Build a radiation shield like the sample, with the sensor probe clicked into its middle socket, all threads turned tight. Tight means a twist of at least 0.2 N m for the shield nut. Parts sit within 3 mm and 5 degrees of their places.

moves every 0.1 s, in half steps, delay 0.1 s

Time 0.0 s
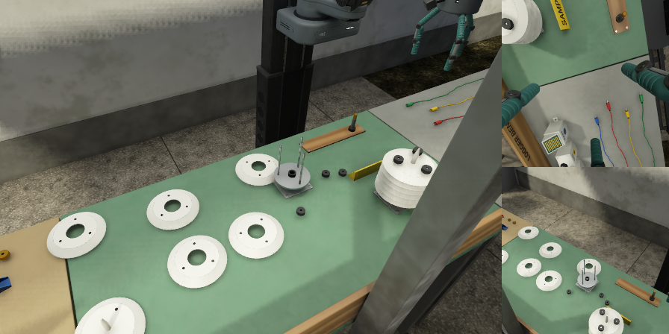C543 R638611483501600493421505561128e606522535

hold
B500498500
B500492500
B500484500
B500476500
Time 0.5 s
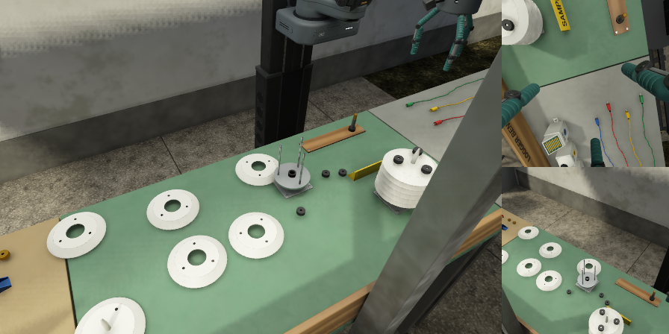C543 R637611482501600493421505561128e604522534

B500468500
B500461501
B500454501
B500449501
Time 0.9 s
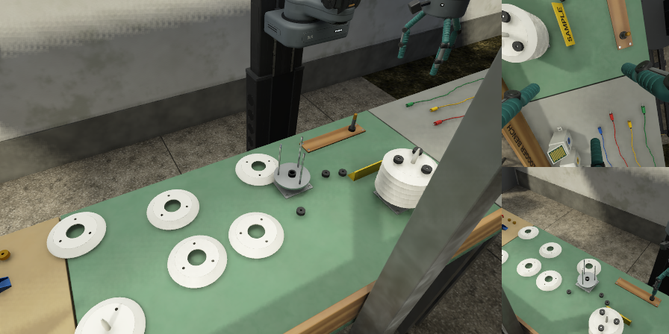C543 R624611475501600493421505561128e593522528

B500444500
B500439500
B499435501
B499432501
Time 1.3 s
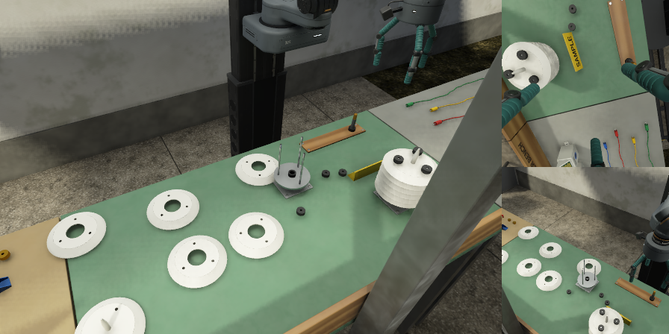C543 R601611463501600493421505561128e572522517

B500430501
B500430501
B500429501
B500429500
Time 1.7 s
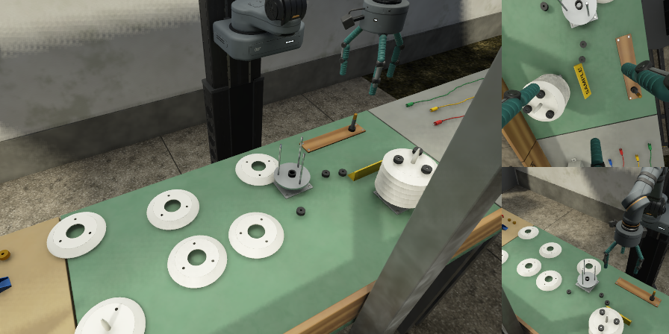C543 R574611449501600494421505561128e545522503

B499431500
B499434501
B500438501
B500441501
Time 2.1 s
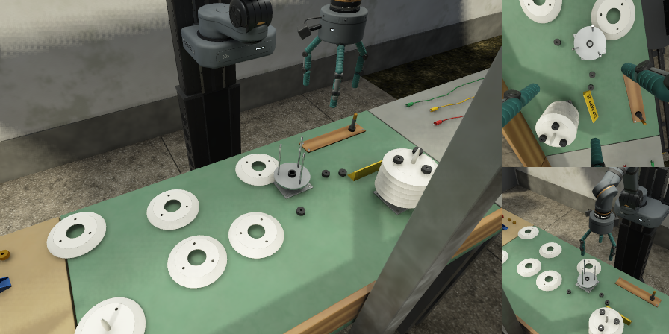C543 R548610436502600494421505561128e518522489

B499446500
B499452500
B500458500
B500465501
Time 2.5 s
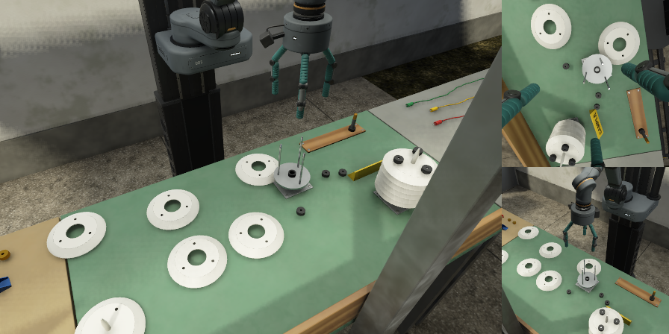C543 R530611426502600494421505561128e497522478

B499473501
B500481500
B500488500
hold
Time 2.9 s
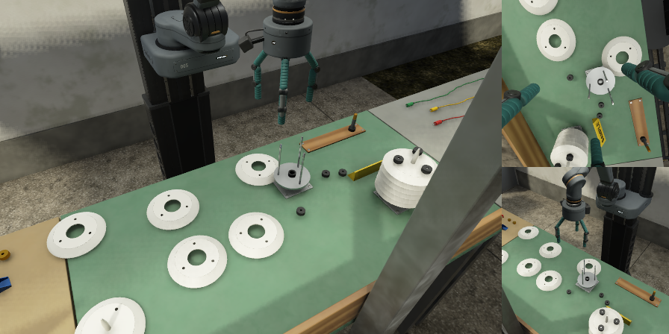C543 R518610420502600494421505561128e486522472

hold
hold
hold
hold
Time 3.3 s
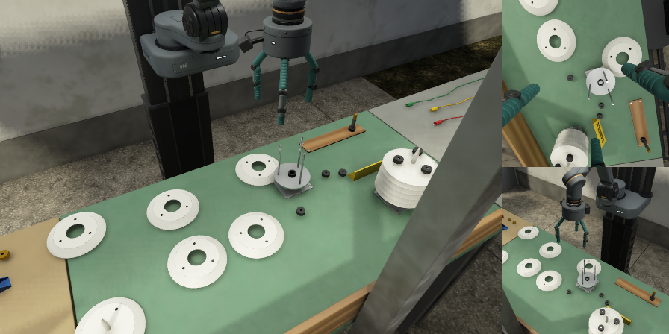C543 R519611420501600493421505561128e485522472

hold
hold
hold
R500502500
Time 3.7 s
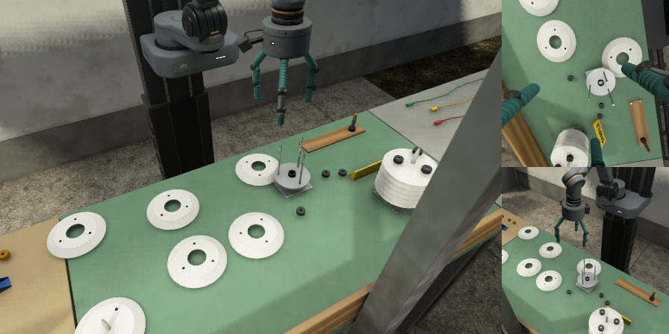C543 R518611420501600494421505561128e485522472

R500510500e500510500
R500526500e500526500
R500542500e500538500
R500552500e502542499
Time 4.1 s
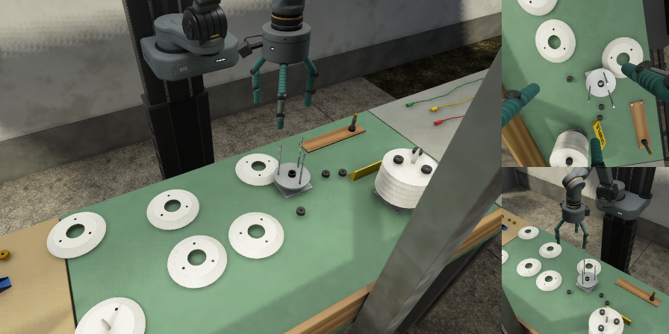C543 R518615420501600494421505561128e485525472

R500548500e502542499
R500542500e500542500
R500538500e498542501
R500540500e500542500
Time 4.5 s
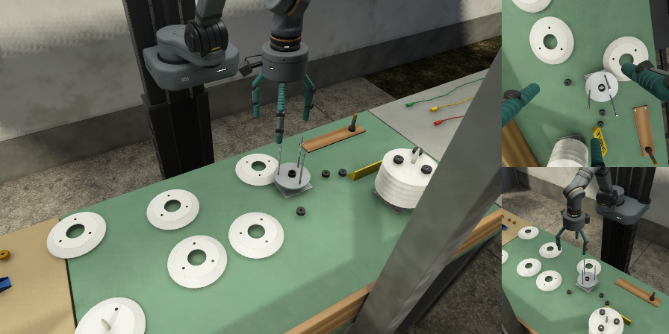C543 R518625420501600494421505561128e486534472

R500538500e500540500
R500528500e498538501
R500512500e496524502
Re498508501
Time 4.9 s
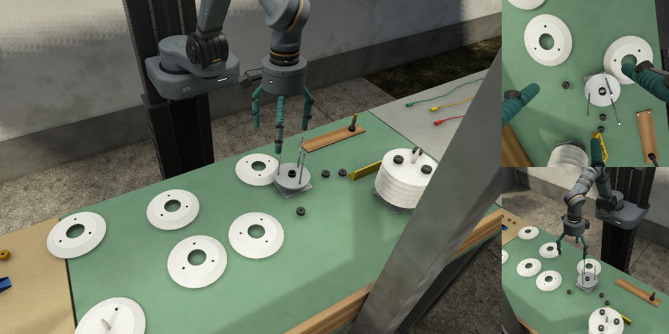C543 R518632420501600494421505561128e485543472

R500500500
hold
hold
B500499500
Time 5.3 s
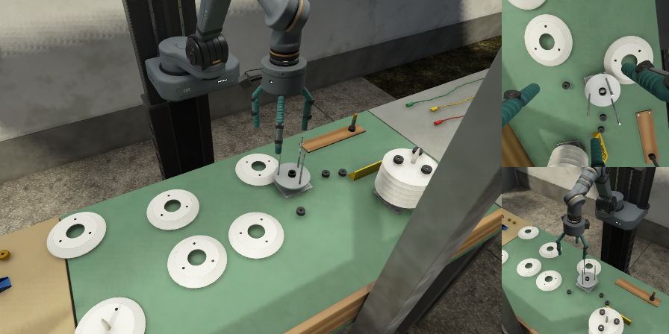C543 R518632420501600493421505561128e485544472

B500491500
B500477500
B500461500
B499450501
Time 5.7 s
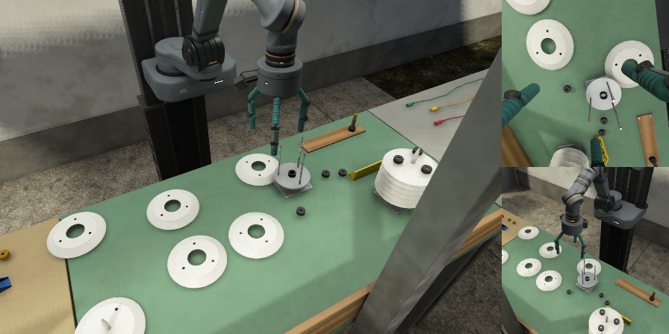C543 R514632418501600493421505561128e482544470

B499446501
B500450501
B500459500
B499474500
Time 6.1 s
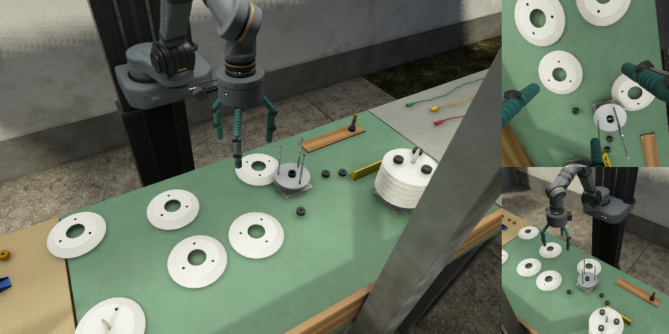C543 R493632407502600494421505560128e462544460

B500490500
hold
hold
hold
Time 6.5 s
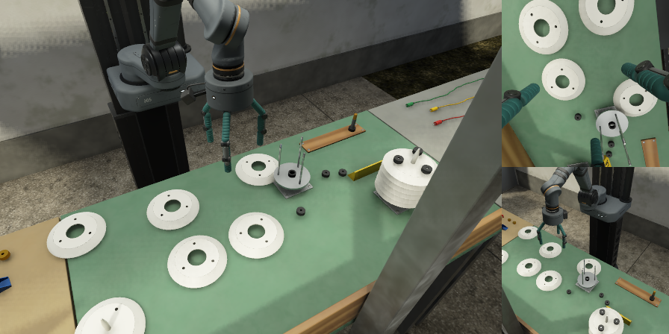C543 R490632405502600494420505560128e456544456

hold
hold
hold
hold
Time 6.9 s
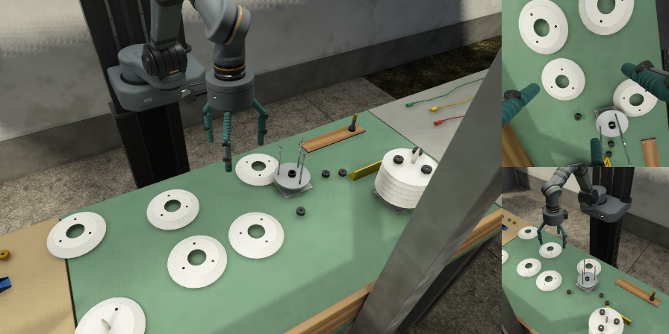C543 R490632405501600494421505560128e456544457

hold
R499500503500502500460
R504500513503518496460
R511502528504538494460
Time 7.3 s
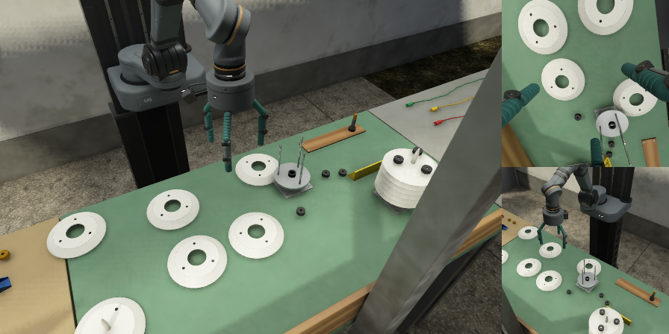C543 R490632406502600494422505562127e456544457

R517504545504566494460
R522508560505588496460
R523516567505598497460
R524524564504600498460
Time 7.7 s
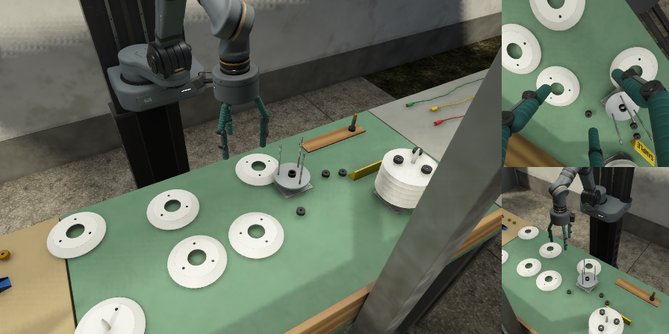C543 R494633416503600496465505593096e457542463

R522532560504600498460
R520536557505600497460
R519542553504600498460
R517548550504600498460
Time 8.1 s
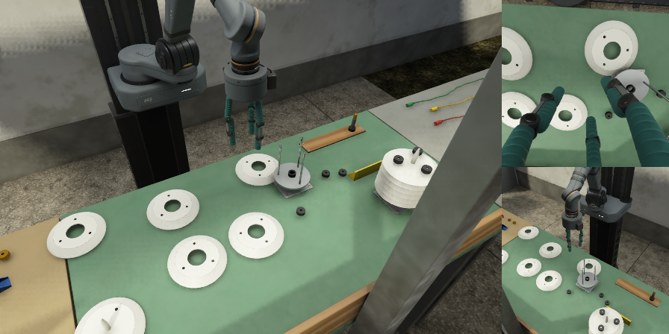C543 R499641429502600497538502592060e462542471

R517556550504600498460
R518558547502600499462
R515560546503600501500
R516558548503600501500
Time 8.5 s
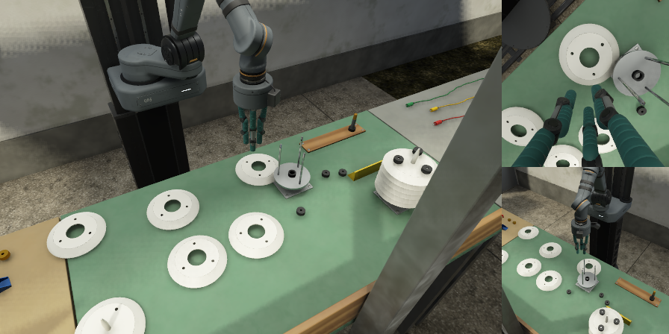C543 R502651438501600498587500549028e469544476

R517558545502600499500
R516556543500594500500
R513544536500576500500
R509528524500552500500e518516516
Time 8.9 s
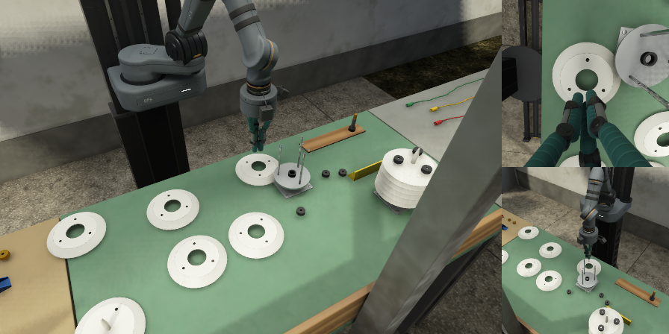C543 R506666449500600500596500471007e478548478

R503514512500528500500
hold
hold
hold
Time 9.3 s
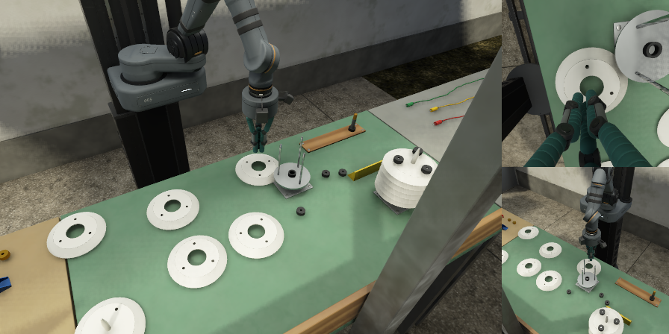C543 R507668451500600500589500454007e480550480

R500514496
R501532493
R502552486
R503564483
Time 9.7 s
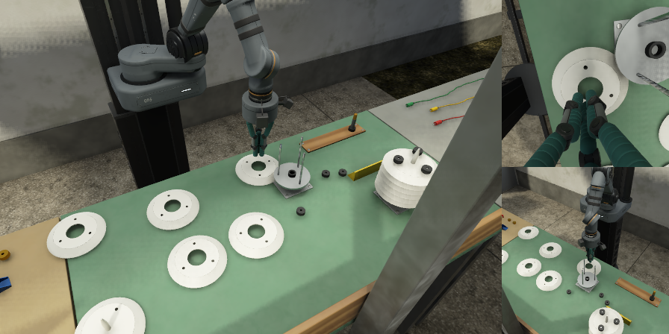C543 R507673450500600500589500455007e482552478

R501558488
R500540496500500500523
R500520500
hold
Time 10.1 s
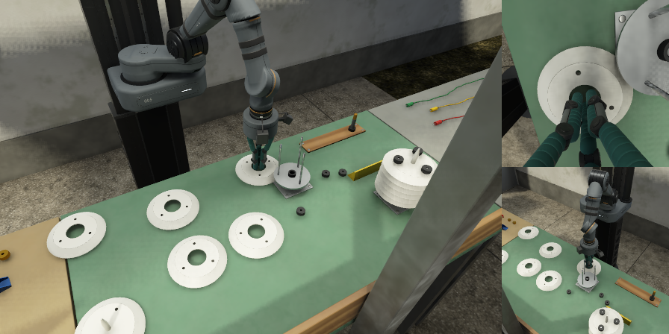C543 R507684448499600501589501455010e487560471

hold
hold
hold
R498498501
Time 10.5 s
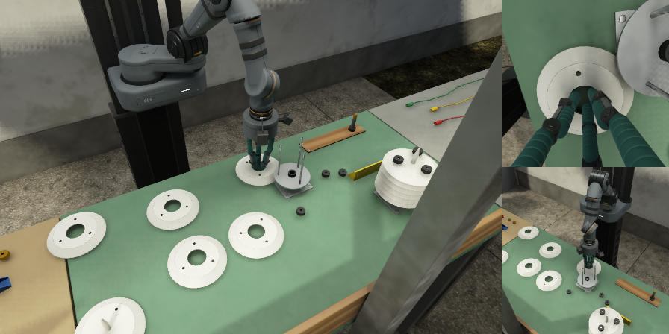C543 R507684448500600500589501455027e487560470

R495492503
R488484508
R478480515
R471474518
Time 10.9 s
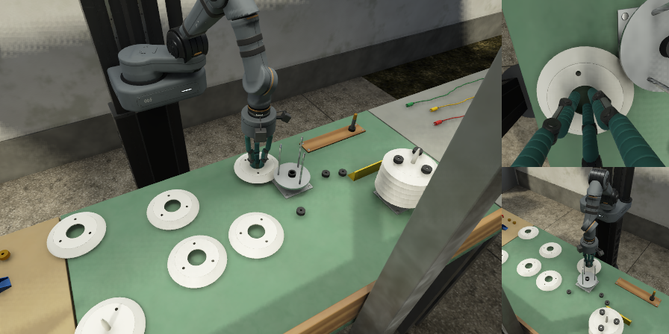C543 R506683449500600500589500455027e486558472

R476448514
R487420506500496500500
R496402500500490500500
R499396498501484502500
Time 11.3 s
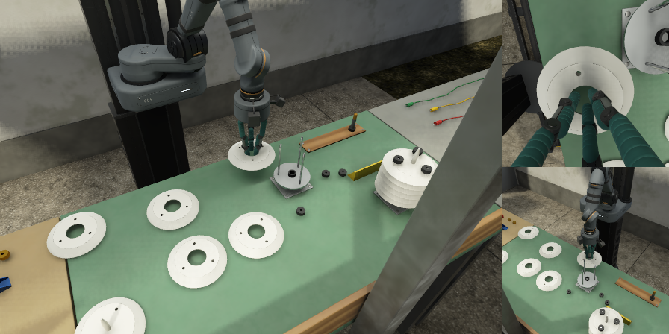C543 R501671451500600500590499456027e479550478

R505394496501482502500
R512398492501480502500
R534412479501478502500
R559432465501476502500
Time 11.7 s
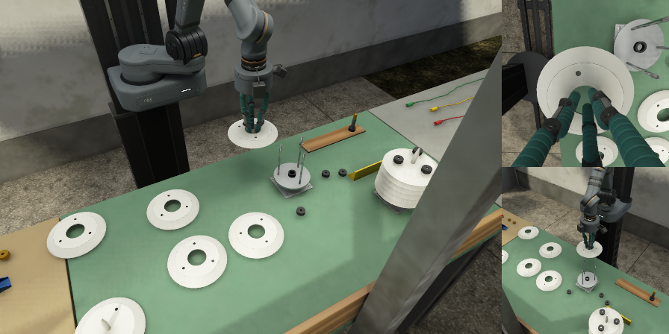C543 R503646450500600499595499470027e469542487

R580466453503476501500
R591492445502480499500
R593506445500482500500
R587512450499482498500
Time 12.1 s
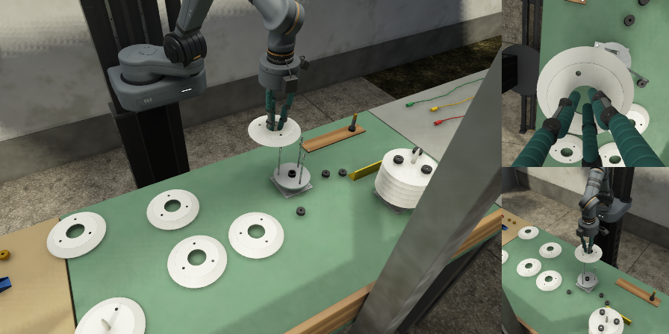C543 R520640440499600500599501485027e477546479

R566514462499486498500
R543512475499490498500
R523506487
hold
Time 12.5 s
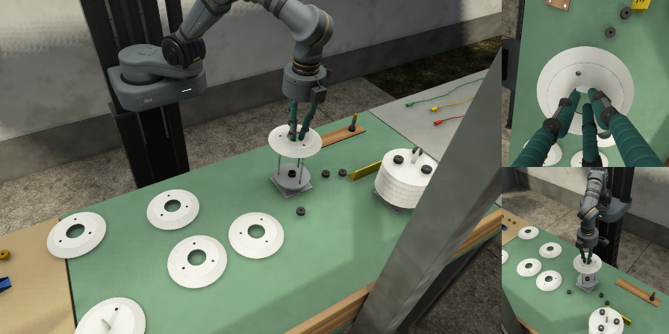C543 R531642433499600501600501494027e487555469

hold
R500500500
hold
R500502500
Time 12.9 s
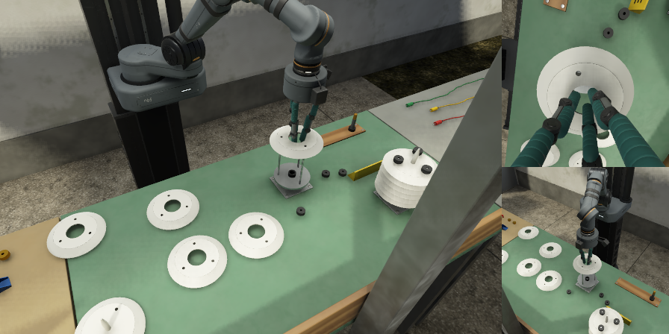C543 R532643433500600500600500495027e488556469

R500506500
R501514502
R501522502
R500530500
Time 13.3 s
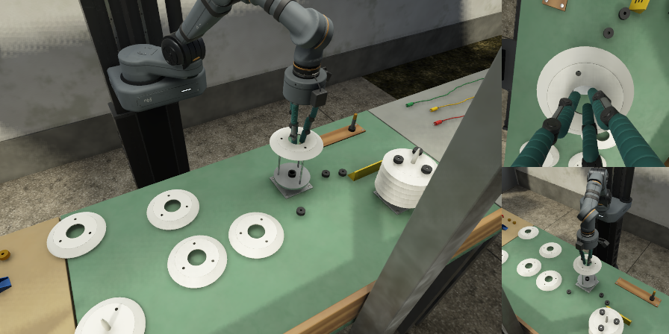C543 R532645433500600500600500495027e488556469

R500542500
R500556500
R500568500
R500572500
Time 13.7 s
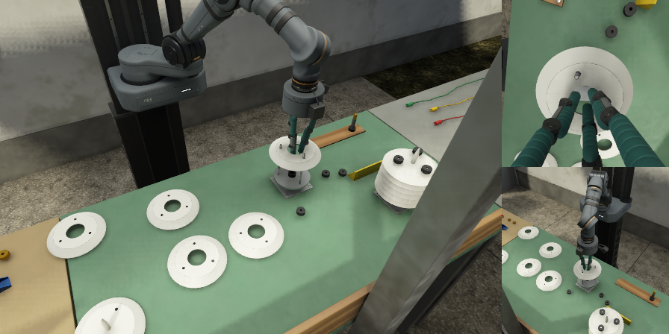C543 R532653433500600500600500495027e490559468

R500572500
R500570500
R498556501
R501534502
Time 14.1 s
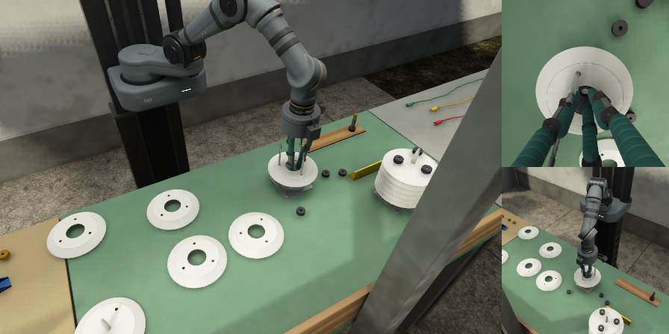C543 R532671433499600500600501495027e494565465

R500516500
hold
hold
R500498500
hold
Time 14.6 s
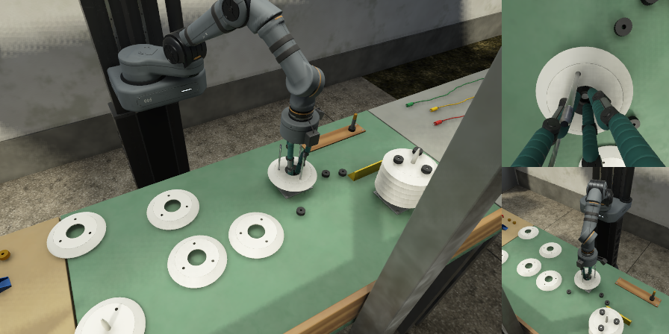C543 R532674433500600500600500495027e496567464

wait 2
R500500500500498500490
R500500500500498500490
R500500500500500500490
R500500500500502500490
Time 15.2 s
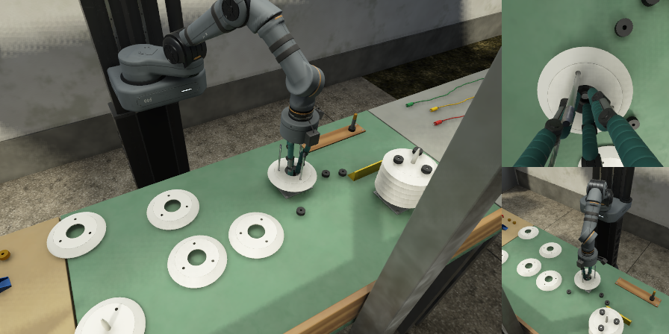C543 R532674433500600500600500495021e496567464

R500500500500500500489
hold
hold
hold
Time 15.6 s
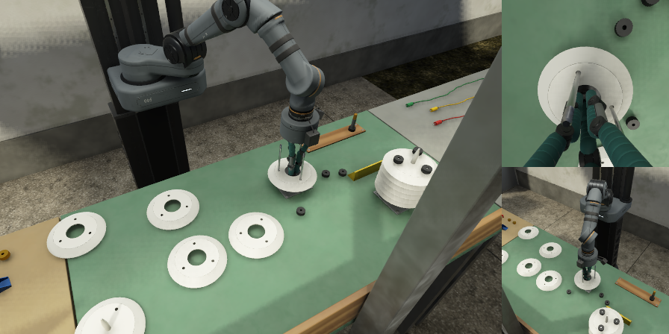C543 R532674433500600500600500495007e496567464

R500492500
R500478500499500498500
R500452500
R498426501
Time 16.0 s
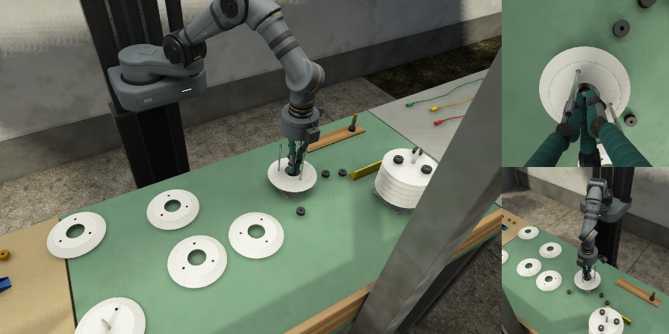C543 R532671433501600500600499495007e495565465

R496412495500502500500e474466519
R490408489499506498500e472468516
R474436473496516495500
R448484447490528489500
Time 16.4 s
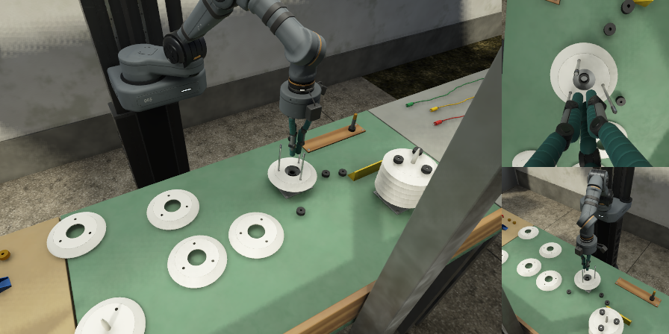C543 R531652431503600498600497492007e489558469

R431516429486536485500
R428524423485540483500
R429524425482540482500
R430526427481538483500
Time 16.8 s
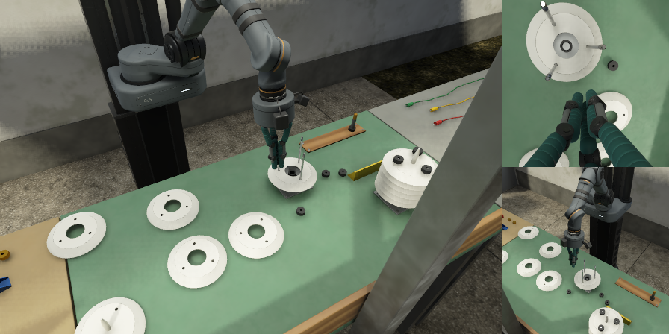C543 R516655416512598486593484466007e479552468

R431526429480538485500
R430526427480538485500
R432526426480538485500
R432526426480538485500
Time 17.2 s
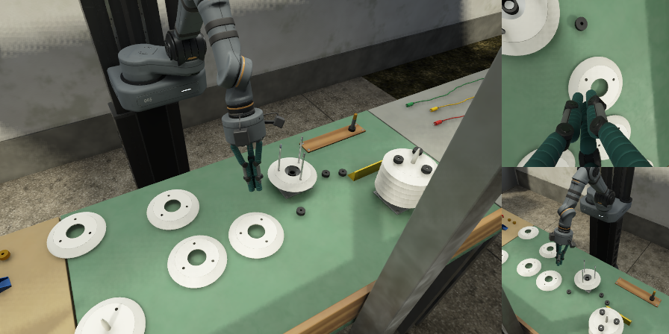C543 R501660401517593468577467445007e471552465

R436524431481536487500
R442522439483530488500e478508455
R447520445483526488500e479502446
R441522437482528486500e478516444
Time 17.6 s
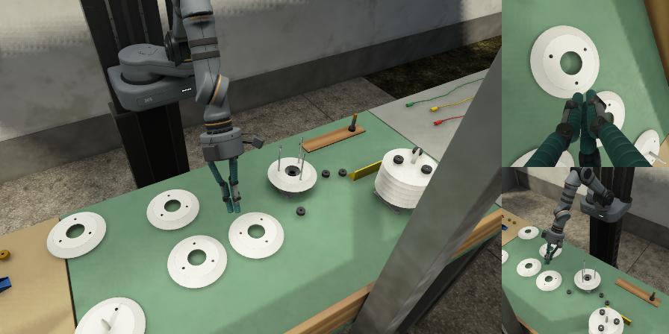C543 R487665387516586452558452434007e466554457

R439524432482532484500
R438524430479534483500
R438524430479532483500
R448520443482526486500
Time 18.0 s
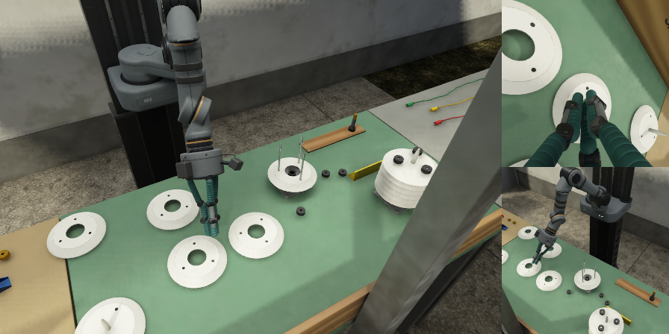C543 R474671372512576437535437431007e461560445

R466512461489518490500
R483506479494510496500
hold
R499500498498500501500
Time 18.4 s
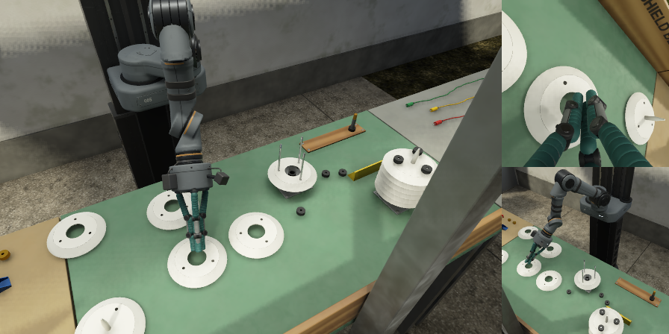C543 R467673365508571430523430432007e458566439

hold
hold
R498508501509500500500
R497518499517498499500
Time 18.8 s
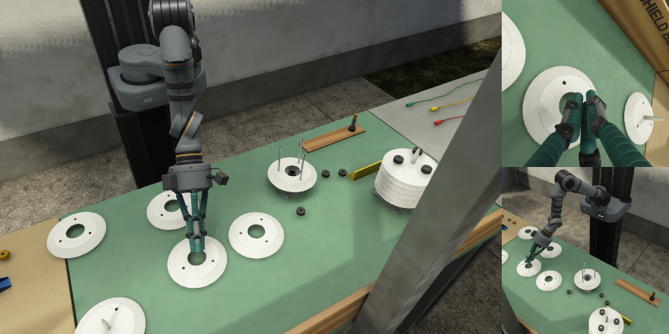C543 R467673365508571430523431432007e458566439

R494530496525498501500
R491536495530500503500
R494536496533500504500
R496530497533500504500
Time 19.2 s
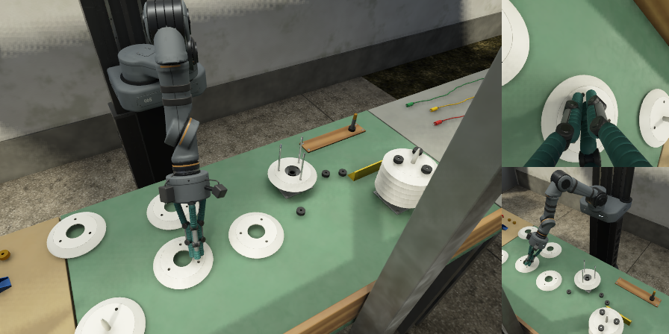C543 R465680364508584446524445420007e456566434

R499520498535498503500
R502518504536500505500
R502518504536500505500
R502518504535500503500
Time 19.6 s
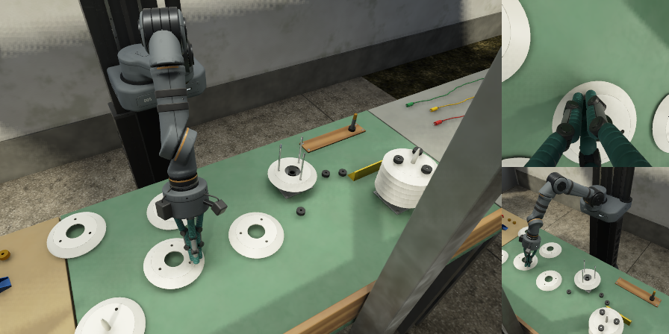C543 R465682364505595469526468409006e455569428

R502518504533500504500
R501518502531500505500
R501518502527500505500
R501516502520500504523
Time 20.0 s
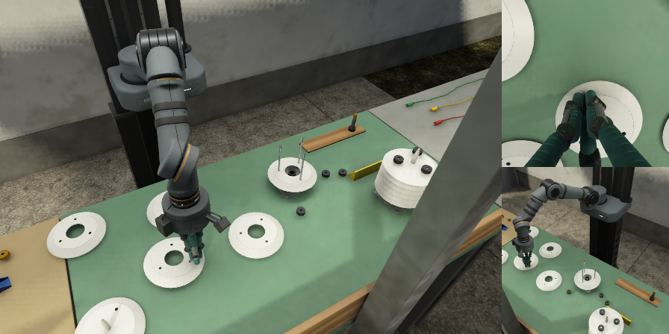C543 R465682364501600493527493404006e454576418

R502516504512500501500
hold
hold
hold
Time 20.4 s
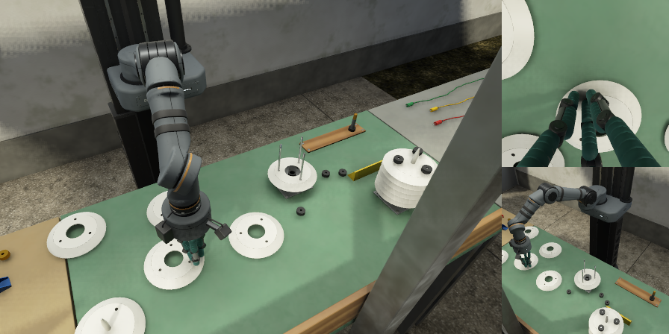C543 R465682363500600499527499404019e454581414

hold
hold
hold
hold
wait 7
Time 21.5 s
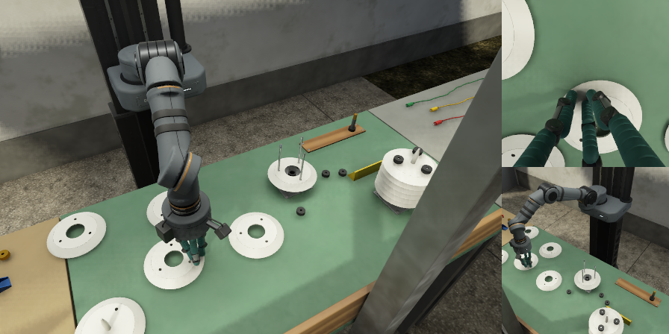C543 R465682364500600499527499404026e454581415

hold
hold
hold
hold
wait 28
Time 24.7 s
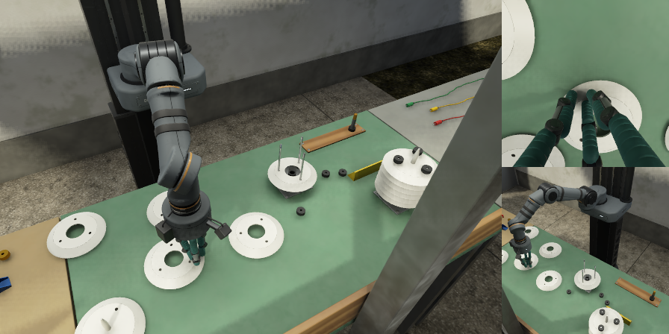C543 R465682364500600499527499404026e454581415

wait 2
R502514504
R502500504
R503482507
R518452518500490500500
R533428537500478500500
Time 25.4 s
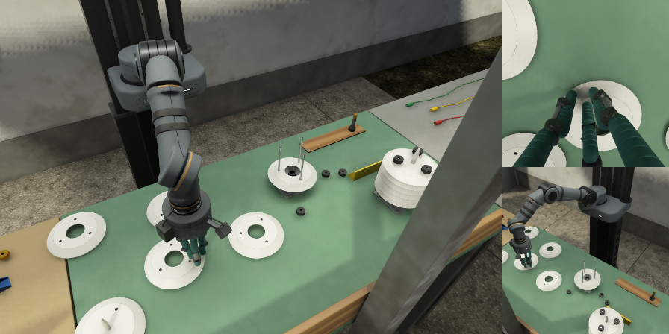C543 R466681364500600500527500404028e453579415

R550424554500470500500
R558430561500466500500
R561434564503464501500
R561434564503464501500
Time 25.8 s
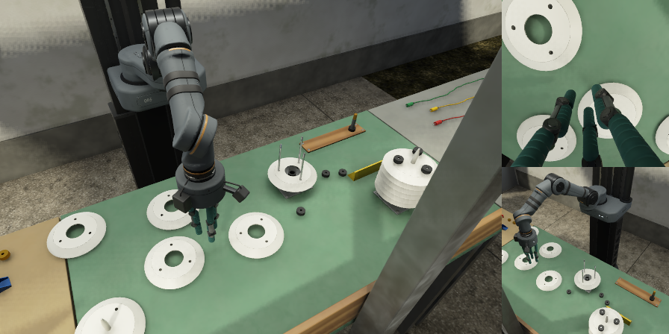C543 R475665374500600499546499411030e458567426

R561436564503464501500
R560436565500464500500
R563438567500462500500
R564444569503462501500
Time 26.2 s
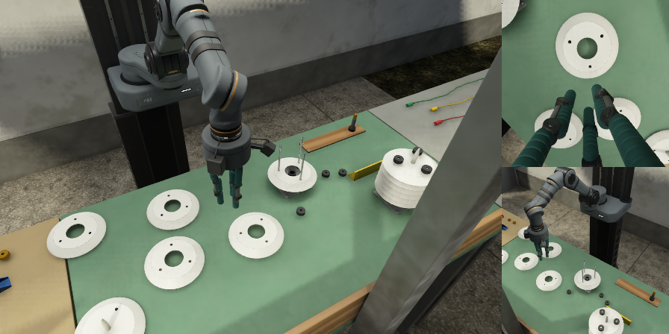C543 R488651388500600499568499427030e463557438

R568456572503462501500
R570468573503464501500
R573482578503464501500
R575492579500464500500
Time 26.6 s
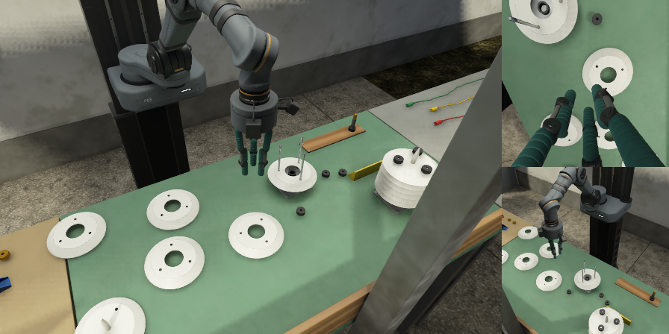C543 R503641403500600500586500449030e469552449

R575500579500464500500
R575502579502464499500
R575508577502464499500
R569514571500466500500
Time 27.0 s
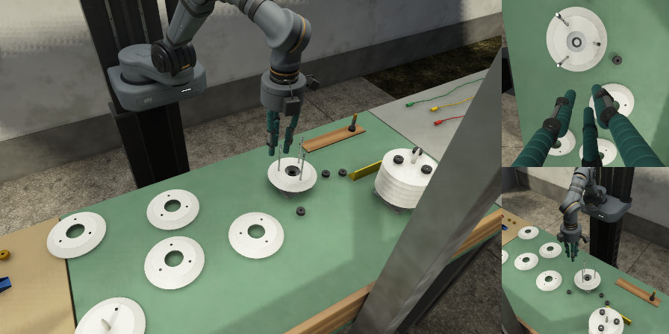C543 R520640420500600500597500474030e477552459

R553514555500474500500
R534510535502484499500
R514506515501492497500
hold
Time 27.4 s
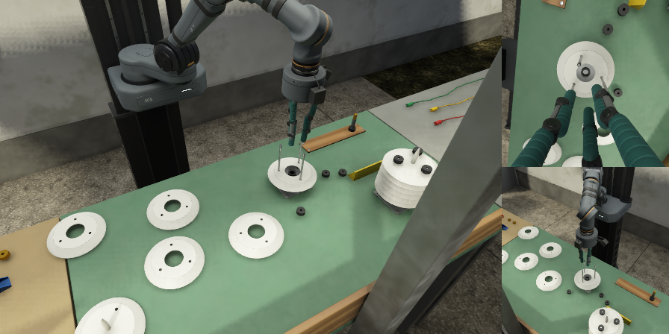C543 R532642433499600500600501494030e485554464

R500500500
hold
R498500496500500500478
R488500488499504498500
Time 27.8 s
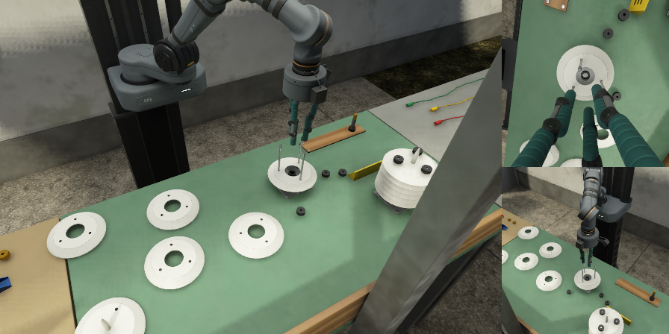C543 R532643433500600500600500495030e485554465

R474500477497512495500
R451500457494520492500
R432500441492528488500
R421500431489532485500
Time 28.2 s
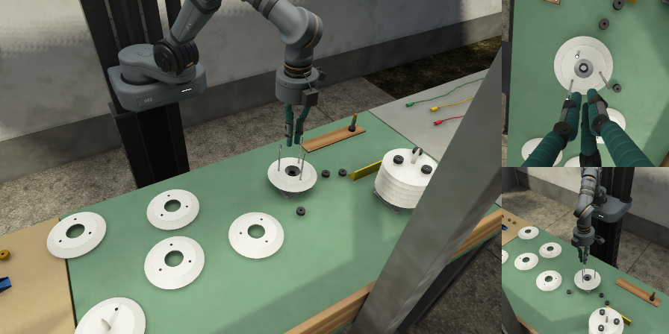C543 R527643428504600497599496487007e479551464

R418500430489532485500
R418504430488532488500
R420510430488534488500
R421518431488534488500
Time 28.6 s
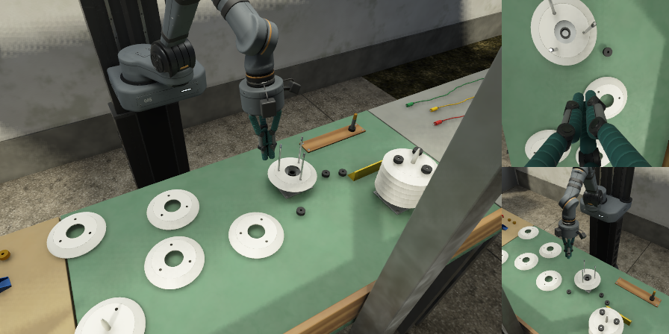C543 R509643413512598487592484465005e465545463

R422524433486534489500
R424532434484534490500
R427536435484532490500
R427542435484532490500
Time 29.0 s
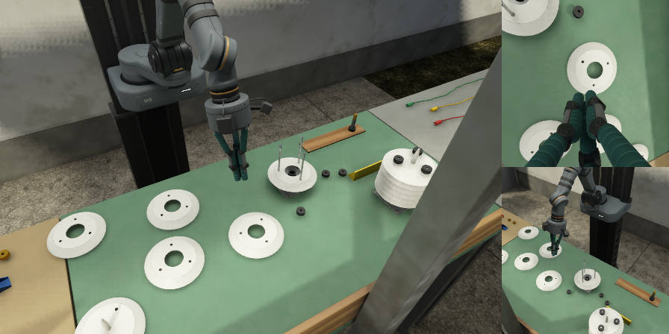C543 R492648399516595473578471445005e457543460

R427544435484532490500
R428546437484532490500
R430546436482532491500
R429546434482532491500
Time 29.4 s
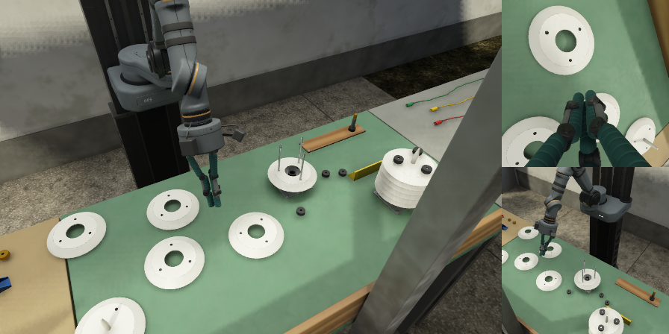C543 R476658385515590459560459432005e453546451

R430546436484532490500
R431544438484530490500
R435542442484528490500
R453532456488520493500
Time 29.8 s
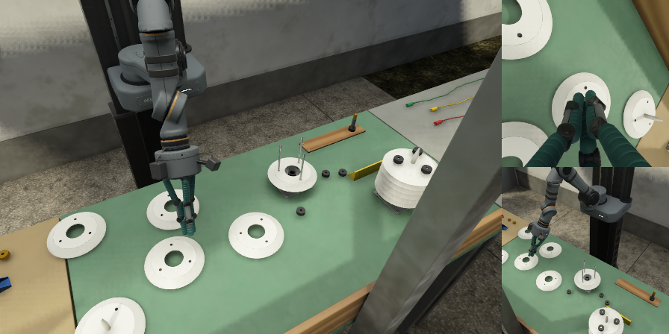C543 R460668371510583445539446425005e448553437

R471522472491514495500
R490510487
R498502496
hold
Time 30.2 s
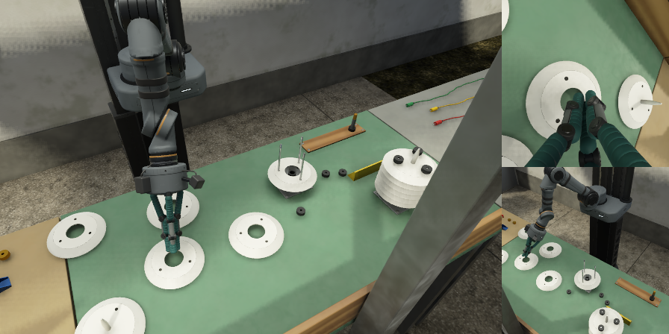C543 R452673365507579439528440425005e445559429

hold
R499512498507500501500
R496524497516500501500
R494538496525500501500
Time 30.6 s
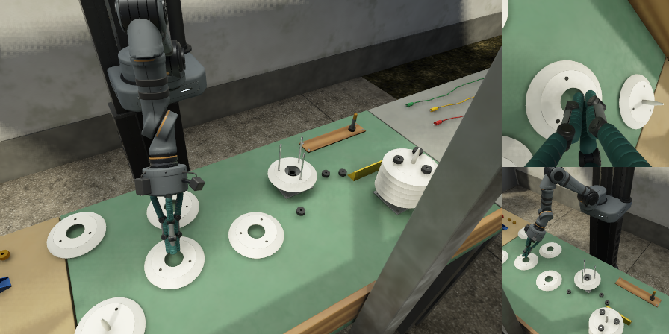C543 R452674364506581442529443423005e445559429

R492544497532500502500
R495538498535498503500
R499526498533498504500
R500514500533500504500
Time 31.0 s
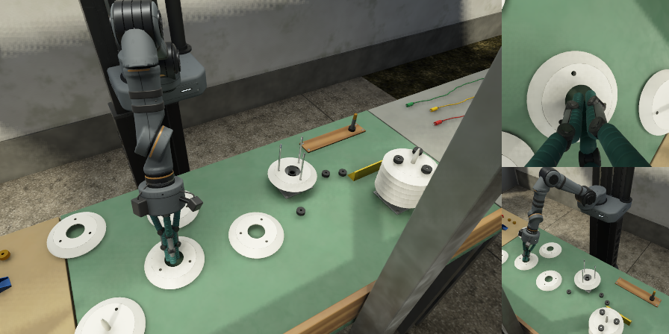C543 R451683363505593463530463412005e444563423

R501508502536500505500
R498504501536500505500
R498502501533502504500
R501502502527502505500
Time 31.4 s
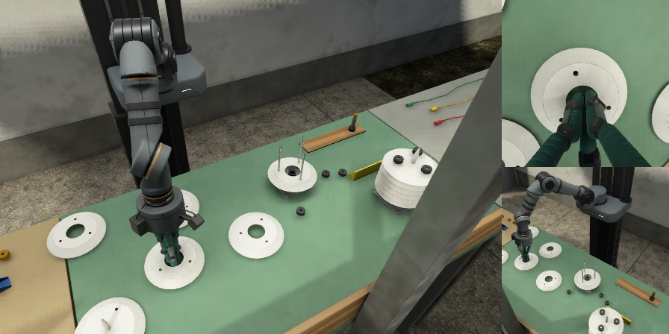C543 R451684363502599487531488406005e443570417

R501502502520500504525
R501500502512500501500
hold
hold
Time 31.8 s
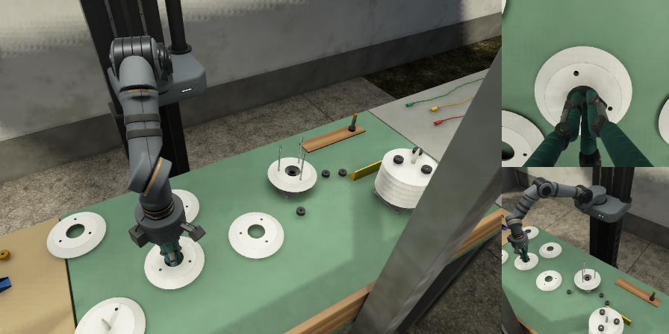C543 R451684363500600500531500405013e443577411

hold
hold
R500500500
R500486500
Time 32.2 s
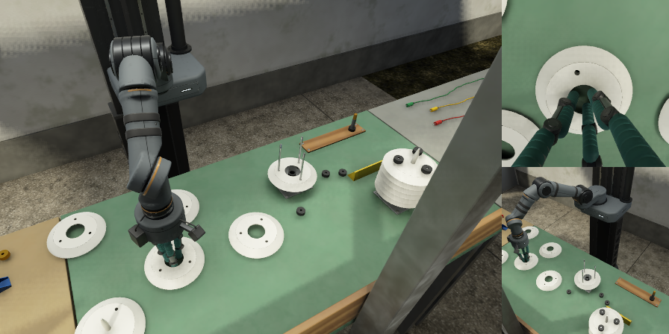C543 R451684364500600500531500405027e443577411

R504468503
R518446516500492500500
R538432533500482500500
R555430547500474500500
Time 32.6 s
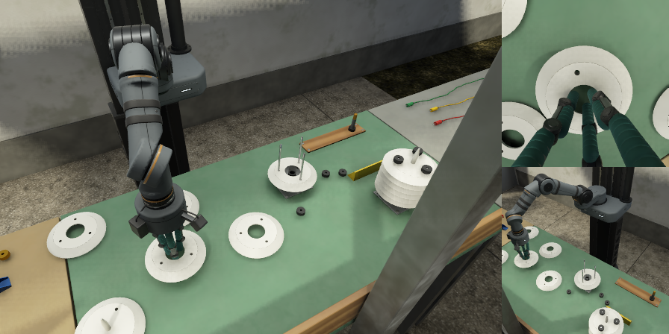C543 R452678365500600500533500406027e443572414

R564434556501470502500
R566438559501468502500
R569440560502468499500
R568440559503468501500
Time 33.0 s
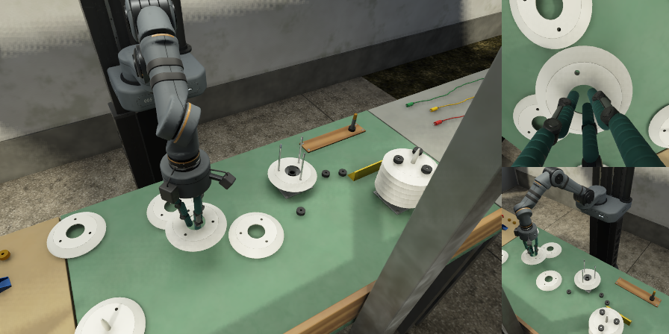C543 R467661377500600499555499416027e450561426

R568440559503468501500
R568442559502470499500
R569442560500470500500
R572450563501468502500
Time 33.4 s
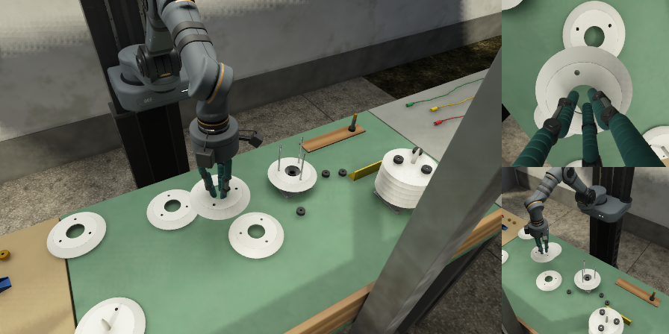C543 R482648390500600499573499432027e456553438

R575460564503466501500
R578472567502466499500
R579484569502468499500
R581492572502468499500
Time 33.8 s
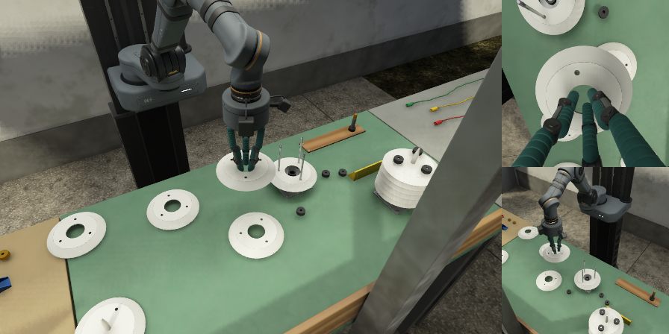C543 R497641402500600500586500449027e463550448

R580498570500470500500
R582502570500470500500
R582502570500468500500
R579508569502468499500
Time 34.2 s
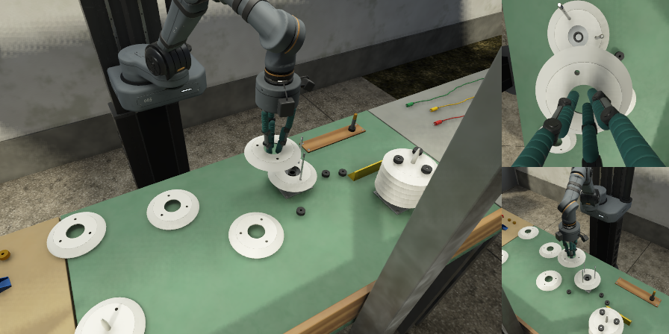C543 R515640418500600500596500471027e473551456

R573512565502472499500
R555514549500478500500
R537512531499486498500
R518506514501494497500
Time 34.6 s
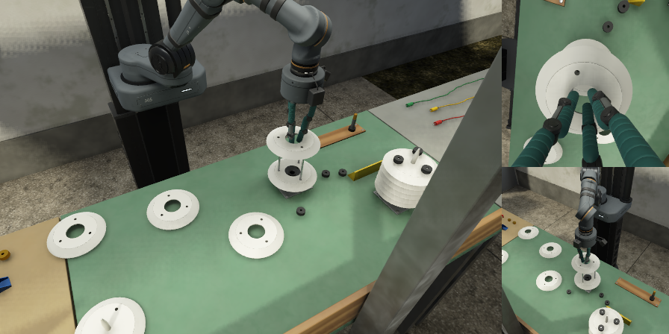C543 R531643432499600500600501493027e483554462

hold
hold
hold
hold
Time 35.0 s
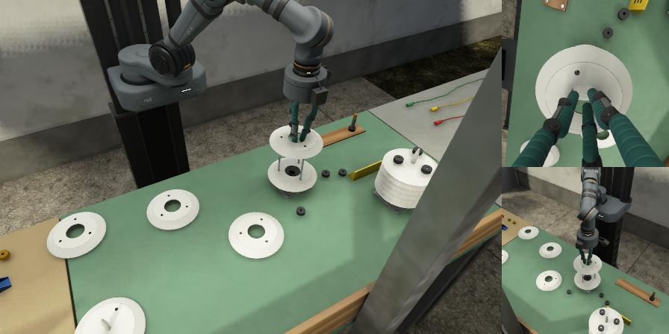C543 R532643433500600500600500495027e484555462

R499508498
R499516498498498501500
R499526498
R500536500500500500500
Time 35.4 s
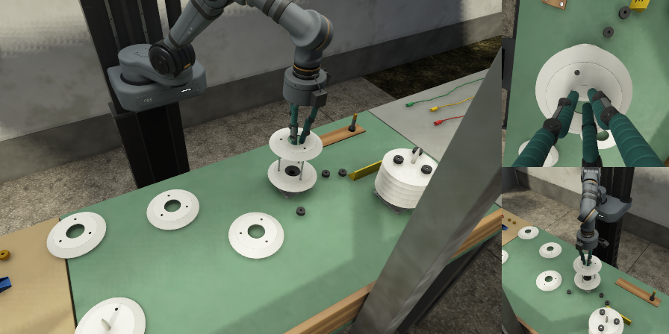C543 R532645432500600499600500496027e484555462

R500556500
R500572500
R500578500
R500574500
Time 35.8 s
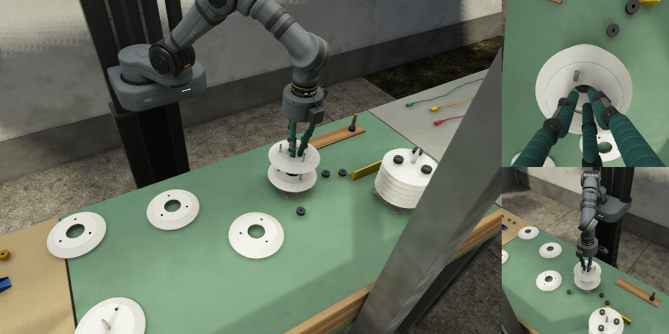C543 R532659432499600500600501495027e487558460

R501560502
R500542500
R500520500
hold
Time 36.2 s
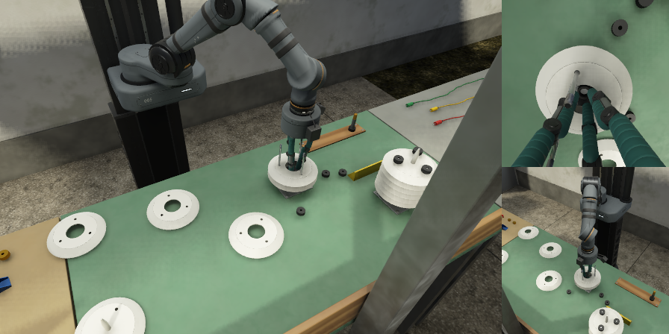C543 R532670432499600500600501495027e491563458

hold
hold
R500500500500500500490
R500500500500500500490
R500500500500500500490
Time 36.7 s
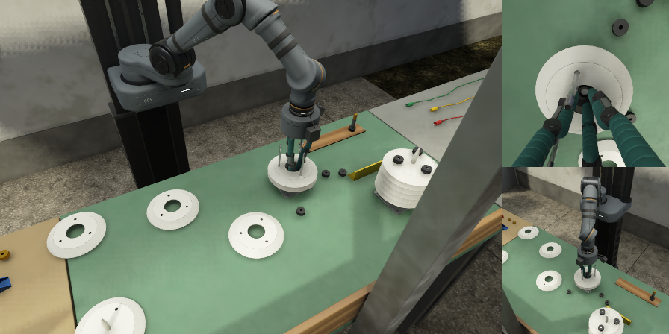C543 R532671432500600500600500495027e491563458

R500500500500500500486
hold
hold
hold
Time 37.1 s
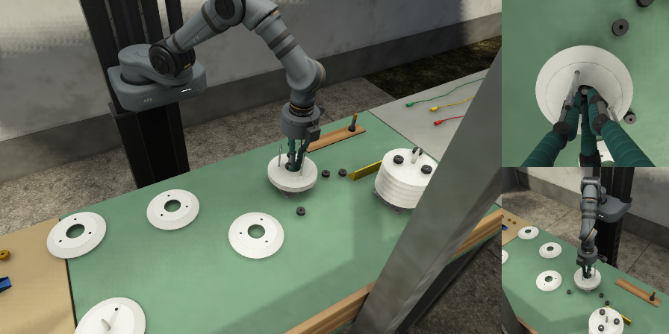C543 R532671432500600500600500495012e491563458

hold
R500490500
R498474501
R498448501501500497500
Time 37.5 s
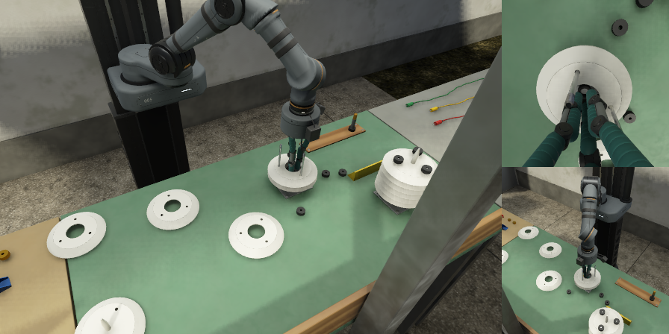C543 R532669432500600500600500495009e491563458

R498420501
R491420486498516496500
R477448462496544491500
R462488434492570484503
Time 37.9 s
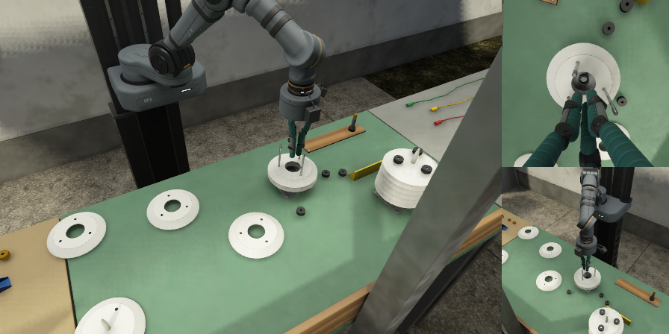C543 R531654431503600498599497486009e485556461

R451520417491588477503
R449536411492598473503
R449542411493600470496
R450542413493598468500
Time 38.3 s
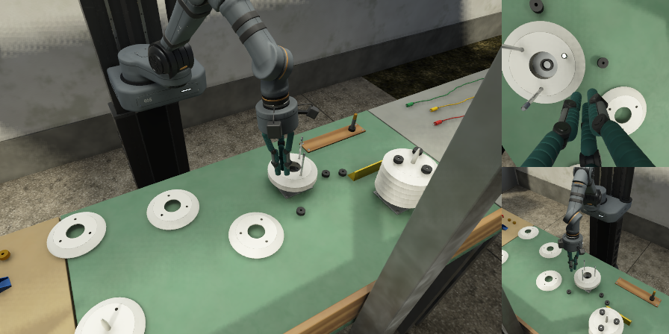C543 R520658413516598486567479429012e475552457

R450542413493596466500
R450542413494596465500
R453540416495592462500
R458536425496578464500
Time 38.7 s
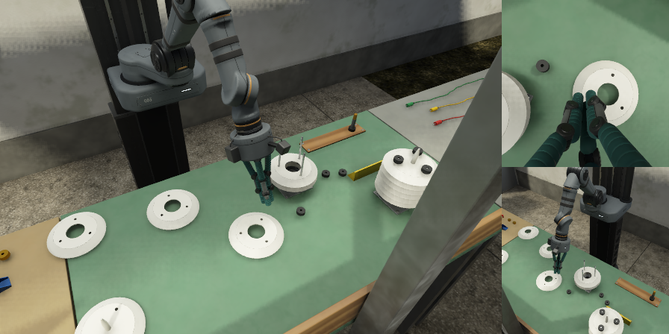C543 R509667394524592468497468405006e471554450

R467526445500554471500
R478514468502528481500
R493506490500510491500
hold
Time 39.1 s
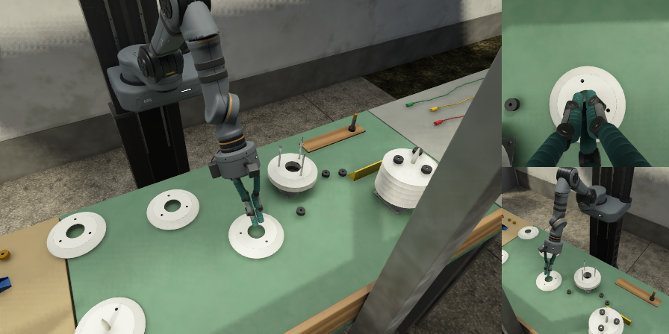C543 R503672384527587459460471413006e466557439

R504500503500500500500
hold
hold
hold
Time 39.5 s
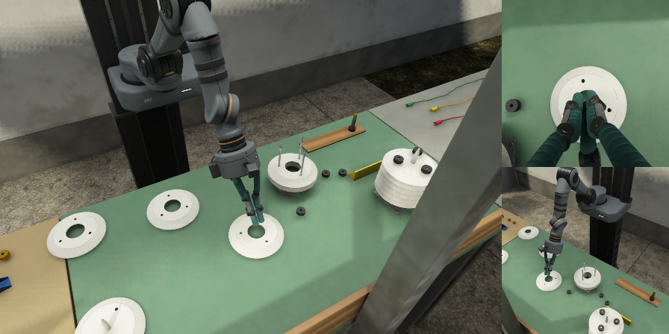C543 R503672384528587458459472413006e466557439

R500514500508500503500
R501530497516498506500
R500546496519500511500
R501554497522500518500
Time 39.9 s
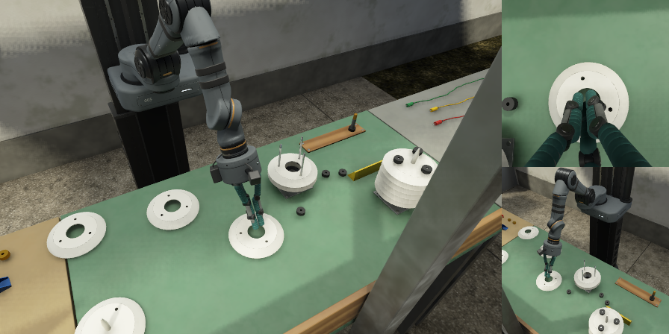C543 R503675384526589464460476412006e466559436

R505540502526500521500
R500522500526500521500
R494510496526500521500
R495506498527500520500
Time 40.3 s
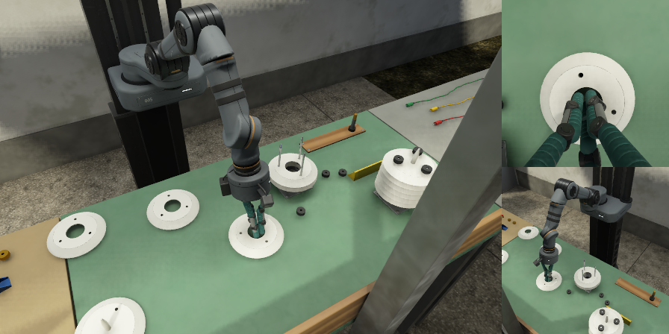C543 R504684384511598484463489408006e473569432

R501502502524502517500
R504500503517502512524
R501500502510500506500
hold
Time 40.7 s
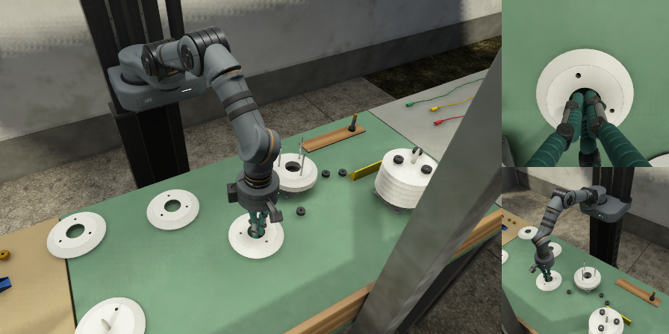C543 R504684384500600499463499407008e476579426

hold
hold
hold
R500498500
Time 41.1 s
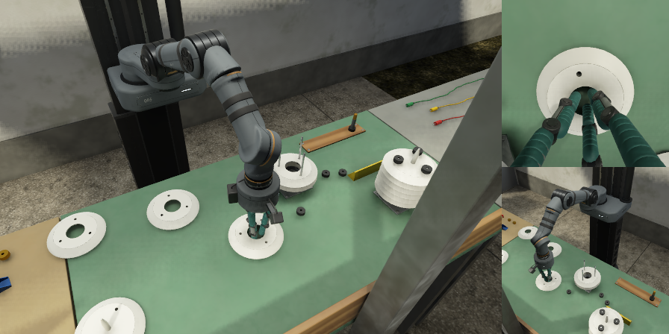C543 R503684384500600500464500407027e476580426

R502486499
R503468501500498500500
R504450509500490500500
R508440516500478500500
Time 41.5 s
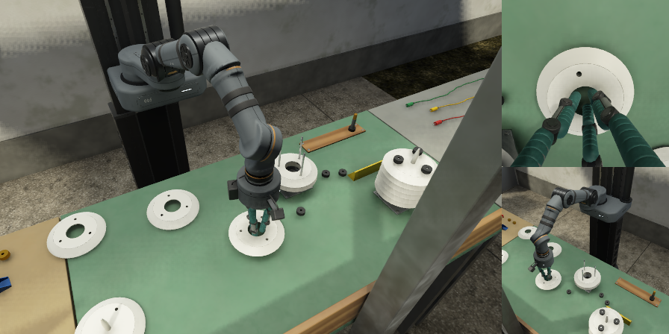C543 R504680384500600500465500406027e476578426

R513446523500470500500
R515456526500466500500
R516460528501464502500
R515460526501462502500
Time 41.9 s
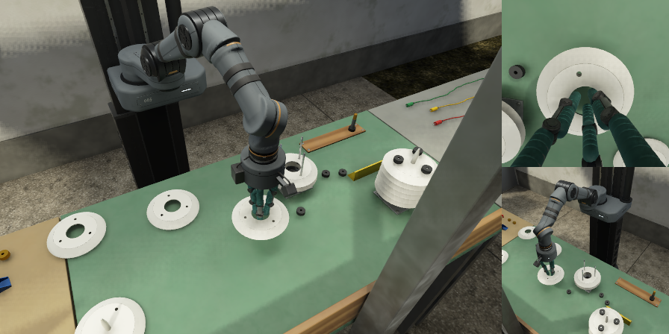C543 R507669389500600499487499401027e475571432

R515460526502462499500
R515460526502464499500
R516460528500464500500
R516462528501464502500
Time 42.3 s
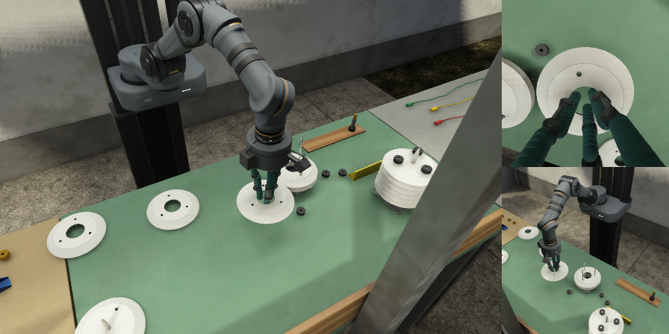C543 R510661394500600500512500401027e475565436

R516460528501464502500
R515460526502464499500
R515462526502464499500
R515462526500464500500
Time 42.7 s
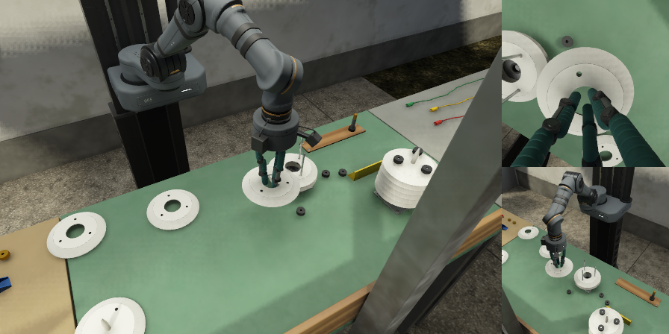C543 R513651401500600500542500409027e475561441

R516462528501464502500
R516466530501464502500
R519472531500464500500
R518476533502464499500
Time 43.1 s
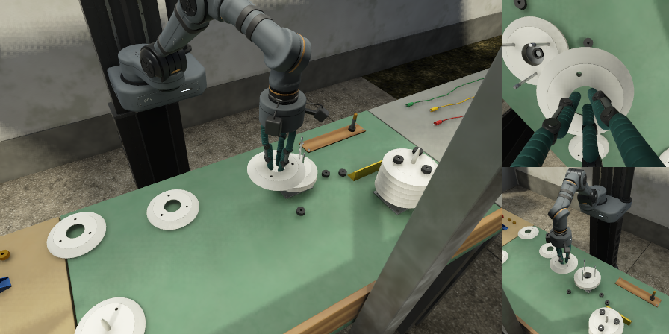C543 R517643407500600499565500424027e475558446

R520482537503464501500
R522488536500466500500
R517496532500472500500
R515498526500478500500e501500506
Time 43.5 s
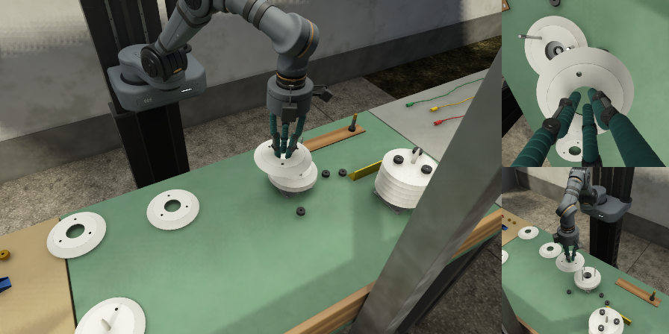C543 R522640414500600500583500444027e476556450

R515500526500478500500e503500507
R517502532502474499500
R522504541502468499500
R525504543500464500500
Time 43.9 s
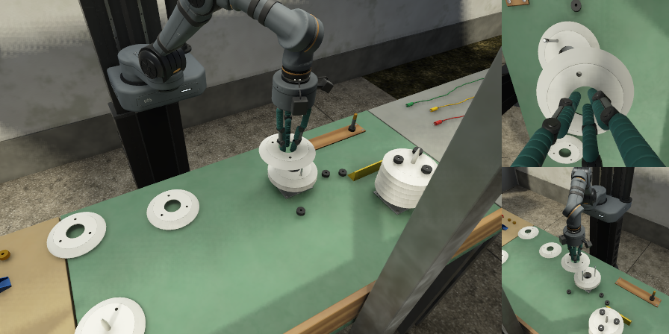C543 R525640421500600500592500460027e477555453

R525506543500464500500
R524510542500464500500
R520510537500470500500
R516508528500476500500
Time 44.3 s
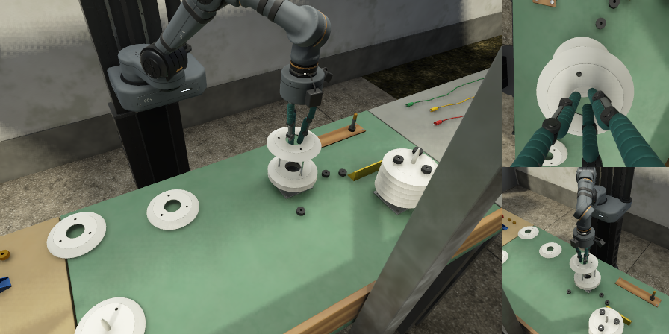C543 R531642430500600500599500486027e480555458

R508504516502486499500
hold
R500500500500500500500
hold
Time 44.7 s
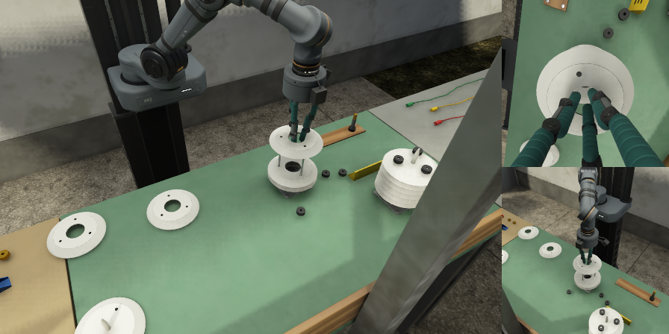C543 R532643433500600500600500495027e481555459

hold
hold
hold
R500506500
R500514500500498500500
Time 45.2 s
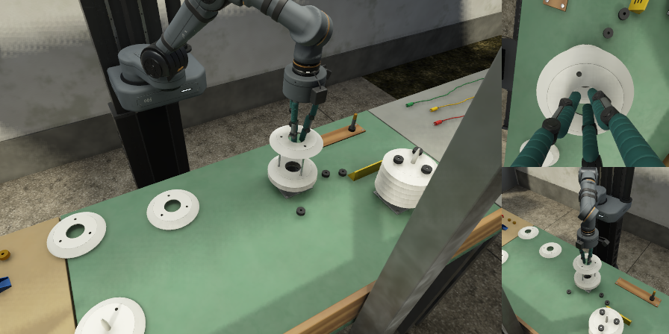C543 R532643433500600500600500495027e481555459

R500522500
R500530500
R498544501
R500558500499500498500
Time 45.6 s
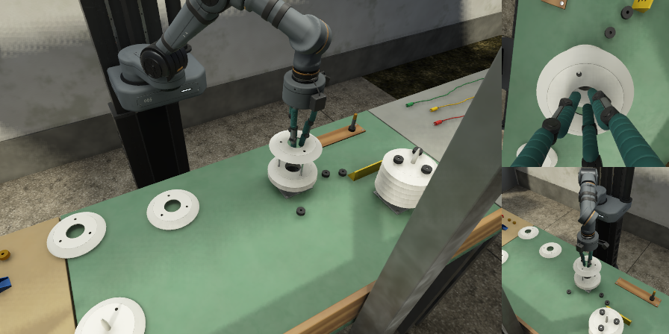C543 R532649433500600500600500496027e482556459

R500566500
R498568501
R500554500
R500538500
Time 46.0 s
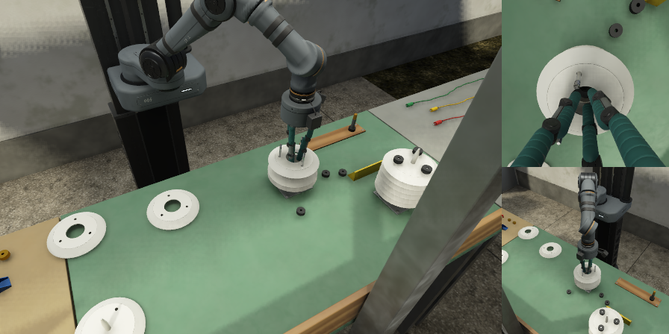C543 R532661433500600499600500496027e485560457

R500518500
hold
hold
R500500500500500500490
R500500500500500500490
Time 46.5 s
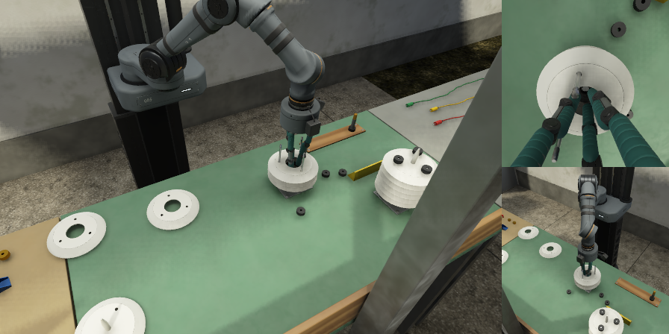C543 R532666433501600499600499496027e487562456

R500500500500500500490
R500500500500500500486
hold
hold
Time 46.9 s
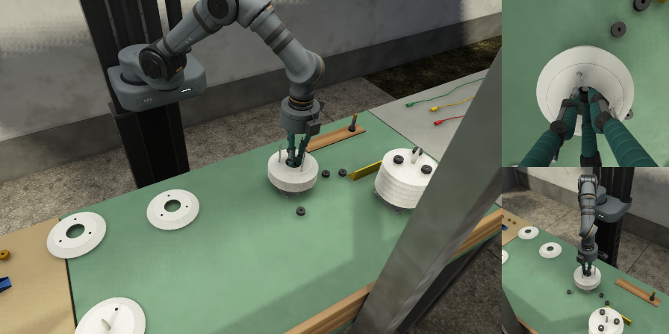C543 R532666433501600499600499496015e487562456

R500498500
R500486500
R500468500
R500440500
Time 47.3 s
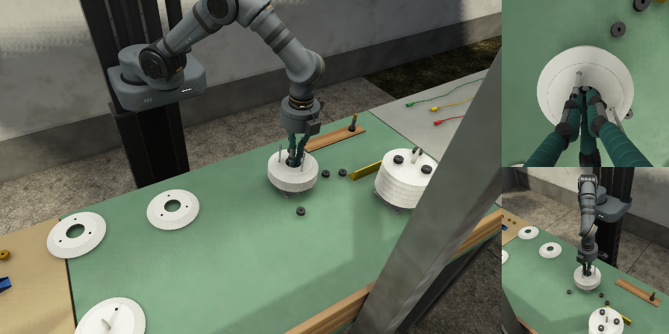C543 R532665433501600499600499496008e487562456

R500420500
R500424500499500498500
R498444501498500496500
R498462501497500495500
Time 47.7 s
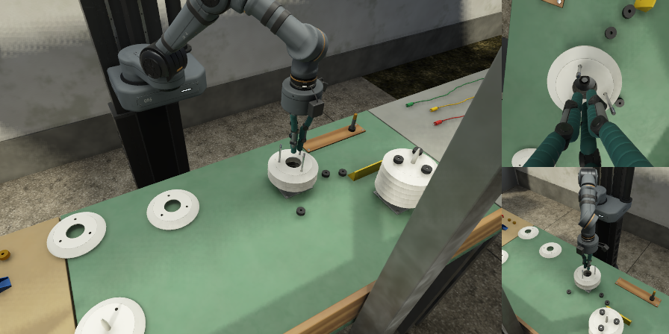C543 R532651433502600499600498496009e482556459

R503474505498500490500
R518482529495500485500
R534486557493500477500
R546494578493500470500
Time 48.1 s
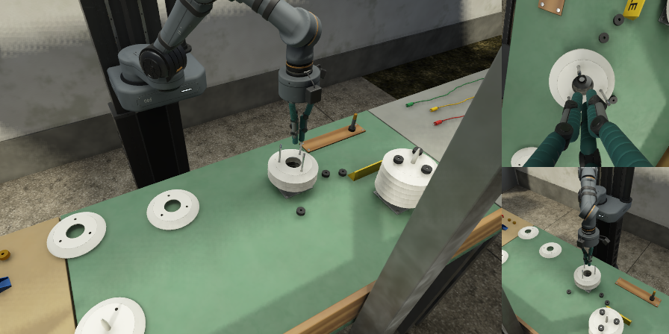C543 R534644435510599496599490496009e477551462

R552498586495500467500
R555504587497498466500
R555508587502498466500
R551518584503498465500
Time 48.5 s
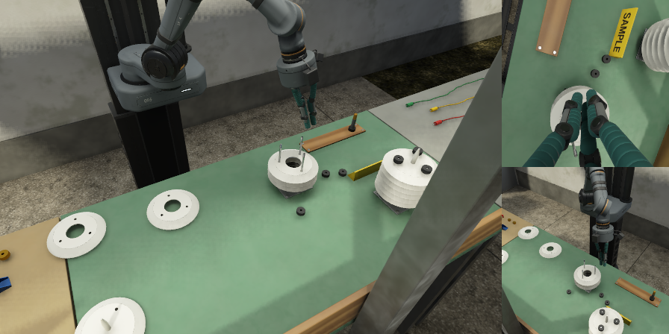C543 R545644453532594491594467498009e471546473

R546526573504498467500
R534528553504498476500
R520522533504498485500
R510512515
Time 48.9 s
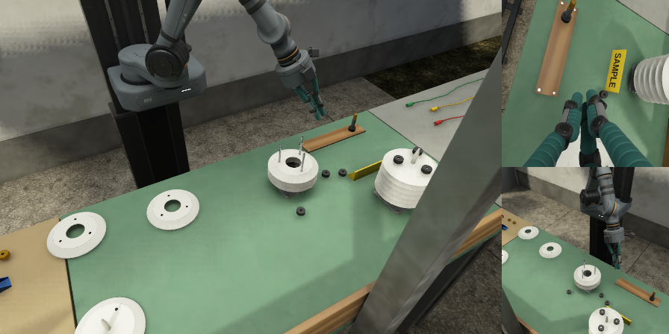C543 R554648467551586493586448498009e473545479

R502504504501500497500
hold
hold
B500501500
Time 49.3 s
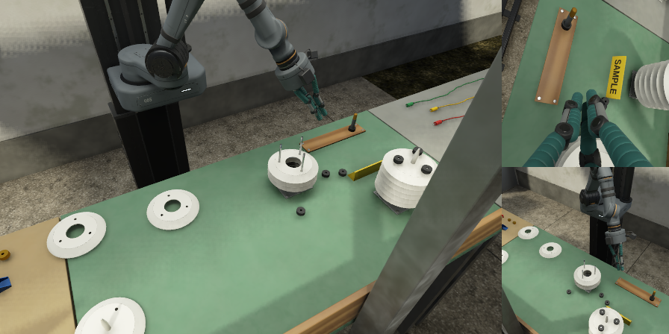C543 R556650470556583494583444497009e474546479

B500509500
B500524499
B500539499
B501549499
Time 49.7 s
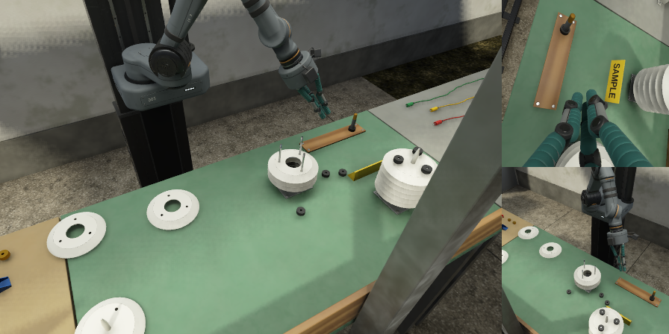C543 R558649471556583495583444497009e478546481

B501551499
B500547499
B500535499
B500518499
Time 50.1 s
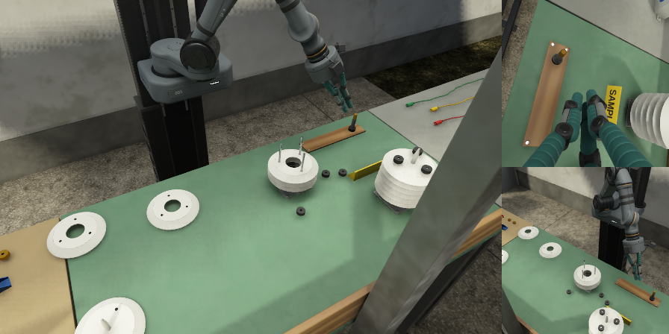C543 R580650482555583494583444497008e497546490

hold
hold
hold
hold
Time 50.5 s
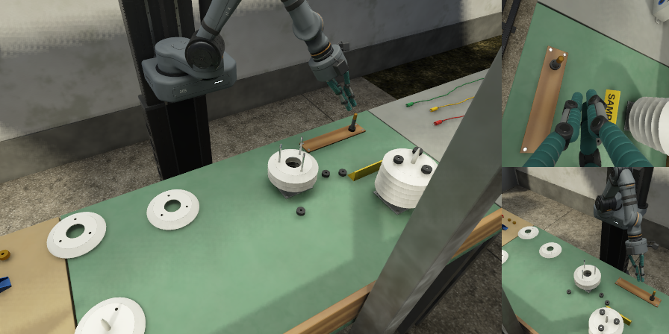C543 R581650483556583494583444497009e501546493

hold
hold
hold
hold
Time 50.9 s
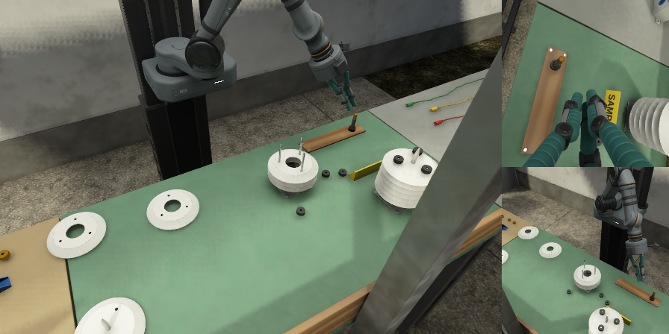C543 R582650483555583494583444497008e500546492

hold
R508510512501500502521
R517522523503500505500
R530534539503500516500
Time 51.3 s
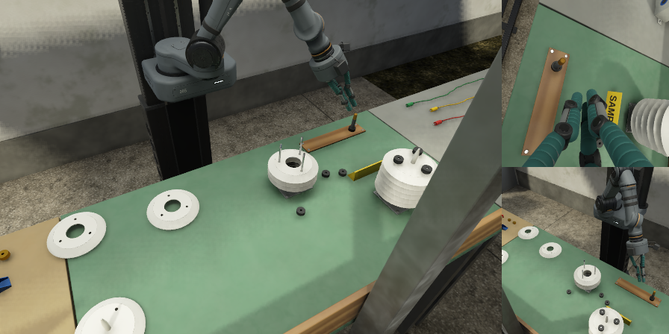C543 R583651485555584495584445497012e502546493

R538542548503500530500
R538540546503500539500
R532530536501500544500
R525524526502500546500
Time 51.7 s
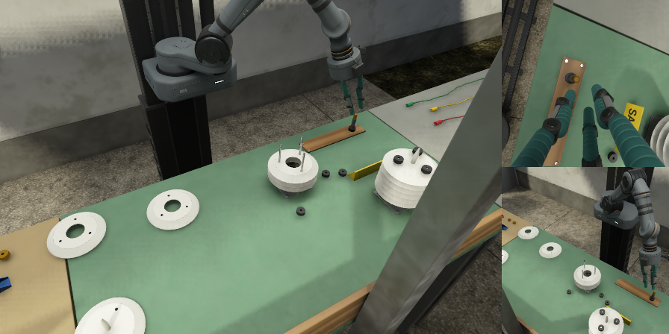C543 R591660494534594498594466496029e517553500

R521520521502500546500
R518516518502502537500
R512510516501502526500
R507504510502500513500
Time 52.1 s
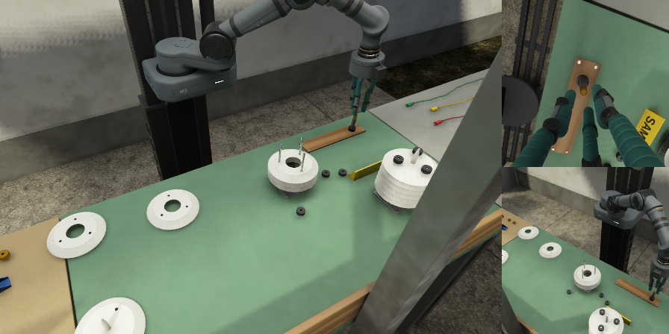C543 R595664499503600500600497495029e535570505

R502500504
hold
hold
R500508500500500500493
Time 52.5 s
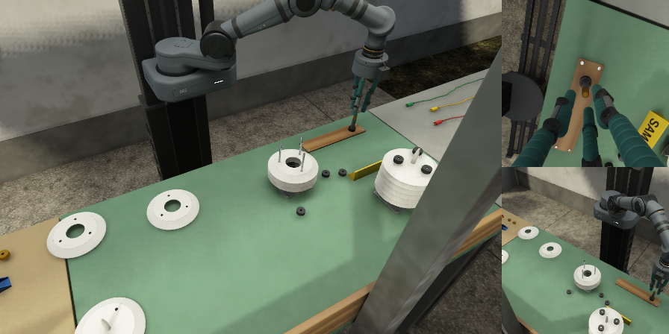C543 R595664499500600500600500495030e539575506

R500518500
R499528498
R500532500
R500530500
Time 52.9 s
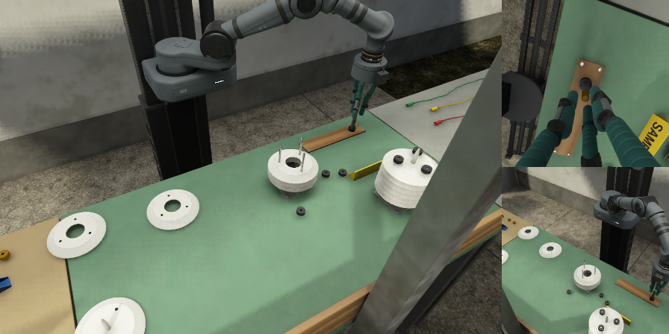C543 R595669499500600500600500495023e540576505

R500520500499500498500
R500510500
hold
hold
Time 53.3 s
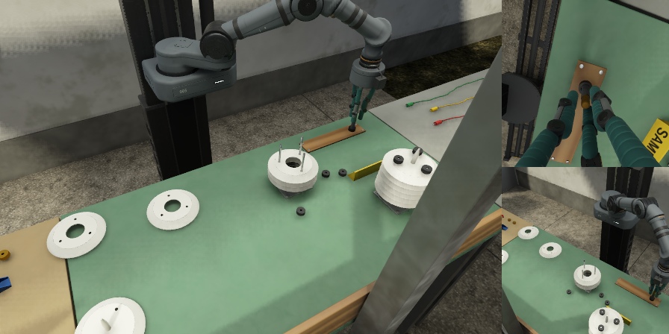C543 R595672499500600500600500495022e540578505

R499500498500500500478
hold
R500500500
hold
hold
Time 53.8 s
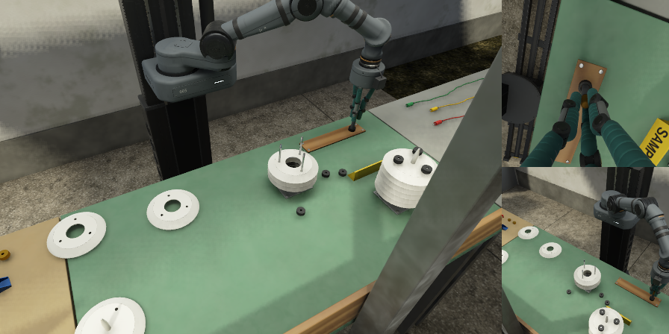C543 R595672499500600500600500495012e540577505

hold
R500498500
R500484500
R498466496
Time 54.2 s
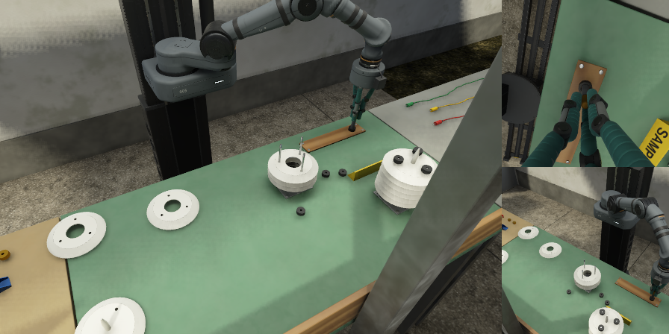C543 R595672499500600500600500495011e540577505

R485446483
R469430468
R454428451
R446434442
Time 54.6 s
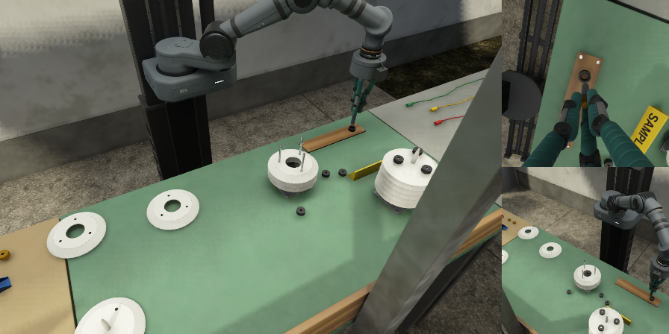C543 R593664497501600500600499495011e536570503

R441436437
R439436436499502503500
R439438436
R440438435
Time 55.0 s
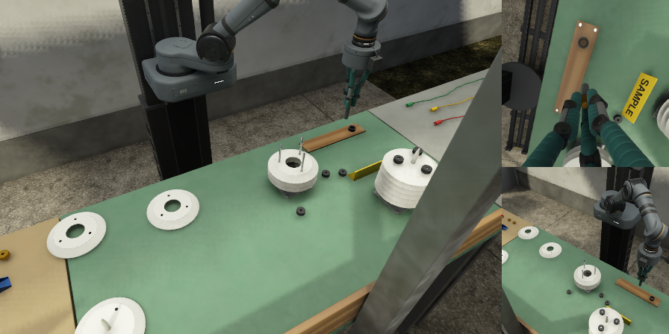C543 R580647483501600500600499495011e523558496

R440442434
R436448431
R432460428
R429470425501500502500
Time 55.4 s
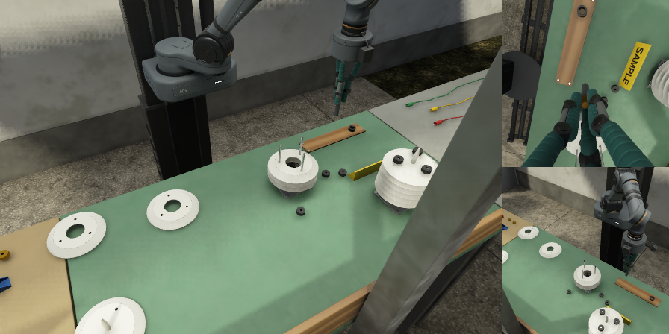C543 R566634469501600499600499495011e511551489

R427484422
R427494422
R427498422
R430502423
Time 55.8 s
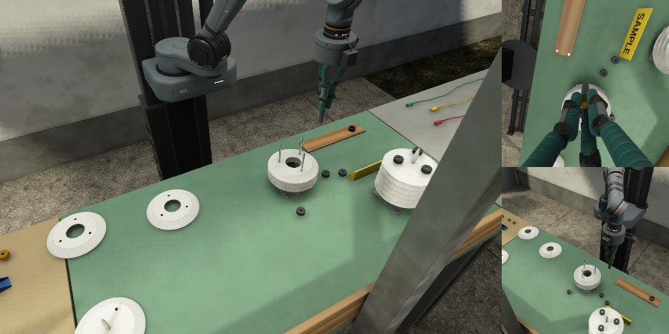C543 R550630452501600500600499495011e500547481

R431512424
R435526429
R455556453
R477578475
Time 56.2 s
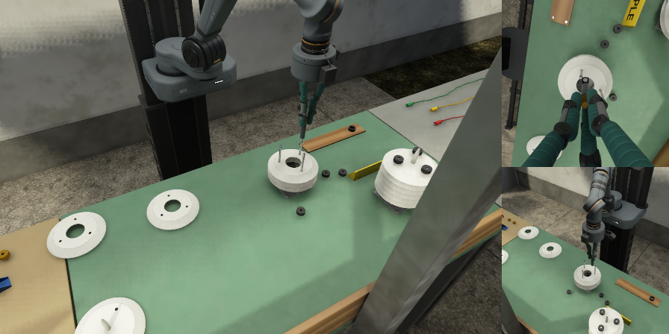C543 R535633436500600500600500495011e491546473

R495570494
R500546500
R501520502
R498506501
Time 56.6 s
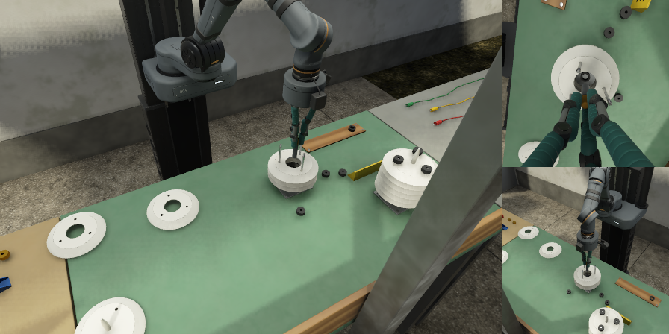C543 R532647433500600500600500495011e493548469

R500500500
hold
R500502500
R501514502
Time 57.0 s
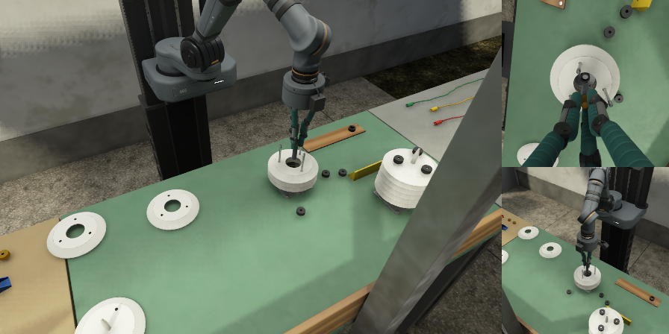C543 R532648433500600499600500495011e493548469

R501532502
R501548502
R500556500
R500548500
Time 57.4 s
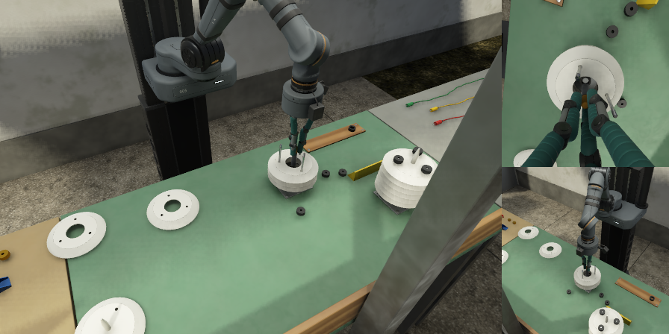C543 R532656433500600500600500495011e495550467

R500534500
R498526501
R498522501
R501520502
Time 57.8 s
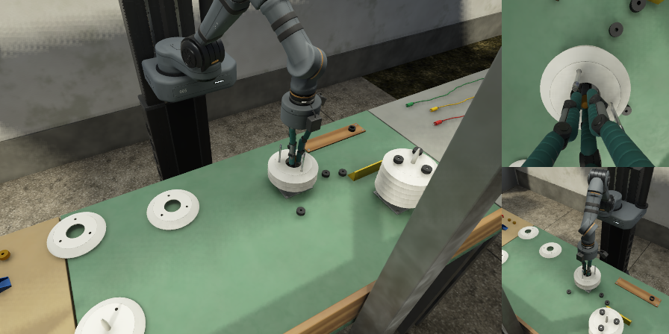C543 R532663433500600499600500495011e498553465

R500520500
R500518500
R501522502
R501524502
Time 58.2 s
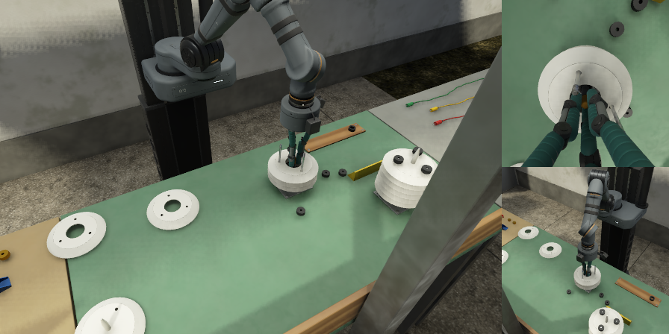C543 R532665433501600499600499495011e499554464

hold
R501524502501500502500
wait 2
R501516502
R501510502
R501502502
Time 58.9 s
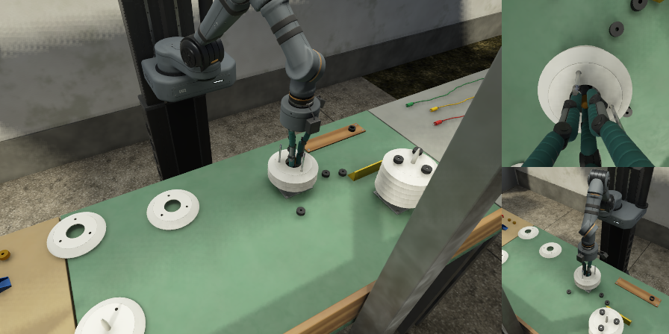C543 R532665433501600499600499494011e499554464

R501496502
hold
hold
R498500501500500500500
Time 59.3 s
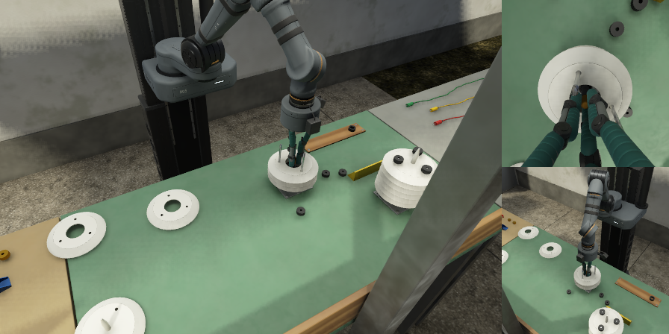C543 R532665433500600499600500494011e499553465

hold
hold
hold
R501500502500500500510
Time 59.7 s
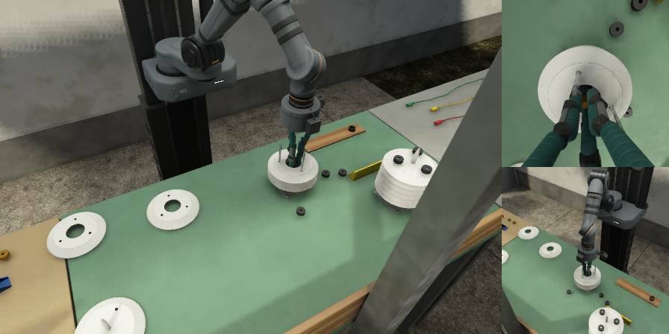C543 R532665433500600499600500494011e499553464

R500500500500500500505
hold
R500500500
R500498500
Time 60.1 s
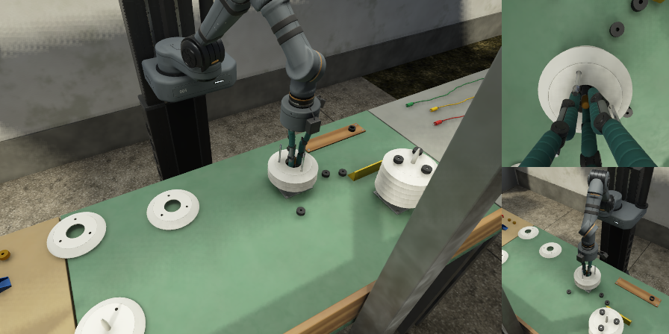C543 R532665433500600499600500494016e499553464

R500484500
R500466500
R500440500502500499500
R500420500
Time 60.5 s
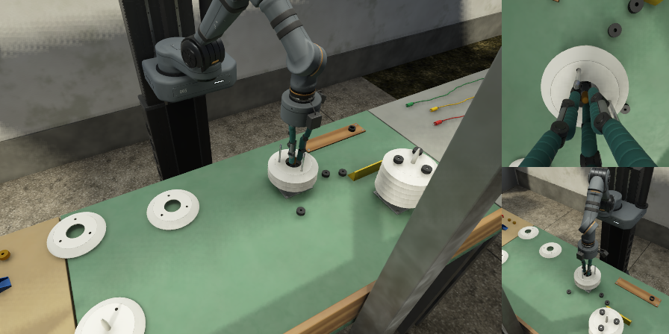C543 R532661433500600499600499495016e497552466

R499426498500502500500
R497448499497506499492
R492466497499508498500
R481472493499510498500
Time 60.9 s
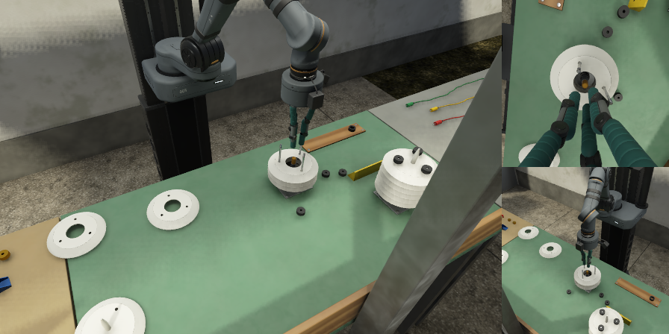C543 R532646433502600498600498492015e492547470

R449482482496514497500
R416494473495518494500
R399500469495520494500
R393500467493522494500
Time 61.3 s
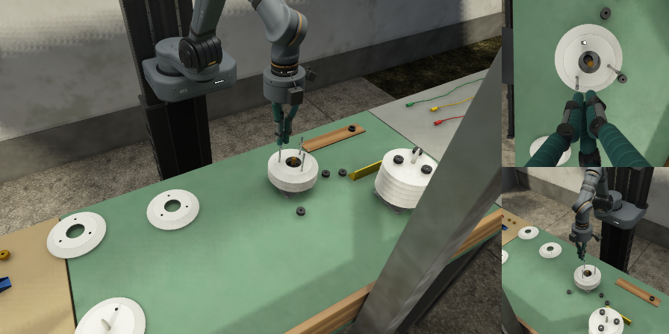C543 R519643429505600495598494481006e482543472

R395500466491522495500
R395500466492522497500
R395500466492522497500
R392502465490522498500
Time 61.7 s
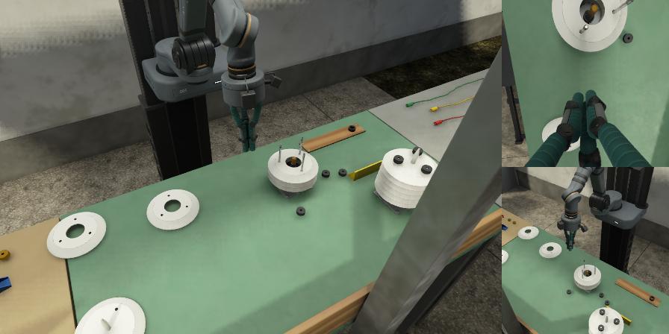C543 R496642422508599488593489465006e468540475

R396506468491522500500
R396508468491522500500
R398514467491522500500
R400518466489522501500
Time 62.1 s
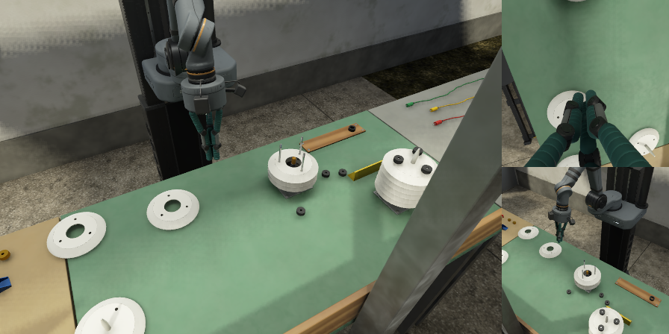C543 R475644416507598480587485453006e456538477

R400524468490524502500
R400528468490524502500
R400530468490522502500
R400532468490522502500
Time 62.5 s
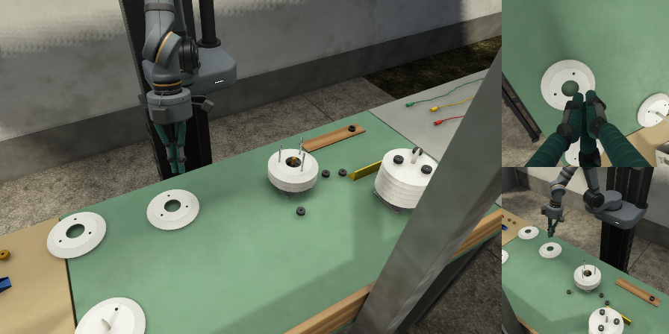C543 R453649409502596473578481440006e449539473

R400532466488522503500
R402532467489522505500
R402532467491522504500
R402532467491522504500
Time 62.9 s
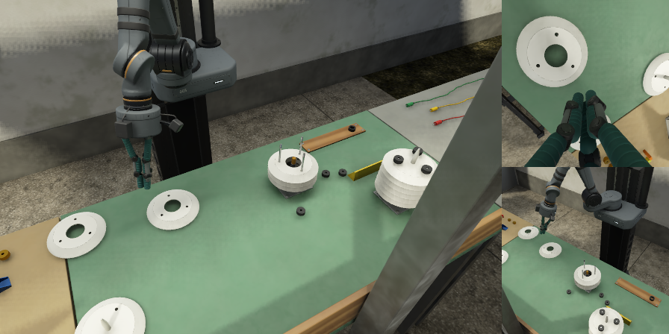C543 R429657401494594465566477428006e441541464

R400532466489524505500
R402532467489524505500
R402530467489522505500
R401530465492522506500
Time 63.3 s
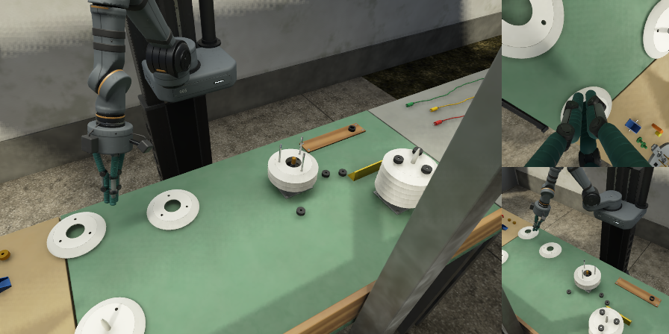C543 R407664394485591461553474419006e431546453

R401532465492522506500
R407532467491520504500
R428524474491516504500
R452514483492512502500
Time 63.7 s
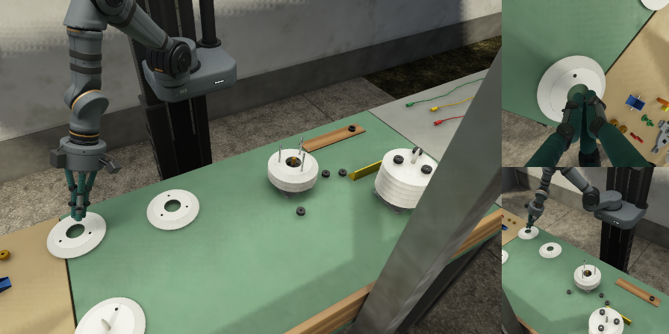C543 R386671388476588459541471414006e420554444

R478506491
hold
hold
hold
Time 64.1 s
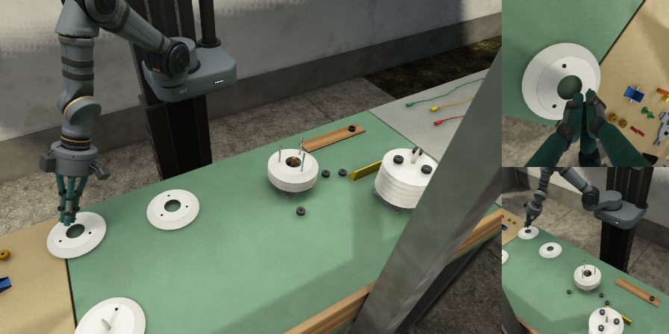C543 R381672386474587457538468413006e416557442

hold
hold
R500514500507500497500
R500530500514500493500
R500546500519500489500
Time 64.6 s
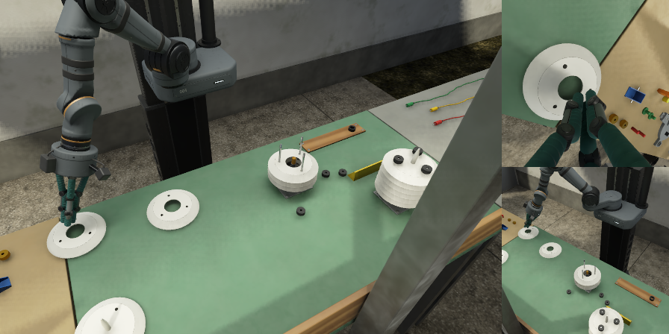C543 R382673386475588459538470412006e416557441

R498552501524500484500
R496540502527500483500
R497522499530500484500
R500510500530500484500
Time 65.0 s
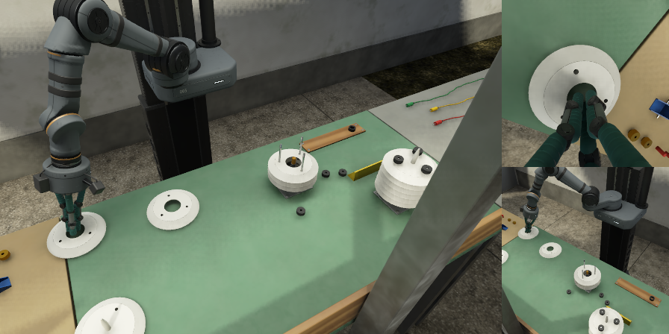C543 R381683386485596475535481408006e411565435

R501504502530500484500
R501502502526502485500
R500502500519502489524
hold
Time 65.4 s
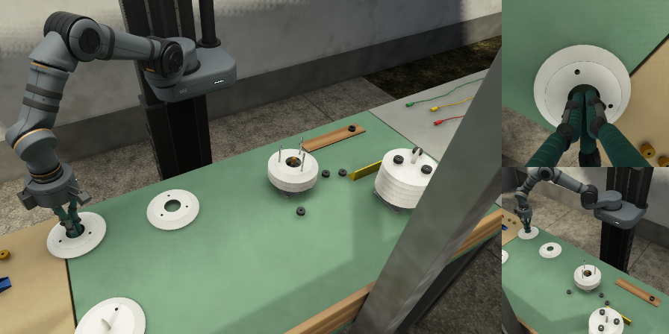C543 R381684386497600496534497406006e406573429

R501500502502500499500
hold
hold
hold
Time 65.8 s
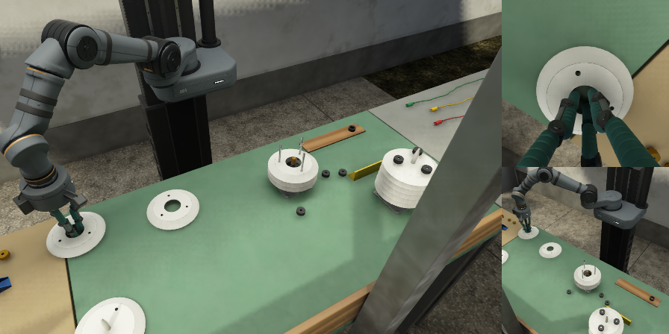C543 R381684386499600500534500406023e405576428

R500498500
R499484498
R504468500500498500500
R528450509500494500500
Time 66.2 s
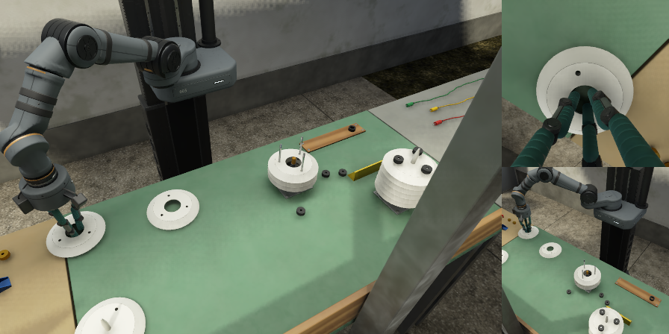C543 R381683386499600500533500406027e405575428

R555440518500488500500
R578442525502482499500
R590450530502478499500
R594454530502478499500
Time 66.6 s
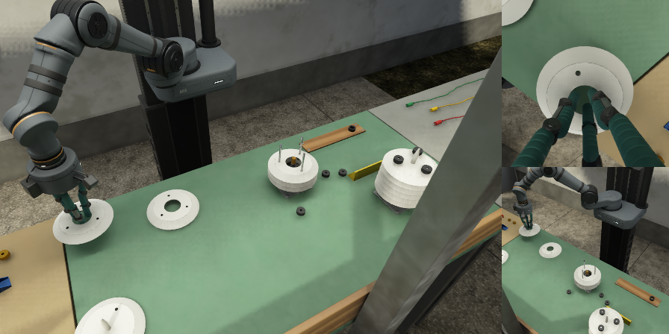C543 R392671389500600500541500409027e413564433

R594454530502478499500
R594454530502478499500
R595454532502478499500
R597454531502478499500
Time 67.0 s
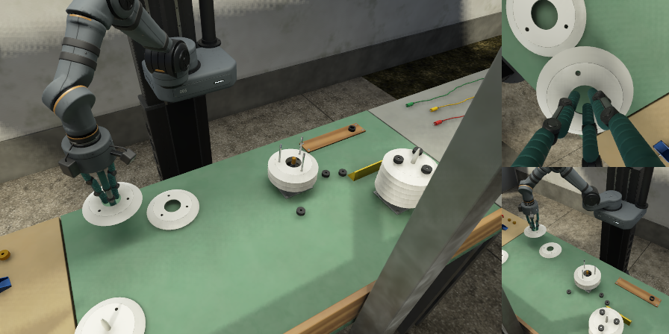C543 R412661395499600499556500417027e428553441

R594456530502478499500
R594456530502478499500
R594456530502478499500
R594456530502478499500
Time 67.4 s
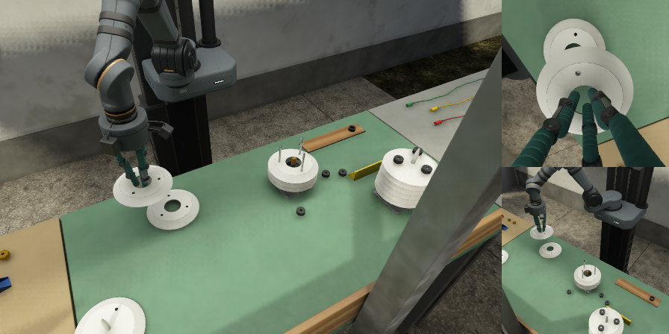C543 R430653401499600499567500426027e441546452

R594458530502478499500
R597466531502478499500
R600474532502478499500
R601482531502478499500
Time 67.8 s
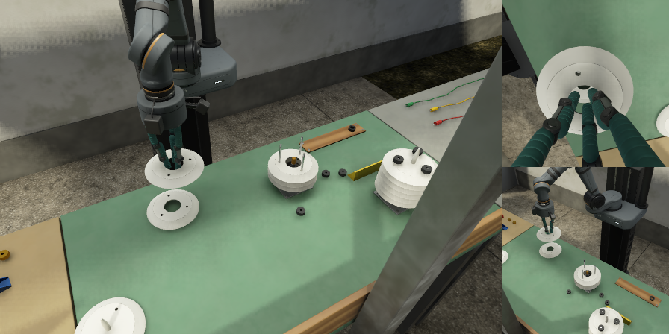C543 R454642408499600499580500440027e452542461

R602490533502478499500
R602496533502478499500
R602498533502478499500
R602500533500478500500
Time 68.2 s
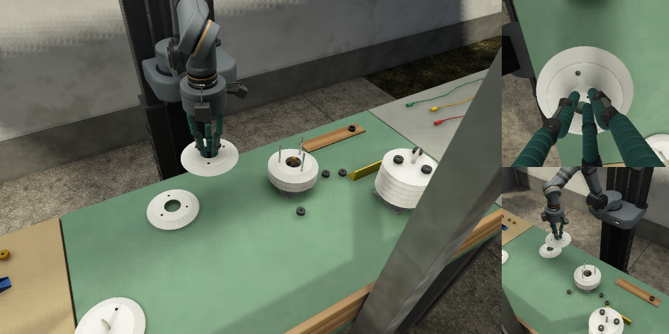C543 R476640415499600500589501454027e462541467

R602502533499478498500
R604500532499478498500
R601500531499478498500
R602500533502478499500
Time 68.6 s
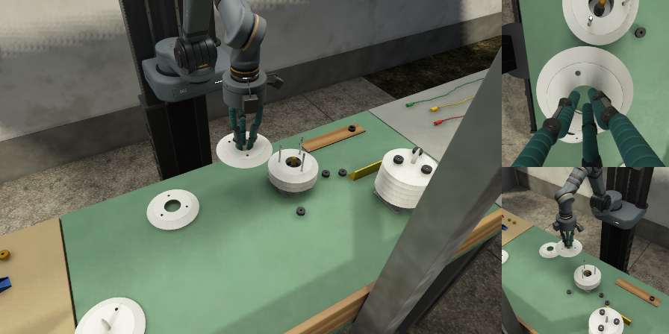C543 R499640422499600500595501470027e473542469

R603502535502478499500
R601508531499478498500
R594512530499480498500
R571512524499484498500
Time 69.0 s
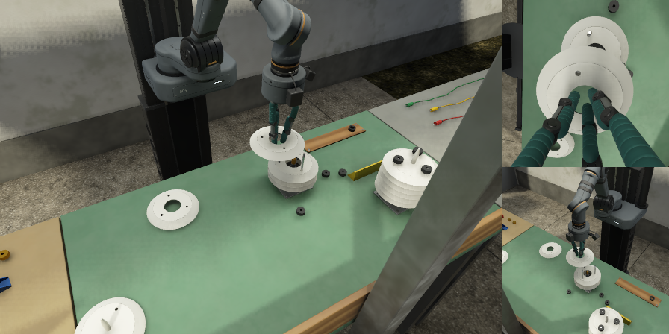C543 R521641429499600500599501486027e486545470

R544512514499490498500
R520506506
hold
hold
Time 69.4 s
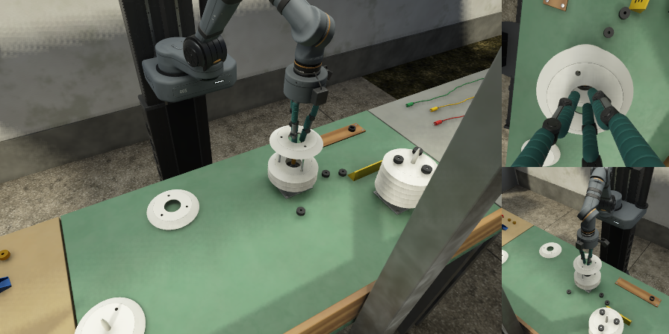C543 R532643433499600500600501494027e493548471

hold
hold
hold
R497508499
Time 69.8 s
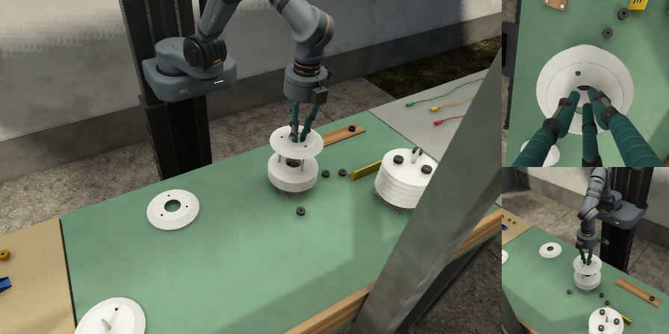C543 R532643433500600500600500494027e493547471

R497518499
R500528500
R500536500
R500554500500498500500
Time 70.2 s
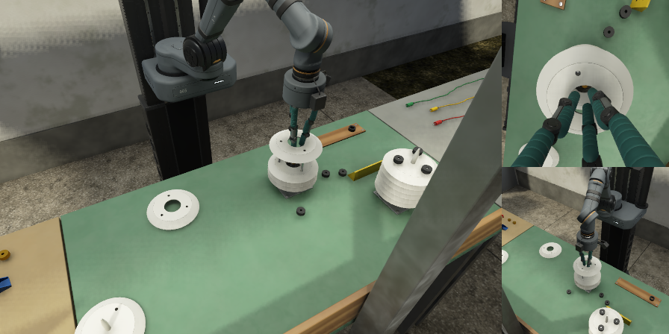C543 R532647433500600500600500494027e494548470

R500566500
R500560500
R501542502
R499520503
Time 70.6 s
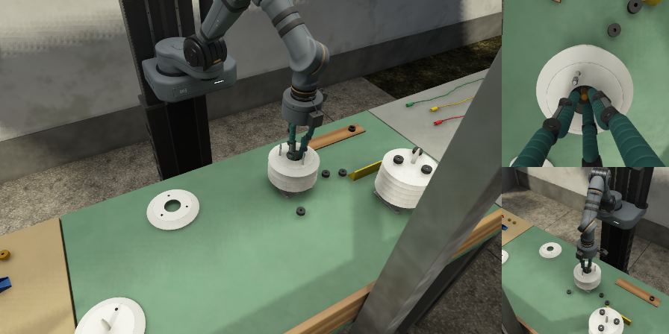C543 R532660433499600500600501495027e498552466

hold
hold
hold
R502500499500500500490
R502500499500500500490
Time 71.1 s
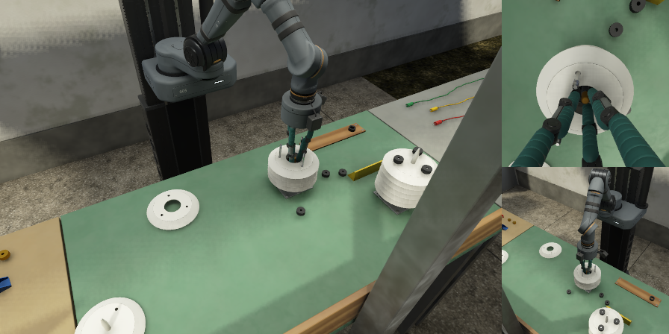C543 R532662433500600500600500495027e499552466

R500500500500500500490
R500500500500500500490
hold
hold
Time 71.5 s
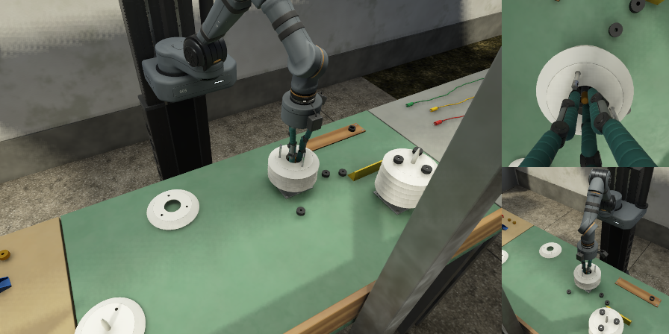C543 R532662433500600500600500495015e499553466

R500496500
R500484500
R499466498
R499444498499502498500
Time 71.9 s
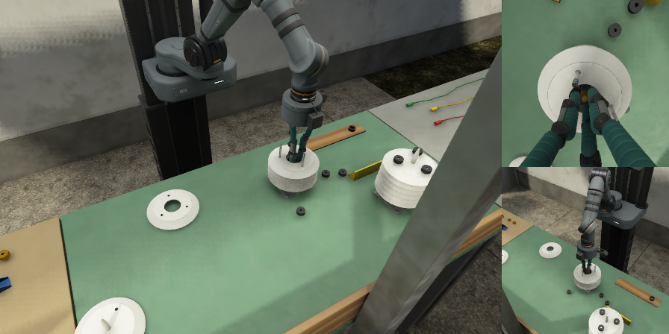C543 R532659433500600500600500495015e498552466

R500432500500504500493
R498444501502504499500
R497464499502506499500
R484474494501512502500
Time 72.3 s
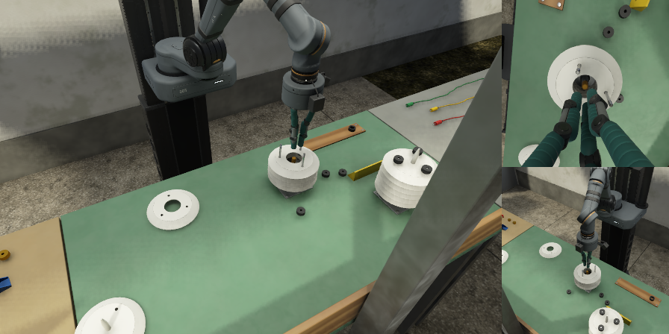C543 R532647433501600500600499492007e494548470

R465478488501518502500
R437486479500524500500
R412496473500528500500
R399502470500530500500
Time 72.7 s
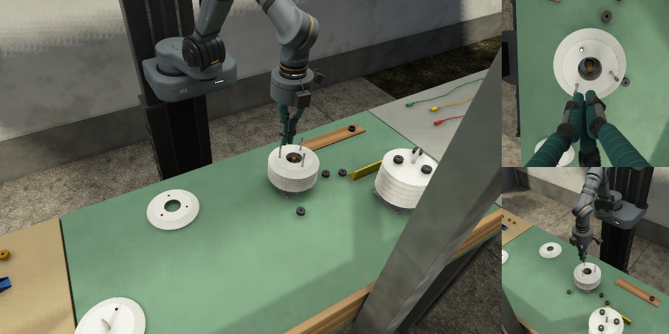C543 R522643430501600500597499477005e488546470

R397506469501532502500
R399512470501532502500
R402520471501532502500
R404530470501532502500
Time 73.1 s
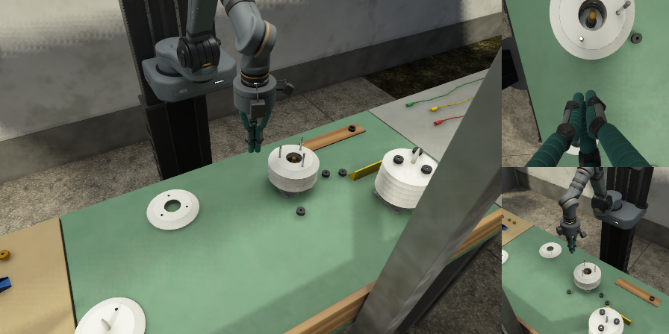C543 R500645423501600500589499455005e476543469

R407536471501530502500
R409544472501530502500
R410550474498532501500
R412552473498532501500
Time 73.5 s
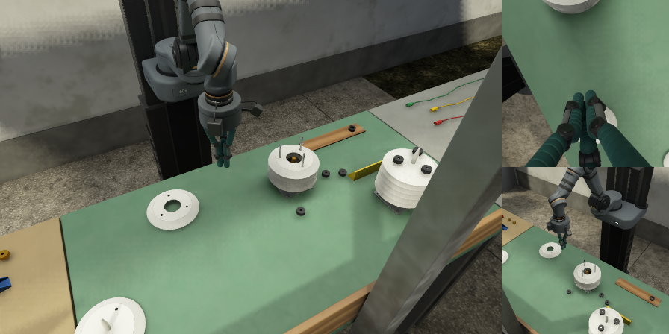C543 R479654417500600501576500435005e467543463

R412550473500530500500
R412552473500530500500
R415552474498530501500
R415550476499530503500
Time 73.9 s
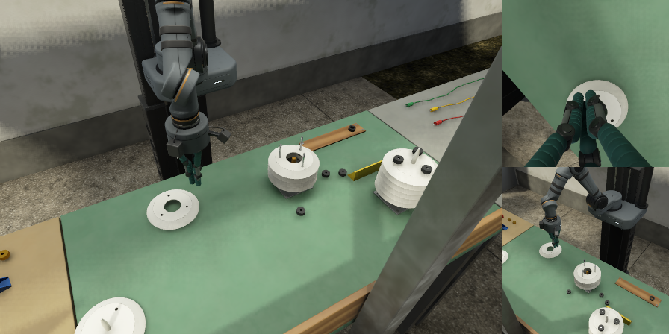C543 R460665412501600501559500419005e458547452

R420546476499528503500
R440534480498522501500
R463522487498514501500
R484510494
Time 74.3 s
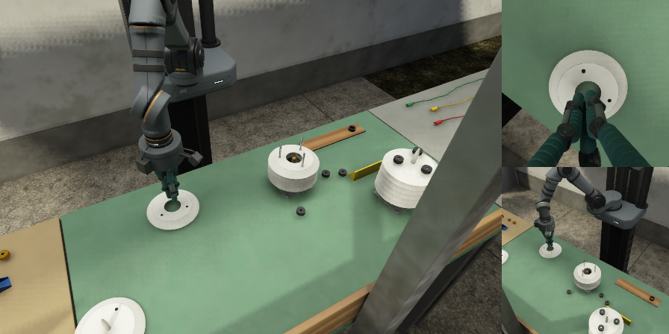C543 R445674407501600501543500410005e449553442

R497502499
R501498502500500500500
hold
R500500500
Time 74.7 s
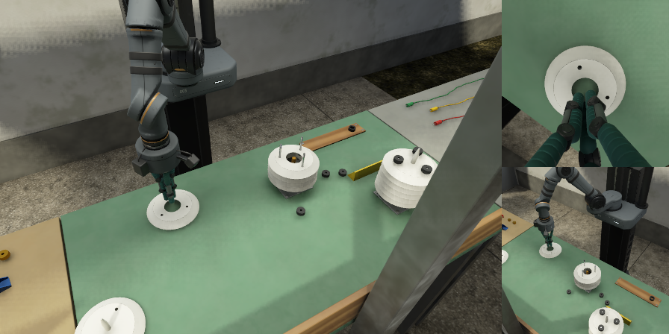C543 R444675407500600500541500409005e447553441

R500502500
R502508499
R500518500
R500532500498500501500
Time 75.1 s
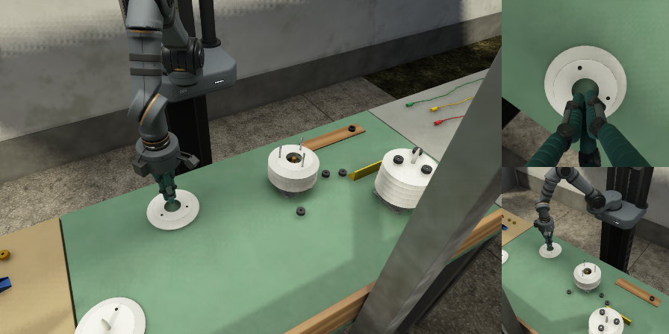C543 R444676407500600501541500409005e447554441

R500540500
R502536499
R502526499500500500525
R500512500
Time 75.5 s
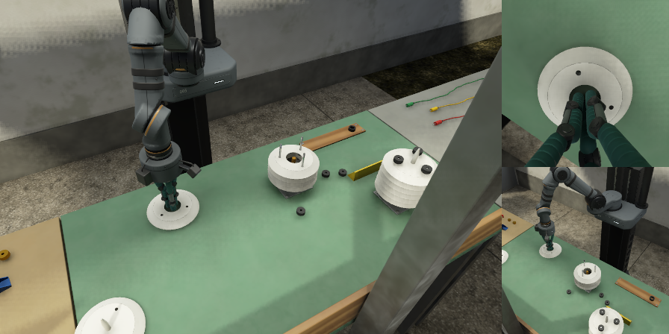C543 R444684407500600500541500409005e447558436

hold
hold
hold
hold
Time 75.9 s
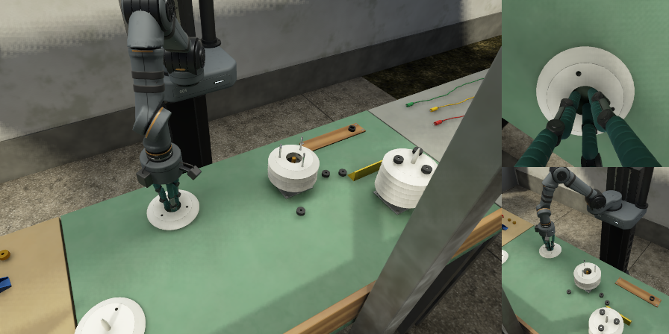C543 R444685407500600500541500409025e447559435

R500498500
R500486500
R503468501
R521444508500492500500
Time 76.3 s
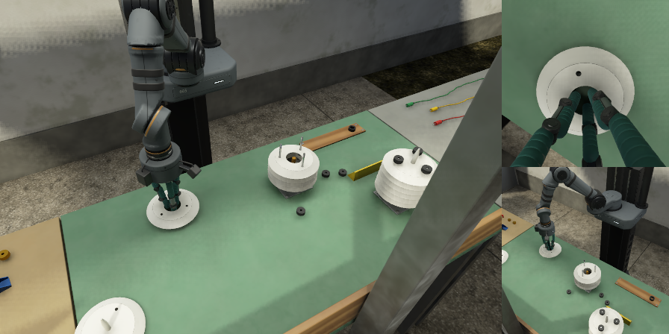C543 R444683407500600500542500409027e447558436

R544430514500482500500
R564428518500474500500
R575432522503470501500
R580434524503470501500
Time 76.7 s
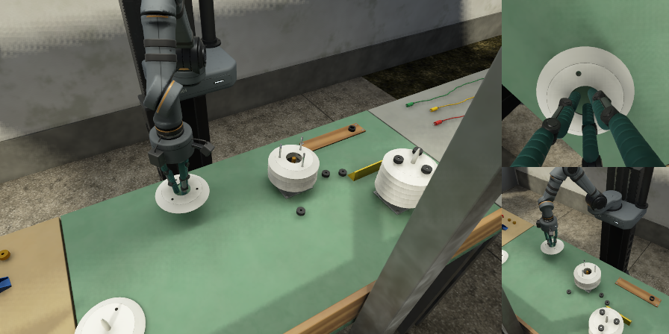C543 R454668410500600500554500416027e453550447

R580434524500468500500
R581434526500468500500e526478554
R581434526502468499500e522482547
R580438524502468499500
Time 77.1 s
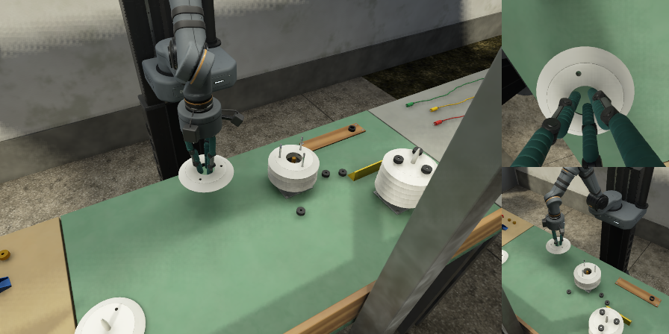C543 R472653415499600499573500431027e461544460

R585444524502468499500
R593454527502466499500
R596466530502466499500
R599480531502468499500
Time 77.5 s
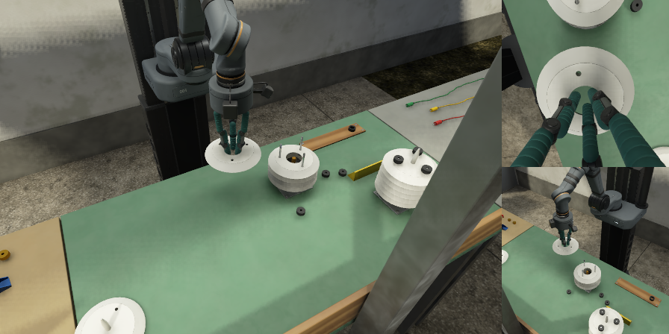C543 R491642421499600500588500452027e468542468

R601492530500468500500
R603498531500468500500
R603502531501468497500
R601508530501468497500
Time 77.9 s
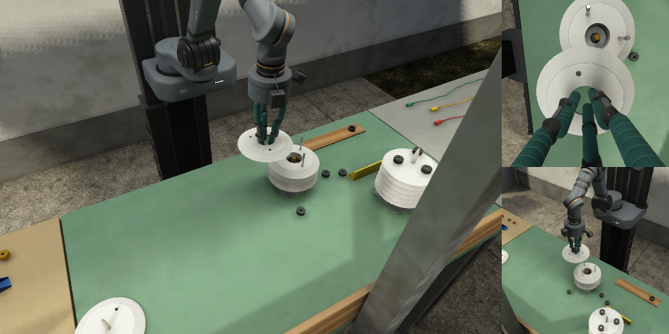C543 R513640427499600500597501474027e479543470

R591514528499472498500
R570514522499478498500
R546510513499484498500
R520504504
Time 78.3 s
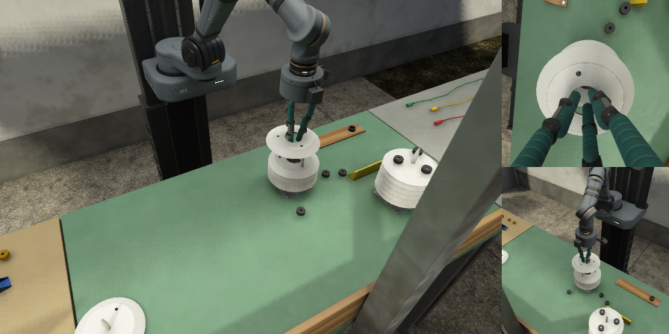C543 R531642433499600500600501493027e491547470

R504502500
hold
hold
R498506501
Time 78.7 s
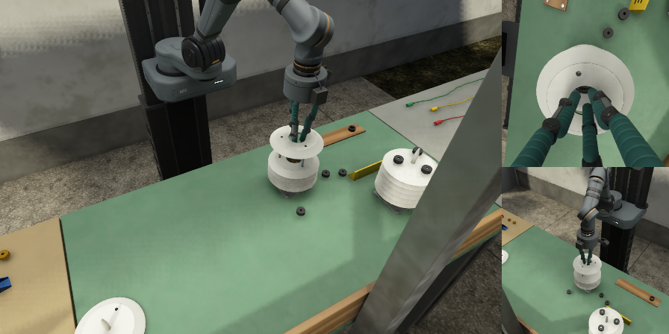C543 R532643433500600500600500495027e493548470

R498514501
R498520501502500499500
R500526500
R497542499
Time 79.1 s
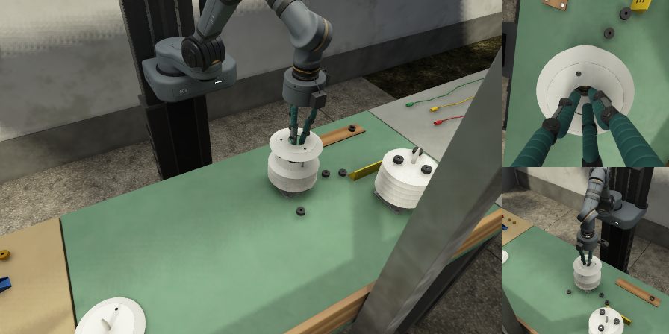C543 R532646433500600500600500495027e493548470

R498552501
R500546500
R501532502
R500516500
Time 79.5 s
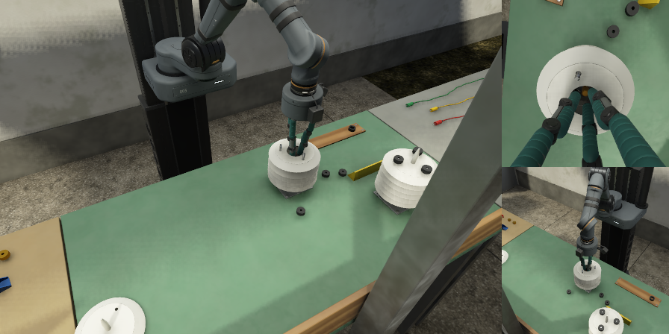C543 R532655433500600501600500495027e496550467

hold
hold
R500500500500500500490
R500500500500500500490
R500500500500500500490
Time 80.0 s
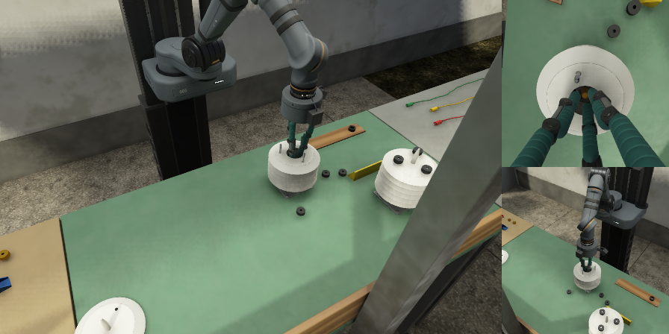C543 R532658433500600500600500495027e496551466

R500500500500500500490
R500500500500500500490
hold
hold
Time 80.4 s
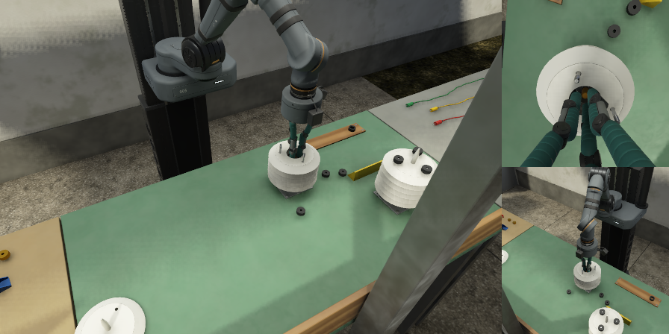C543 R532658433500600500600500495009e496551466

hold
R500496500
R500482500
R496468495498502501500
R475466474494510501500
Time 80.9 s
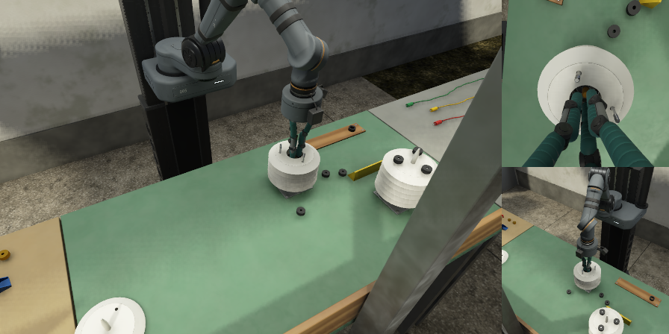C543 R532656433500600500600500495009e496551467

R451474448491520500503
R432490428488528499503
R426502420486532498497
R426508418484532499500
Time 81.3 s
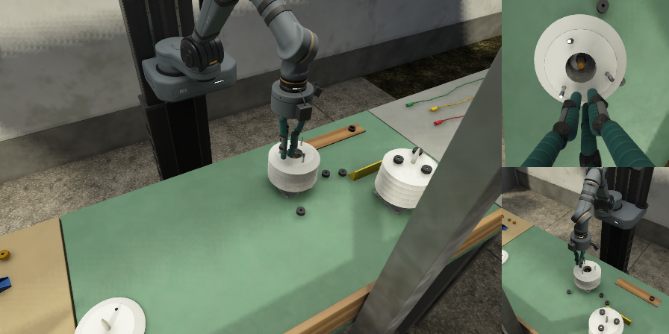C543 R523651423500600494598499482012e489548466

R425508416482532500500
R426510418483532497500
R423510417482532495500
R424510419482530495500
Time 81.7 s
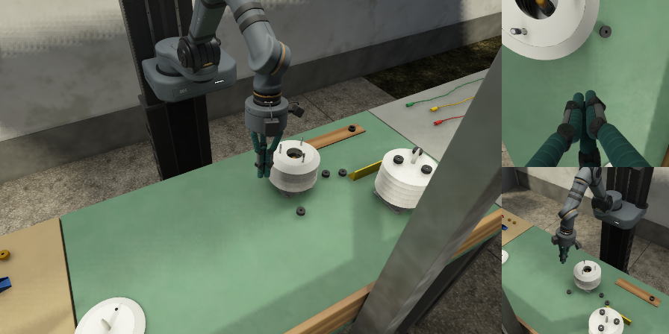C543 R508652408499599484592495462005e482548461

R423510417481532493500
R426510418483532493500
R425510416483530493500
R425508416482530491500
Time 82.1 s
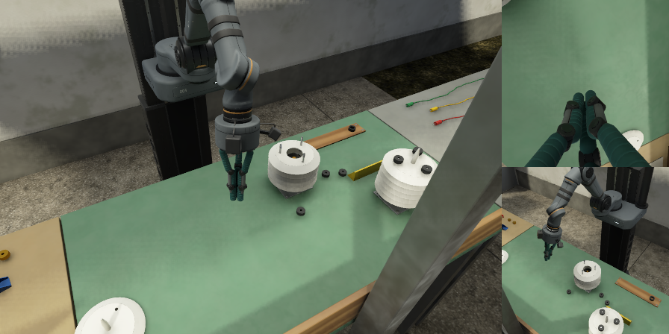C543 R491655390498596472580485442005e474549454

R425508416481530489500
R424510419481530489500
R425510416481530489500
R425510416482528486500
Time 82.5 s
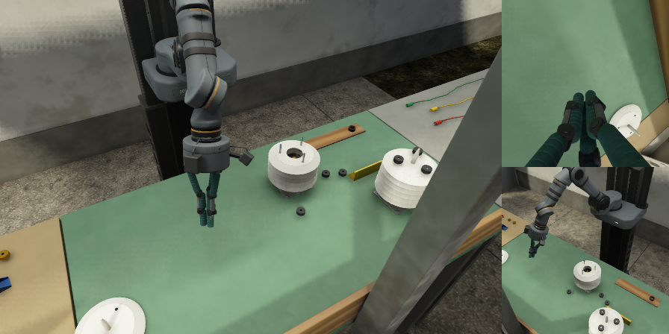C543 R472657370497591460561470427005e466553445

R424508414482528486500
R422508415482528484500
R426510415480528485500
R426510415482526484500
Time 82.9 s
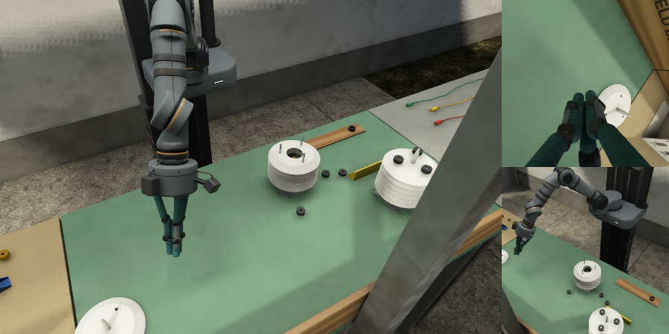C543 R455659352496586449540455420005e457559436

R427510417481526483500
R423510417481526483500
R426510418480526481500
R430508418482524480500
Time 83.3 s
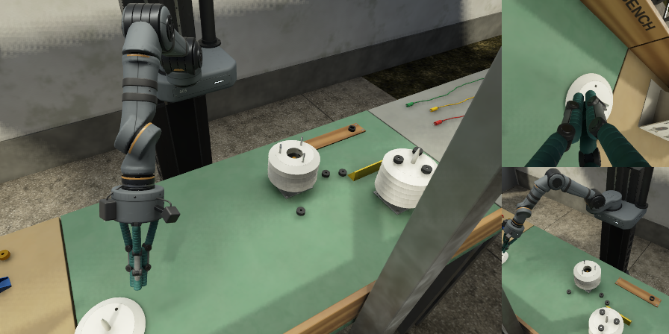C543 R438661334495579439518441421005e446568427

R432508422482520482500
R449506440487516486500
R470504461490510489500
R495500480493504494500
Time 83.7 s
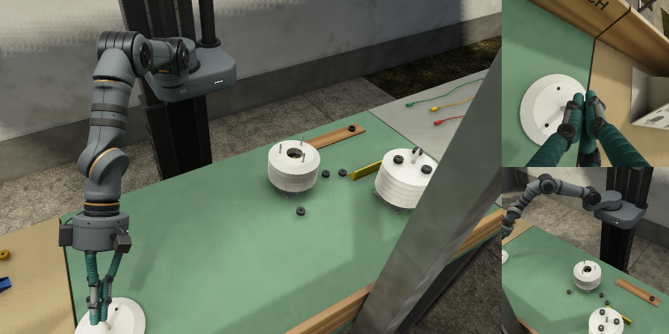C543 R423663320494573432499432427005e434578419

hold
hold
R502500499
R502504499
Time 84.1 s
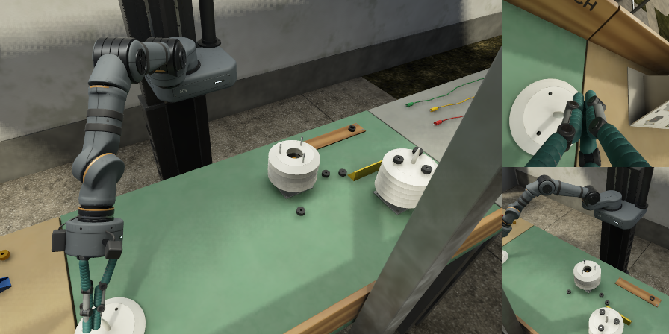C543 R421663317494571430494429429005e432580418

R501516502
R502528504
R502536510
R503536521504500500500
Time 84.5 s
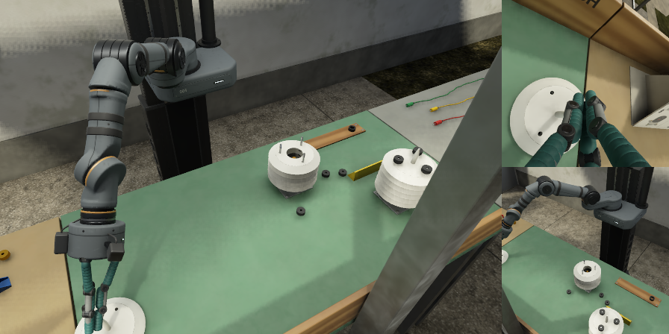C543 R421666317494571430494429429005e431582418

R505522538511500499500
R503508554515500499500
R506502573526498499500
R505504584534500497500e506462522
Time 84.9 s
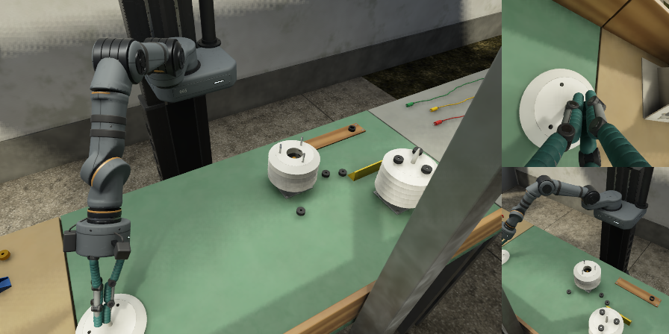C543 R422671324494575434494434425005e432579419

R504504587537500498500
R502504588537500498500
R503504585537502498500
R505502580535500499500
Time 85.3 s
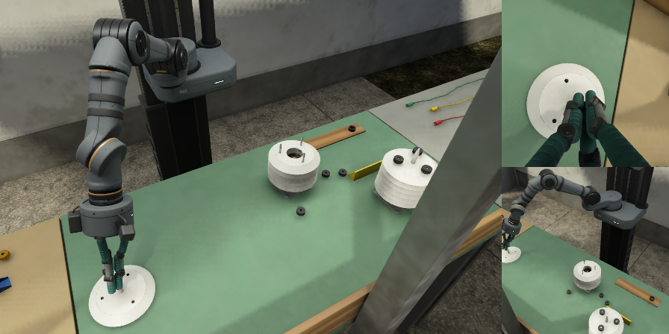C543 R424672343497589455493455411005e433572423

R505496557530500499500
R502488537528500498525
R501480520532500498500
R500476513535500499500
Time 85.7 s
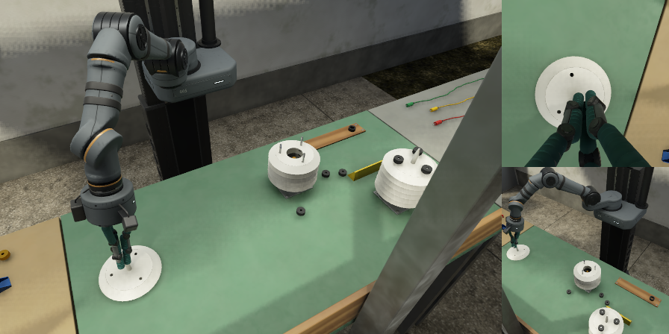C543 R425671356498597476492476403005e433570424

R500484513530500499500
R502494514523500498500
R500498509513500498500
R499500503504500500500
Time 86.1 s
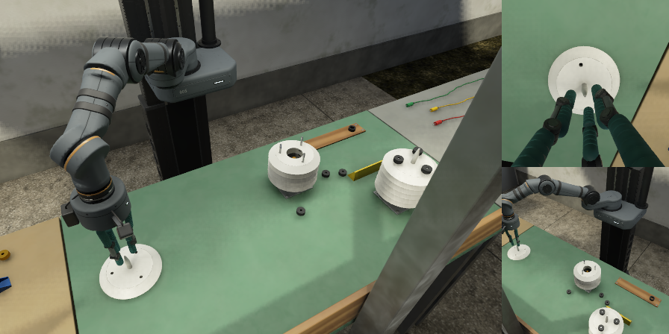C543 R425667359500600498492498400030e431582418

hold
R502500499
hold
hold
R500514496500500500493
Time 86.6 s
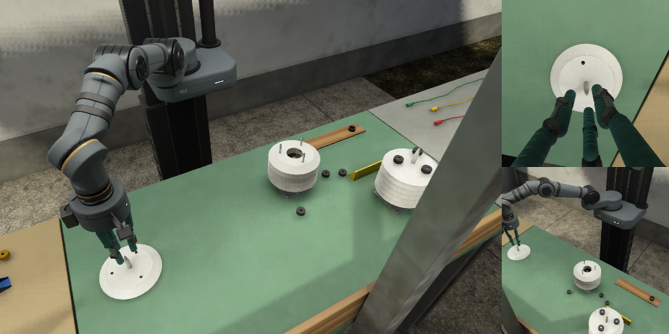C543 R425667359500600500492500400030e431583417

R501530493
R502546495
R501552497
R499548498
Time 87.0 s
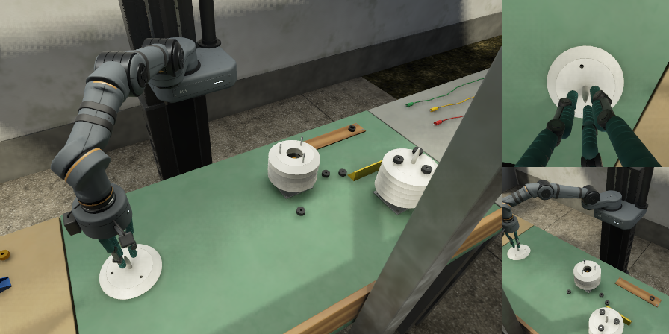C543 R425673358500600500492500400023e431587416

R499534498
R499518498
R500506500
hold
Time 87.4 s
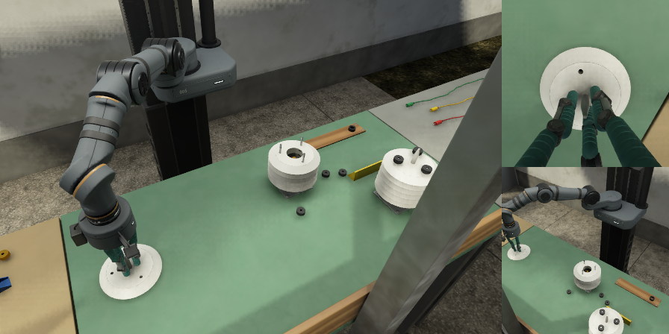C543 R425681358500600500492500400023e431591414

R500498500500500500477
hold
R500500500
hold
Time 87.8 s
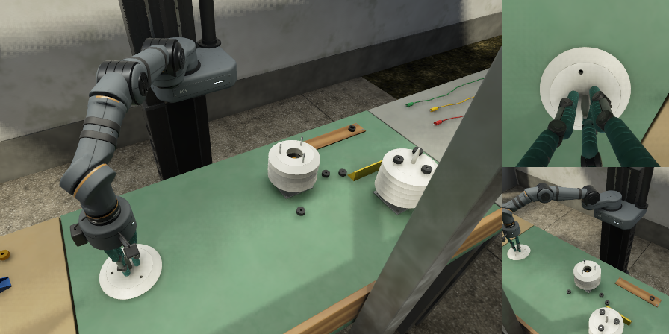C543 R425681358500600500492500400018e431591414

hold
hold
R500498500
R500484500
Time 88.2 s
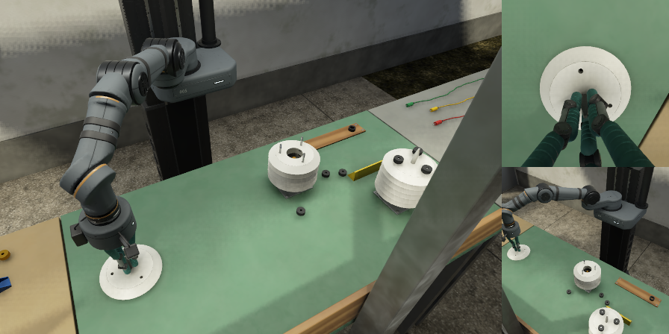C543 R425681358500600500492500400011e431591414

R504468503
R521450517500490500500
R544438532500478500500
R564438547500470500500
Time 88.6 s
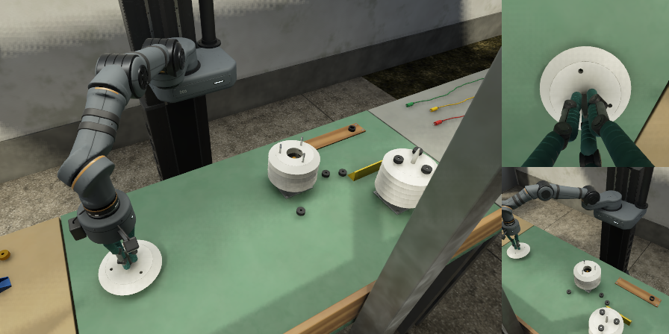C543 R427675359500600500495500400011e433585416

R574446553502466499500
R578450556503464501500
R578450556503464501500
R578450556502462499500
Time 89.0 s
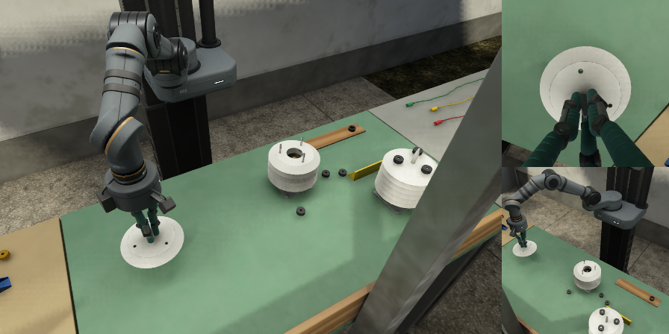C543 R442662370500600499519499402011e442568426

R576450557502462499500
R575450555503464501500
R577450554503464501500e532466544
R579452555502464499500
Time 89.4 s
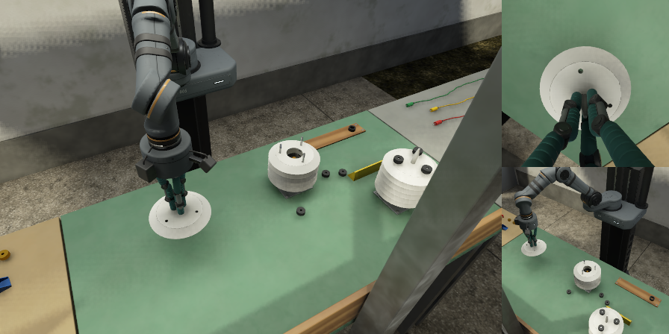C543 R459651382500600499546499411011e451556437

R578454556502464499500
R578462556504464498500
R582470556503462501500
R584480560503464501500
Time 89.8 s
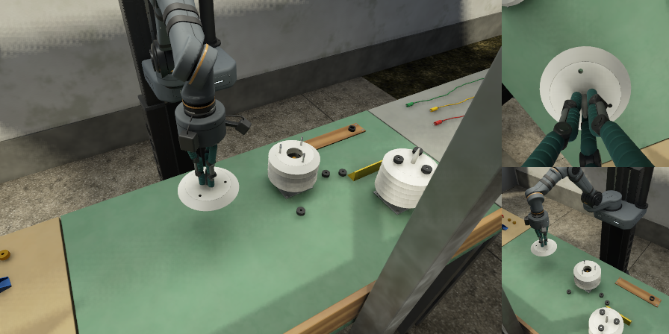C543 R476642394500600499568499427011e458550447

R585488562502464499500
R585494562502464499500
R587498561500464500500
R587500561500464500500
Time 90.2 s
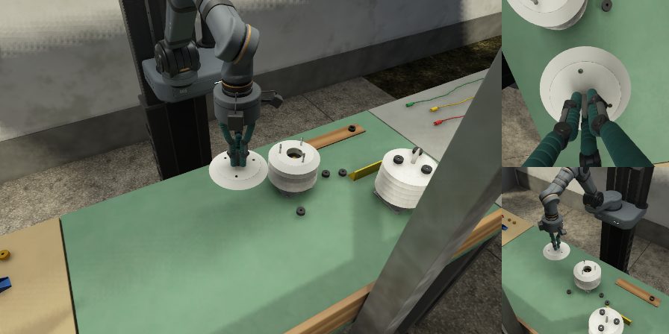C543 R492639405500600500584500446011e466547455

R587500561502464499500
R585500562502464499500
R587500561500464500500
R584500560499464498500
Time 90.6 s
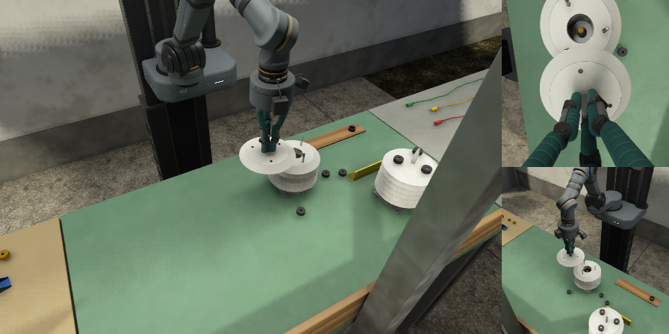C543 R511639418499600500596501471011e476547461

R578500556501468497500
R558500543502476499500
R539500526502484499500
R519500511
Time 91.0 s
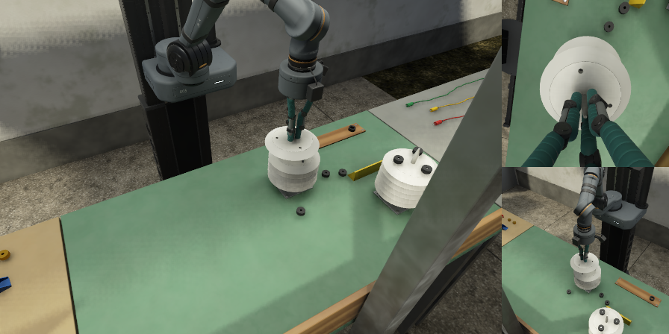C543 R529639431500600500600500495011e486548466

R504498503499498498500
hold
hold
R500508500
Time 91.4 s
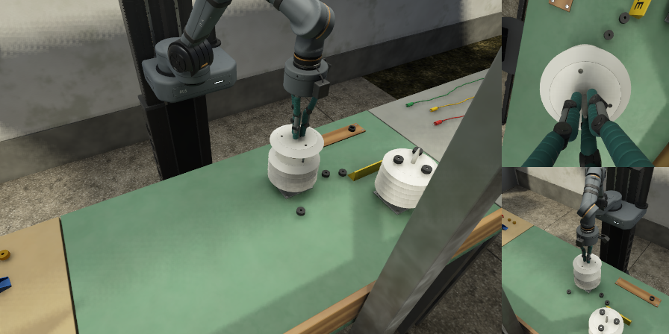C543 R532639433500600500600500501011e487548467

R500514500
R498520501
R498524501
R500528500
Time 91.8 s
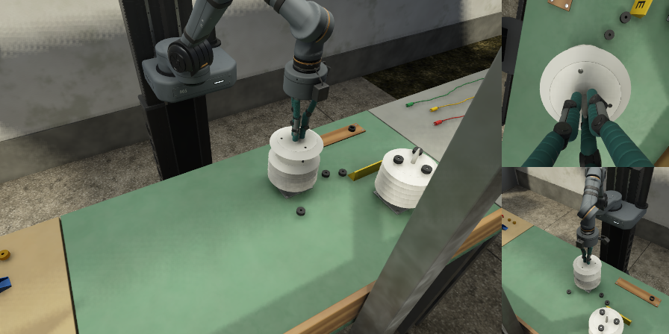C543 R532641433500600500600500501011e487549466

R500530500
R500530500
R500524500
R500512500
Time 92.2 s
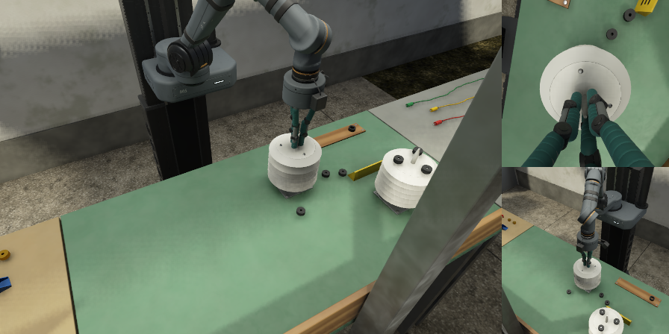C543 R532648433500600500600500500011e489550465

hold
hold
R500500500500500500515
hold
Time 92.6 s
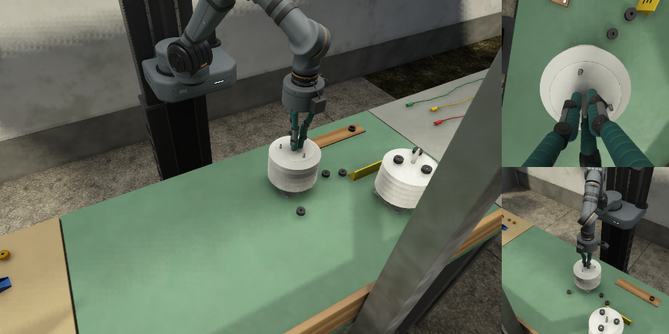C543 R532650433500600500600500500011e489550465

hold
hold
hold
hold
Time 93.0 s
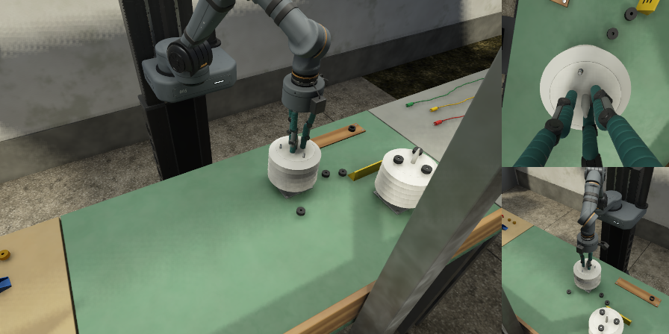C543 R532650433500600500600500500026e489550465

R500492500
R500476500
R508456503
R525438506500496500500
R553446514500488500508
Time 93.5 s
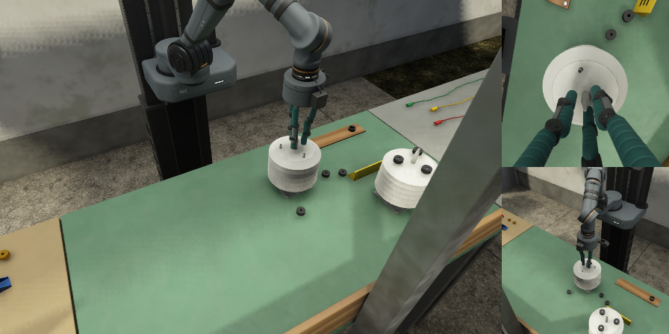C543 R533644433500600500600500501026e488549466

R584474522500482500500
R601502527501478502500
R607518529501474502500
R586544523500472500500
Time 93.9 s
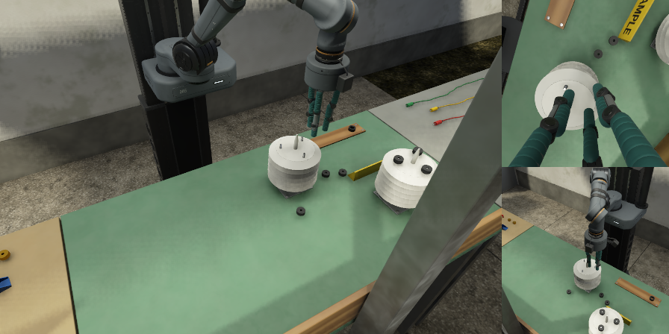C543 R548637437500600500599500512034e499554468

R550578512499474498500
R520600504499474498500
R504608500499476498500
R500610500499476498500
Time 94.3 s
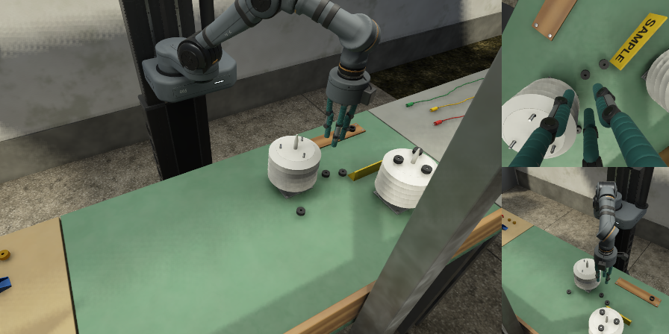C543 R561652440499600500595501532034e512563467

R498608501501478497500e513542481
R498592501501480497500e513544481
R497564499499486498500
R500536500499492498500
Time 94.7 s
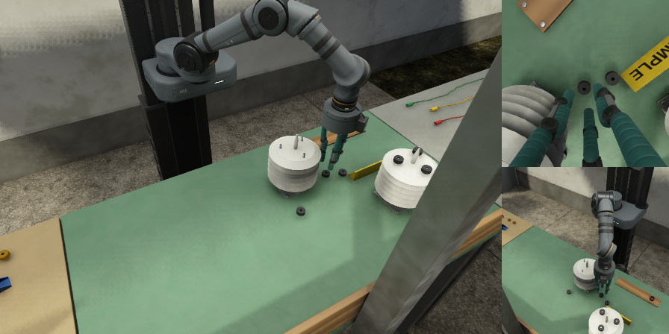C543 R561674440499600500588500547034e516572464

R499514503
hold
R499500498
hold
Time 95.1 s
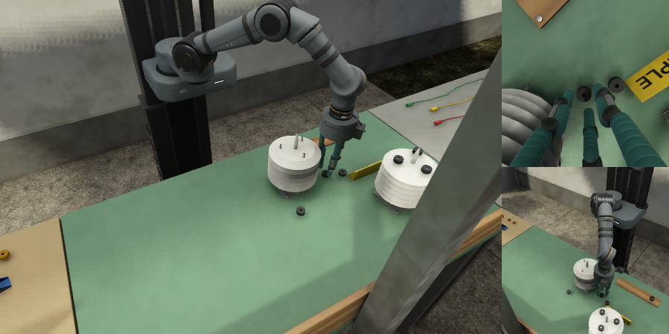C543 R561679441500600500586500550034e517575463

R499506498
R497516499
R496526500
R497528499
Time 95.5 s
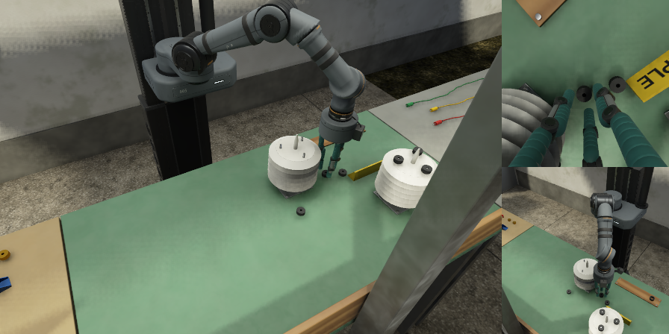C543 R561681440500600500586500550034e517575463

R500522500500500500466
hold
hold
hold
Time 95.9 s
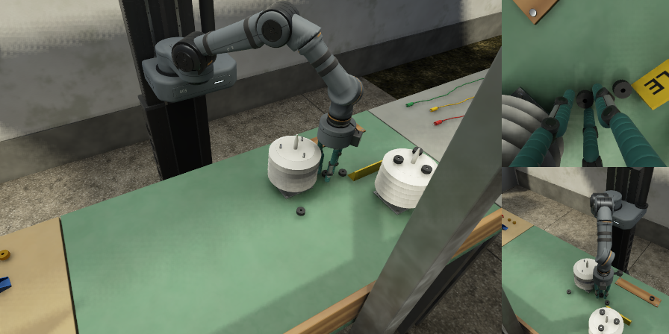C543 R561685440500600500587500550030e518578462

hold
hold
hold
hold
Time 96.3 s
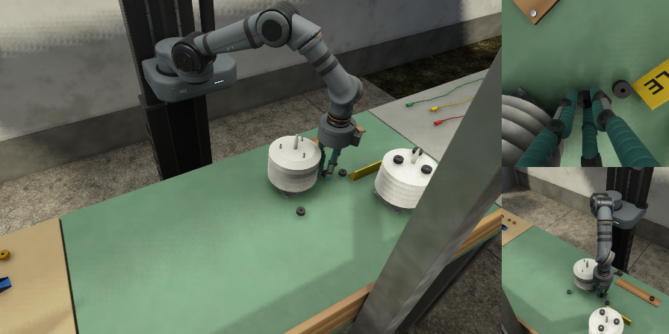C543 R561685440500600500586500550023e518578462

R502492499
R507476501
R507456501500476500500
R505436502500436500500
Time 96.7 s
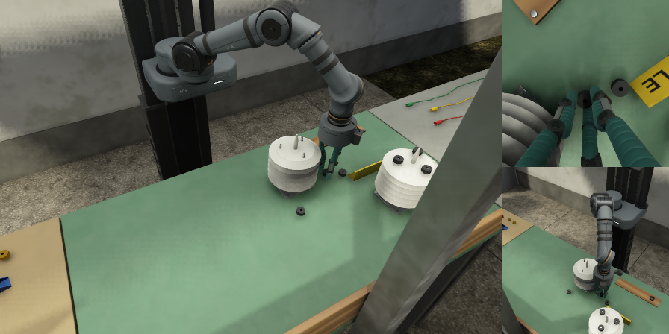C543 R561683440500600500586500550023e517577462

R503426501501408502500
R502424499501396502500
R499428498501392502500
R500428500501390502500
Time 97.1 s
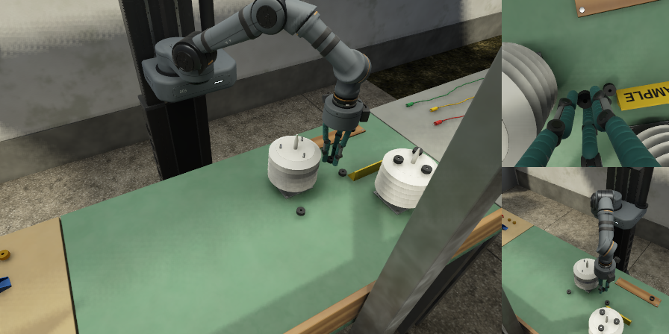C543 R562668440500600500543500591023e514570464

R496432500501392502500
R489436501501392502500
R480448501501392502500
R471456500501390502500
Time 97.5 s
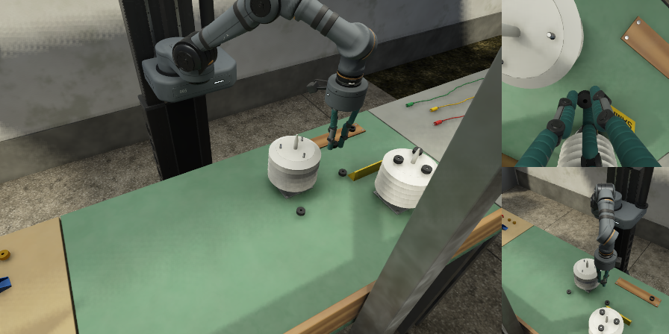C543 R561653441500600500463500593023e510564466

R459466502501390502500
R450476502503392501500
R441484502503392501500
R433492503501392502500
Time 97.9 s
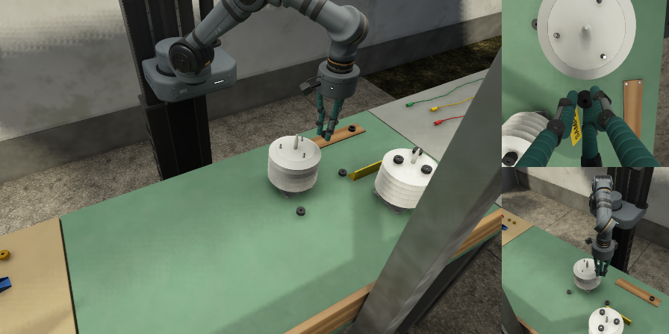C543 R553645441500600500407500536023e502558467

R436498501501402502500
R448500503501422502500
R468500502501450502500
R487500500
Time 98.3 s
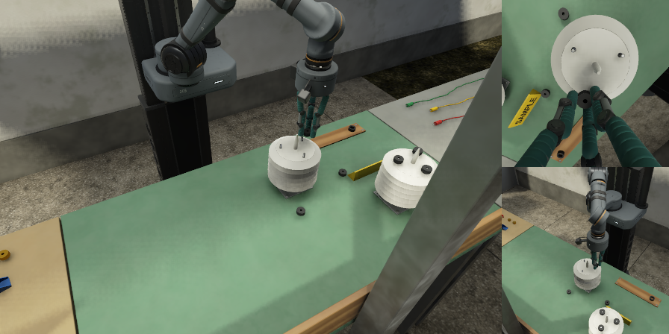C543 R540644441500600500406500467023e490552467

R498502501500496500500
R500502500500500500500
R500500500
hold
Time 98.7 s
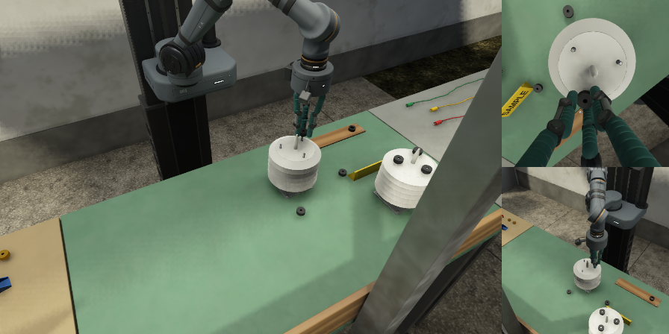C543 R538644442500600500409500458023e489551467

R500502500
R501508502
R499512503
R498514501
R499514498
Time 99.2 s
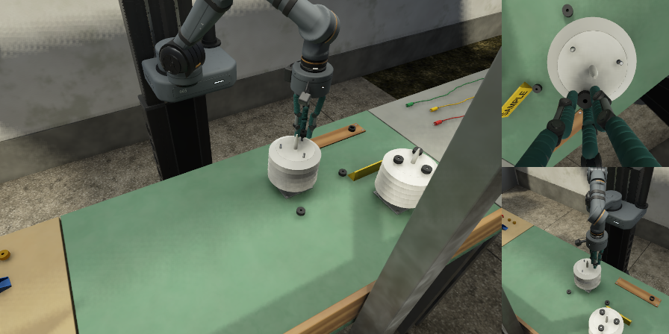C543 R538645442500600500409500458023e489552467

R500516500
R500512500500526500500
R500506500500570500500
R501502497500602500500
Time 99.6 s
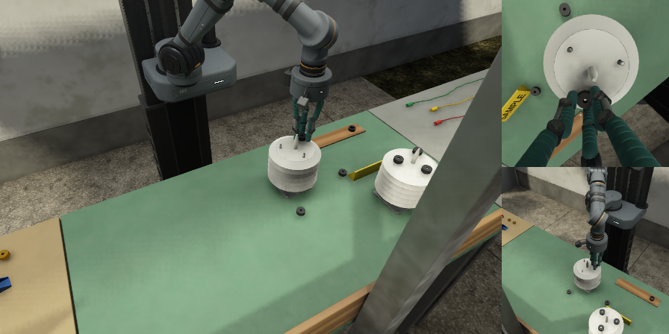C543 R538648442500600500406500465023e490552467

R499502498500612500500
R499502498500614500500e497502499
R499502498500614500500
R499502498498614501500
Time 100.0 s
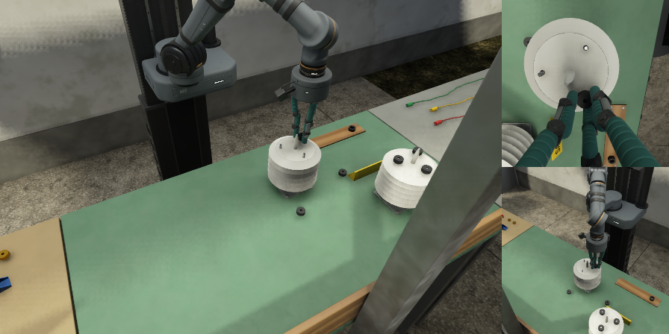C543 R538648442500600501410500543022e490552467

R499502498498614501500
R500502500498614501500
R500502500498614501500
R500502500498614501500
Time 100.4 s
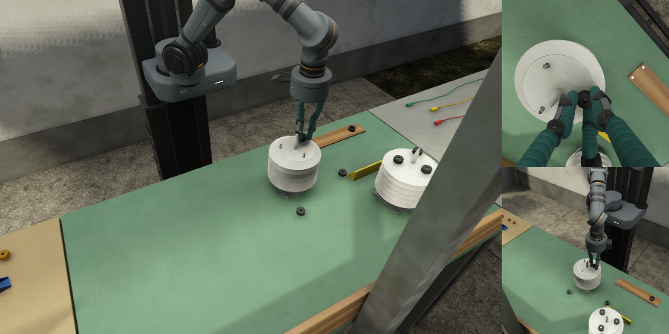C543 R538648442500600501463499593022e490552467

R500502500498614501500
R500502500498614501500
R500502500498614501500
R500502500498614501500
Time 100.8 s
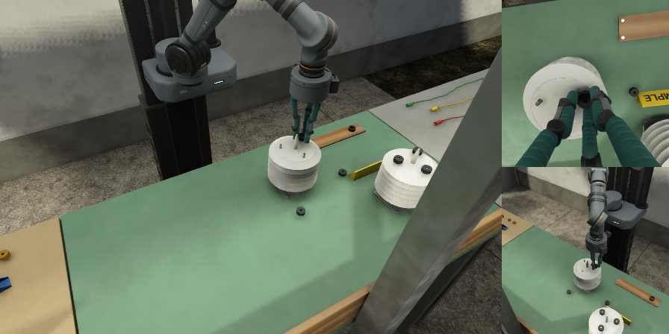C543 R538648442500600500555499584022e491551468

R500502500498614501500
R500502500500614500500
R500502500500614500500
R501502502499614503500
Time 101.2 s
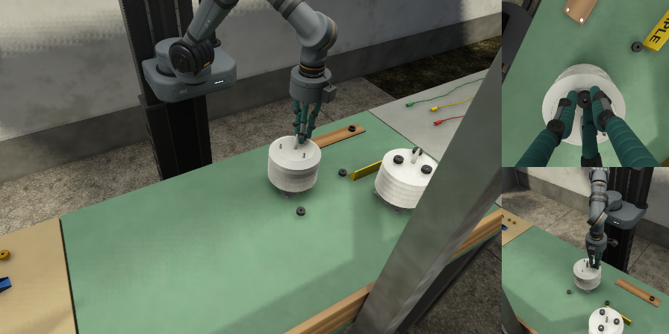C543 R538648442501600500599499513022e492550469

R501502502499614503500e504500500
R501502502498614501500
R502502499500614500500
R502502499500614500500
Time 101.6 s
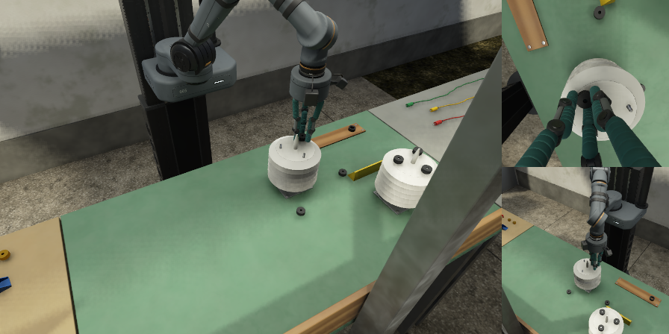C543 R538649442500600500575500434022e493549469

R502502499498614501500
R502502499498614501500
R502502499498614501500
R502502499498596501500
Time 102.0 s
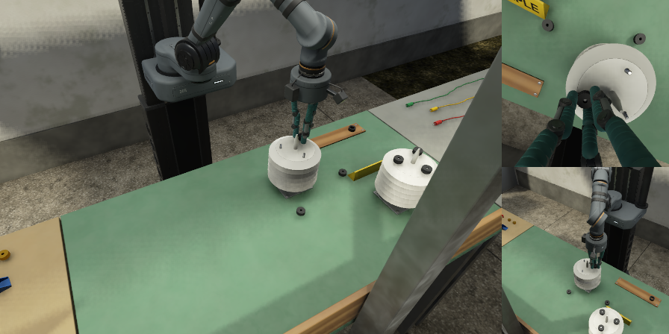C543 R538649442500600501499501400022e494549471

R502502499498566501500
R502502499499542503500
R502502499499534503500
R502502499500534500500
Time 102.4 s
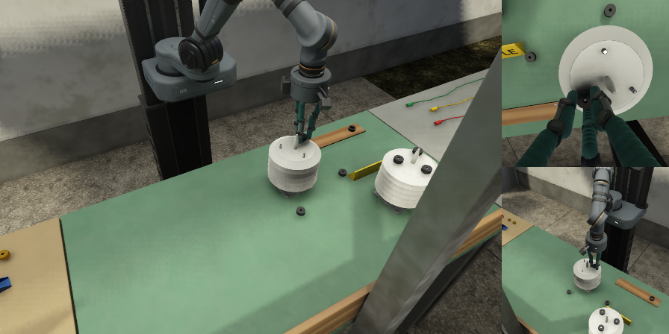C543 R538649442500600500448501415022e495548472

R502502499500534500500
R502502499500532500500e513500514
R502502499500520500500
hold
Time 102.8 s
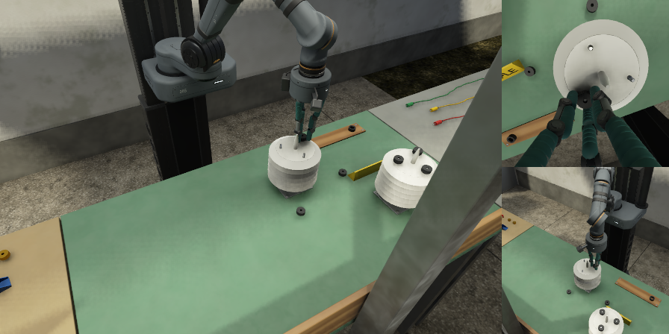C543 R538649442501600501428501431022e496548474

hold
R501500497498500501510
R501498497498492501506
R501498497500452500500
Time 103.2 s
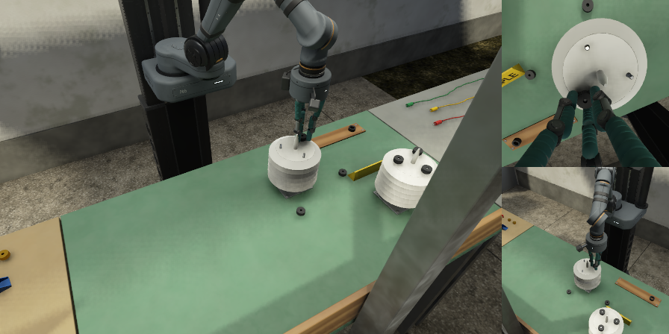C543 R538649442500600500425500433024e497548474

R499498498502412499500
R499500498502394499500
R500500500500390500500
R501500502500388500500
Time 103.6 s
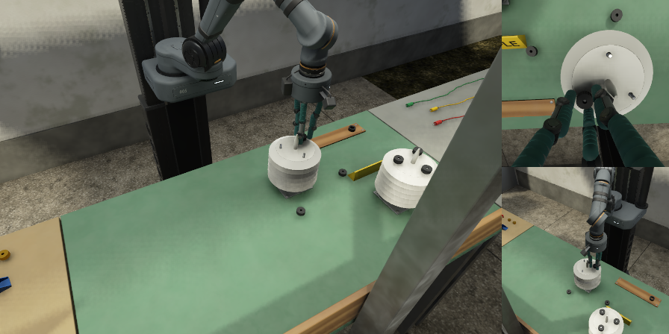C543 R538648442500600500461500408029e496548473

R500500500500390500500
R500500500502390499500
R500500500502390499500
R500500500500390500500
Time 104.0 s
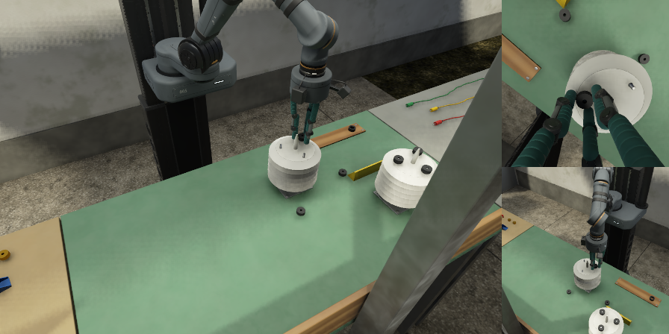C543 R538648442500600500551500414029e494549472

R500500500500390500500
R500500500502388499500
R499500498502390499500
R499500498500390500500
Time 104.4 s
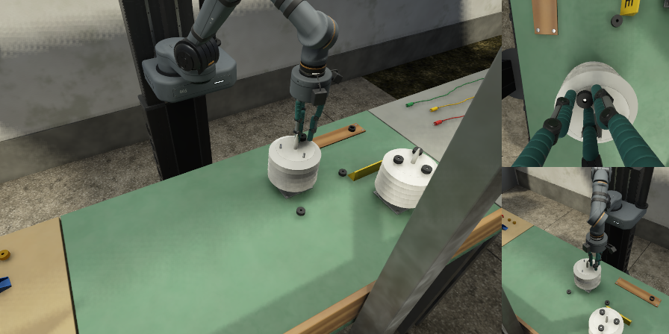C543 R538648442500600500598500480029e493549470

R500500500500390500500
R501500502500390500500
R500500500501388502500
R500500500503390501500
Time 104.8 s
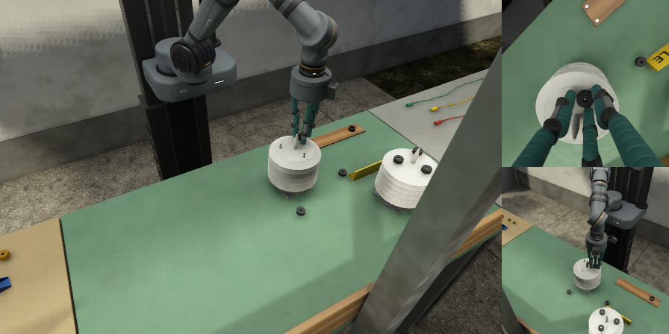C543 R538648442500600500581500558029e492550469

R500502500502390499500
R500500500502390499500
R500500500500390500500
R500500500500390500500
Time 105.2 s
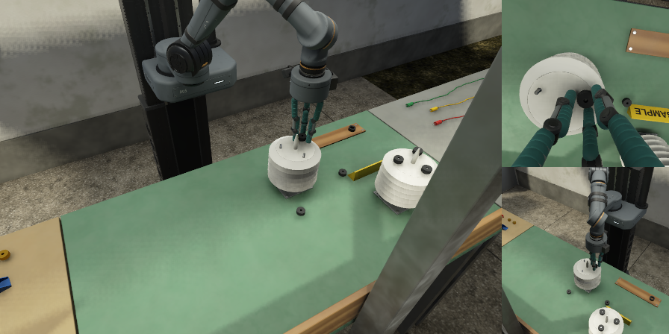C543 R538648442500600500511500599029e491550468

R500500500500396500471
R500502500500436500500
R500502500500484500500
R500502500500546500500
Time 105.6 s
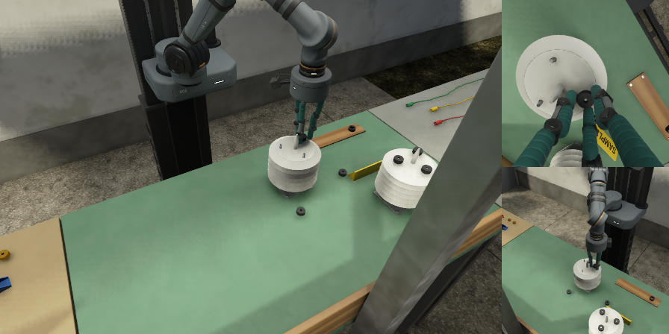C543 R538648442500600500446500584025e491551468

R499502498500594500500
R499502498500614500500
R499502498500618500500
R500502500500618500500
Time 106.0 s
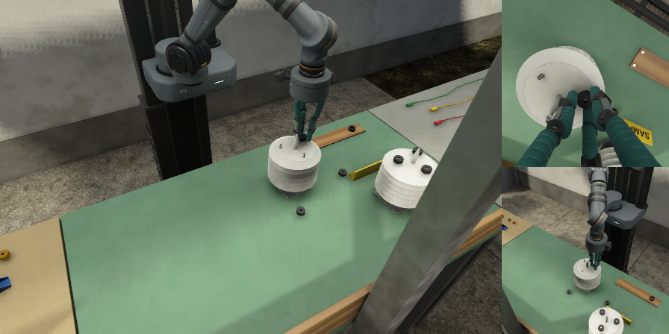C543 R538648442500600500499500600023e491550468

R500502500500618500500
R502502499500618500500
R501502497498618501500
R501502497498618501500
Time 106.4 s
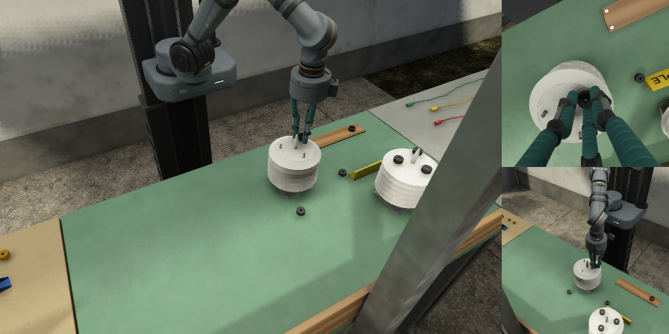C543 R538649442500600500577499564023e492550469

R501502497498620501500
R501502497498618501500
R501502497498618501500
R501502497498618501500e503500501
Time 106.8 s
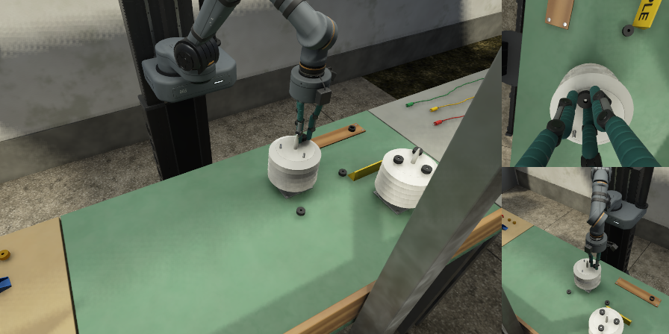C543 R538649442500600500598500481022e494549471

R501502497498618501500
R501502497498618501500
R501502497498618501500
R501502497498618501500
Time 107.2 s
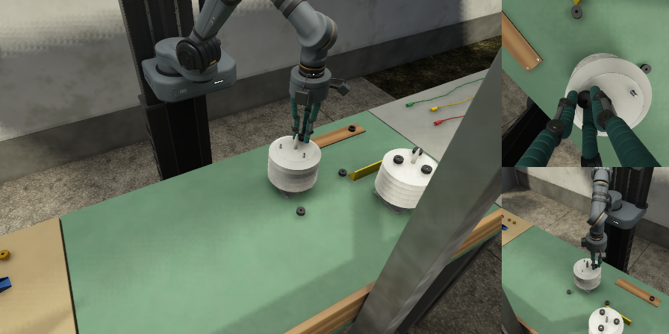C543 R538649442500600500547500412022e494549471

R501502497499618503500
R501502497499618503500
R501500497499610503500
R501500497498568501500
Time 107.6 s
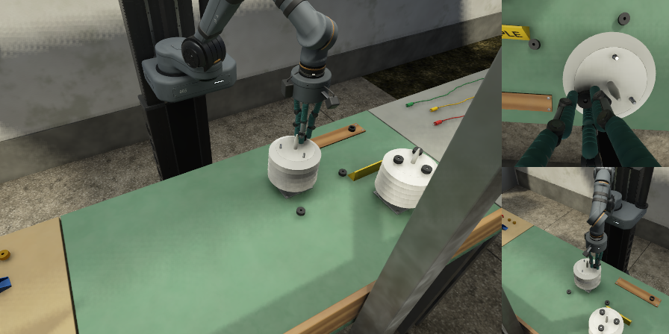C543 R538649442501600501472501404022e496548473

R501500497498524501500
hold
hold
R499500498500500500510
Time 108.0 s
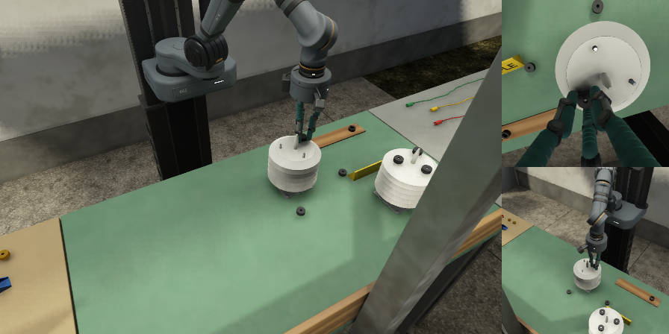C543 R538649442501600500435501424022e497548474

R499498498500492500506
R499498498498450501500
R500500500500406500500
R501500502501384502500
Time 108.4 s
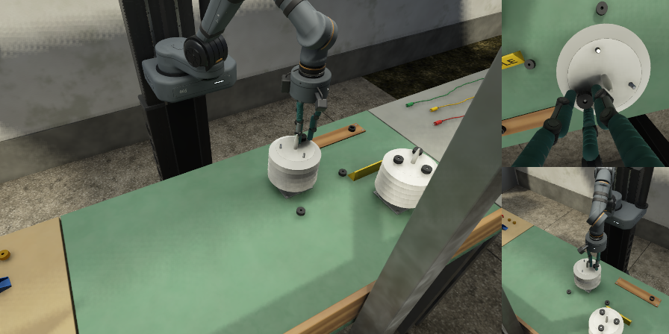C543 R538648442500600500447500415029e496548474

R500500500500382500500
R500500500500382500500
R500500500502382499500
R500500500502382499500
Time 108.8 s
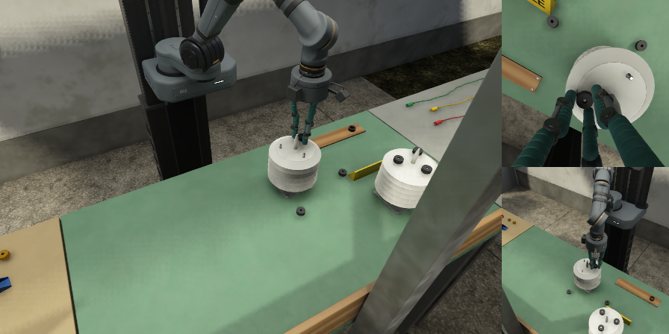C543 R538648442500600500531500405029e495548472

R500500500502382499500
R500500500500382500500
R500500500500382500500
R500500500502382499500
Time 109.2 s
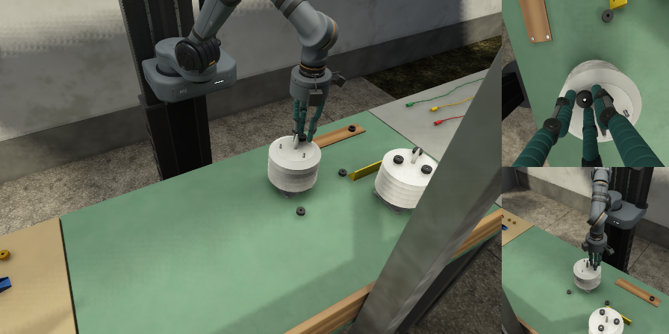C543 R538648442500600500593500465029e494549471

R500500500502382499500
R500500500500382500500
R500500500500382500500
R500500500501382502500
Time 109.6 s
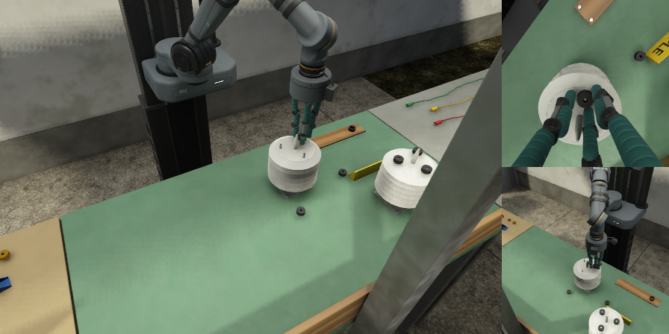C543 R538648442500600500587500550029e492549470

R500500500503382501500
R500500500502382499500
R500500500502382499500
R500500500500382500500
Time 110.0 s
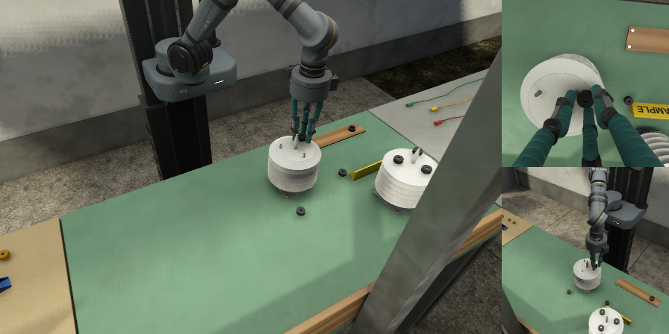C543 R538648442500600500516500599029e491550468

R500500500500390500471
R500502500500432500500
R500502500500484500500
R500502500500544500500
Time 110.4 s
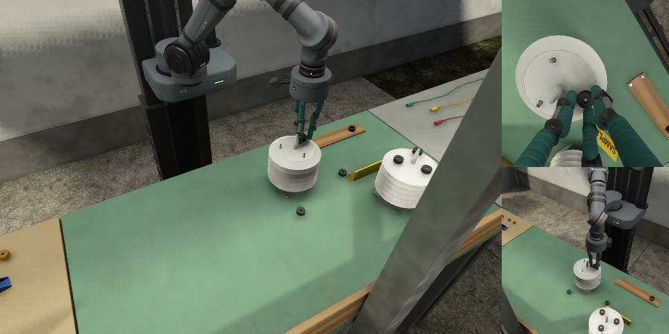C543 R538648442500600500446500584024e491551468

R502502499500594500500
R502502499500616500500
R502502499500618500500
R501502497498618501500
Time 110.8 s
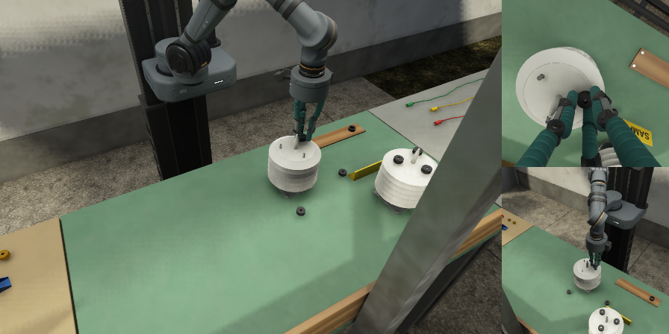C543 R538648442500600500488500599023e491550468

R501502497498618501500
R501502497498618501500
R501502497498618501500e500500500
R501502497498618501500
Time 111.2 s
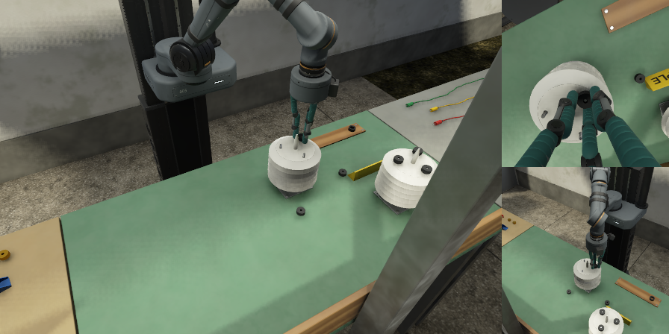C543 R538649442500600500577500564022e493550469

R499502498500618500500
R499502498498616501500
R499502498498618501500
R499502498498618501500
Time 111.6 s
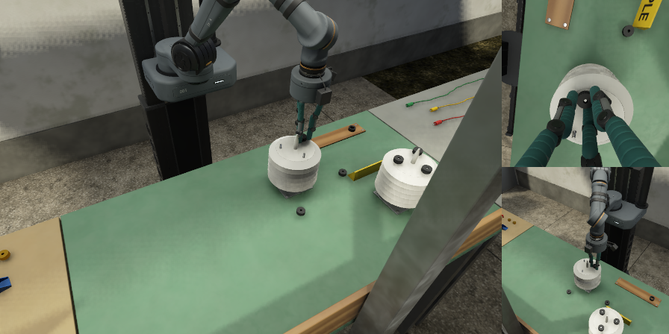C543 R538649442500600500598500481022e493549470

R499502498498620501500
R499502498498618501500
R499502498498618501500
R499502498498618501500
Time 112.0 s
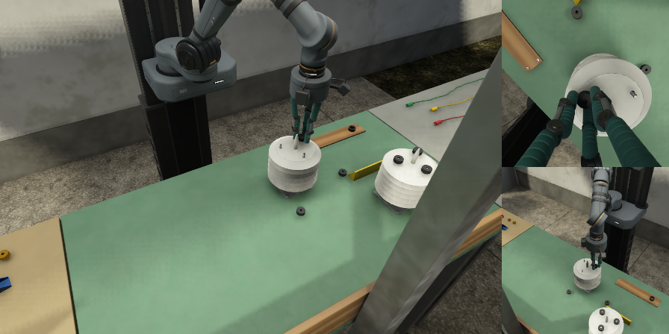C543 R538649442501600501547500412022e494549471

R499502498499616503500
R499502498499616503500
R500502500499610503500
R500502500499570503500
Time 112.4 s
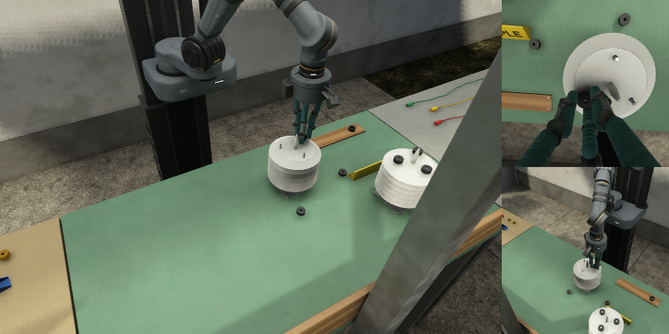C543 R538649442501600500462501407022e496548473

hold
hold
hold
R500500500500500500510
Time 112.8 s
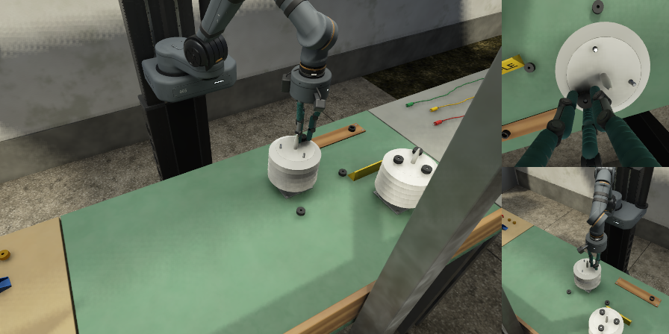C543 R538649442500600500436500423022e497548474

R500498500500492500506
R500498500500456500500
R500498500500414500500
R500500500500396500500
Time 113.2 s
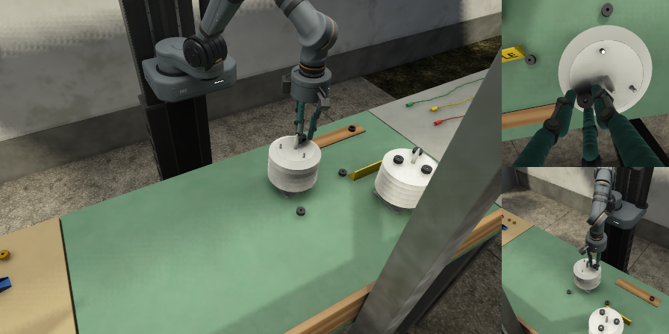C543 R538648442500600500447501415029e496548474

R499500498500392500500
R500500500500392500500
R500500500500392500500
R500500500500392500500
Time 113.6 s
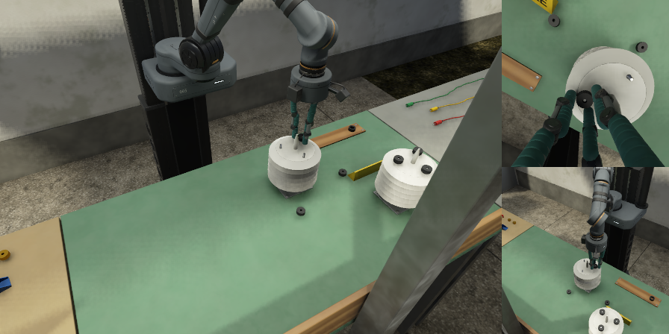C543 R538648442500600500533500406029e495548472

R500500500502392499500
R501500502503392501500
R500500500502392499500
R500500500500392500500
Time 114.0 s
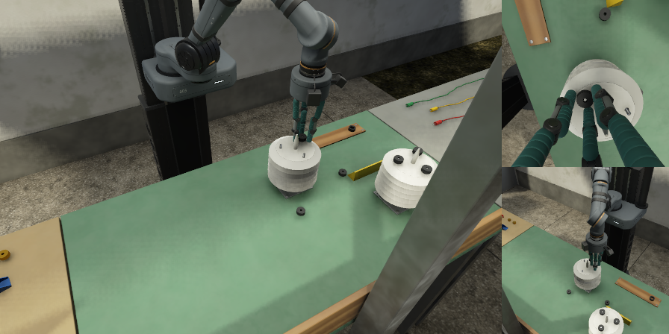C543 R538648442500600500591500459029e494549471

R500500500500392500500
R500500500502392499500
R500500500502392499500
R500500500500394500500
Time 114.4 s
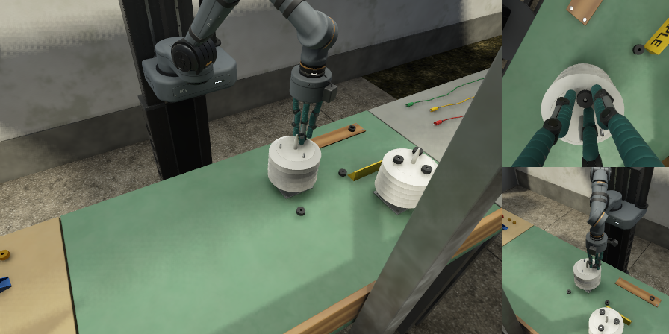C543 R538648442500600500596500529029e493549470

R500500500500392500500
R500500500501392502500
R500500500503392501500
R500500500502392499500
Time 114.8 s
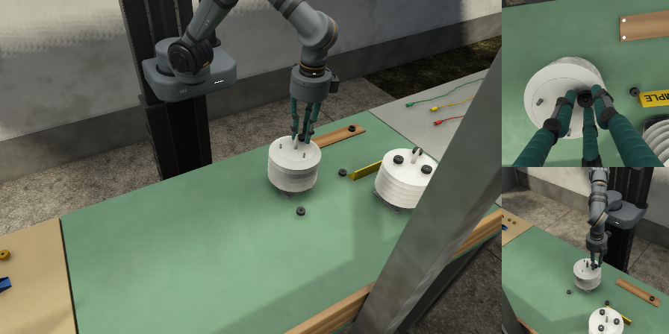C543 R538648442500600500537500593029e492550469

R500500500500392500500
R500500500500392500500
R500500500500400500471
R500502500500438500500
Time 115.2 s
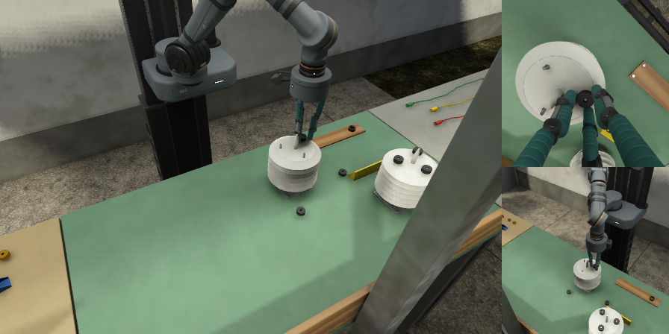C543 R538648442500600500458500591029e491551468

R499502498500486500500
R500502500500542500500
R499502498500586500500
R499502498500604500500
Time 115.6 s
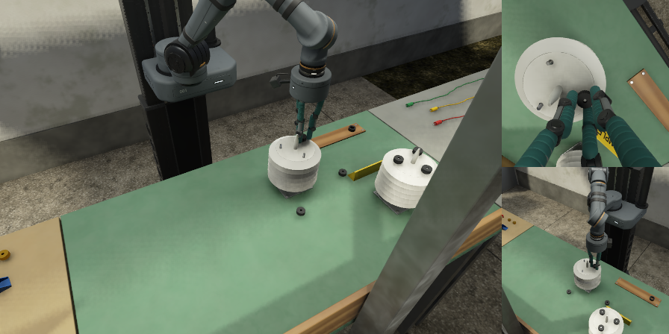C543 R538649442500600500462500592023e491551468

R499502498500608500500
R499500498500608500500
R499500498500606500500
R499500498500608500500e500502500
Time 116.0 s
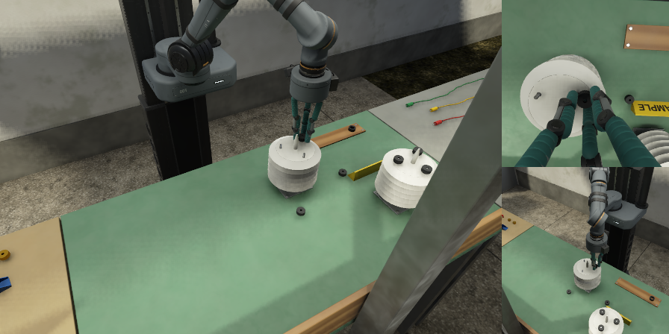C543 R538649442500600500530500595023e492550469

R499500498500608500500
R499500498498608501500
R499500498498608501500
R499500498498606501500
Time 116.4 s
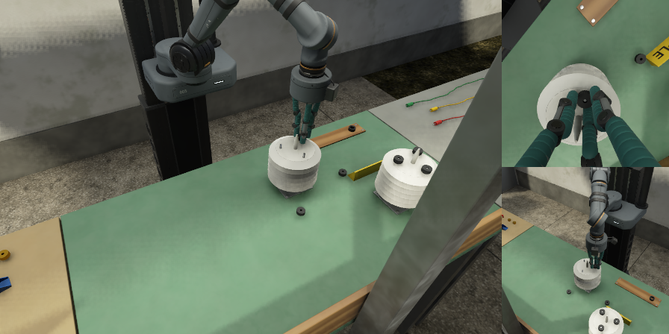C543 R538649442500600500590500543023e492550469

R499500498498608501500
R499500498498608501500
R500500500498608501500
R500500500499608503500
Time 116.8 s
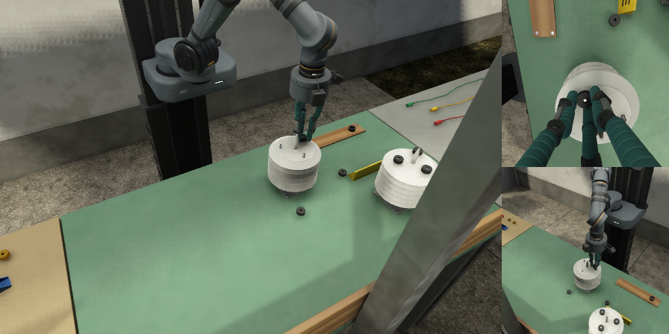C543 R538649442501600500590500456023e493549470

R500500500499608503500
R500500500498608501500
R500500500498608501500
R500500500498610501500
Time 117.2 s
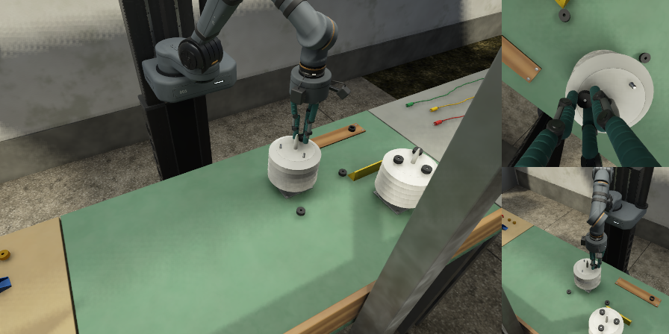C543 R538649442500600500530500405023e495549472

R500500500500602500500
R500500500501566502500
hold
R500500500500506500500
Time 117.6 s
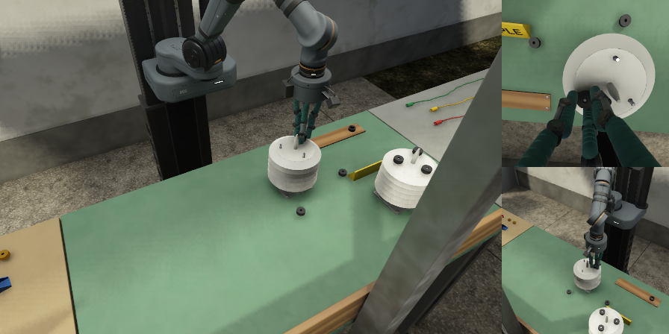C543 R538649442500600500475500403023e496548473

hold
hold
R502500499500502500510
R502500499500502500506
hold
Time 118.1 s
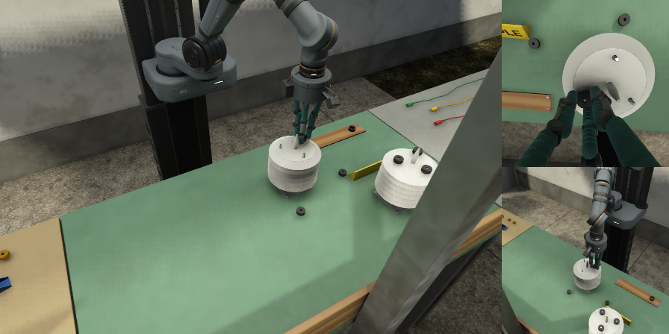C543 R538649442500600500473500404025e496548473

hold
R498498501
R498484501
R507470501500492500500
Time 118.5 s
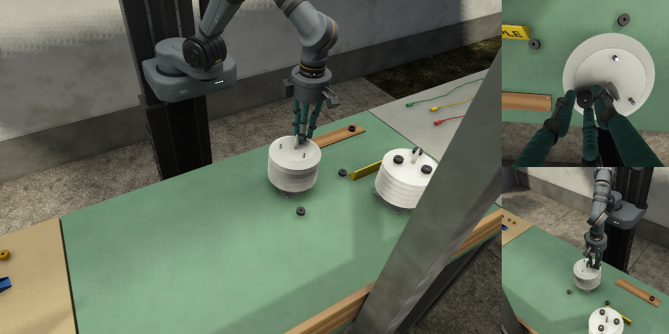C543 R538648442500600500473500404029e496548473

R539474503500458500500
R575484509500420500505
R595496513500398500500
R596502512500392500500
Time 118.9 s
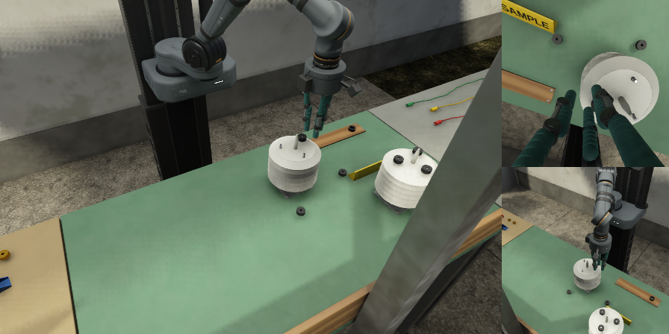C543 R546643443500600500503500400029e500550473

R587510510500392500500
R577524508501392497500
R561546502501392497500
R544566495501392497500
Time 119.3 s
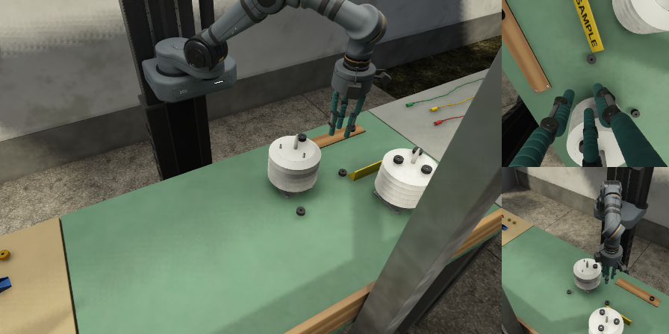C543 R566647445499600501581501442034e515561472

R529582491501392497500
R519592489501392497500
R515594490501392497500
R515590489501398497500
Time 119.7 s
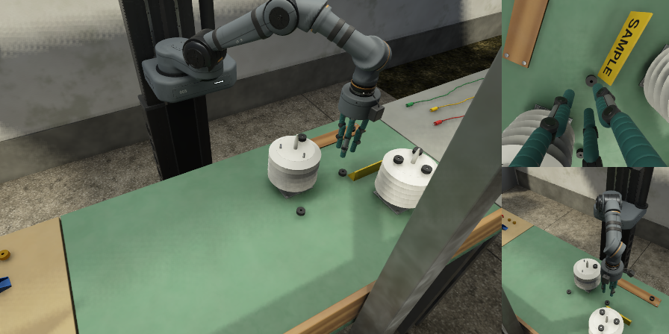C543 R572665443499600501598501518034e522573469

R514570491501420497500
R508546494499446498500
R503522496499472498500
hold
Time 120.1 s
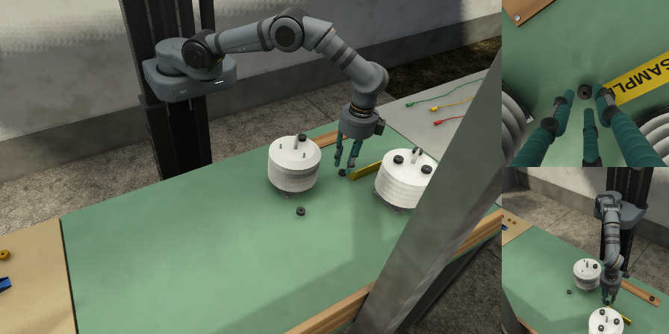C543 R575679442499600500575500566034e526583466

hold
hold
R500512500
R500524500499500498500
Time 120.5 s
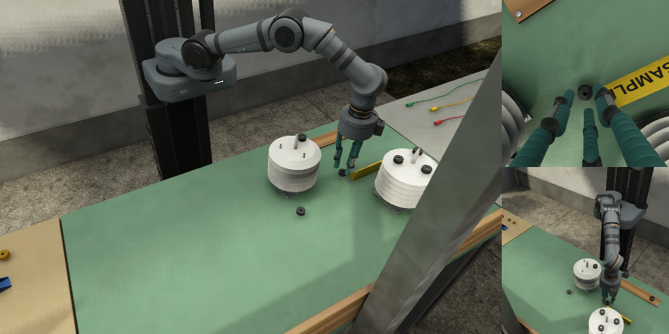C543 R575679442500600500575500567034e526583466

R499528498
R499526498500500500466
R498516501
hold
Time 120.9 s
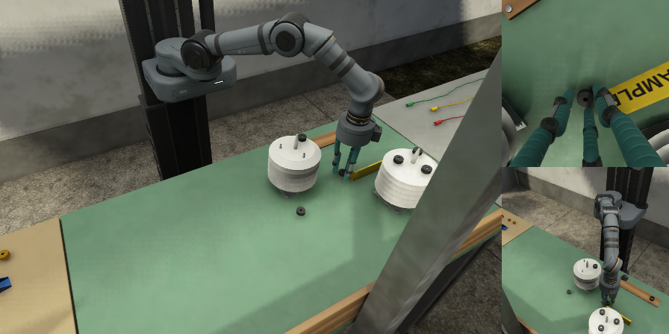C543 R574685441500600500575500567032e527586465

hold
R500500500
hold
R502498499
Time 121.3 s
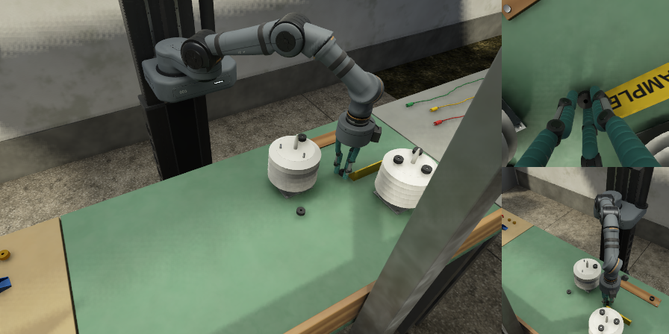C543 R574685442500600500575500567023e527586465

R500482500500498500500
R496464497500490500500
R483444493500456500500
R469428486500420500500
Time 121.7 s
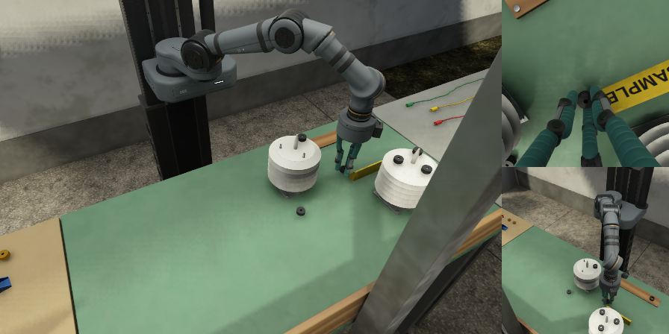C543 R574680441500600500570500572022e526583466

R460420481501400502500
R457422480501392502500
R459424480501390502500
R457424479502390504500
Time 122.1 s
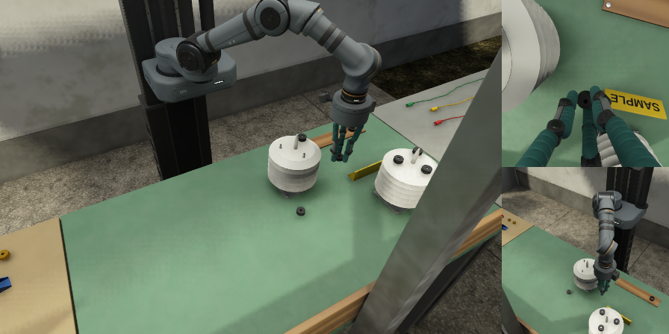C543 R566663437501600500502500600022e517572464

R454430478502390504500
R451438477501390502500
R445452473501390502500
R437464470501390502500
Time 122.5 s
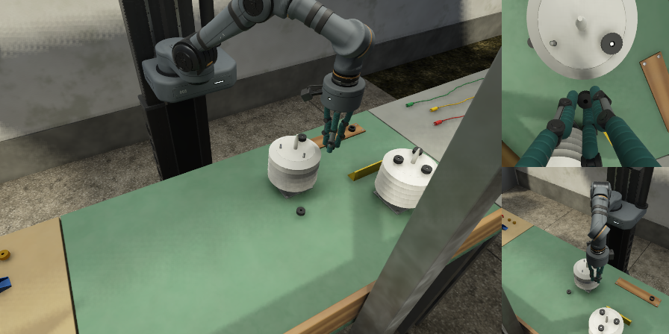C543 R556648432501600500428501569022e507563463

R431476466501390502500
R428486466501394502500
R442496472501416502500
R459500480500442500500
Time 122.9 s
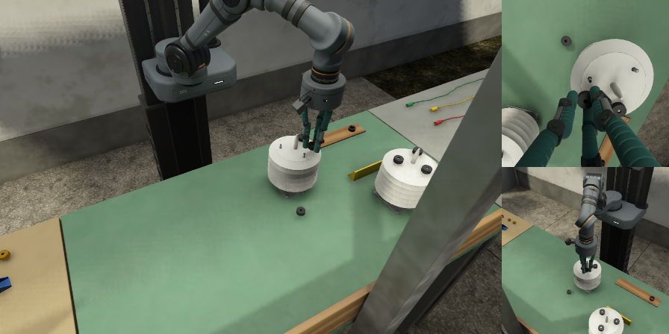C543 R541644425500600500400500498022e495557460

R480500490500470500500
hold
R500500500499498503500
hold
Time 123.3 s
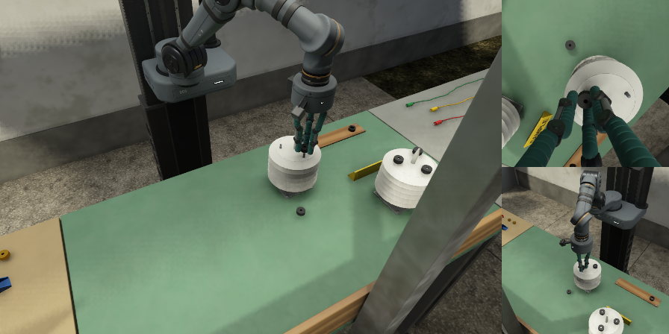C543 R537644424500600500402500479022e491556458

R501502502500500500500
R500500500
R500500500
R500506500
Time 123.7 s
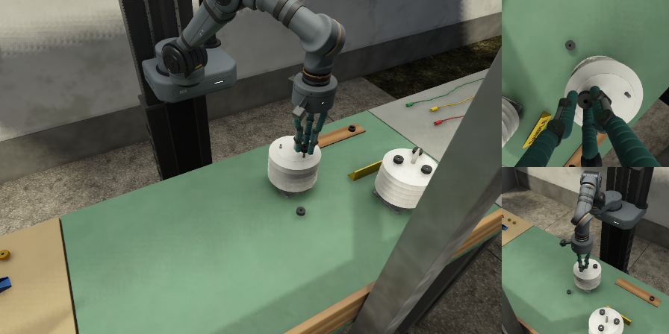C543 R537644424500600500402500478022e491556458

R501512502
R502514499
R502514499
R500516500
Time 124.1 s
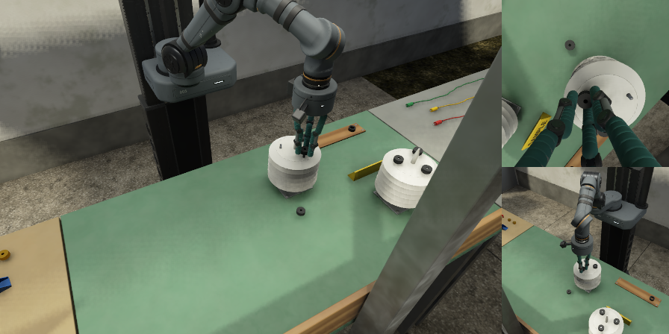C543 R537646424500600500402500478022e492557458

R500514500499508498500
R500510500499548498500
R500504500500590500500
R500504500500610500500e499502498
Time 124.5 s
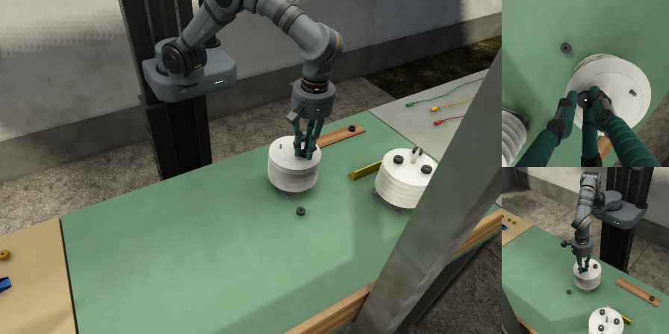C543 R537648424501600500400501503022e492557458

R500504500500614500500
R500504500500614500500
R500504500500614500500
R500504500500614500500
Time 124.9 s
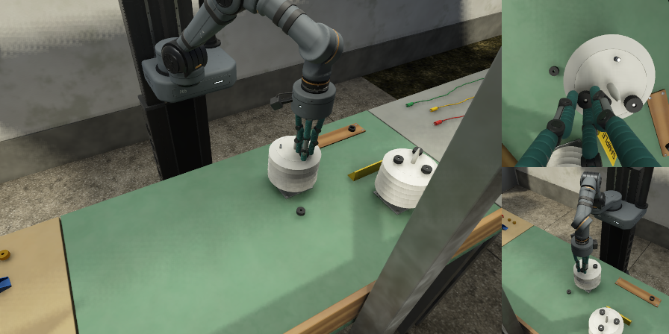C543 R537648424500600500435500576022e492557458

R500504500500616500500
R501504502500616500500
R501504502500614500500
R503504501500614500500
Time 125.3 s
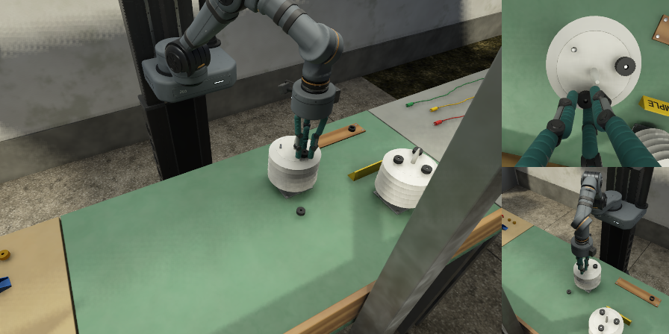C543 R537648424500600500515500599022e493556458

R502504499500614500500
R502504499500614500500
R502504499500616500500
R502504499500616500500
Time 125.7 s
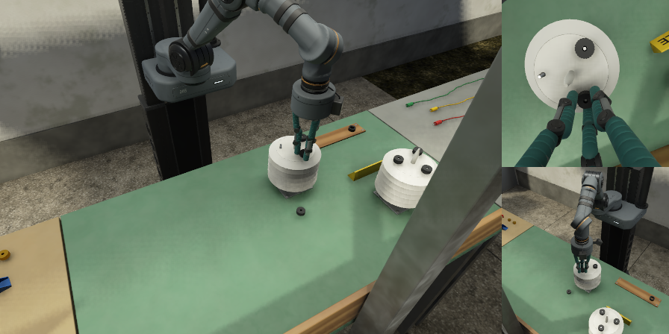C543 R537648424500600500584499554022e494556459

R502504499500616500500
R502504499500614500500
R502504499498614501500
R502504499498616501500
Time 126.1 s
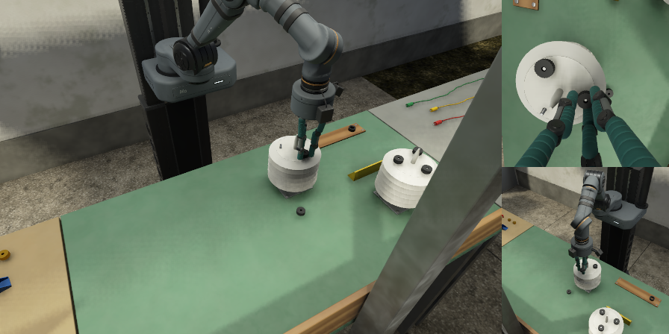C543 R537648424501600500596499472022e495555460

R502504499500616500500
R502504499500614500500
R502504499500614500500
R502504499500614500500
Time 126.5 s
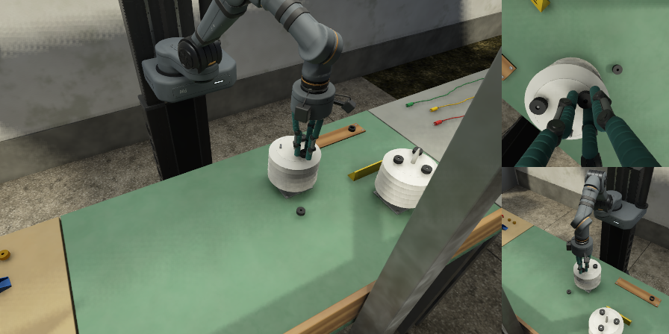C543 R537648424501600500541500409022e497554462

R502504499501614502500
R502504499501616502500
R502504499500612500500
R500504500500596500500
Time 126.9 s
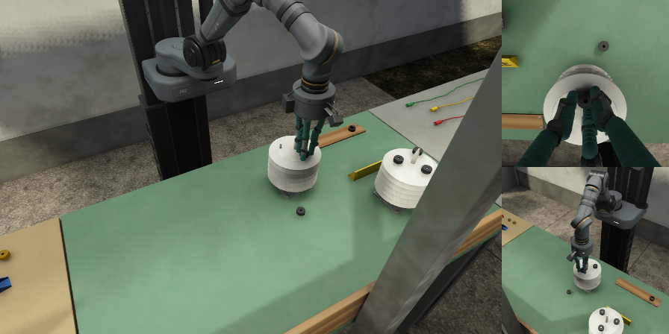C543 R537648424501600500458500409022e498554463

R500504500501580502500
R500504500501572502500
R500504500501548502500
R500502500501520502500
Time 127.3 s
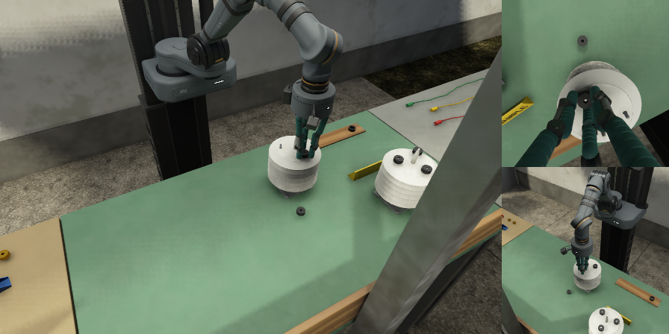C543 R537648424501600500415501447022e500554465

hold
hold
R500500500500500500510
R500500500500492500506
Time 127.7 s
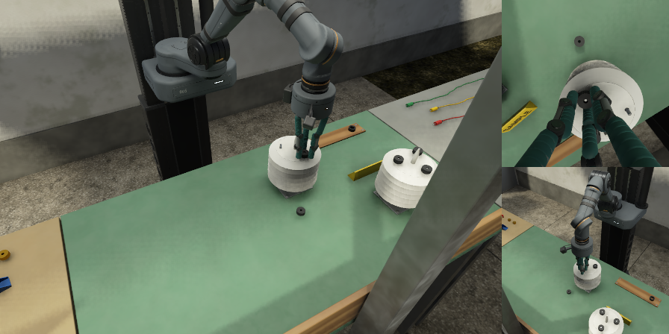C543 R537648424501600500413501451022e500554465

R500498500501454502500
R500498500501412502500
R500500500500392500500
R499500498500390500500
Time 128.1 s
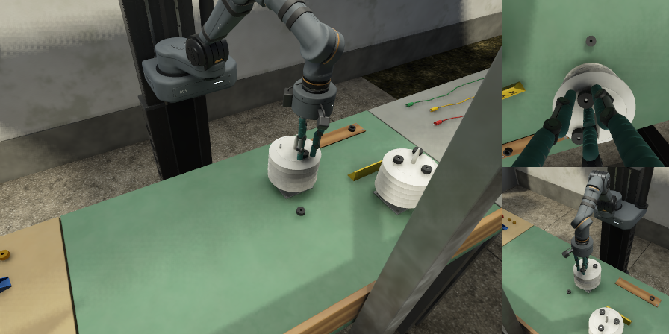C543 R537648424500600500443500418029e500554464

R500500500502390499500
R500500500502390499500
R500500500500388500500
R500500500500388500500
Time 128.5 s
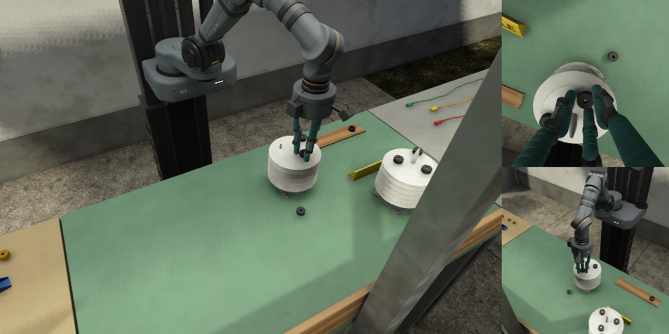C543 R537648424500600500522500402029e498554463

R500500500502390499500
R500500500502390499500
R499500498500390500500
R500500500500390500500
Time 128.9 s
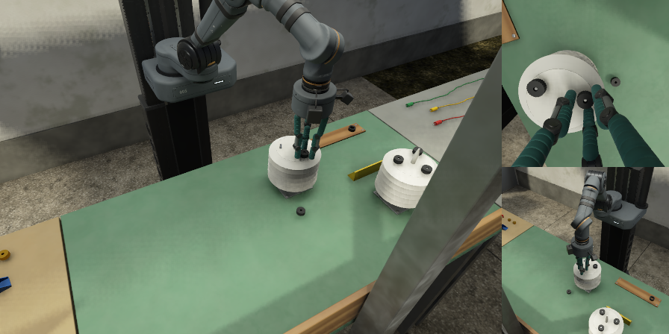C543 R537648424500600500587500450029e497554461

R500500500502390499500
R500500500502390499500
R499502498502390499500
R500502500500390500500
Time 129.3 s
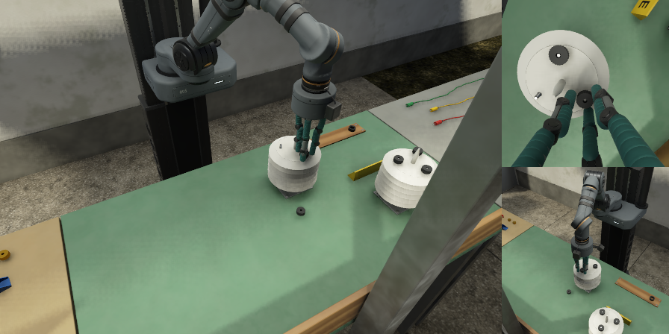C543 R537648424500600500595500530029e495555460

R500500500500388500500
R500500500500390500500
R500500500502388499500
R500500500502390499500
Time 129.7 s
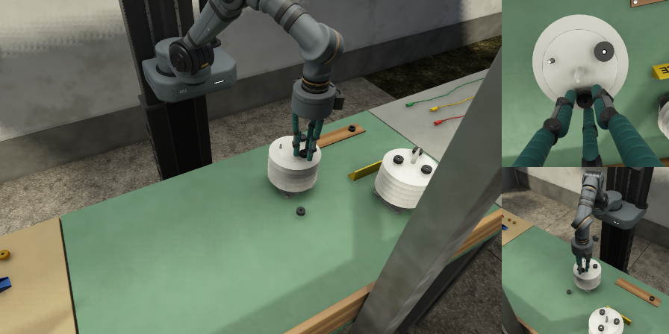C543 R537648424500600500542500591029e494555459

R500500500500390500500
R500500500500396500471
R500500500500436500500
R500502500500486500500
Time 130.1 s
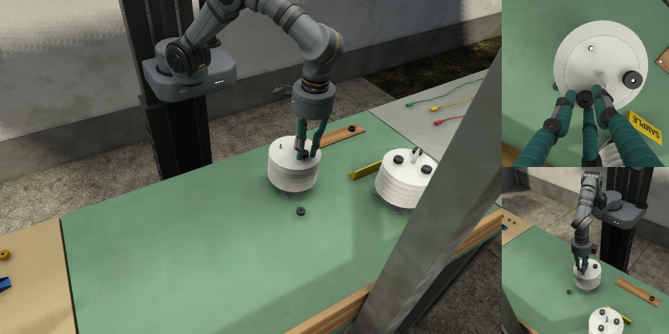C543 R537648424501600500467500594027e493556458

R500502500500546500500
R503502501500594500500
R502502499500614500500
R502502499500618500500
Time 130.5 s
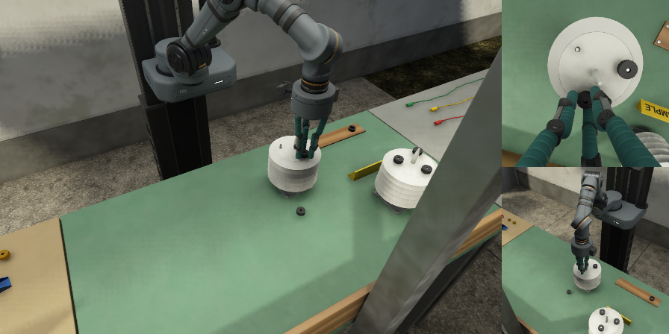C543 R537648424501600500509500600023e493556459

R502502499500618500500
R502502499500618500500
R502502499500618500500
R502502499500618500500
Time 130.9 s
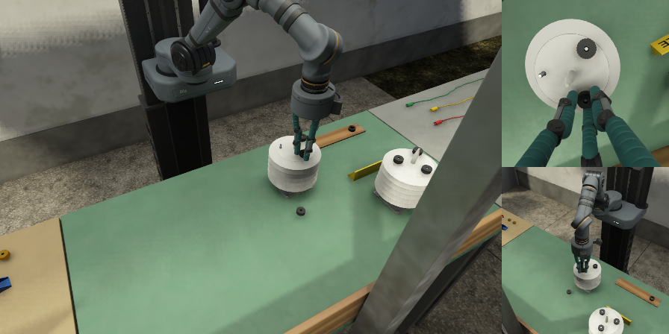C543 R537648424501600500576500565023e494555460

R502502499500618500500
R502502499500620500500
R502502499500618500500
R502502499500616500500
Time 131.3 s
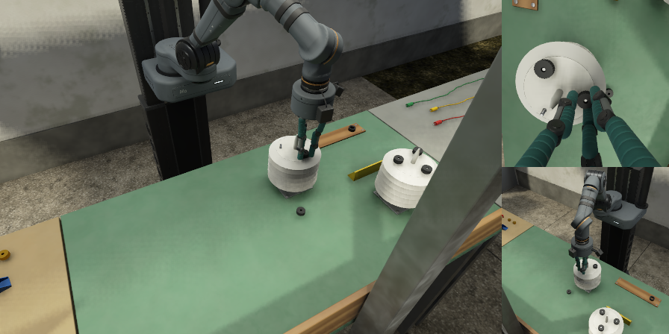C543 R537648424501600500596499471023e496554461

R502502499500618500500
R502502499500620500500
R502502499500618500500
R500502500500618500500
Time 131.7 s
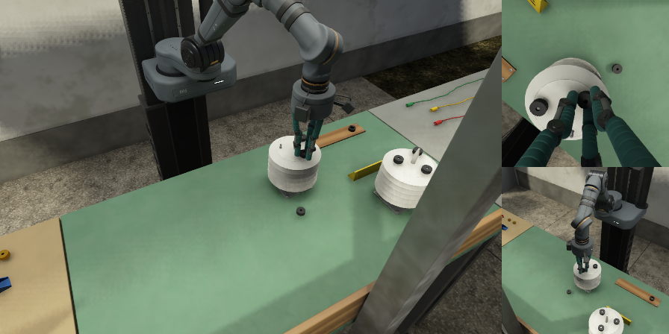C543 R537649424501600500538500408023e498554463

R500502500500618500500e503500501
R500502500500620500500
R500502500500618500500
R500502500500610500500
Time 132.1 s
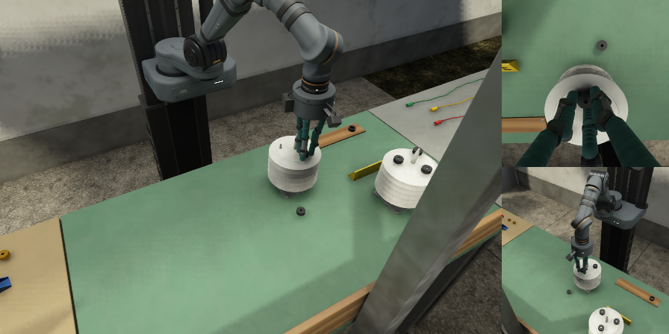C543 R537649424501600500452500412023e499554464

R500502500500568500500
R500502500500526500500
hold
hold
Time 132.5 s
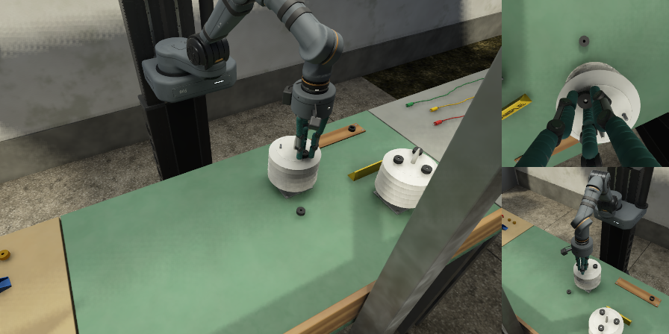C543 R537649424501600500421500439023e500554465

R500500500500498500510
R500498500500492500506
R500498500500454500500
R500500500500414500500
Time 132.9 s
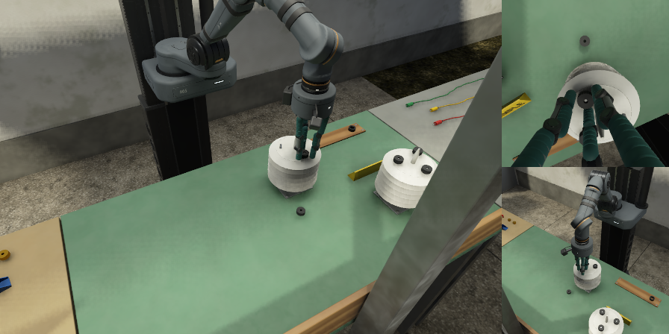C543 R537648424500600500425500434029e500554465

R500500500500396500500
R500500500500392500500
R500500500500392500500
R500500500502394499500
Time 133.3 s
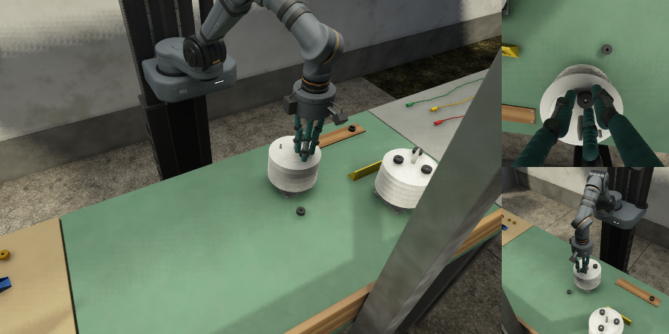C543 R537648424500600500492500400029e498554463

R500500500502392499500
R500500500500392500500
R500500500500394500500
R500500500500392500500
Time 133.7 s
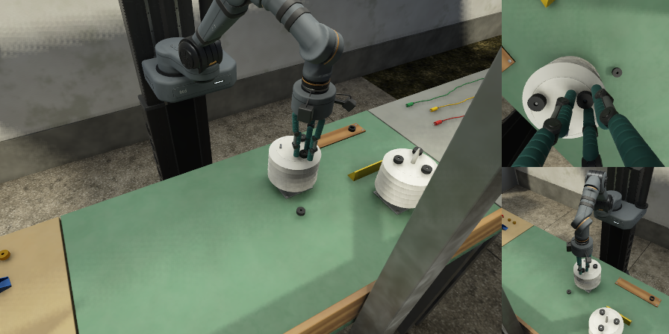C543 R537648424500600500566500425029e497554462

R500500500502392499500
R500500500502392499500
R500500500500392500500
R500500500500394500500
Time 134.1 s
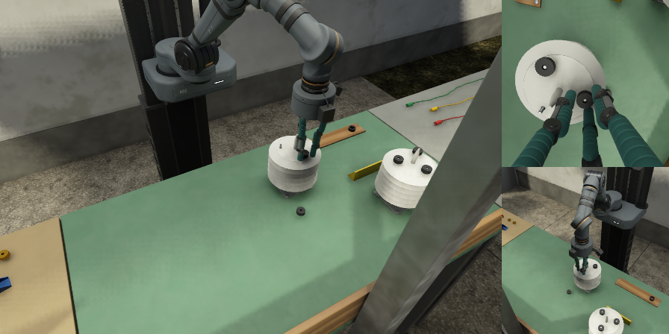C543 R537648424500600500599500486029e496555461

R500500500500392500500
R499500498500394500500
R500500500500392500500
R500500500501392502500
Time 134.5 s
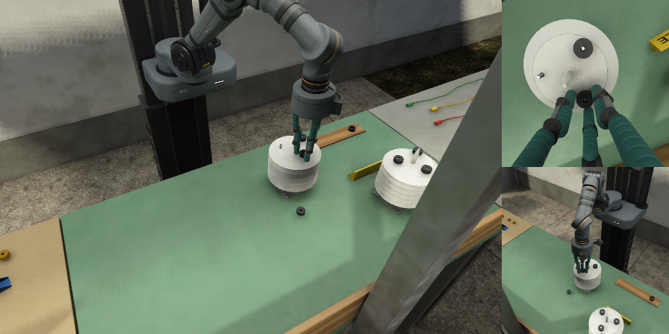C543 R537648424501600500572500569029e494555460

R500500500501394502500
R500500500502394499500
R500500500502392499500
R500500500500400500471
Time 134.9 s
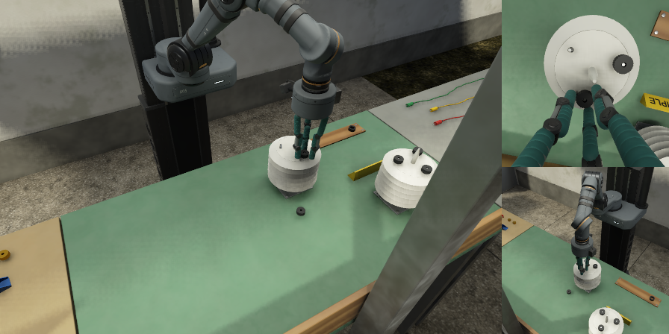C543 R537648424501600500500500600029e494556459

R500502500500436500500
R500502500500486500500
R500502500500546500500
R500502500500594500500
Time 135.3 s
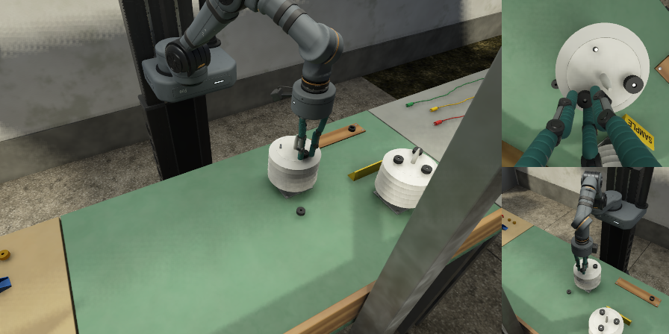C543 R537648424500600500464500593023e493556458

R500502500500616500500
R500502500500618500500
R500502500500618500500
R500502500500618500500
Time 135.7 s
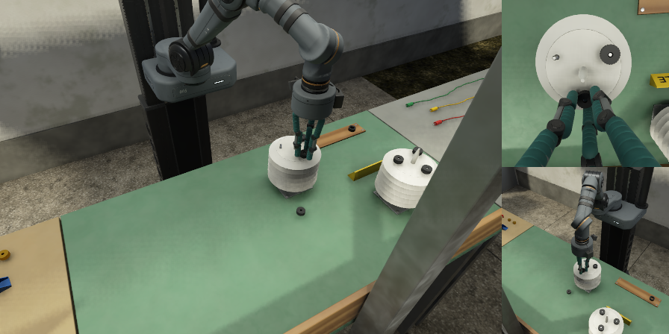C543 R537648424500600500550500587023e494555459

R500502500500620500500
R500502500500618500500
R500502500500616500500
R500502500500618500500
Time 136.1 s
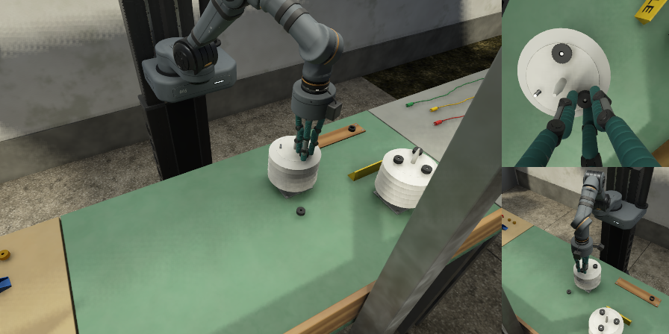C543 R537648424501600500599499516022e495555460

R500502500500618500500
R500502500500618500500
R501502502500618500500
R501502502500618500500e504500503
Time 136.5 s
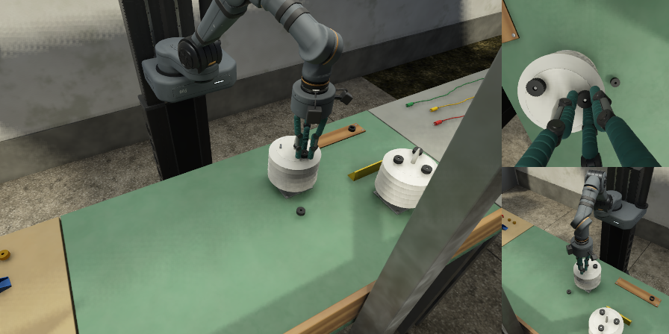C543 R537649424501600500575500434022e497554462

R503502501500618500500
R502502499500618500500
R503502501501618502500
R502502499501616502500
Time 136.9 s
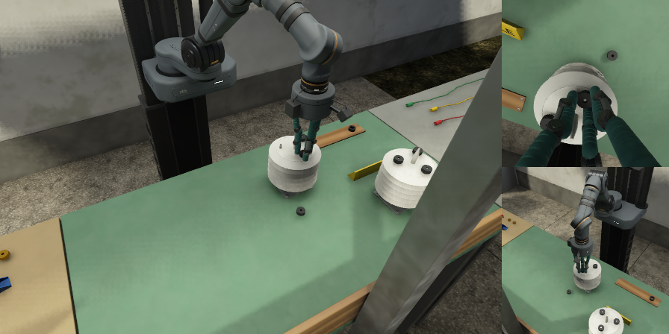C543 R537649424501600500506500400022e498554463

R502502499500618500500
R502502499500610500500
R502502499500568500500
R502502499500524500500
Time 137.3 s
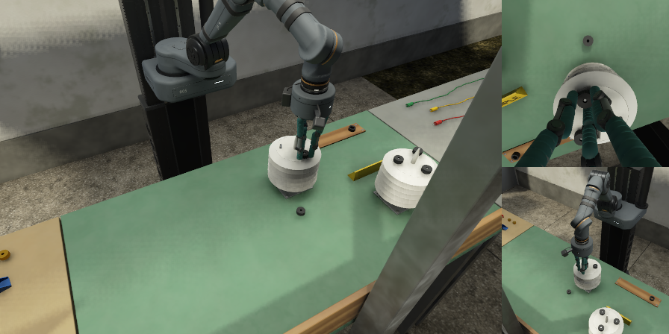C543 R537649424501600500424501435022e499554464

hold
hold
R502500499500500500510
R502500499500492500506
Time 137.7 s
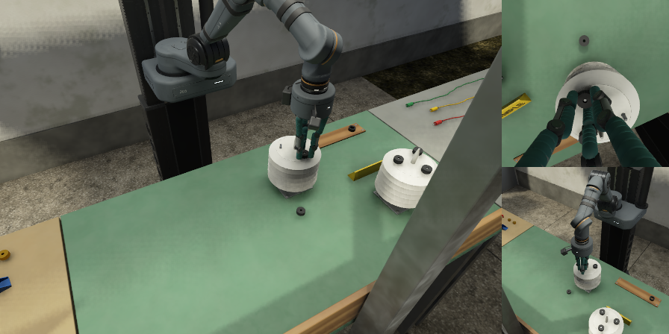C543 R537649424501600500421501438022e500554465

R502498499500454500500
R500498500500414500500
R500500500500396500500
R500500500500392500500
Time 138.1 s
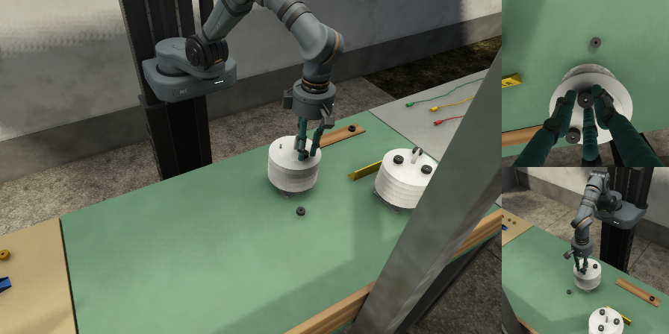C543 R537648424500600500454500411029e499554464

R500500500500392500500
R500500500500392500500
R500500500500392500500
R500500500502394499500
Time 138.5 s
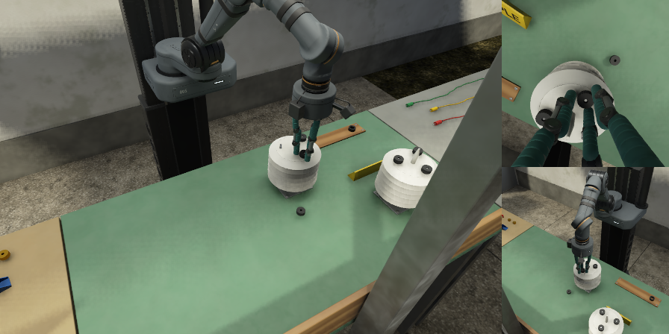C543 R537648424500600500533500405029e498554463

R500500500502392499500
R500500500500392500500
R500500500500394500500
R500500500502394499500
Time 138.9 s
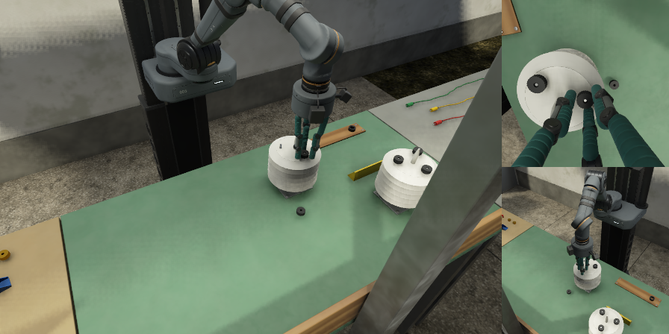C543 R537648424500600500586500450029e497554461

R500500500502392499500
R499500498500392500500
R500500500500394500500
R500500500500392500500
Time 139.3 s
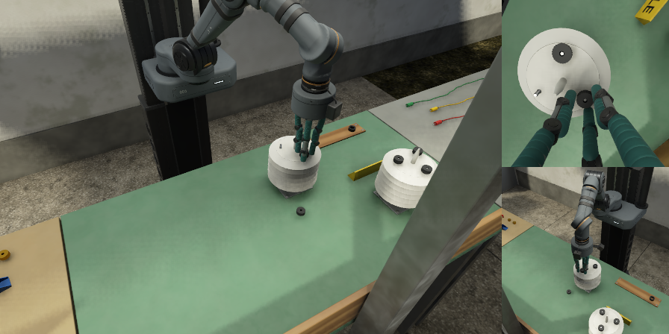C543 R537648424500600500593500537029e495555460

R500500500500392500500
R499500498500394500500
R500502500502392499500
R500502500501392502500
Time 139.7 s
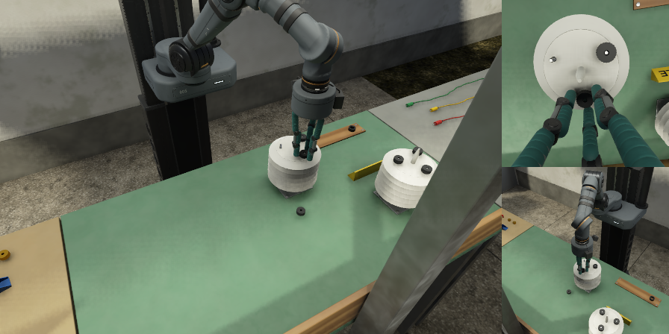C543 R537648424501600500538500593029e494555459

R500500500500394500500
R500500500500400500471
R498500501500436500500
R500502500500484500500
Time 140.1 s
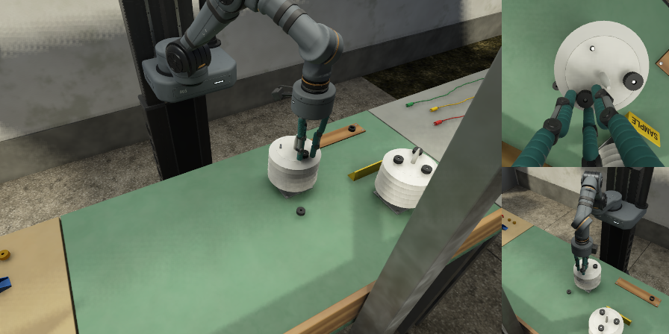C543 R537649424501600500470500596028e493556459

R500502500500542500500
R500502500501586502500
R500502500500606500500
R500502500500608500500
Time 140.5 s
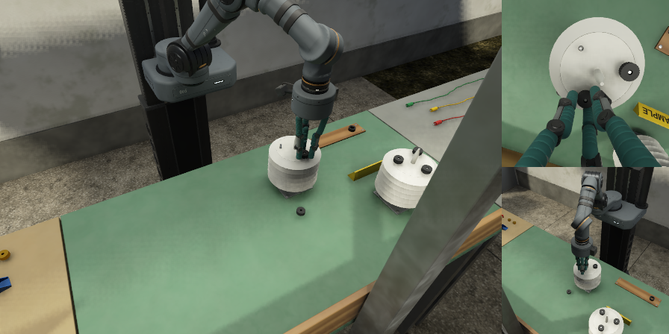C543 R537649424500600500502500600023e494556459

R501502502500608500500
R501502502500608500500
R501502502500608500500
R501502502500606500500
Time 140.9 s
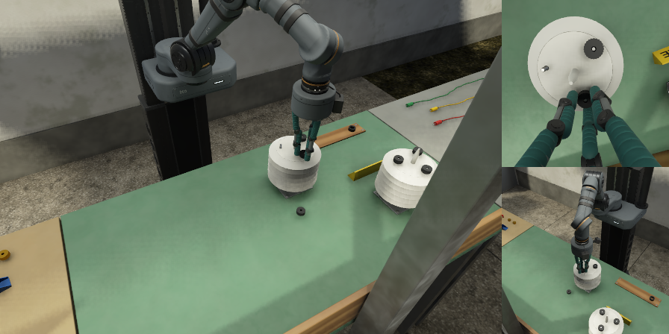C543 R537649424500600500574500567023e495555460

R500502500500608500500
R502502499500608500500
R502502499500608500500e501498502
R502502499498606501500
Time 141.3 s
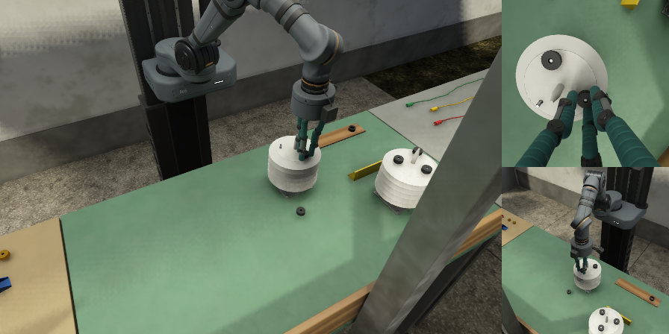C543 R537649424500600500600500503023e496555460

R502502499498608501500
R502502499498608501500
R502502499498608501500
R502502499498606501500
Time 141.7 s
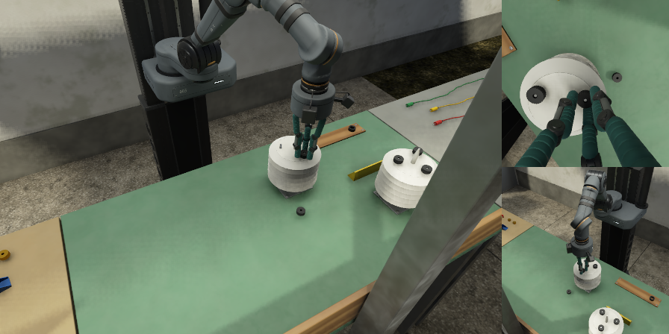C543 R537649424501600500564500423023e497554461

R502502499498606501500
R502502499501608502500
R502502499501608502500
R502502499500600500500
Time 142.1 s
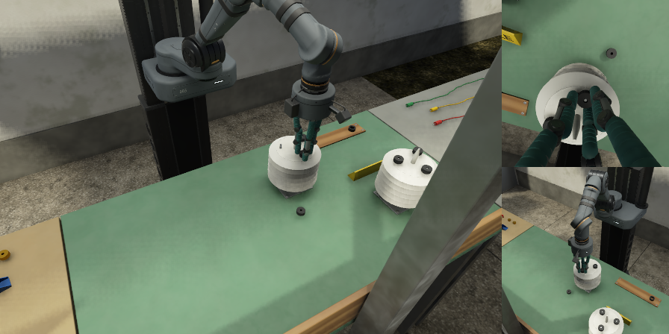C543 R537649424501600500489500401023e498554463

R502502499498564501500
hold
R502502499500506500500
hold
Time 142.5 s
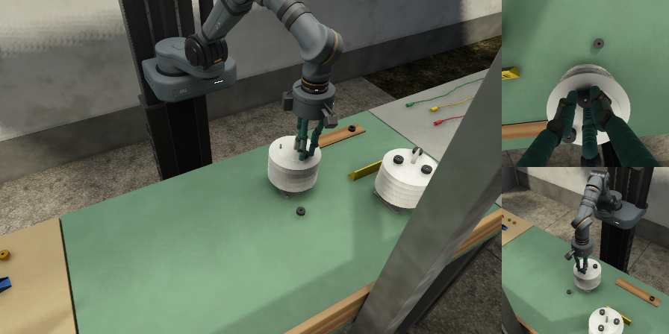C543 R537649424501600500454500411022e499554464

R502502499500504500510
R502502499500502500506
hold
hold
R499496498
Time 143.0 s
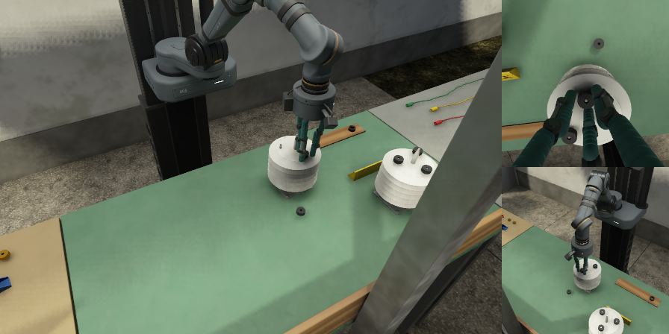C543 R537649424500600500453500412029e499554464

R498484501
R499474494500496500500
R500474467500468500500
R500482436501438502505
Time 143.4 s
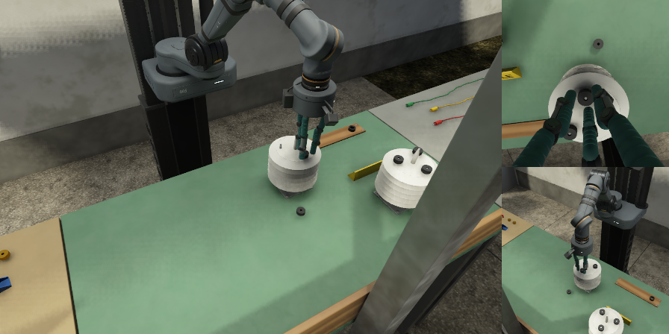C543 R537646423501600500454500411029e499553464

R503492412503418501500
R502502406502408499500
R501516418499404498500
R500528436499402498500
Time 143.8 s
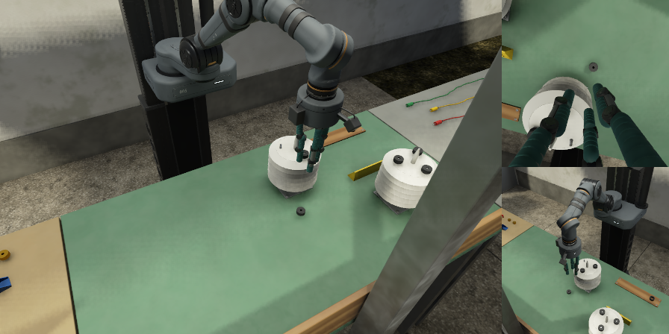C543 R537643407500600501508501400034e500563451

R501550464499404498500
R500572487499404498500
R499586507499402498500
R499592516499404498500
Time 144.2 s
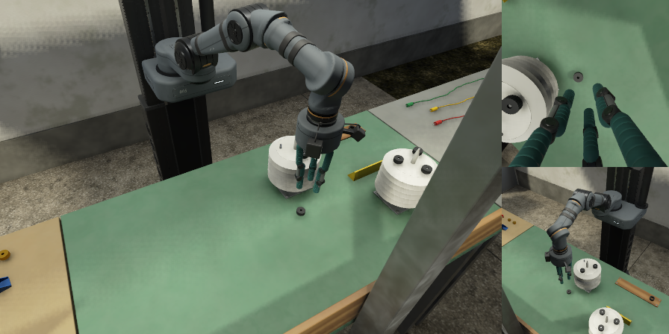C543 R537654398500600501572500431034e500573443

R498592519499408498500
R498584519500414500500
R500562513500434500500
R500538509499460498500
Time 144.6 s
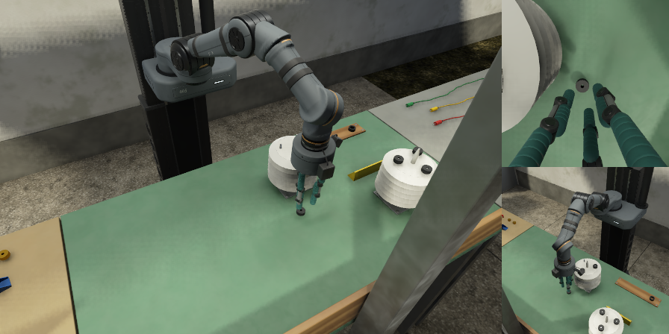C543 R536674401500600500600500493034e501576442

R499518503499482498500
hold
R500500500500500500500
hold
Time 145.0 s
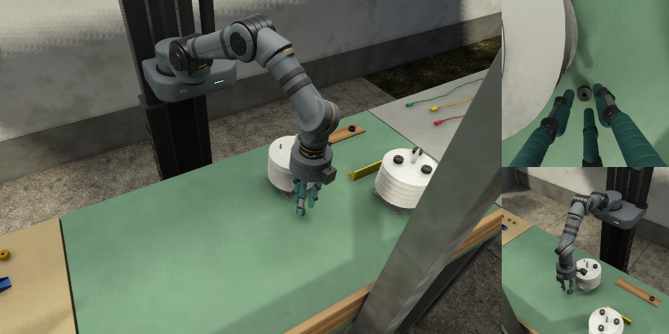C543 R536679402500600500599500512034e501578441

R498502501
R498512501
R498522501
R500526500
R500524500500500500466
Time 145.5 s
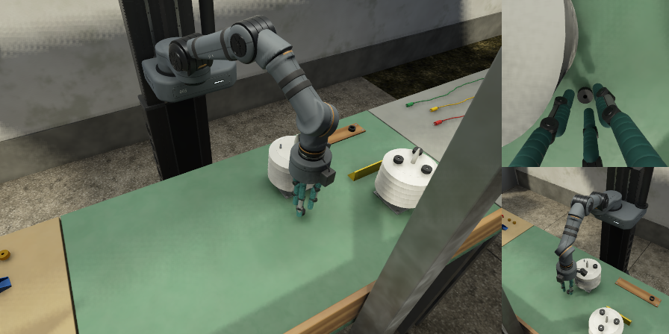C543 R536681403500600500599500512034e502579441

R500516500
hold
hold
hold
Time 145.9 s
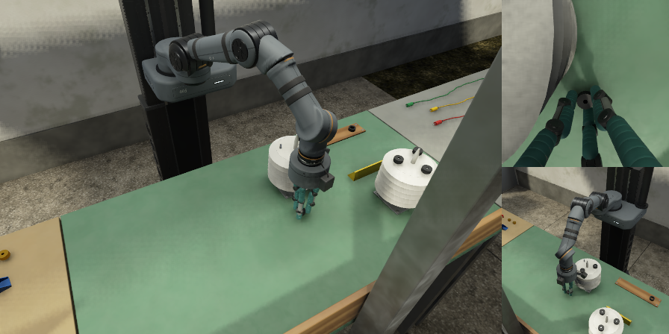C543 R536685403500600500599500512024e502581440

hold
R499498498
R500484496
R502466490500492500500
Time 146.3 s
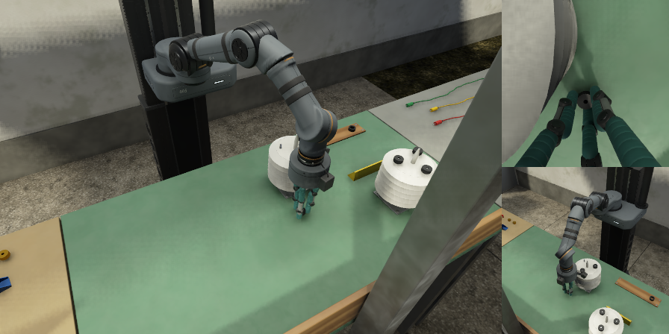C543 R536685402500600500599500512023e502581440

R503444492500460500500
R500426496500424500500
R499418498501404502500
R499416498503396501500
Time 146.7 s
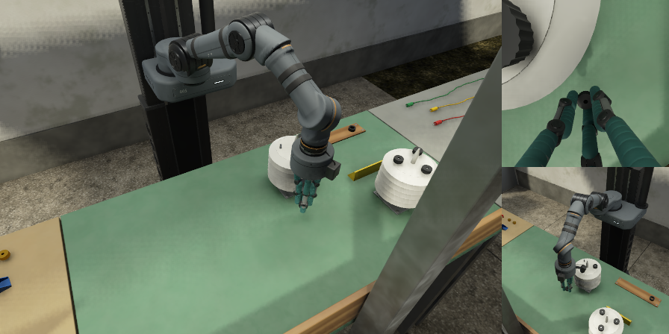C543 R536673401501600499591500541022e500576442

R500418500503394501500
R498420501501394502500
R498424505501394502500
R495432513501394502500
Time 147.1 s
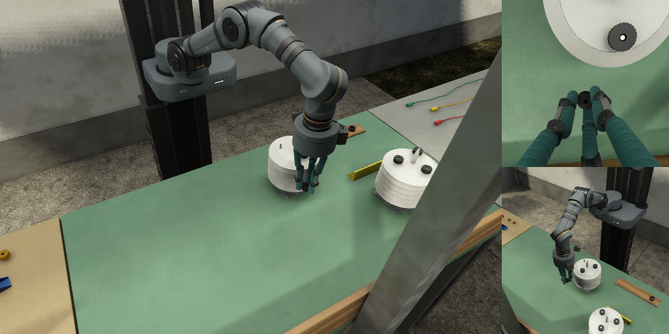C543 R536657401501600500545500589022e497570444

R490446525501394502500
R481460535501394502500
R477472549503394501500
R471484560503394501500e457460531
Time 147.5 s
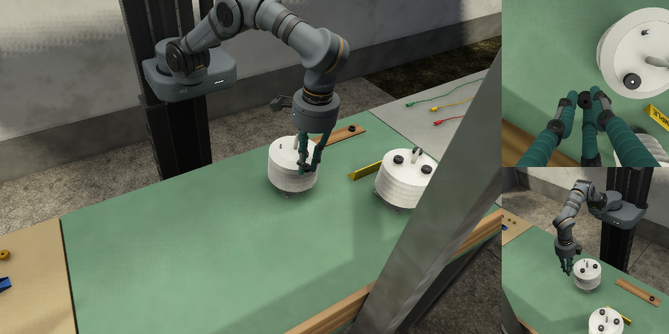C543 R534643406500600499458501591022e493563448

R468494568503396501500
R466502572503396501500
R465508574502394499500
R467512571503398501500
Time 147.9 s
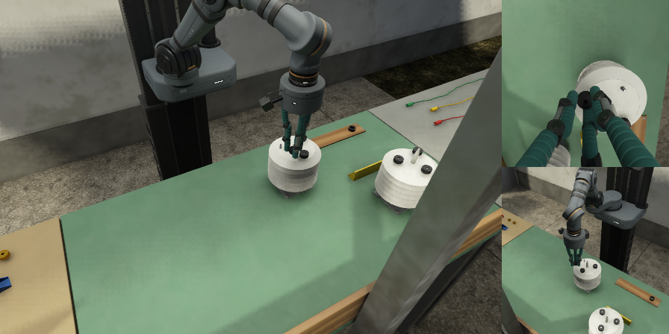C543 R527641420500600500406500533022e483554457

R472512558501416502500
R481510540501440502500
R491506522503468501500
hold
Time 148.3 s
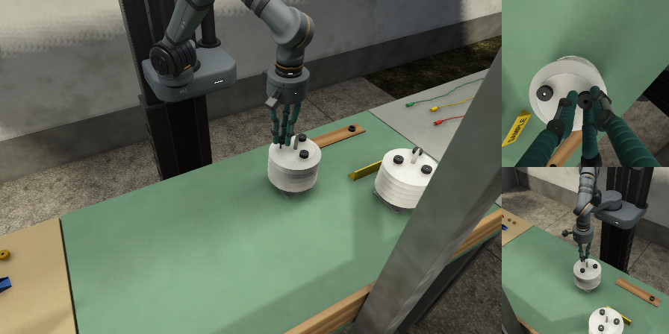C543 R522643433500600499404500472022e476549464

hold
hold
R501504497
R503510496499500498500
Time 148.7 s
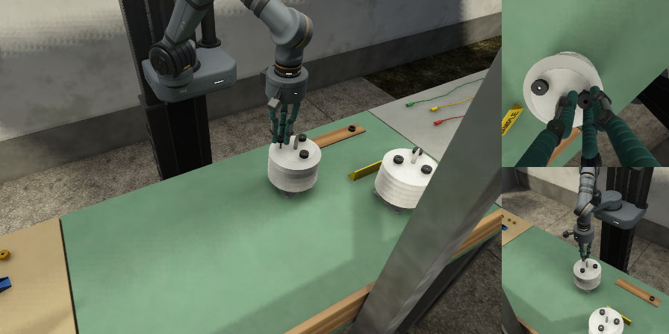C543 R521644434500600501405500468022e476549464

R503514496
R500516500
R500516500
R500516500498508501500
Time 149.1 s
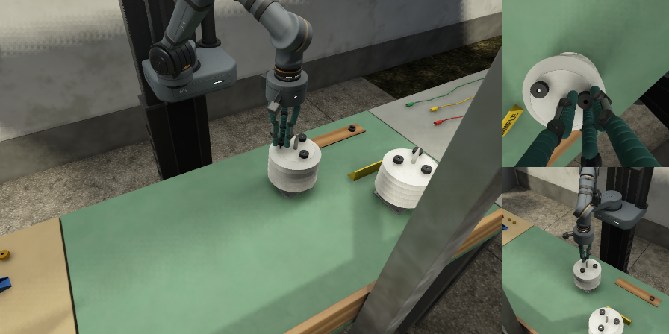C543 R522646433501600500405501467022e477549463

R500510500500548500500
R500502500500590500500
R502502499500610500500
R502502499500614500500
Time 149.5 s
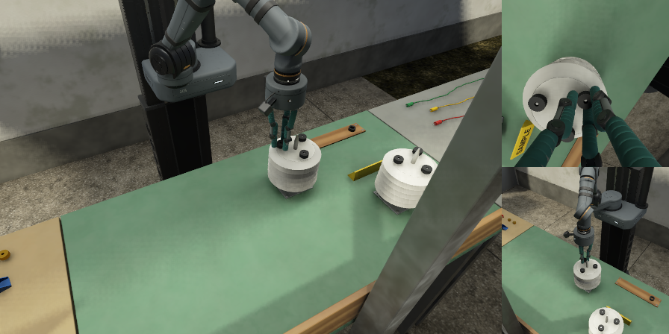C543 R522648433500600500400500491022e478550463

R502502499500612500500
R502502499500614500500
R502502499500614500500
R502502499500614500500
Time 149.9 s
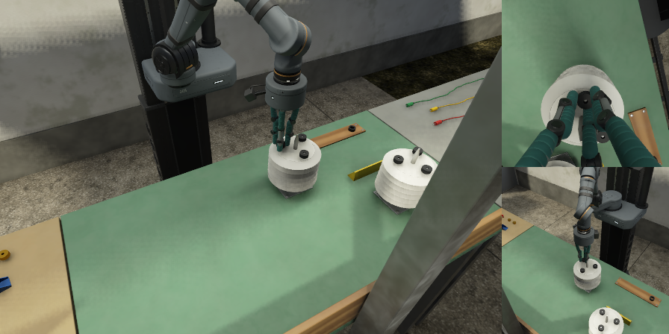C543 R522648433500600500435500576022e478549463

R504502498498614501500
R504502498498614501500
R504502498500614500500
R504502498499612498500
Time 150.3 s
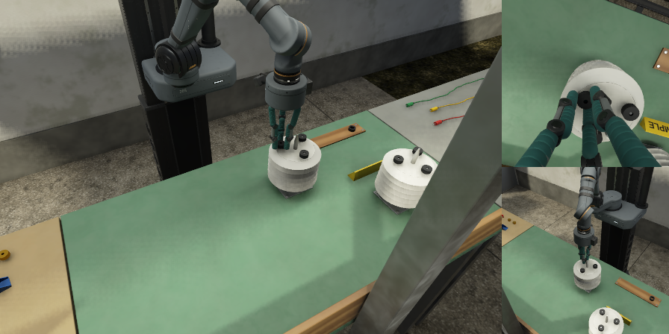C543 R521648434500600500515500599022e479548464

R504502498500614500500
R503502496498614501500
R503502496498614501500
R503502496498614501500
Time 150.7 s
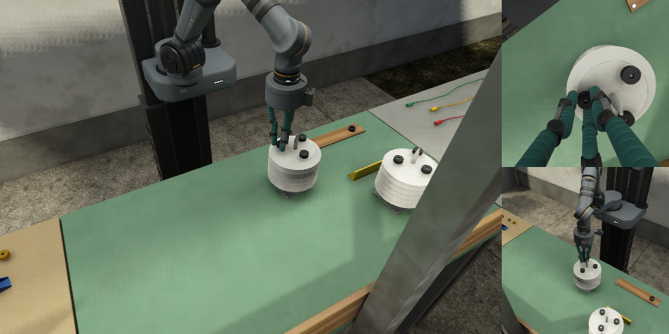C543 R522648434500600500584500554022e481547465

R503502496498614501500
R503502496498614501500e501500502
R503502496498612501500
R503502496498614501500
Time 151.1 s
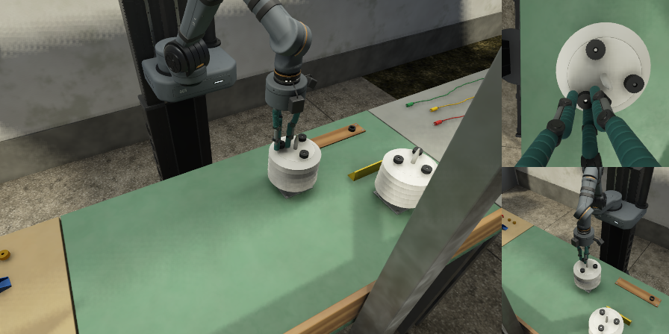C543 R522649434500600501598500482022e481547466

R501502497498614501500
R501502497498612501500
R501502497498614501500
R501502497498614501500
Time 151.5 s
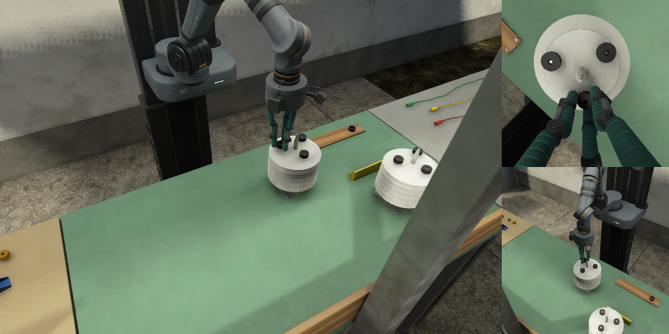C543 R522649434501600501542500409022e482546467

R501502497498614501500
R501502497498614501500
R501502497499614503500
R501502497499606503500
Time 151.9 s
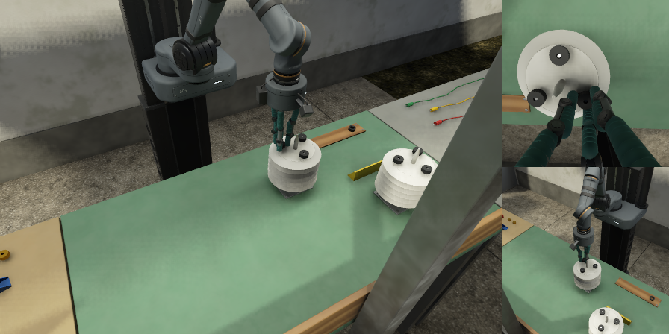C543 R522649434501600500459501409022e484546468

R502502499498566501500
hold
hold
R502502499500500500500
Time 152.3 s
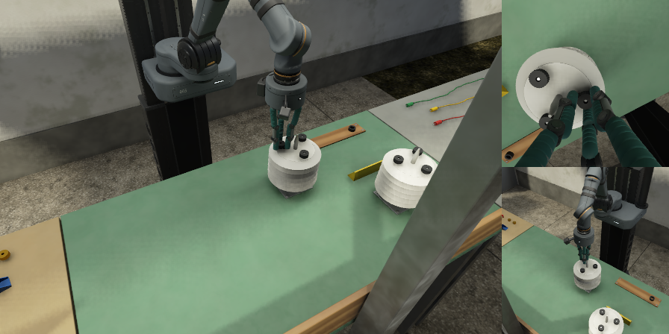C543 R522649433501600500420501441022e486545470

hold
hold
R502500499500498500510
R500498500500492500506
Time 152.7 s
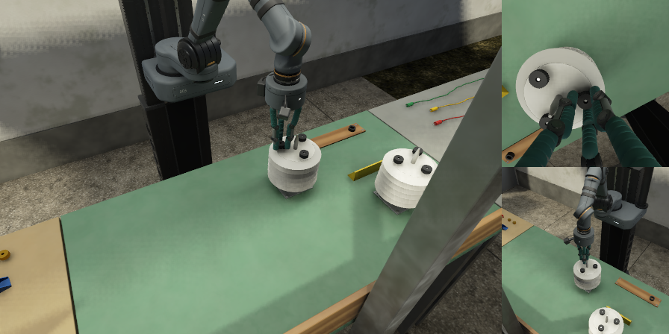C543 R522649433501600500419501441022e486545470

R500498500500454500500
R498498501500412500500
R500500500500392500500
R500500500500390500500
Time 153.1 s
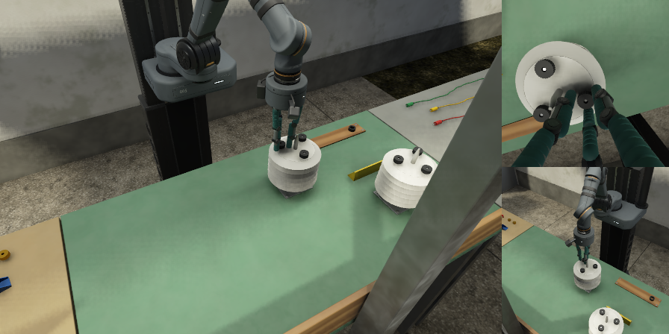C543 R522648433500600500443500418029e485545469

R500500500500390500500
R500500500500388500500
R500500500500388500500
R500500500500390500500
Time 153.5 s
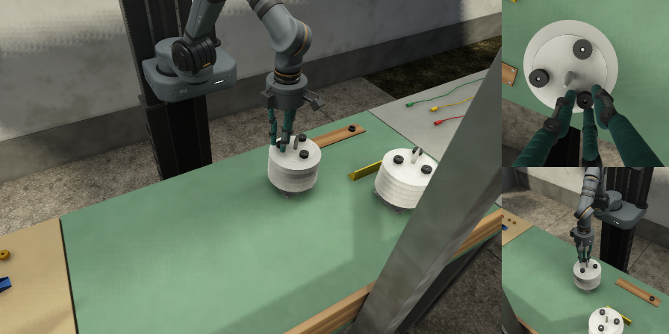C543 R522648433500600500513500401029e483546468

R500500500500390500500
R500500500503390501500
R500500500503390501500
R500502500500390500500
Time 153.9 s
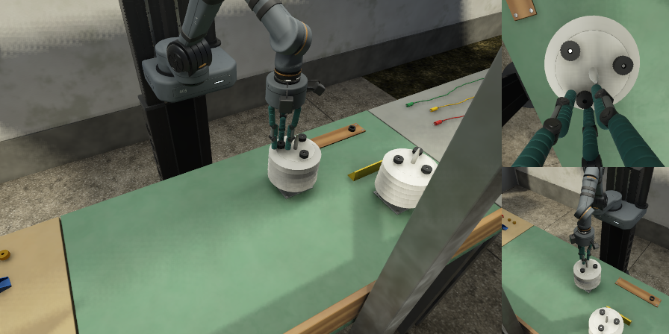C543 R522648433500600500587500451029e482546466

R500500500500388500500
R498500501500390500500
R500500500502390499500
R500500500502390499500
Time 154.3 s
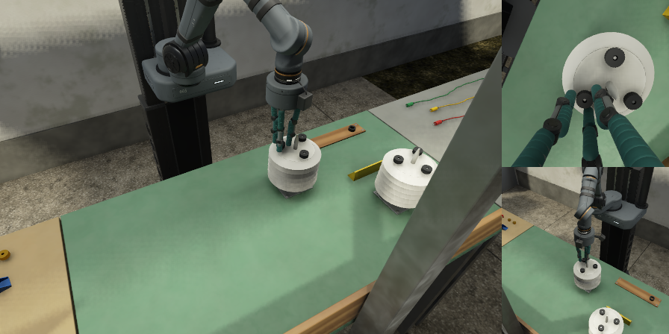C543 R522648433500600499595500531029e481547466

R500500500500388500500
R500500500500388500500
R500500500501390502500
R500500500501390502500
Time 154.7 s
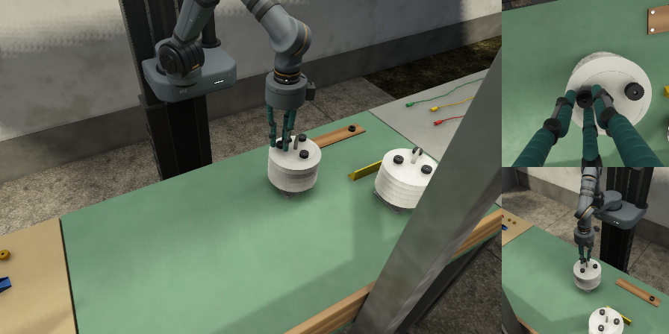C543 R522648433501600499540500591029e479547465

R500500500500390500500
R500500500502398499471
R500502500500436500500
R500504500500484500500
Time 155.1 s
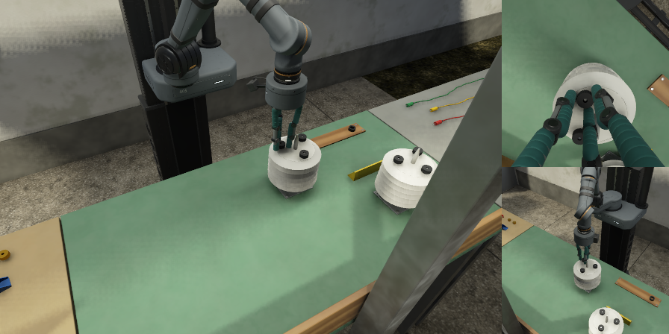C543 R522648433500600500462500593029e479548464

R502502499500544500500
R501502497500594500500
R502502499500616500500
R501502497500620500500
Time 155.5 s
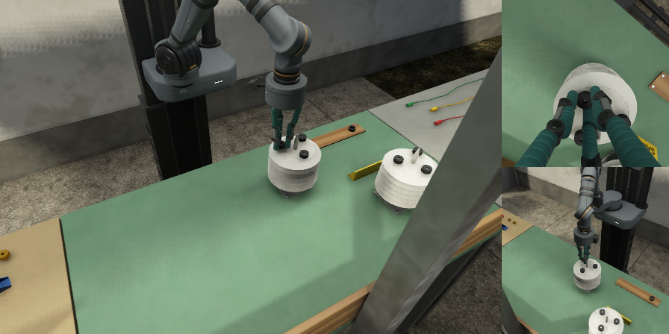C543 R522648434500600500485500599023e479548464

R501502497500620500500e500500500
R501502497500618500500
R501502497500618500500
R501502497498618501500
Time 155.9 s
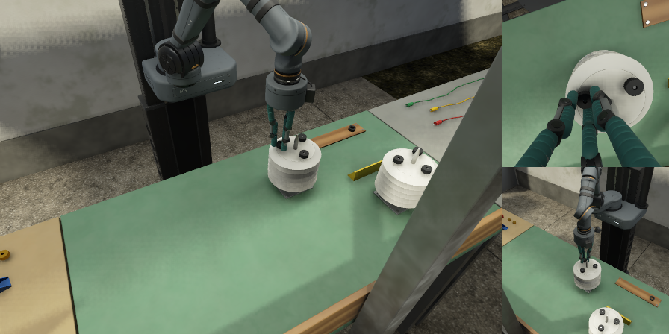C543 R522649434500600500568500573022e480548465

R501502497498618501500
R499502498498618501500
R499502498498618501500
R499502498498618501500
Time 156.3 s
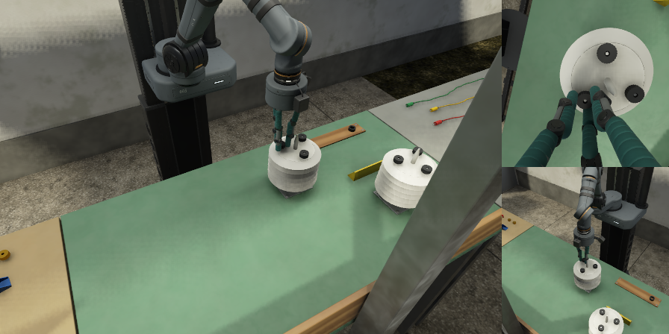C543 R522649434500600500600500493022e481547466

R500502500498618501500
R500502500498618501500
R500502500498618501500
R500502500498618501500
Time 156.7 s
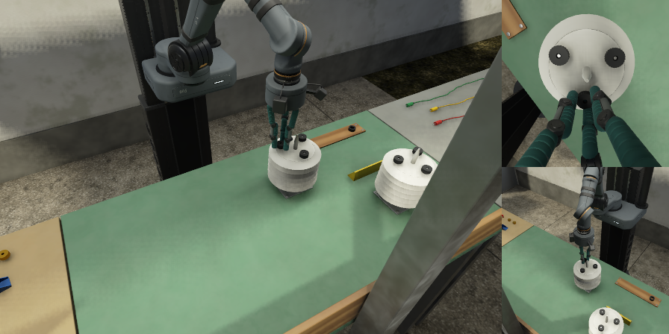C543 R522649433501600500558500419023e483546467

R500502500500620500500
R500502500500618500500
R500502500500618500500e506500504
R500502500500610500500
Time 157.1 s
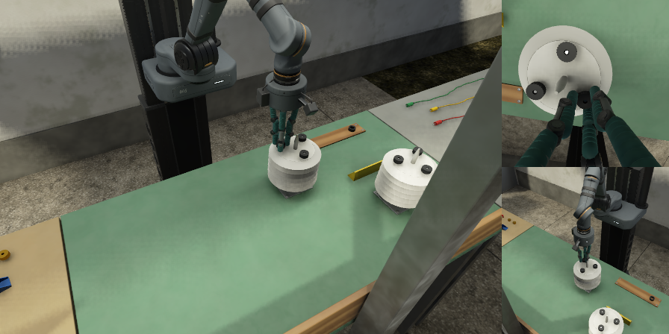C543 R522649433501600500473500404022e485546469

R502502499500570500500
hold
hold
hold
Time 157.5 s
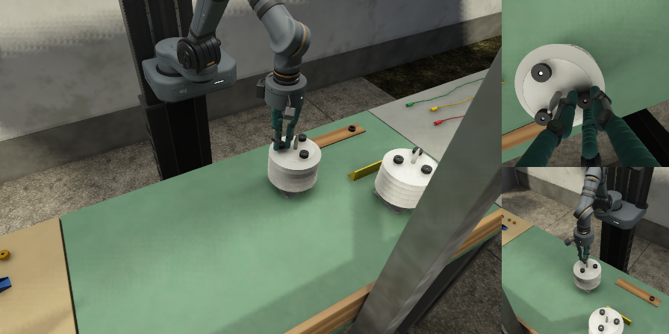C543 R522649433501600500428501430022e485545469

R502500499500500500510
R502498499500492500506
R500498500500450500500
R500498500500406500500
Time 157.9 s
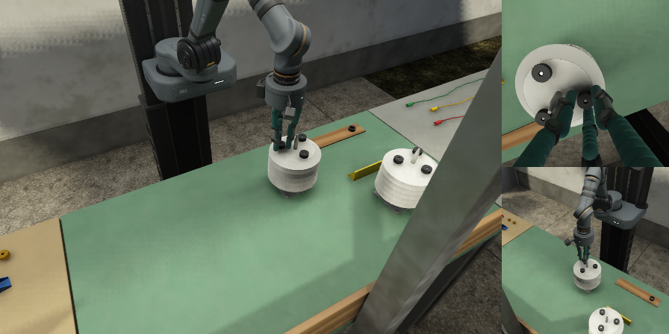C543 R522649433501600500430501429030e485545469

R500500500500386500500
R500500500500382500500
R500500500500380500500
R500500500500382500500
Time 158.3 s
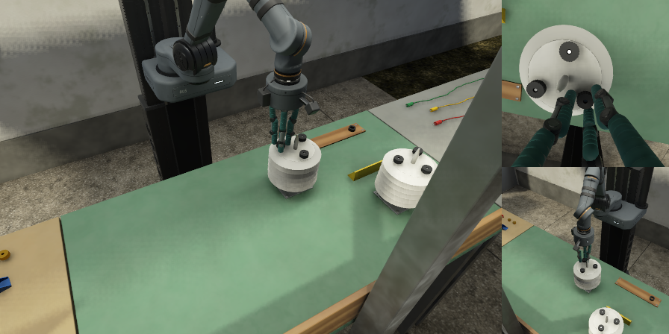C543 R522648433500600500500500400029e484546468

R500500500500384500500
R500500500500382500500
R500500500500382500500
R500500500502382499500
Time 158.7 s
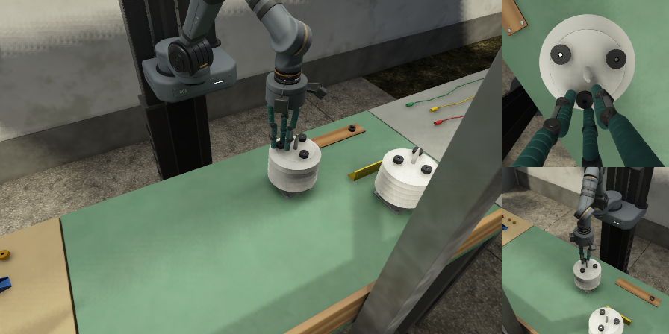C543 R522648433500600499577499437029e482546467

R500500500503382501500
R500500500500382500500
R500500500500382500500
R498500501500382500500
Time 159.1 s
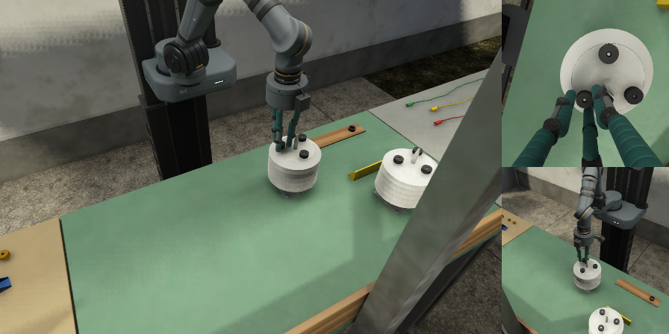C543 R522648433500600500598500520029e481547466

R500500500500384500500
R500502500503384501500
R500500500503382501500
R500500500500382500500
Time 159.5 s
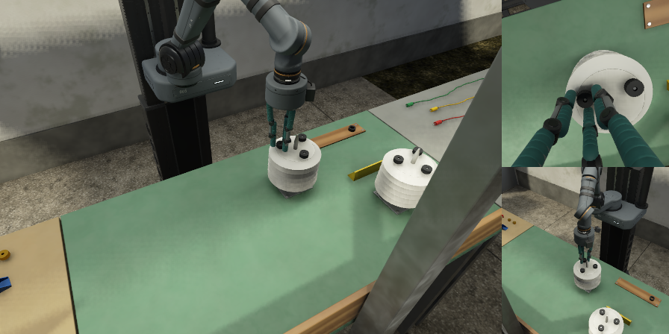C543 R522648434500600500547500588029e480548465

R500500500500382500500
R500500500500390500471
R502502499500432500500
R500502500500484500500
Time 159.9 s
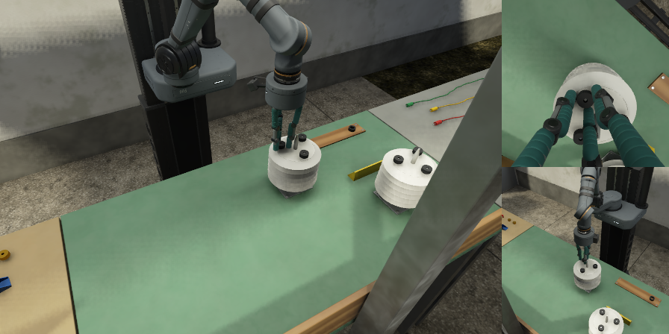C543 R522648433500600500472500596029e479548464

R500502500500546500500
R500502500500594500500
R500502500500614500500
R500502500500618500500e501502497
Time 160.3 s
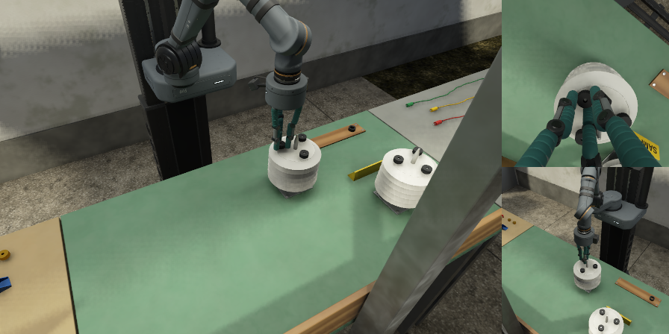C543 R522648433500600500487500599023e479548464

R500502500500618500500
R500502500500618500500
R500502500500618500500
R500502500500618500500
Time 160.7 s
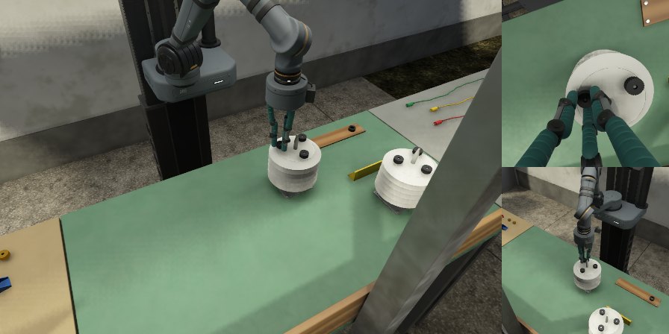C543 R522648433500600500560500580022e480548464

R500502500500618500500
R500502500500618500500
R502502499498618501500
R502502499498618501500
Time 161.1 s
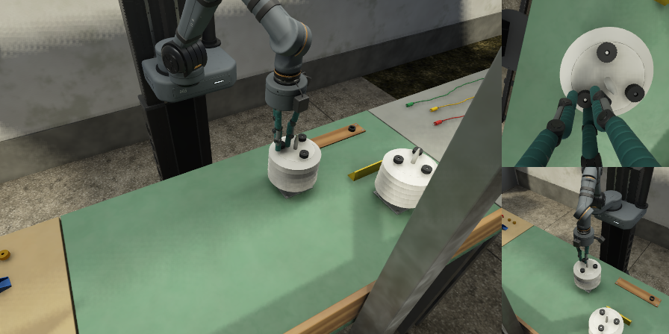C543 R522649433500600500600500493022e481547465

R502502499498618501500
R502502499498618501500
R502502499498618501500
R502502499498618501500
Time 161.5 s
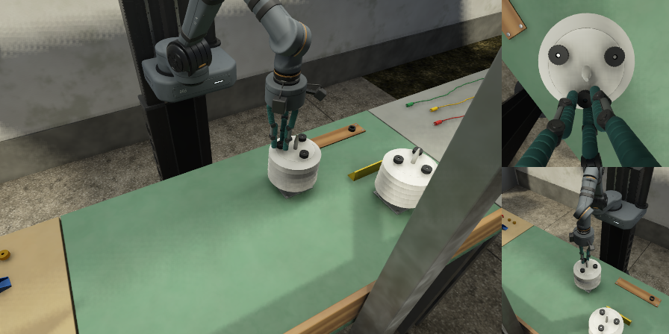C543 R521649434500600500557500418022e482546467

R502502499498618501500
R502502499498618501500
R502502499498618501500
R502502499498610501500
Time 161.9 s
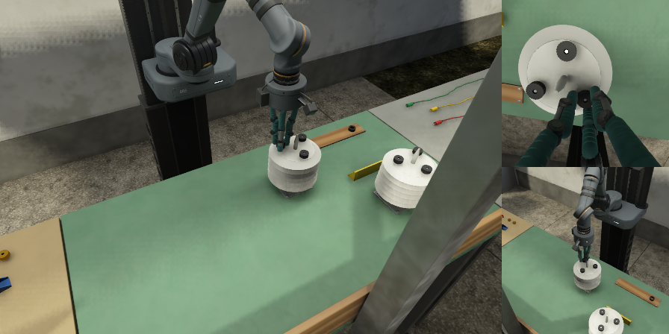C543 R521649434501600500484500401022e484546468

R502502499498570501500
hold
hold
hold
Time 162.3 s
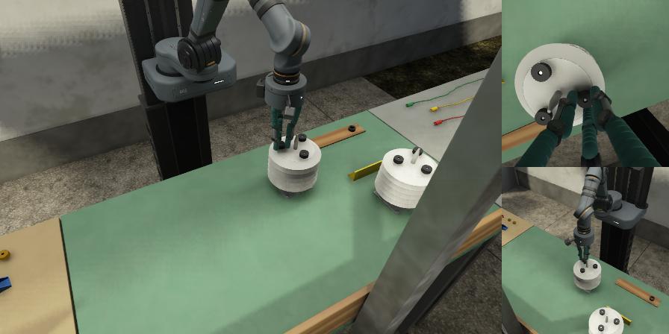C543 R522649434501600500428500431022e485545470

R501500497500500500510
R501498497500492500506
R501498497500454500500
R501498497500414500500
R502498499500394500500
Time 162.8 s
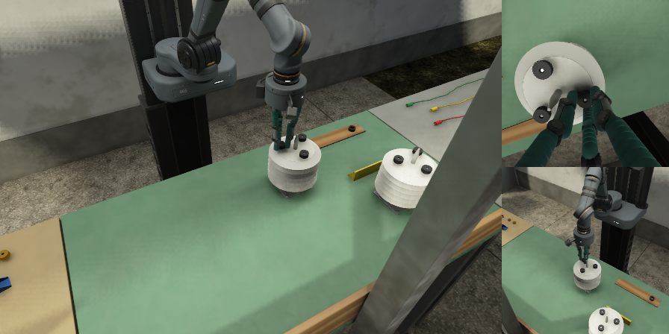C543 R522649434501600500432501427023e485545469

R500500500500390500500
R500500500500390500500e488504488
R500500500500392500500
R498500501500392500500
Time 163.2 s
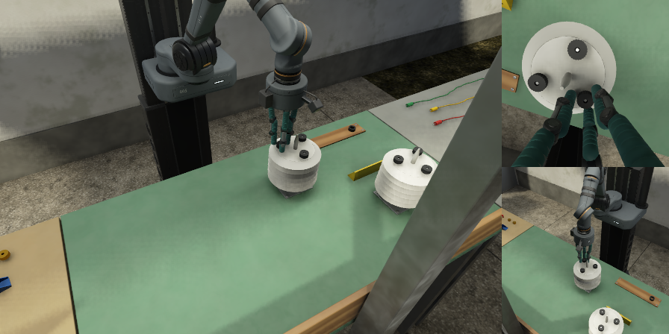C543 R522648433500600500513500401029e483546468

R500500500500392500500
R500500500500392500500
R500500500502392499500
R500500500502392499500
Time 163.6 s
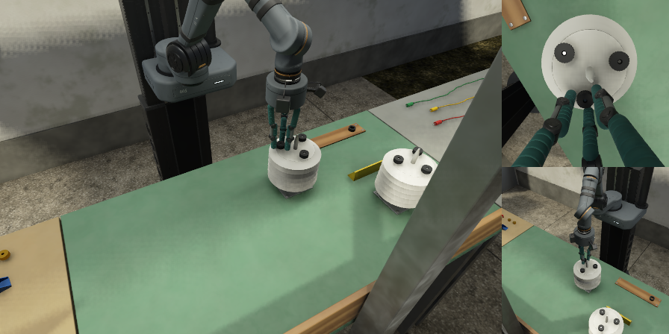C543 R522648433500600499575500433029e482546467

R500500500500392500500
R500500500500392500500
R500500500500392500500
R500500500500392500500
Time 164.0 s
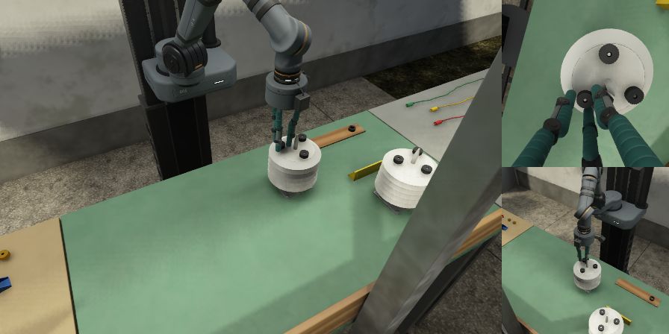C543 R522648433500600500598500518029e480547466

R500500500501392502500
R500500500501392502500
R500500500502392499500
R500500500502392499500
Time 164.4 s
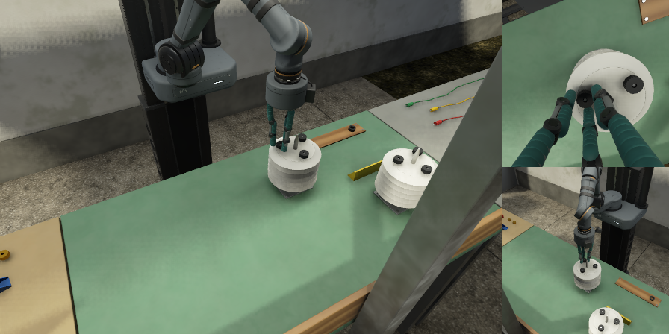C543 R522648434500600500563500578029e480548465

R499500498500392500500
R500500500500392500500
R500502500500400500471
R500502500500436500500
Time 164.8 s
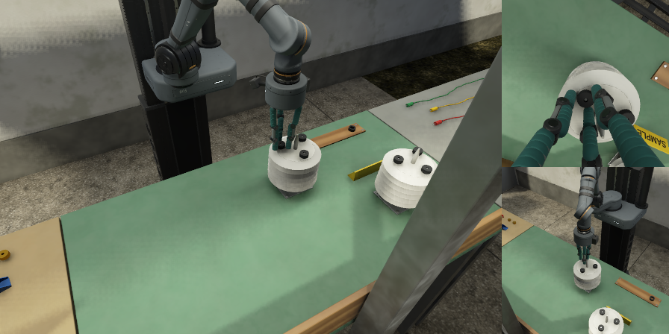C543 R522648433501600500487500599029e478548464

R500502500500484500500
R500500500500542500500
R502500499500586500500
R502500499500604500500
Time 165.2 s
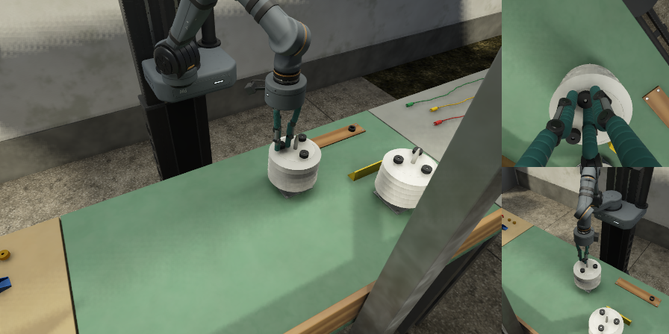C543 R521649434501600500463500593023e478548464

R502500499500608500500
R502500499500608500500
R502500499500608500500
R502500499500608500500e500500500
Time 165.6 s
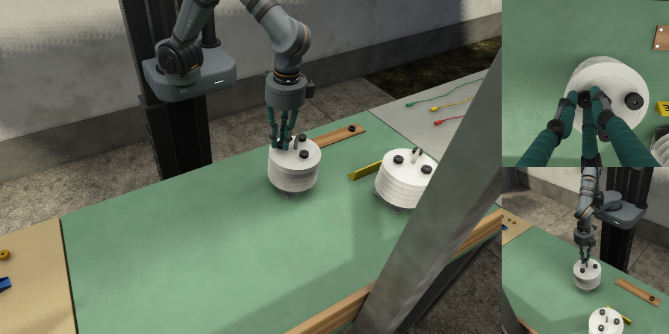C543 R522649434500600500531500595022e480548465

R502500499500606500500
R502500499500606500500
R502500499500608500500
R501500497500610500500
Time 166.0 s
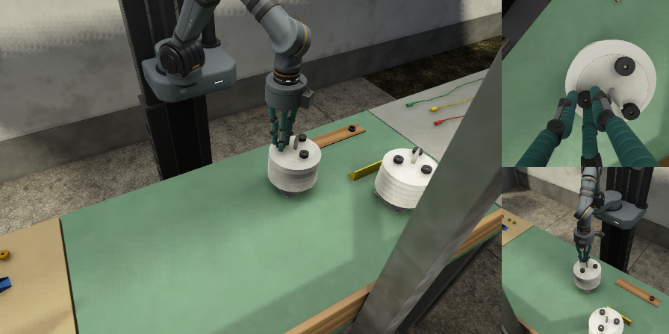C543 R522649434500600500590500544022e480547465

R501500497500608500500
R501500497498608501500
R501500497498608501500
R501500497500608500500
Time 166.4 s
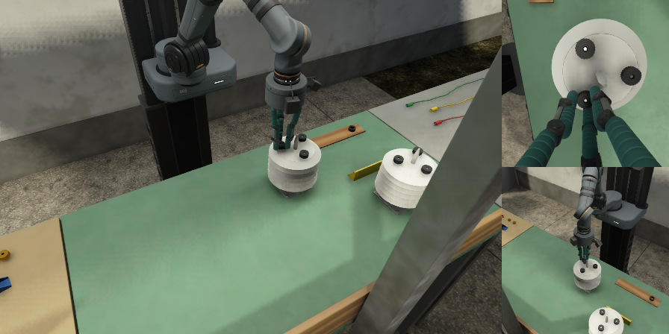C543 R522649434500600500590500455022e481547466

R499500498500606500500
R499500498498606501500
R499500498498608501500
R500500500500608500500
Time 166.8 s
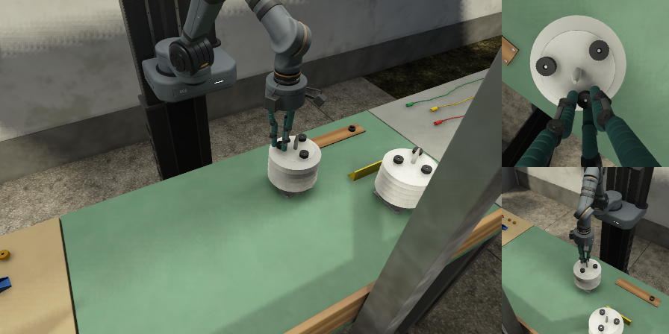C543 R522649434501600500530500405022e483546467

R500500500500602500500
R500500500500564500500
hold
R500500500500506500500
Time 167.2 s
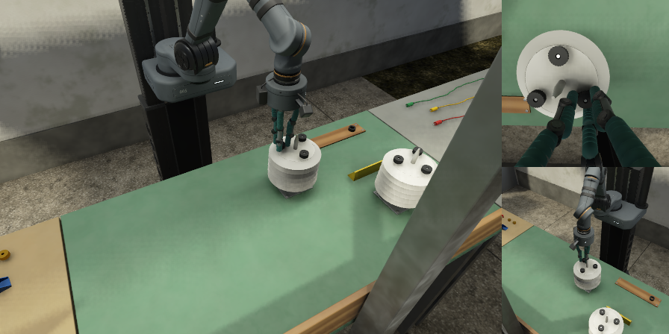C543 R522649433501600500465500406022e484546469

hold
hold
R500500500500502500510
R500500500500502500506
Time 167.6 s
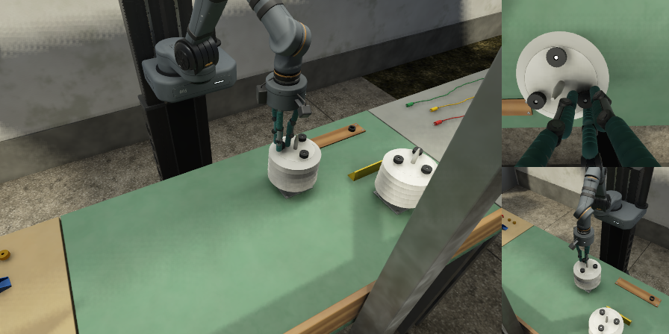C543 R522649433501600500463500407022e484546469

hold
hold
R500498500
R500484500
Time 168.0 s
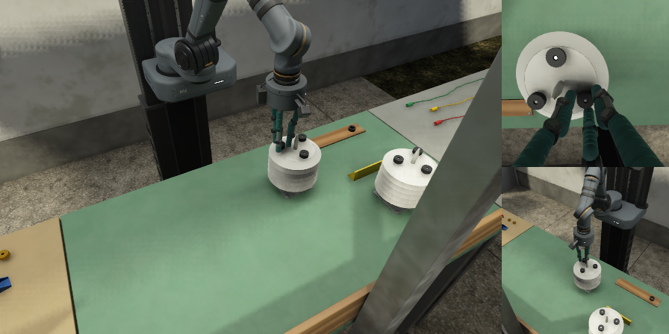C543 R522649433501600500462500407029e484546469

R500464500497498499500
R498438501488490488500e448474536
R497418504475482476531e412464562
R494406505470478470500
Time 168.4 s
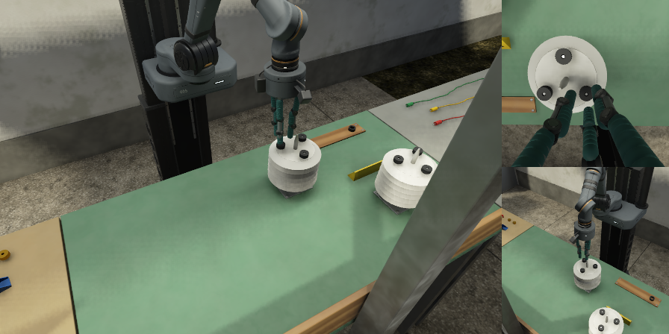C543 R522639433507600493467496406029e479543473

R494408505467478469500
R499412503466478470500
R504420503467478472500
R513438500472480474500
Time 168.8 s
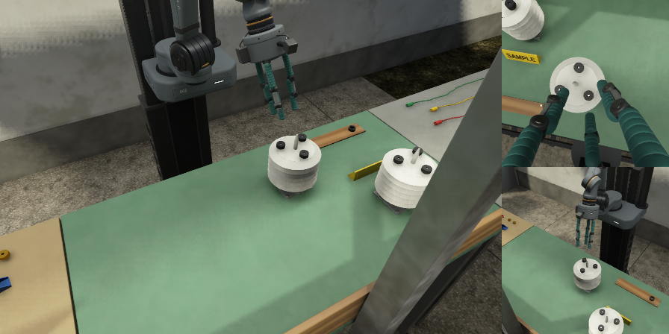C543 R521619434532590471480477405055e456538490

R523460498476482474500e431506500
R532474498482484475500e434502474
R535484499484484476500e458500478
R534492502488488479500
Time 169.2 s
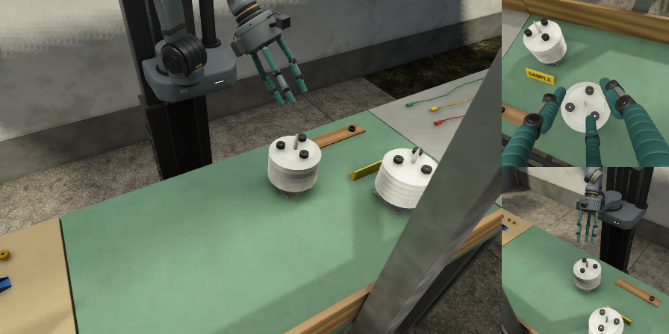C543 R526610434552576462487463408060e441539494

R524498504494494487500
hold
hold
hold
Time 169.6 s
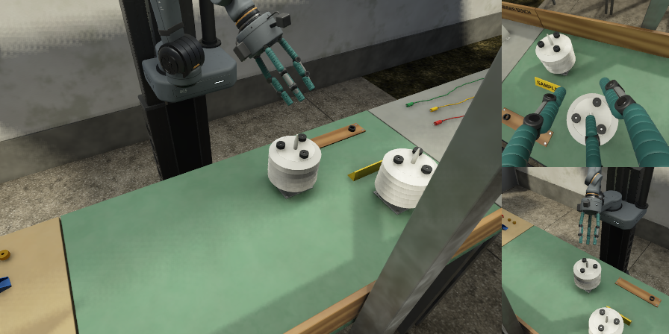C543 R530610434559570461487460409060e439539493

hold
hold
R502500499
hold
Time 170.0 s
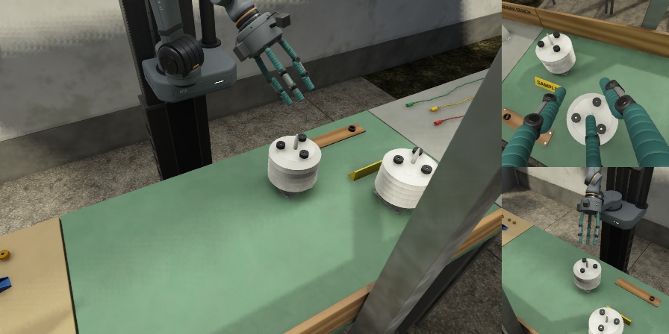C543 R530610434559570461487460409060e439539492

hold
hold
hold
hold
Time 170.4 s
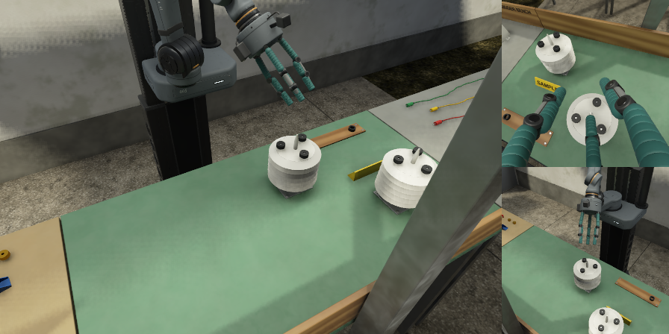C543 R530610434559570461487460409060e439539492

hold
hold
hold
hold
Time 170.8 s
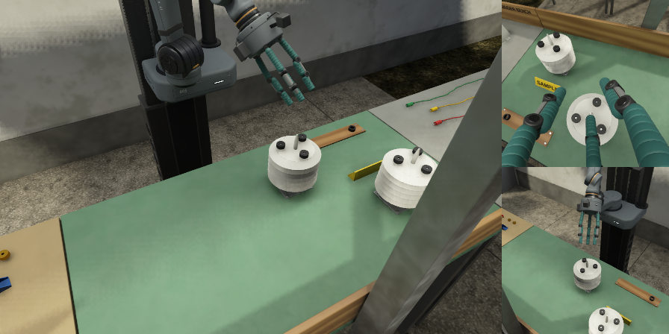C543 R530610434559570461487460409060e439539492

done
